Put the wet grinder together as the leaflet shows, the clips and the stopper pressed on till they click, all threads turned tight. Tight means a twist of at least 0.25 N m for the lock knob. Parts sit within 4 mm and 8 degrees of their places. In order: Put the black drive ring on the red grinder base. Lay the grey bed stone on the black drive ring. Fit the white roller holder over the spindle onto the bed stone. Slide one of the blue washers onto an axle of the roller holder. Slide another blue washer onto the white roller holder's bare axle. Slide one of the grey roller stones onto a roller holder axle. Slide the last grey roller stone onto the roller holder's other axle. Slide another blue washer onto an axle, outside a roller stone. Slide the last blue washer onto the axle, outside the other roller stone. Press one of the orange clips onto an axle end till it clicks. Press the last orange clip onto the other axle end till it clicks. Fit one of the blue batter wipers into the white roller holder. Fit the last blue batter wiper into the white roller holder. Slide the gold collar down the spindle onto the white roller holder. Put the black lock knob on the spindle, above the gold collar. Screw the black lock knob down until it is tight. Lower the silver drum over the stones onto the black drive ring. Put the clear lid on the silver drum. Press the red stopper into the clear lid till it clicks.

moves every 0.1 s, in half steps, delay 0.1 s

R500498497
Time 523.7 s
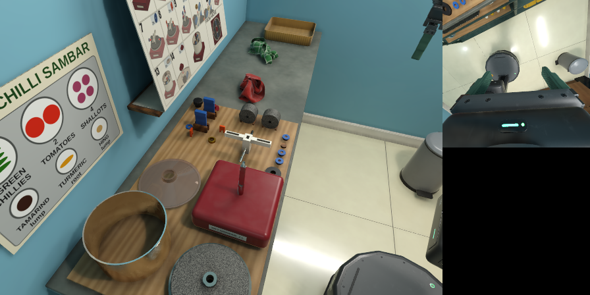C546 R647593444500600500559500581110e672515357

R500494497
R500480497e500482500
R501462498e500464500
R501454498e500456500
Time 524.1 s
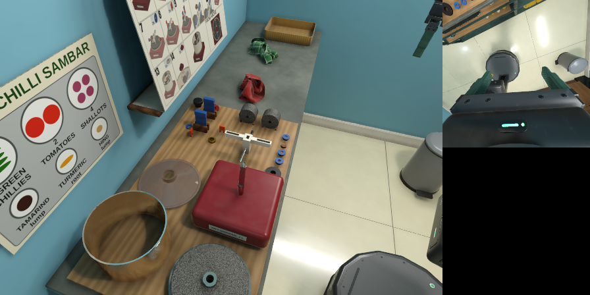C546 R647590444500600500559500581110e672514357

R500456497e500458500
R500464497e499460502
R500480497e499474502
hold
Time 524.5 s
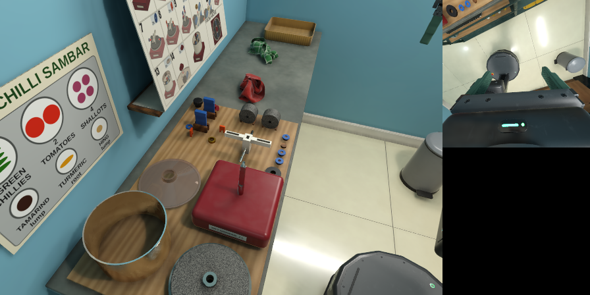C546 R647581444500600500559500581110e672504357

hold
hold
hold
B501500501
B508498504
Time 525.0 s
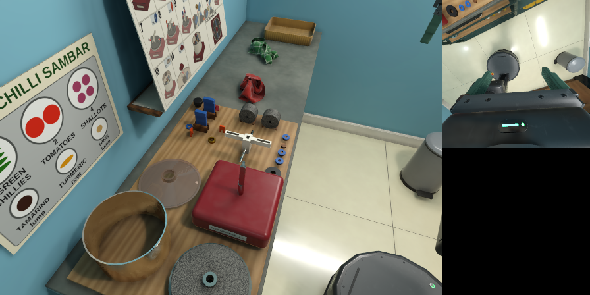C546 R647581444500600500559500581110e672503357

B519496510
B530494516
B540492522
R496502502 B549490527
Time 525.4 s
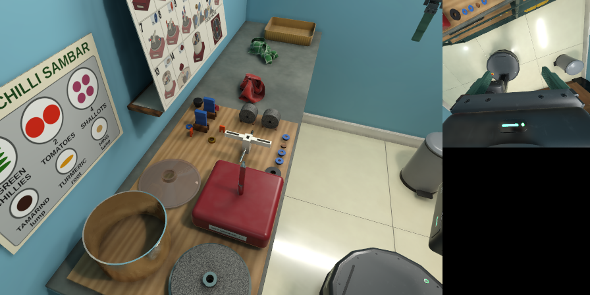C546 R640581447500600500557500582110e666503362

B557489531
B561488533
B563487534
B564488535
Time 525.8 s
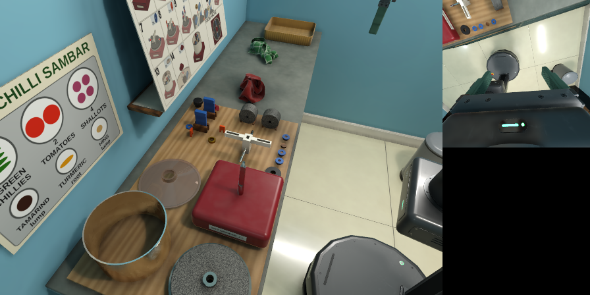C546 R612581460500600500549500587110e647503377

B562488534
B558489532
B551490528
B543491524
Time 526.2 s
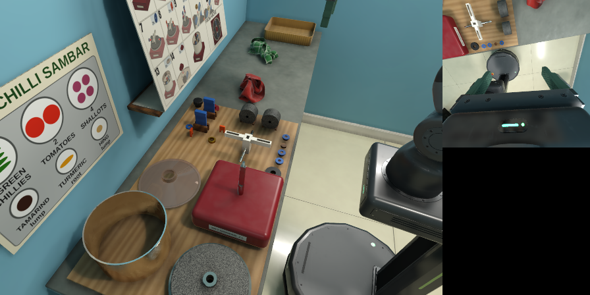C546 R579582471500600500540500592110e623503392

B534493519
B523495513
B512498506
hold
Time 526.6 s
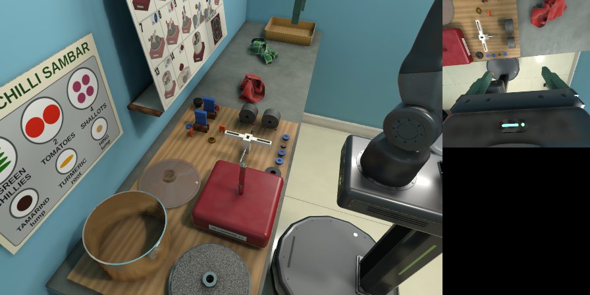C546 R560582476500600500535500594110e609503399

hold
hold
hold
hold
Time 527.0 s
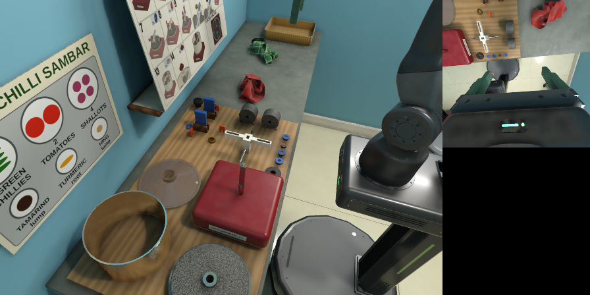C546 R560581475500600500534500594110e608503399

hold
R501498498
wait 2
R501500496500502500491
R501504483500510497500
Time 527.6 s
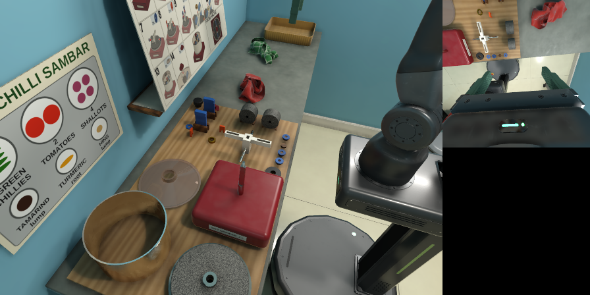C546 R559581476500600500535500594110e608503399

R500512464496520495480
R500524437493534492500
R501536417491548488469
R498550410488556486500
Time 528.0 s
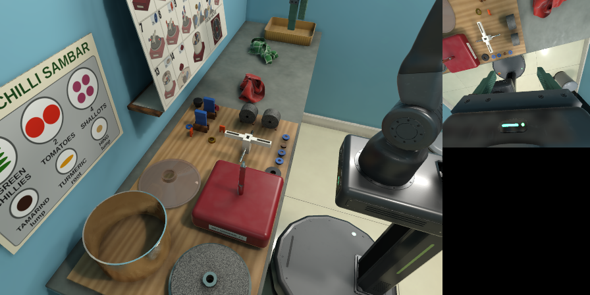C546 R559586466504600496553501585080e609503397

R497562415484560488488
R499572423483560489500
R496578429483560492500
R496586436482560494500
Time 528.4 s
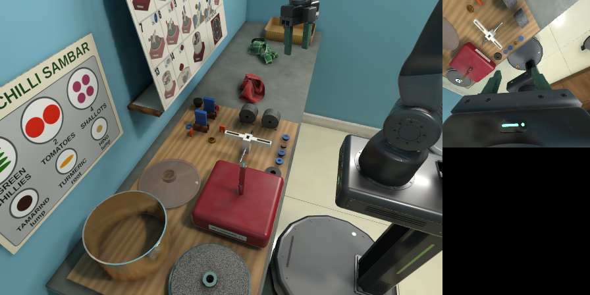C546 R559600448509598482584503554066e608503395

R495590441481560495500
R494592442481560495500
R494592442481558495500
R494592442481558498500
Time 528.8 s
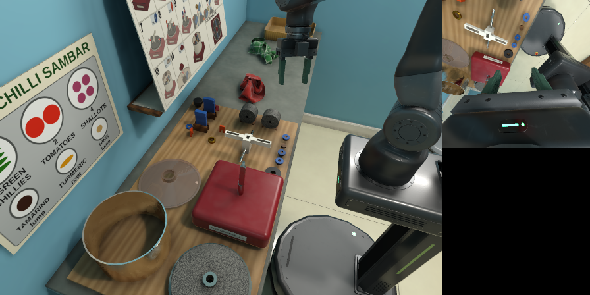C546 R557620435501594466599503510066e602504399

R493592444482558501500
R491590445484560505500
R490590447484560508500
R490590447484558511500
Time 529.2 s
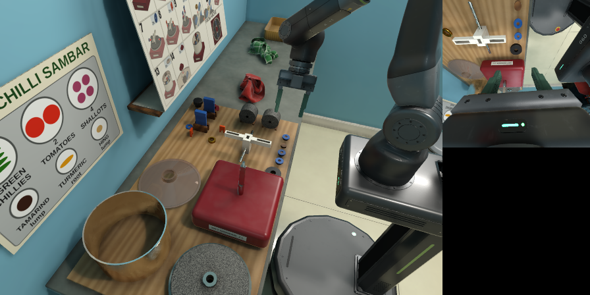C546 R555641423482588457594503466066e593508407

R489590449484558511500
R489588451483558512500
R490586454485556513500
R492580458489552511500
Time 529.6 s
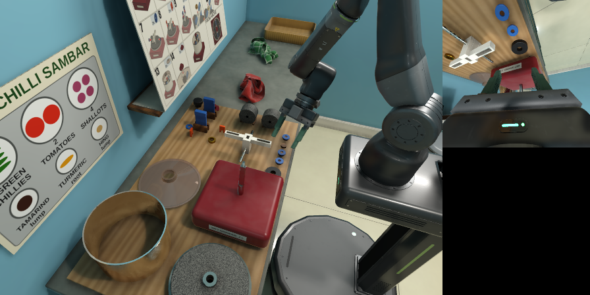C546 R552661412456580460570502428066e581517422

R492570464490546510500
R494546478492530507500
R497524490496516505500
R499512492499508504500
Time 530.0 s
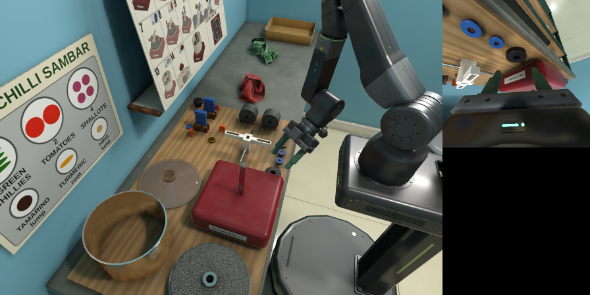C546 R551674406442576470546499411066e570538446

R499508494499506504500
hold
hold
hold
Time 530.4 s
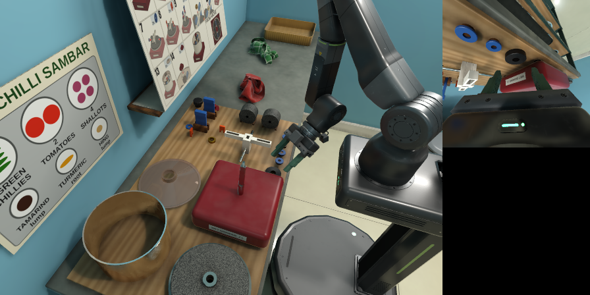C546 R551675405440574471543500410066e570544451

R500500497
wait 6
R502498497
hold
hold
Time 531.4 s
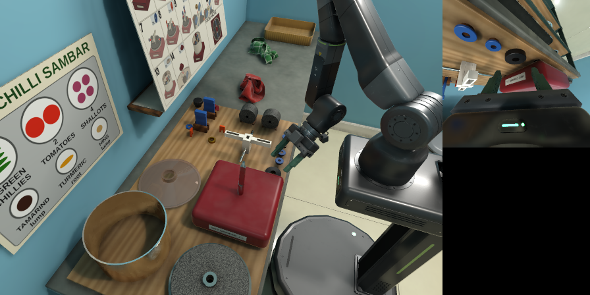C546 R551675405440574471543500410066e569544451

hold
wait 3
R495508496
R490520493
R486534492
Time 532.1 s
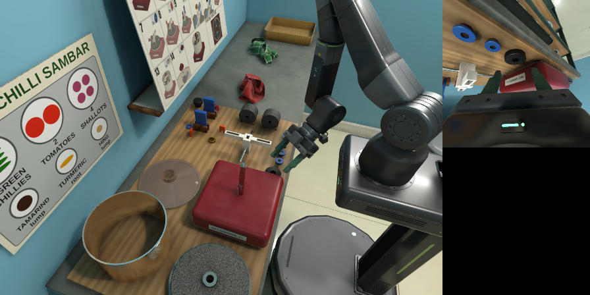C546 R550677404440574471543500410066e569545451

R482544491
R483542492
R488532493
R494520495
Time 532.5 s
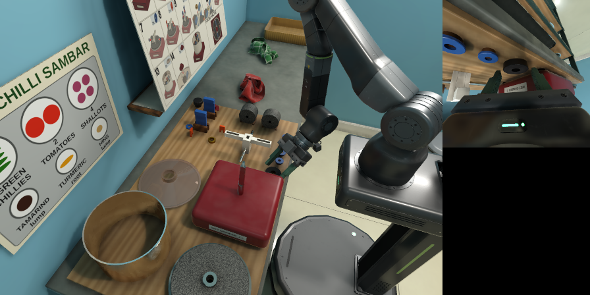C546 R547685403440574471543500410066e561556455

R498510496
R500504497
hold
R501500498
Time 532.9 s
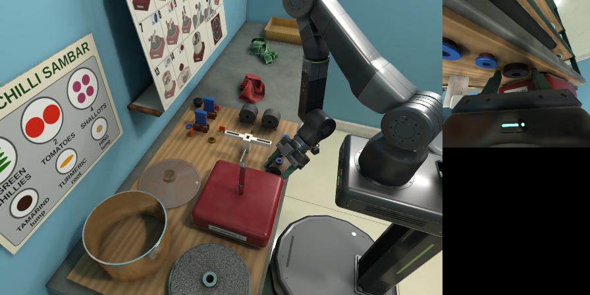C546 R546688402439574471543500410066e559560455

R501500498500500500483
hold
hold
hold
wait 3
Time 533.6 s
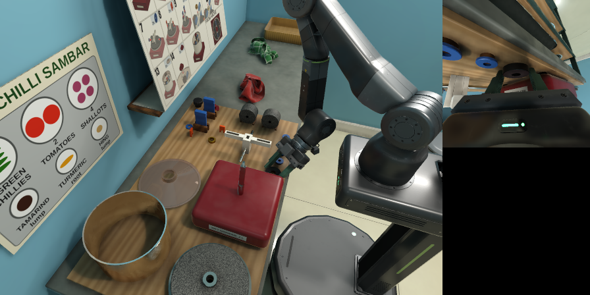C546 R546688402439574471543500410055e559560456

R501500498500500500493
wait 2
R501484498
R499462502
R493434512
R489412521
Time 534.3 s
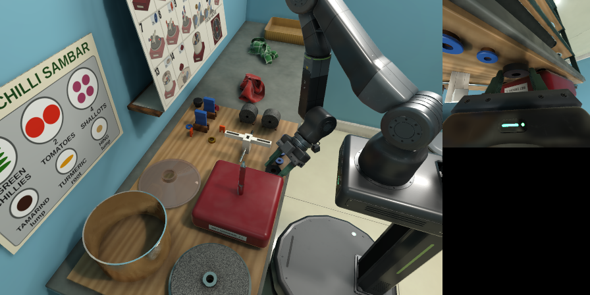C546 R546684403440574471543500410055e560555453

R486400525501498498500
R483396522501496498500
R478396509500490500500
R476396492500486500500
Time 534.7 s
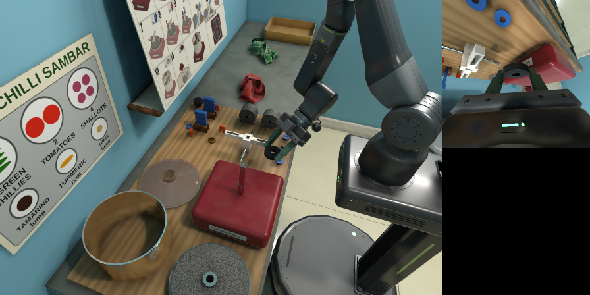C546 R543663408440575471544500410055e574525431

R474398475500480500500
R473400459500474500500
R471406452500470500500
R469414446498468499500
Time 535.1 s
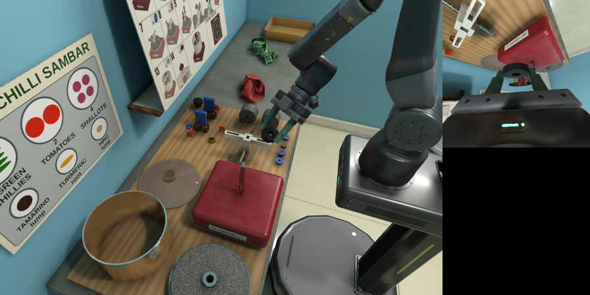C546 R537641403445575462557500418055e591508404

R461430432497464500500
R453452421499460502500
R446482413499458502500
R446508413498458499500
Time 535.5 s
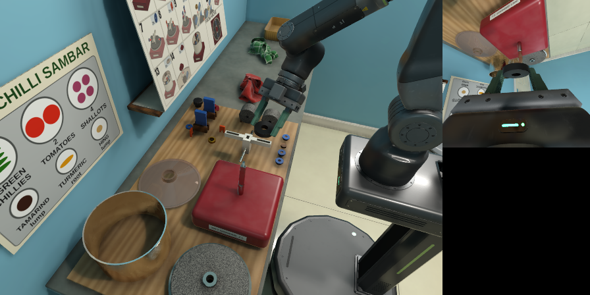C546 R528626389458575449577500437055e599504392

R450522421498464499500
R458524433499470502500
R476518456499482502500
R489510479499490502500
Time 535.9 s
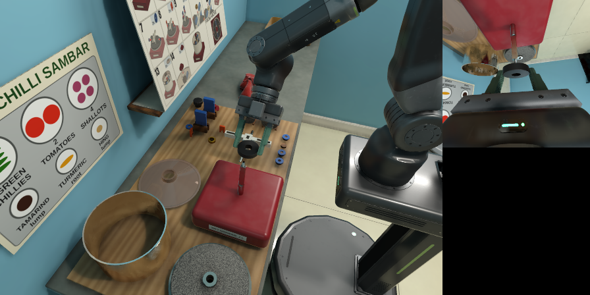C546 R517629372474575439592499461055e584508389

R496504489
R498502493500496500500
R500500497500498500500
hold
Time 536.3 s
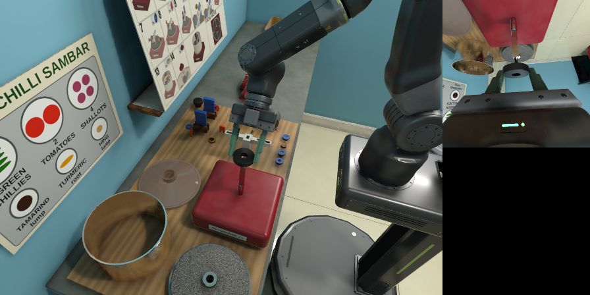C546 R515631368477575437594500466055e580510388

hold
hold
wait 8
R504508501
R507518500
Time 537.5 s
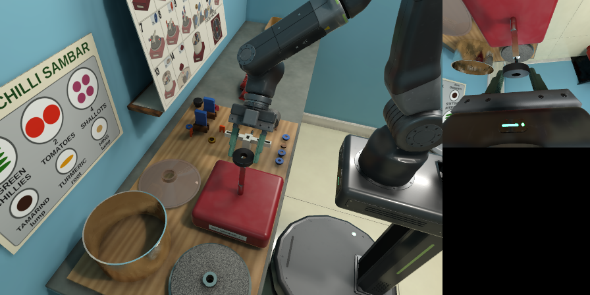C546 R515631368477574437594500466055e580510388

R504522501
R503520500
R503522500
R502522501
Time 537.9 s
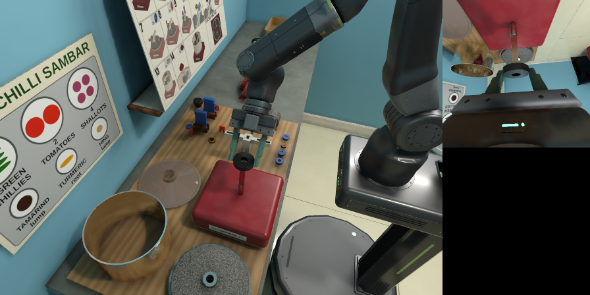C546 R516635368477574437594500466055e577511389

R502530501
R503540500
R503550500
R502554501
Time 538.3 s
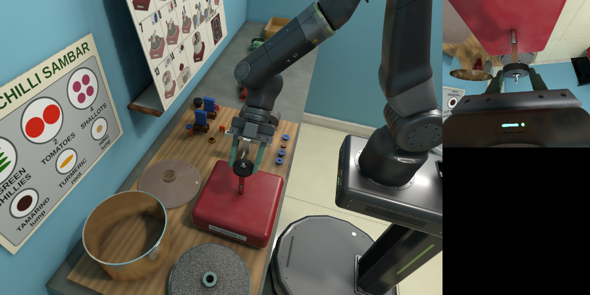C546 R516642368477574437594500466055e570515390

R502556501
R502556501
R503556500
R503556500
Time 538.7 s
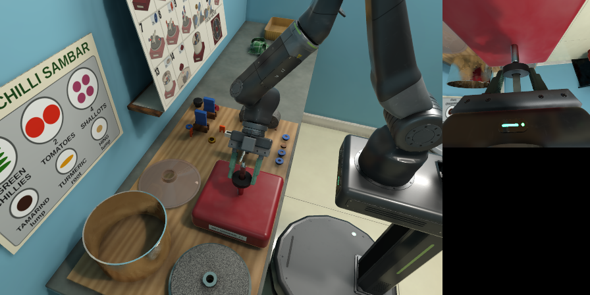C546 R516655368477574437594500466055e559522393

R503550500
R503540500
R503526500
R502514501
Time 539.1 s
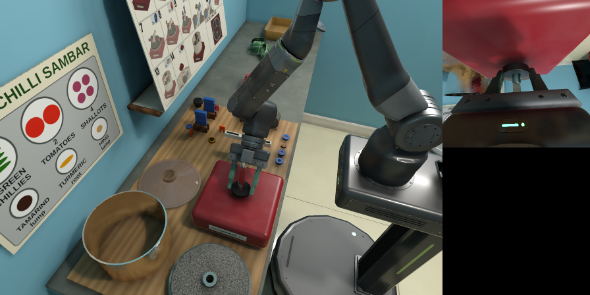C546 R516666368477574437594500466055e549530395

R502504501
hold
hold
R503500500500500500512
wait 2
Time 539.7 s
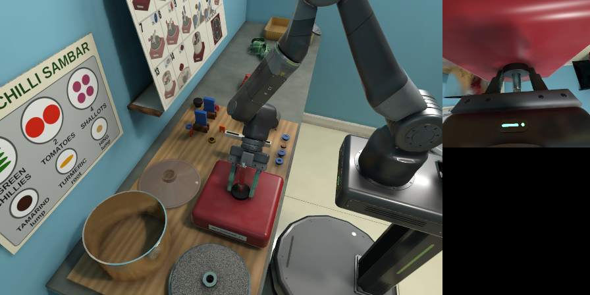C546 R516668368477574437594500466055e548532396

hold
hold
hold
R500494503
R504480508
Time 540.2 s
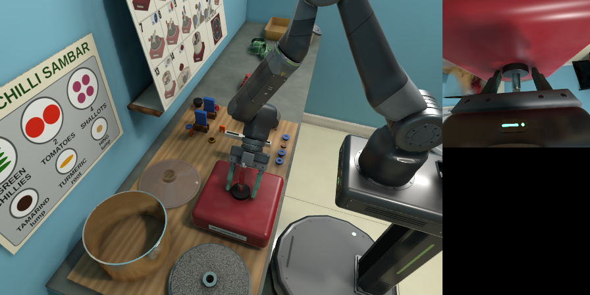C546 R516668368477574437594500466067e548532396

R506454512500500500497
R506428512
R507410508500500500490
R505400504
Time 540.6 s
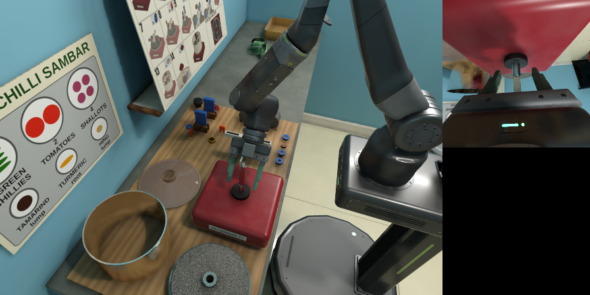C546 R516659370477574437594500466067e556525395

R501394498500500500488
R497394490
R492404471503500500497
R483422447504500498500
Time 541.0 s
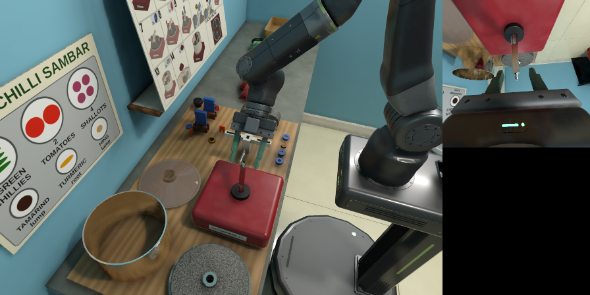C546 R516636370477574437594500465055e576512390

R474446425507500498500
R470472411508500496500
R466490403508500496500
R464500402507500498500
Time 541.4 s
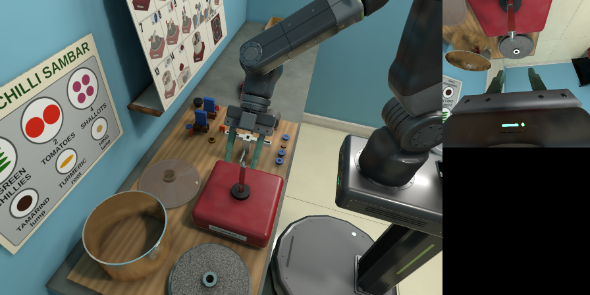C546 R511624355479578441594500466052e586507381

R468512404508500499500
R469528408508500499500
R472546418507500498500
R475566430507500498500
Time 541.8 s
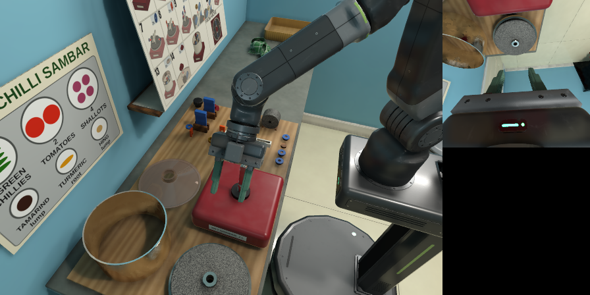C546 R504627334481582447594500466052e580510371

R480582444504500498500
R484590455503500500500
R488594463503500500500
R490596464503500500500
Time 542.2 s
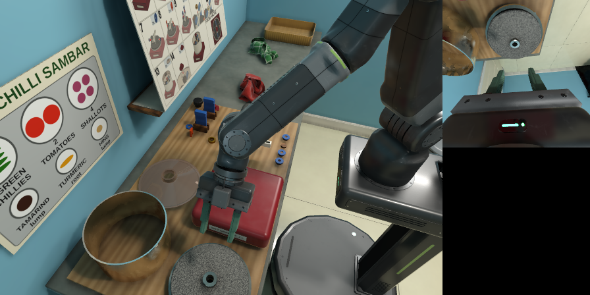C546 R498644321482585450594500466052e566520360

R491590465503500500500
R490578470503500500500
R496558479
R499532489
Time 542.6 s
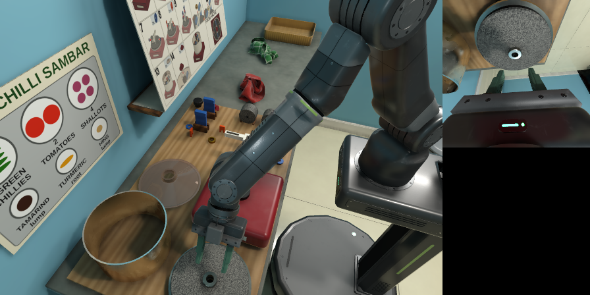C546 R496664313483586452594500466052e553532351

R501514496
R500508497502500501500
R500504497
R501500498500500500500
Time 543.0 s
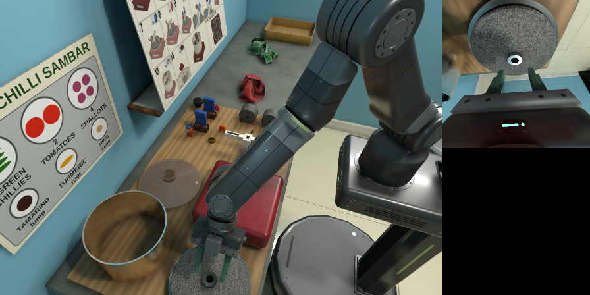C546 R495669311483587453594500466052e550536348

hold
R503498502
hold
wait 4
R500510500
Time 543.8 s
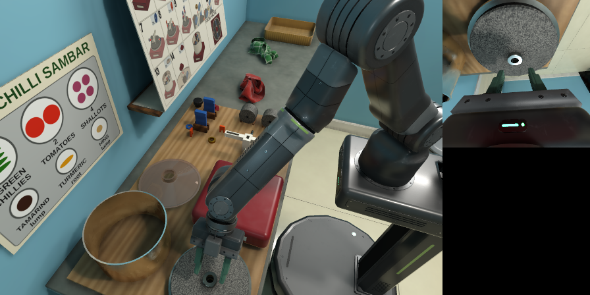C546 R495670310483587453594500466052e550537348

R500524500
R500536500
R502538501
R502530501
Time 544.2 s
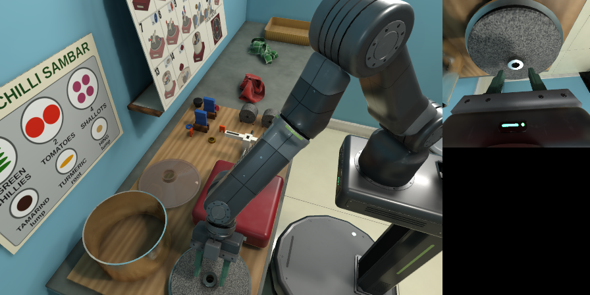C546 R495674310483587453594500466052e547540347

R502518501
hold
hold
hold
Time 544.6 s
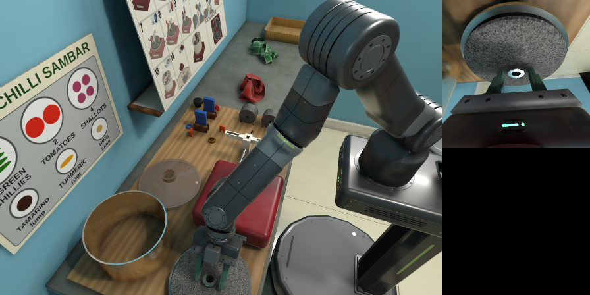C546 R495679310483586453594500466052e545543346

R502500501500500500470
hold
hold
hold
hold
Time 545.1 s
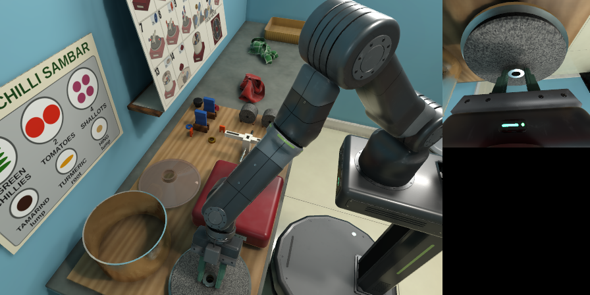C546 R495679310483586453594500466036e545543346

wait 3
R502486501
R503466502
R505428509
R505394516
R509374522
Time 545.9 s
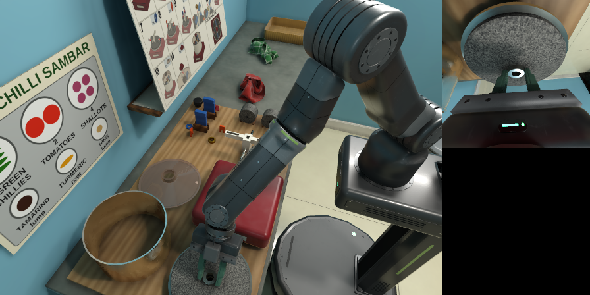C546 R495674311484587454594499466036e548539347

R509374522
R509378522
R507382520
R507382520
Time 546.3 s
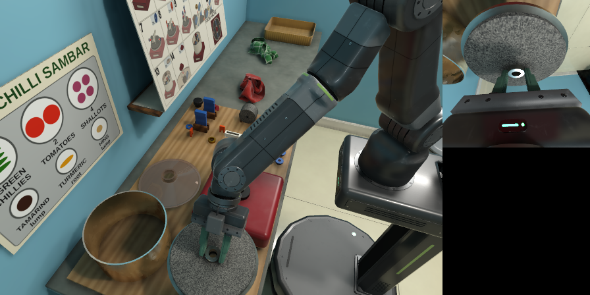C546 R497650315484587454594499466036e562524355

R507382520
R509384525
R511386531
R518400552
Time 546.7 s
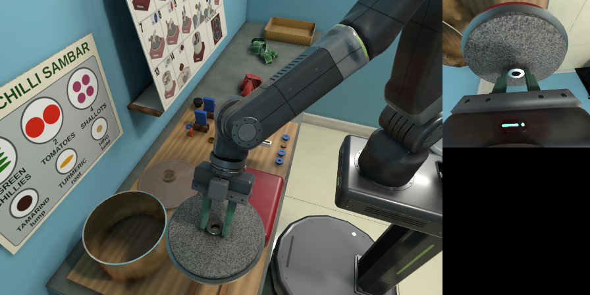C546 R498627320484587454594499466036e576513362

R525416572
R533444588
R535466595
R537486599
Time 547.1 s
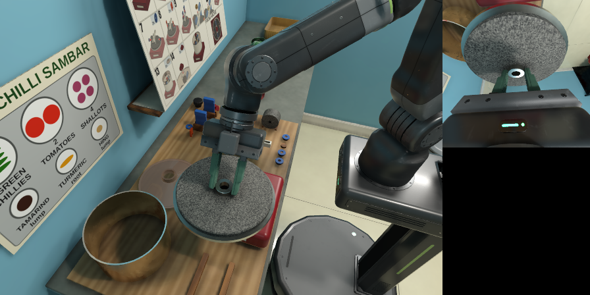C546 R503612334483587453594500466036e589507372

R536498601
R537518596
R535532590
R528540575
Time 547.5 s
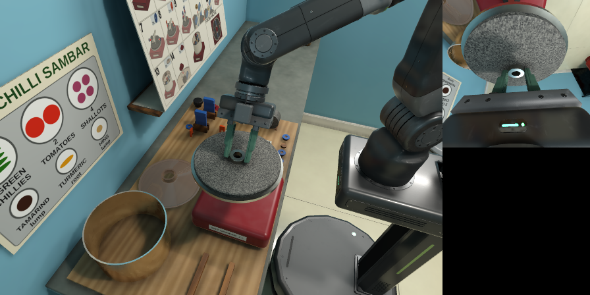C546 R511614355483587453594500466036e594505379

R522540560
R515528537
R510510520
R508498509
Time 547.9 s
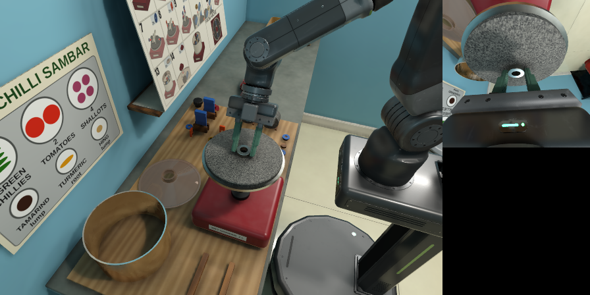C546 R515624368483587453594500466036e590506383

R507496508
hold
hold
hold
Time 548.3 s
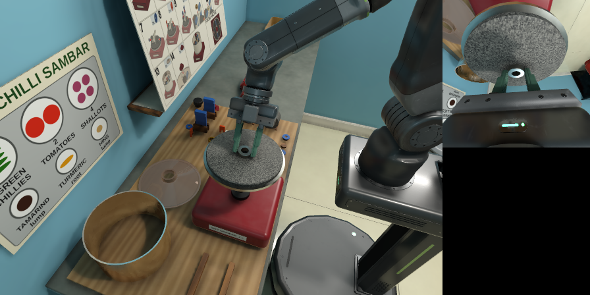C546 R516626369483587453594500466036e589506383

hold
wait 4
R503500502
R504510501
R504514501500500500500
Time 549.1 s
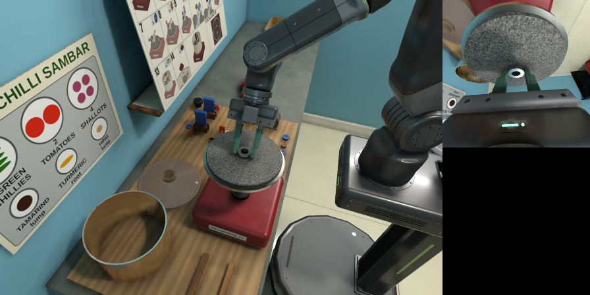C546 R516627369483587453594500466036e588506383

R503510502
R503510502
R503512502
R503518502
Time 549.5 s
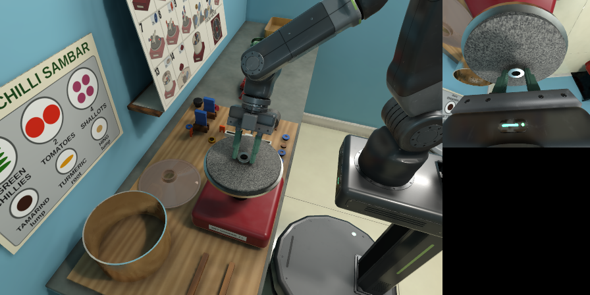C546 R516632368483587454594500466036e584508383

R505526504
R503534502
R503542502
R503546502
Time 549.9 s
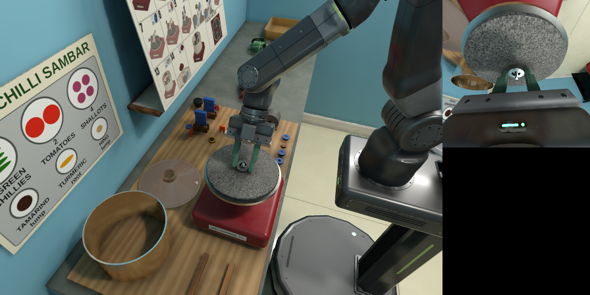C546 R516641368483587454594500466036e577511383

R503546502
R504544501
R505542504
R505534504
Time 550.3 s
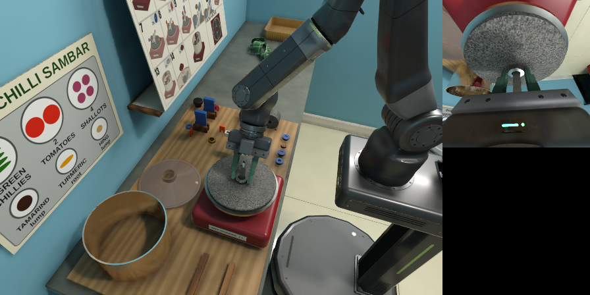C546 R516653368483587454594500466036e566517384

R503522502
R505510504
R505502504
hold
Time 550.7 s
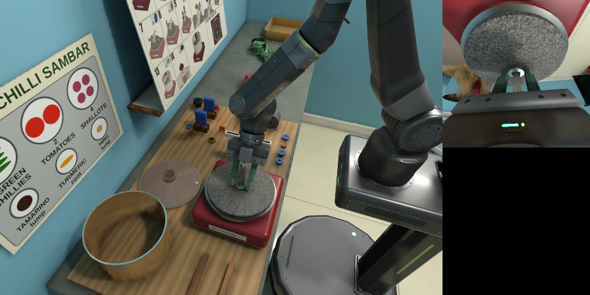C546 R516659368483587453594500466036e560521385

hold
R503508500500500500510
hold
hold
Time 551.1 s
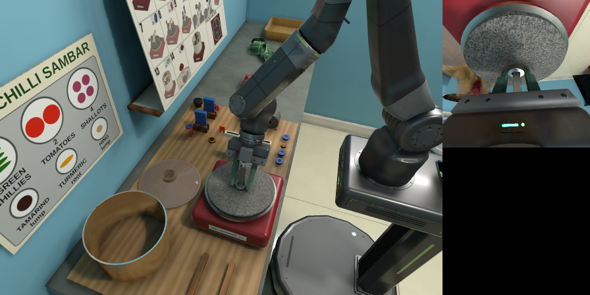C546 R516659368483587453594500466036e559521385

R503506500
R504498501
R506482505
R513468520500492500500
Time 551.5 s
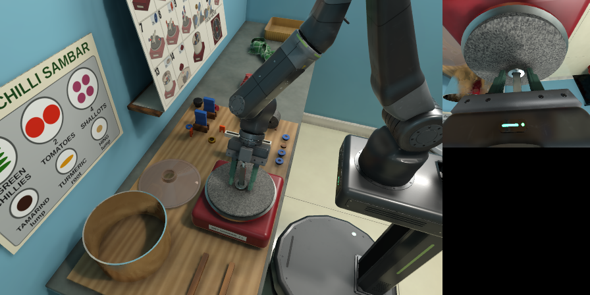C546 R516659369483587453594500466046e559521385

R521464544500478500500
R529476568502462501504
R539496588502448501500
R544510597503440500507
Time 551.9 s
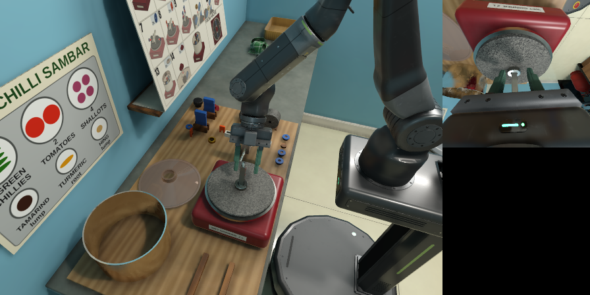C546 R521653380493587451599501486046e564518390

R546514601504436501500
R545514603504436501500
R546516604503436500500
R543516601503436500500
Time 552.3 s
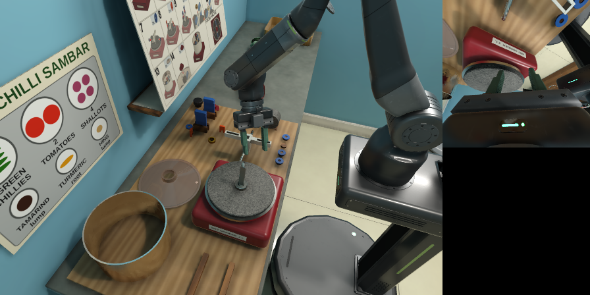C546 R530656402515588455594501533053e560523401

R536516598504436501500
R518516592503436502500
R494518584503436502500
R470522568504440501500
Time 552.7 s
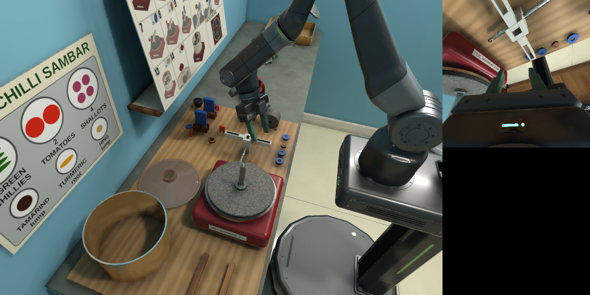C546 R536660423533589467568502573053e555528409

R452522549504446501500
R453518532503458502500
R469510517502474501500
R484504508502486501500
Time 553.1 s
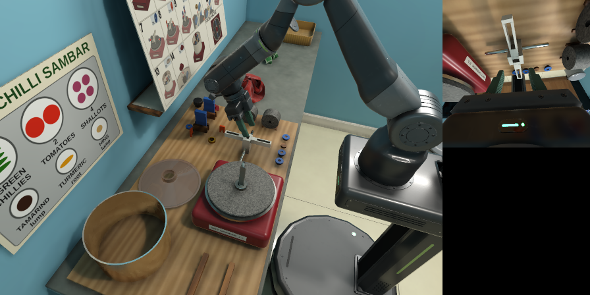C546 R527664433541589482538501592053e547536410

R490502503502492501500
R495502504
R499500502
hold
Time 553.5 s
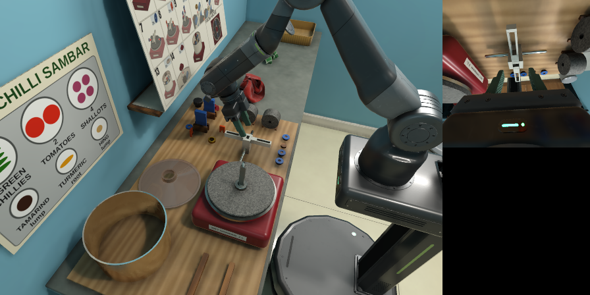C546 R524665434542590485534500594053e545538410

hold
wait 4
R504510498
R508522496
R510536493
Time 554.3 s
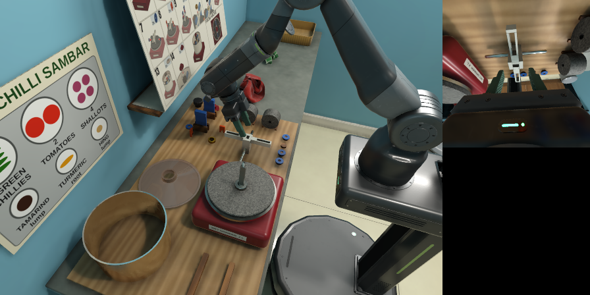C546 R525666434542590485534500594053e545539410

R512544494
R511542496
R510532497
R507520498
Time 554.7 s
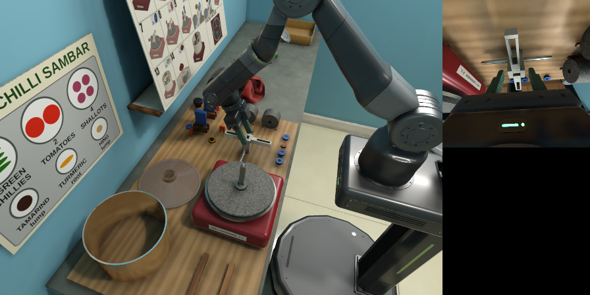C546 R527674433542590485534500594053e541543411

R504510498
R503504500
hold
R503500500499498502471
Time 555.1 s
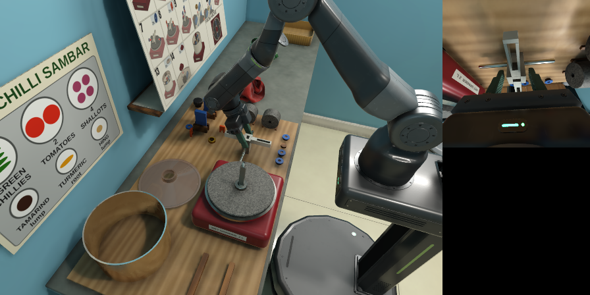C546 R527678433542590485534500594053e540545412

hold
R501498498500500500500
hold
hold
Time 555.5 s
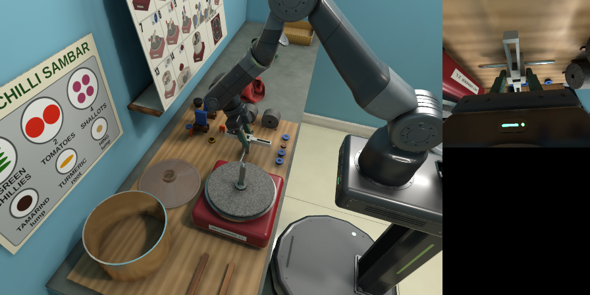C546 R528678433541590485533501594036e540545412

hold
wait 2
R501482498500502500500
R500462493500506500500
R498436476502522501500
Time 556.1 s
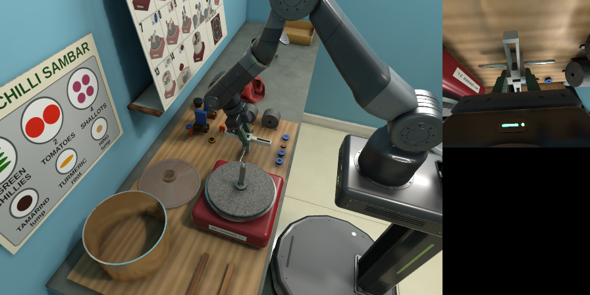C546 R527675432541590484534501594037e541544411

R496414459500538500500
R495402448500546500500
R493400447498548499500
R491400445498548499500
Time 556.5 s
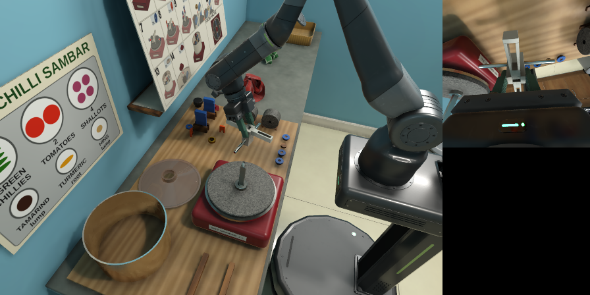C546 R526657424535590474559500581037e550532407

R491402445498550499500
R491400445500550500500
R493400447500550500500
R491404443498550499500
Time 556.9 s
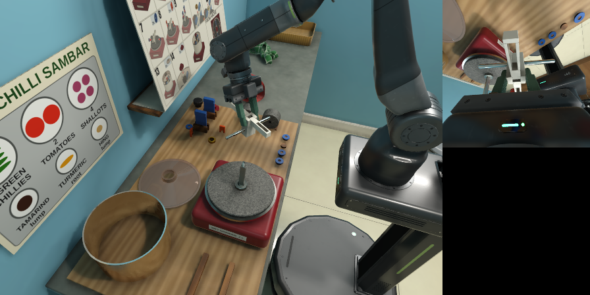C546 R524636412523590463585500553037e566519401

R488410437497552500500
R486426423499556502500
R487446409500560500500
R484476399498558499500
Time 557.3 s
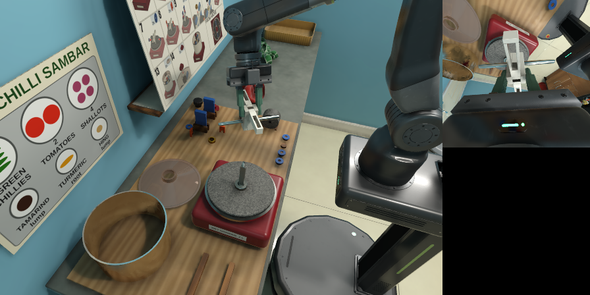C546 R521618397506590457599500515037e583509393

R484500397498554499500
R485512405500546500500
R488516420499538502500
R495512448499526502500
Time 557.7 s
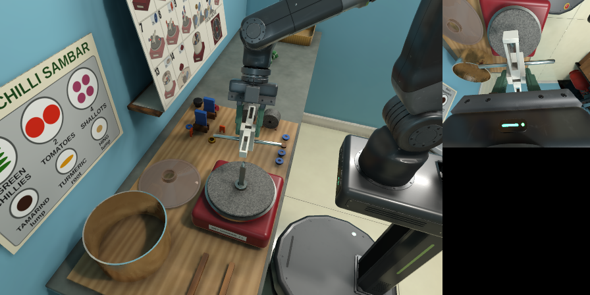C546 R517618375490590457597500477037e592505385

R498506473500514500500
R497502488500506500500
R499502492500504500500
hold
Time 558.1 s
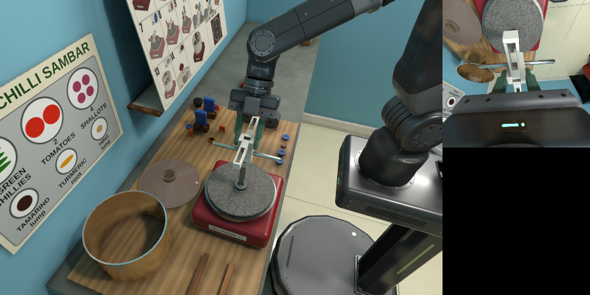C546 R516620369486590458594500467037e594505382

hold
hold
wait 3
R500508500502500501500
R499518502
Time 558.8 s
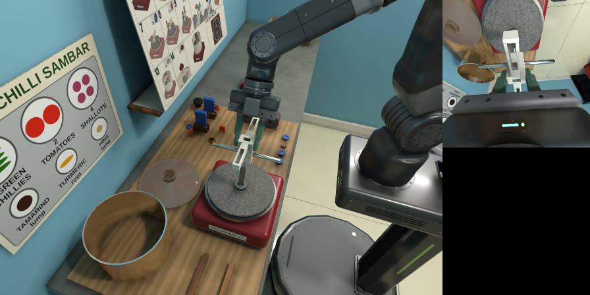C546 R516620369485590458594500466037e594505382

R500522500
R502520501
R502518501
R502518501
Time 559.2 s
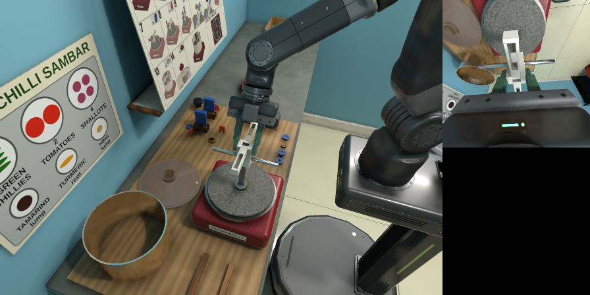C546 R516625369485590459594500466037e590506382

R502522501
R502526501
R503536500
R503546500
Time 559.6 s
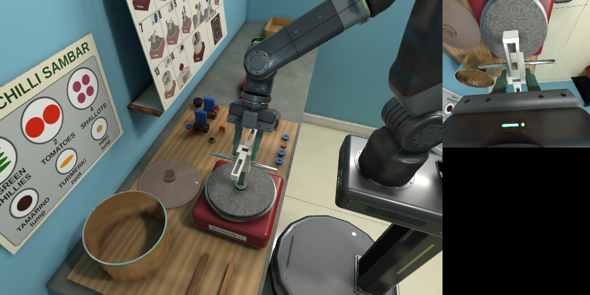C546 R516630369485590459594500466037e586507382

R502550501
R502550501
R502544501
R502534501
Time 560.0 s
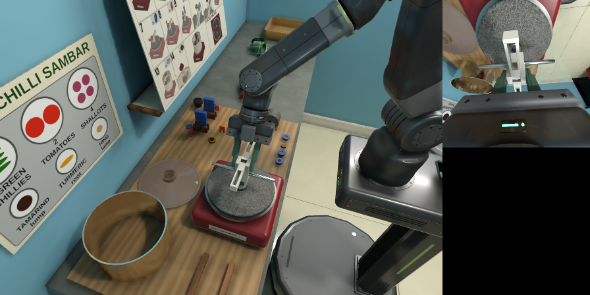C546 R516641369485590459594500466037e577511381

R503522500
R503512500
hold
hold
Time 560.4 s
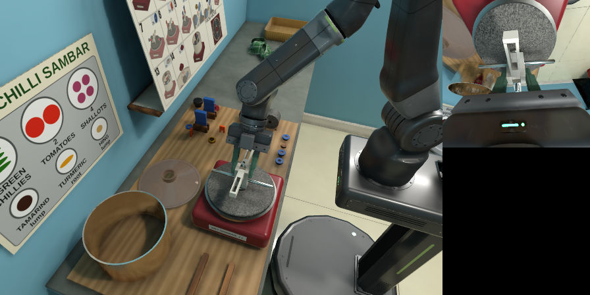C546 R516646369485590459594501466037e572513382

R503504500501500498511
hold
hold
hold
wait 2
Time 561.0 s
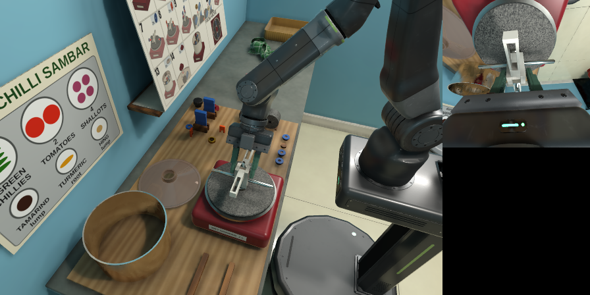C546 R516647369485590459594501466048e572514382

R502488501
R502474501
R507460508499498502500
R519450522498494503500
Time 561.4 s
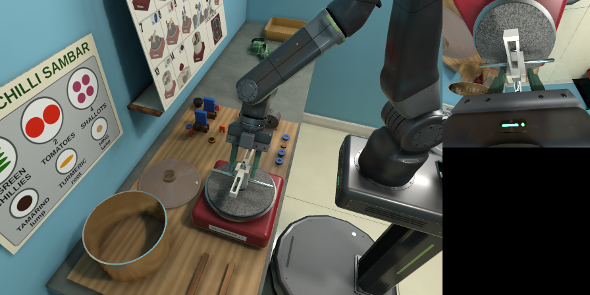C546 R516645369485590459594500466048e574513381

R535450542496486502500
R551462565494478501500
R560476579493474500500
R565490583492472501500
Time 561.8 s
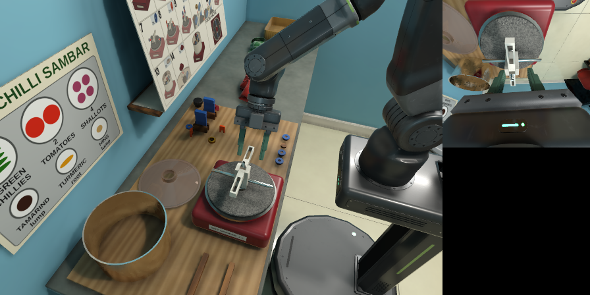C546 R523635378488589455597501476048e584508386

R565510580492470501500
R561536575493468500500
R553560566492468497500
R546578555492470497500
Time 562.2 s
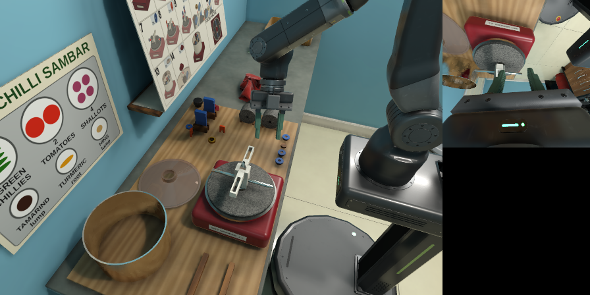C546 R536637395498586448600501498048e582510396

R542586547494472498500
R540588546494474498500
R539588545494474498500
R539588545494472498500
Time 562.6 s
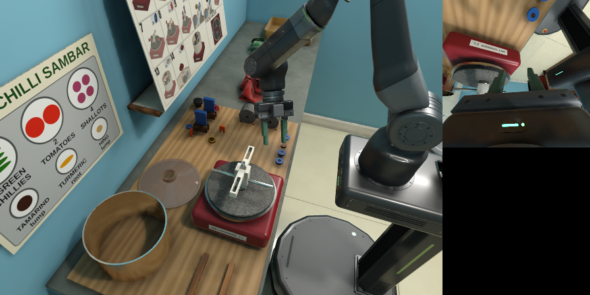C546 R545655406511582444598500519048e566521411

R535582542496474499500
R532572537496478499500
R526554528498484499500
R515530517500490500500
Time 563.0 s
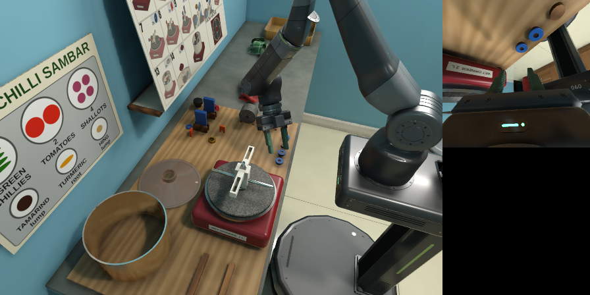C546 R553673416523579443593500537048e553537424

R508514506
R505508504500498500500
R503506502
hold
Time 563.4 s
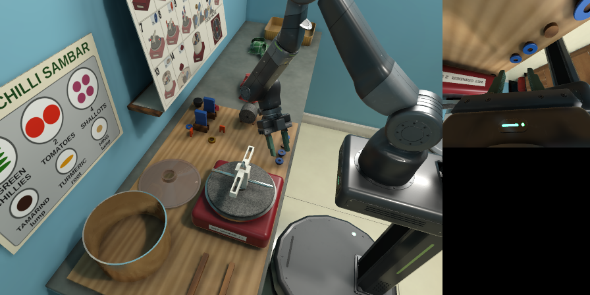C546 R555678418526579444591500542048e550542427

hold
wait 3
R500498497
hold
hold
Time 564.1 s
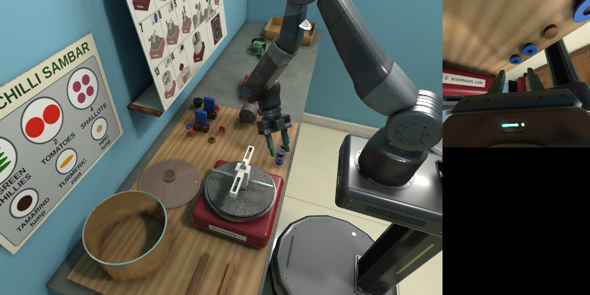C546 R555678418526579444591500542048e550542427

hold
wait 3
R504510495
R506520492500498500500
R507528488
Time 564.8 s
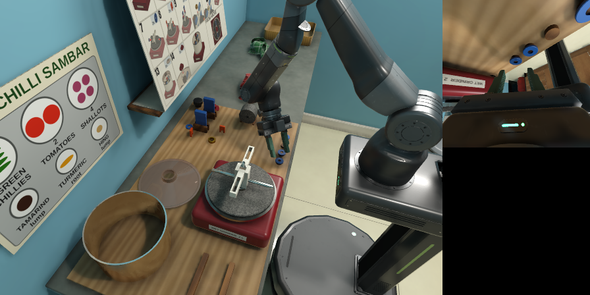C546 R555680418526579444591500542048e550543428

R507530488
R507524490
R505514494
R502506497
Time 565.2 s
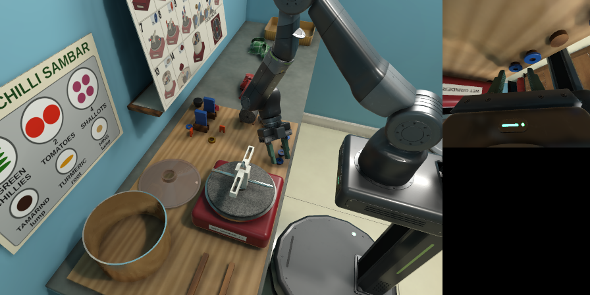C546 R556685416526579444590500543048e546548428

hold
R500500500501500498478
hold
R501498498500500500500
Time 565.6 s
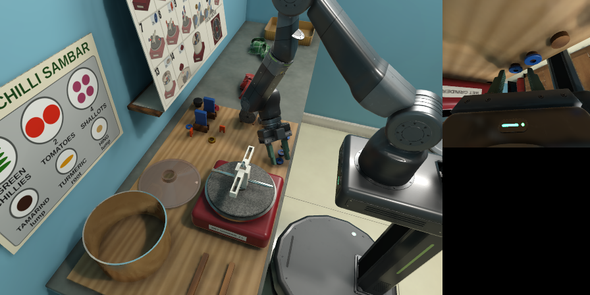C546 R556686416527579444590499543048e545549428

hold
hold
hold
R501486498
R501468496504496501500
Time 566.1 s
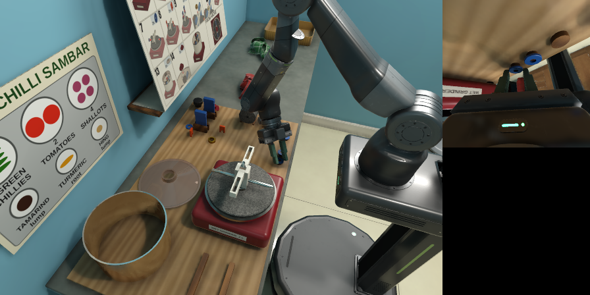C546 R556686416527579444590500543029e545548428

R499446484518486506500
R497428475531476512500
R497418468541468516500
R496414466542466517500
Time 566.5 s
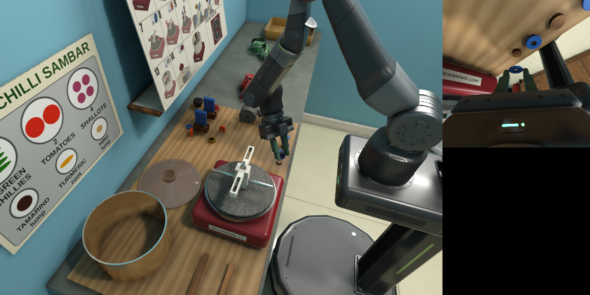C546 R556675413528586458586498551029e551534416

R493414467545466517500
R491418465545466517500
R489426459543466520500
R487436452541466522500
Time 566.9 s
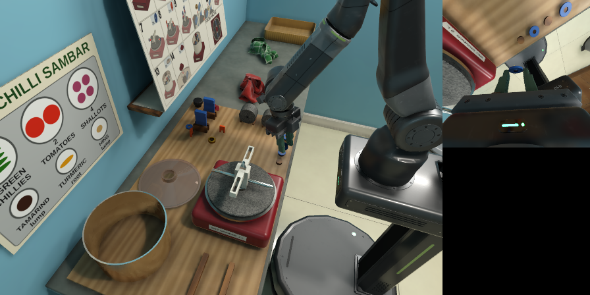C546 R554657406522597496571487570029e571514388

R484448442540466523500
R481462433539466525500
R479476423536466528500
R476486416535466530500
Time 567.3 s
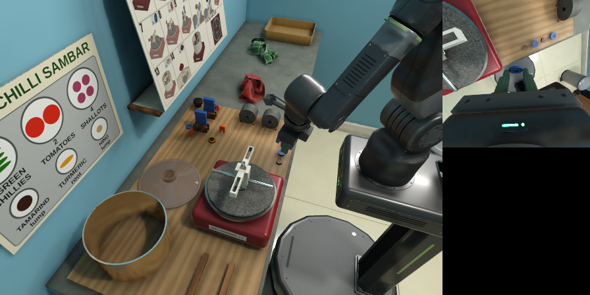C546 R551645393502595530554474580029e589507373

R475492411534466531500
R475496408533466533500
R475496408533466533500
R476500413534466531500
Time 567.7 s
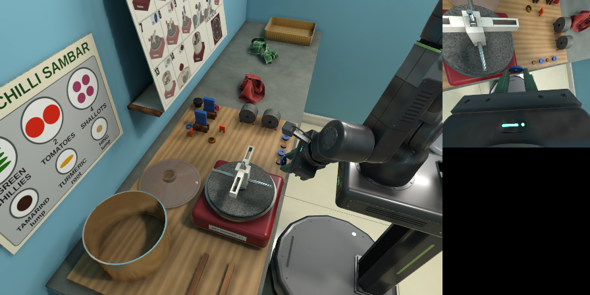C546 R545642373470581550540463584029e590509356

R479514439531470529500
R484526465523476525500
R493526487514484518500
R497518498505490509500
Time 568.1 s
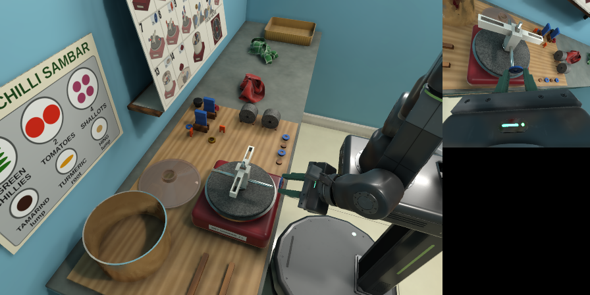C546 R541645359442559557531451582029e584521333

R499510504504494505500
R499506504
hold
hold
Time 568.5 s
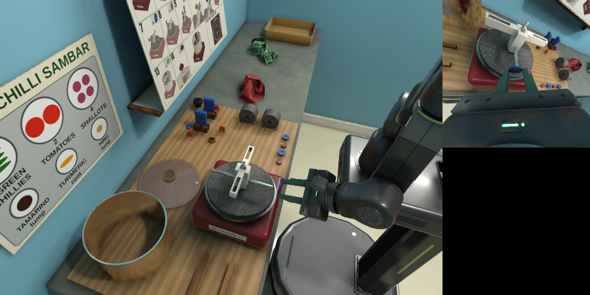C546 R541648358436554555529450582029e580526328

R500500503
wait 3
R500500503
R501500506
hold
hold
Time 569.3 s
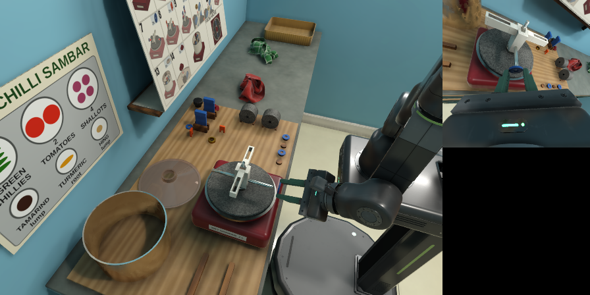C546 R541648359437554555529450582029e580526328

hold
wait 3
R501508506
R501516511
R502520514
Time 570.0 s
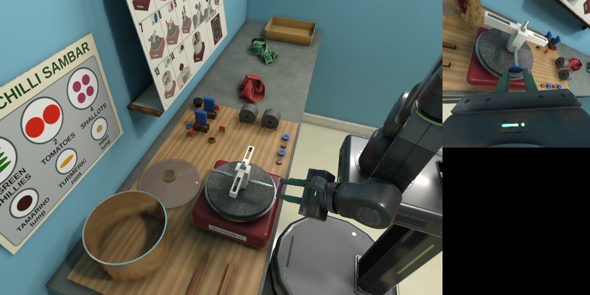C546 R541649359437554555529450582029e579527327

R501522516
R495516516
R489510514
R484504511
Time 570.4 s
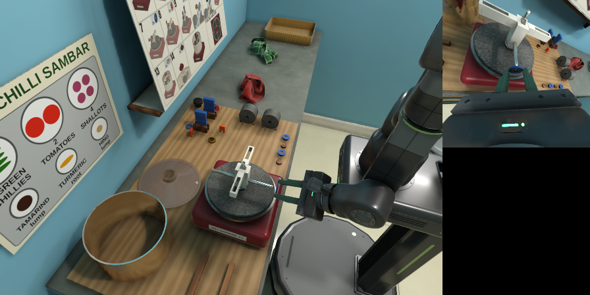C546 R540653362437554555529450582029e573531326

R480502510500500503500
R470500512
R461500515500500500500
R455498519
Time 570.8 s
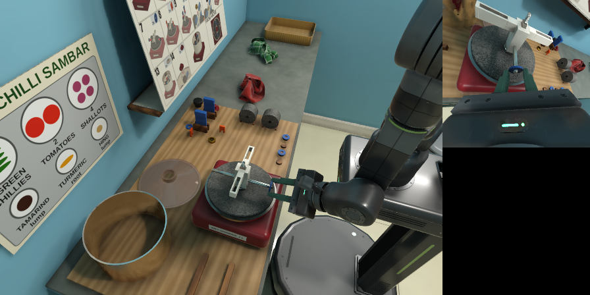C546 R535654364436553556530450581029e567533330

R455498519
R459498517
R467500513
R478500509
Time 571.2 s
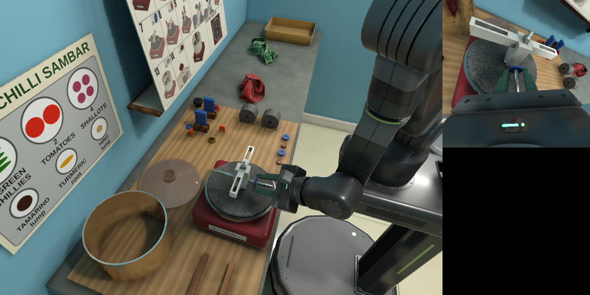C546 R526654368437553556529450581029e561532338

R488498506
hold
R499498502
hold
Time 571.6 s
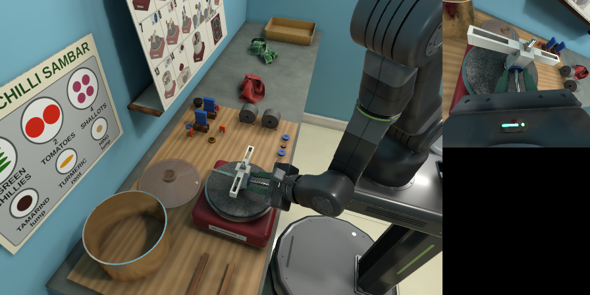C546 R522654369437554556529450581029e559532341

hold
R499500502500500500512
hold
hold
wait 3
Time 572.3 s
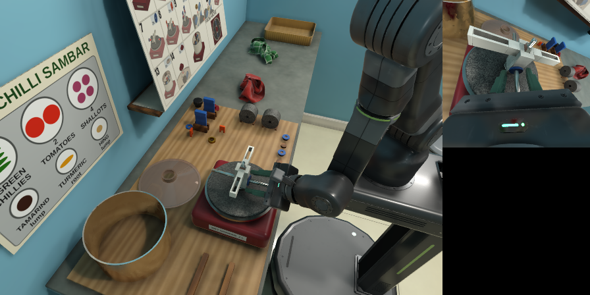C546 R522654369437554556529450581041e559532341

R508496499
R520490493498500499500
R530476480492500491504
R536452467480502477500
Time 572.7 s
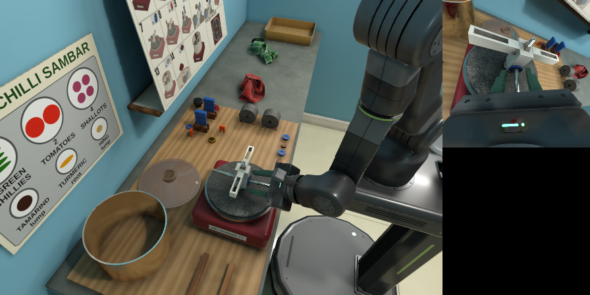C546 R524653368437554556529450582041e561531340

R542440475479498461505
R553440500489490451500
R555460530499482449500
R549492551506476449500
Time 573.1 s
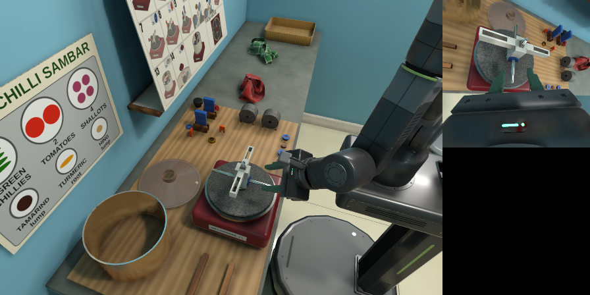C546 R533642364452574547515454588046e585512352

R540522569512472449500
R533544578513470450500
R529556583513468450500
R530558586513468450500
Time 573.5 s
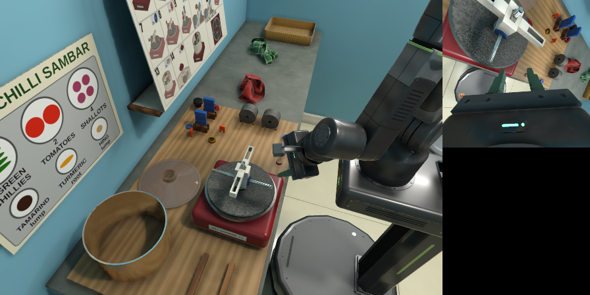C546 R542645377474586544478450584046e587510360

R530556586512470451500
R530556586514470453500
R528556585514468453500
R528554585512468451500
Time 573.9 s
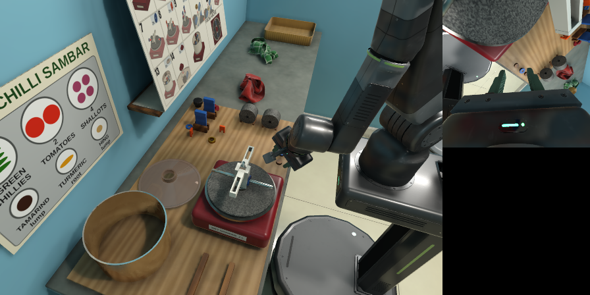C546 R548658396496587549442458570046e567518365

R528552585512468451500
R528552585514470453500
R526548581513472454500
R524542571510474460500
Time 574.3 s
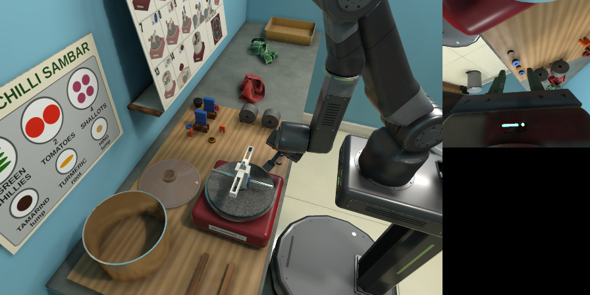C546 R554670414514580558416479550046e546533376

R519532555508480470500
R511518531506488482500
R506508515505494491500
R504504508501496496500
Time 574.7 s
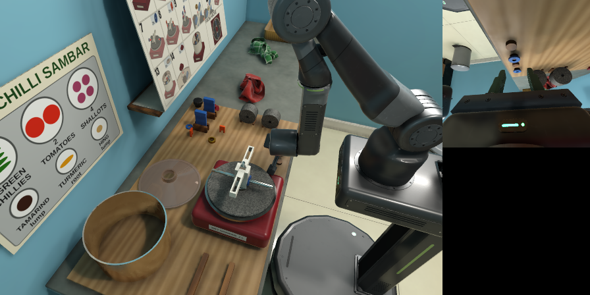C546 R558677426523572565407498536046e535545385

R502502507501498498500
hold
R503498500500500500500
hold
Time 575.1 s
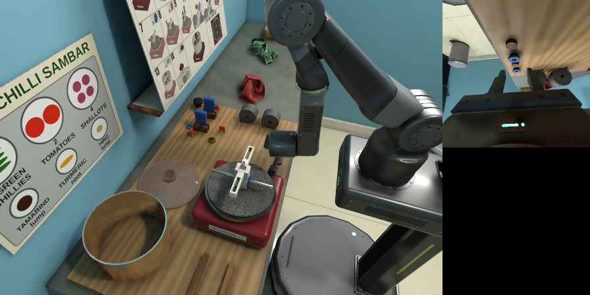C546 R558678428524571567406500534046e534547387

hold
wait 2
R501500498
hold
hold
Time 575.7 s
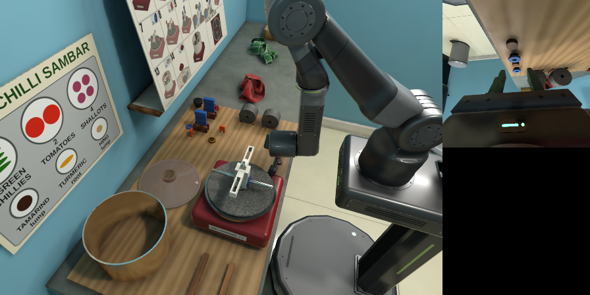C546 R558678427524571566406500534046e534547386

R503498500
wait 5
R505510504
R507520508
R509530512
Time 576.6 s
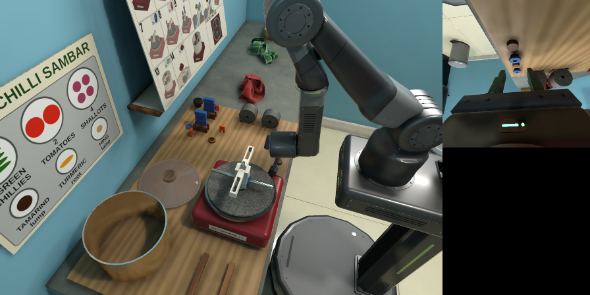C546 R559679428524571566406500534046e534547387

R507532513
R507526510
R505514506
R503506502
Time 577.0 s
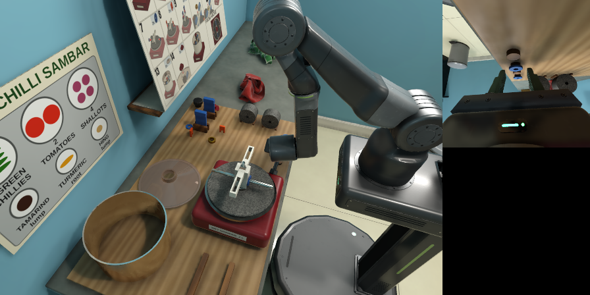C546 R560685430524571567406500534046e529555393

hold
hold
R501498498500500500480
hold
hold
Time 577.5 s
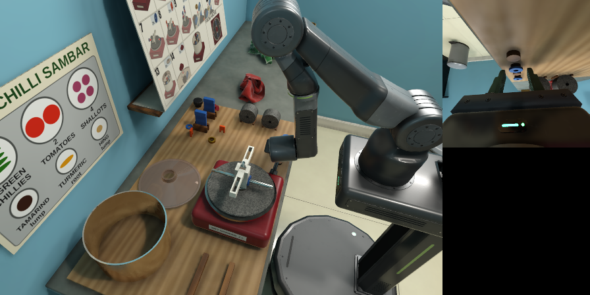C546 R560686430524571566406500534046e529556393

hold
hold
hold
R500484500498498499496
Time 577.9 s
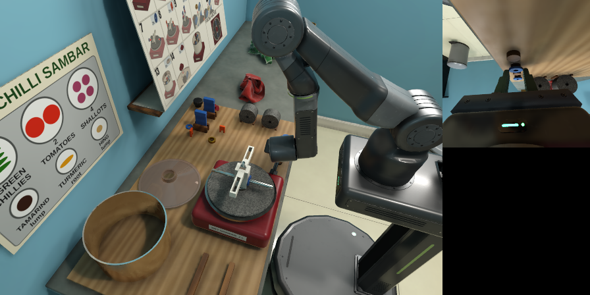C546 R560686430524571566406500534029e529556393

R494466495496496499500
R473450479482484497500
R451440465469472494500
R442432458463468492500
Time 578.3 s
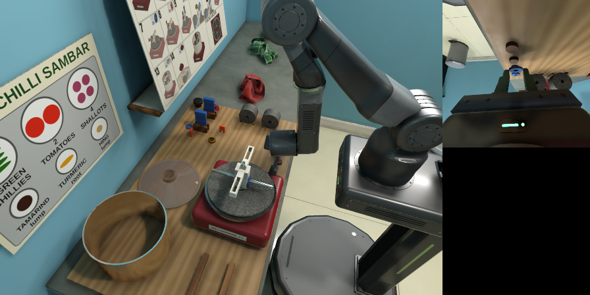C546 R557679428522574563404503529029e535546391

R437432457462468491500
R439434458462468491500
R442436458463468492500
R445436457463466492500
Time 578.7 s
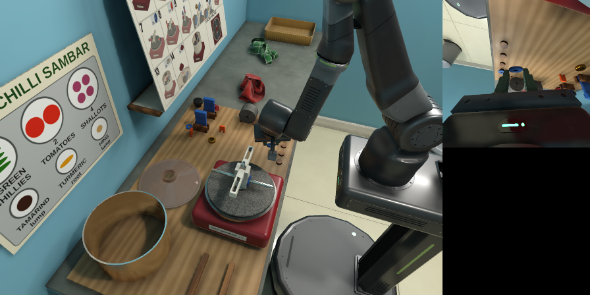C546 R544665419514589544401514503029e555525384

R444434455462466491500
R442432451460466490500
R441428449459464491500
R441426449456464491500
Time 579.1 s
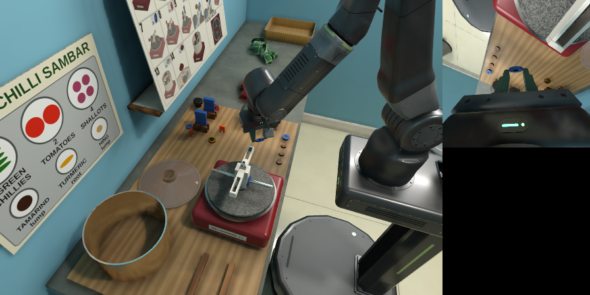C546 R530650409511597520405516474029e570515382

R441426449457464490500
R439434448459462488500
R437448447457460484500
R436474448459460478500
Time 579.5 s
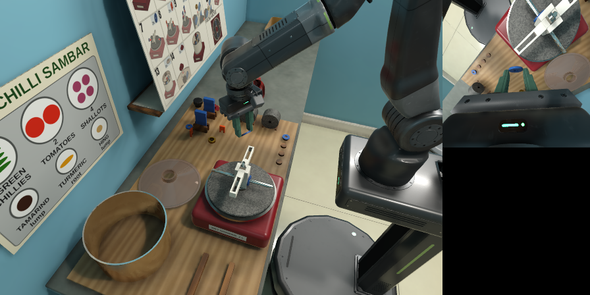C546 R517634398516598493417509444029e573513384

R438502450462458474500
R441530452468458470500
R446552456473460466500
R452562461477462467500
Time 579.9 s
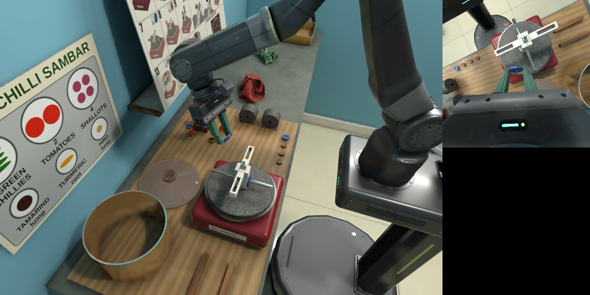C546 R503633387539588475440503420029e553526384

R458558466479468471500
R470542477486476479500
R484524488491486488500
R495510494496492495500
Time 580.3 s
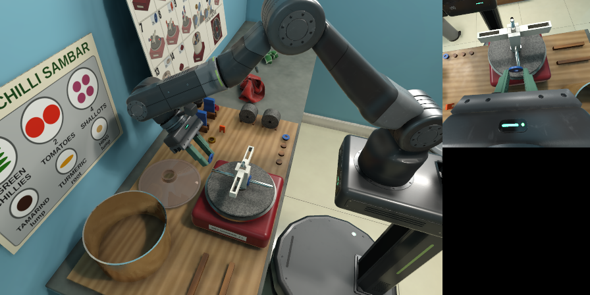C546 R493645380563573475462501407029e532550381

R497506498498496496500
R498504499
hold
hold
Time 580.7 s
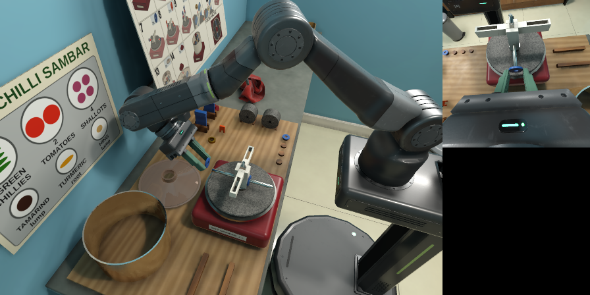C546 R491648378567570476466500406029e529555379

hold
hold
hold
R503498502
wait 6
R502508501
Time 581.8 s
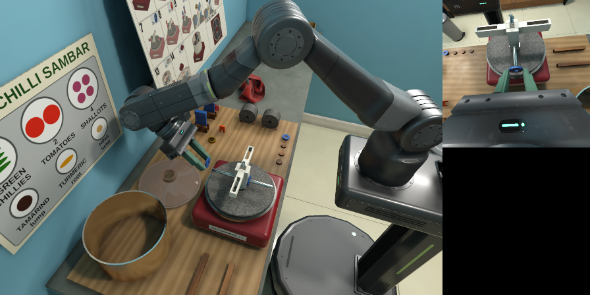C546 R491647379567570476466500406029e529555380

R503516502
R503522502
R504524501498498499500
R510520500
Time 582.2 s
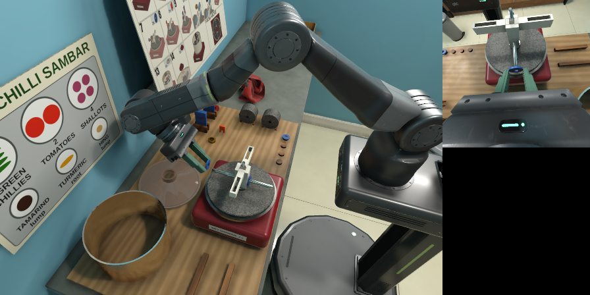C546 R491651379567570476466500406029e528556380

R515514497500500500500
R519504495
R522500494
R532498492
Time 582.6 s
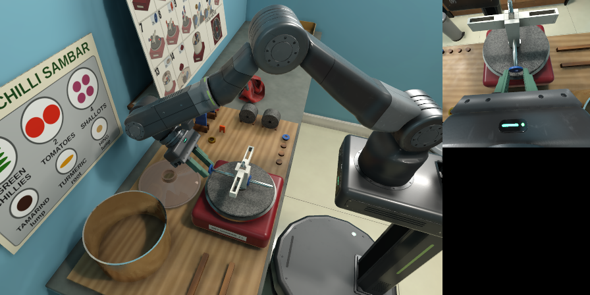C546 R494654378567570476467500406029e528557379

R541498486
R548496484
R549498485
R545498487
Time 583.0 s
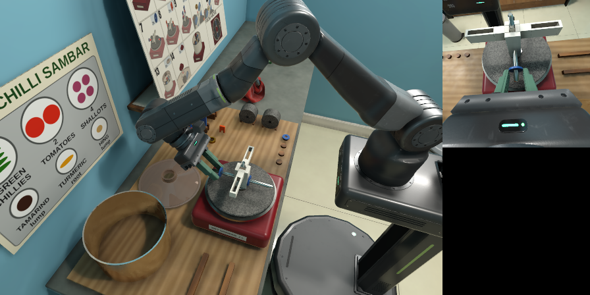C546 R502654375567570476466500406029e531551378

R537498488
R526498492
R515498497
R508498499
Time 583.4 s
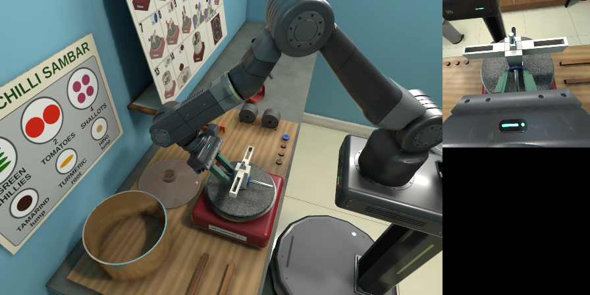C546 R510654372567570476467500406029e535546376

hold
hold
hold
hold
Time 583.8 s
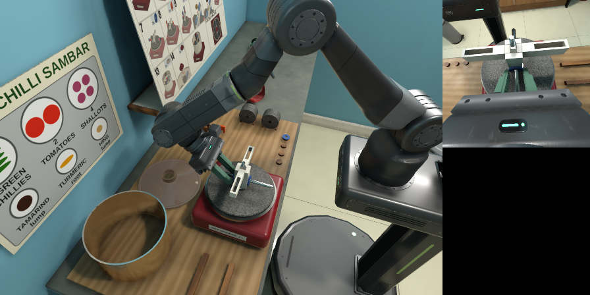C546 R510654372567570476467500406029e535546376

hold
R502498501500500500512
hold
hold
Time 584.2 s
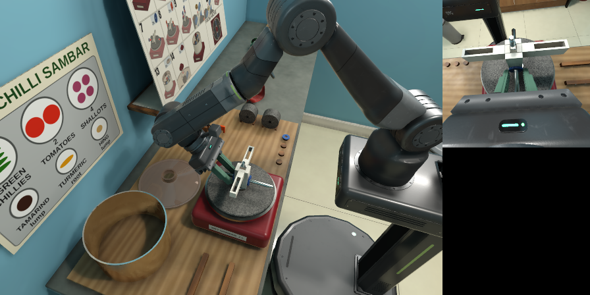C546 R510654372567570476467500406029e535546376

hold
R502498501500500500509
R494494505
R480484510500500503531
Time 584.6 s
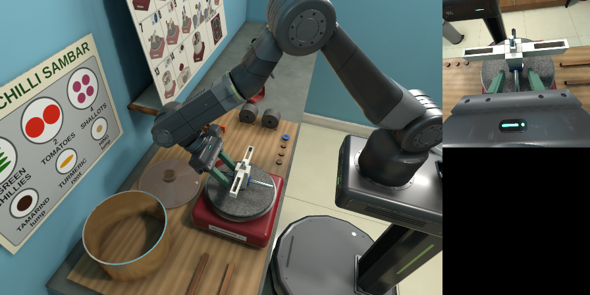C546 R510654372568570476467500406050e535546376

R478458519502500507500
R488430529506502512511
R511432551511512511500
R536454575514524508500
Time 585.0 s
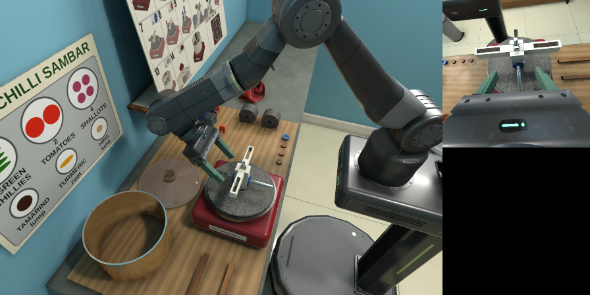C546 R506645376564574478466501406081e539541378

R546488588517534508500
R548514592521540509500
R548526592523542510500
R549528593521544511500
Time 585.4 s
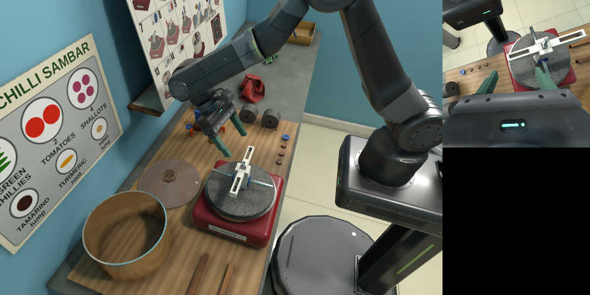C546 R514642394553581474444510418081e548531389

R549530593521544511500
R549530593521542511500
R549528593523542510500
R549528593523544510500
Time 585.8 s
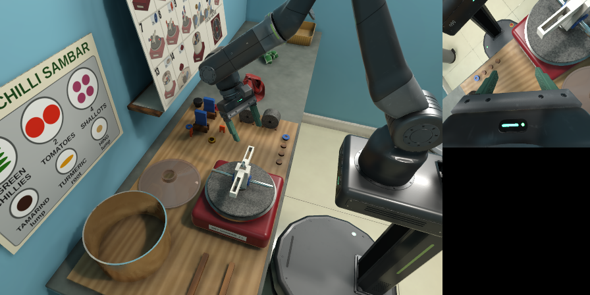C546 R525648414537589472420515443081e556526400

R548528595521544511500
R548528595523542513500
R548528595524542511500
R548528595523544510500
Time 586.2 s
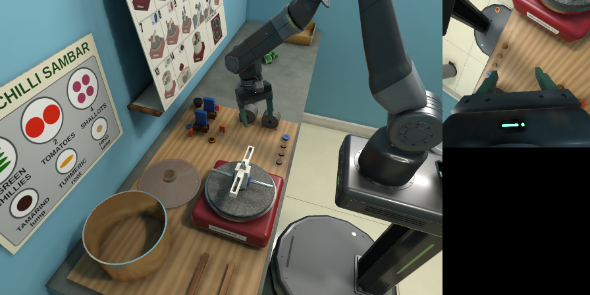C546 R535655435520595477404514475081e563523412

R548528595523544510500
R550528596523542510500
R546524588520540510500
R539522580518536509500
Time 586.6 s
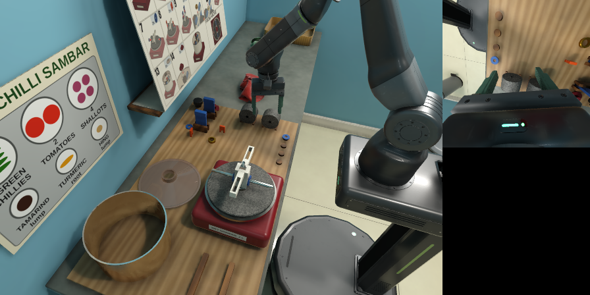C546 R546661456507599489401508510081e569524423

R529516558515526507500
R517508531510514503500
R507502513506506502500
R505502509503504502500
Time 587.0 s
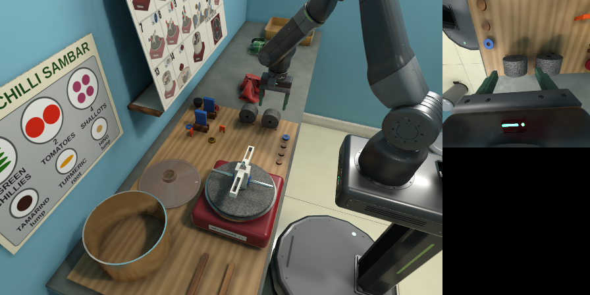C546 R553665469501600498405501530081e572525430

hold
hold
R501498498501500498500
hold
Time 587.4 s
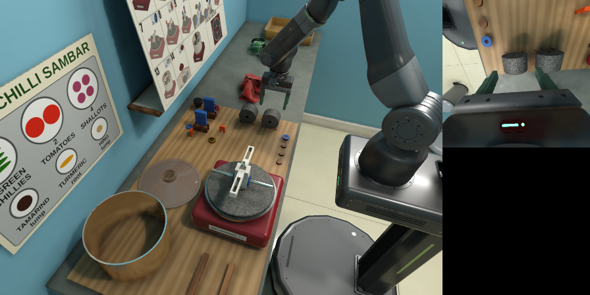C546 R553665471499600499405500532081e573526430

hold
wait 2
R501498496
R499498494
hold
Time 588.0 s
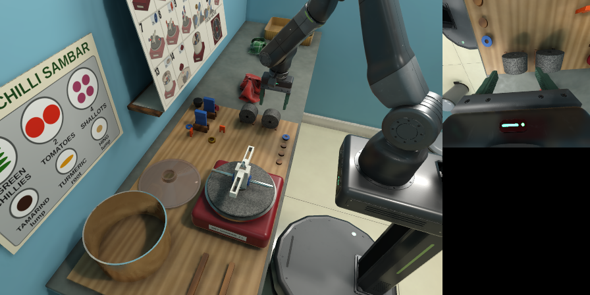C546 R553665471500600500405500532081e572526430

hold
hold
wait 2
R504514495
R506530495500502500500
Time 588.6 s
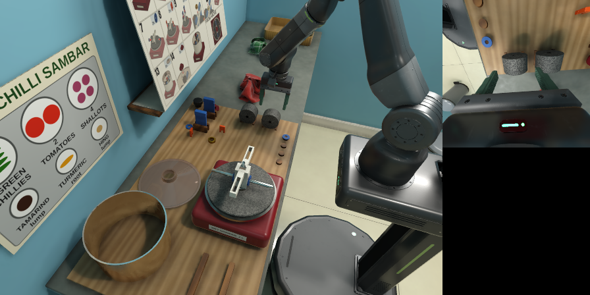C546 R553665470500600500405500532081e572526430

R505544496
R504550498
R501552498
R501548498
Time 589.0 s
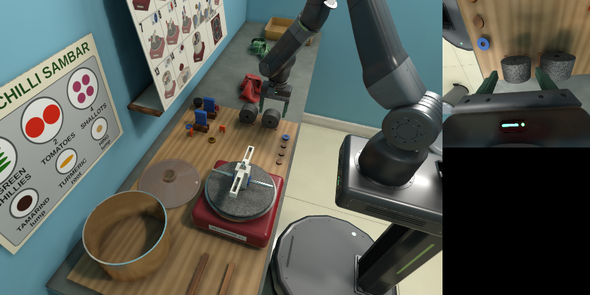C546 R554676470500600499406501533081e568531435

R501534498
R502520497
R501508498
hold
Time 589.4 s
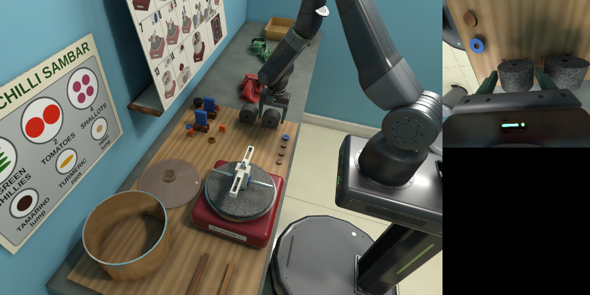C546 R554683470500600499406501533081e564537438

hold
R500498497502500501477
hold
hold
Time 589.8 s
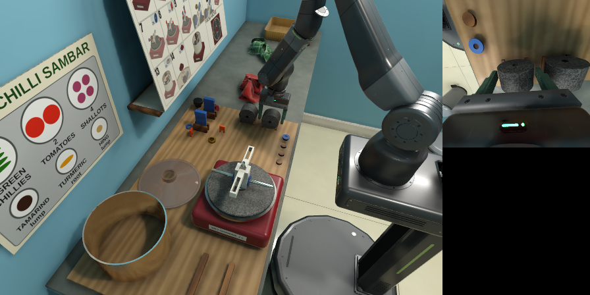C546 R554683470500600500406500533081e563538439

hold
hold
R501498498
hold
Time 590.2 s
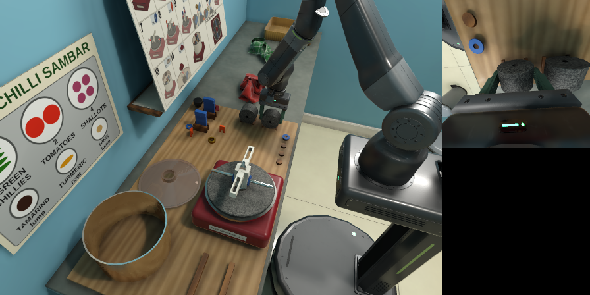C546 R554683470500600500406500533071e563537438

hold
hold
hold
hold
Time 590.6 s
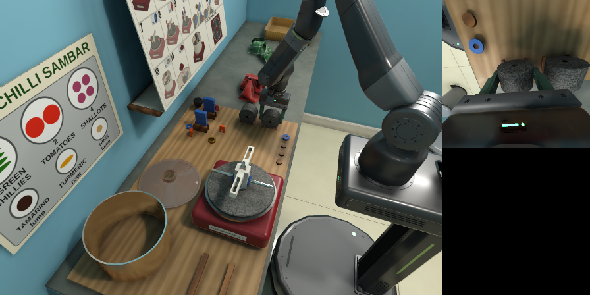C546 R554683470500600500406500533071e563537438

R501482498
R502462494
R500434477500492500500
R498412460498484499500
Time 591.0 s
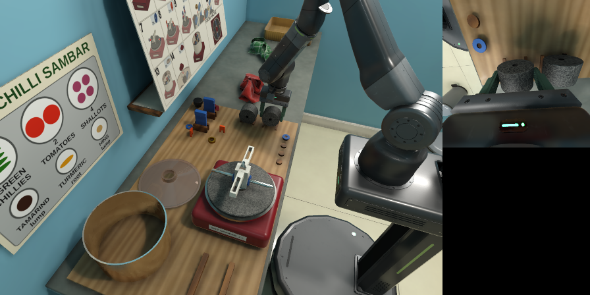C546 R554678469500600500405500533071e565535437

R498402450500482497500
R499400449501480498500
R497400448500480500500
R497402448498480499500
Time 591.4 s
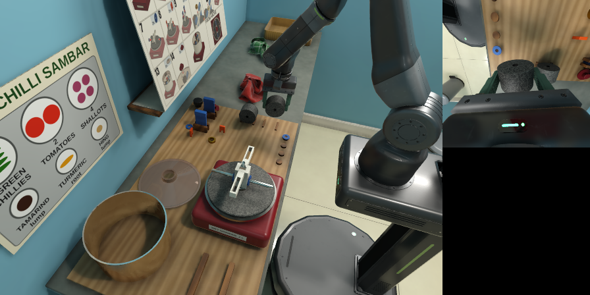C546 R553657459501600500402501519071e575520421

R497402448500478497500
R497400448500478497500
R497402448498480499500
R499404446500478500500
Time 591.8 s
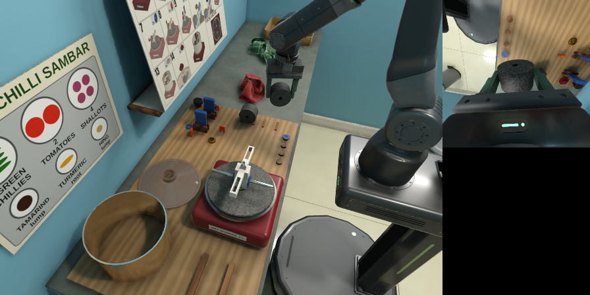C546 R552636448503600500400503503071e589508404

R496412436500474500500
R496422424500470497500
R495440411500464497500
R493460401501460498500
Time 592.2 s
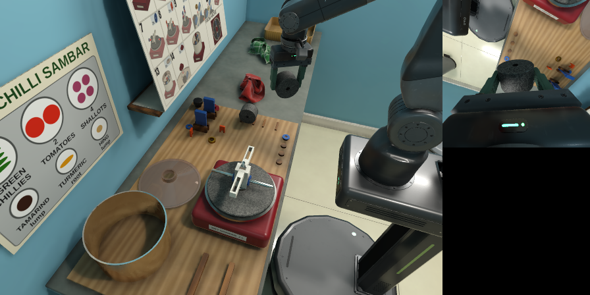C546 R551619433504600501402504482071e606503391

R492478395501458498500
R492490393501456498500
R493496391500456497500
R493498391501456496500
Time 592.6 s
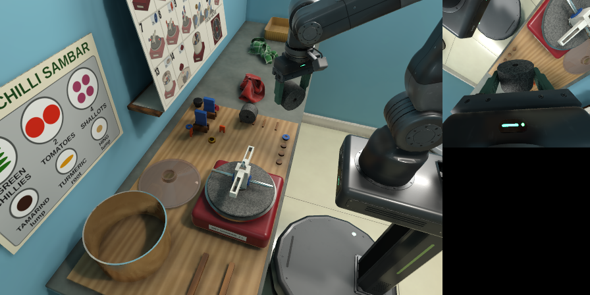C546 R550615410504600504412506452071e617501384

R492498393502456497500
R492498393501456498500
R493498391500456497500
R493500391500456497500
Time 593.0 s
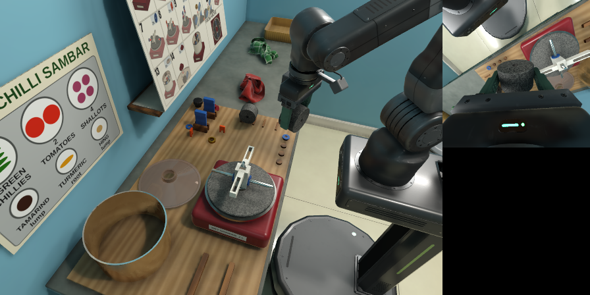C546 R548615387505600508433509427071e619501382

R490510394500456497500
R491526400500458497500
R492556418501468498500
R494582442500478500500
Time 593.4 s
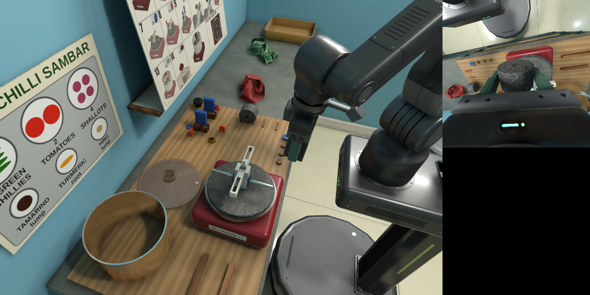C546 R547619365504599510459511409071e614501379

R495598471498488499500
R497602490
R501596498
R502580501
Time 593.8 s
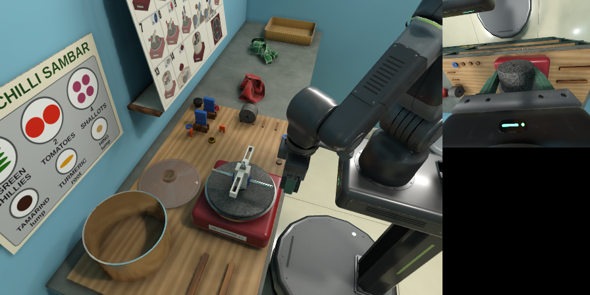C546 R546641359504599511466511407071e596505367

R502552501
R502526501
R502512501
R502506501
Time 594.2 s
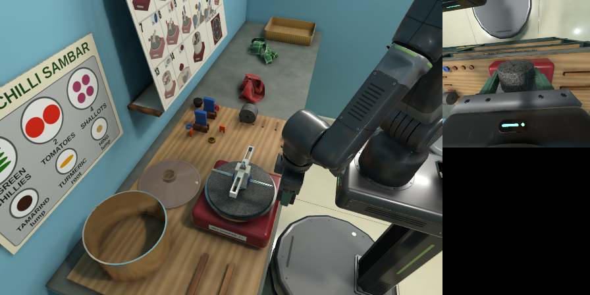C546 R546651359504599510466511407071e585510359

R502502501
hold
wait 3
R502496504
R501496506
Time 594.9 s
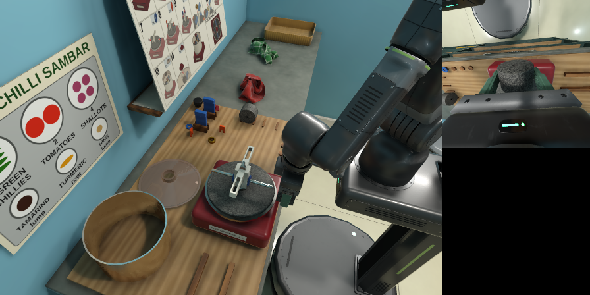C546 R546652359504599510466511407071e584511359

hold
hold
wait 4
R495502504500498500500
R487506507
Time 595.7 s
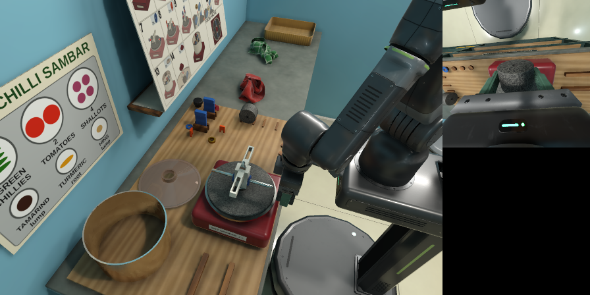C546 R546652359504599510466511407071e583511359

R481506511
R480502510
R475498509
R470496512
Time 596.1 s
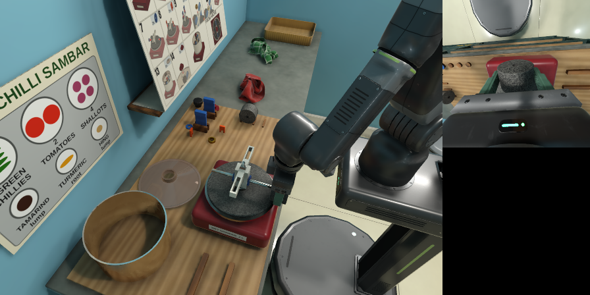C546 R541654361504599510467511406071e579513359

R462496516
R454496517
R457496517
R463496515
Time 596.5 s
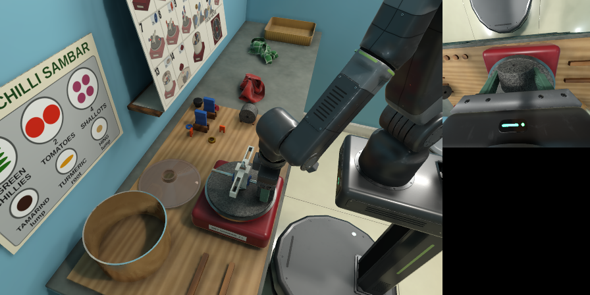C546 R532654364505599510467511406071e575515361

R474498510
R485498506
R495496504
hold
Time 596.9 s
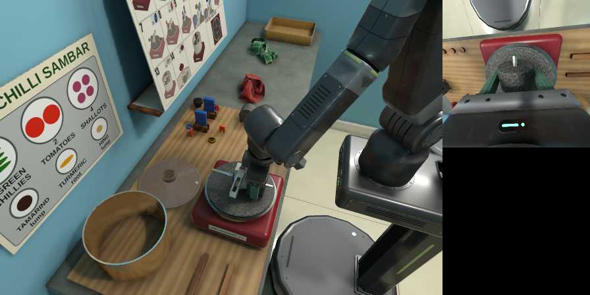C546 R527654366504599510467511406071e571516362

hold
R502500501500500500512
hold
hold
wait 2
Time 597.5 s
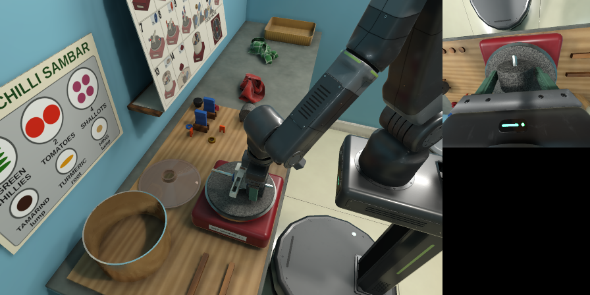C546 R527654366504599511467511406083e571516362

hold
R502496501
R502482501
R502466501
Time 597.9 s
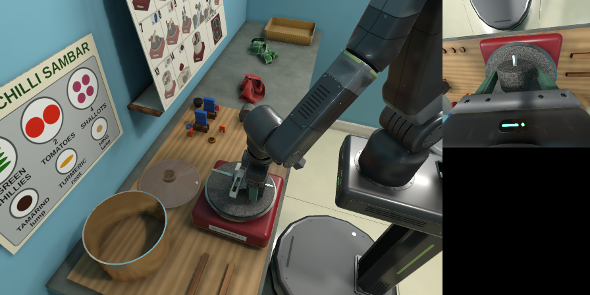C546 R527654366505599511467511406083e571516362

R504448501
R504434501500502500503
R503418502499510502500
R501408508499522502505
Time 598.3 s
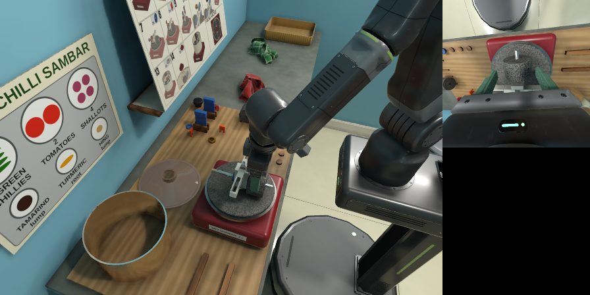C546 R527642366504599510465511407085e579511365

R502420537499532502500
R505444569497538500500
R505470592497538500500
R505490605499534502500
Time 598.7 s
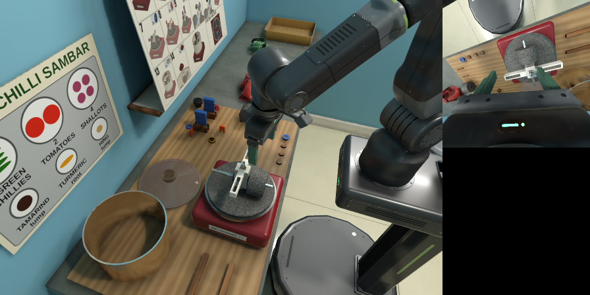C546 R527626376505600507443509418088e592506373

R504500609500534503500
R504502609500534503500
R504502609499534502500
R504500609499534502500
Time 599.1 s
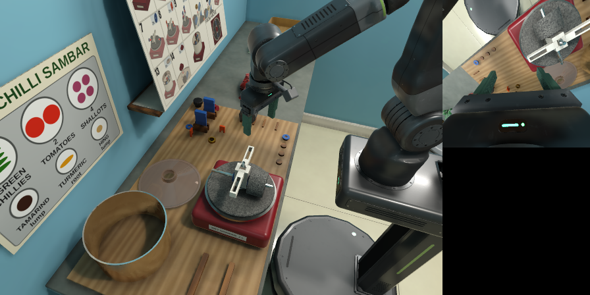C546 R528626400505600504424507436088e592505381

R504500609502532501500
R503500608502532501500
R503504608500534503500
R503508608500534503500
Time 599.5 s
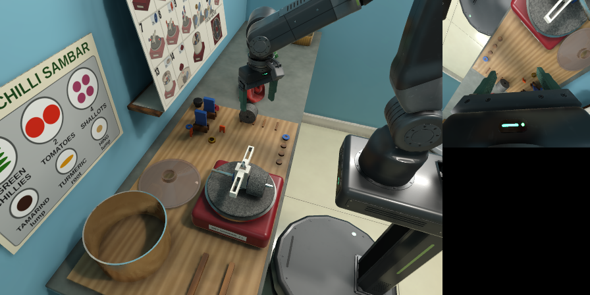C546 R529626423505600502410505457088e589506390

R504520606500536503500
R503532601500536503500
R504550594500536503500
R501562587502534501500
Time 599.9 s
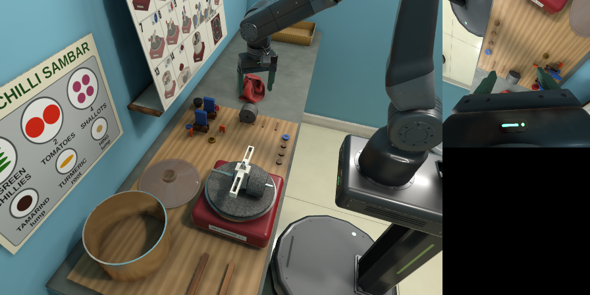C546 R530631446503600500402503483088e583510401

R502572580502534501500
R502578572500534503500
R504582571502534504500
R503580568503532502500
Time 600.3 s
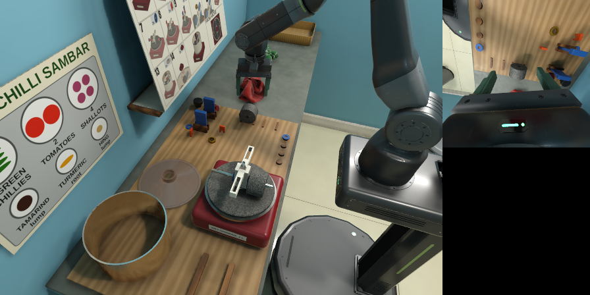C546 R530648464502600499400502509088e572519415

R504572561502528501500
R501560551500524503500
R502538534500518503500
R502520517502510501500
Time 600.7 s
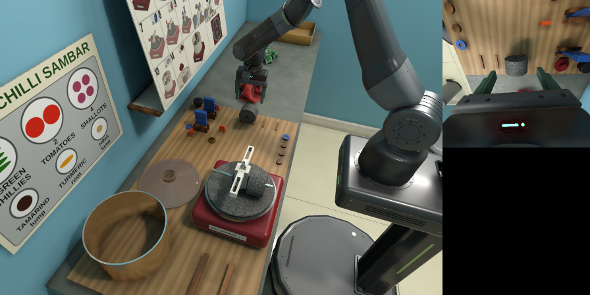C546 R530663476500600499404501529088e564530429

R501508506
R502506504502502501500
hold
hold
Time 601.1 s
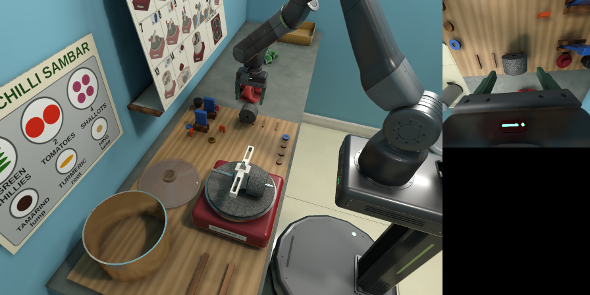C546 R530665478500600500405500532088e563533431

hold
hold
R500498497
R499498494
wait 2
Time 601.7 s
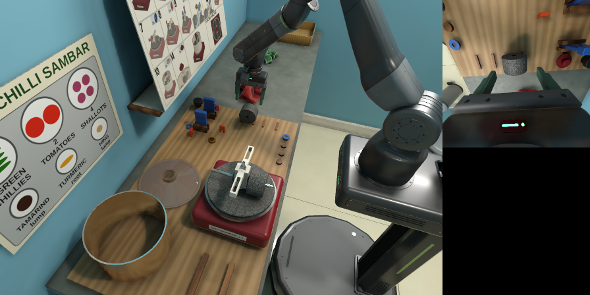C546 R530665478499600500405500532088e563533431

hold
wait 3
R504512498501502498500
R507530498500502497500
R506544499
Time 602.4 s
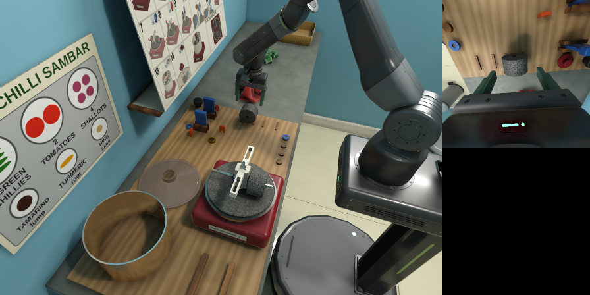C546 R531667478500600500406500533088e562534432

R506550499
R504550498
R502548497
R501536498
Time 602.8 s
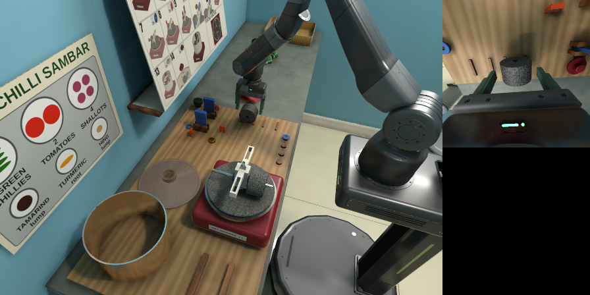C546 R531678478501600500406501533088e558540436

R501520498
R501508498
hold
hold
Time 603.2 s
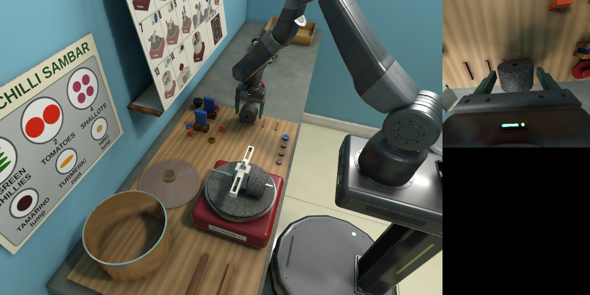C546 R531683478501600500406501533088e555544437

R501498498500502500471
hold
hold
hold
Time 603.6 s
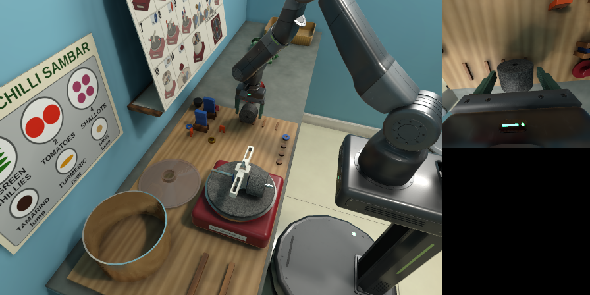C546 R531683478501600500406501534080e555544438

hold
hold
hold
hold
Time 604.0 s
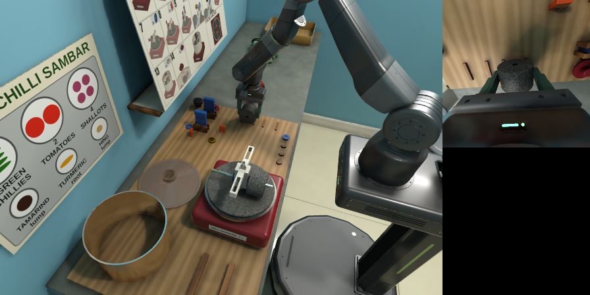C546 R531683478501600499406501534071e555544438

R500482497
R499462494
R495432484500506500500
R489408471500512500500
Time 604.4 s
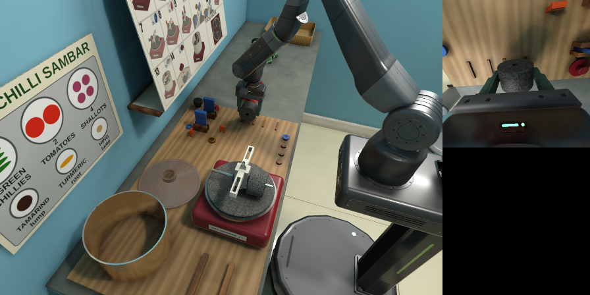C546 R531678477501600499406501534071e557542436

R485396463500516500500
R485396461500518500500
R482396461498518499500
R482396461498518499500
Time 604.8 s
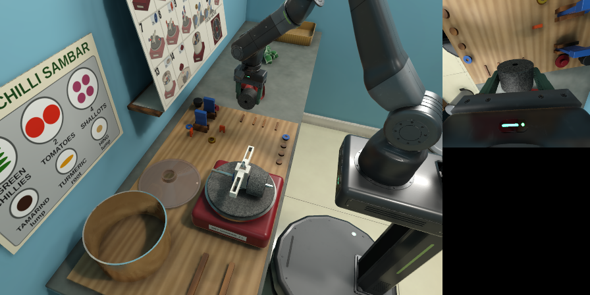C546 R528656470501600499411501546071e564528425

R482396461500518500500
R484396462501516498500
R484396462500516497500
R484398462498518499500
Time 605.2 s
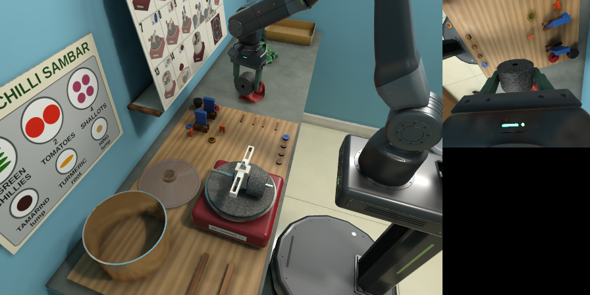C546 R524634462502600499418502557071e573518413

R482398461498518499500
R482398458498518499500
R479404449500522500500
R473416436500528500500
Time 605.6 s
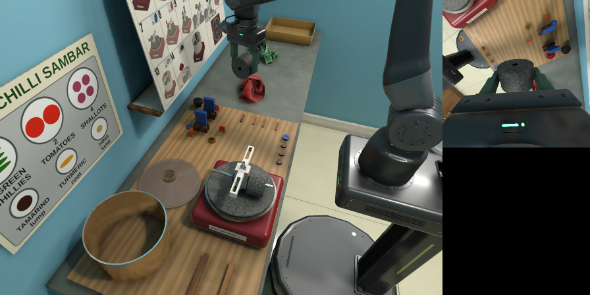C546 R520612453503600498427503568071e582511404

R466436423497536500500
R461456412496542499500
R458474404496544499500
R456488400497544500500
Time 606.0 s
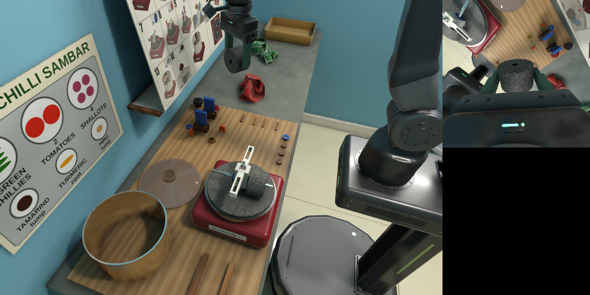C546 R512600436503600496449505586071e586508396

R457496399497546500500
R458498400496546499500
R457498401496546499500
R456498400497546500500
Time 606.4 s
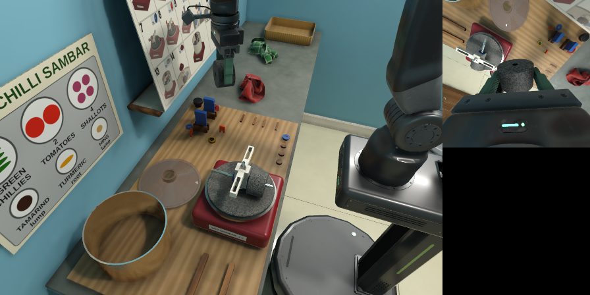C546 R502600414501600493481507598071e584508390

R457498399497546500500
R457502401496546499500
R459520408496544499500
R462542418496540502500
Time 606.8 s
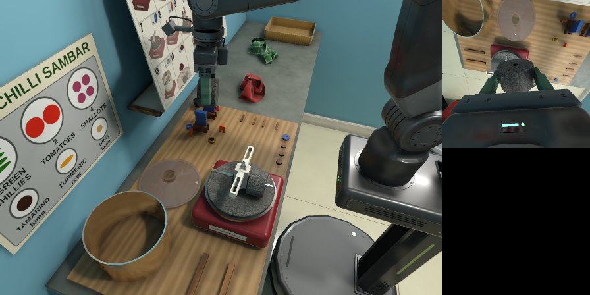C546 R492601392499600491516509598071e579510383

R474568439499528502500
R487590465499516502500
R495602486497508500500
R501604498
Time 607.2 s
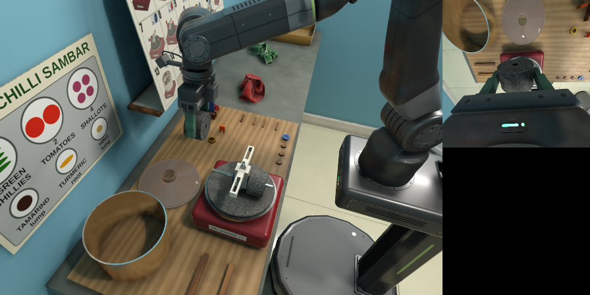C546 R487618380497599490534510594071e571514378

R503606502
R503604502
R503592502
R505576504
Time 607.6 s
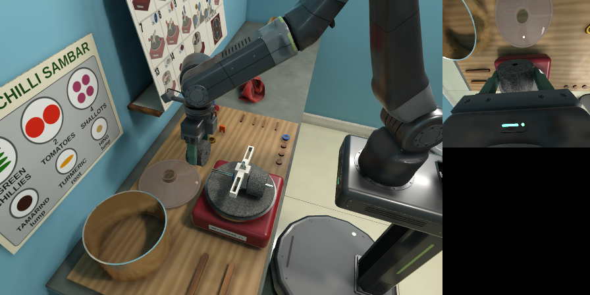C546 R486642380497599490534511593071e559521377

R506548502
R504524501
R502510501
R502504501
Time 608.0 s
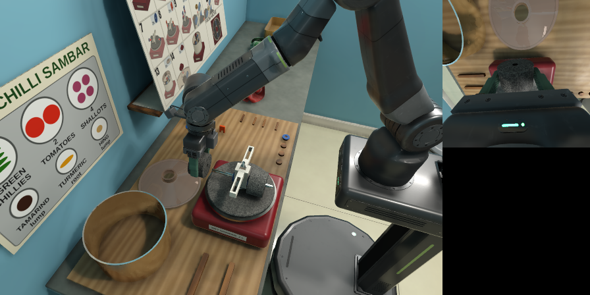C546 R487652380497599490534511593071e553526376

R502500501
hold
hold
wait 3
R505494504
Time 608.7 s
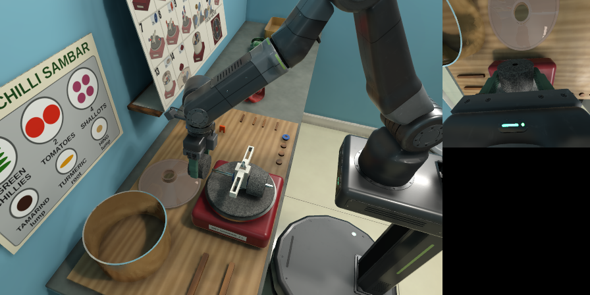C546 R487653380497599490534511593071e552527376

hold
hold
hold
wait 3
R510500497
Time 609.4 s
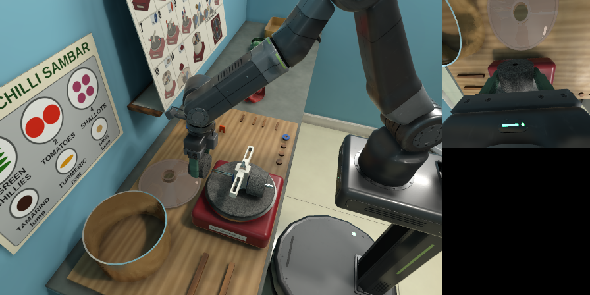C546 R487653380497599490534511593071e552527376

R516504495502498501500
R522504494
R523500493
R529496492
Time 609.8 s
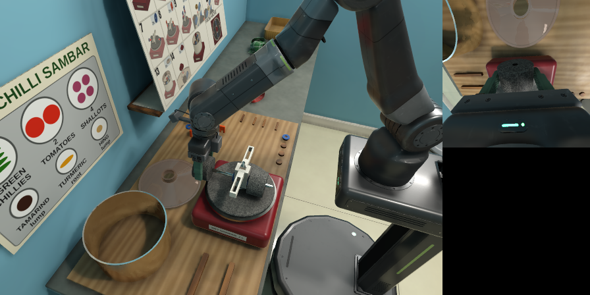C546 R490654379497599490533510594071e553526375

R536496490
R544496486
R548496484
R547496485
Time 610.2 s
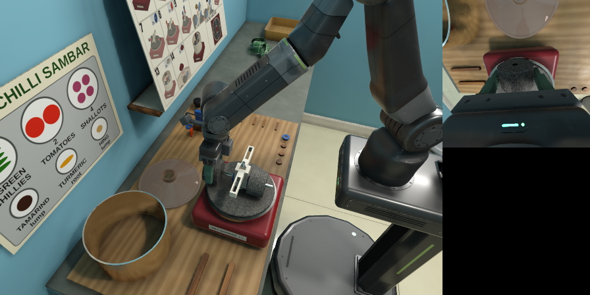C546 R498654376497599490533510594071e557524374

R540496488
R529496492
R518498496
R510498500
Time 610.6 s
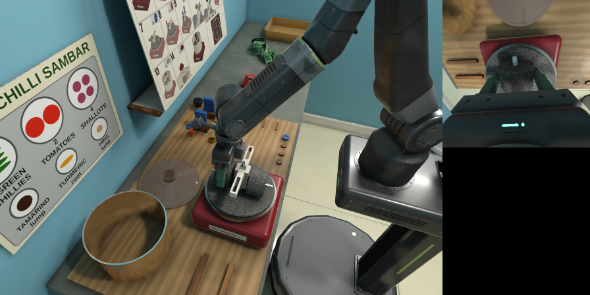C546 R505654374497599490533510594071e561521372

hold
R504498501
hold
R504500501500502500512
hold
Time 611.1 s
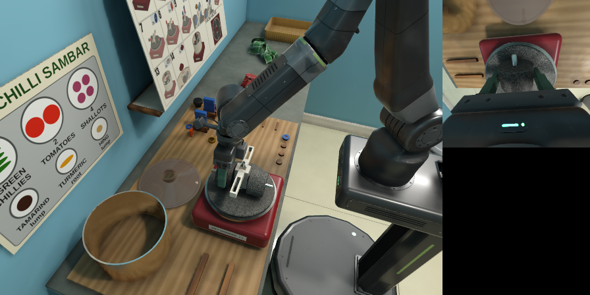C546 R506654374497599490534510594071e561520372

R503500500500500500500
hold
R502496501
R502484501
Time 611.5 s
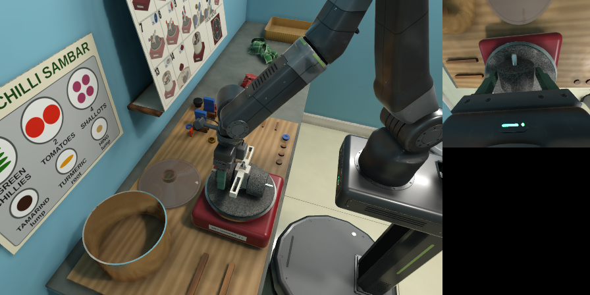C546 R506654374497599490534510593083e561520372

R502468501
R502450501
R506438505500498500490
R519430522501496496500
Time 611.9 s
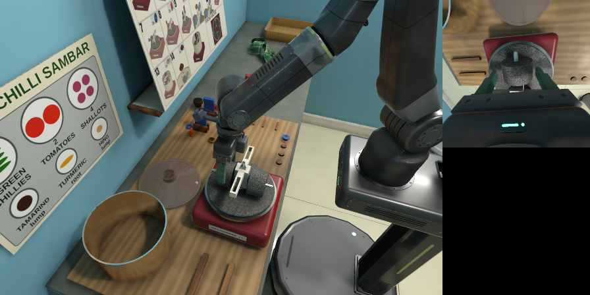C546 R506646374497599490534510594083e566517373

R534428538499492492475
R544428551497488488500
R551430562498488483470
R556438568499486482500
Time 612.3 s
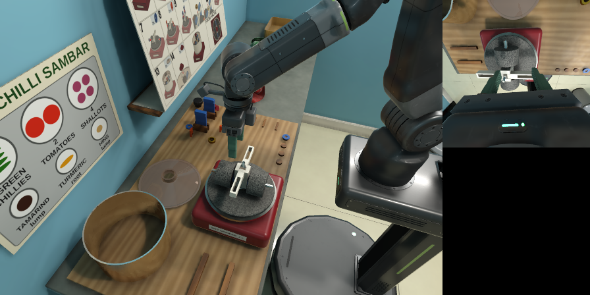C546 R513631383504599489528509596056e577511378

R559450571499486482495
R563478576500484480500
R565508580501484478500
R561538575503484480500
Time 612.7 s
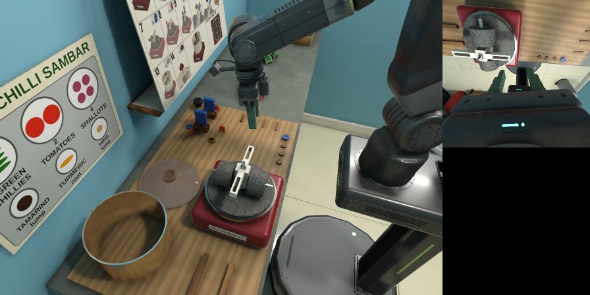C546 R526623398519598490518507598048e584508384

R556560568503486482500
R554570564503486482500
R551572562502486484497
R549572561504488485500
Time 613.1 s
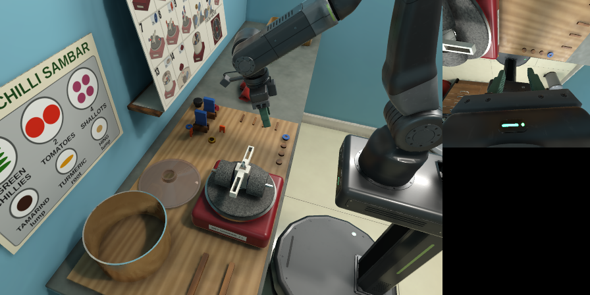C546 R538636413533594494508504600048e576511390

R551572562504488485500
R551570562504486485500
R549570561504486485500
R549570561504488485500
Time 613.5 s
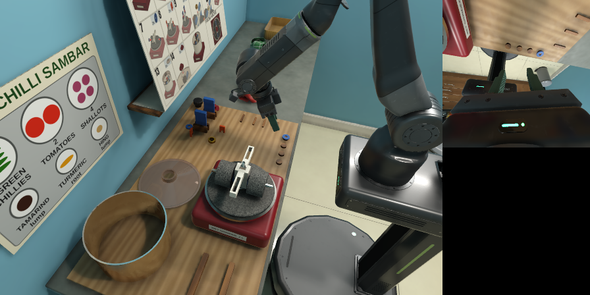C546 R549652427544590499499501600045e564519398

R548568562504488485500
R548568562504486485500
R549568561504488485500
R545560553503488487500
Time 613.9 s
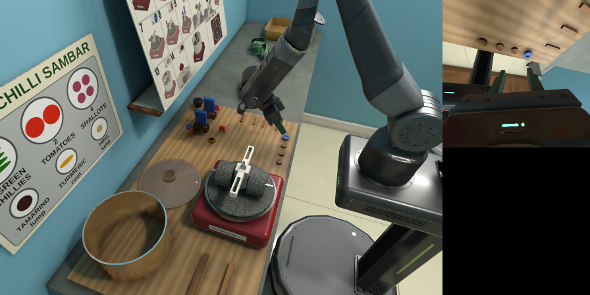C546 R559667440554584506489500599045e552531410

R537550544503490490500
R524532528503494492500
R513516515501496496500
R507508508501498498500
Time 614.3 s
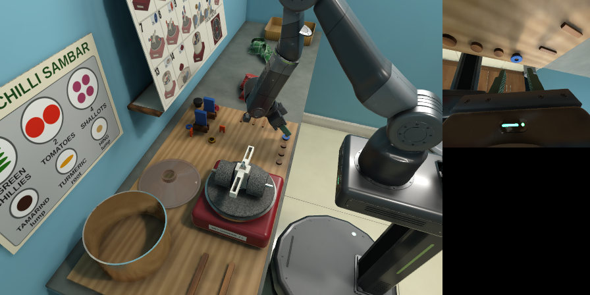C546 R566677449560579510484500599045e545543419

R505506504
hold
hold
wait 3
R500500497
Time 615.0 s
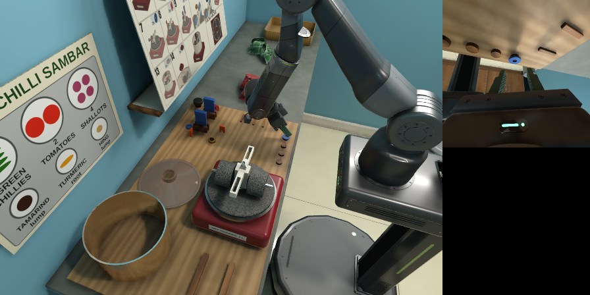C546 R566678450560579511483500599045e545544421

hold
hold
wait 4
R506508499
R510518500500498497500
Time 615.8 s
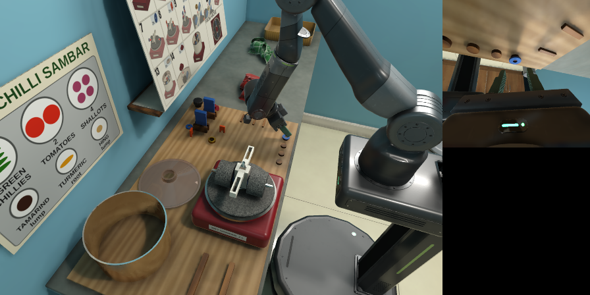C546 R566678450560579511483500599045e544544421

R513528500
R513530500
R510524500
R507514500
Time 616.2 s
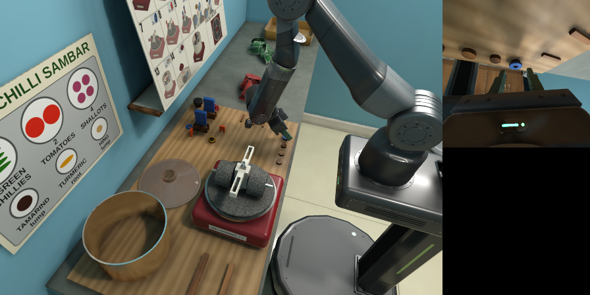C546 R568684450561578511482500598045e542549423

hold
hold
R501500498500500500481
hold
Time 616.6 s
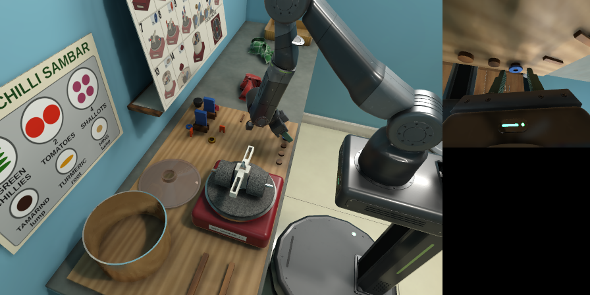C546 R569686450561578511482500598045e541551424

hold
hold
hold
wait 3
R500484497500500503500
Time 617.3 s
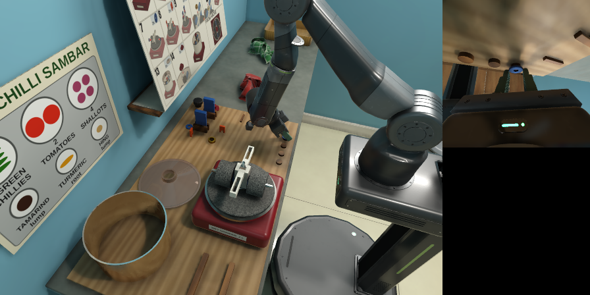C546 R569686450561578511482500598028e541551424

R499468489501500506500
R490460460505500516500
R481458430509500527500
R475456411512502534500
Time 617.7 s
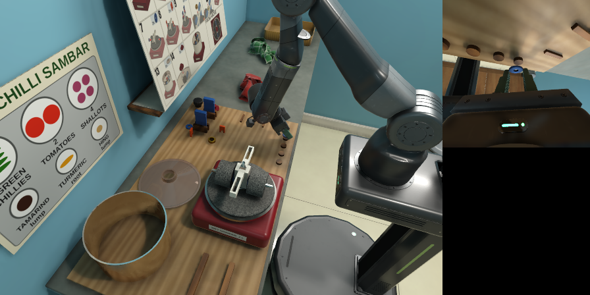C546 R568681446557582512482498598028e544544419

R475456408512502537500
R474456409511500539500
R474456409511500539500
R472456408511502539500
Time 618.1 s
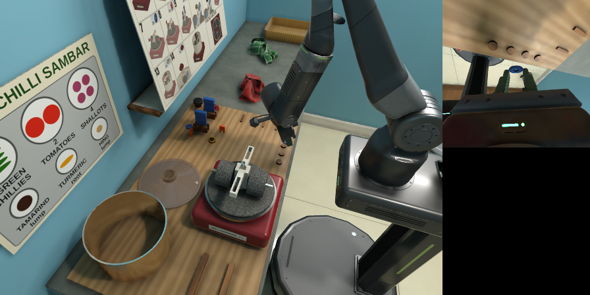C546 R562671427533592520485484598028e553528398

R472454408511502539500
R474454409511502539500
R475454408511500539500
R472452408511500539500
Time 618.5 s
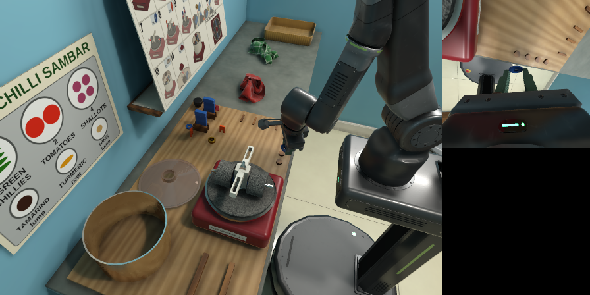C546 R556661407506595529492471596028e567516381

R472452408511500539500
R474450409511500539500
R471450410511502539500
R471448410511502539500
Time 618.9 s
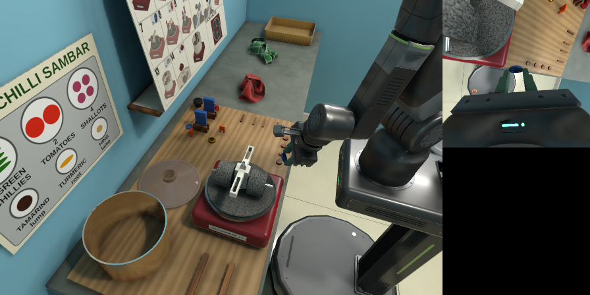C546 R550651387480590538502462592028e583510368

R471450410511500539500
R471460410513500543500
R475476415516500545500
R479512441518500542500
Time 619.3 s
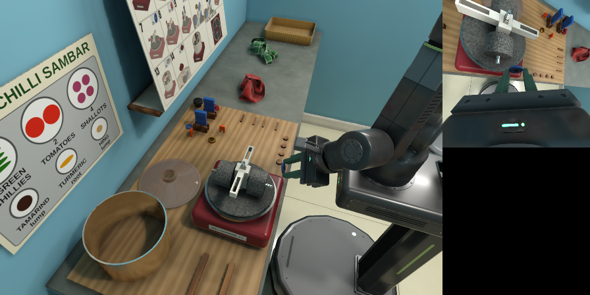C546 R544640367455576546515456588028e592509355

R488542470517502533500
R493542490511502521500
R498524499506500512500
R501512506
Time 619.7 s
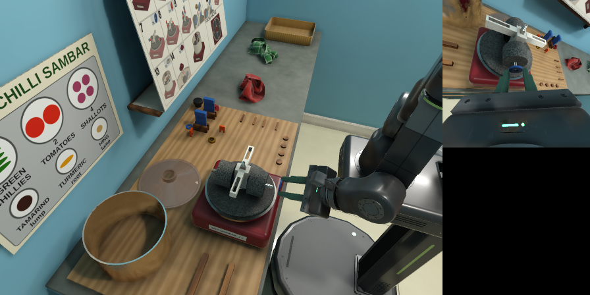C546 R541646358438556555528450582028e583523331

R499508504502500501500
R500504503
R502502501
hold
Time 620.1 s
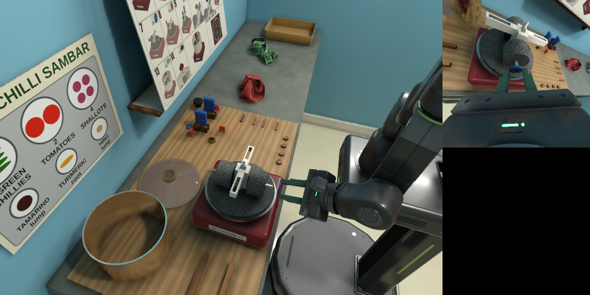C546 R541648358437554556529450581028e581526328

hold
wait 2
R499500504
hold
hold
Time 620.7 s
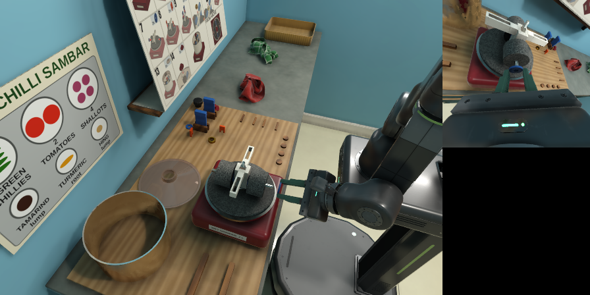C546 R541648358437554556529450582028e581526328

hold
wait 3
R501506508
R503514512
R502520514
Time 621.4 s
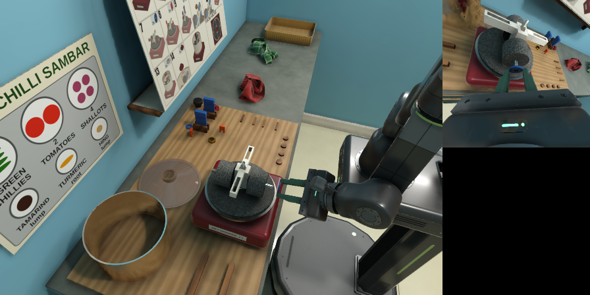C546 R541649359437554556529450581028e580527328

R501522516
R495518516
R493514515
R489506511
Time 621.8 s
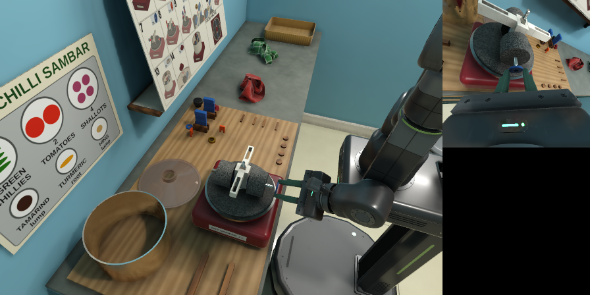C546 R540653362437554556529450581028e573531326

R487500507
R487500507
R487500507
R485500506
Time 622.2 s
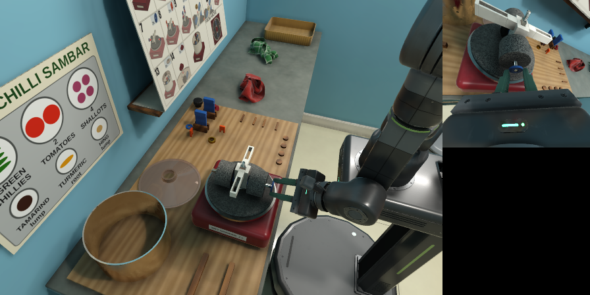C546 R537654364437554556529450581028e569532328

R485498506
R489498504
R492500504
hold
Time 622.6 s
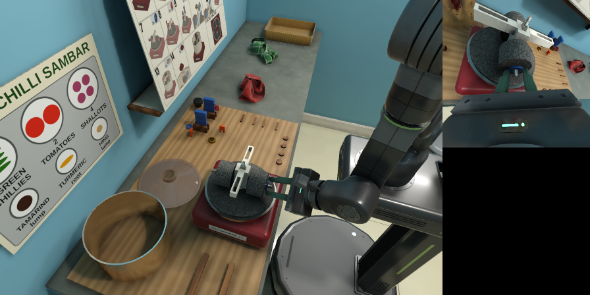C546 R534654365437554556529450582028e567532331

hold
R500498503
hold
R500500503499500502513
R500500503
hold
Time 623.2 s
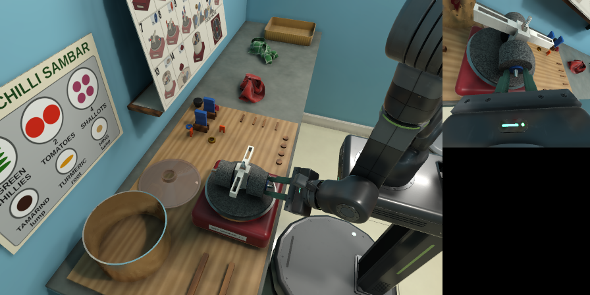C546 R534654365437554555529450582028e566532332

hold
hold
hold
R503498500
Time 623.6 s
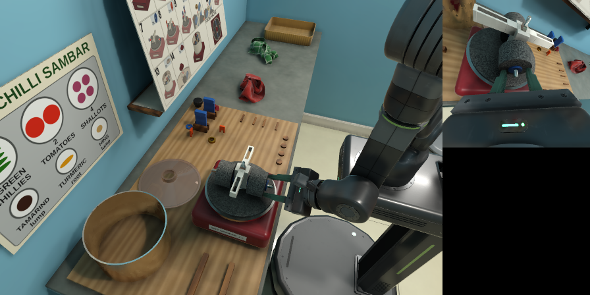C546 R534654365437554555529450582041e566532332

R512492497501500498500
R525478494499496494493
R520446493495490484500
R512414497492484474486
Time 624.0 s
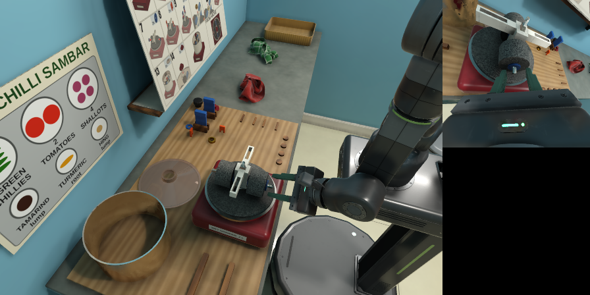C546 R537650364437556554525449582041e571529332

R507400500492482471500
R504400498492482468489
R502400494492480468500
R502400497492480468500
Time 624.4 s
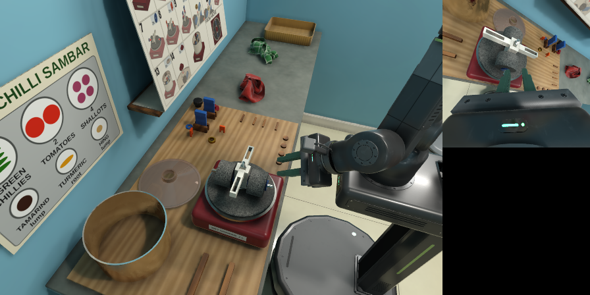C546 R538629363446573541503452588024e598507359

R498412509497480465500
R488428519500478460500
R474458533505476458500
R456502554513476457500
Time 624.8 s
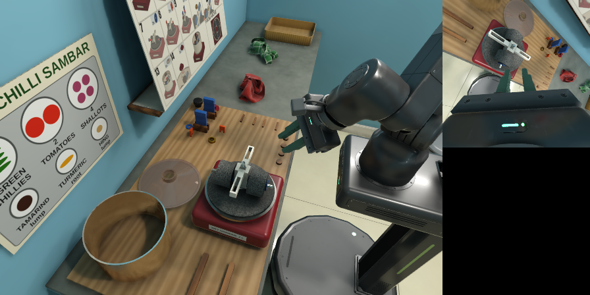C546 R537611365462587531476458588024e619501380

R443540567520478460500
R438560571521482466500
R440564572522484471500
R442566572522484471500
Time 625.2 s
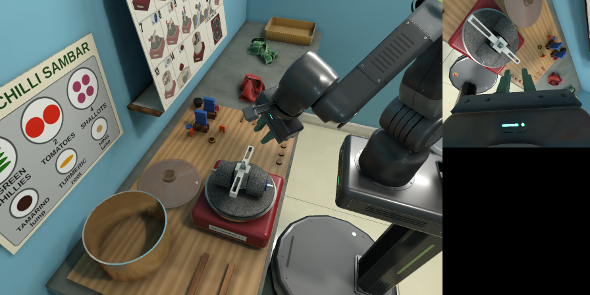C546 R525619379482591538452458577024e603503373

R444566570522482471500
R441566570522482471500
R442564572522484471500
R442564572522484471500
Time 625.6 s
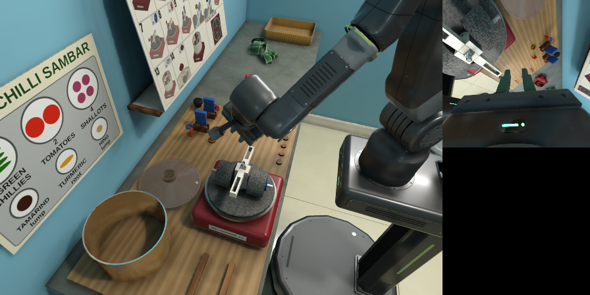C546 R512633394496587550434460564024e577512369

R442564572522482471500
R444564570522482471500
R444562570522482471500
R441562570522482471500
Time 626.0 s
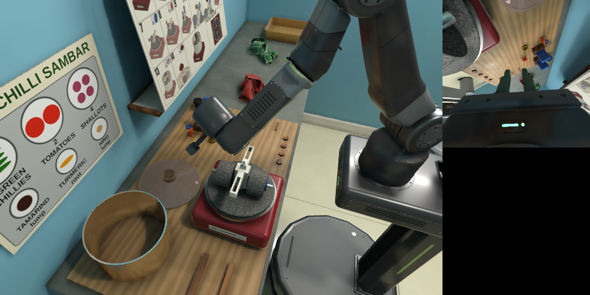C546 R499647409507578562419468549024e553527370

R441562570522482471500
R442562569522482471500
R442562569522482471500
R439562569522482471500
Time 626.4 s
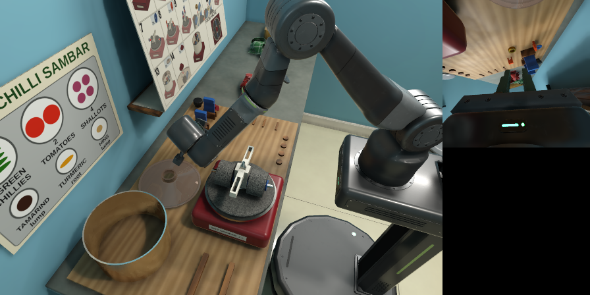C546 R485660424515565574408481534024e534547374

R442560566521482473500
R449554559518484476500
R460542545515488481500
R476526527510492490500
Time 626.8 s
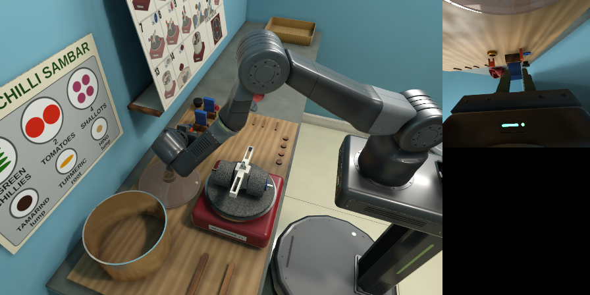C546 R473672438518552584403496523024e522569381

R489512514506494495500
R494506508
R498506506501498498500
R500502503
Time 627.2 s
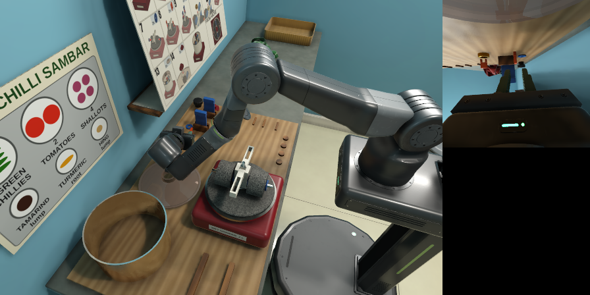C546 R470674441517548586402499519024e519577383

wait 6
R503498500
hold
hold
hold
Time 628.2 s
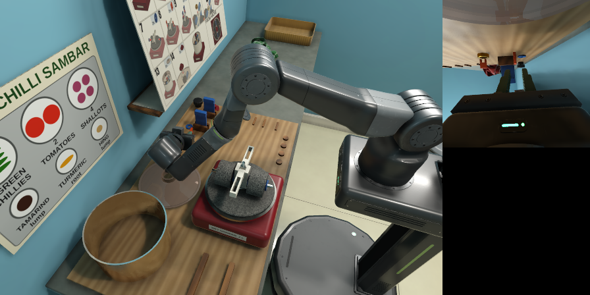C546 R470675441517547587402500519024e519578383

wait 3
R507506513
R510514526
R512520540501502498500
R513524548
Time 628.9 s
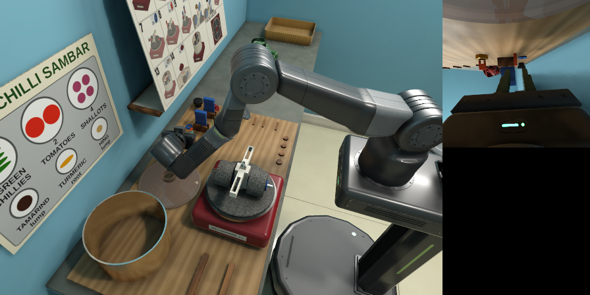C546 R471677444517547587402500519024e519579385

R512522547
R511518539
R508512526
R505506514
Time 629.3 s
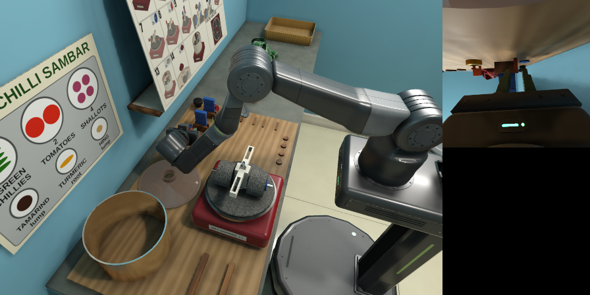C546 R473682454518547587402501520024e518583391

hold
hold
R502498501500500500476
hold
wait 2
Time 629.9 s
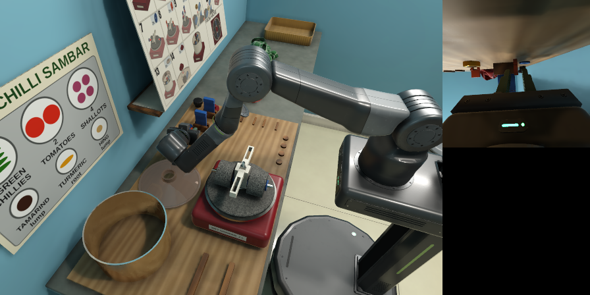C546 R473682455518547587402501520024e518583393

hold
hold
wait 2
R506488495500504500500
R514476485500512500500
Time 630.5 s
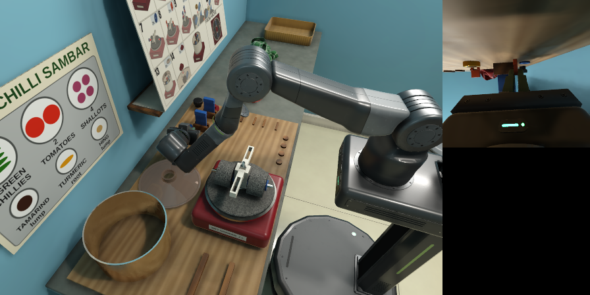C546 R473682455518547587402501520007e518583393

R530468465500528500500
R547468443500542500500
R558476428500552500500
R561486424500558500500
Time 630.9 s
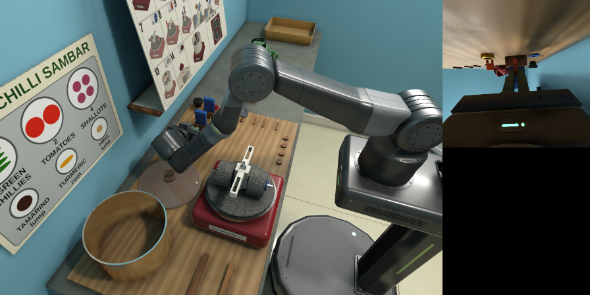C546 R479677447534547582408500538007e518581388

R560504422500558500500
R557520425500554500500
R548526438500546497500
R535524454498536499500
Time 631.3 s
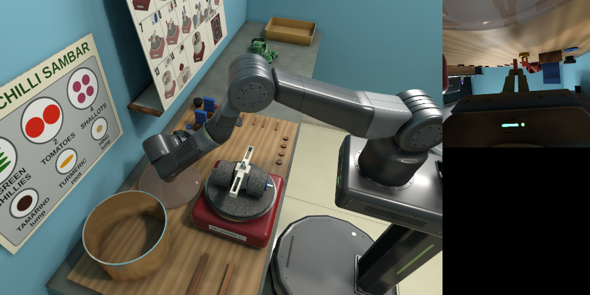C546 R491677431563547562430500572007e517584382

R521522473500520500500
R510516490500508500500
hold
hold
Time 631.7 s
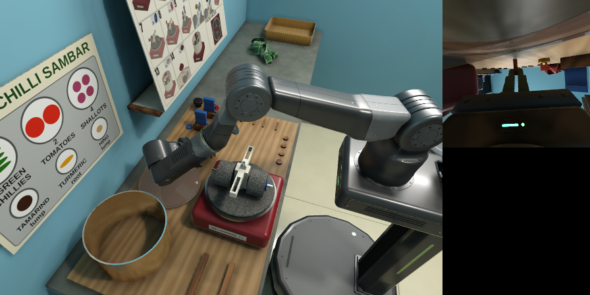C546 R496682424573546550444500583007e516589382

hold
R502500501500500500514
hold
hold
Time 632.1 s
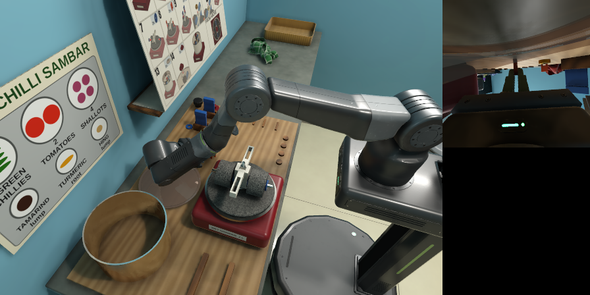C546 R496682424574546549444501583007e516590382

hold
R503498500
hold
R498490499
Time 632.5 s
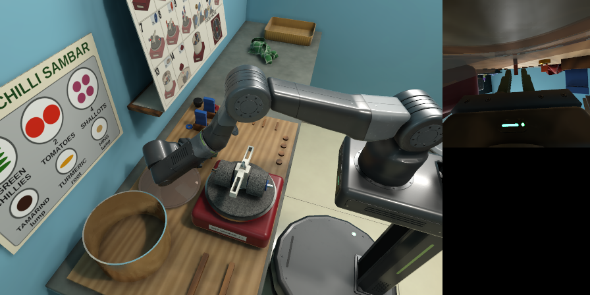C546 R496682424574546549444501583021e516590382

R492478494
R485468493499496502500
R477462497499490502500
R468468516499476502496
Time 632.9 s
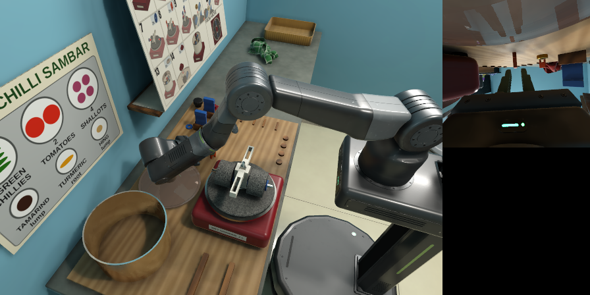C546 R493677423572547551442501582021e516587381

R461484541498456503500
R457500563496442502491
R453506575496436502500
R448514584495438504496
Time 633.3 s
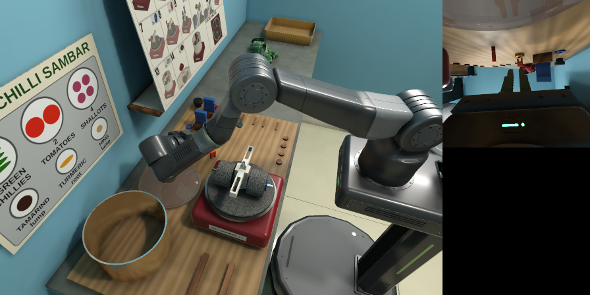C546 R484675433551549571418501557012e518582380

R446520593495446504500
R450524595496452502495
R454524586498458503500
R466518564498470503500
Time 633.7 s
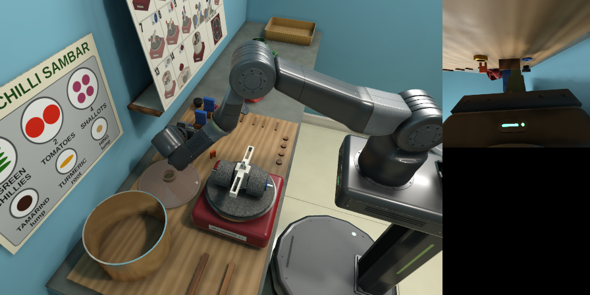C546 R473679452520552583403502522000e519579390

R482510539499482502500
R491506521499490502500
R496502512499494502500
R497500508500496500500
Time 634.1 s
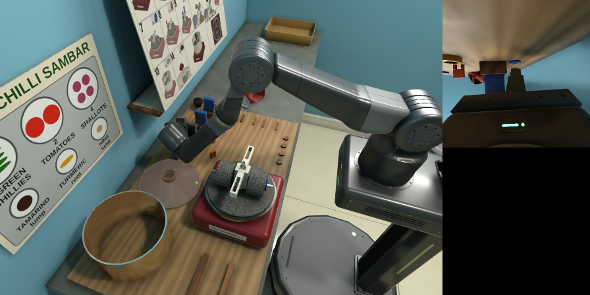C546 R468682460509553584401501510000e519580397

hold
hold
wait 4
R504506511
R506516522
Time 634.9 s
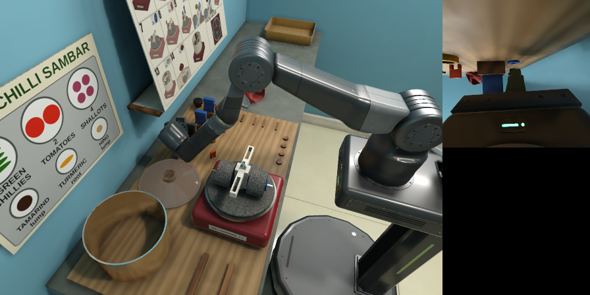C546 R468682461508553584400501509000e519580398

R506520528
R505518526
R503512520
R501506511
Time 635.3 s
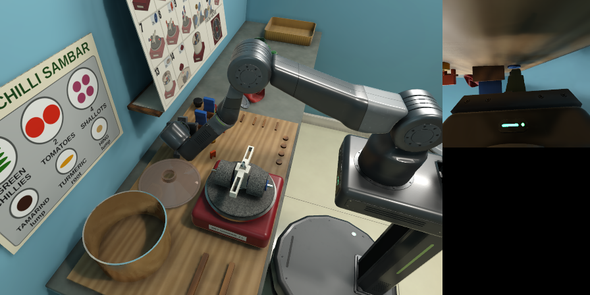C546 R469686466508553584400501509000e519584401

R502504497
R501504483499500502500
R500504474
R500504470
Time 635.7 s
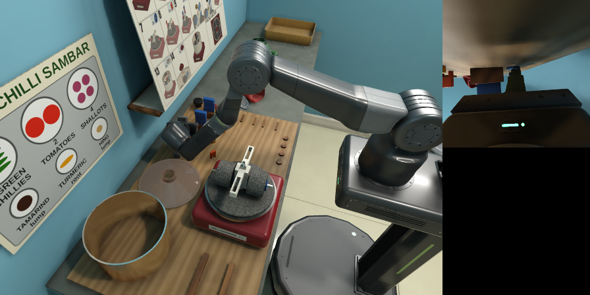C546 R468686466507553585400500509000e519584401

R502504468
R502500468
R503496470
R504498468
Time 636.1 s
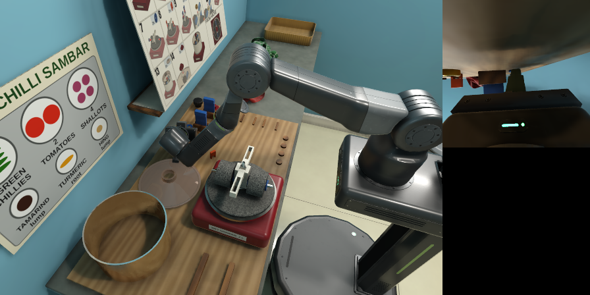C546 R468687459507553584400500509000e518584397

R506498469
R508498470
R507498475
R506498482
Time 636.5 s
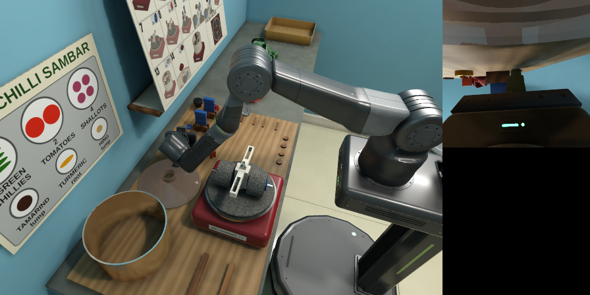C546 R469687452507553584400500509000e518583392

R505498491
hold
hold
hold
R501494511
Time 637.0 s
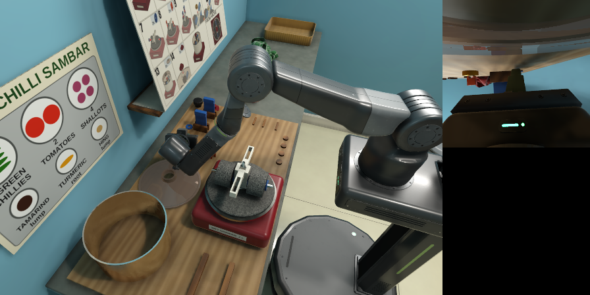C546 R469687450507553584400500509000e518582391

R500490526
R501488541
R501490554
R499494557
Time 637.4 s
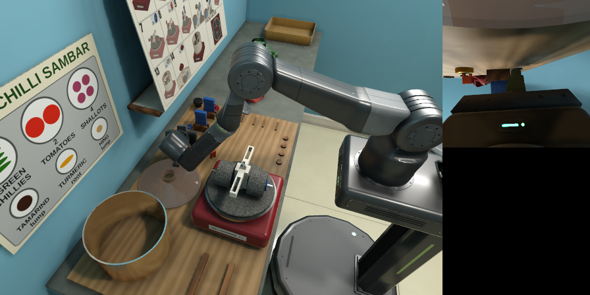C546 R469685455508553584400500509000e518582394

R500498556
R503506542
R505512526
R503512512
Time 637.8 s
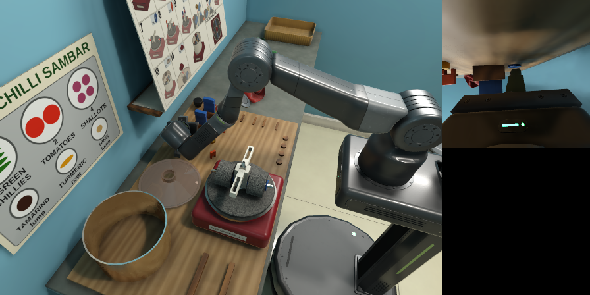C546 R469685466508553584400500509000e519583402

R502508507
hold
hold
R503508492
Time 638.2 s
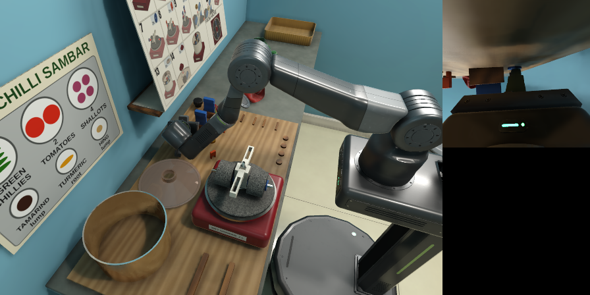C546 R469686468507553585400500509000e519585403

R501508483
R499508472
R498508466
R501508466
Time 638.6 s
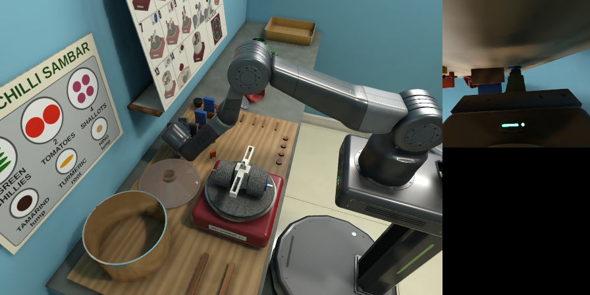C546 R469686465507552585400500509000e519585401

R501508466
R506508466
R507508465
R510508465
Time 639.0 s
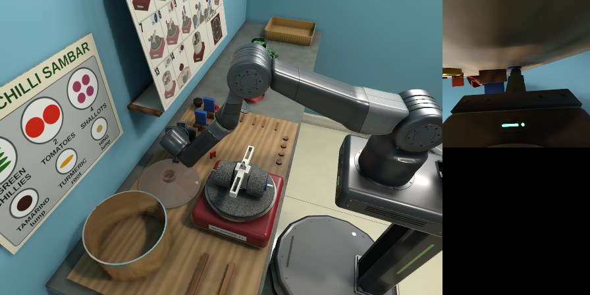C546 R468686459507552585400500509000e518584397

R511508466
R510508470
R508508476
hold
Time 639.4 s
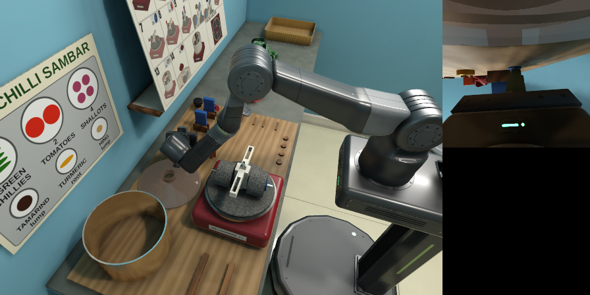C546 R469686452507552585400500509000e518583392

hold
R505508496
hold
R505506496497500500510
R505494496497500500508
R505482491496500499540
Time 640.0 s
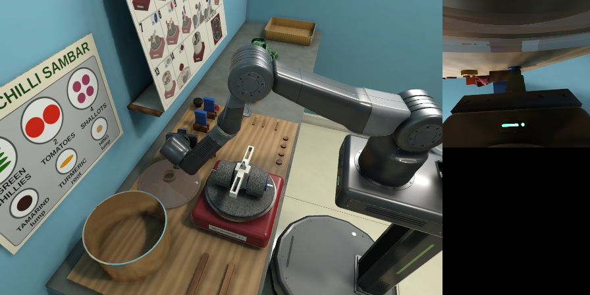C546 R470686451507552585400500509000e518582391

R501470473490500500540
R500468457484500501537
R499476462486500502500
R500488477492500501500
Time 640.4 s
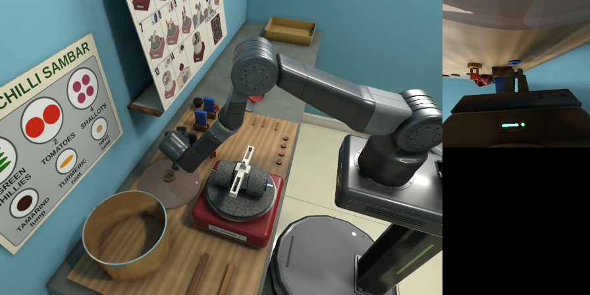C546 R470682445507558581400500508006e520575388

R501496488
R500496493497500500500
R502496497
hold
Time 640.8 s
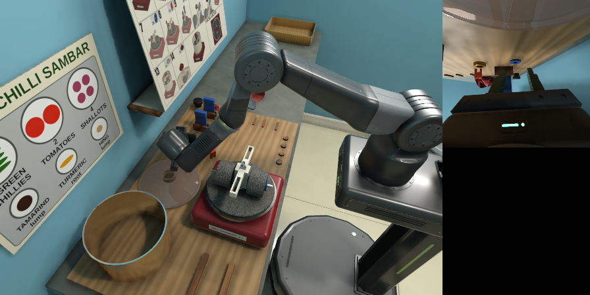C546 R469680442507561579400500508046e521572386

hold
hold
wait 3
R504508511
R505520524
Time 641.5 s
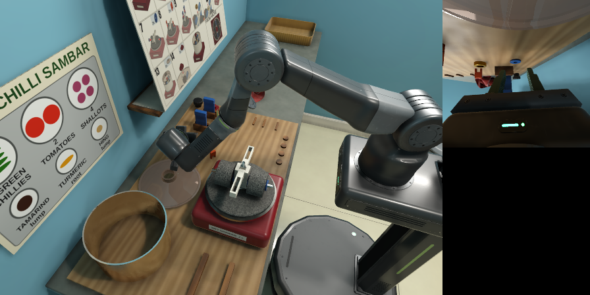C546 R469680442507561579400500508046e521572386

R505528536
R505530539500502500500
R506524532
R504514518
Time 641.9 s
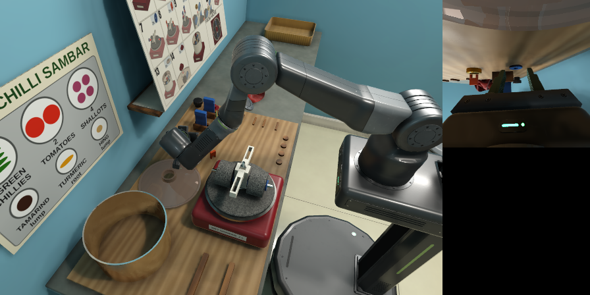C546 R470686449508562578400501509046e519577391

R504504508
hold
hold
R502500501500500500480
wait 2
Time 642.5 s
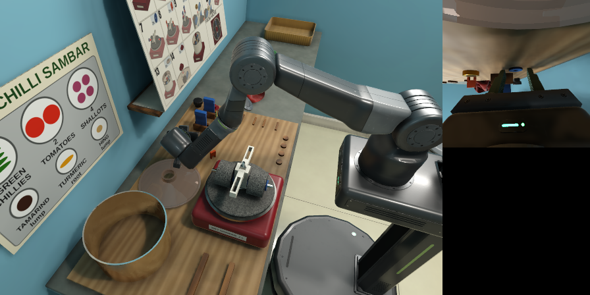C546 R470687451507561579400500509046e519579393

R503500500
hold
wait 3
R503500500498500499512
hold
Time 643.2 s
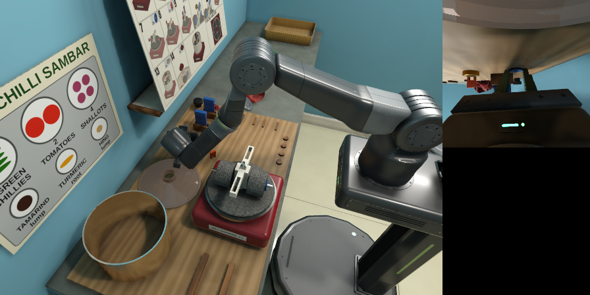C546 R470687451507561579400500509027e519579393

hold
hold
hold
hold
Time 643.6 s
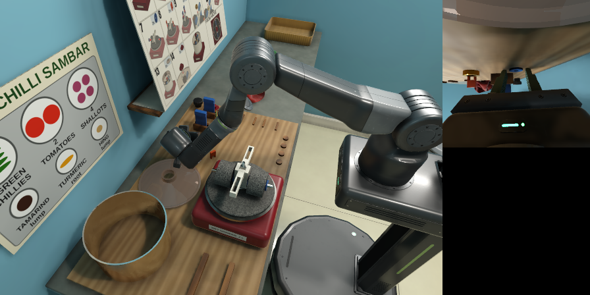C546 R471687451508562578400501509039e519578393

R501496496
R499488484
R499476472499500502504
R499466462
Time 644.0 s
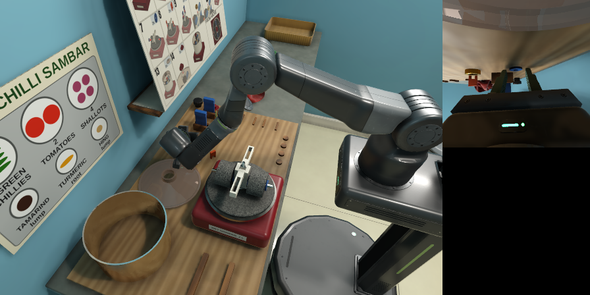C546 R470686449508562578400501509039e519578392

R498468463500500500506
R500480474
R500488487
R500492493
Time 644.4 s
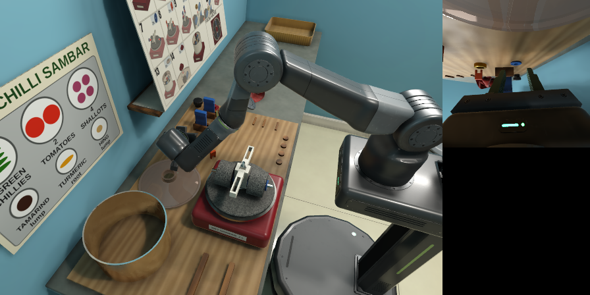C546 R470681442507562578400500509045e521573387

R501494496
hold
hold
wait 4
R505508514
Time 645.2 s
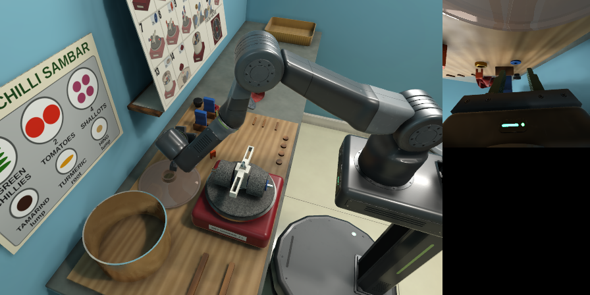C546 R469680441507562578400501509045e521572386

R507518530
R507526543
R505528546502498501500
R505524536
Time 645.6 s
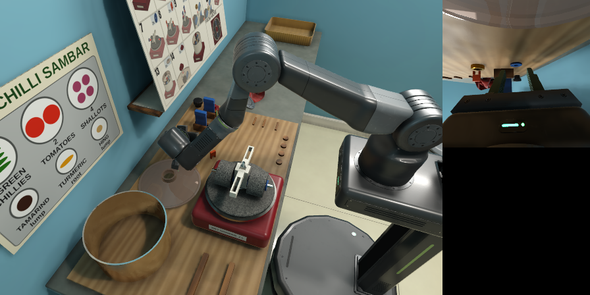C546 R470683447508562578400501509045e520575390

R504516521
R503506510
hold
hold
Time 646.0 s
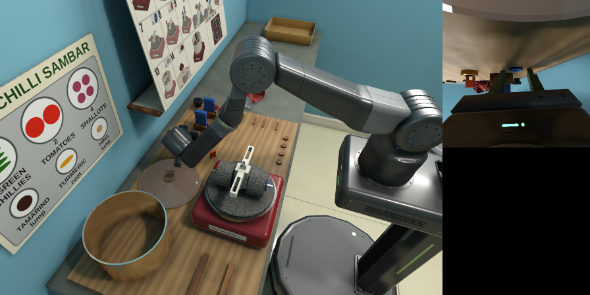C546 R471687452507561579400500508045e519578394

R503500500500500500480
hold
hold
hold
hold
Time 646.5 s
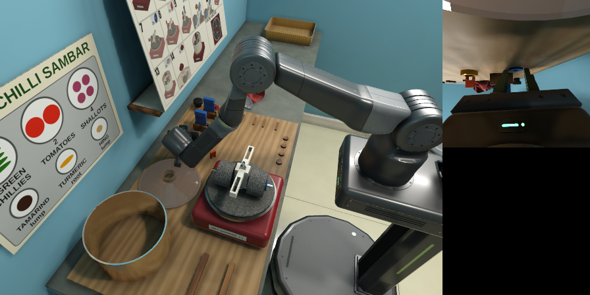C546 R471687452507561579400500508027e519578394

hold
hold
hold
R504484498
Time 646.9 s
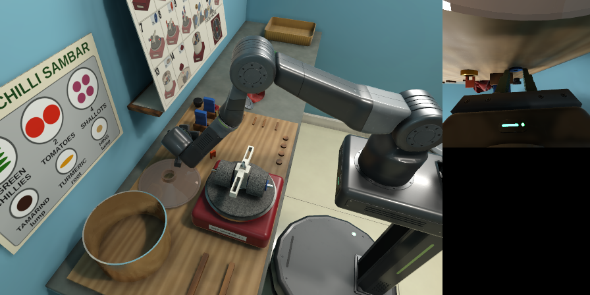C546 R471687452507561579400500508027e519578394

R509468495496498499500
R527452478488492499500
R547444458483486499500
R559438447478484499500
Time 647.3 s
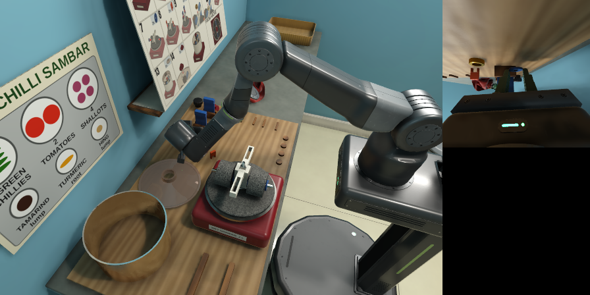C546 R474680449504565575400501504027e522570393

R563438445477482497500
R563438445477482497500
R564438443477482497500
R562438442477482497500
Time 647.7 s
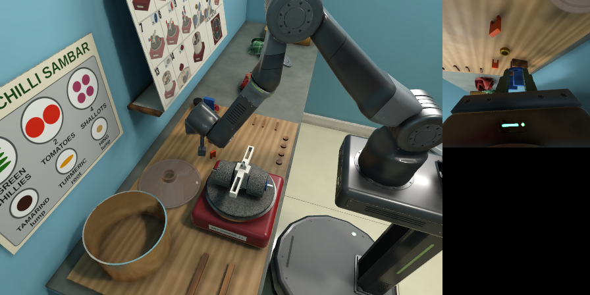C546 R488667436495577563401502490027e534546389

R561438441476482495500
R557440435472478491500
R548446428467472484500
R530458428463468476500
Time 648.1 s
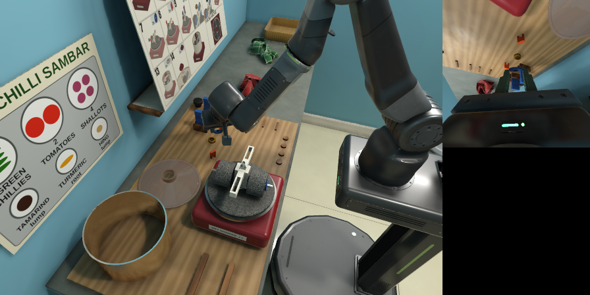C546 R500654423490588546404503473027e552527385

R510472427461466472500
R496484429462464468500
R488490430461464465500
R481494433461464465500
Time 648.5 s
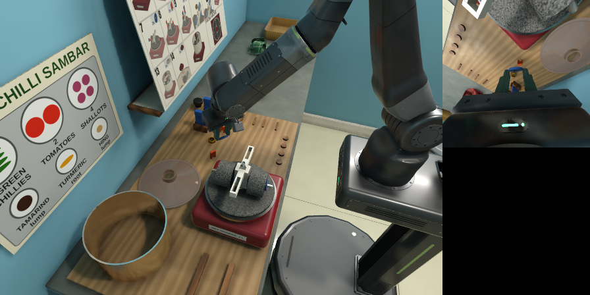C546 R502648407502598519416512448027e560521382

R479496436461464465500
R479496439461464465500
R478496440463464466500
R477496442464464465500
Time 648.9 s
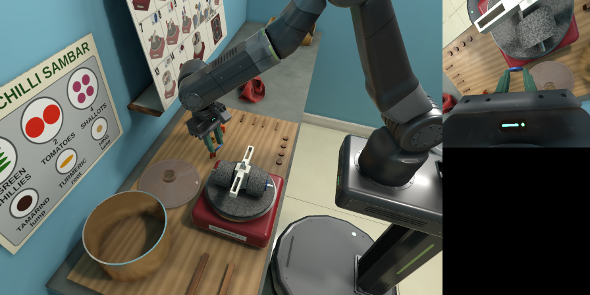C546 R498647394526597495436513424027e552527382

R479496446464466465500
R482496451468470470500
R486494459474474475500
R492496474482482484500
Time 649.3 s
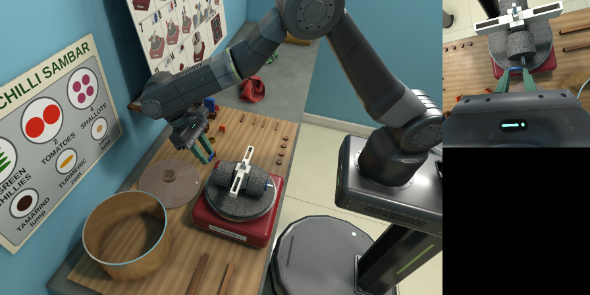C546 R493647382551584482460505409027e539541380

R497498488489492491500
R499498494494496495500
R500498497495498496500
R501498498
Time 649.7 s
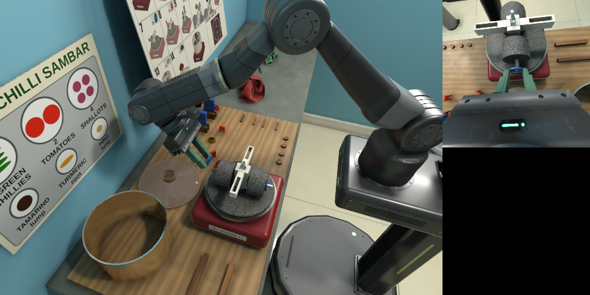C546 R491646379558579480466500406027e534547379

R503498502500500500500
hold
hold
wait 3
R503508500
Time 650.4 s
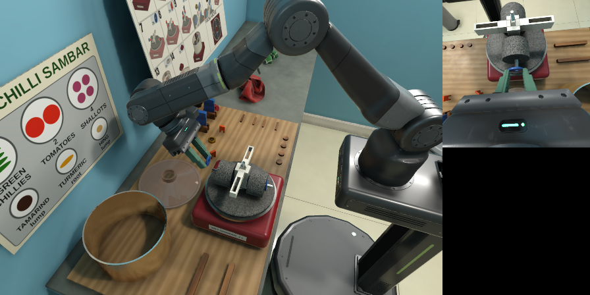C546 R491646379558579479466500406027e534547379

R501518498
R501524498
R503526500
R506524499
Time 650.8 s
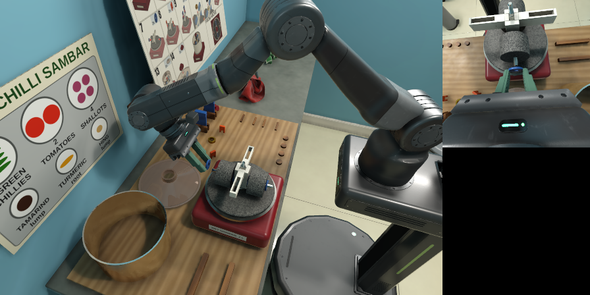C546 R491651379558579479466500406027e532549379

R510520497
R514510495
R516502495
R518498496
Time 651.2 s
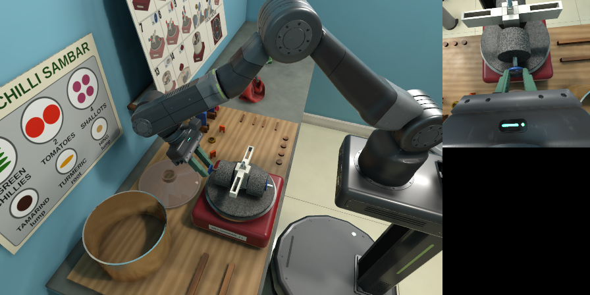C546 R493654378558579479466500406027e531551378

R518498496
R516498495
R516498495
R515498497
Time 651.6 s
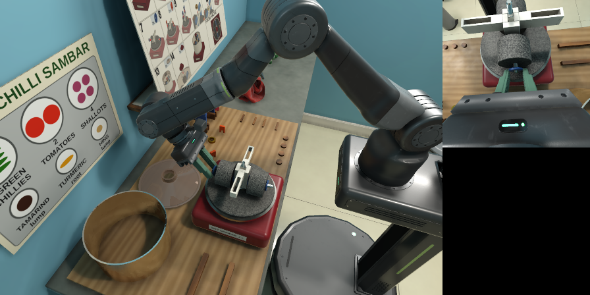C546 R496654377558579479466500406027e533548378

R512498497
R508498499
hold
hold
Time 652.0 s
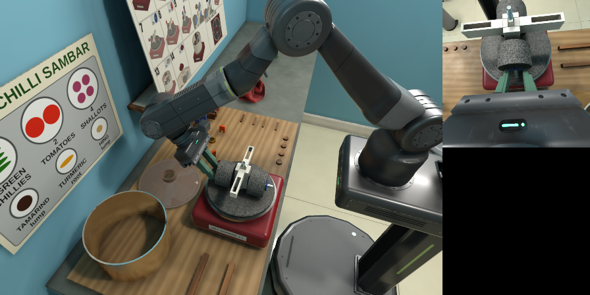C546 R498654376558579479466500406027e534547377

R502500501500498500514
hold
R503498500500500500500
hold
R500498503
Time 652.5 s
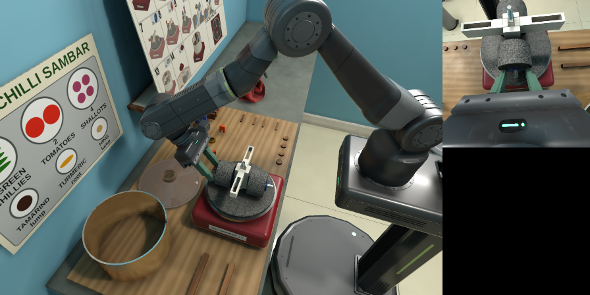C546 R498654376558579480467500406041e534547377

R490492507
R480480513500504503500
R485450523504510508500
R493422532507514513497
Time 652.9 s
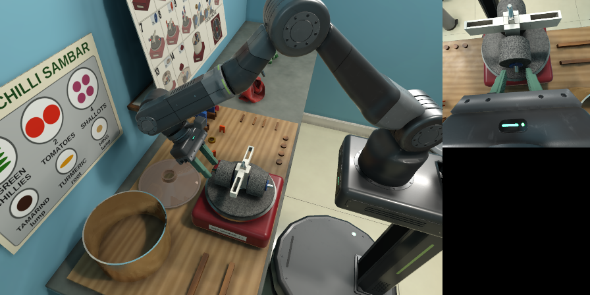C546 R495651378557580479465500406041e534547378

R499404534509516517500
R501404538509518517500
R501416551511524521500
R498440564515528524500
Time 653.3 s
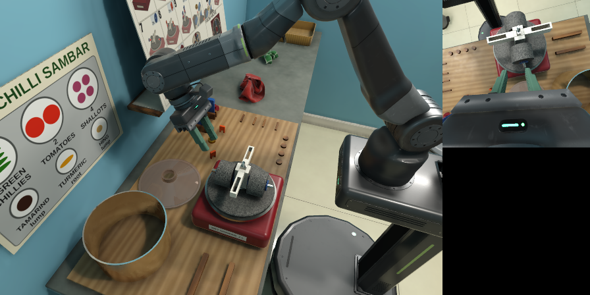C546 R494632386543588478453501412038e545533382

R502496570517526523500
R502554570517524521500
R501586561517522518500
R502592557515520517500
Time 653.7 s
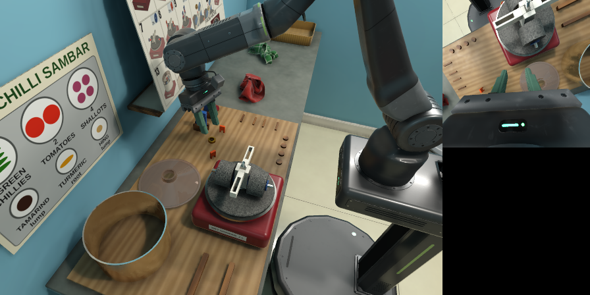C546 R494635401523596483436502423038e554525388

R504592554513518515500
R504592554515518514500
R501592554515518514500
R503590552515516514500
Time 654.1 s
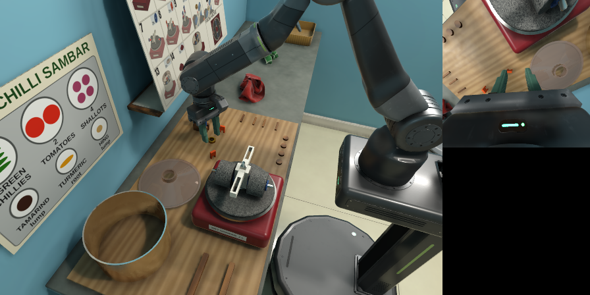C546 R494655413511599491425502434038e549530393

R503582548513516513500
R502568540511514511500
R502544527507508508500
R502522514504504505500
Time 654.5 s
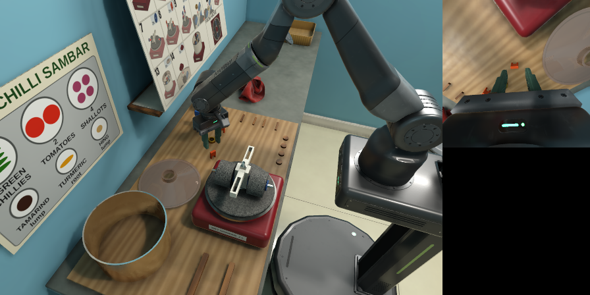C546 R494672423502600498418501442038e542538398

R502510507
R503506502502502501500
R502502501
R502500501
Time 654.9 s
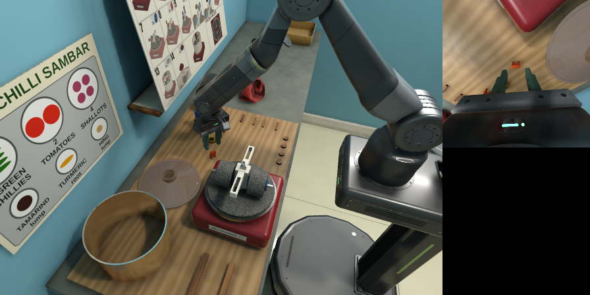C546 R494675424500600500417500444038e541540399

hold
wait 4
R501510498502496501500
R501524498502494501500
R501536498500496500500
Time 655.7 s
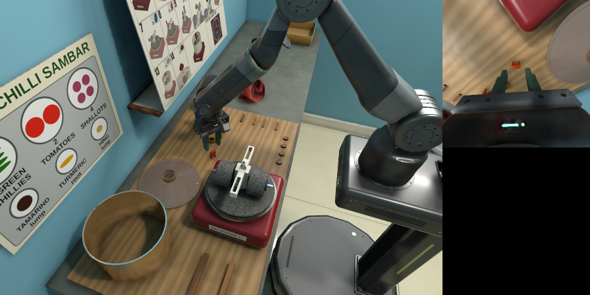C546 R494677424500600500418500442038e540541399

R500538500500496500500
R503530500
R503516500
R503506500
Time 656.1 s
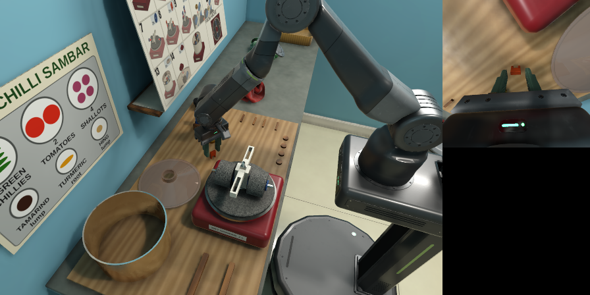C546 R494684424500600500420500440038e536546399

hold
hold
R503498500500500500471
hold
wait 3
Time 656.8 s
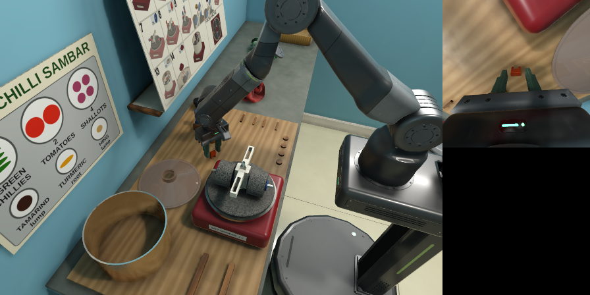C546 R494684424500600500420500441038e536546399

hold
hold
hold
hold
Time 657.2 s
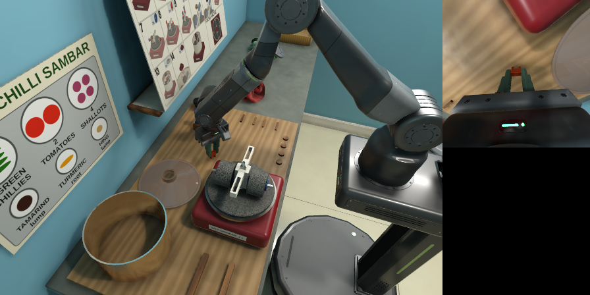C546 R494684424500600500420500441021e536546399

hold
hold
hold
hold
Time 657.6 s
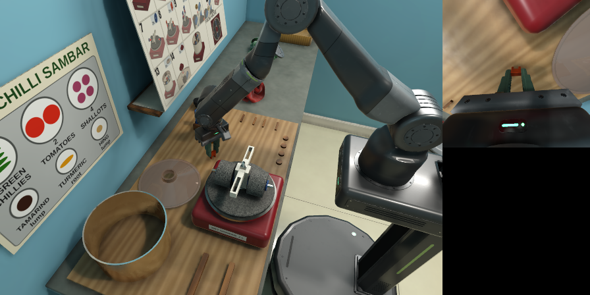C546 R494684424500600500420500441021e536546399

hold
hold
hold
hold
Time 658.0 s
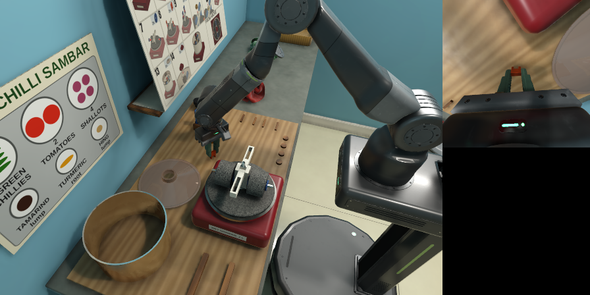C546 R494684424500600500420500441021e536546399

R501484498
R501468496500498500500
R502444481500490500500
R503424467500480500500
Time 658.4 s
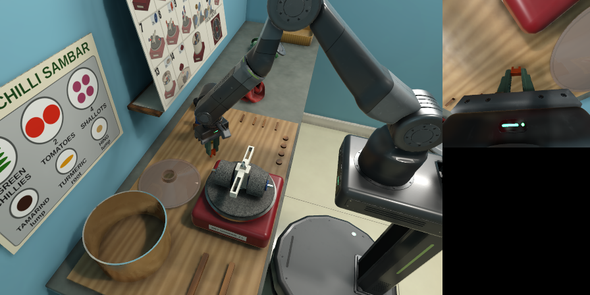C546 R494681424500600500420500440021e537544399

R505412458500476500500
R505412454500474500500
R504416445500472500500
R503424437500472500500
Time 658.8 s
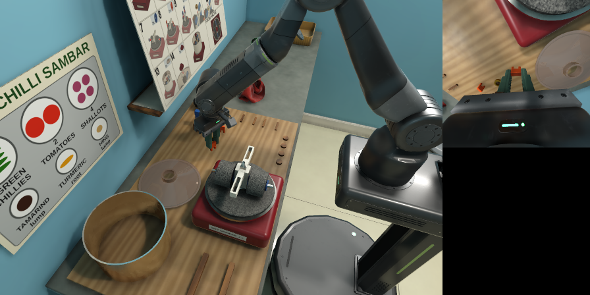C546 R495663415500600501431500427021e547532392

R504436425498472499500
R506448414498472499500
R506462406500474500500
R506472406500476500500
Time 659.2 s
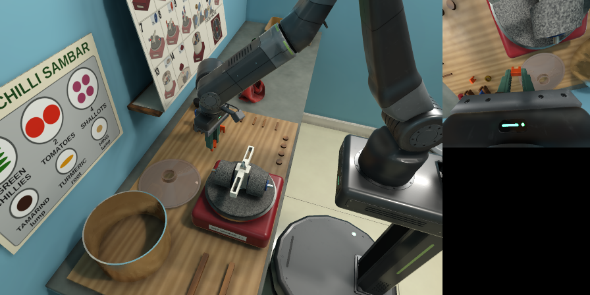C546 R495649399500600500448501414021e557523383

R506478416497478500500
R505484431497482500500
R504490455500488500500
R503492477500494500500
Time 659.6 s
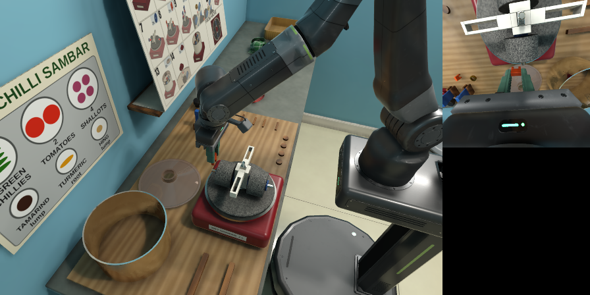C546 R496644381500600500463500407021e561520374

R503494490
R503496492500498500500
R502498497500498500500
hold
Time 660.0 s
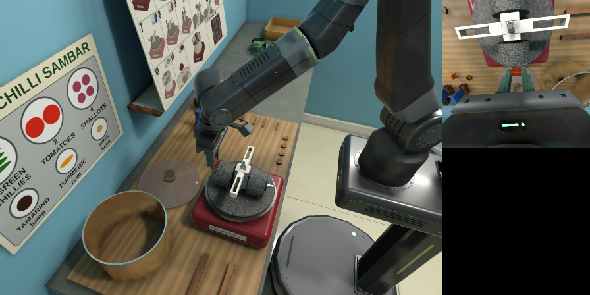C546 R496643377500600500466501406021e562520372

hold
hold
hold
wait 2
R504506501497498498500
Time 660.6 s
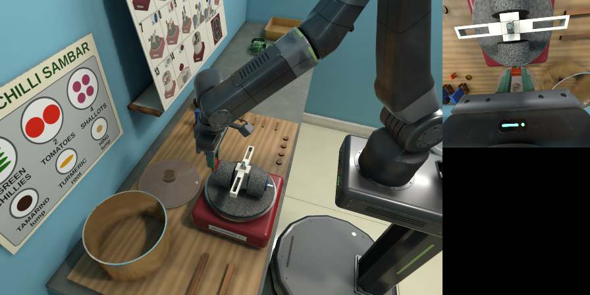C546 R496643377500600500467500406021e562520372

R507514500496498495500
R506516502
R506514502498500499500
R504514501
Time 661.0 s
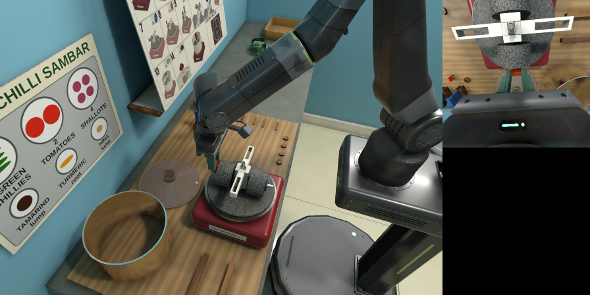C546 R497646377503600499468500405021e560521372

R503514500
R503514500
R504514501
R504518501
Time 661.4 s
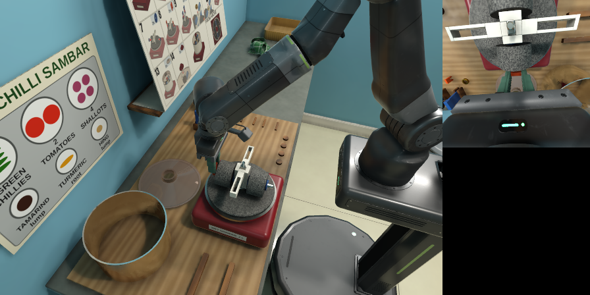C546 R497649377503600498468499405021e558522372

R503520500
hold
hold
R504514501
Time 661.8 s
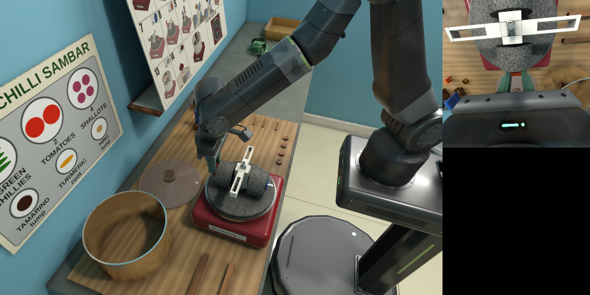C546 R497649377502600499468499405021e558523372

R504506501
R504500501
R503494500
R503492500
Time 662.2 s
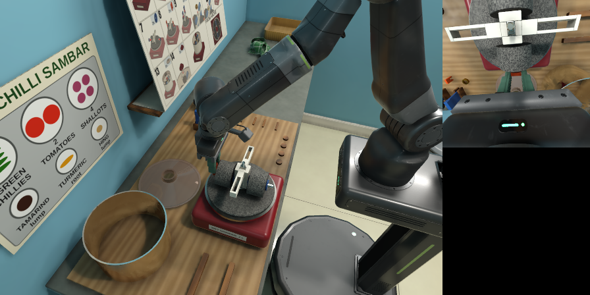C546 R497649377502600499467499405021e559522372

hold
hold
hold
R503494502500500500512
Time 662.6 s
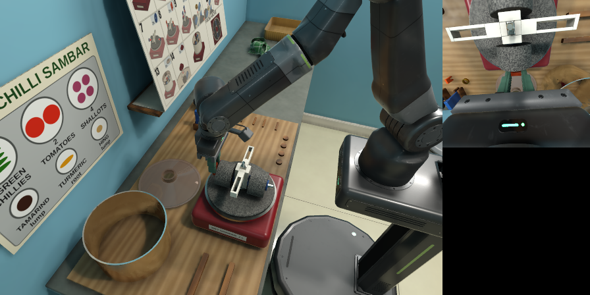C546 R497649377502600499467499405021e559522372

hold
hold
hold
hold
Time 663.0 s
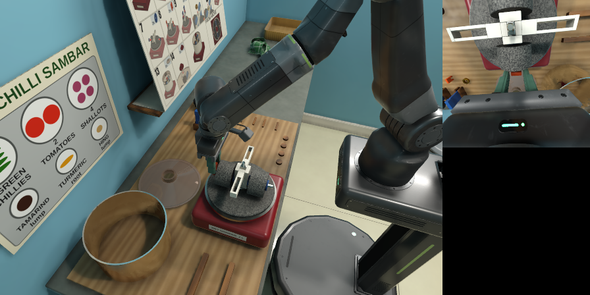C546 R497648377502600499467499405033e559522372

hold
R503498500
R503484502
R504468511500506500500
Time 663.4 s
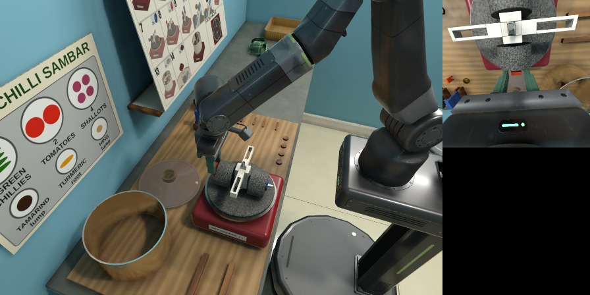C546 R497648377502600499467499405033e559522372

R507462543500522500503
R507464579499538502500
R509472600499548502500
R511484604502552501504
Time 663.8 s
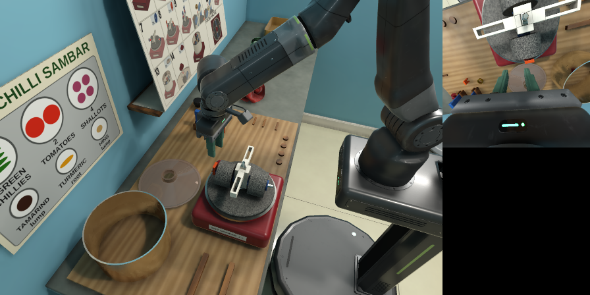C546 R498640389501600498449499414036e564518377

R511504604503554500500
R510524601501554498500
R508542597501552498500
R508554592502552501500
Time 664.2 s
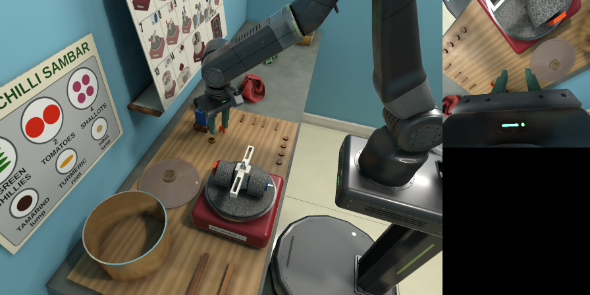C546 R500643411501600498419500441038e563519388

R509558590502552501500
R509558590503550500500
R507560589503550500500
R509560587503550500500
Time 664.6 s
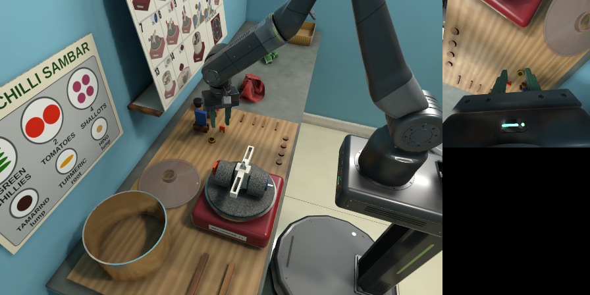C546 R501656431501600498403500477038e555526400

R510558589502550501500
R509556587502550501500
R507552579503546500500
R507544566503538500500
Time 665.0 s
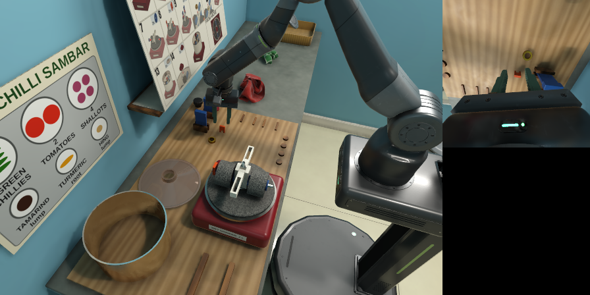C546 R503669450500600499401500515038e548536413

R506528545502524501500
R503514522500514500500
R503506510500508500500
R501504506
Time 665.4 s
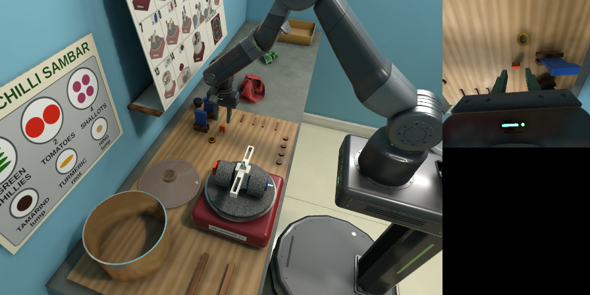C546 R504675459500600499405500532038e546543420

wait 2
R503498500
hold
R501498498500502500500
R501498498
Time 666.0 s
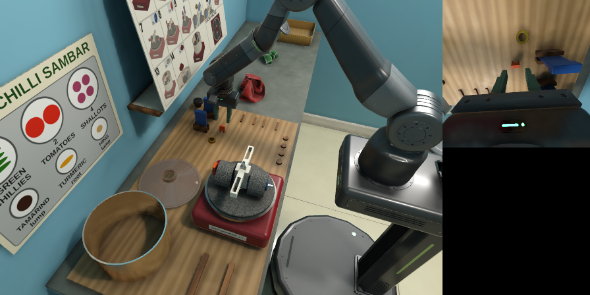C546 R504675460500600499405500532038e546543421

hold
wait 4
R501498496
hold
R501498498
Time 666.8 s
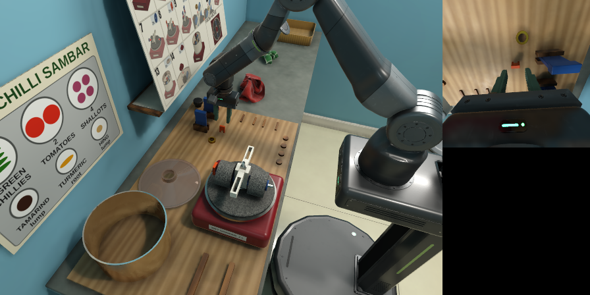C546 R504675459500600499406500533038e546543421

hold
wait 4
R503512500
R504524498502500501500
R503534500
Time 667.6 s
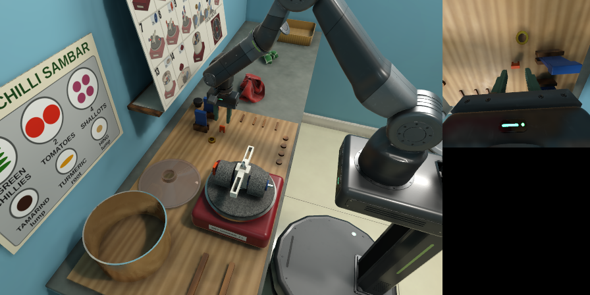C546 R504676459500600499406500533038e545544421

R503538500
R503530500501500498500
R501516498
R501506498
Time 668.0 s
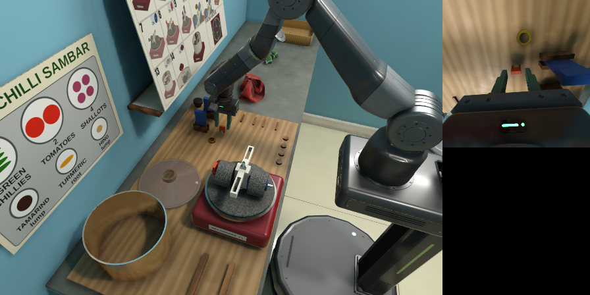C546 R504684460500600500406500533038e542549423

hold
hold
R501498498500500500471
hold
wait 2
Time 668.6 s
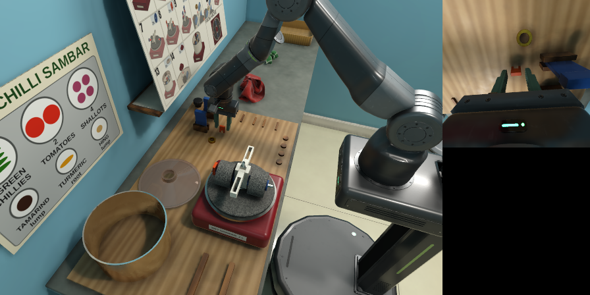C546 R504684459501600500406500533038e541549423

hold
hold
hold
hold
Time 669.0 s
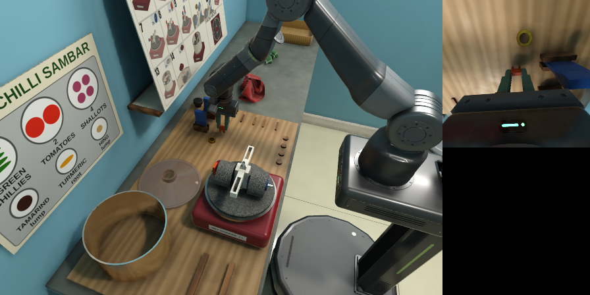C546 R504684459501600500406500533021e541549423

hold
hold
hold
R505484496500502500500
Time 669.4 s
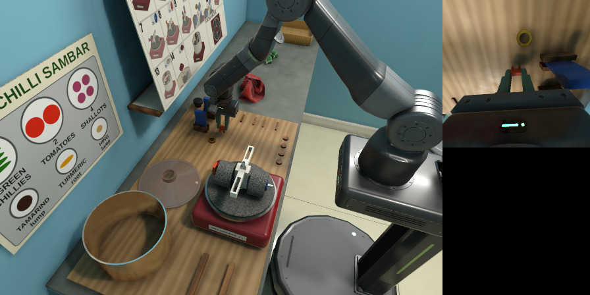C546 R504684459501600500406500533021e541549423

R510466490500506500500
R529448472500516500500
R547436455500526500500
R557428445500530500500
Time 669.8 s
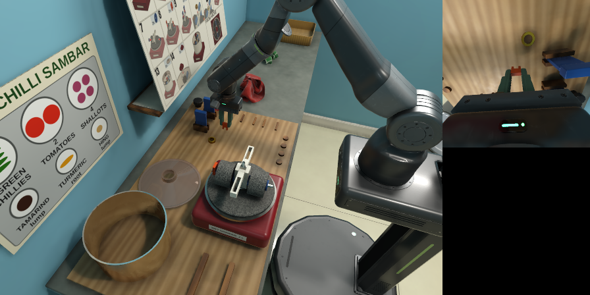C546 R508676455500600500409500541021e545543420

R559428442500532500500
R558428444500532500500
R558428444500532500500
R561428444498532499500
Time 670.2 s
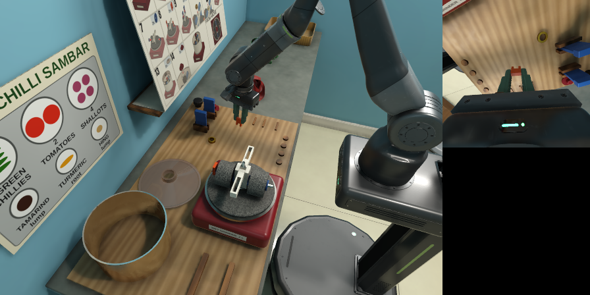C546 R521661443500600501421499562021e558527410

R561426444498532499500
R560426445500532500500
R558428444500532500500
R556430440498534499500
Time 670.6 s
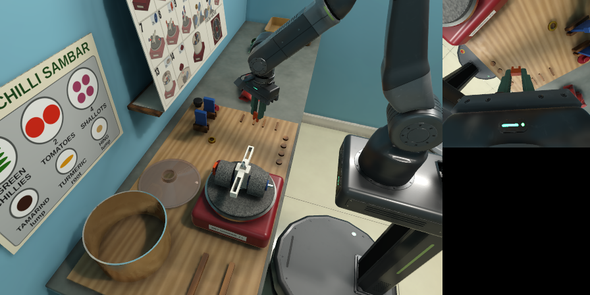C546 R534645431500600501439499579021e576513399

R552434432498534499500
R541444420498536499500
R527456410500538500500
R508472400500536500500
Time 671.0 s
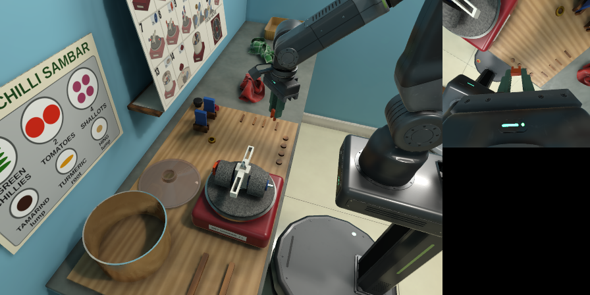C546 R544631415500600501462499593021e596504389

R496484394498534499500
R486494391497532500500
R482500393497532500500
R479500393497532500500
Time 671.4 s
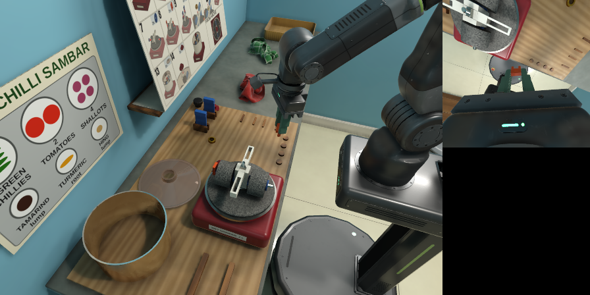C546 R543628392500600501487499599021e605502382

R479502393497532500500
R482516395498534499500
R483532404500536500500
R486552433499534502500
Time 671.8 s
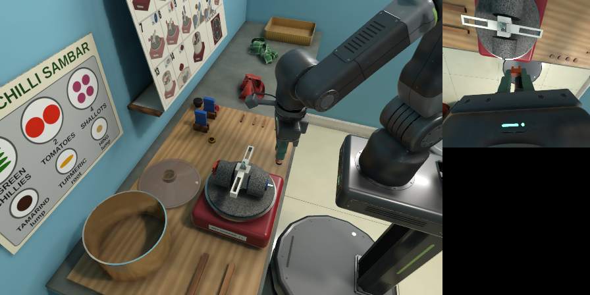C546 R539631370501600501513499599021e601503376

R491564463497530500500
R495552486497520500500
R500530497499510502500
R502514501
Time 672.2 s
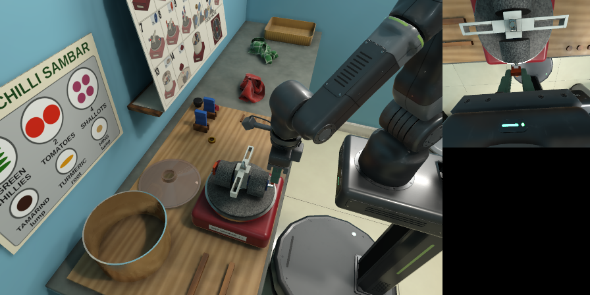C546 R537642363500600500531500595021e590507368

R502510501500502500500
hold
hold
hold
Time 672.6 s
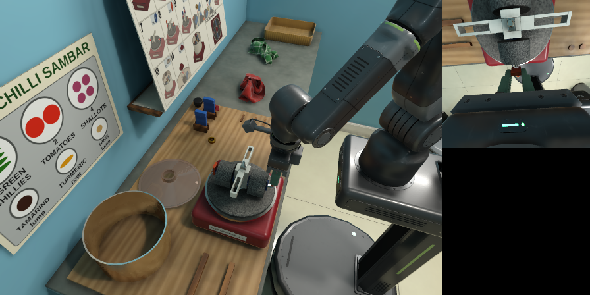C546 R537644363500600500533500594021e588508367

hold
hold
R500500503
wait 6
R498506503500500503500
R495512504
R496516502500500503500
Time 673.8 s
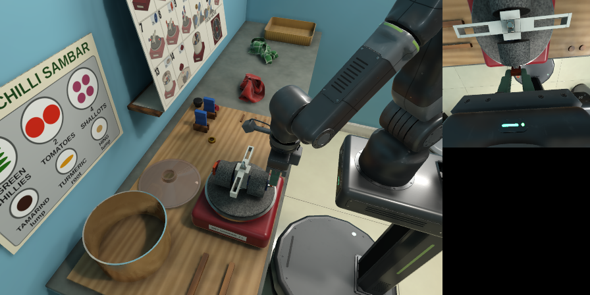C546 R536645363499600500533500594021e587508367

R498516503
R500514503
R502514501
R502514501
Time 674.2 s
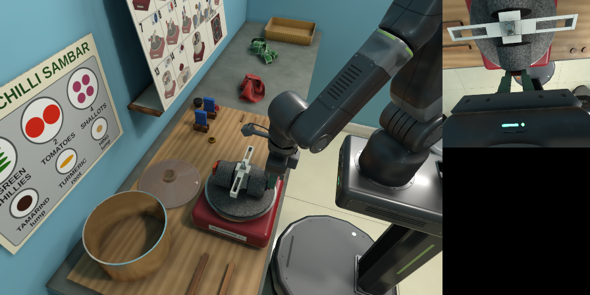C546 R536648363498600500533500594021e584509366

R502514501
R502516501
R502518501
hold
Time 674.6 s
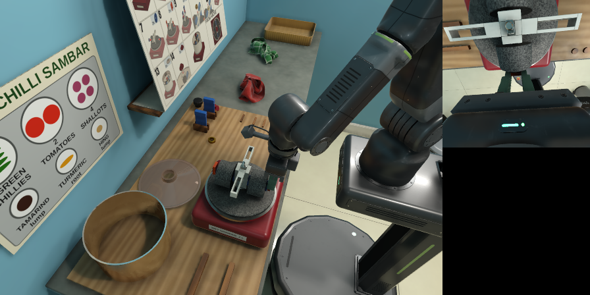C546 R536649363498600501533500594021e582510365

hold
R502512501
R502504501
R502498501
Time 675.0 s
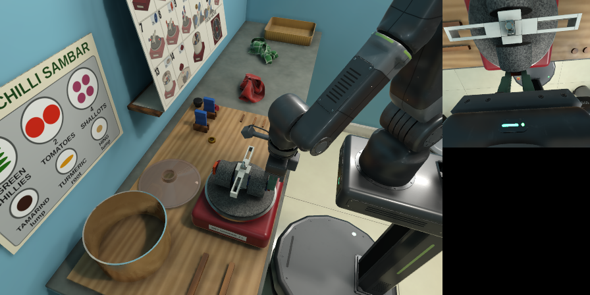C546 R536649363498600501533500594021e582510365

R502492501
R502490501
hold
hold
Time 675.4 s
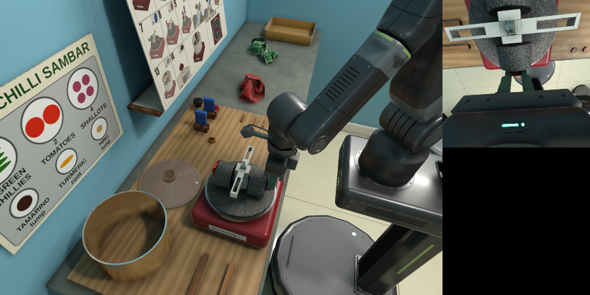C546 R536649363499600500533500595021e583510366

hold
R502496501502500501512
hold
hold
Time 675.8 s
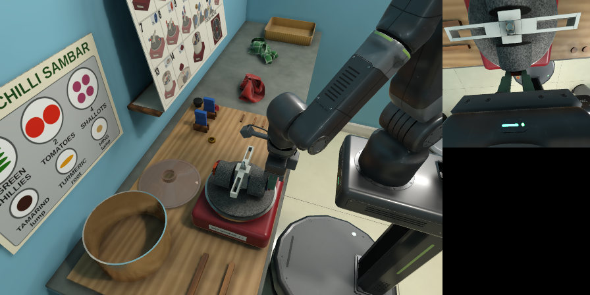C546 R536649363500600501533500594021e583510366

hold
hold
hold
hold
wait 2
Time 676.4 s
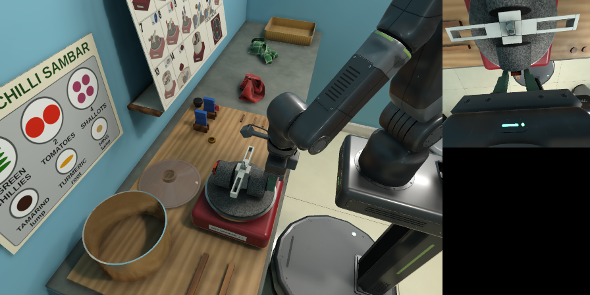C546 R536648363499600501533500594033e583510366

hold
R500490503
R500474503
R500456510499500502500
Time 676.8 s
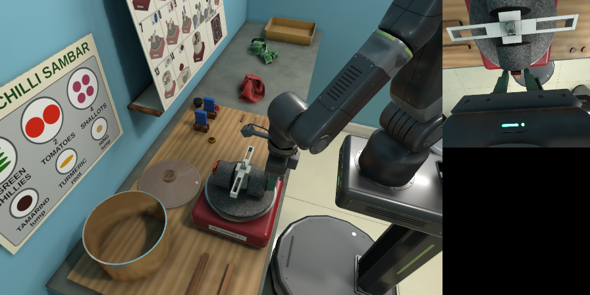C546 R536647363499600501533499595033e584509366

R499438527501500506500
R497444553503500510500
R497472583503500510500
R494496604504500508500
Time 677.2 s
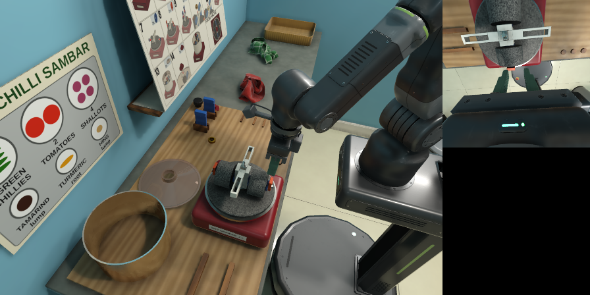C546 R535636369495600501533500594033e595505373

R493502611504500508500
R493500611504500511500
R496498610504500511500
R493502608505500509500
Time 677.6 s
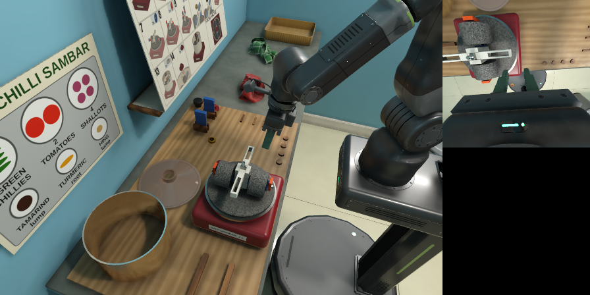C546 R534636392488599503533501595033e596504380

R484506606505500509500
R472510605504500511500
R459516600504500511500
R445524591505500509500
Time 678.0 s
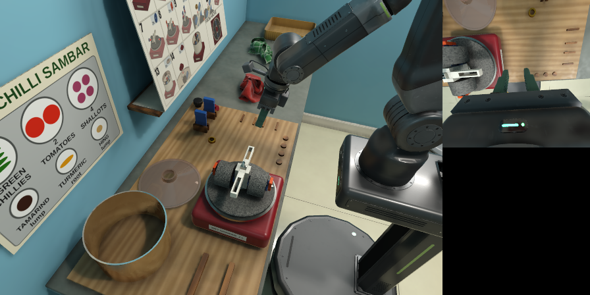C546 R530637415481598506532501595033e592505388

R433532580505500509500
R426536574504500511500
R422536569504500511500
R422536566504500511500
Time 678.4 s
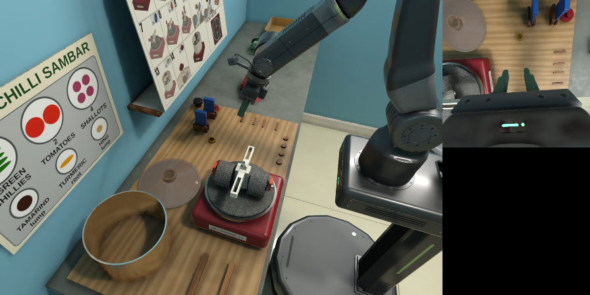C546 R517643434474596508532501595033e577512397

R422536566504500511500
R423536567504500511500
R423536564504500511500
R428534561504500511500
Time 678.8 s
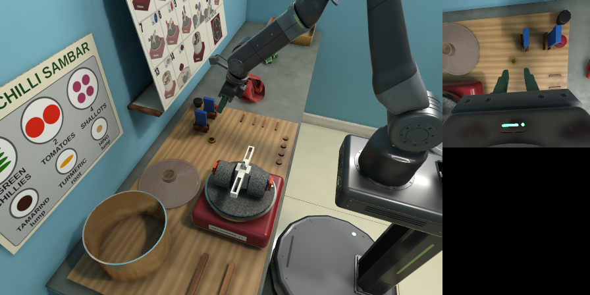C546 R499651448467594511532500595033e563522407

R436530554504500508500
R451520541502500507500
R473510522
R487504510
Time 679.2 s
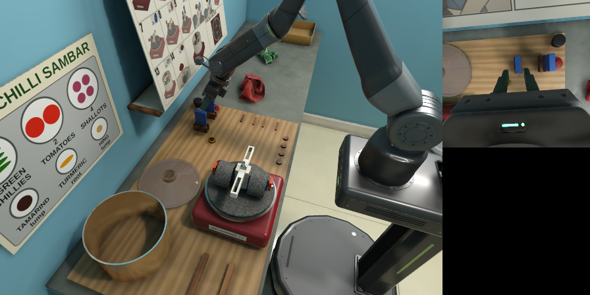C546 R485658460461591513532500595033e553532414

R494502505502500501500
R495502504
hold
hold
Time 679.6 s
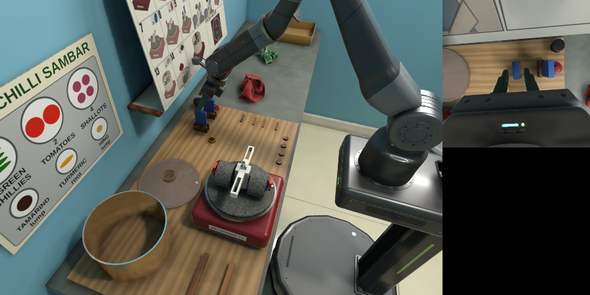C546 R483659462461591513532500595033e552534416

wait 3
R502498497
hold
R504498498
hold
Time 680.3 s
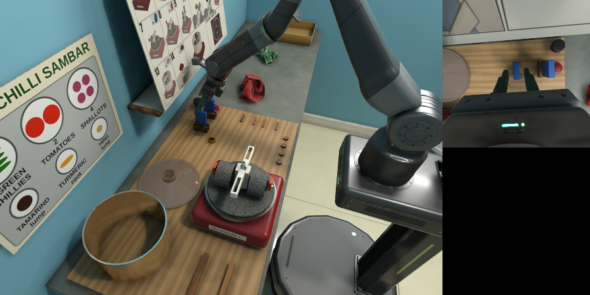C546 R483659462461591513532500595033e552534415

hold
R501498498
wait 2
R498510499502502501500
R494524501
R493536502499502502500
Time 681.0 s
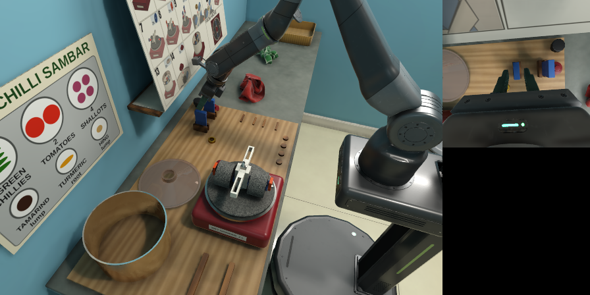C546 R483660462460591514533500595033e551534415

R493540502499502502500
R496532502
R496516499
R498506499
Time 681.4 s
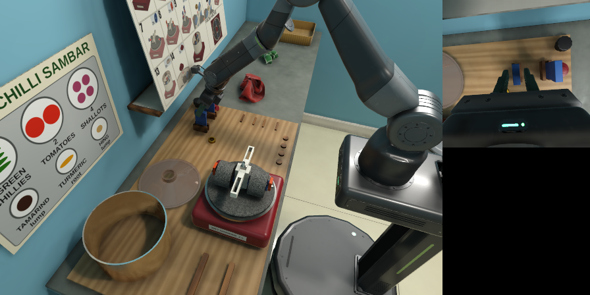C546 R481668463460591514534500594033e547540417

hold
R503498500
R503498500500500500474
hold
hold
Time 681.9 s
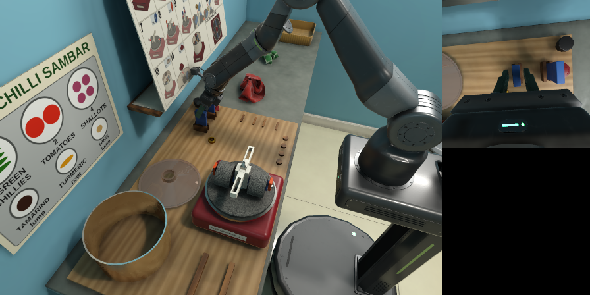C546 R481669463460591514534500594033e546541418

hold
hold
hold
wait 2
R501484498
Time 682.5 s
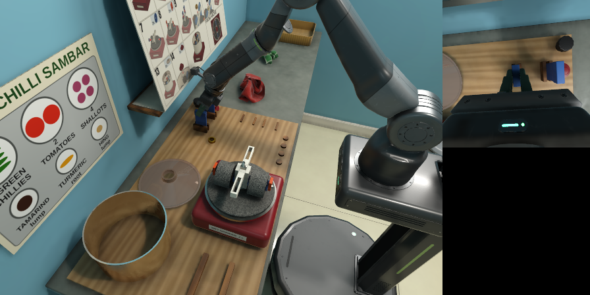C546 R481669463460591514534500594015e546541418

R501466498
R503452492500498500500
R506446482500494500500
R512444451500482500500
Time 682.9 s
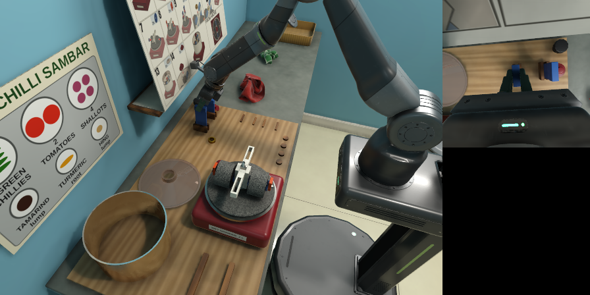C546 R481661462460591514533500595015e549537416

R520446422500472500500
R525448405500466500500
R526448404500464500500
R526450404500464500500
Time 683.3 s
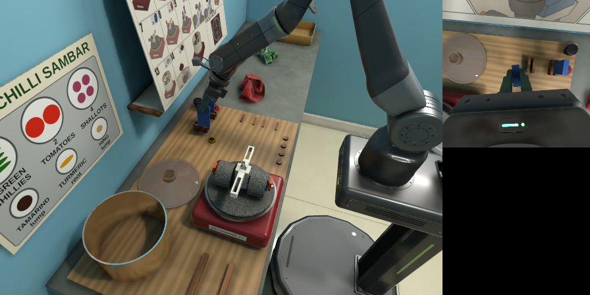C546 R485650445458590506512499599015e557526408

R526450404498464499500
R526448404498464499500
R528448405500464500500
R528450405500464500500
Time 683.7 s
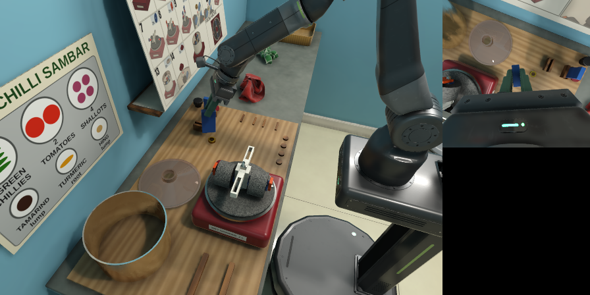C546 R491639424458591494485499599015e568517398

R528450405498464499500
R528450405498464499500
R528448405499464502500
R529448404499464502500
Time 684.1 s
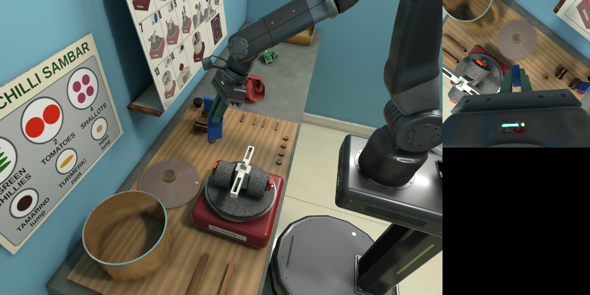C546 R496628404461591483459499591015e580510390

R530448405498464499500
R529450406498464499500
R528450408500464500500
R528448408500464500500
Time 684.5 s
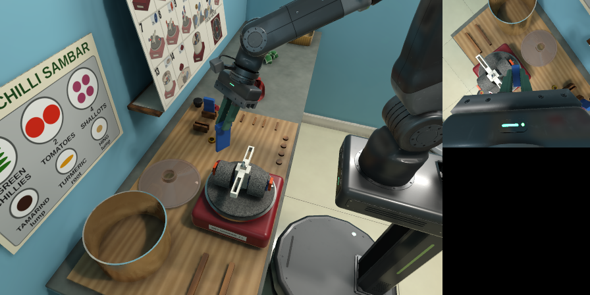C546 R502617383467591473436500577015e591505384

R529450406498464499500
R530460405498460499500
R528476408500456500500
R520516435500458500500
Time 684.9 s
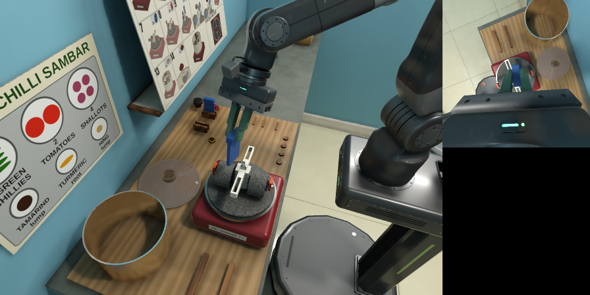C546 R509608362477591465417500555015e600503380

R512548464497464500500
R505546486497478500500
R503526500500490500500
R503514502500494500500
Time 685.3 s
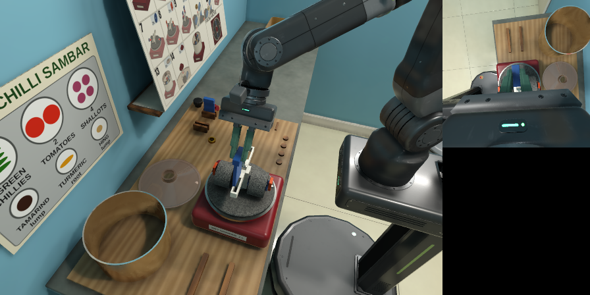C546 R511615355485591460406500535015e594505377

R503510502
R502504501
hold
hold
hold
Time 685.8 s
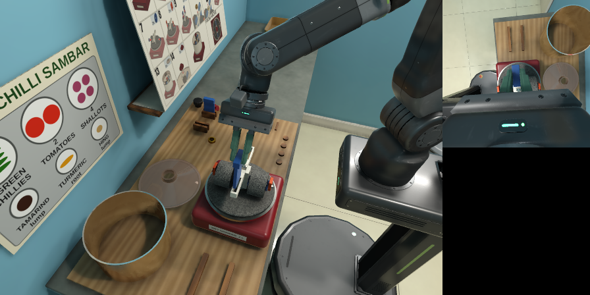C546 R511617355486591460406500533015e592505377

hold
hold
R500498503
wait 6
R504508501500498500500
R506518499
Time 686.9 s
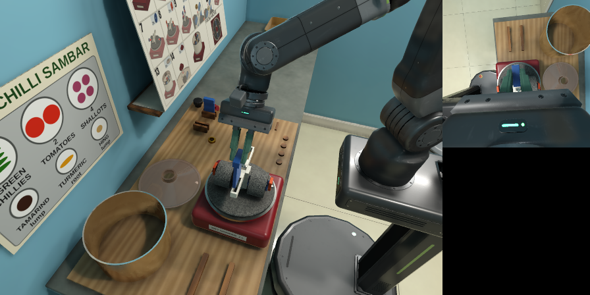C546 R511617355486591460406500533015e592505377

R504522501
R504524501
R502534501
R502546501
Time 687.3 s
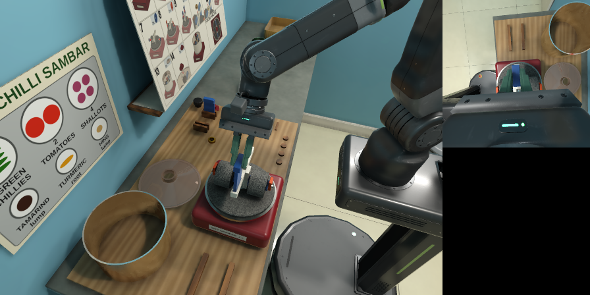C546 R511622355486590460405500533015e589506377

R502552501
R502552501
R502546501
R502536501500500500500
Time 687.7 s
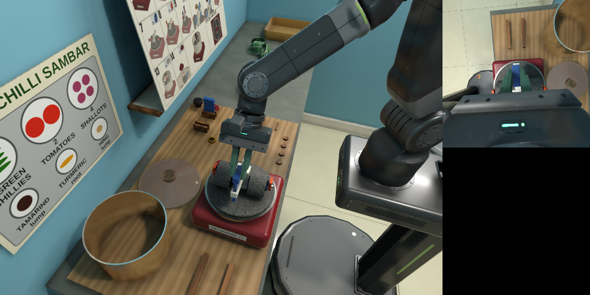C546 R511633355486591460405500533015e581509376

R503524500
R503514502
R503506502
hold
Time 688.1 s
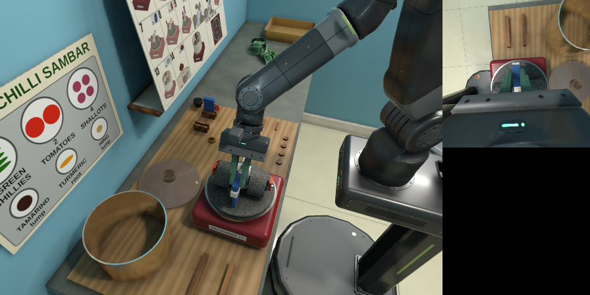C546 R511639355486591460405500533015e576512375

hold
hold
hold
R502502501500500500512
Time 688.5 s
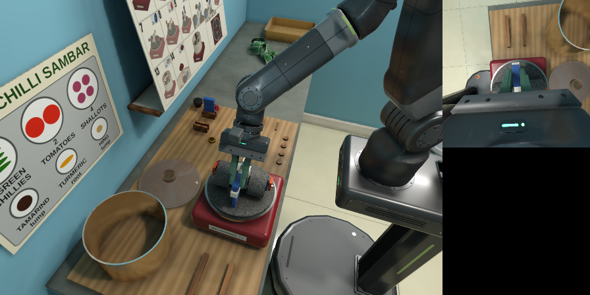C546 R511639355486591460405500533015e576512375

hold
hold
hold
hold
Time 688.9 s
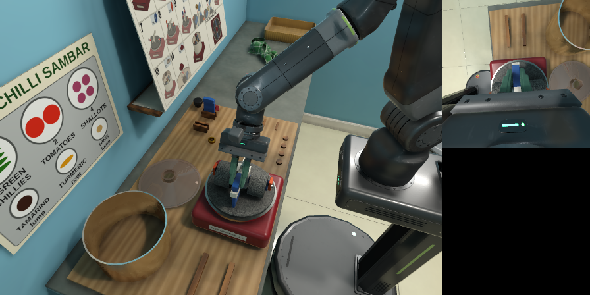C546 R511639355486591460405500533018e576512375

hold
R503490500
R504474501
R500460520500506500500
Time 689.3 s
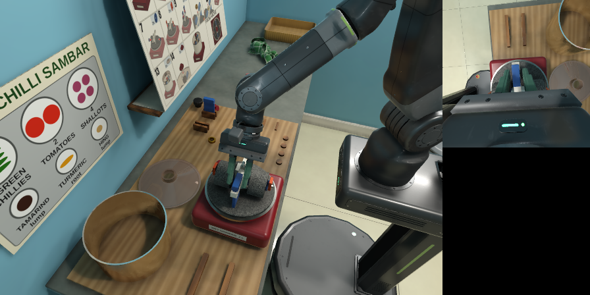C546 R511639355487591460405500533027e577511375

R494454551500516500500
R486452577500526500504
R485456592500532500500
R483462598500536500500
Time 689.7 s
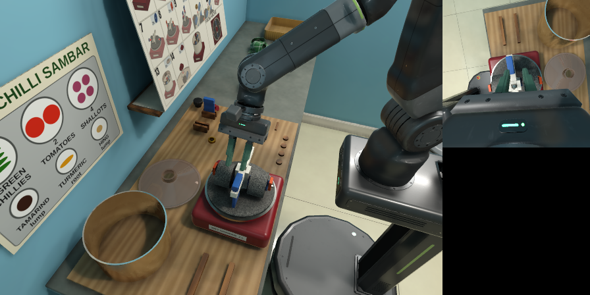C546 R510630365482591462410500543027e584508379

R480466601502536501500
R482474602502536501500
R484486603500536500500
R482502605500536500500
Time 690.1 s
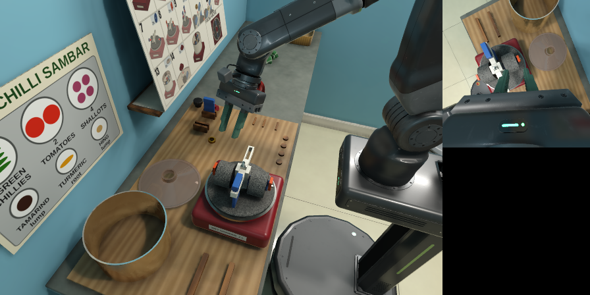C546 R506622386472591468425500566031e588506386

R481518604500538500500
R483530601503536500500
R484538599503534500500
R486542597502534501500
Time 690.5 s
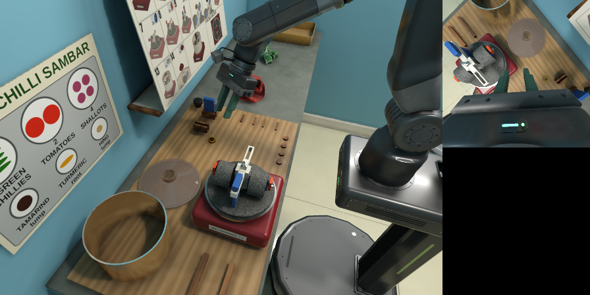C546 R502626409465591477445500584031e584509393

R486542597500534500500
R484542596500534500500
R484542596502536501500
R487542596502536501500
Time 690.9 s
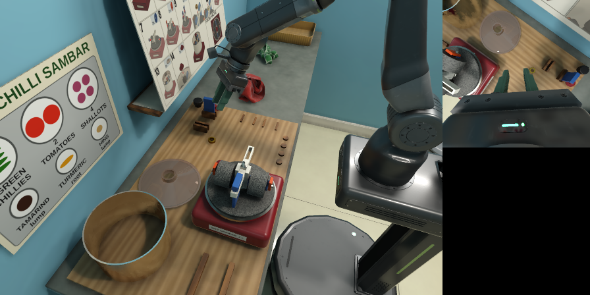C546 R498635431460591486468501595031e574514402

R488542597503534500500
R486542597503534500500
R487542596500534500500
R487542596500534500500
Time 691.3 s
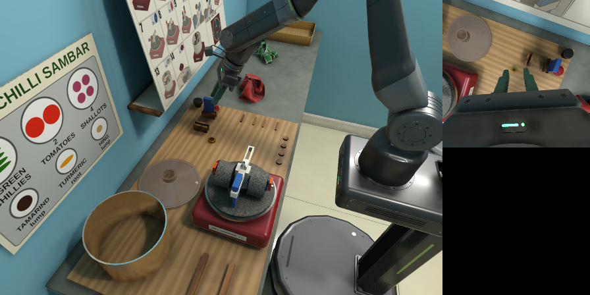C546 R494645452458591498494500600031e566522412

R487542596502534501500
R487538589502532501500
R490534578502528501500
R493524558502522501500
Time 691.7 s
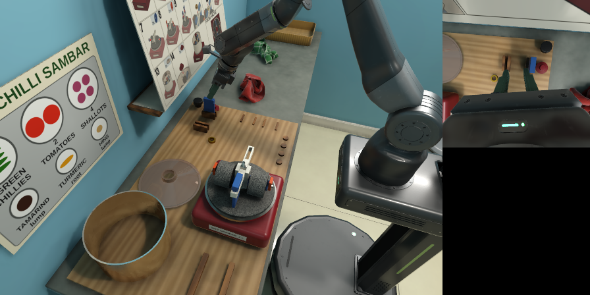C546 R491654473459591508520500598031e559531423

R497512533501512498500
R501504516501506498500
R501502508502504501500
R499502504
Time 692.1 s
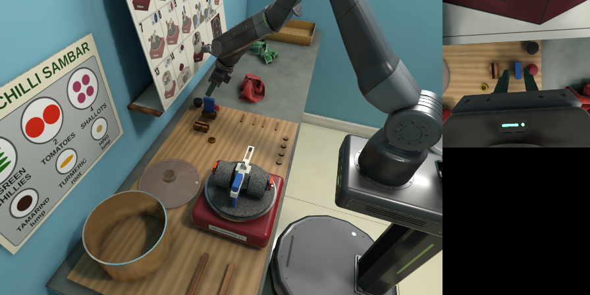C546 R490658483460591513530500595031e556536428

R499500502500502500500
hold
hold
hold
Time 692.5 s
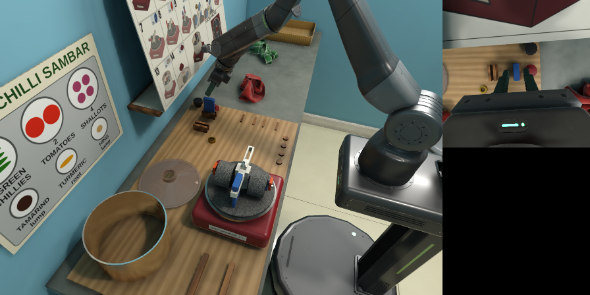C546 R490658484460591513532500595031e556537428

hold
R502498497
hold
R501498496
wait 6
R502512501
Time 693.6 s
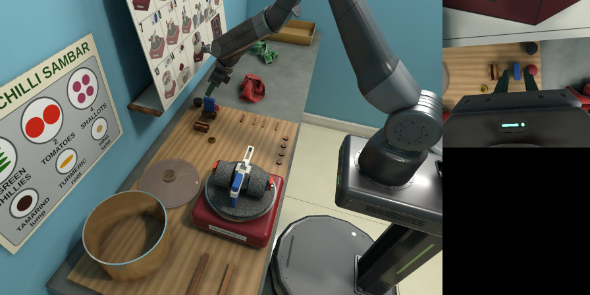C546 R490658483460591513532500595031e556537428

R502526501500502500500
R496538502
R493540502
R496532499
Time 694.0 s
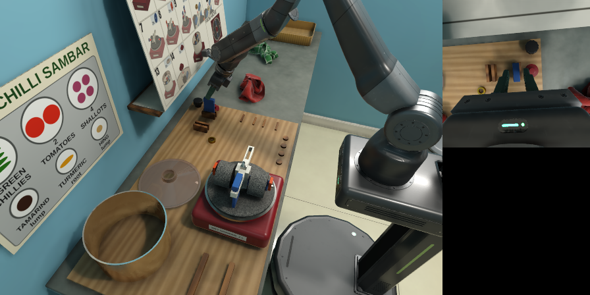C546 R490664484460591514533500595031e553540429

R498518499
hold
hold
R501498498502502501476
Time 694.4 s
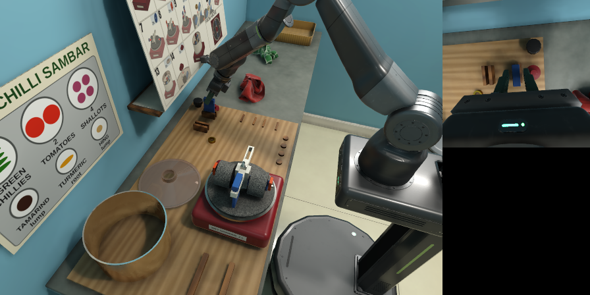C546 R489669484460591514533500595031e551543431

hold
R501498498500500500500
hold
hold
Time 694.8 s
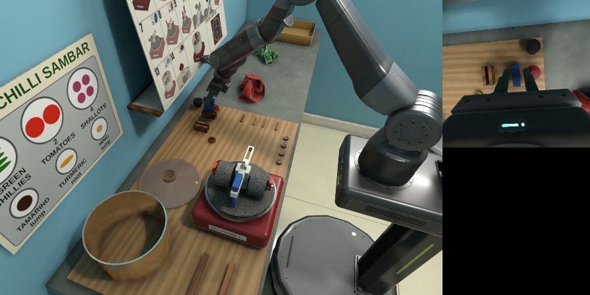C546 R489669484460591514533500594031e551543431

hold
hold
hold
hold
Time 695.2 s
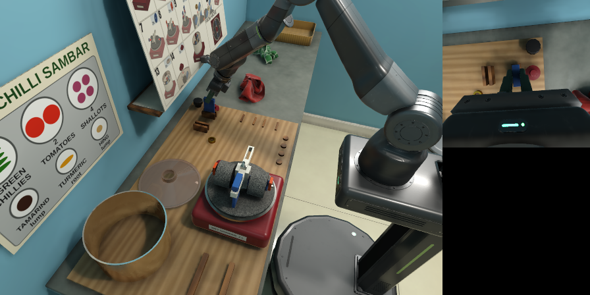C546 R489669484460591514533500594015e551543431

R501484498
R502468497
R503452492500498500500
R505444484500494500500
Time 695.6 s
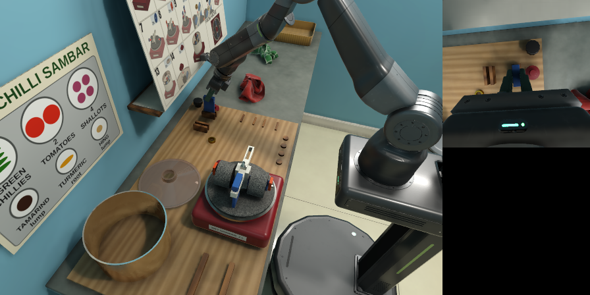C546 R489665484460591514533500594015e552541430

R511440456500480500500
R519438429500466500500
R526438414500460500500
R528438411500460500500
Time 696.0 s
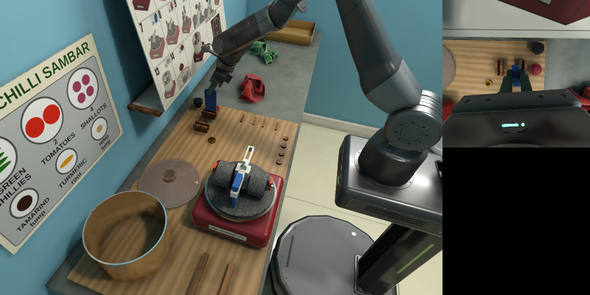C546 R491653475459591509520499598015e559531424

R528440411498460499500
R528440411498460499500
R528438411498458499500
R528438411500458500500
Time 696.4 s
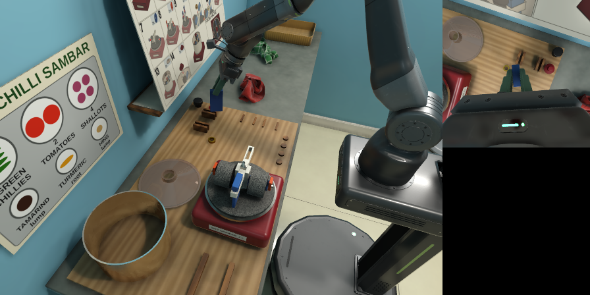C546 R497640456458591496490499599015e569520414

R528438411500458500500
R528440411498460499500
R531440410498460499500
R530440412499458502500
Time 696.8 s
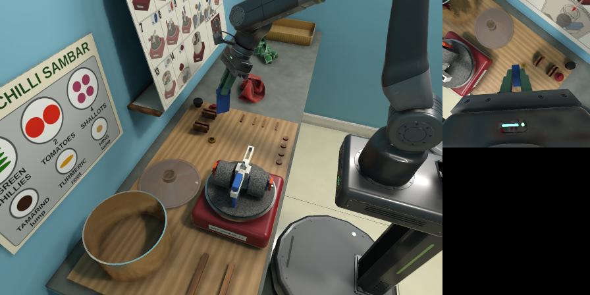C546 R503627437462591484460500592015e581511403

R532444409500458500500
R533452404498458499500
R534466400498456499500
R535482398498456499500
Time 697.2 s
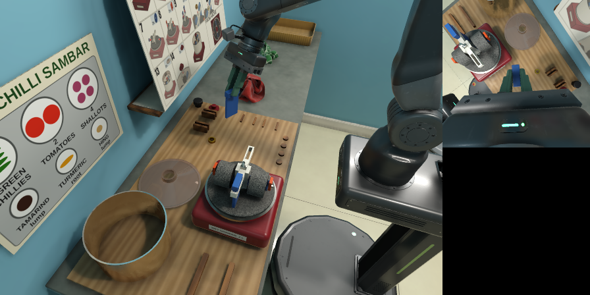C546 R509615417468591473434500575015e592506394

R536498397500456500500
R537512400500458500500
R534516410498462499500
R526516427497470500500
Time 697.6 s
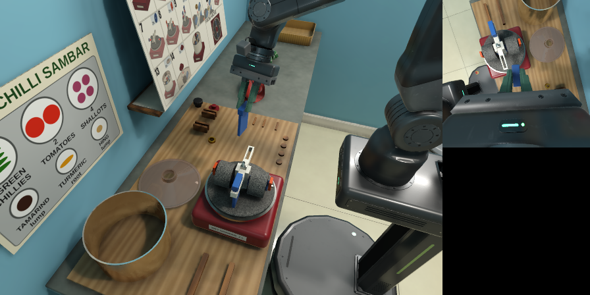C546 R517614395479591464413500549015e598504388

R518512453499480502500
R511506476500488500500
R505502486
R505500491500496500500
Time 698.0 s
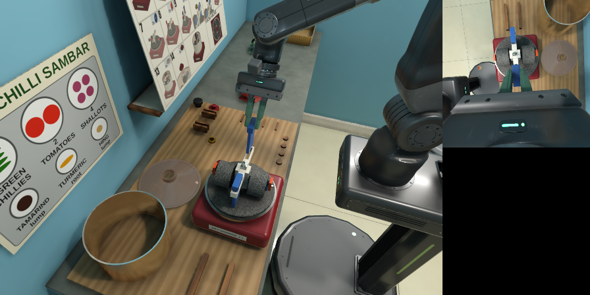C546 R521617384486591461406500534015e598504385

R504500495
hold
hold
hold
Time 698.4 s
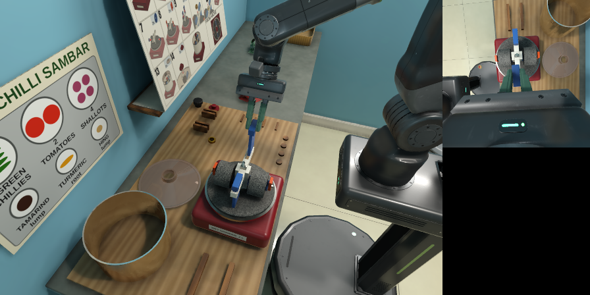C546 R521617382486591460405500532015e598504385

hold
hold
R500498503
hold
R502500501
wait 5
R498508499
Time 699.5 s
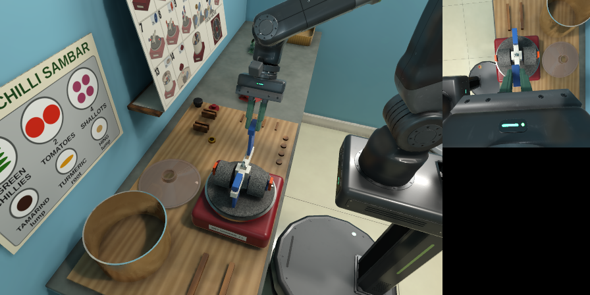C546 R521617383486591460405500532015e598504385

R496516499497502500500
R498522499
R500524500
R503534500
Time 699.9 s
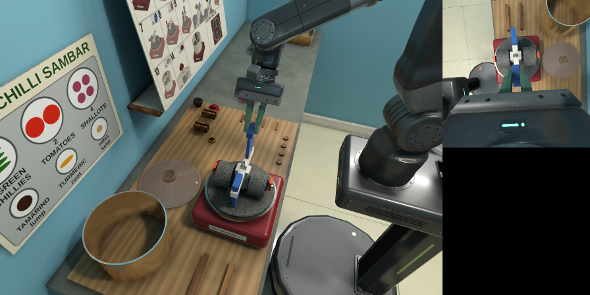C546 R521621382486590459406500533015e595504386

R503546500
R503552500
R502552501
R502546501
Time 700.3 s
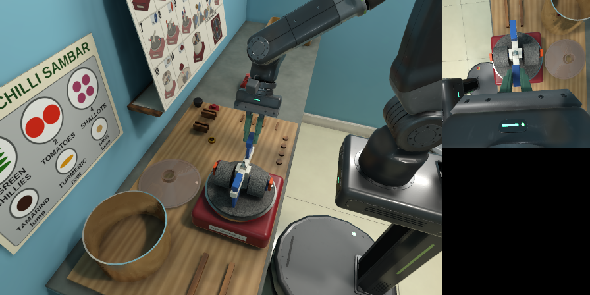C546 R521630382486590459406500533015e588507386

R503536500
R501524498
R501514498
hold
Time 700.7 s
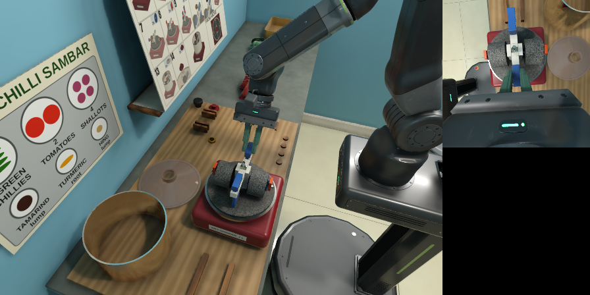C546 R521639382486590459406500533015e581509387

R502502501
hold
hold
R502502501502500501512
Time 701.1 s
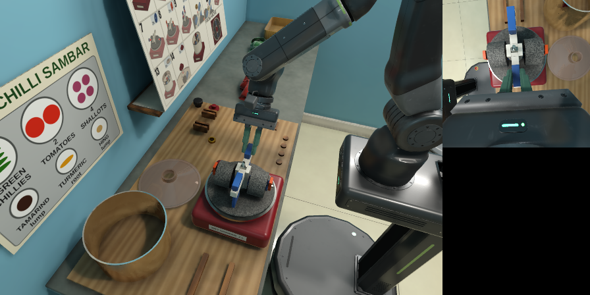C546 R521639382486590459406500533015e580510387

hold
hold
hold
hold
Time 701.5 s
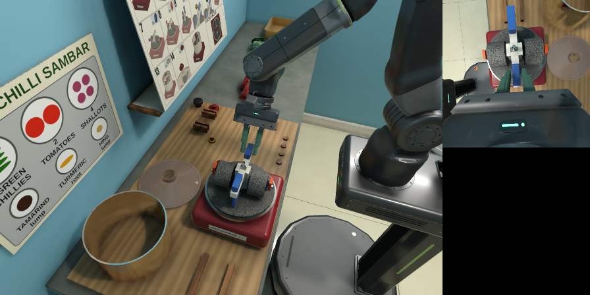C546 R521639382485590459406499533027e580510387

hold
R503490500
R503474500498500499500
R492462517501510498509
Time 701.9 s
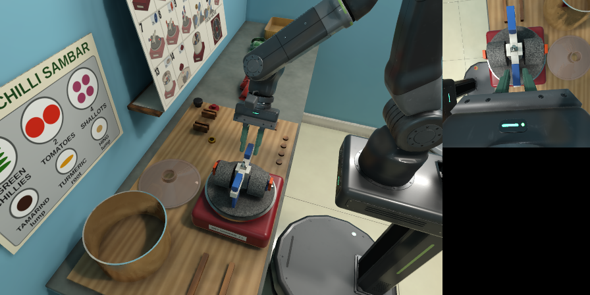C546 R521638382486590459406500533027e581509387

R478454549505528496500
R466462577510542493515
R458478591512552491500
R458506591511556489504
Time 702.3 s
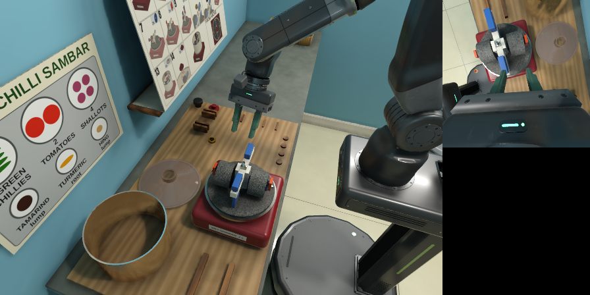C546 R515630394481593468416501554042e586507388

R463538585508556486500
R467564576507554485500
R471578571507554485500
R473582568507552485500
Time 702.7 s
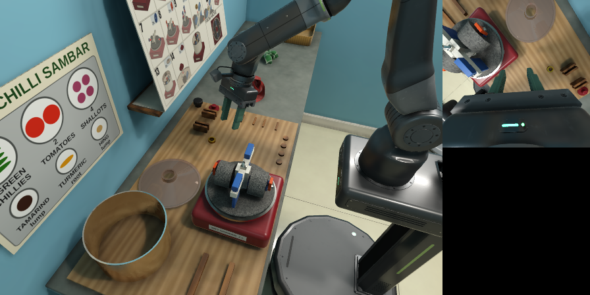C546 R507639412480596482445505584046e576512393

R476582565504552485500
R476582565504552485500
R474582566507552485500
R476582565507552485500
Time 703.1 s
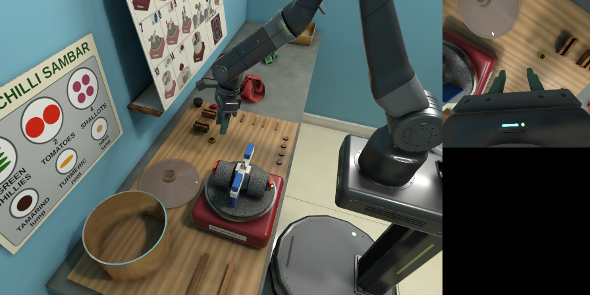C546 R501657427487599491482506598046e559524401

R477580563505552486500
R478574559505548486500
R480566553504542488500
R487548540503532492500
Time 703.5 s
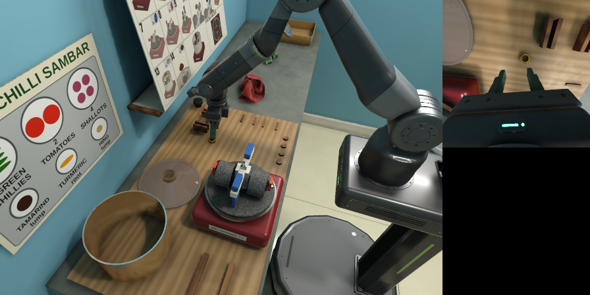C546 R495674440496600498520503598046e544539408

R493528522502520494500
R497512510502510497500
R498506506501504498500
R500504503500504500500
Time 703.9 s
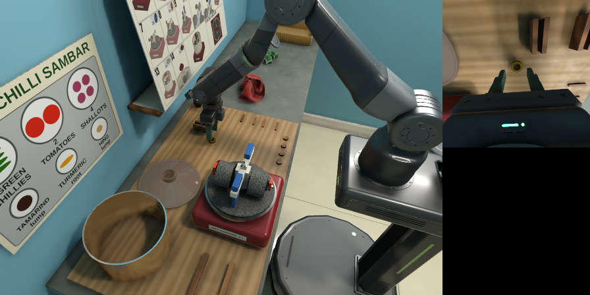C546 R494680445500600500533500594046e539547412

R502502501
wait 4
R501498498
R502498497
hold
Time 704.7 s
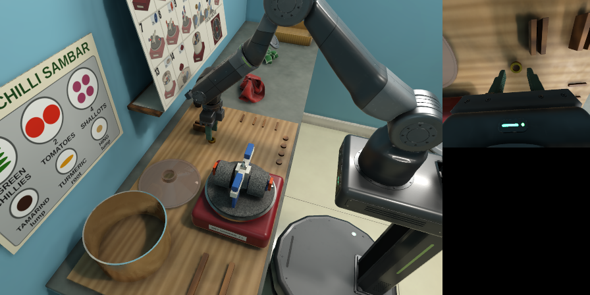C546 R493681445500600500535500594046e538548413

hold
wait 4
R502508501
R502520501500498500500
R500530500
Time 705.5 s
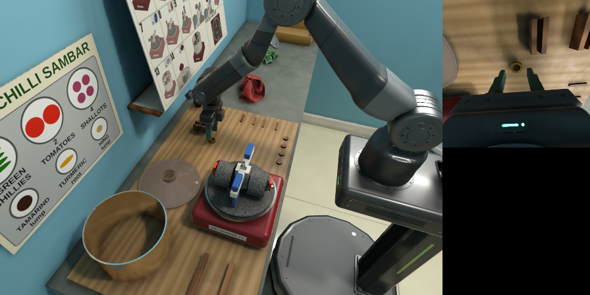C546 R494681445500600500535500594046e538548413

R500534500
R500528500502500501500
R500514500
R503504500
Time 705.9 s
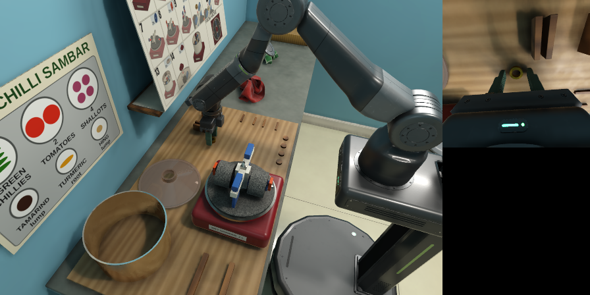C546 R493688446500600500534500594046e535553414

hold
R503500500500500500478
hold
hold
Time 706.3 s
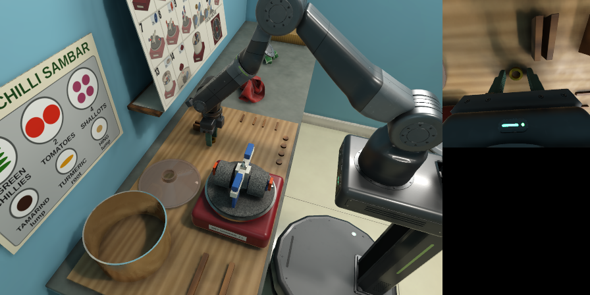C546 R493689446500600500534500594046e535554414

R500498500
hold
hold
R501498498500500500494
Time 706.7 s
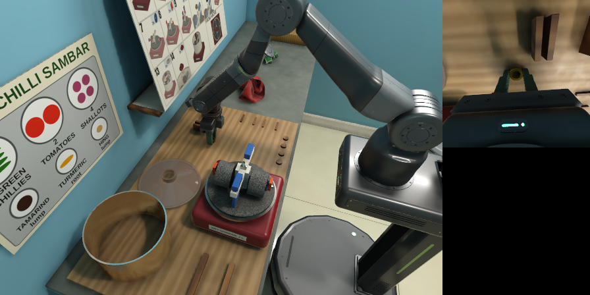C546 R493689446500600500534500594029e535554414

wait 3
R502482497
R503464492
R512446471
R519432449
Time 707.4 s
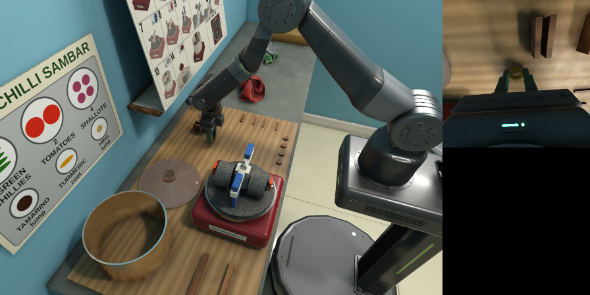C546 R493686445500600500534500594029e536551413

R520422435
R522420431
R522420431
R522422431
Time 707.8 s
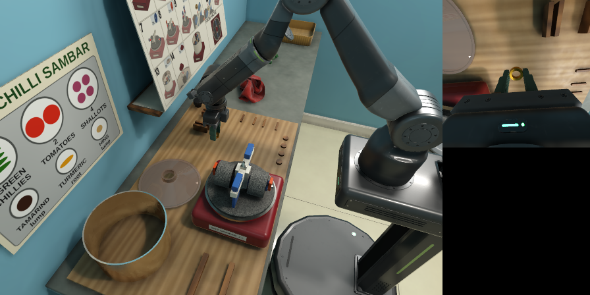C546 R497670432500600501534500594029e545537403

R522422431
R524420433
R524420433
R524422433
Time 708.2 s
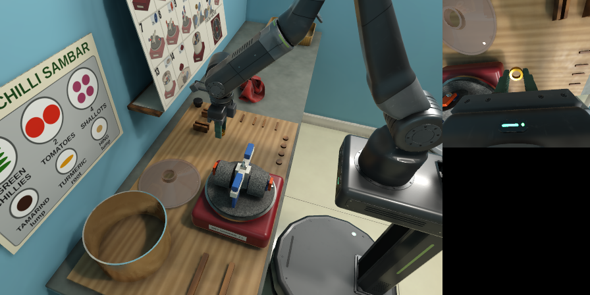C546 R502653417500600500534500594029e557523392

R522422431
R524424430
R526434424
R529448416
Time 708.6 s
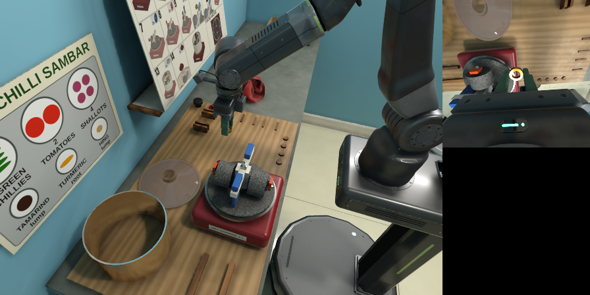C546 R507636402500600501534499594029e572513384

R531470408
R530490405
R529508414
R525516428
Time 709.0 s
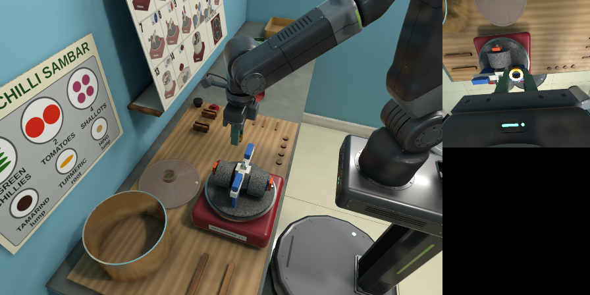C546 R513629382500600501534499594029e582509376

R515514454
R508506476
R506502489
R505502494
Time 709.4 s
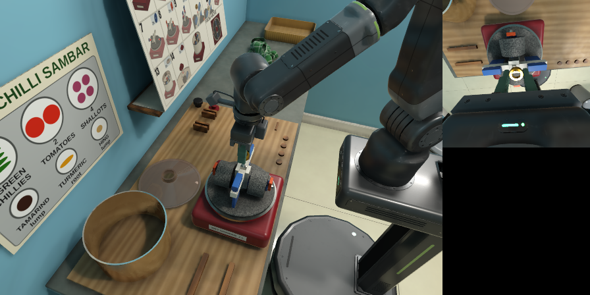C546 R516631371500600500534499594029e583509372

hold
hold
hold
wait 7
R502508501
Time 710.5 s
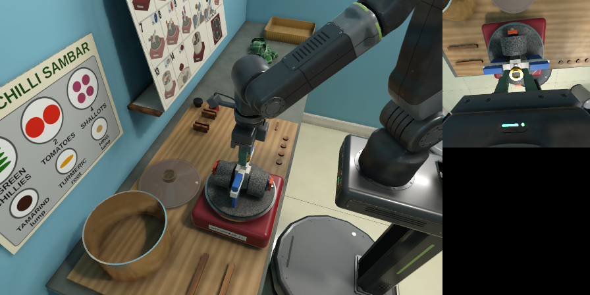C546 R517632370500600500534500594029e583509372

R502516501499500502500
R500520500
R502518501
R502516501
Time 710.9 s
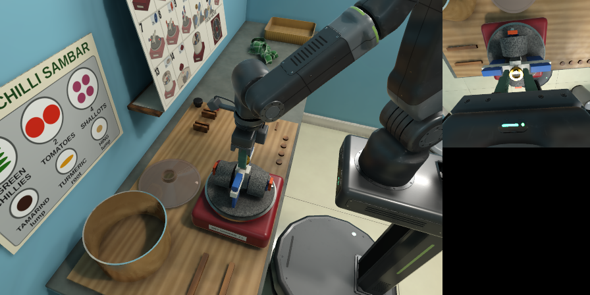C546 R516635370500600500534500594029e581510371

R502514501
R502514501
R503516500
R503514500
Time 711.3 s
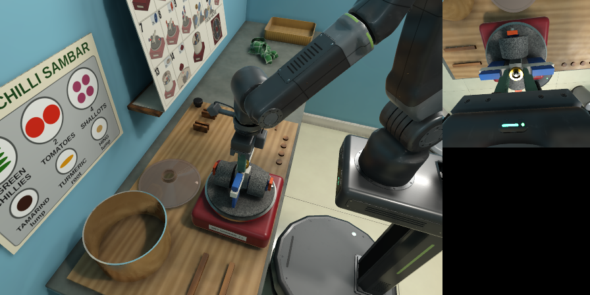C546 R516638370500600500534500594029e579511371

R502508501
R502504501
hold
hold
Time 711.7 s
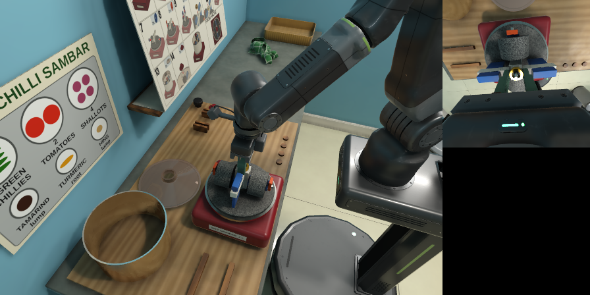C546 R516641370500600500534500594029e577512370

R502502501500500500512
hold
hold
hold
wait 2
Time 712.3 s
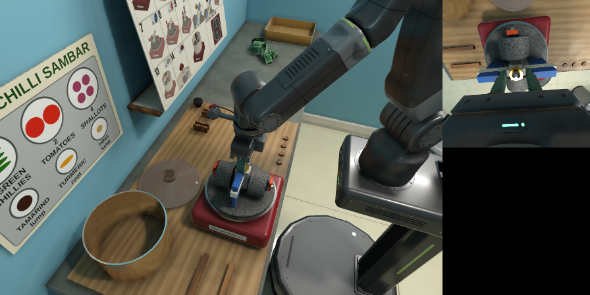C546 R516641370500600500534500594040e577512370

R502492501500500500503
R502478501
R499460512501498506513
R494448528501496511500
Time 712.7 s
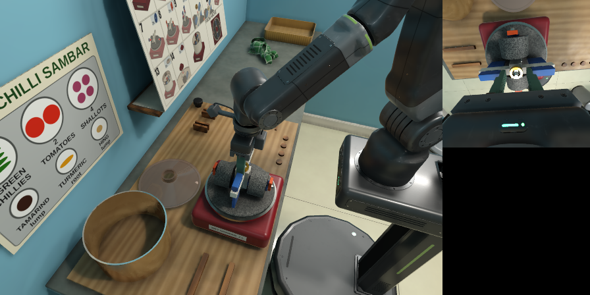C546 R516638370500600500534500594052e578511371

R487460556503496515500
R478484594508494516500
R468508624512492517500
R458528634514492518500
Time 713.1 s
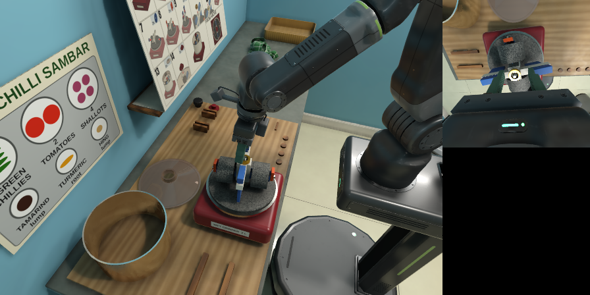C546 R515633378490599498531505595051e584508375

R450540633514492518500
R451540629513490520500
R460544621511490519500
R473534600511492519500
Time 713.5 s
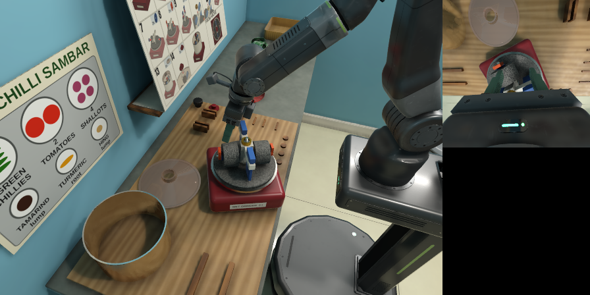C546 R506641406479598502528504596056e576512384

R477530596508492519500
R474532599507494518500
R473532600505494516500
R474532599505494516500
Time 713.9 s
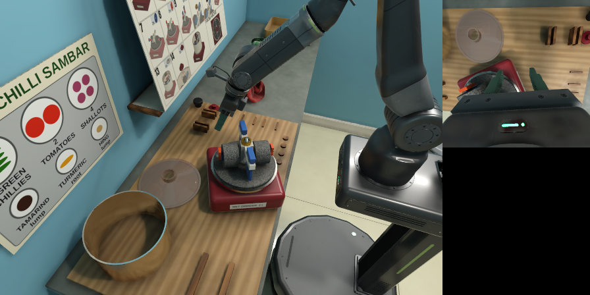C546 R500648426466594505523503597056e567517394

R474532599505496516500
R476532597503496515500
R474530596503496515500
R474530596503496515500
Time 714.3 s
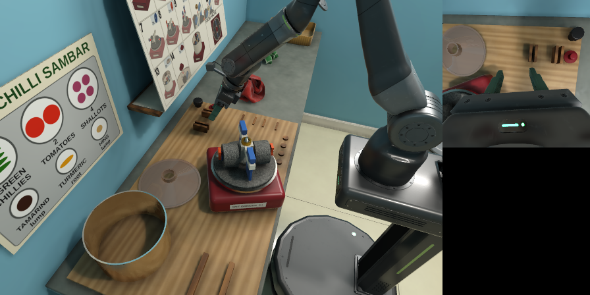C546 R494656448456589505519503598056e560524409

R474532596503494515500
R474530596505494516500
R475530595505494516500
R475530595503496515500
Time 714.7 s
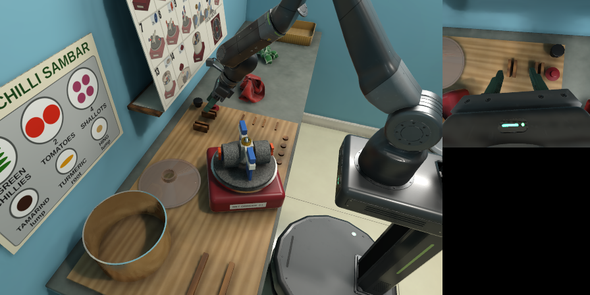C546 R488663469445583506515502599056e556534425

R472530595503496515500
R472528595503494515500
R477526589505494514500
R480524578505496514500
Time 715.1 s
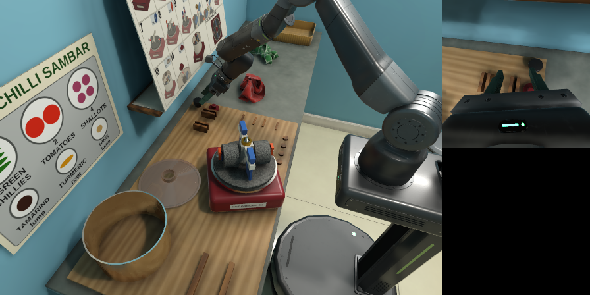C546 R482670490436577505510502599056e555547441

R485518556503498510500
R491510531501500506500
R495502514502500504500
R500500507
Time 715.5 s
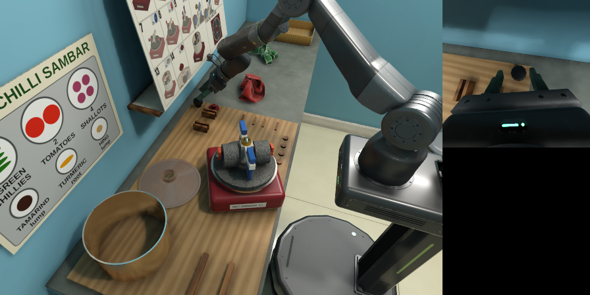C546 R479674501432573505509501600056e555557450

R501498506
hold
hold
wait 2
R500498497
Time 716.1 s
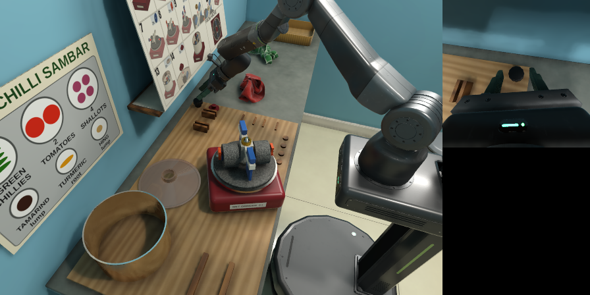C546 R479674502431572506509500600056e555558450

R499498494
R500498493
hold
hold
hold
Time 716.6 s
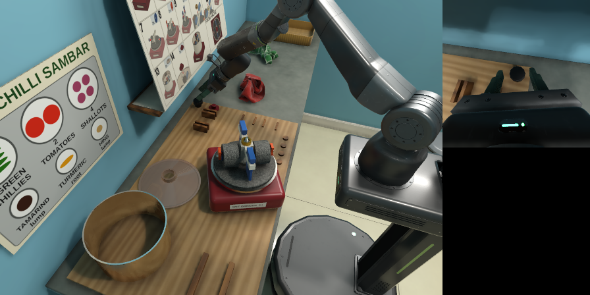C546 R478674502431572506509500600056e555558450

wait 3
R497512500502506501500
R492526501502512501500
R487536500500510500500
R484538501500506500500
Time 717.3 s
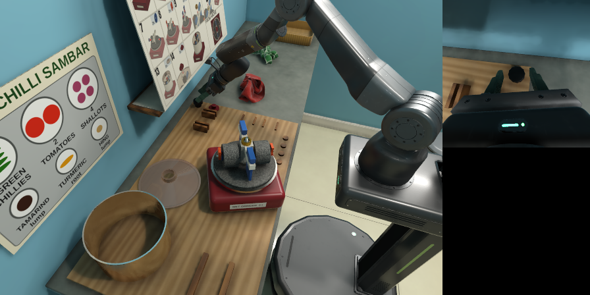C546 R477678502431572510514500599056e553560450

R488528499
R494514498
hold
R501500498
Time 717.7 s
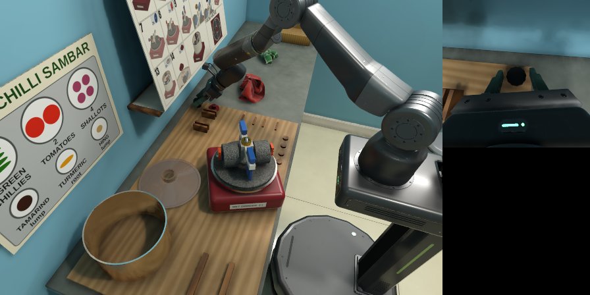C546 R475683503431572511516500599056e551565451

R501498498500500500478
hold
hold
hold
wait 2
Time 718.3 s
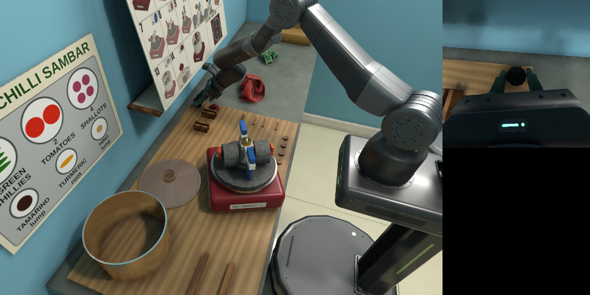C546 R475683503432572511516500599041e551566451

hold
R501498498502500501492
hold
R502498497500500500500
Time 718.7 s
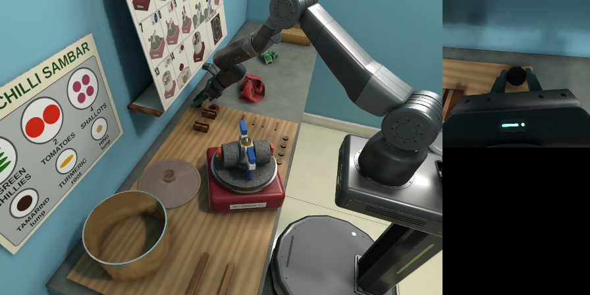C546 R475683503431572511516500599040e551566451

hold
hold
hold
R502482497
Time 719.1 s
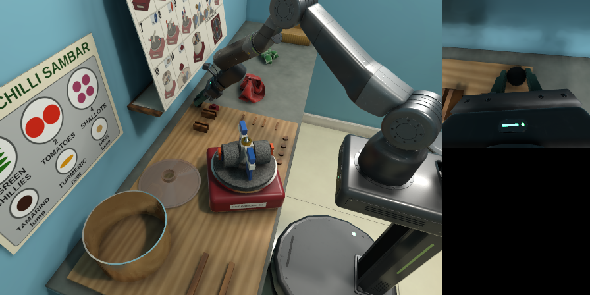C546 R475683503431572511516500599040e551566451

R508464493500498500500
R526442482500496500500
R545426471500492500500
R555416464500490500500
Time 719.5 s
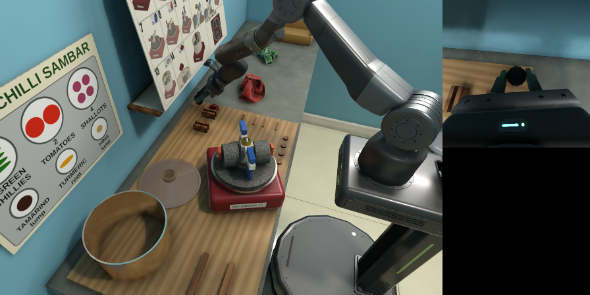C546 R477677501431572510514500599040e553559449

R558416464500490500500
R558416464500490500500
R558414461500490500500
R558414461500490500500
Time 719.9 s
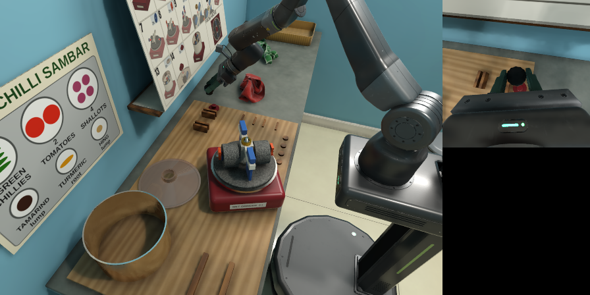C546 R489659494430572505507500600040e564541444

R559416462500490500500
R559416462498490499500
R559414462498490499500
R559414462500490500500
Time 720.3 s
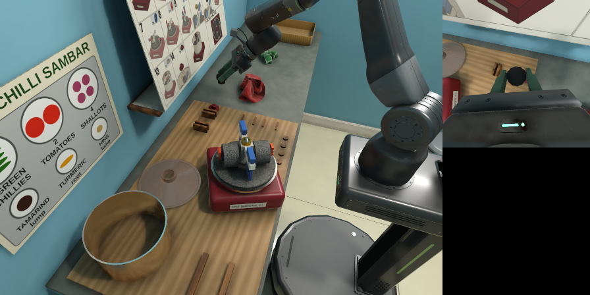C546 R502640486430572500500500600040e576526435

R560416461500490500500
R558418454500488500500
R554424446500488500500
R543440427500488500500
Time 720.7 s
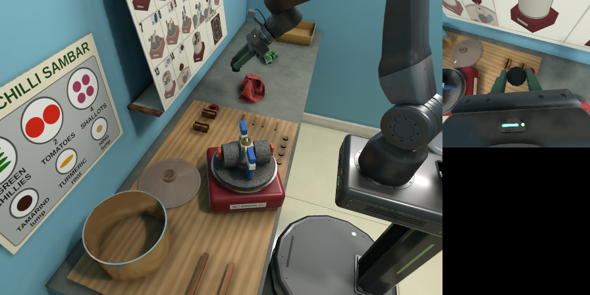C546 R515622477430572495493500600040e590514422

R532460409500488500500
R518484398500488500500
R507504392498488499500
R499514390498490499500
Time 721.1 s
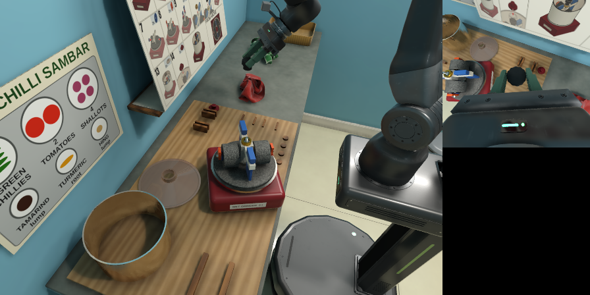C546 R522614459431572489484499599040e600506408

R496518391500490500500
R496518394500490500500
R496518394500490500500
R496518394500490500500
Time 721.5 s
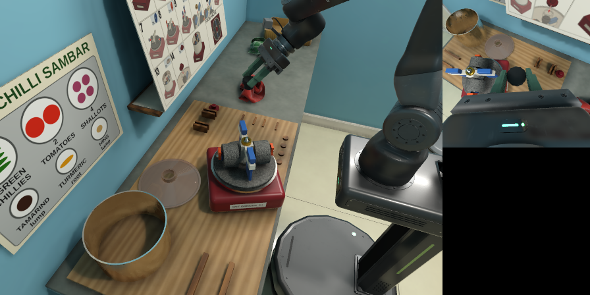C546 R521617435432572484477500597040e603504399

R497518392499490502500
R497520392499490502500
R496518396500490500500
R496516406498490499500
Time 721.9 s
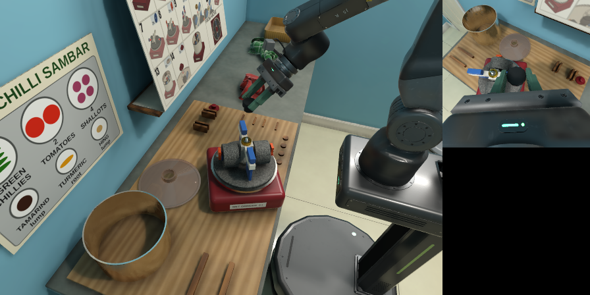C546 R520622412433572480470499595040e604503392

R498514420498492499500
R500510447
R501504473500496500500
R501502486
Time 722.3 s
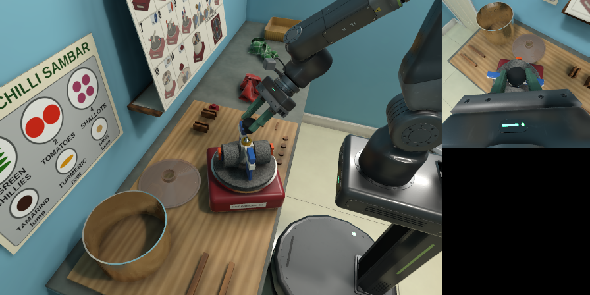C546 R519625395435572476465500594040e603503389

R499500492
R501500496
hold
hold
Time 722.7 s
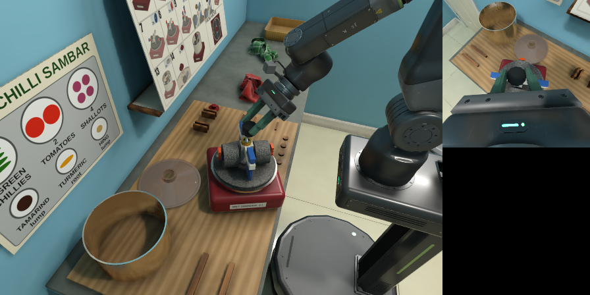C546 R519625392435572475464500593040e603503388

hold
hold
hold
R500500503
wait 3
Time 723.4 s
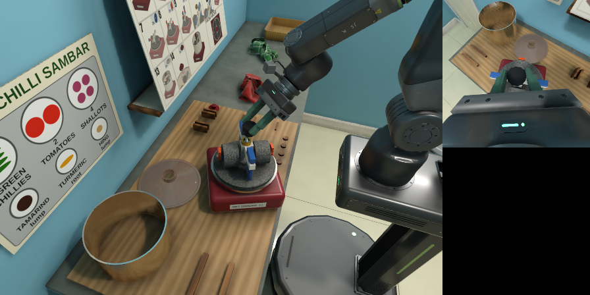C546 R519626393435572475464500593040e603503388

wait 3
R496508499
R494518498
R496522499
R500518500
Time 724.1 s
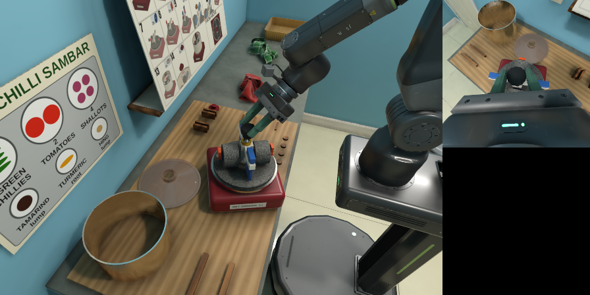C546 R518628393435572475464500593040e600503389

R500514500
R500512500
R500508500
hold
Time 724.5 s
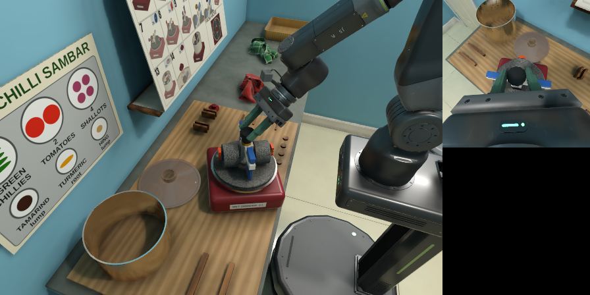C546 R518631393435572475464500593040e596505391

hold
hold
hold
hold
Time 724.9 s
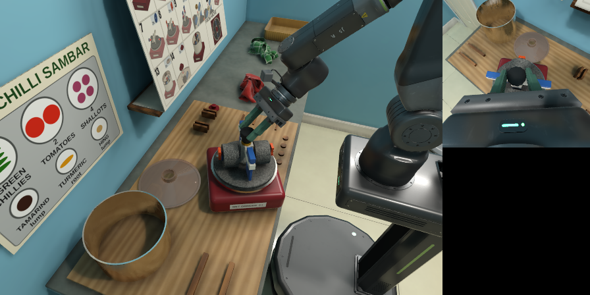C546 R518631393435572475464500593040e596505391

hold
R500504500500500500512
hold
hold
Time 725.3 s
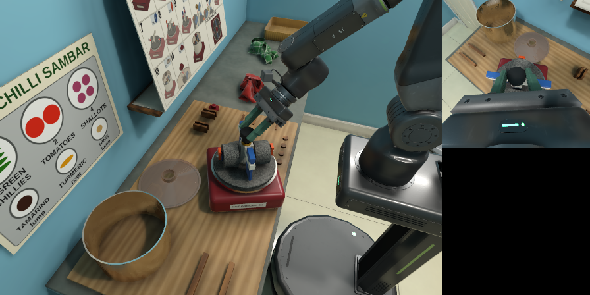C546 R518631393435572475464500593040e596505391

hold
hold
hold
R501498498503494500500
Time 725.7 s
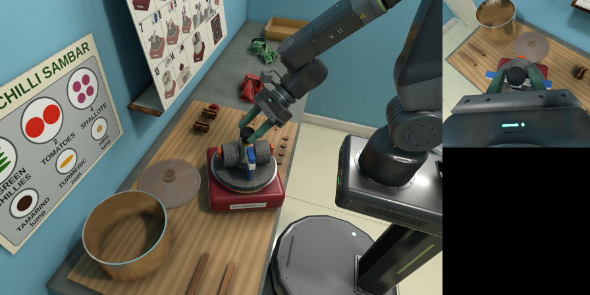C546 R518632393435572475464500593052e595505391

R502498497507482500500
R502500494516460502500
R502500494526438502500
R504502495533422503500
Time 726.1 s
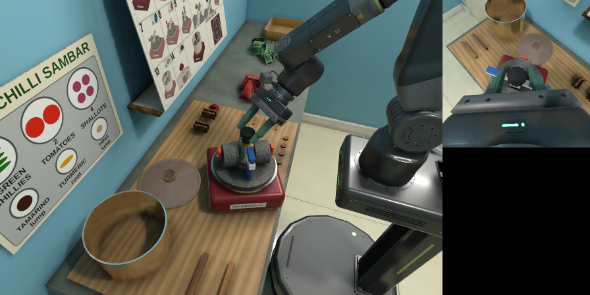C546 R518632392441574468445492583052e594505392

R505502494536416502500
R506502495536414502500
R507504498538412504500
R506504499538412504500
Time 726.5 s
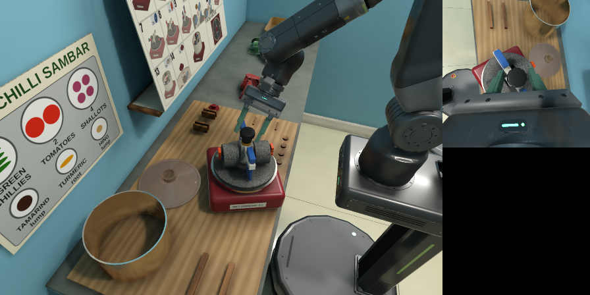C546 R519632391464583458408474529052e590506392

R506502499538414504500
R506502502538414504500
R505502504536412502500
R504502505536412502500
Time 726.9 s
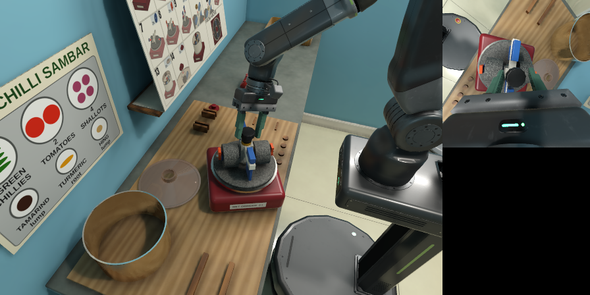C546 R520633391488594467413474458052e585508388

R501500506538414504500
R501500506535420504500
R501500506530430503500
R501500506523446503460
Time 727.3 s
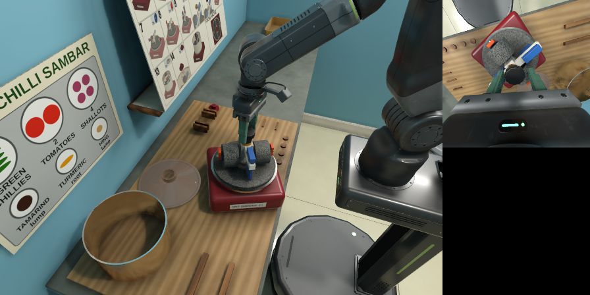C546 R520633392500600490457491410052e583508383

R500500503514466501460
R500500503507482500460
hold
R501498498499500502460
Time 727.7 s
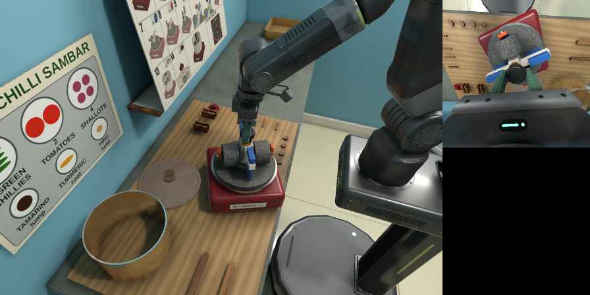C546 R520633393500600500480500402040e583508381

hold
hold
hold
hold
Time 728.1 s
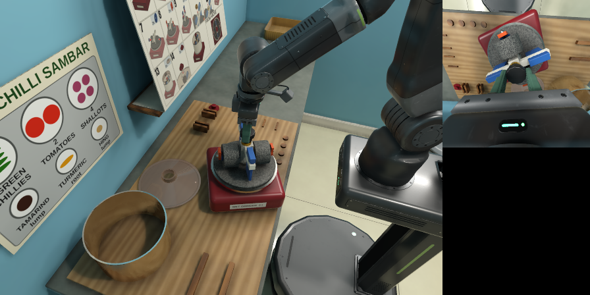C546 R520633393500600500480500402040e583508381

hold
hold
R501498498499546502500
R501498498499592502500
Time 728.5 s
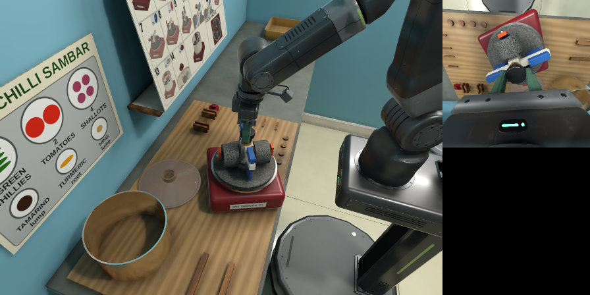C546 R520633393500600500476500403040e583508381

R501498498500608500500
R500498497500610500500
R500498497499612502500
R500498497499612502500
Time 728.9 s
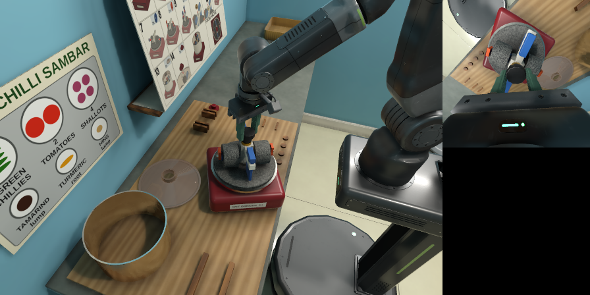C546 R520633394500600500414500450040e583508381

R500498497500612500500
R500498497499612502500
R498498496499610502500
R498498496499610502500
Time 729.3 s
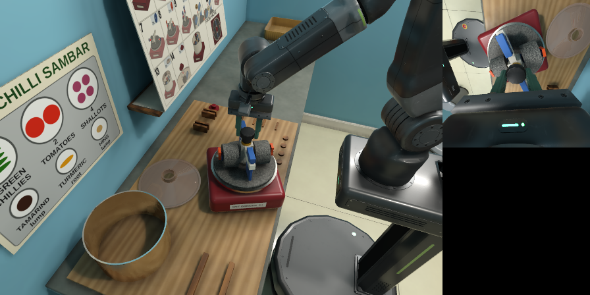C546 R520633394500600500404500529040e583508381

R498498496499612502500
R498498496499612502500
R497498498499610502500
R497498498499610502500
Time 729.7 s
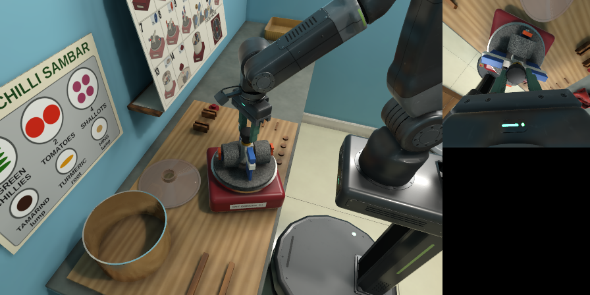C546 R520633394500600500456500590040e583508381

R497498498499612502500
R497498498499612502500
R496498499500612500500
R496498499500610500500
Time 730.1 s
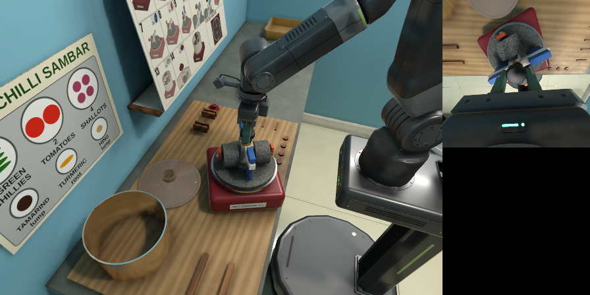C546 R520633393500600500536500593040e583508381

R496498499502610501500
R497498500502612501500
R497498500502612501500
R497498500500610500500
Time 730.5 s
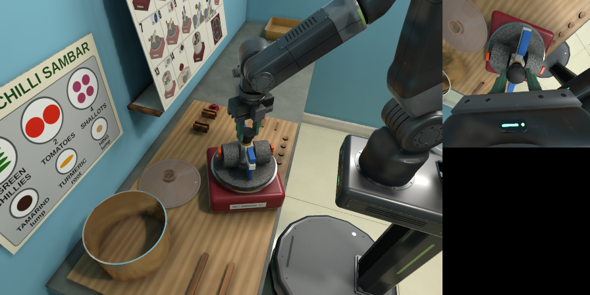C546 R520633393500600500593500537040e583508381

R497496500500610500500
R499496502500612500500
R499496502500612500500
R500496500500612500500
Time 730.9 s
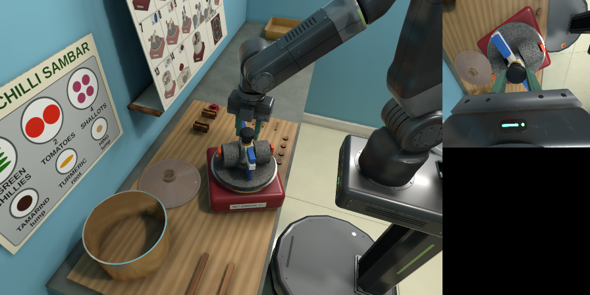C546 R520634393500600500590500457040e583508381

R500496500500610500500
R500496500500602500500
R500496500500564500500
hold
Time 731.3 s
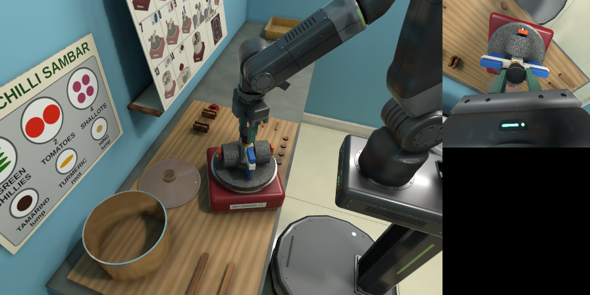C546 R520634393500600500535500406040e583508381

R500496500500504500500
hold
hold
hold
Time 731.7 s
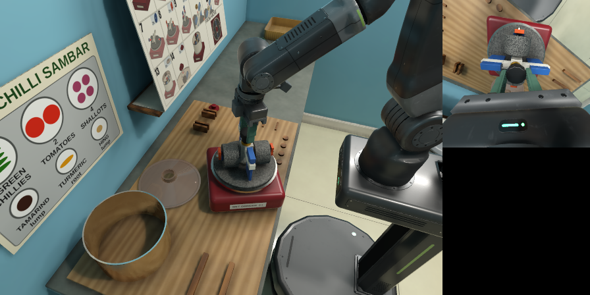C546 R520634393500600500531500405040e583508381

R501496498499498502512
hold
R501496498500500500500
hold
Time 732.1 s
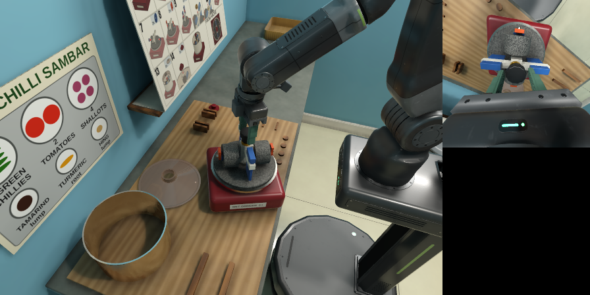C546 R520633393500600500531500405052e583508381

R502500501500492500500
R502502501500454500500
R502502501500414500500
R503500500500394500500
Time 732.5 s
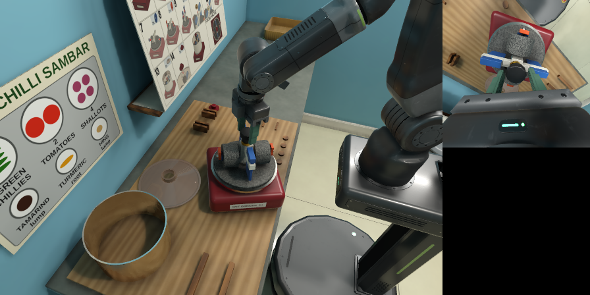C546 R520634393500600500552500415052e583508381

R503498500500392500500
R502498501500392500500
R502500501500390500500
R502500501500390500500
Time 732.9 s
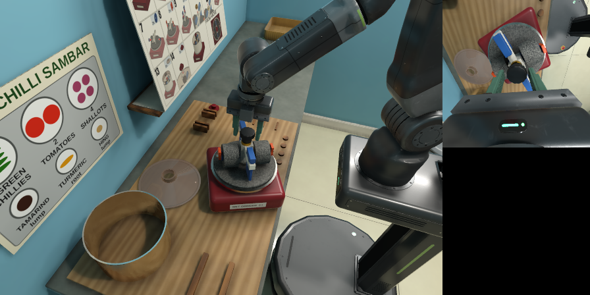C546 R520633393500600500598500480052e583508381

R503498500500392500500
R503498500500392500500
R503500500500392500500
R502500501500390500500
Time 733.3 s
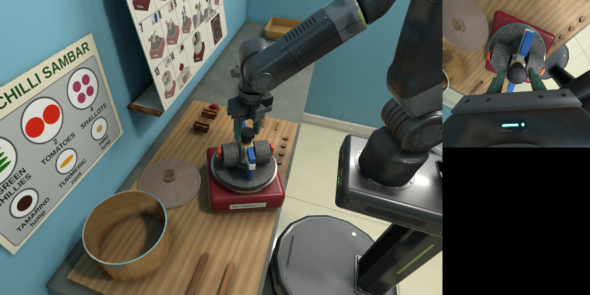C546 R520633393500600500581500558052e583508381

R502498501500390500500
R502498501500392500500
R502498501500392500500
R503500500500392500500
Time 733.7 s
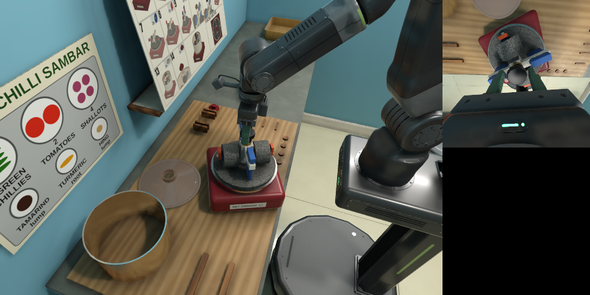C546 R520633393500600500513500599052e583508381

R501500498500392500500
R500500500500390500500
R502498501500390500500
R502498501500392500500
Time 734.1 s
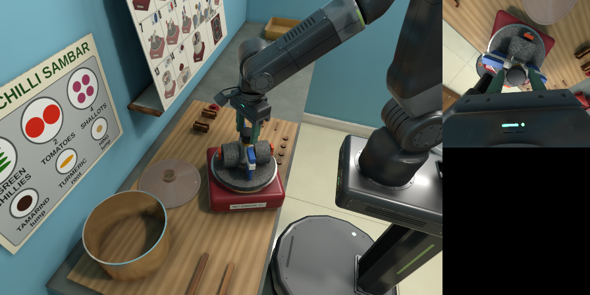C546 R520634393500600500436500576052e583508381

R503498500502392501500
R503500500502390501500
R503498500500390500500
R502498501500392500500
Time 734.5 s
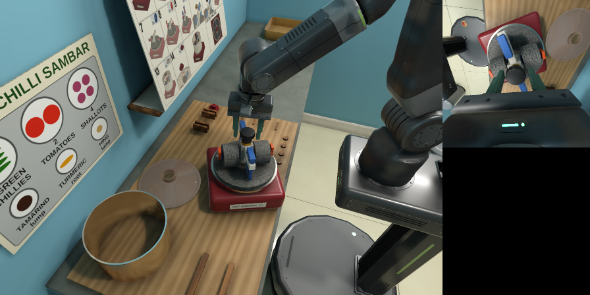C546 R520634393500600500400500505052e583508381

R502500501500392500500
R502500501500392500500
R502498501500392500460
R502498501500392500460
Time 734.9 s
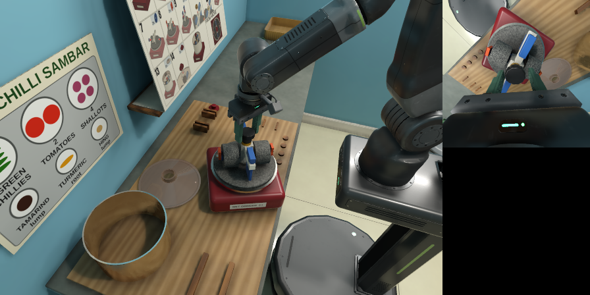C546 R520634393500600500428500430052e583508381

R503500500500398500460
R501500498499436502500
R501500498499478502490
R501500498500496500490
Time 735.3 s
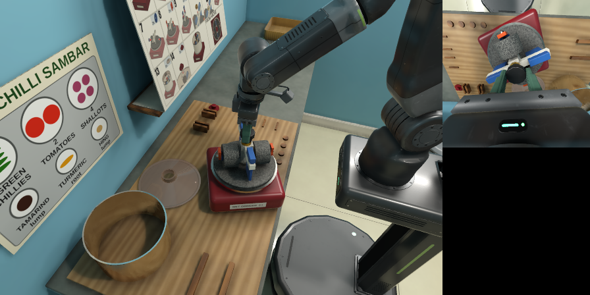C546 R520633393500600500479500402040e583508381

R501500498497500500490
hold
hold
hold
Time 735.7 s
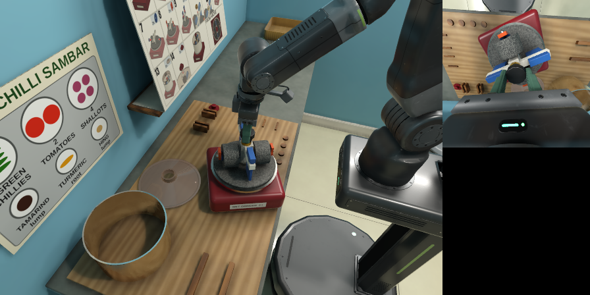C546 R520633393500600500480500402040e583508381

hold
hold
hold
hold
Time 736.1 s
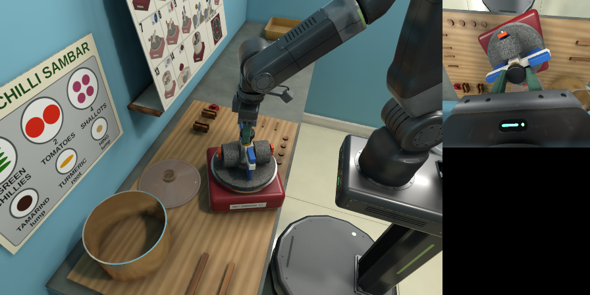C546 R520633393500600500480500402040e583508381

hold
hold
hold
hold
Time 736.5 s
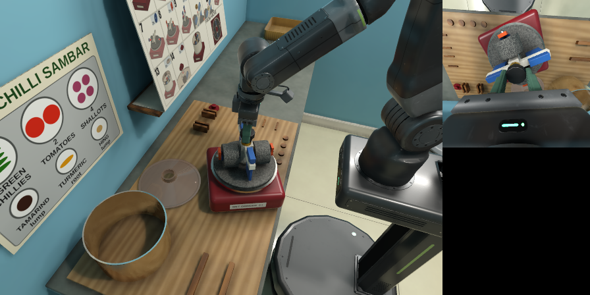C546 R520633393500600500480500402040e583508381

R501500498499546502500
R501500498499592502500
R500500497497610500500
R500500497497610500500
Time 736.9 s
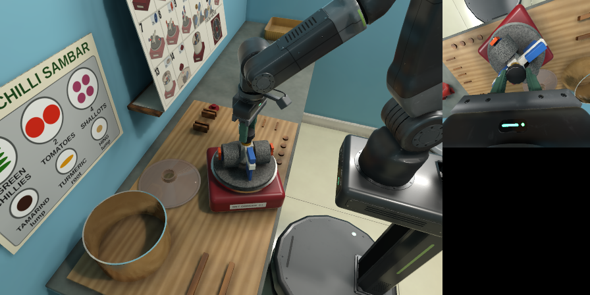C546 R520633394500600500441500420040e583508381

R500500497499610502500
R500500497499610502500
R500498497499612502500
R500498497499612502500
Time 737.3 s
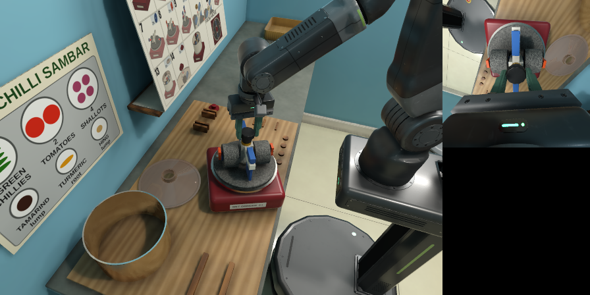C546 R520634394500600500401500488040e583508381

R500498497499610502500
R498498496499610502500
R498498496499612502500
R497498498499612502500
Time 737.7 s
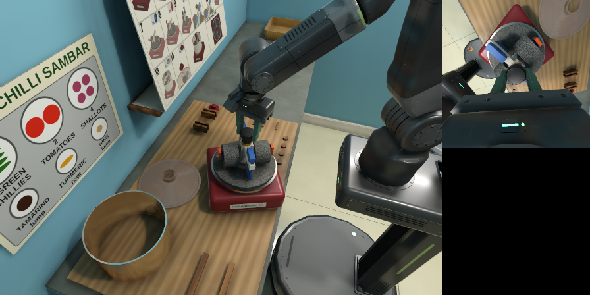C546 R520634394501600500424500565040e583508381

R497498498499610502500
R497498498500610503500
R497498498502610501500
R497498498500612500500
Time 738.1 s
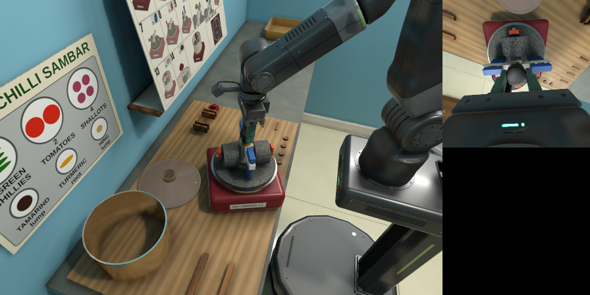C546 R520634393500600500496500600040e583508381

R497498498502612501500
R496498499502610501500
R497498500502610501500
R497498500502610501500
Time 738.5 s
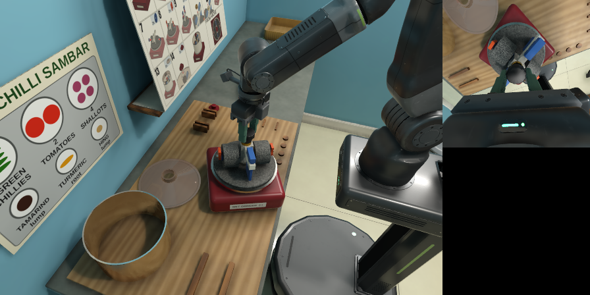C546 R520634393500600499571500571040e583508381

R497498500500610500500
R497498500500610500500
R497498500500612500500
R498498499500612500500
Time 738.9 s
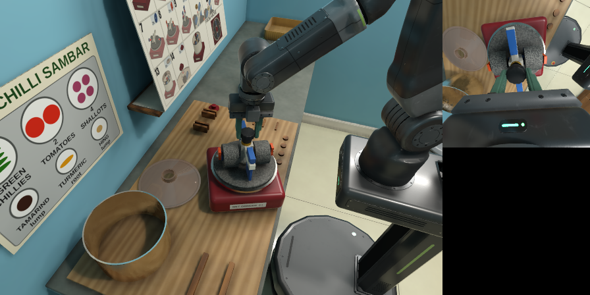C546 R520634393500600499600500497040e583508381

R500498500500610500500
R500498500500610500500
R500498500500610500500
R500498500500602500500
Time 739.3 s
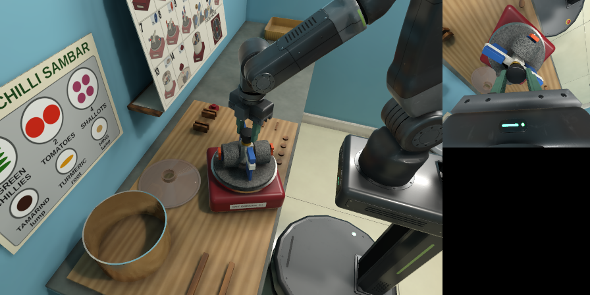C546 R520634393500600500565500424040e583508381

R500498500500564500500
hold
R500498500500504500500
hold
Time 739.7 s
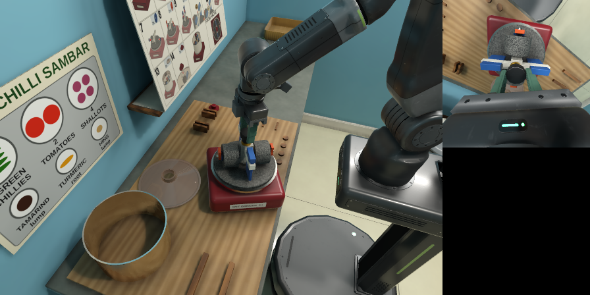C546 R520634393500600500531500405040e583508381

hold
hold
hold
hold
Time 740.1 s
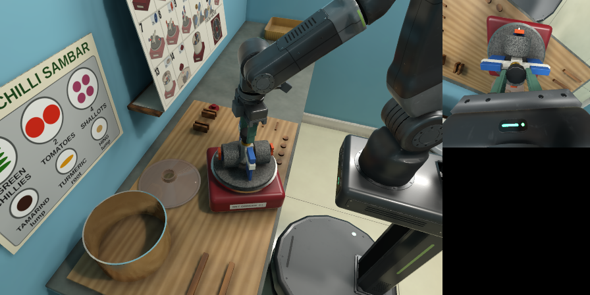C546 R520634393500600500531500405040e583508381

hold
hold
hold
R500498500500498500512
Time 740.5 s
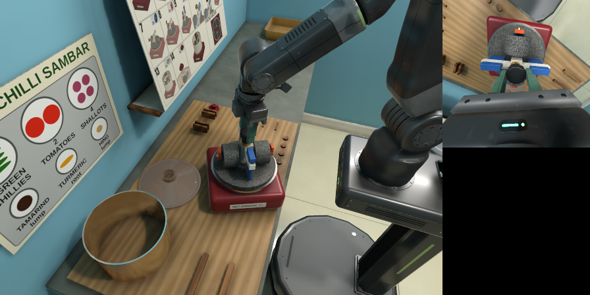C546 R520634393500600500531500405040e583508381

hold
hold
hold
hold
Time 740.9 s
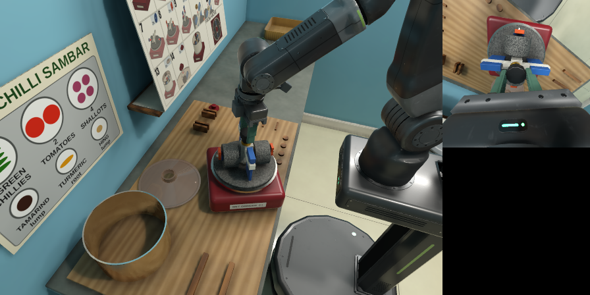C546 R520634393500600500531500405040e583508381

hold
hold
hold
R503498500499478502500
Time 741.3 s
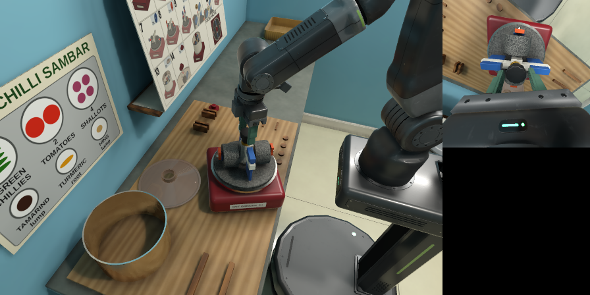C546 R520634393500600500531500405052e583508381

R503500500499436502500
R503500500500404500500
R502500501501394498500
R502500501500392500500
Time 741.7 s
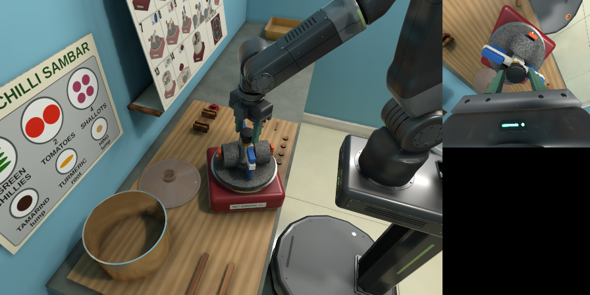C546 R520634393500600500574500433052e583508381

R503500500500390500500
R503498500500390500500
R502498501500392500500
R502500501500392500500
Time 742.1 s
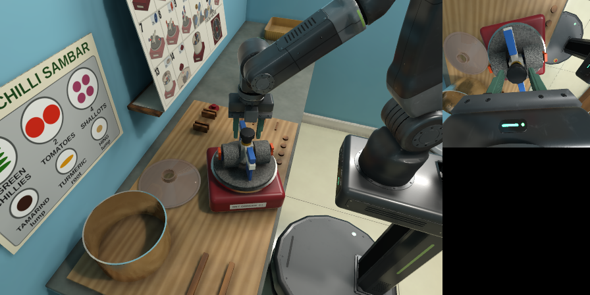C546 R520634393500600500600500509052e583508381

R502500501500392500500
R501498498500392500500
R501498498500390500500
R502498501500390500500
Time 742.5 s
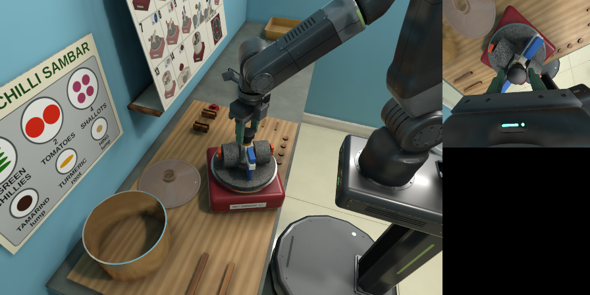C546 R520634393500600500561500579052e583508381

R502500501500392500500
R502500501500392500500
R503500500500390500500
R503498500500390500500
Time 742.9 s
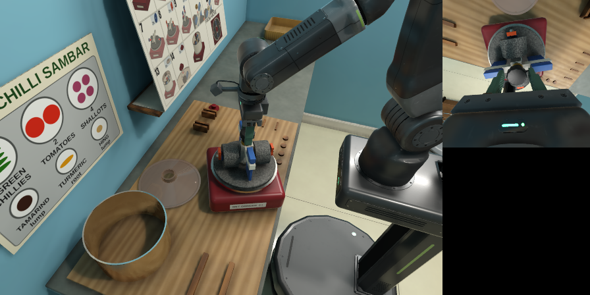C546 R520634393500600500484500599052e583509381

R502498501500392500500
R502498501500392500500
R502500501499392502500
R501500498499392502500
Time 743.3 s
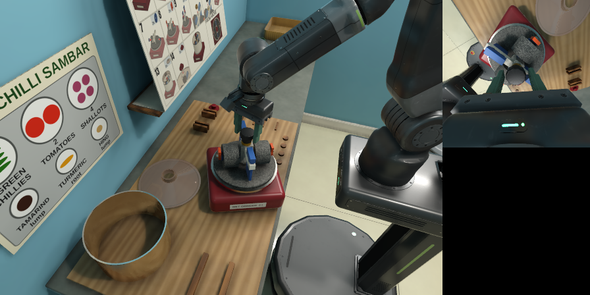C546 R520634393500600500417500555052e583509381

R503498500502390501500
R502498501502390501500
R502498501500392500500
R502500501500392500500
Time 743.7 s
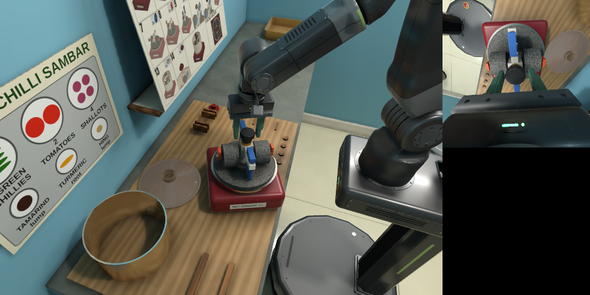C546 R520634393500600500403500476052e583508381

R503500500500392500500
R503500500500392500460
R500498500500390500460
R500498500500412500460
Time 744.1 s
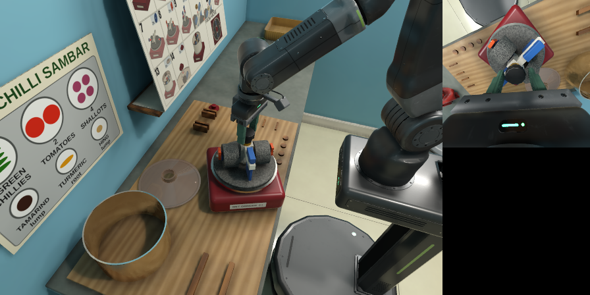C546 R520634393500600500451500413052e583509381

R503498500499456502500
R503500500499488502500
R501498498500498500490
R501498498500500500490
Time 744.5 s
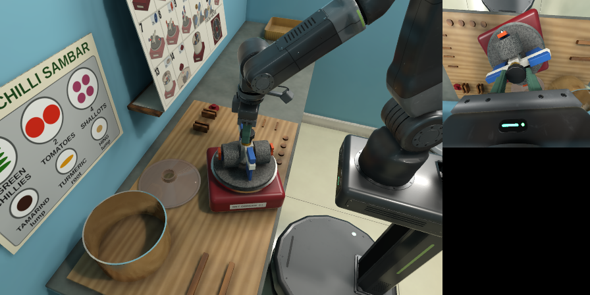C546 R520634393500600500480500402040e583508381

R501498498499500502490
hold
hold
R501498498500548500500
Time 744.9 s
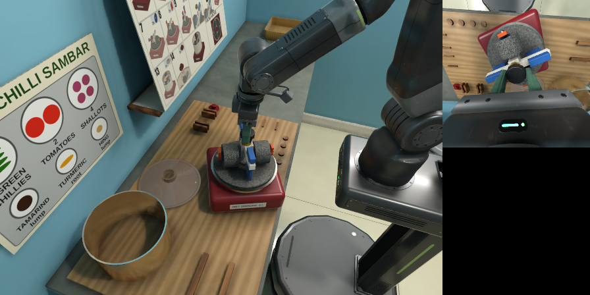C546 R520634393500600500480500402040e583508381

R501498498500592500500
R501498498499608502500
R501498498499610502500
R501498496500612500500
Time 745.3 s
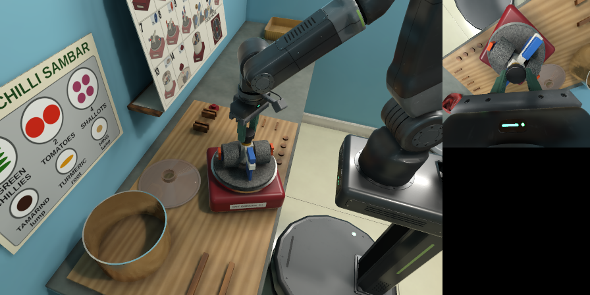C546 R520634394500600500426500433040e583508381

R501498496499612502500
R501498496499612502500
R500498497499612502500
R498498496499612502500
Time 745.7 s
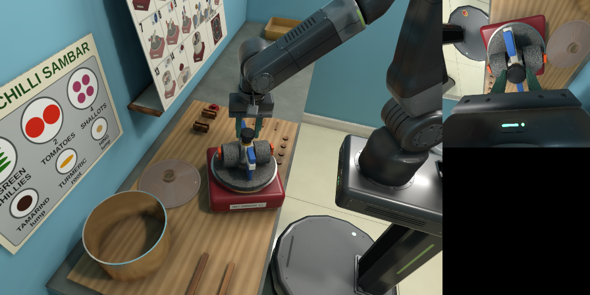C546 R520634394500600500400500509040e583508381

R498498496499612502500
R498498496499610502500
R498498496499610502500
R497498498499612502500
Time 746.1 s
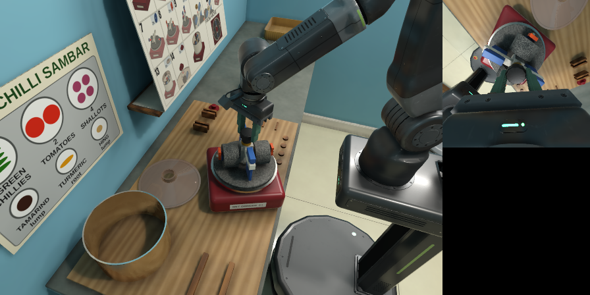C546 R520634394500600500439500579040e583508381

R497498498500612500500
R497498498500610500500
R497498498500610503500
R496498499500612503500
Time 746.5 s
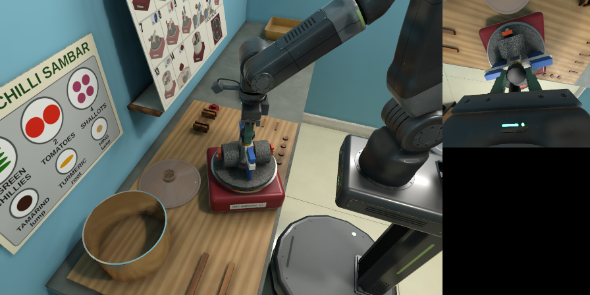C546 R520634393501600500516500599040e583509381

R496498499502612501500
R496498499500612500500
R497498500500612500500
R497498500502610501500
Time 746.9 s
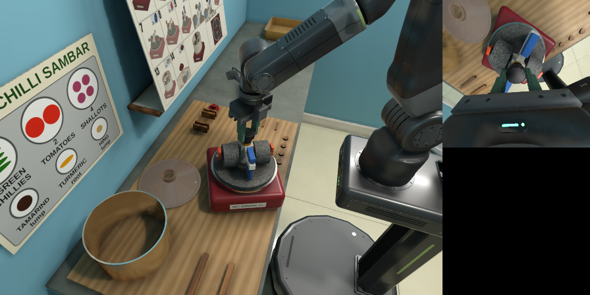C546 R520634393500600499584500555040e583508381

R497498500500610500500
R497498500500612500500
R499498502500612500500
R499498502500610500500
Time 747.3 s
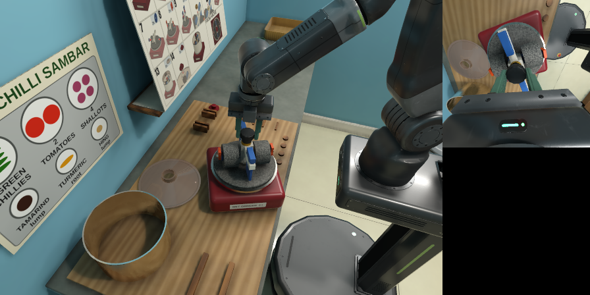C546 R520634393500600500597500476040e583508381

R499498502500610500500
R500496500500612500500
R500496500500604500500
R500496500500566500500
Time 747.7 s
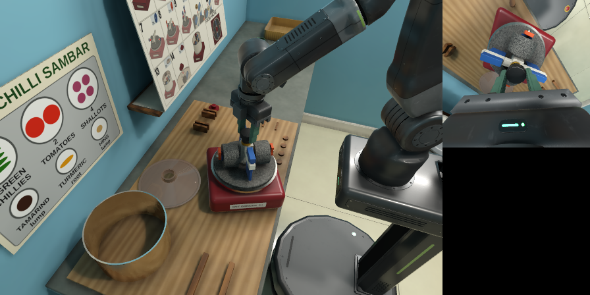C546 R520634393500600500549500413040e583508381

hold
hold
hold
R501496498500500500512
hold
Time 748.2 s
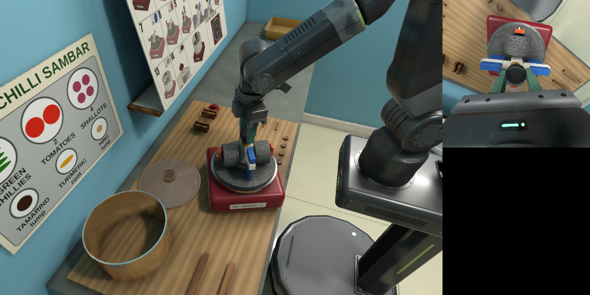C546 R520634393500600500532500405040e583509381

hold
R502498501
R502500501500476500500
R502502501500432500500
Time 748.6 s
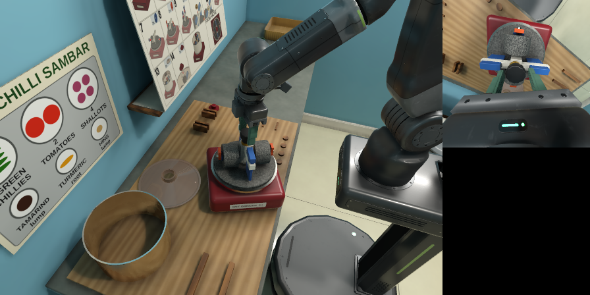C546 R520634393500600500532500405052e583508381

R503502500500402500500
R503500500500394500500
R502498501500392500500
R502498501500390500500
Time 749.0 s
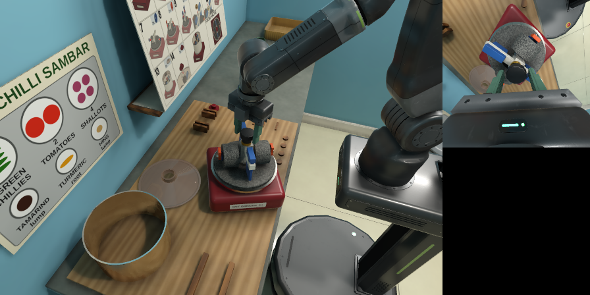C546 R520634393500600500582500442052e583509380

R502498501500390500500
R503500500500392500500
R503500500500392500500
R503500500500392500500
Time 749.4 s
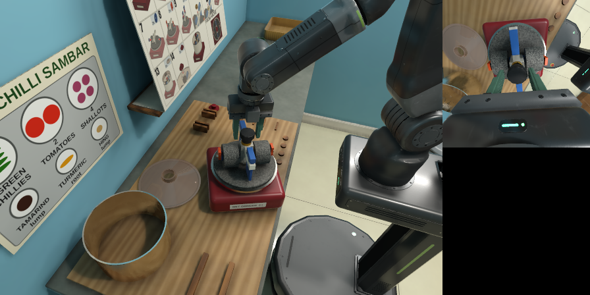C546 R520634393500600500598500521052e583509381

R502498501500392500500
R502498501500390500500
R502498501500390500500
R502500501500392500500
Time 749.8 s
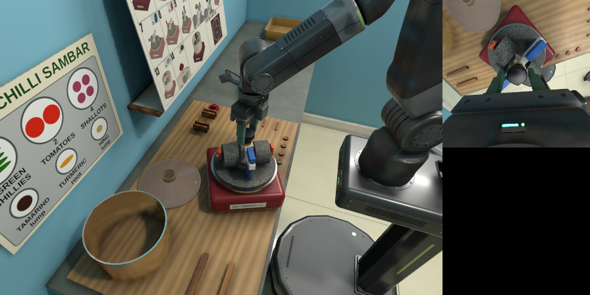C546 R520634393500600500551500586052e583509381

R503500500500392500500
R501498498500392500500
R500498500500390500500
R502498501500390500500
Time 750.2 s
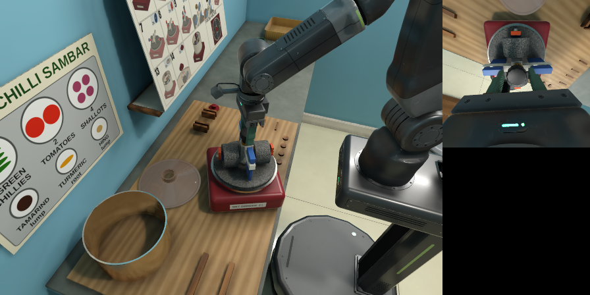C546 R520634393500600500472500596052e583509381

R502500501502392501500
R503500500500392503500
R503498500500392500500
R502498501500392500500
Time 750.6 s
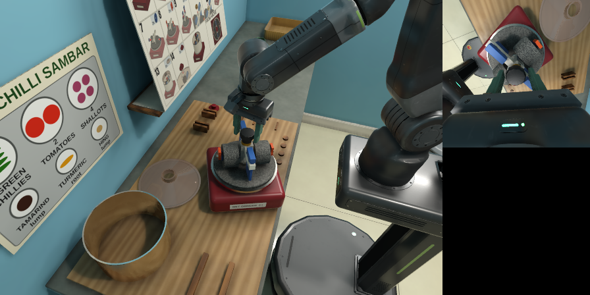C546 R520634393500600500410500545052e583509381

R502500501500390500500
R502500501500390500500
R503498500500392500500
R503498500500392500500
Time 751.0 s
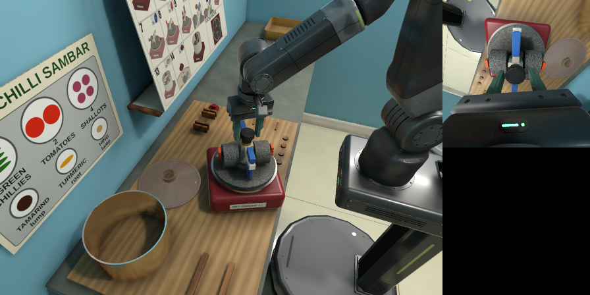C546 R520634393500600500407500464052e582509381

R503498500500390500460
R500500500499392502460
R500500500499416502460
R502498501500460500500
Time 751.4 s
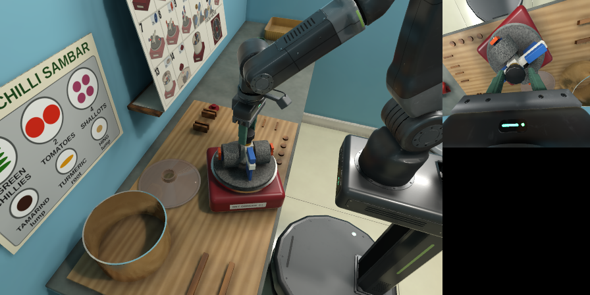C546 R520634393500600500462500407052e582509381

R502498501500490500460
R501498498500498500490
R501498498500500500490
R501498498500502500490
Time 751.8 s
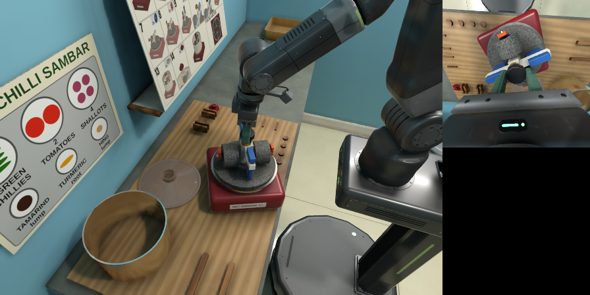C546 R520634393500600500480500402040e582509381

hold
hold
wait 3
R501498498500546500500
R501498498500592500500
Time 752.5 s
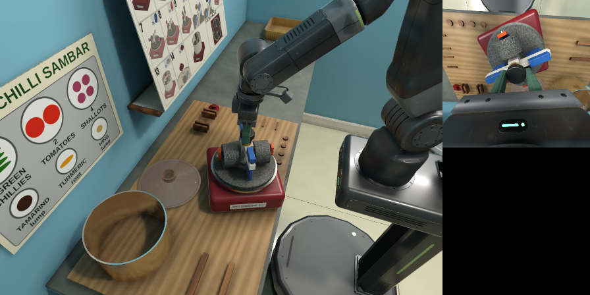C546 R520634393500600500476500403040e582509381

R501498498500608500500
R501498498500610500500
R500498497500612500500
R500498497500612500500
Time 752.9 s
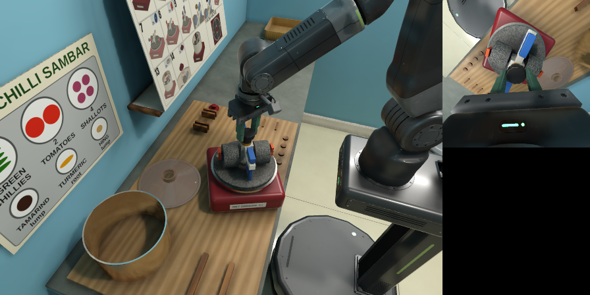C546 R520634394500600500414500450040e582509381

R500498497500610500500
R500498497500610500500
R498498496500612500500
R498498496500612500500
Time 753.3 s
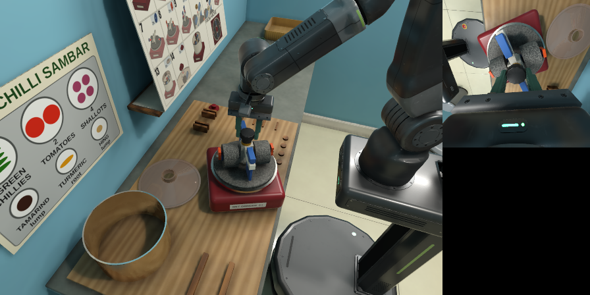C546 R520634394500600500404500529040e583509381

R498498496500612500500
R498498496500612500500
R497498498500610500500
R497498498499610502500
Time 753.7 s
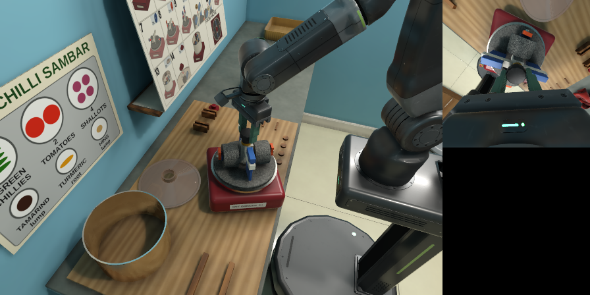C546 R520634394500600500457500590040e583509381

R497496498499612502500
R497496498499612502500
R496496499499610502500
R496496499499610502500
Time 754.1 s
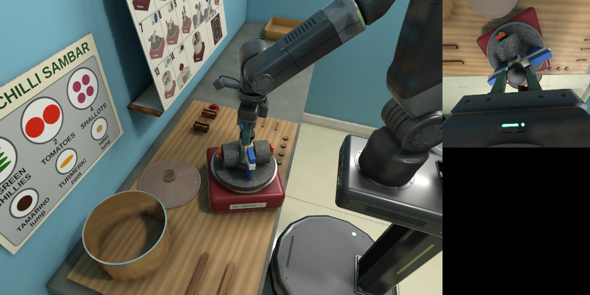C546 R520634393501600500536500593040e583509381

R496496499499612502500
R497496500502612501500
R497496500502612501500
R497496500500610500500
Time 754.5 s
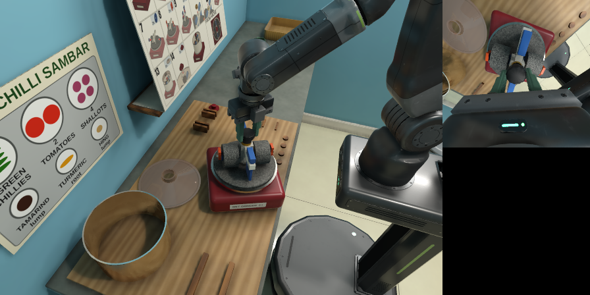C546 R520634393500600500593500537040e582509381

R497496500500610500500
R499496502500612500500
R499496502500612500500
R499496502500610500500
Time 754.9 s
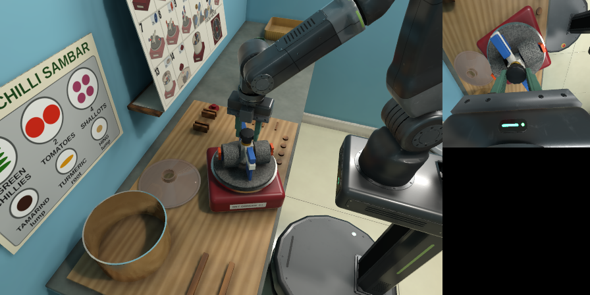C546 R520634393500600500590500457040e582509381

R500496500500610500500
R500496500500604500500
R500496500500566500500
R500496500500524500500
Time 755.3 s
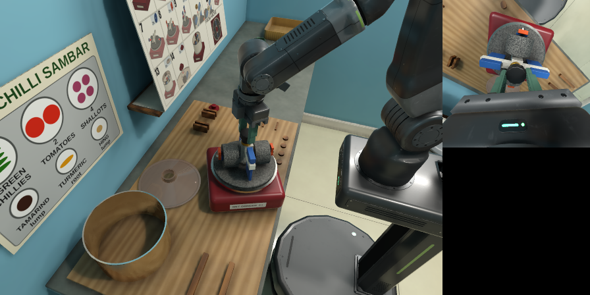C546 R520634393500600500536500407040e582509381

hold
hold
R501496498500500500512
hold
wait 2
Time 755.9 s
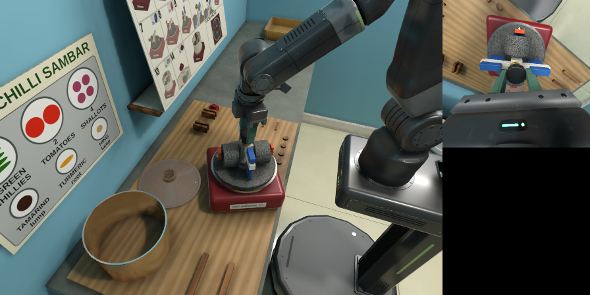C546 R520634393500600500532500405043e582509381

R502498501500494500500
R502500501500456500500
R502500501500414500500
R503500500500394500500
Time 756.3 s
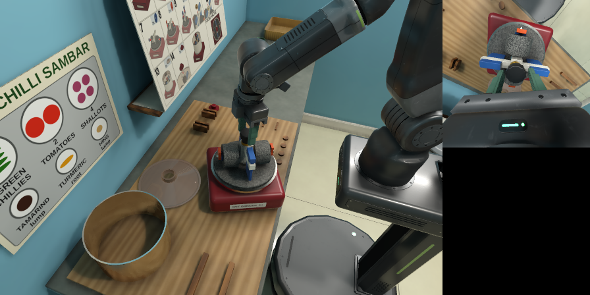C546 R520634393500600500544500410052e582509381

R503500500500392500500
R502500501500392500500
R502500501500392500500
R502498501500392500500
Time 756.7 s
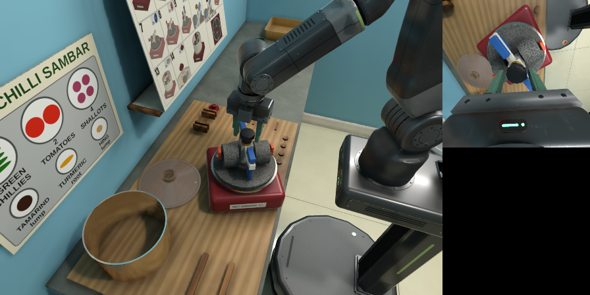C546 R520634393500600500595500470052e582509381

R503498500500392500500
R503498500500392500500
R502500501500390500500
R502500501499390502500
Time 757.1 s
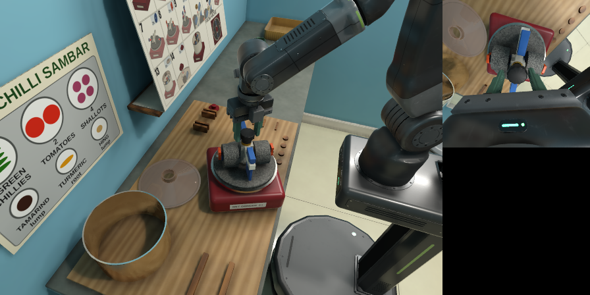C546 R520634393500600500587500549052e582509381

R502498501500392500500
R503498500500392500500
R501500498500392500500
R502500501500392500500
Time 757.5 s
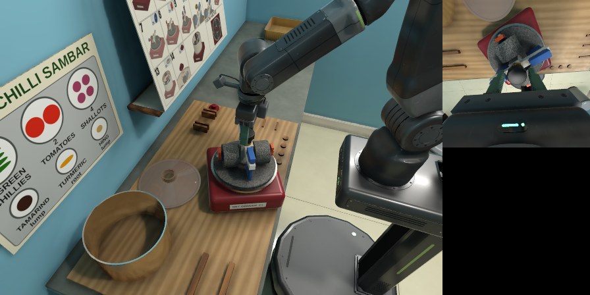C546 R520634393500600500523500597052e582509381

R502498501500392500500
R502498501500392500500
R503498500500392500460
R503500500500392500460
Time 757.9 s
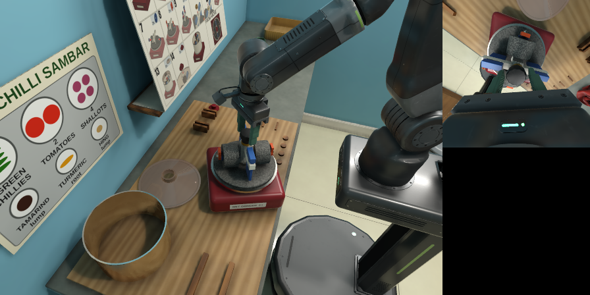C546 R520634393500600500445500583052e582509381

R502500501500398503460
R500498500500436503460
hold
hold
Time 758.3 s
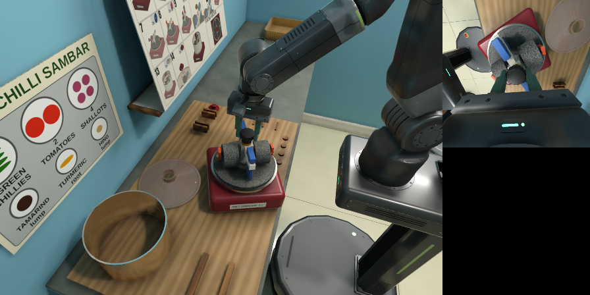C546 R520634393500600500405501530040e582509381

R499498502502500501500
hold
hold
R499498502499540502500
R499498502499582502500
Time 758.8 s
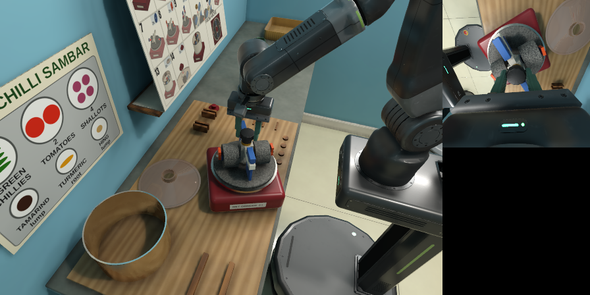C546 R520634393500600500405500532040e582509381

R500498500502598501500
R500498500502600501500
R502498501500600500500
R502498501500600500500
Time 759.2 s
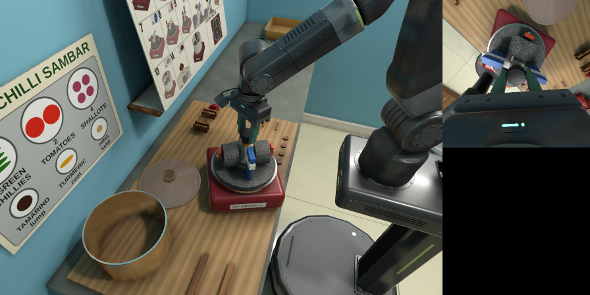C546 R520634393500600500451500587040e582509381

R502498501500598500500
R501498498500598500500
R501498498500598500500
R501498498500598500500
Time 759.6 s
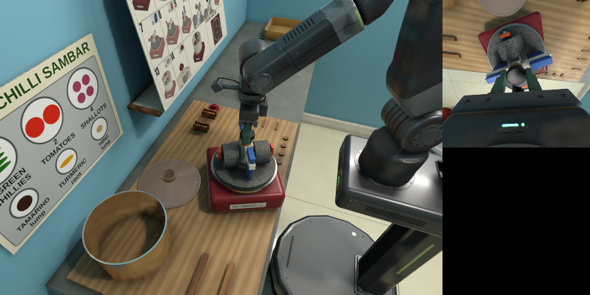C546 R520634393500600500523500597040e582509381

R501498498500598500500
R501498498500598500500
R501498496500598500500
R501498496500600500500
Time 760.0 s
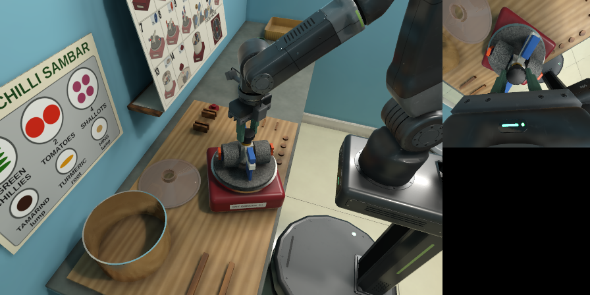C546 R520634394500600500582500557040e582509381

R501498496500600500500
R500498497500592500500
R498498496500558500500
R498498496
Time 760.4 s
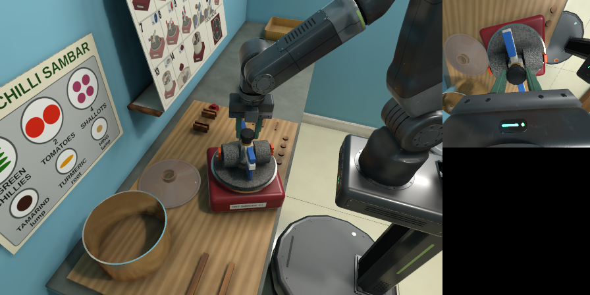C546 R520634394500600500600500493040e583509381

hold
hold
R498498496498504499512
hold
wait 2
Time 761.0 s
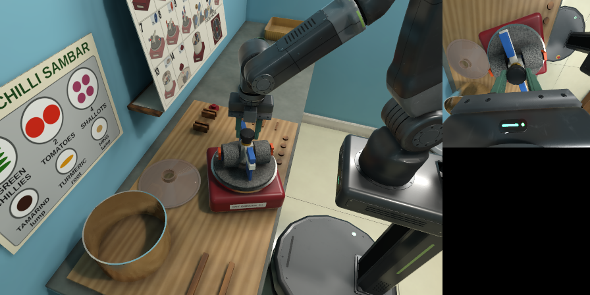C546 R520634394500600500599500489040e582509381

hold
hold
R504490501500498500503
R503476502502496501500
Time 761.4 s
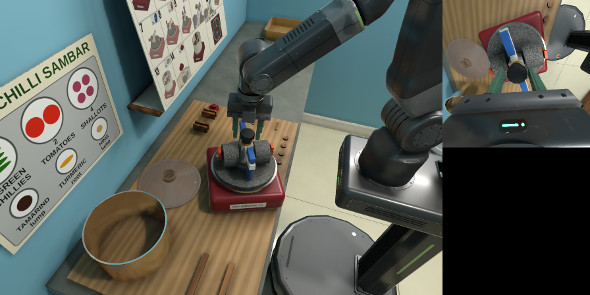C546 R520634393500600500599500488052e582509381

R508462503503484502516
R515452504504464501500
R519452505506448502510
R521462506506442502500
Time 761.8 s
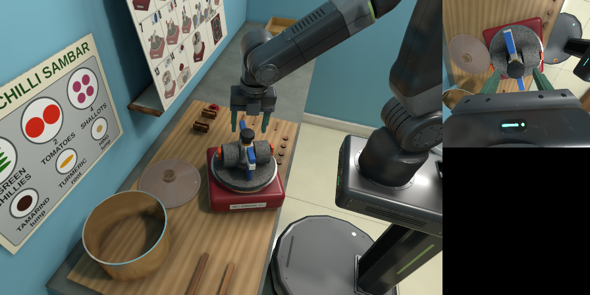C546 R521627394499600502600501502071e589506381

R521476506508442503505
R519488505508440503500
R518496503506440505500
R518498503505440506500
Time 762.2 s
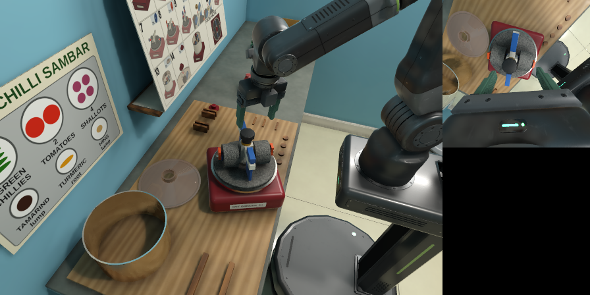C546 R525621395495600506589502545086e598504381

R519500502505440506500
R519502502506442505500
R519508502506442505500
R517514501504440505500
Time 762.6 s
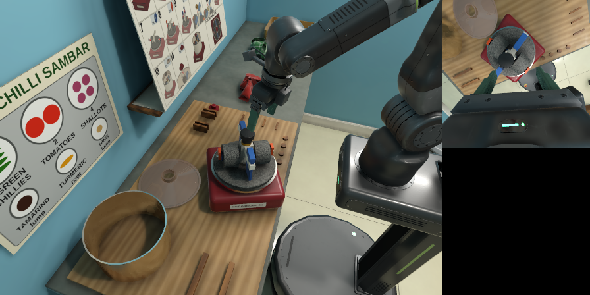C546 R529621395488599506560502580086e605502381

R517524501504440505500
R518536503505440506500
R516546502504444505500
R514554501501452506500
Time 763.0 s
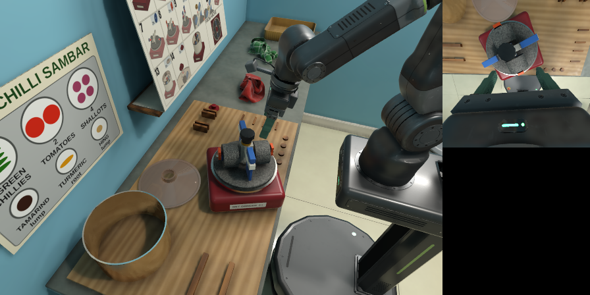C546 R533627395481598503519501598086e606502382

R513550500501464506500
R508532499500478503500
R504516501502488501500
R502510501502494501500
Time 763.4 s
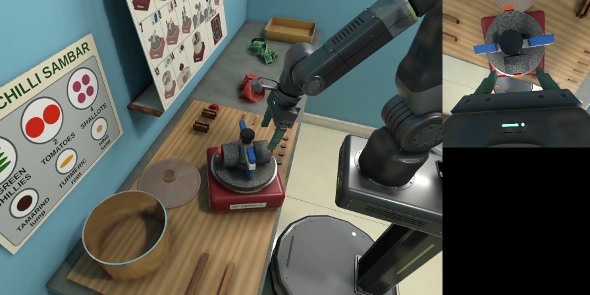C546 R535637395478597498491500600086e599504382

R503506500500496500500
hold
hold
hold
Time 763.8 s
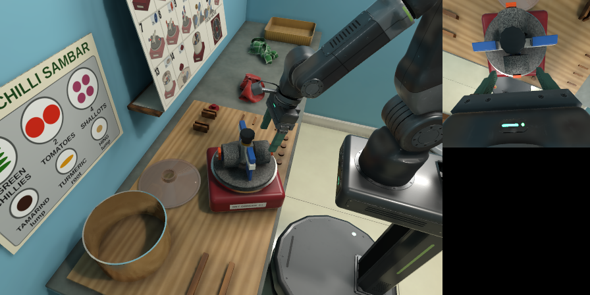C546 R535638395478597497487500599086e597504382

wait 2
R500512500
R499526502
R497540500
R494548501
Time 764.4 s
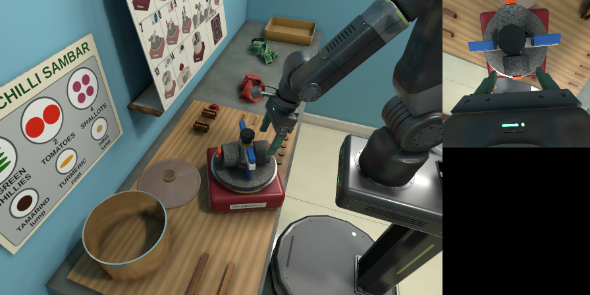C546 R535642396478597497487500599086e594505382

R494546501
R497538500
R500526500
R500514500
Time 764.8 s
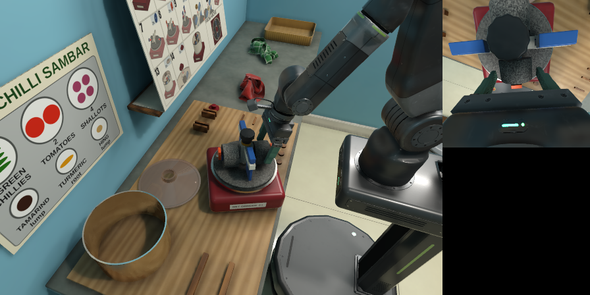C546 R534652396478597497487500599086e581509382

hold
hold
R503498500500500500473
hold
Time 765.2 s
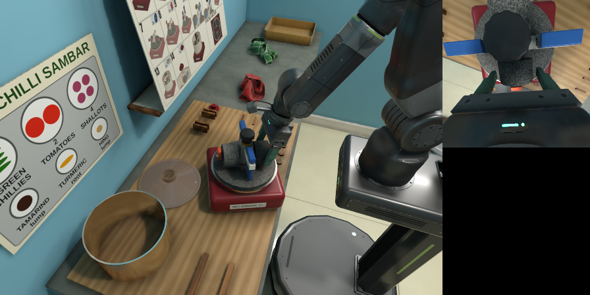C546 R534653396478597497487500599086e579510382

R502500501
hold
hold
hold
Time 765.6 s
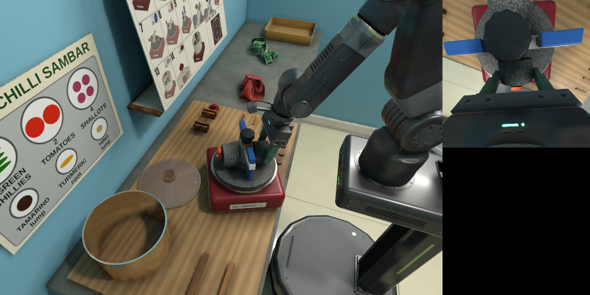C546 R534653395478597497487500599071e579510382

hold
R500498497500504500500
R498496496500506500500
R498498496500504500500
R499500494499504502500
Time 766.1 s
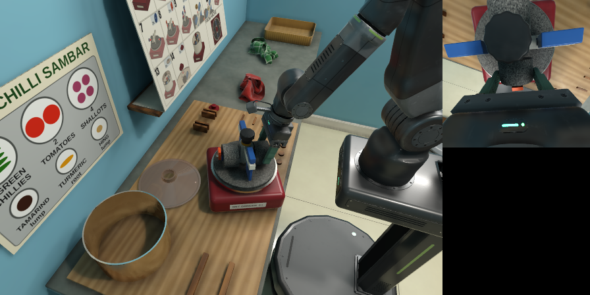C546 R534653395478598498490500599071e579510381

hold
hold
R499500494499502502513
hold
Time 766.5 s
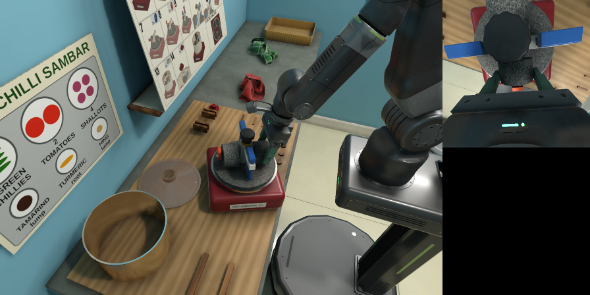C546 R534653395478598498491500600071e579510381

hold
hold
hold
hold
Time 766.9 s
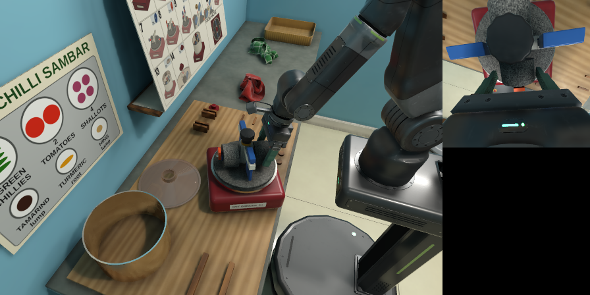C546 R533653394478597498491500600084e579510381

R502496501
R503486502
R505472504
R506452505501502498500
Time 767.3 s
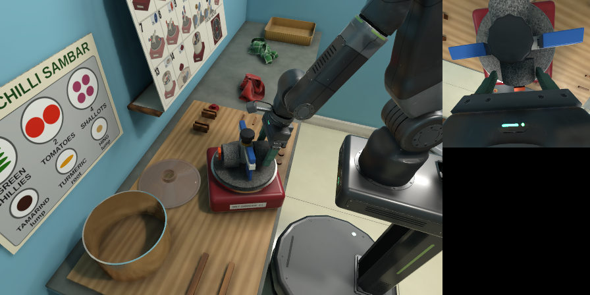C546 R533652394477597498491500600084e580509381

R506436505500504497500
R500420503499518492500
R489414501498534486490
R472428496496544482500
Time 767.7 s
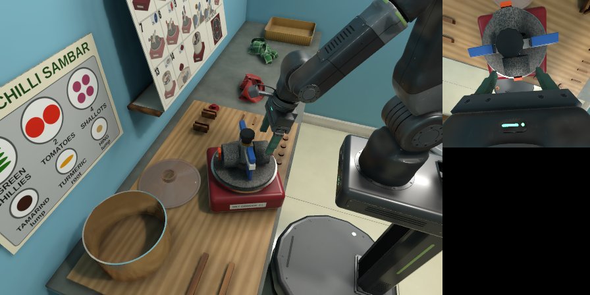C546 R534638395480598499498501600084e596504382

R459450494496550482479
R448478493496550482500
R446502491496544482495
R461522495497532488500
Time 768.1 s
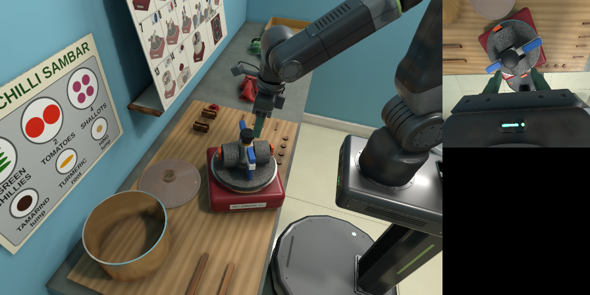C546 R526627394493600501533501594063e595504381

R480534497498518493500
R494532498
R500524500500500500460
R503512500502500501460
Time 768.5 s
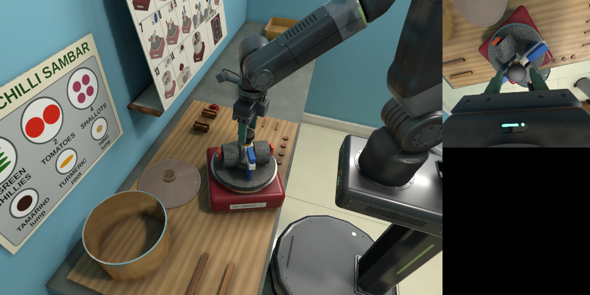C546 R520633393500600500548500588058e583508381

R501504498499500502460
hold
hold
hold
R501504498499478502500
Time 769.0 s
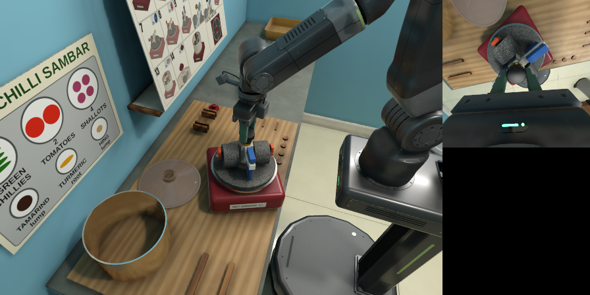C546 R520634394500600500548500588040e583509381

R501504498499452502500
R501504498500426500500
R501504498500410500500
R501504498500402500500
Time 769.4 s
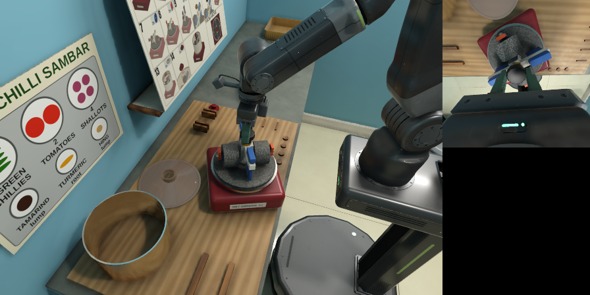C546 R520634393500600500519500598040e583509381

R501504498500400500500
R501504498500408500500
R500504500500424500500
R500504500500454500500
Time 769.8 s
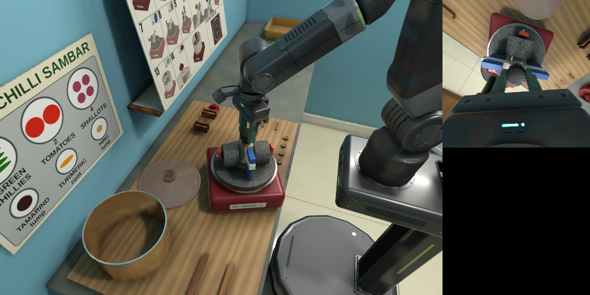C546 R520634393500600500451500587040e583508381

hold
R500504500500496500500
hold
R500504500500498500516
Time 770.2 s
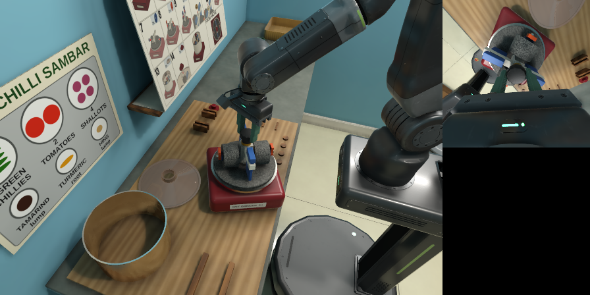C546 R520634393500600500434500575040e583509381

hold
hold
R502504501
R503498500
R503484500
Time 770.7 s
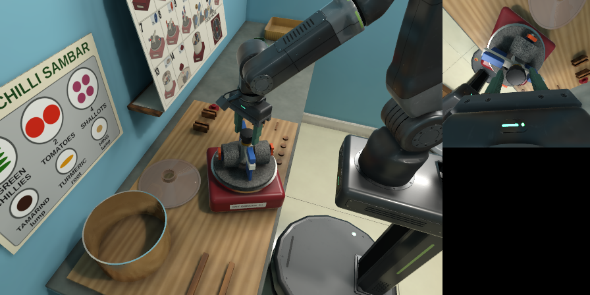C546 R520635393500600500434500575056e582509381

R500470500500504500512
R486466499502518494500
R470470497504536488511
R460488497507548485500
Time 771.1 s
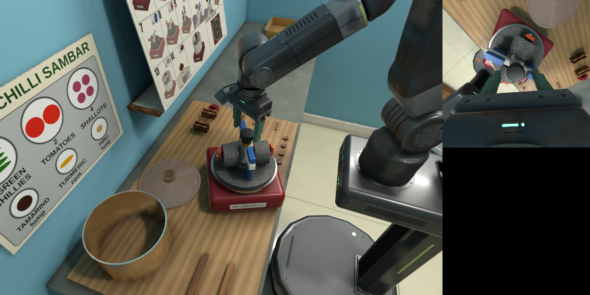C546 R518629393502600501438501579068e584508381

R458508495508554483509
R465540496508550483500
R475568496507544485500
R491582498505530491500
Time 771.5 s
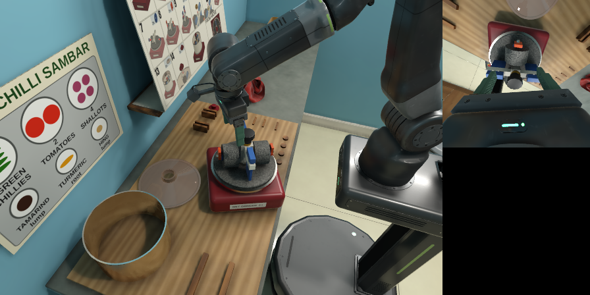C546 R510631392515599503472501596088e571514379

R503582500504516495500
R507568500501506498500
R507552500
R506532502
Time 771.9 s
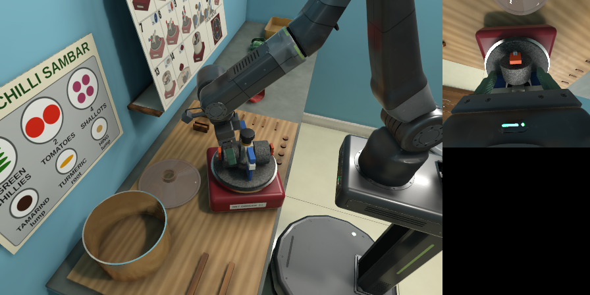C546 R509649392521598503487500599088e557523378

R504518501
hold
R502500501500500500471
hold
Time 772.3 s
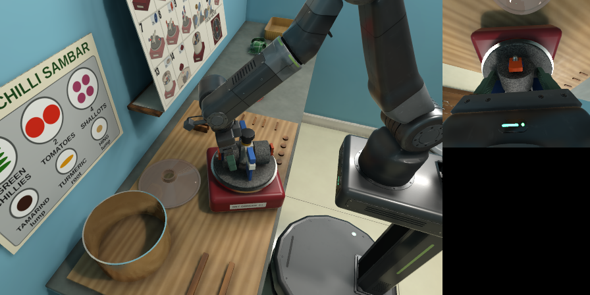C546 R509654392521598503487500599088e555525378

hold
hold
hold
hold
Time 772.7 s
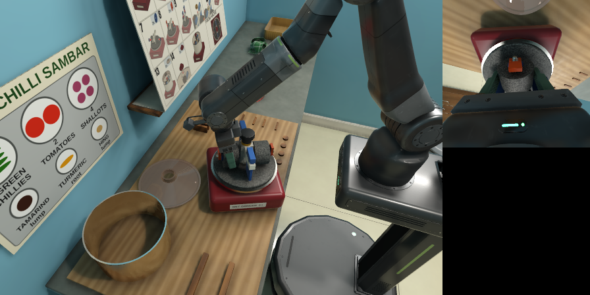C546 R509654392521598503487500599071e555525378

hold
R503496502499504502500
R502496504499506502500
R502496504500506500500
R502498504500506500500
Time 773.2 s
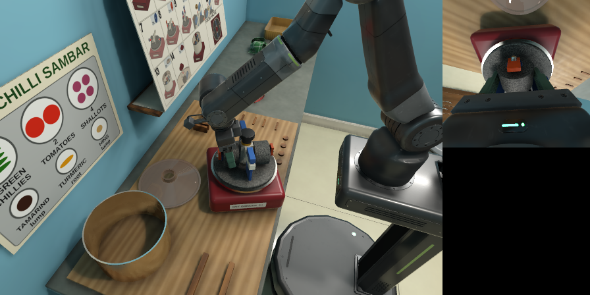C546 R509654392521598502490501599071e555525379

R502500504
hold
hold
R502500501502500501500
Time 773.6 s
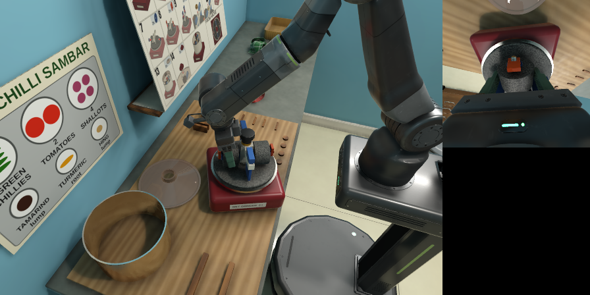C546 R509654393521598501492501600071e554525379

hold
hold
hold
hold
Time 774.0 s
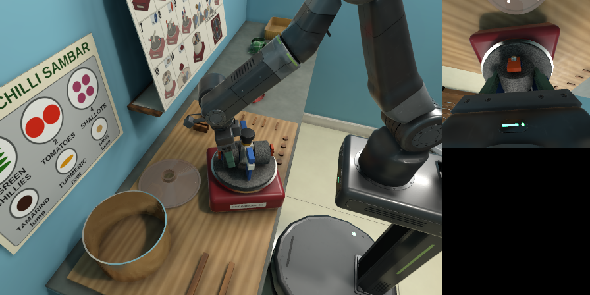C546 R509654393521598501492500600071e554525379

hold
hold
hold
hold
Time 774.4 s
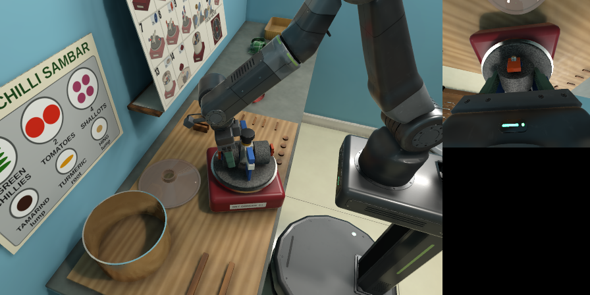C546 R509654393521598501492500600071e554525379

hold
hold
hold
hold
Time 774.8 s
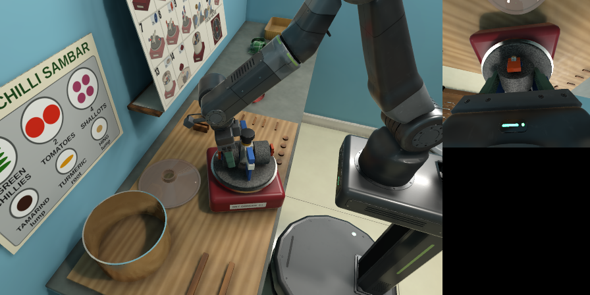C546 R509654393521598501492500600071e554525379

hold
hold
hold
hold
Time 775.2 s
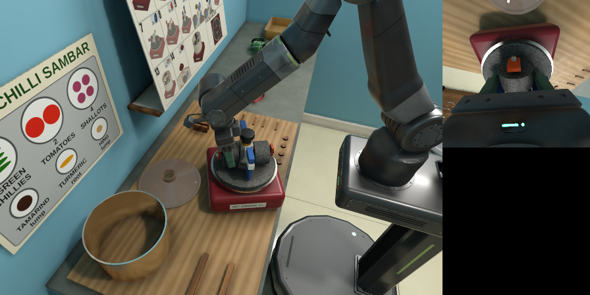C546 R509654393521598501492500600071e554525379

hold
R502500501500500500513
hold
hold
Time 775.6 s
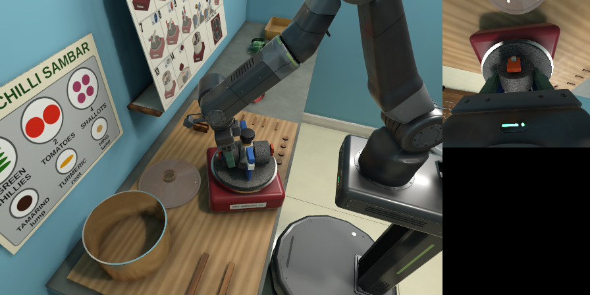C546 R509654393521598501492501600071e554525379

hold
hold
hold
R503490500
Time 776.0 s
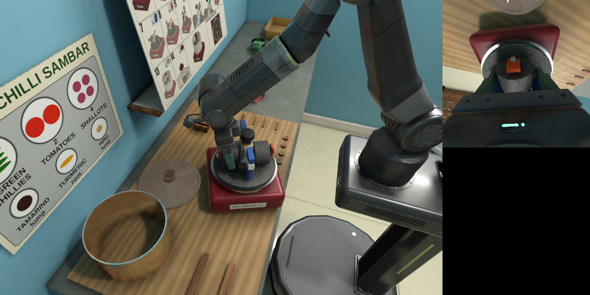C546 R509654393521598501492500600084e554525379

R500476500
R498456499499498502500
R497436498
R500418500498494506497
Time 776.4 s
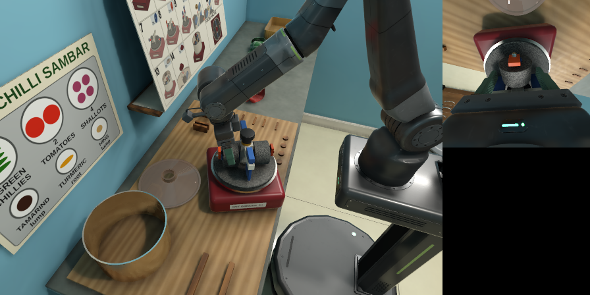C546 R508647392521598501492501600084e557523379

R506404502499486512500
R528414504497480518500
R555444504496474525500
R561482506496474522477
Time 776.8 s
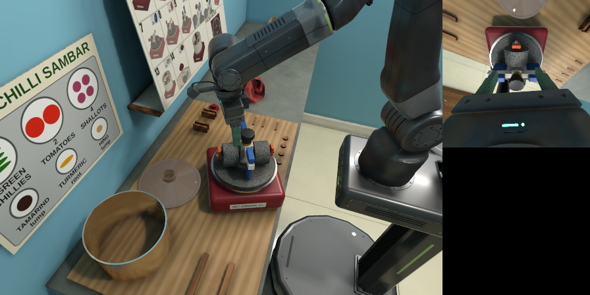C546 R512629393510600501480501598081e573513380

R545516504497482513500
R522532501500492507500
R507530500
R503520500
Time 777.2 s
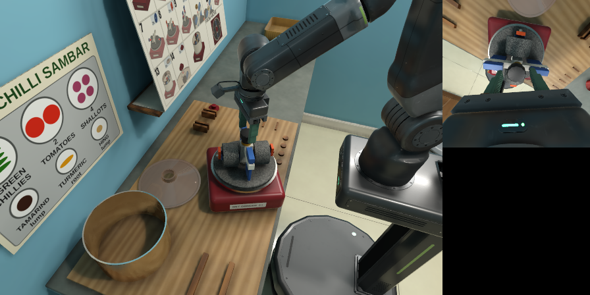C546 R520632393500600500469500595058e584508381

hold
R502500501500500500460
R502498501500500500460
R503500500500500500460
hold
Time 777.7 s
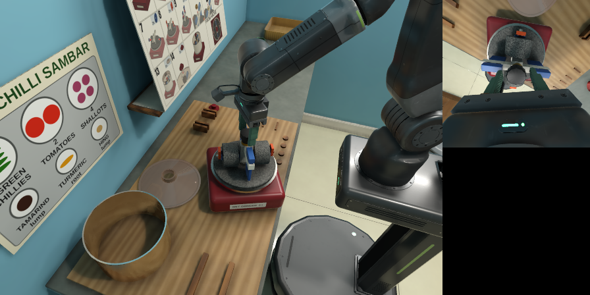C546 R520634393500600500469500595058e582509381

R502498501500500500460
R500498500500500500490
R500498500500500500490
R500498500500500500490
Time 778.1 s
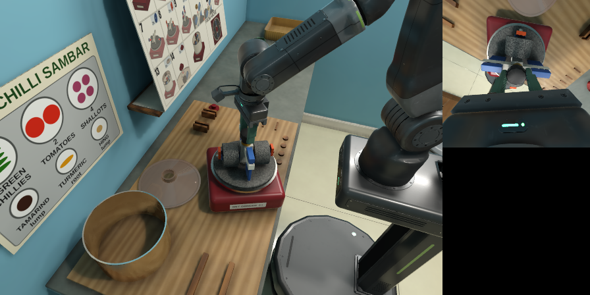C546 R520634393500600500469500595040e582509381

hold
hold
hold
hold
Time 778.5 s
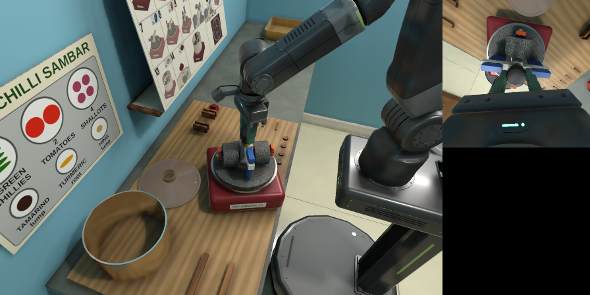C546 R520634393500600500469500595040e582509381

hold
hold
hold
R500498500499538502500
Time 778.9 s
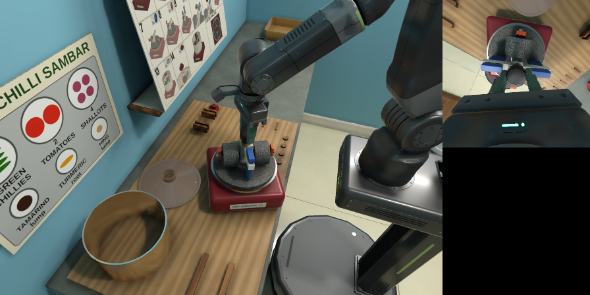C546 R520634393500600500469500595040e582509381

R500498500499578502500
R501498498500598500500
R501498498500602500500
R501498498500598500500
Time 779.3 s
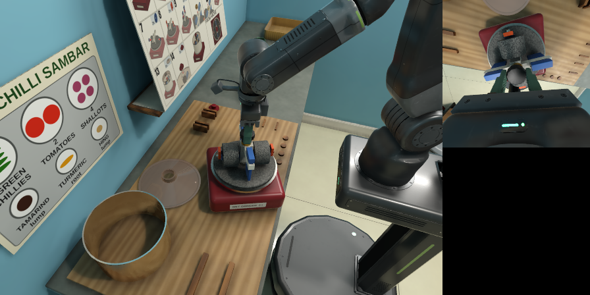C546 R520634393500600500516500599040e582509381

R501498498500590500500
R501498498500580500500
R501498498500566500500
R501498498500540500500
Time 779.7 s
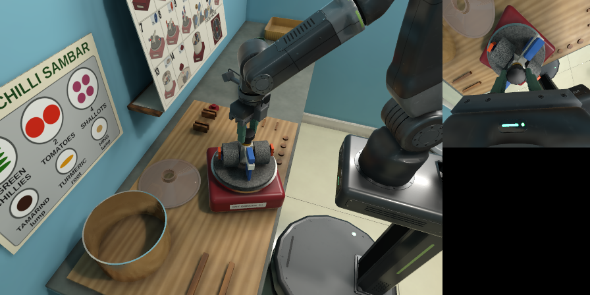C546 R520634394500600500574500568040e582509381

hold
hold
hold
hold
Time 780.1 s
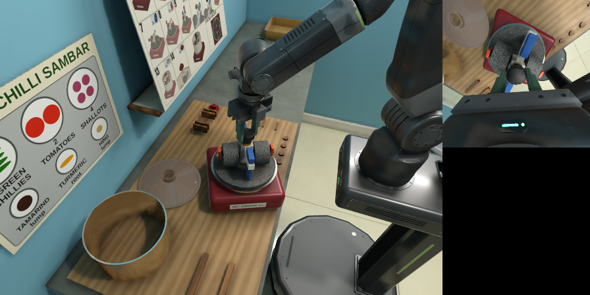C546 R520634394500600500583500556040e582509381

hold
hold
hold
R500498497499504502500
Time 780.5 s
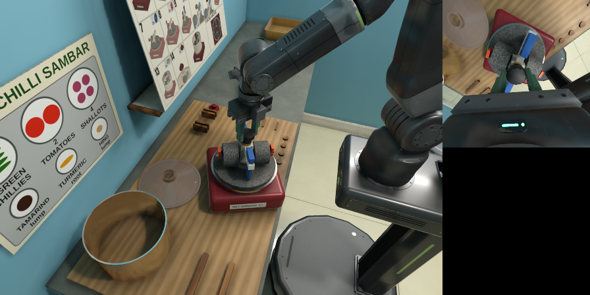C546 R520634394500600500583500555040e582509381

hold
hold
R501498498499504502514
hold
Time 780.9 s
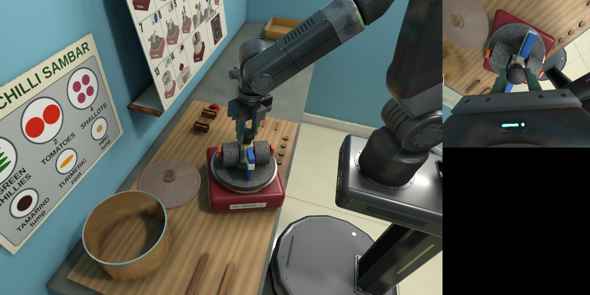C546 R520634394500600500584500555040e582509381

hold
hold
hold
hold
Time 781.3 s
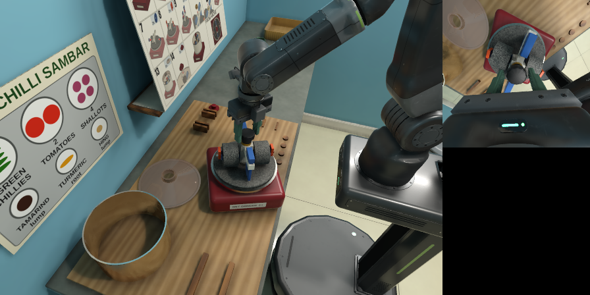C546 R520634393500600500584500554054e582509381

R502494501500500500500
R502478501500498500500
R492462494500498500490
R470452477500498500500
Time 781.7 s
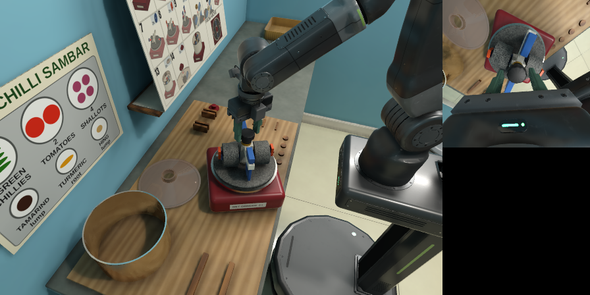C546 R520632393500600500584500554054e584508381

R445452460500498500482
R426464448500498500500
R417486441500498500493
R415514440
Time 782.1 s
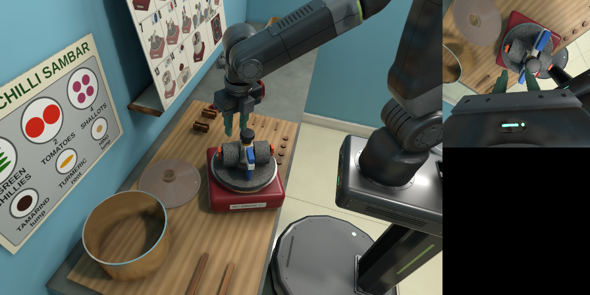C546 R509623386500600500583500555036e582509378

R418536442
R423550446499498502500
R429558448
R431562449
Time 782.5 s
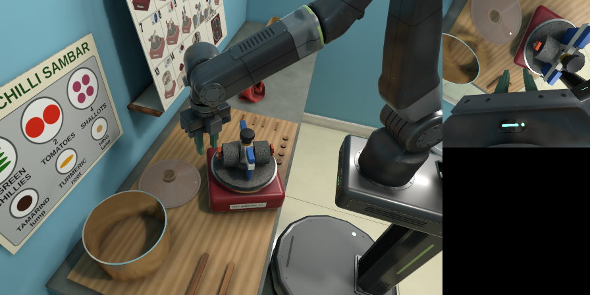C546 R490629373500600500583500556029e566517371

R429562448
R428560450499498502500
R431558452
R440552456
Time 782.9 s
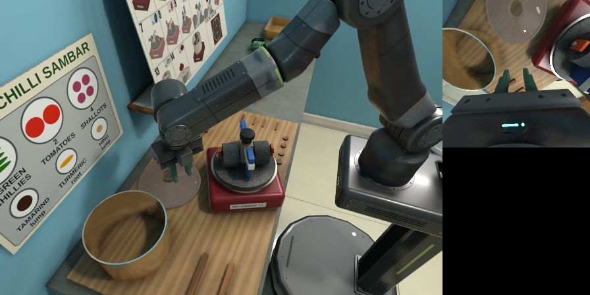C546 R474643361500600500582500557029e550531364

R453542466
R471524478
R486510489
R494504495
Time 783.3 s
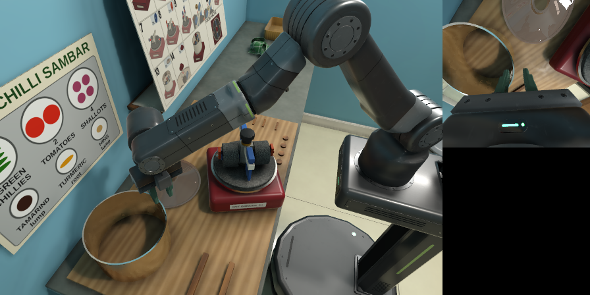C546 R463653354500600500582500557029e540543359

R497504498
hold
R502498501
hold
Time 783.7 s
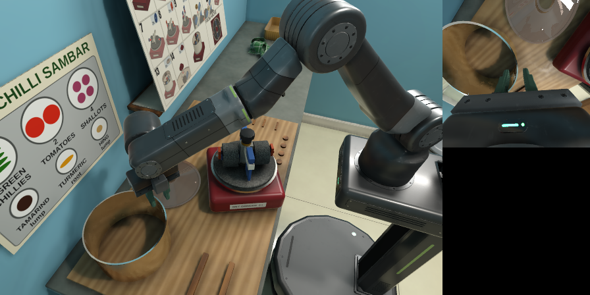C546 R462654353500600500582500557029e539544359

hold
hold
hold
R503496502
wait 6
R503510502500498500500
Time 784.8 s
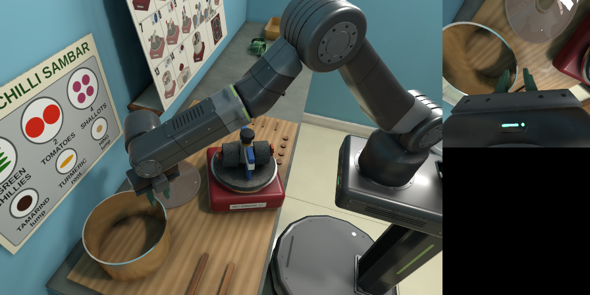C546 R462654353500600500582500557029e540544359

R503522502
R502536504
R502544504501500498500
R503544502
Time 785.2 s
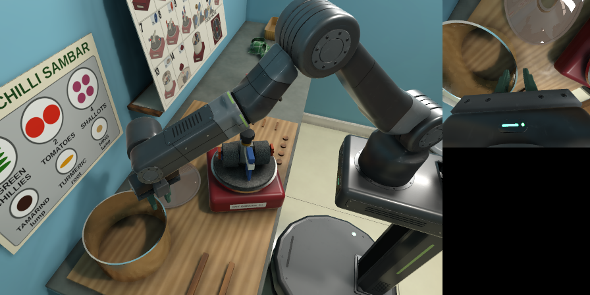C546 R462660353500600500582500558029e538546358

R503538500
R503526500
R503516502
hold
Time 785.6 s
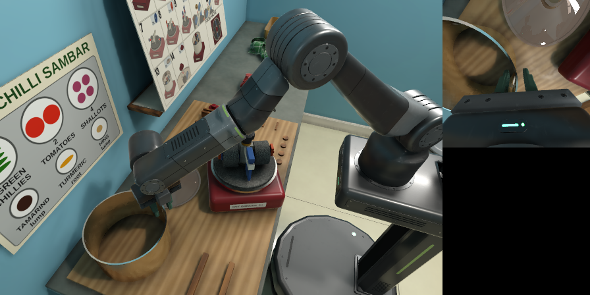C546 R462667353501600500582499558029e535551357

hold
R503498500499500502471
R503498500
hold
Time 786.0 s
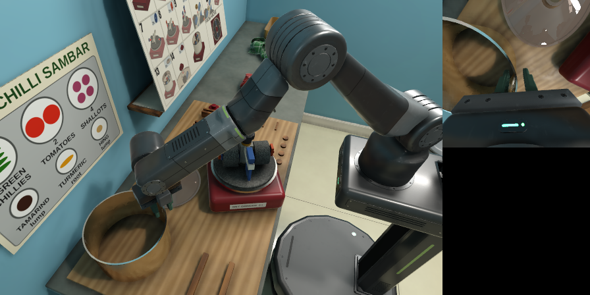C546 R462668353500600500582500558029e534552357

hold
hold
hold
hold
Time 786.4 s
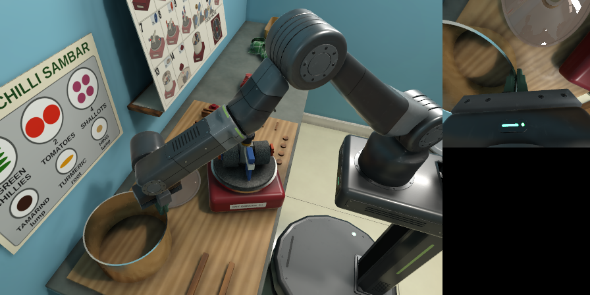C546 R462668353500600500582500557003e535551357

hold
R502482501
R506462505
R525438517
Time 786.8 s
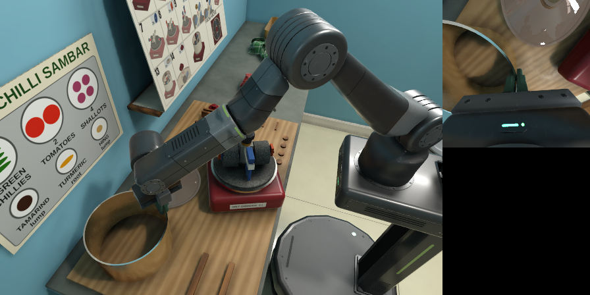C546 R462666354502600501582498558003e535551357

R547422534
R560414544
R564416544
R566418546
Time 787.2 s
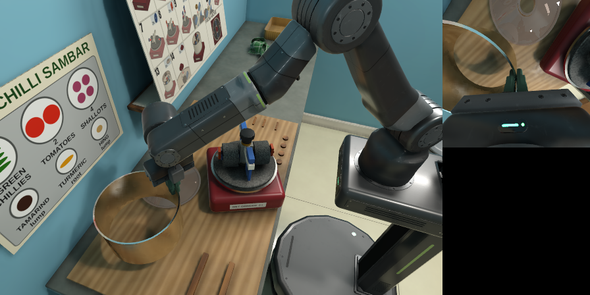C546 R472651361501600501582499558003e544538362

R565418547
R566418546
R567418547
R566418548
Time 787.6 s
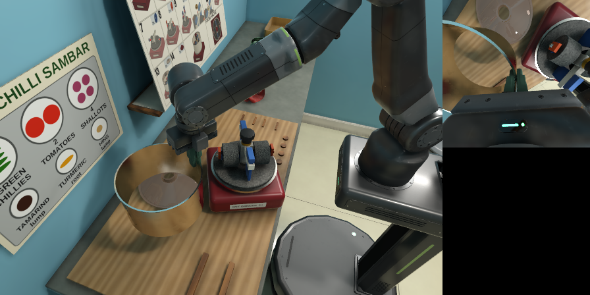C546 R487634370501600501582498558003e559522369

R565418547
R566418546
R567418547
R569420548
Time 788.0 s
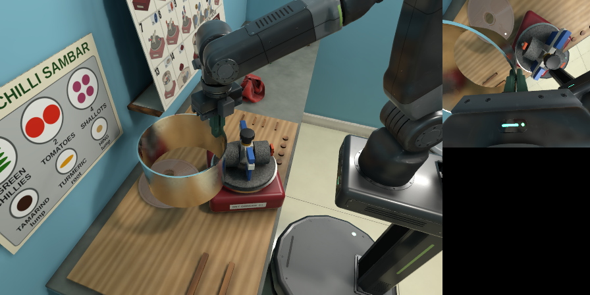C546 R501617380501600501581498558003e577511375

R571426549
R577440554
R582456558
R586476561
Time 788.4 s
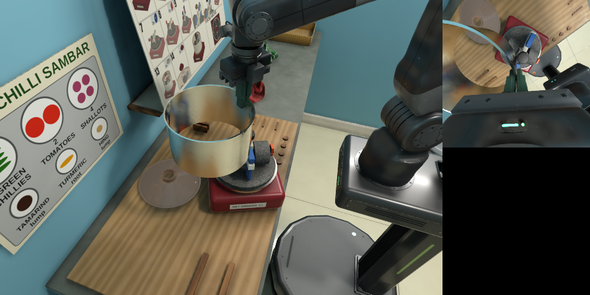C546 R517603392501600501582499558003e596504381

R588496563
R582510558
R569514548
R544510531
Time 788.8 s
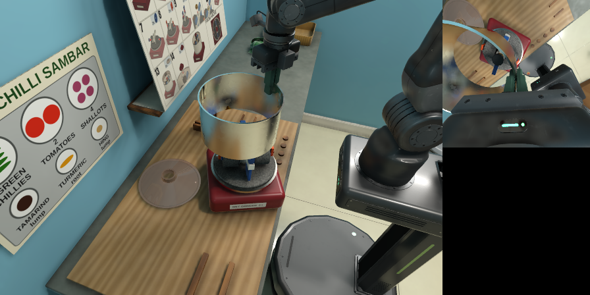C546 R535604405501600500582499558003e612501383

R523504515
R511500509
R508500506
hold
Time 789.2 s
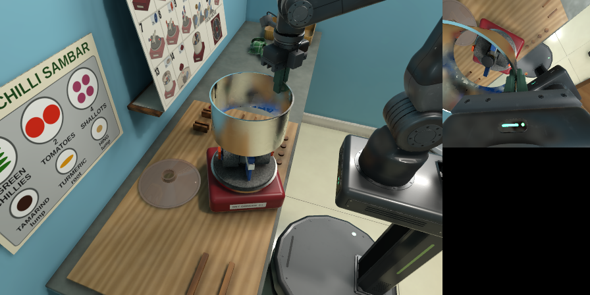C546 R540605408502600501582498558003e616501384

hold
R501496498496500505500
hold
hold
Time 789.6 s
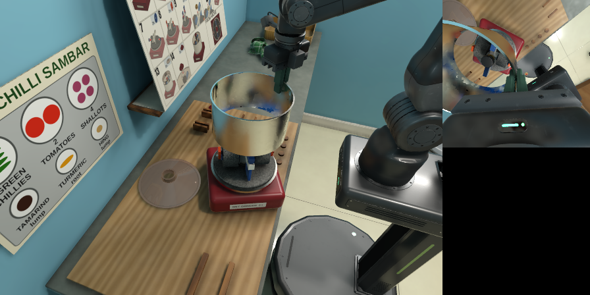C546 R540606408501600500582499558003e616501384

hold
hold
R498496499
R497496498
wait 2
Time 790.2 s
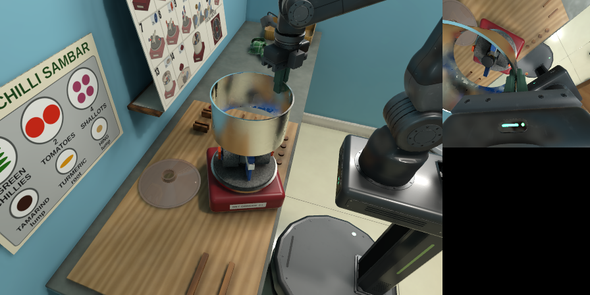C546 R540606408501600500582499558003e616501384

R501496498
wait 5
R501510498498500506500
R502528497
R502544497499500504500
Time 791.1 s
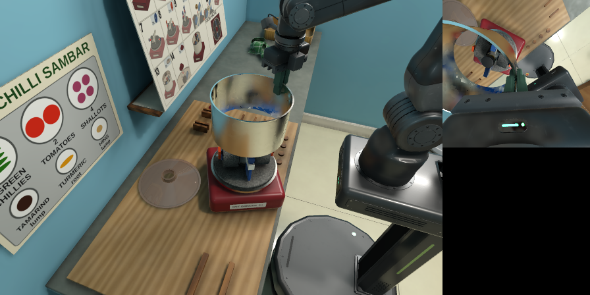C546 R540608408499600500582500558003e616501384

R500556497
R501562498
R501562498
R500562500
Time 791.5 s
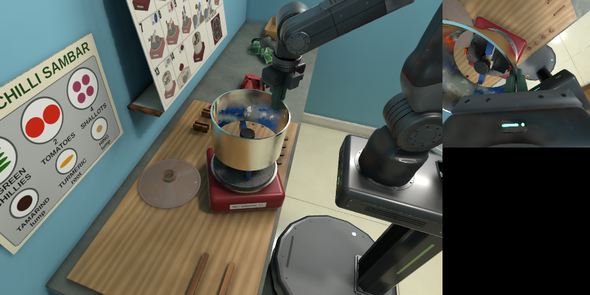C546 R540621408499600501582500557003e609502384

R500560500
R501556498
R501548498
R503534500
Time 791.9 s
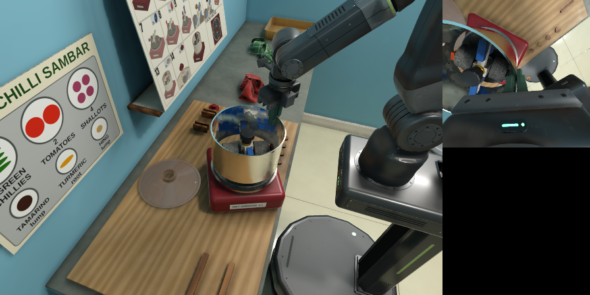C546 R540635408499600501582500557003e596504385

R503520500
R501514498
R501512498
R501512498
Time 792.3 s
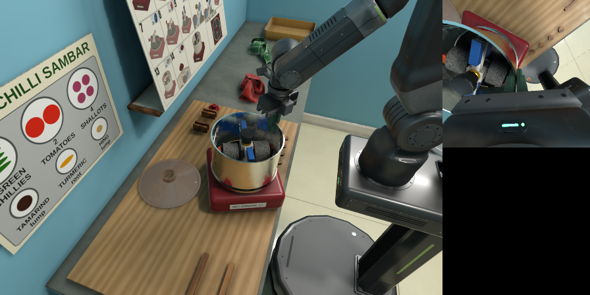C546 R540641408499600501582500558003e590506386

R501510498
hold
hold
hold
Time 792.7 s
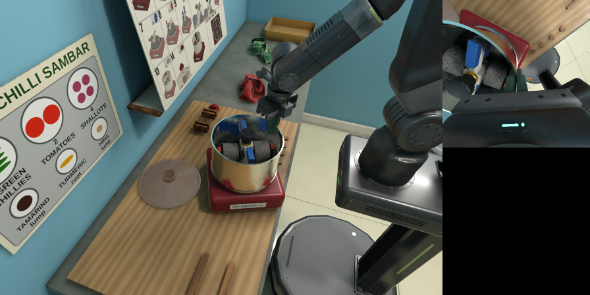C546 R540642408499600500582501557003e588507387

R501502498503500500520
hold
hold
hold
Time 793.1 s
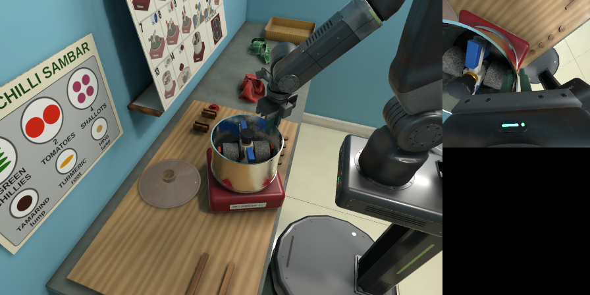C546 R540643408500600501582500557023e587507386

R500500500500498500500
hold
R502490501
R503474500499500502500
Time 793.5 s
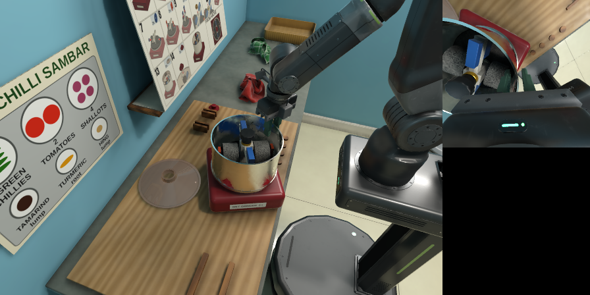C546 R540643408500600501582500558023e587507386

R503452500499500502508
R502432501499502502500
R496418499499498502533
R485406496500490500500
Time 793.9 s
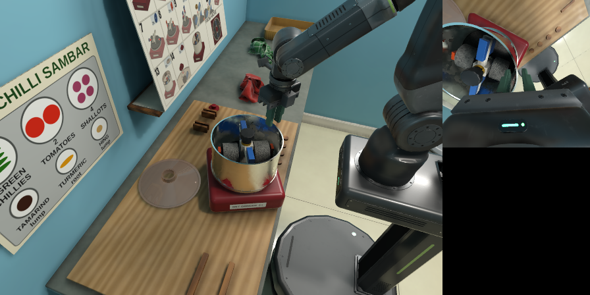C546 R540631408498600500582501557023e597504386

R460422490500474497535
R429458481500454497500
R407488476500440500500
R401498474500436500500
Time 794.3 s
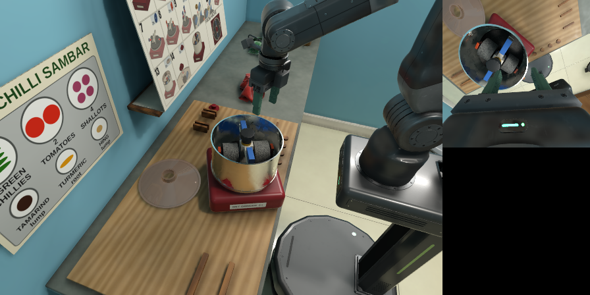C546 R529618405499600500564501576064e602503384

R403500476500436500500
R403502476500436500500
R401512477500440500500
R401526477500446500500
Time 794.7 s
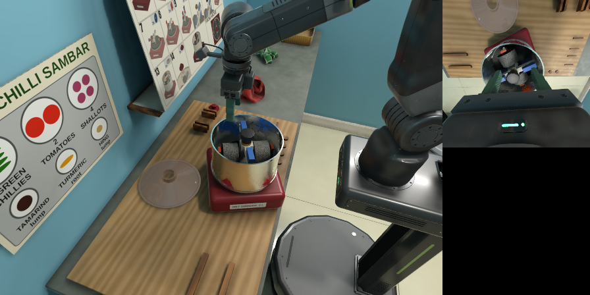C546 R507618400500600500521500598064e585508383

R408544482500458500500
R417560487499472502500
R427574490500484503500
R436584491
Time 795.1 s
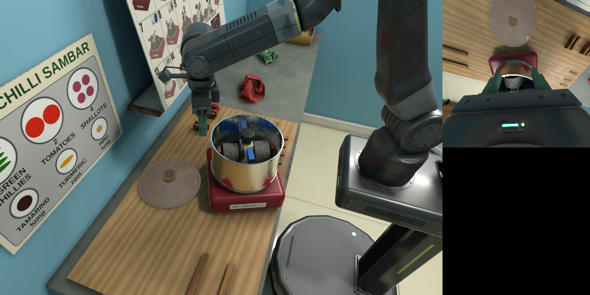C546 R487629396501600499493501600064e565518382

R442590493499498502500
R444592495
R442590496
R442590496
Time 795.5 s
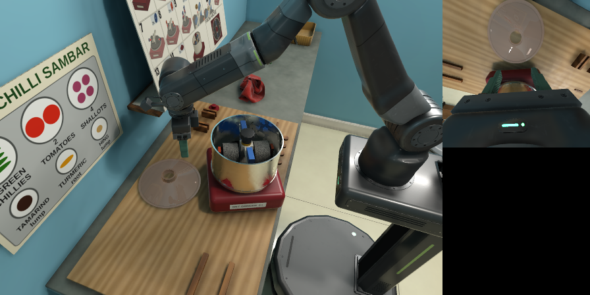C546 R473649394501600499491501600064e547531381

R447584497
R452576496
R464556498
R480532500
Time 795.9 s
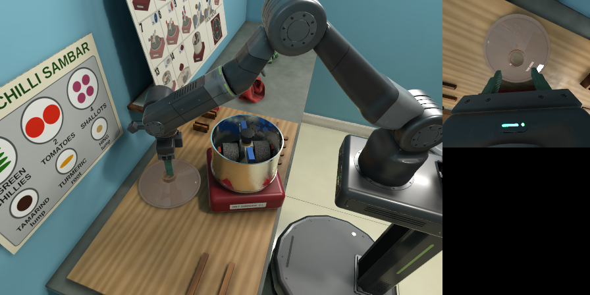C546 R462667393501600499491501600064e533548380

R490514500
R496508499
R497504500
hold
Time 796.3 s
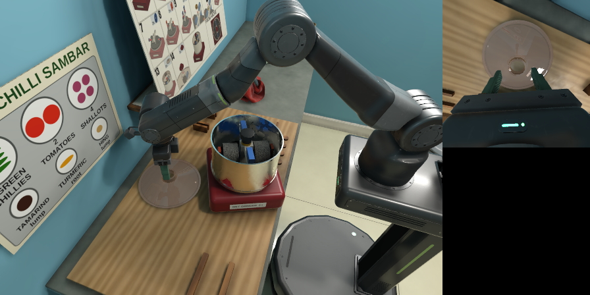C546 R459671393500600499491501600064e530553380

hold
R504498501
hold
hold
hold
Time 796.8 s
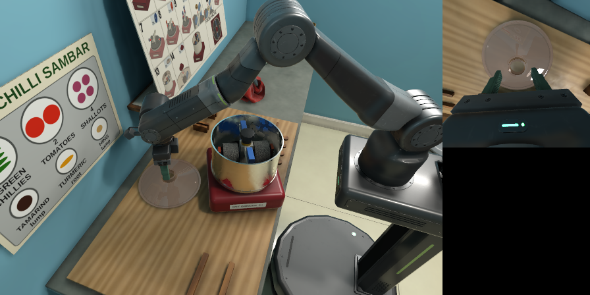C546 R459671393500600499491501600064e530553380

hold
hold
hold
hold
R503498502
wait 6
R503510502
R502524504503500500500
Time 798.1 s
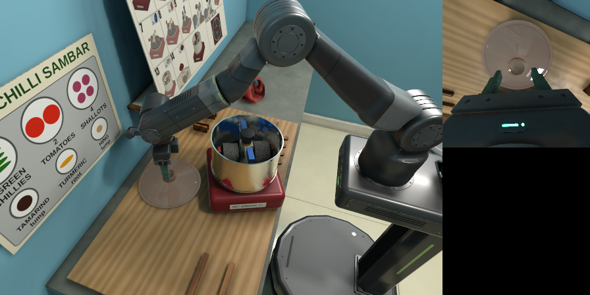C546 R459671393500600499491501600064e530553380

R502536504
R503538502
R503530502
R502516501
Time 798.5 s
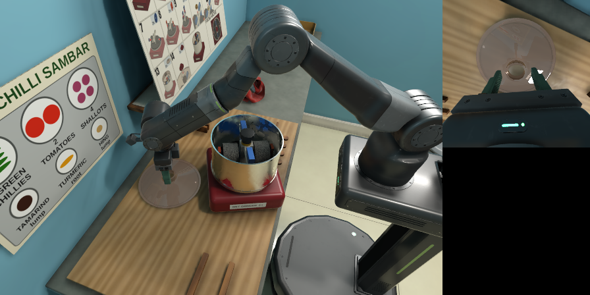C546 R459678394500600501491499600064e527558380

R503506500
hold
hold
R502498501500500500478
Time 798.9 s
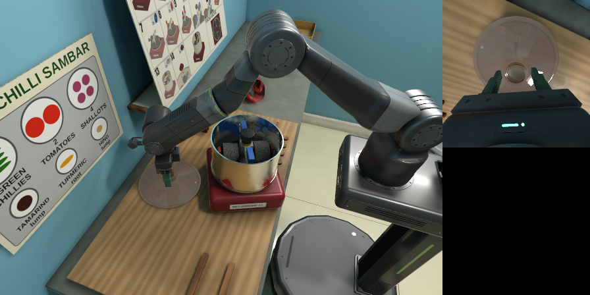C546 R459681394500600501491499600064e526559379

hold
hold
hold
hold
hold
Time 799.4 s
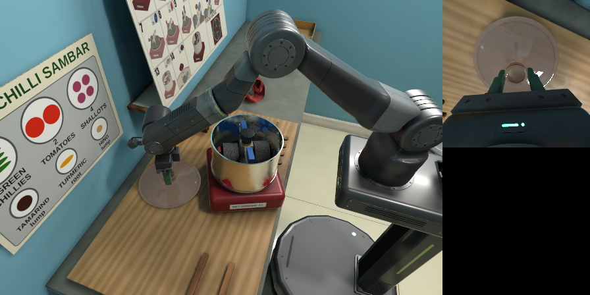C546 R459681394500600501491499600047e526559379

R502498501500500500494
hold
hold
R501482498
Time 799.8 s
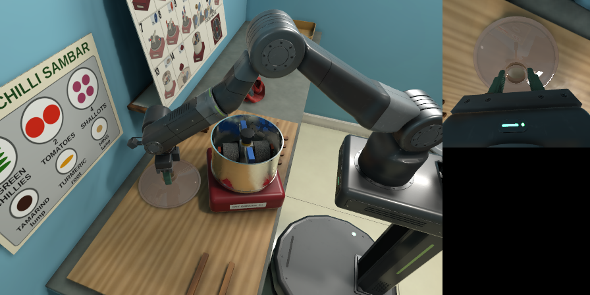C546 R459681394501600501491499600047e526559379

R496462495
R484436478
R469416461
R464406452
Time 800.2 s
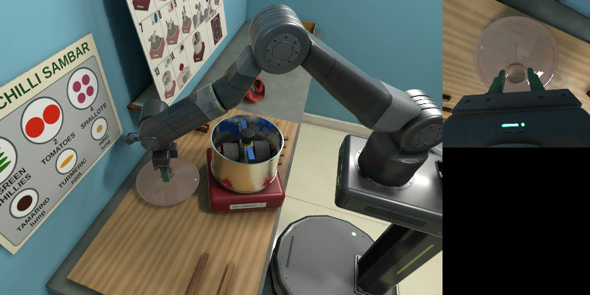C546 R457673392501600501491499600047e528556378

R468404453499498502500
R485400463499490502500
R505394474500484500500
R529394489500478500500
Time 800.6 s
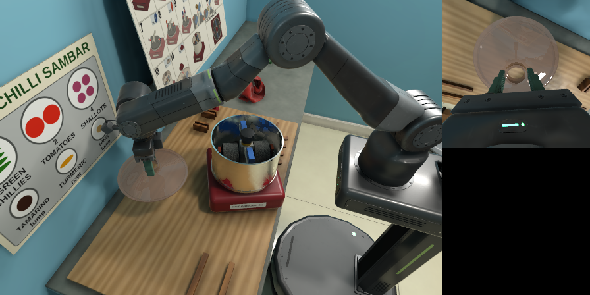C546 R451653382500600500488500599047e532550374

R550400501500472500500
R561404509500468500500
R566406513498466499500
R572412515498466499500
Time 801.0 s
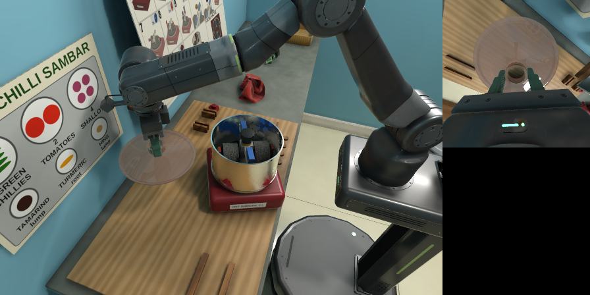C546 R460631381500600501468499595047e545534374

R579420515500464500500
R589438518501462498500
R600460521501460498500
R606486523500460500500
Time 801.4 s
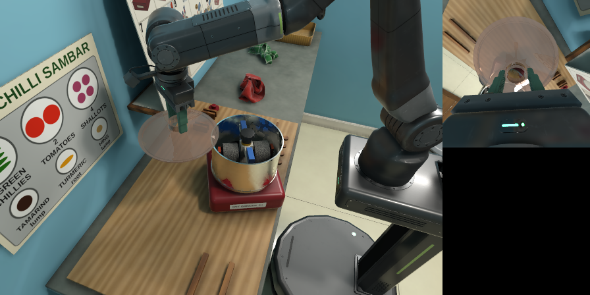C546 R477614384500600500443500582047e562520377

R610504524500462500500
R611514523501464498500
R607520522500464497500
R598520520498468499500
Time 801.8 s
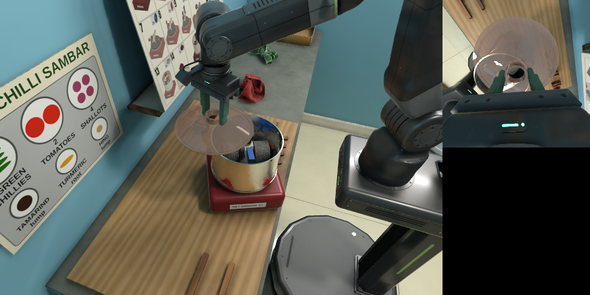C546 R500614389500600501422499562047e580510379

R585516517500472500500
R557510511501482498500
R531504506501490498500
R515502504500494500500
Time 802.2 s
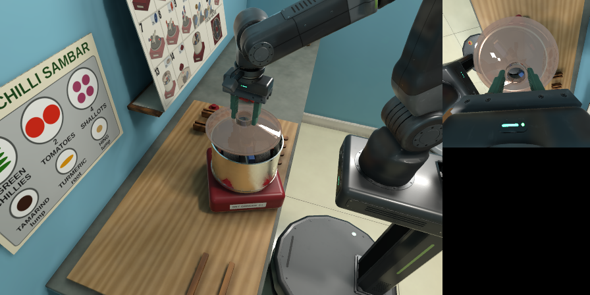C546 R518618392500600500411500545047e592505381

R512502501
R507500500
hold
R502498501
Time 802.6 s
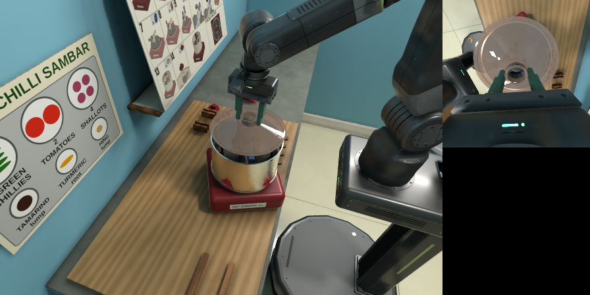C546 R520619393500600500410500543047e593505381

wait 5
R503506502
R502516504
R502518504
R502516501
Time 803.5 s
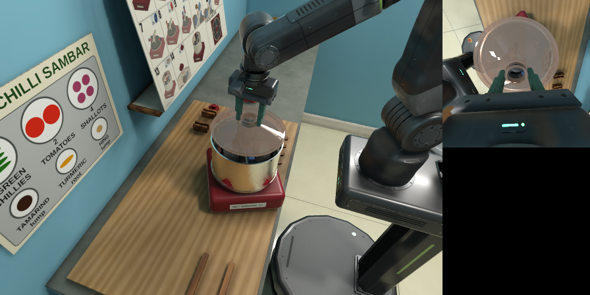C546 R520620393500600500410500543047e592505381

R503514500
R503514500
R502514501
R502516501
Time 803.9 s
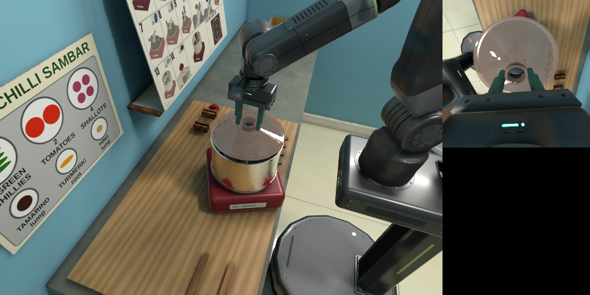C546 R520624393500600500410500543047e590506381

R500516500
R501512498
R503506500
hold
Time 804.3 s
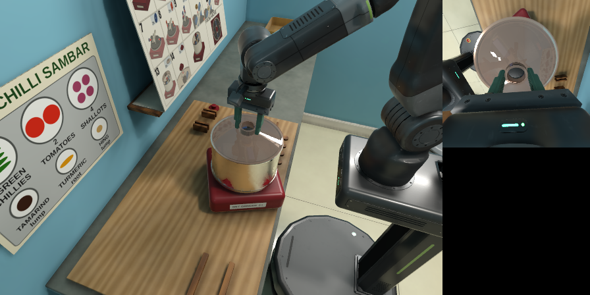C546 R520627393500600500410500543047e588507381

hold
R503504500500500500512
hold
hold
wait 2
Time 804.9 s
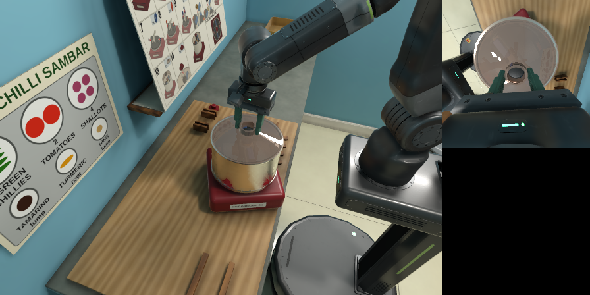C546 R520627393500600500410500543050e588507381

R502500501
R502490501
R502474501
R499458512499502502494
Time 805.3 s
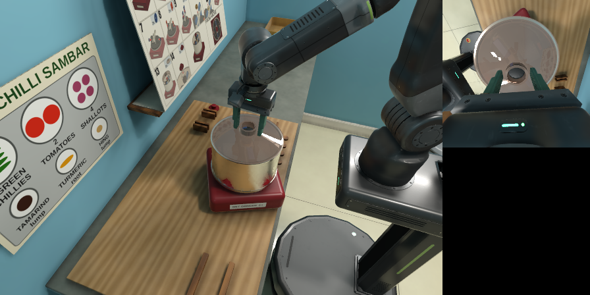C546 R520627393500600500410500543059e588507381

R494450534496506502500
R486452560495510504484
R480462585492516504500
R478478601492518504495
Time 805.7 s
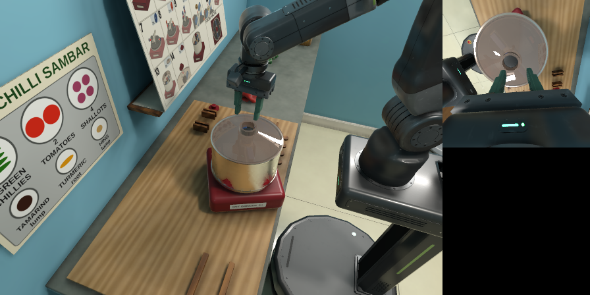C546 R518618400498600498411499547043e593505384

R477492606491520505500
R476508603491520508495
R478528601494520508500
R478548594494520508500
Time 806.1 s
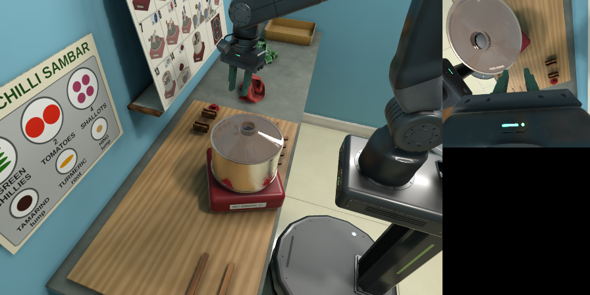C546 R513615423493599491419500559033e587507392

R480562585493520510500
R481568581494520511500
R481570581495520509500
R482572579494520508500
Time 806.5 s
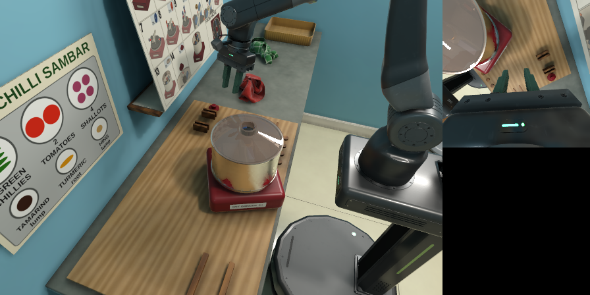C546 R508628442485598487429498571033e576514405

R482572579494518508500
R482570579495518509500
R482570579495520509500
R482570579494520511500
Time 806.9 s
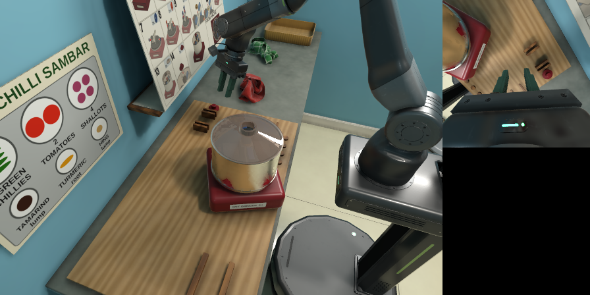C546 R504644460478596485440498580033e565525419

R482570579494518511500
R481570581495518509500
R481570581494520508500
R483566575494518508500
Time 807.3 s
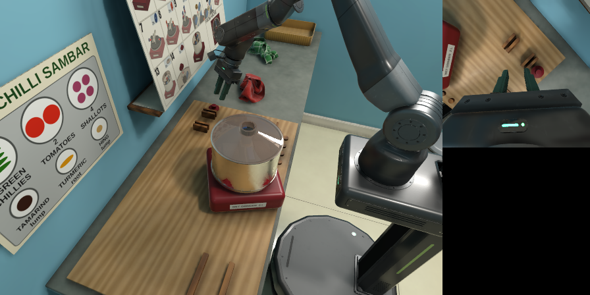C546 R499660478469594485452499588033e558539435

R484560566495516509500
R489544550497512508500
R494524528499508504500
R496510512
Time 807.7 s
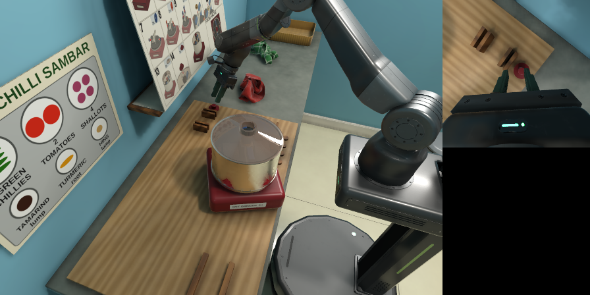C546 R496674493462591484463500593033e555553447

R498504506500502500500
R501502506500502500500
hold
hold
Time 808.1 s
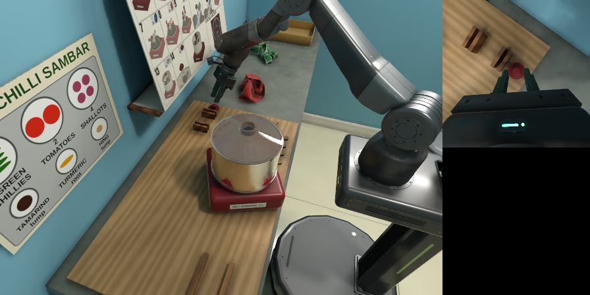C546 R495676496461591485465500594033e555556449

hold
hold
R500498497
R499498494
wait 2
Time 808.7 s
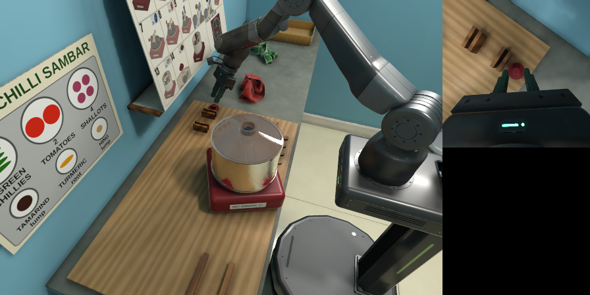C546 R495676495461591485466500594033e555556449

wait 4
R500512497
R498524496
R496536495
R494538495
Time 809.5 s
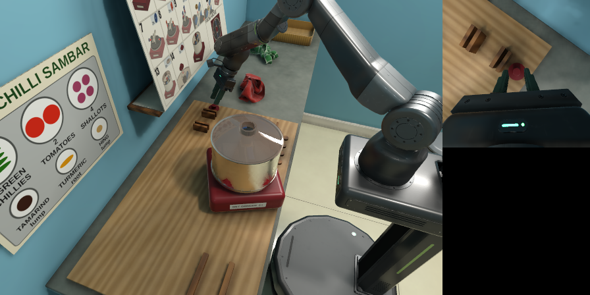C546 R495679495461591485465500594033e554558449

R494530495
R498518496
R500506497
hold
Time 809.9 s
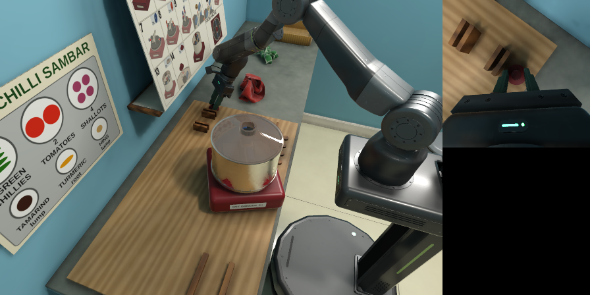C546 R493685495461591485465500594033e552563450

R501500498500502500476
hold
hold
hold
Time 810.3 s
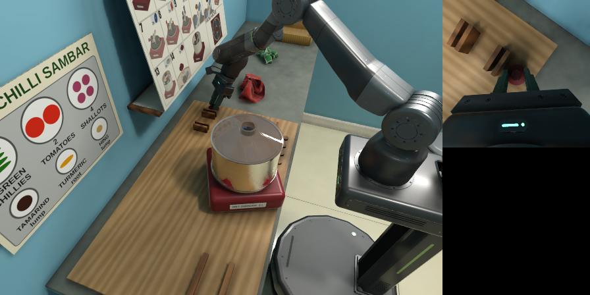C546 R493686495461591486466500594033e552563450

hold
hold
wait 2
R502482497
R510462497
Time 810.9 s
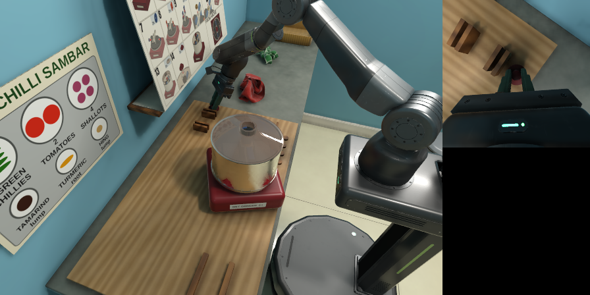C546 R493686495461591486466500594020e552563450

R531438499
R551422496
R549410479
R536408460
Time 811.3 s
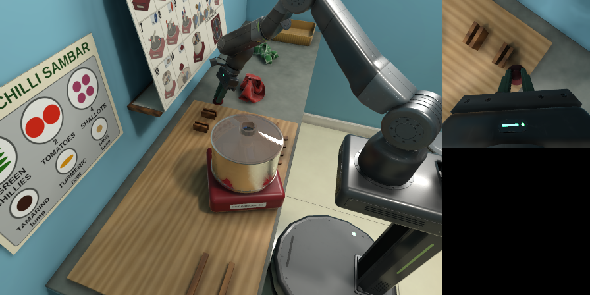C546 R499674495460591486466500594020e557552448

R522410441500498500500
R517412432
R514414430
R511414430
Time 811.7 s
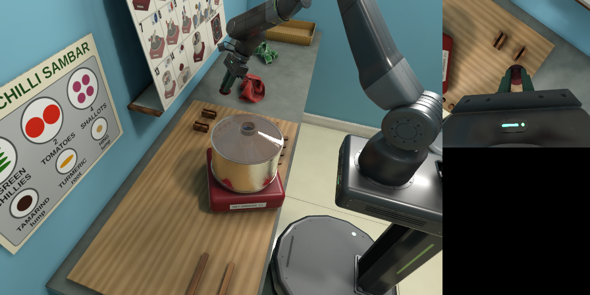C546 R505654484460591486466500594020e566534437

R511414430
R512412429
R512412429
R511414430
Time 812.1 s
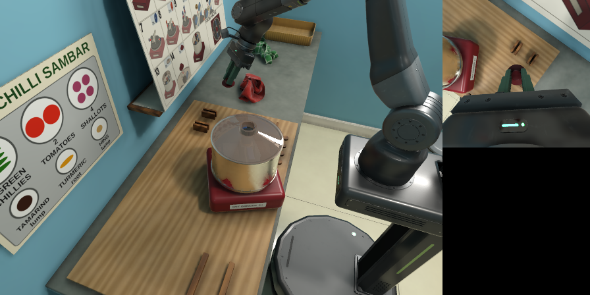C546 R508636469460591486466500594020e575520422

R511414430
R511414430
R511414430
R512416429
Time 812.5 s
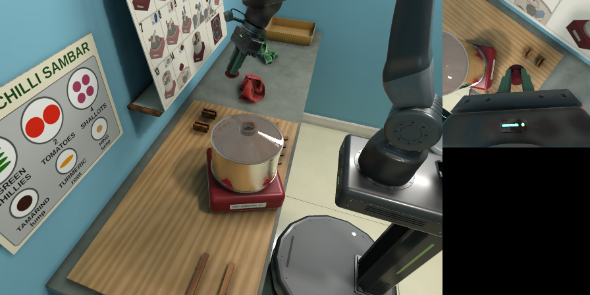C546 R510617454460591486466500594020e587510407

R514422423
R515434415
R515462405
R516494397
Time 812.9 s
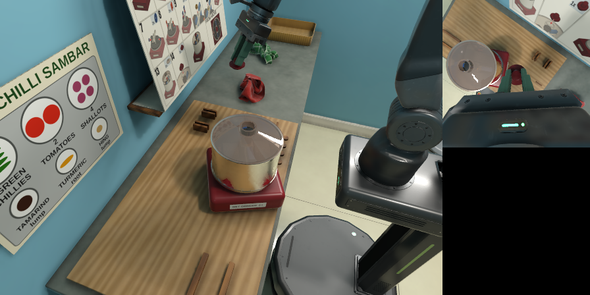C546 R512600437460591486466500594020e601504394

R517524399
R516542404
R515552405
R515554408
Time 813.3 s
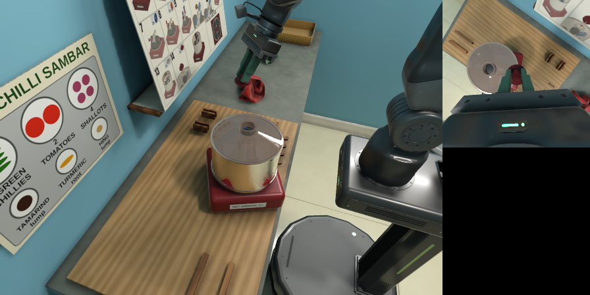C546 R516604415460591486466500594020e609502387

R515550415
R512542429
R508528453
R505516476
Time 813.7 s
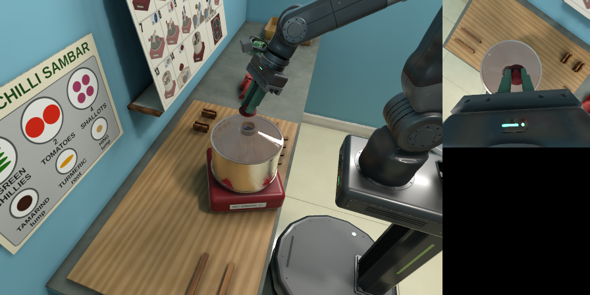C546 R518615396460591486466500594020e610502384

R503508490
R502504491
hold
hold
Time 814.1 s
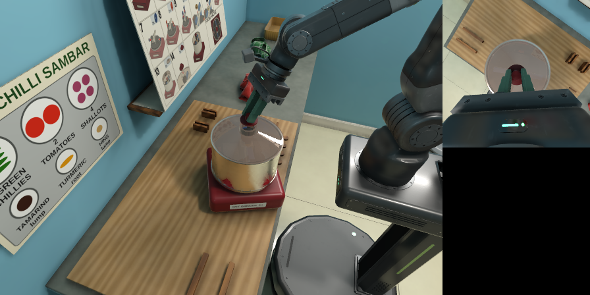C546 R519617393460591486466500594020e609502383

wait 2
R502500501
R500500503
R500500503
R502500501
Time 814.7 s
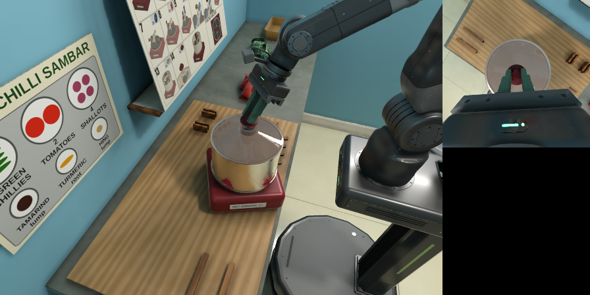C546 R519617393460591486466500594020e609502383

hold
hold
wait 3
R500508500
R498516499
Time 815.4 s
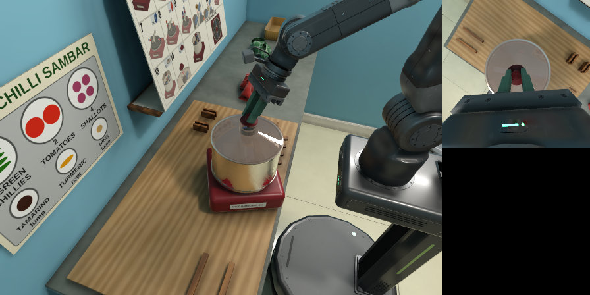C546 R519618393460591486466500594020e609502383

R498516499
R500514500
R500516500
R500516500
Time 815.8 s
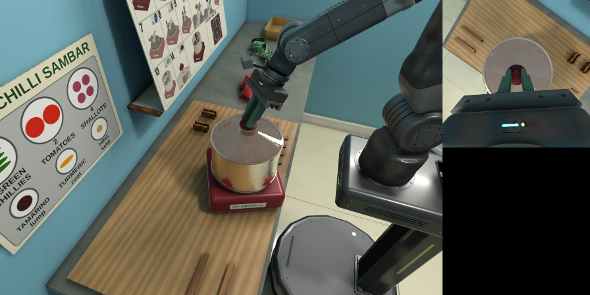C546 R519621393460591485466500594020e606502383

R500518500
R498524499
R498526499
R498530499
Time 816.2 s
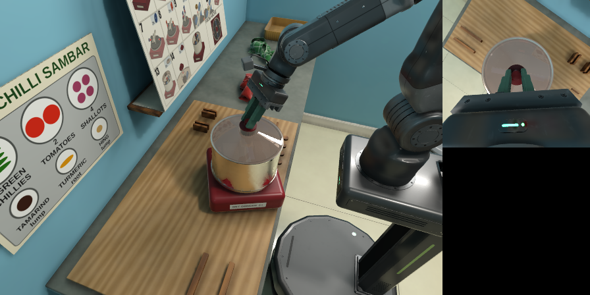C546 R519622393459590485466500594020e604502384

hold
hold
R498524499
R498518499
R500512500
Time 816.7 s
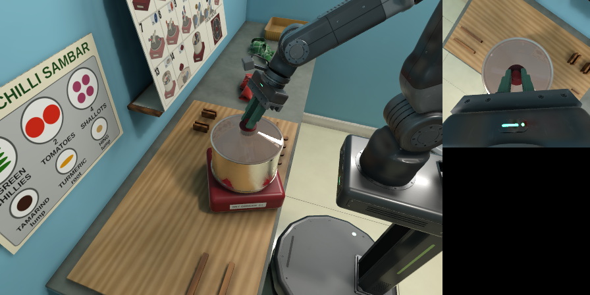C546 R519622393459590485466500594020e604502384

R500504500
R502498501
R503492500
R503492500
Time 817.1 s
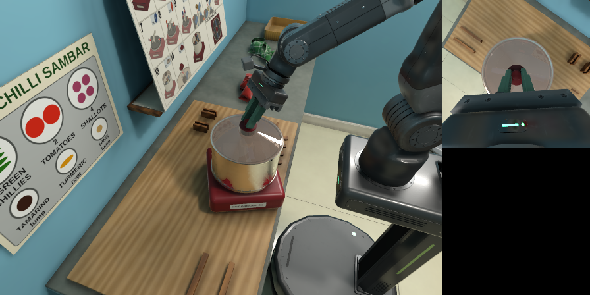C546 R519622393460590485466500594020e605502384

hold
hold
R500500500
R500504500
R502504501
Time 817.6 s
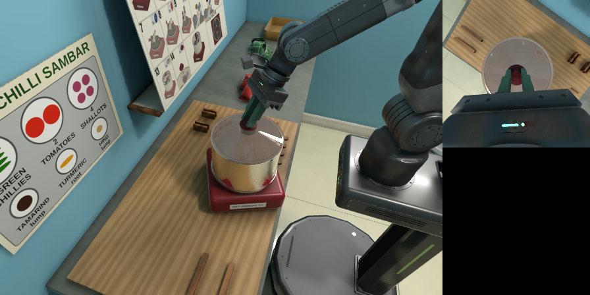C546 R519621393460591486466500594020e606502383

R502504501500500500512
hold
hold
hold
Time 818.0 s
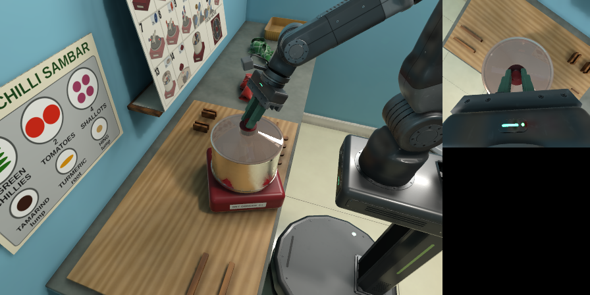C546 R519622393460590485466500594020e605502384

hold
hold
R500498500
R503484500
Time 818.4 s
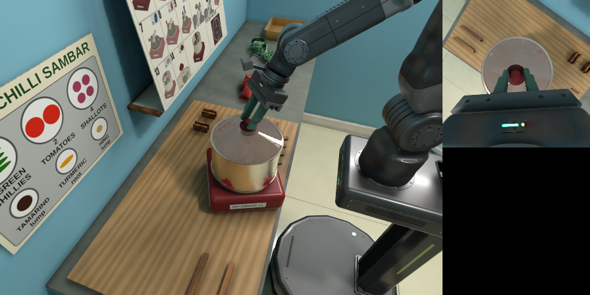C546 R519622393460591486466500594032e605502384

R507464500500500500518
R533444503
R559432505500500500515
R571434506
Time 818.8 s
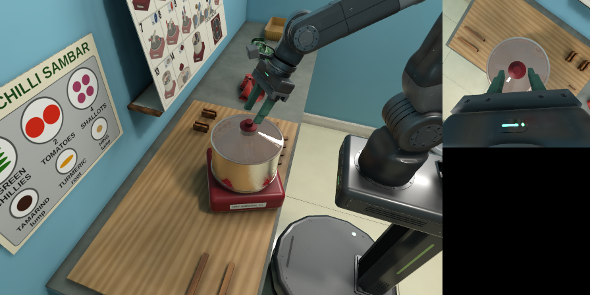C546 R523613393461591486466500594060e613501383

R564444506500500500505
R545462504
R528478504
R512490501
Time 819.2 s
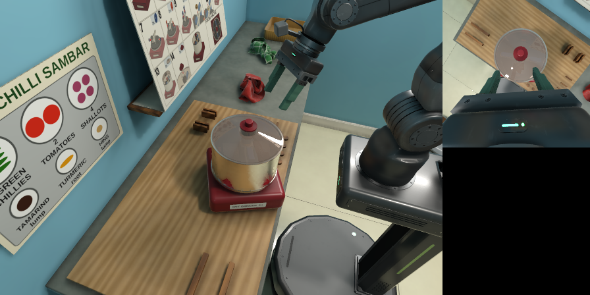C546 R535602394460591486466500594070e635502382

hold
hold
hold
hold
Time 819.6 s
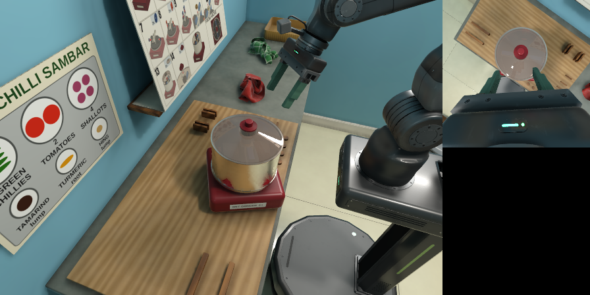C546 R536601394460591486466500594070e637502382

hold
hold
hold
hold
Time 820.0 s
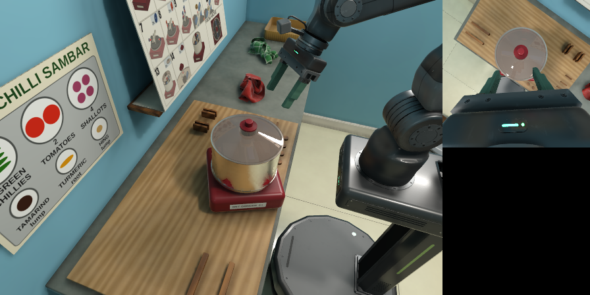C546 R536601394460591486466500594070e637502382

hold
hold
hold
hold
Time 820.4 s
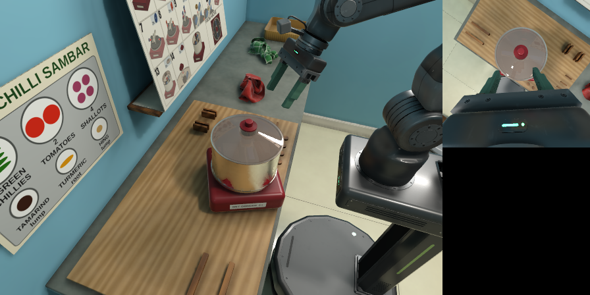C546 R536601394460591486466500594070e637502382

done
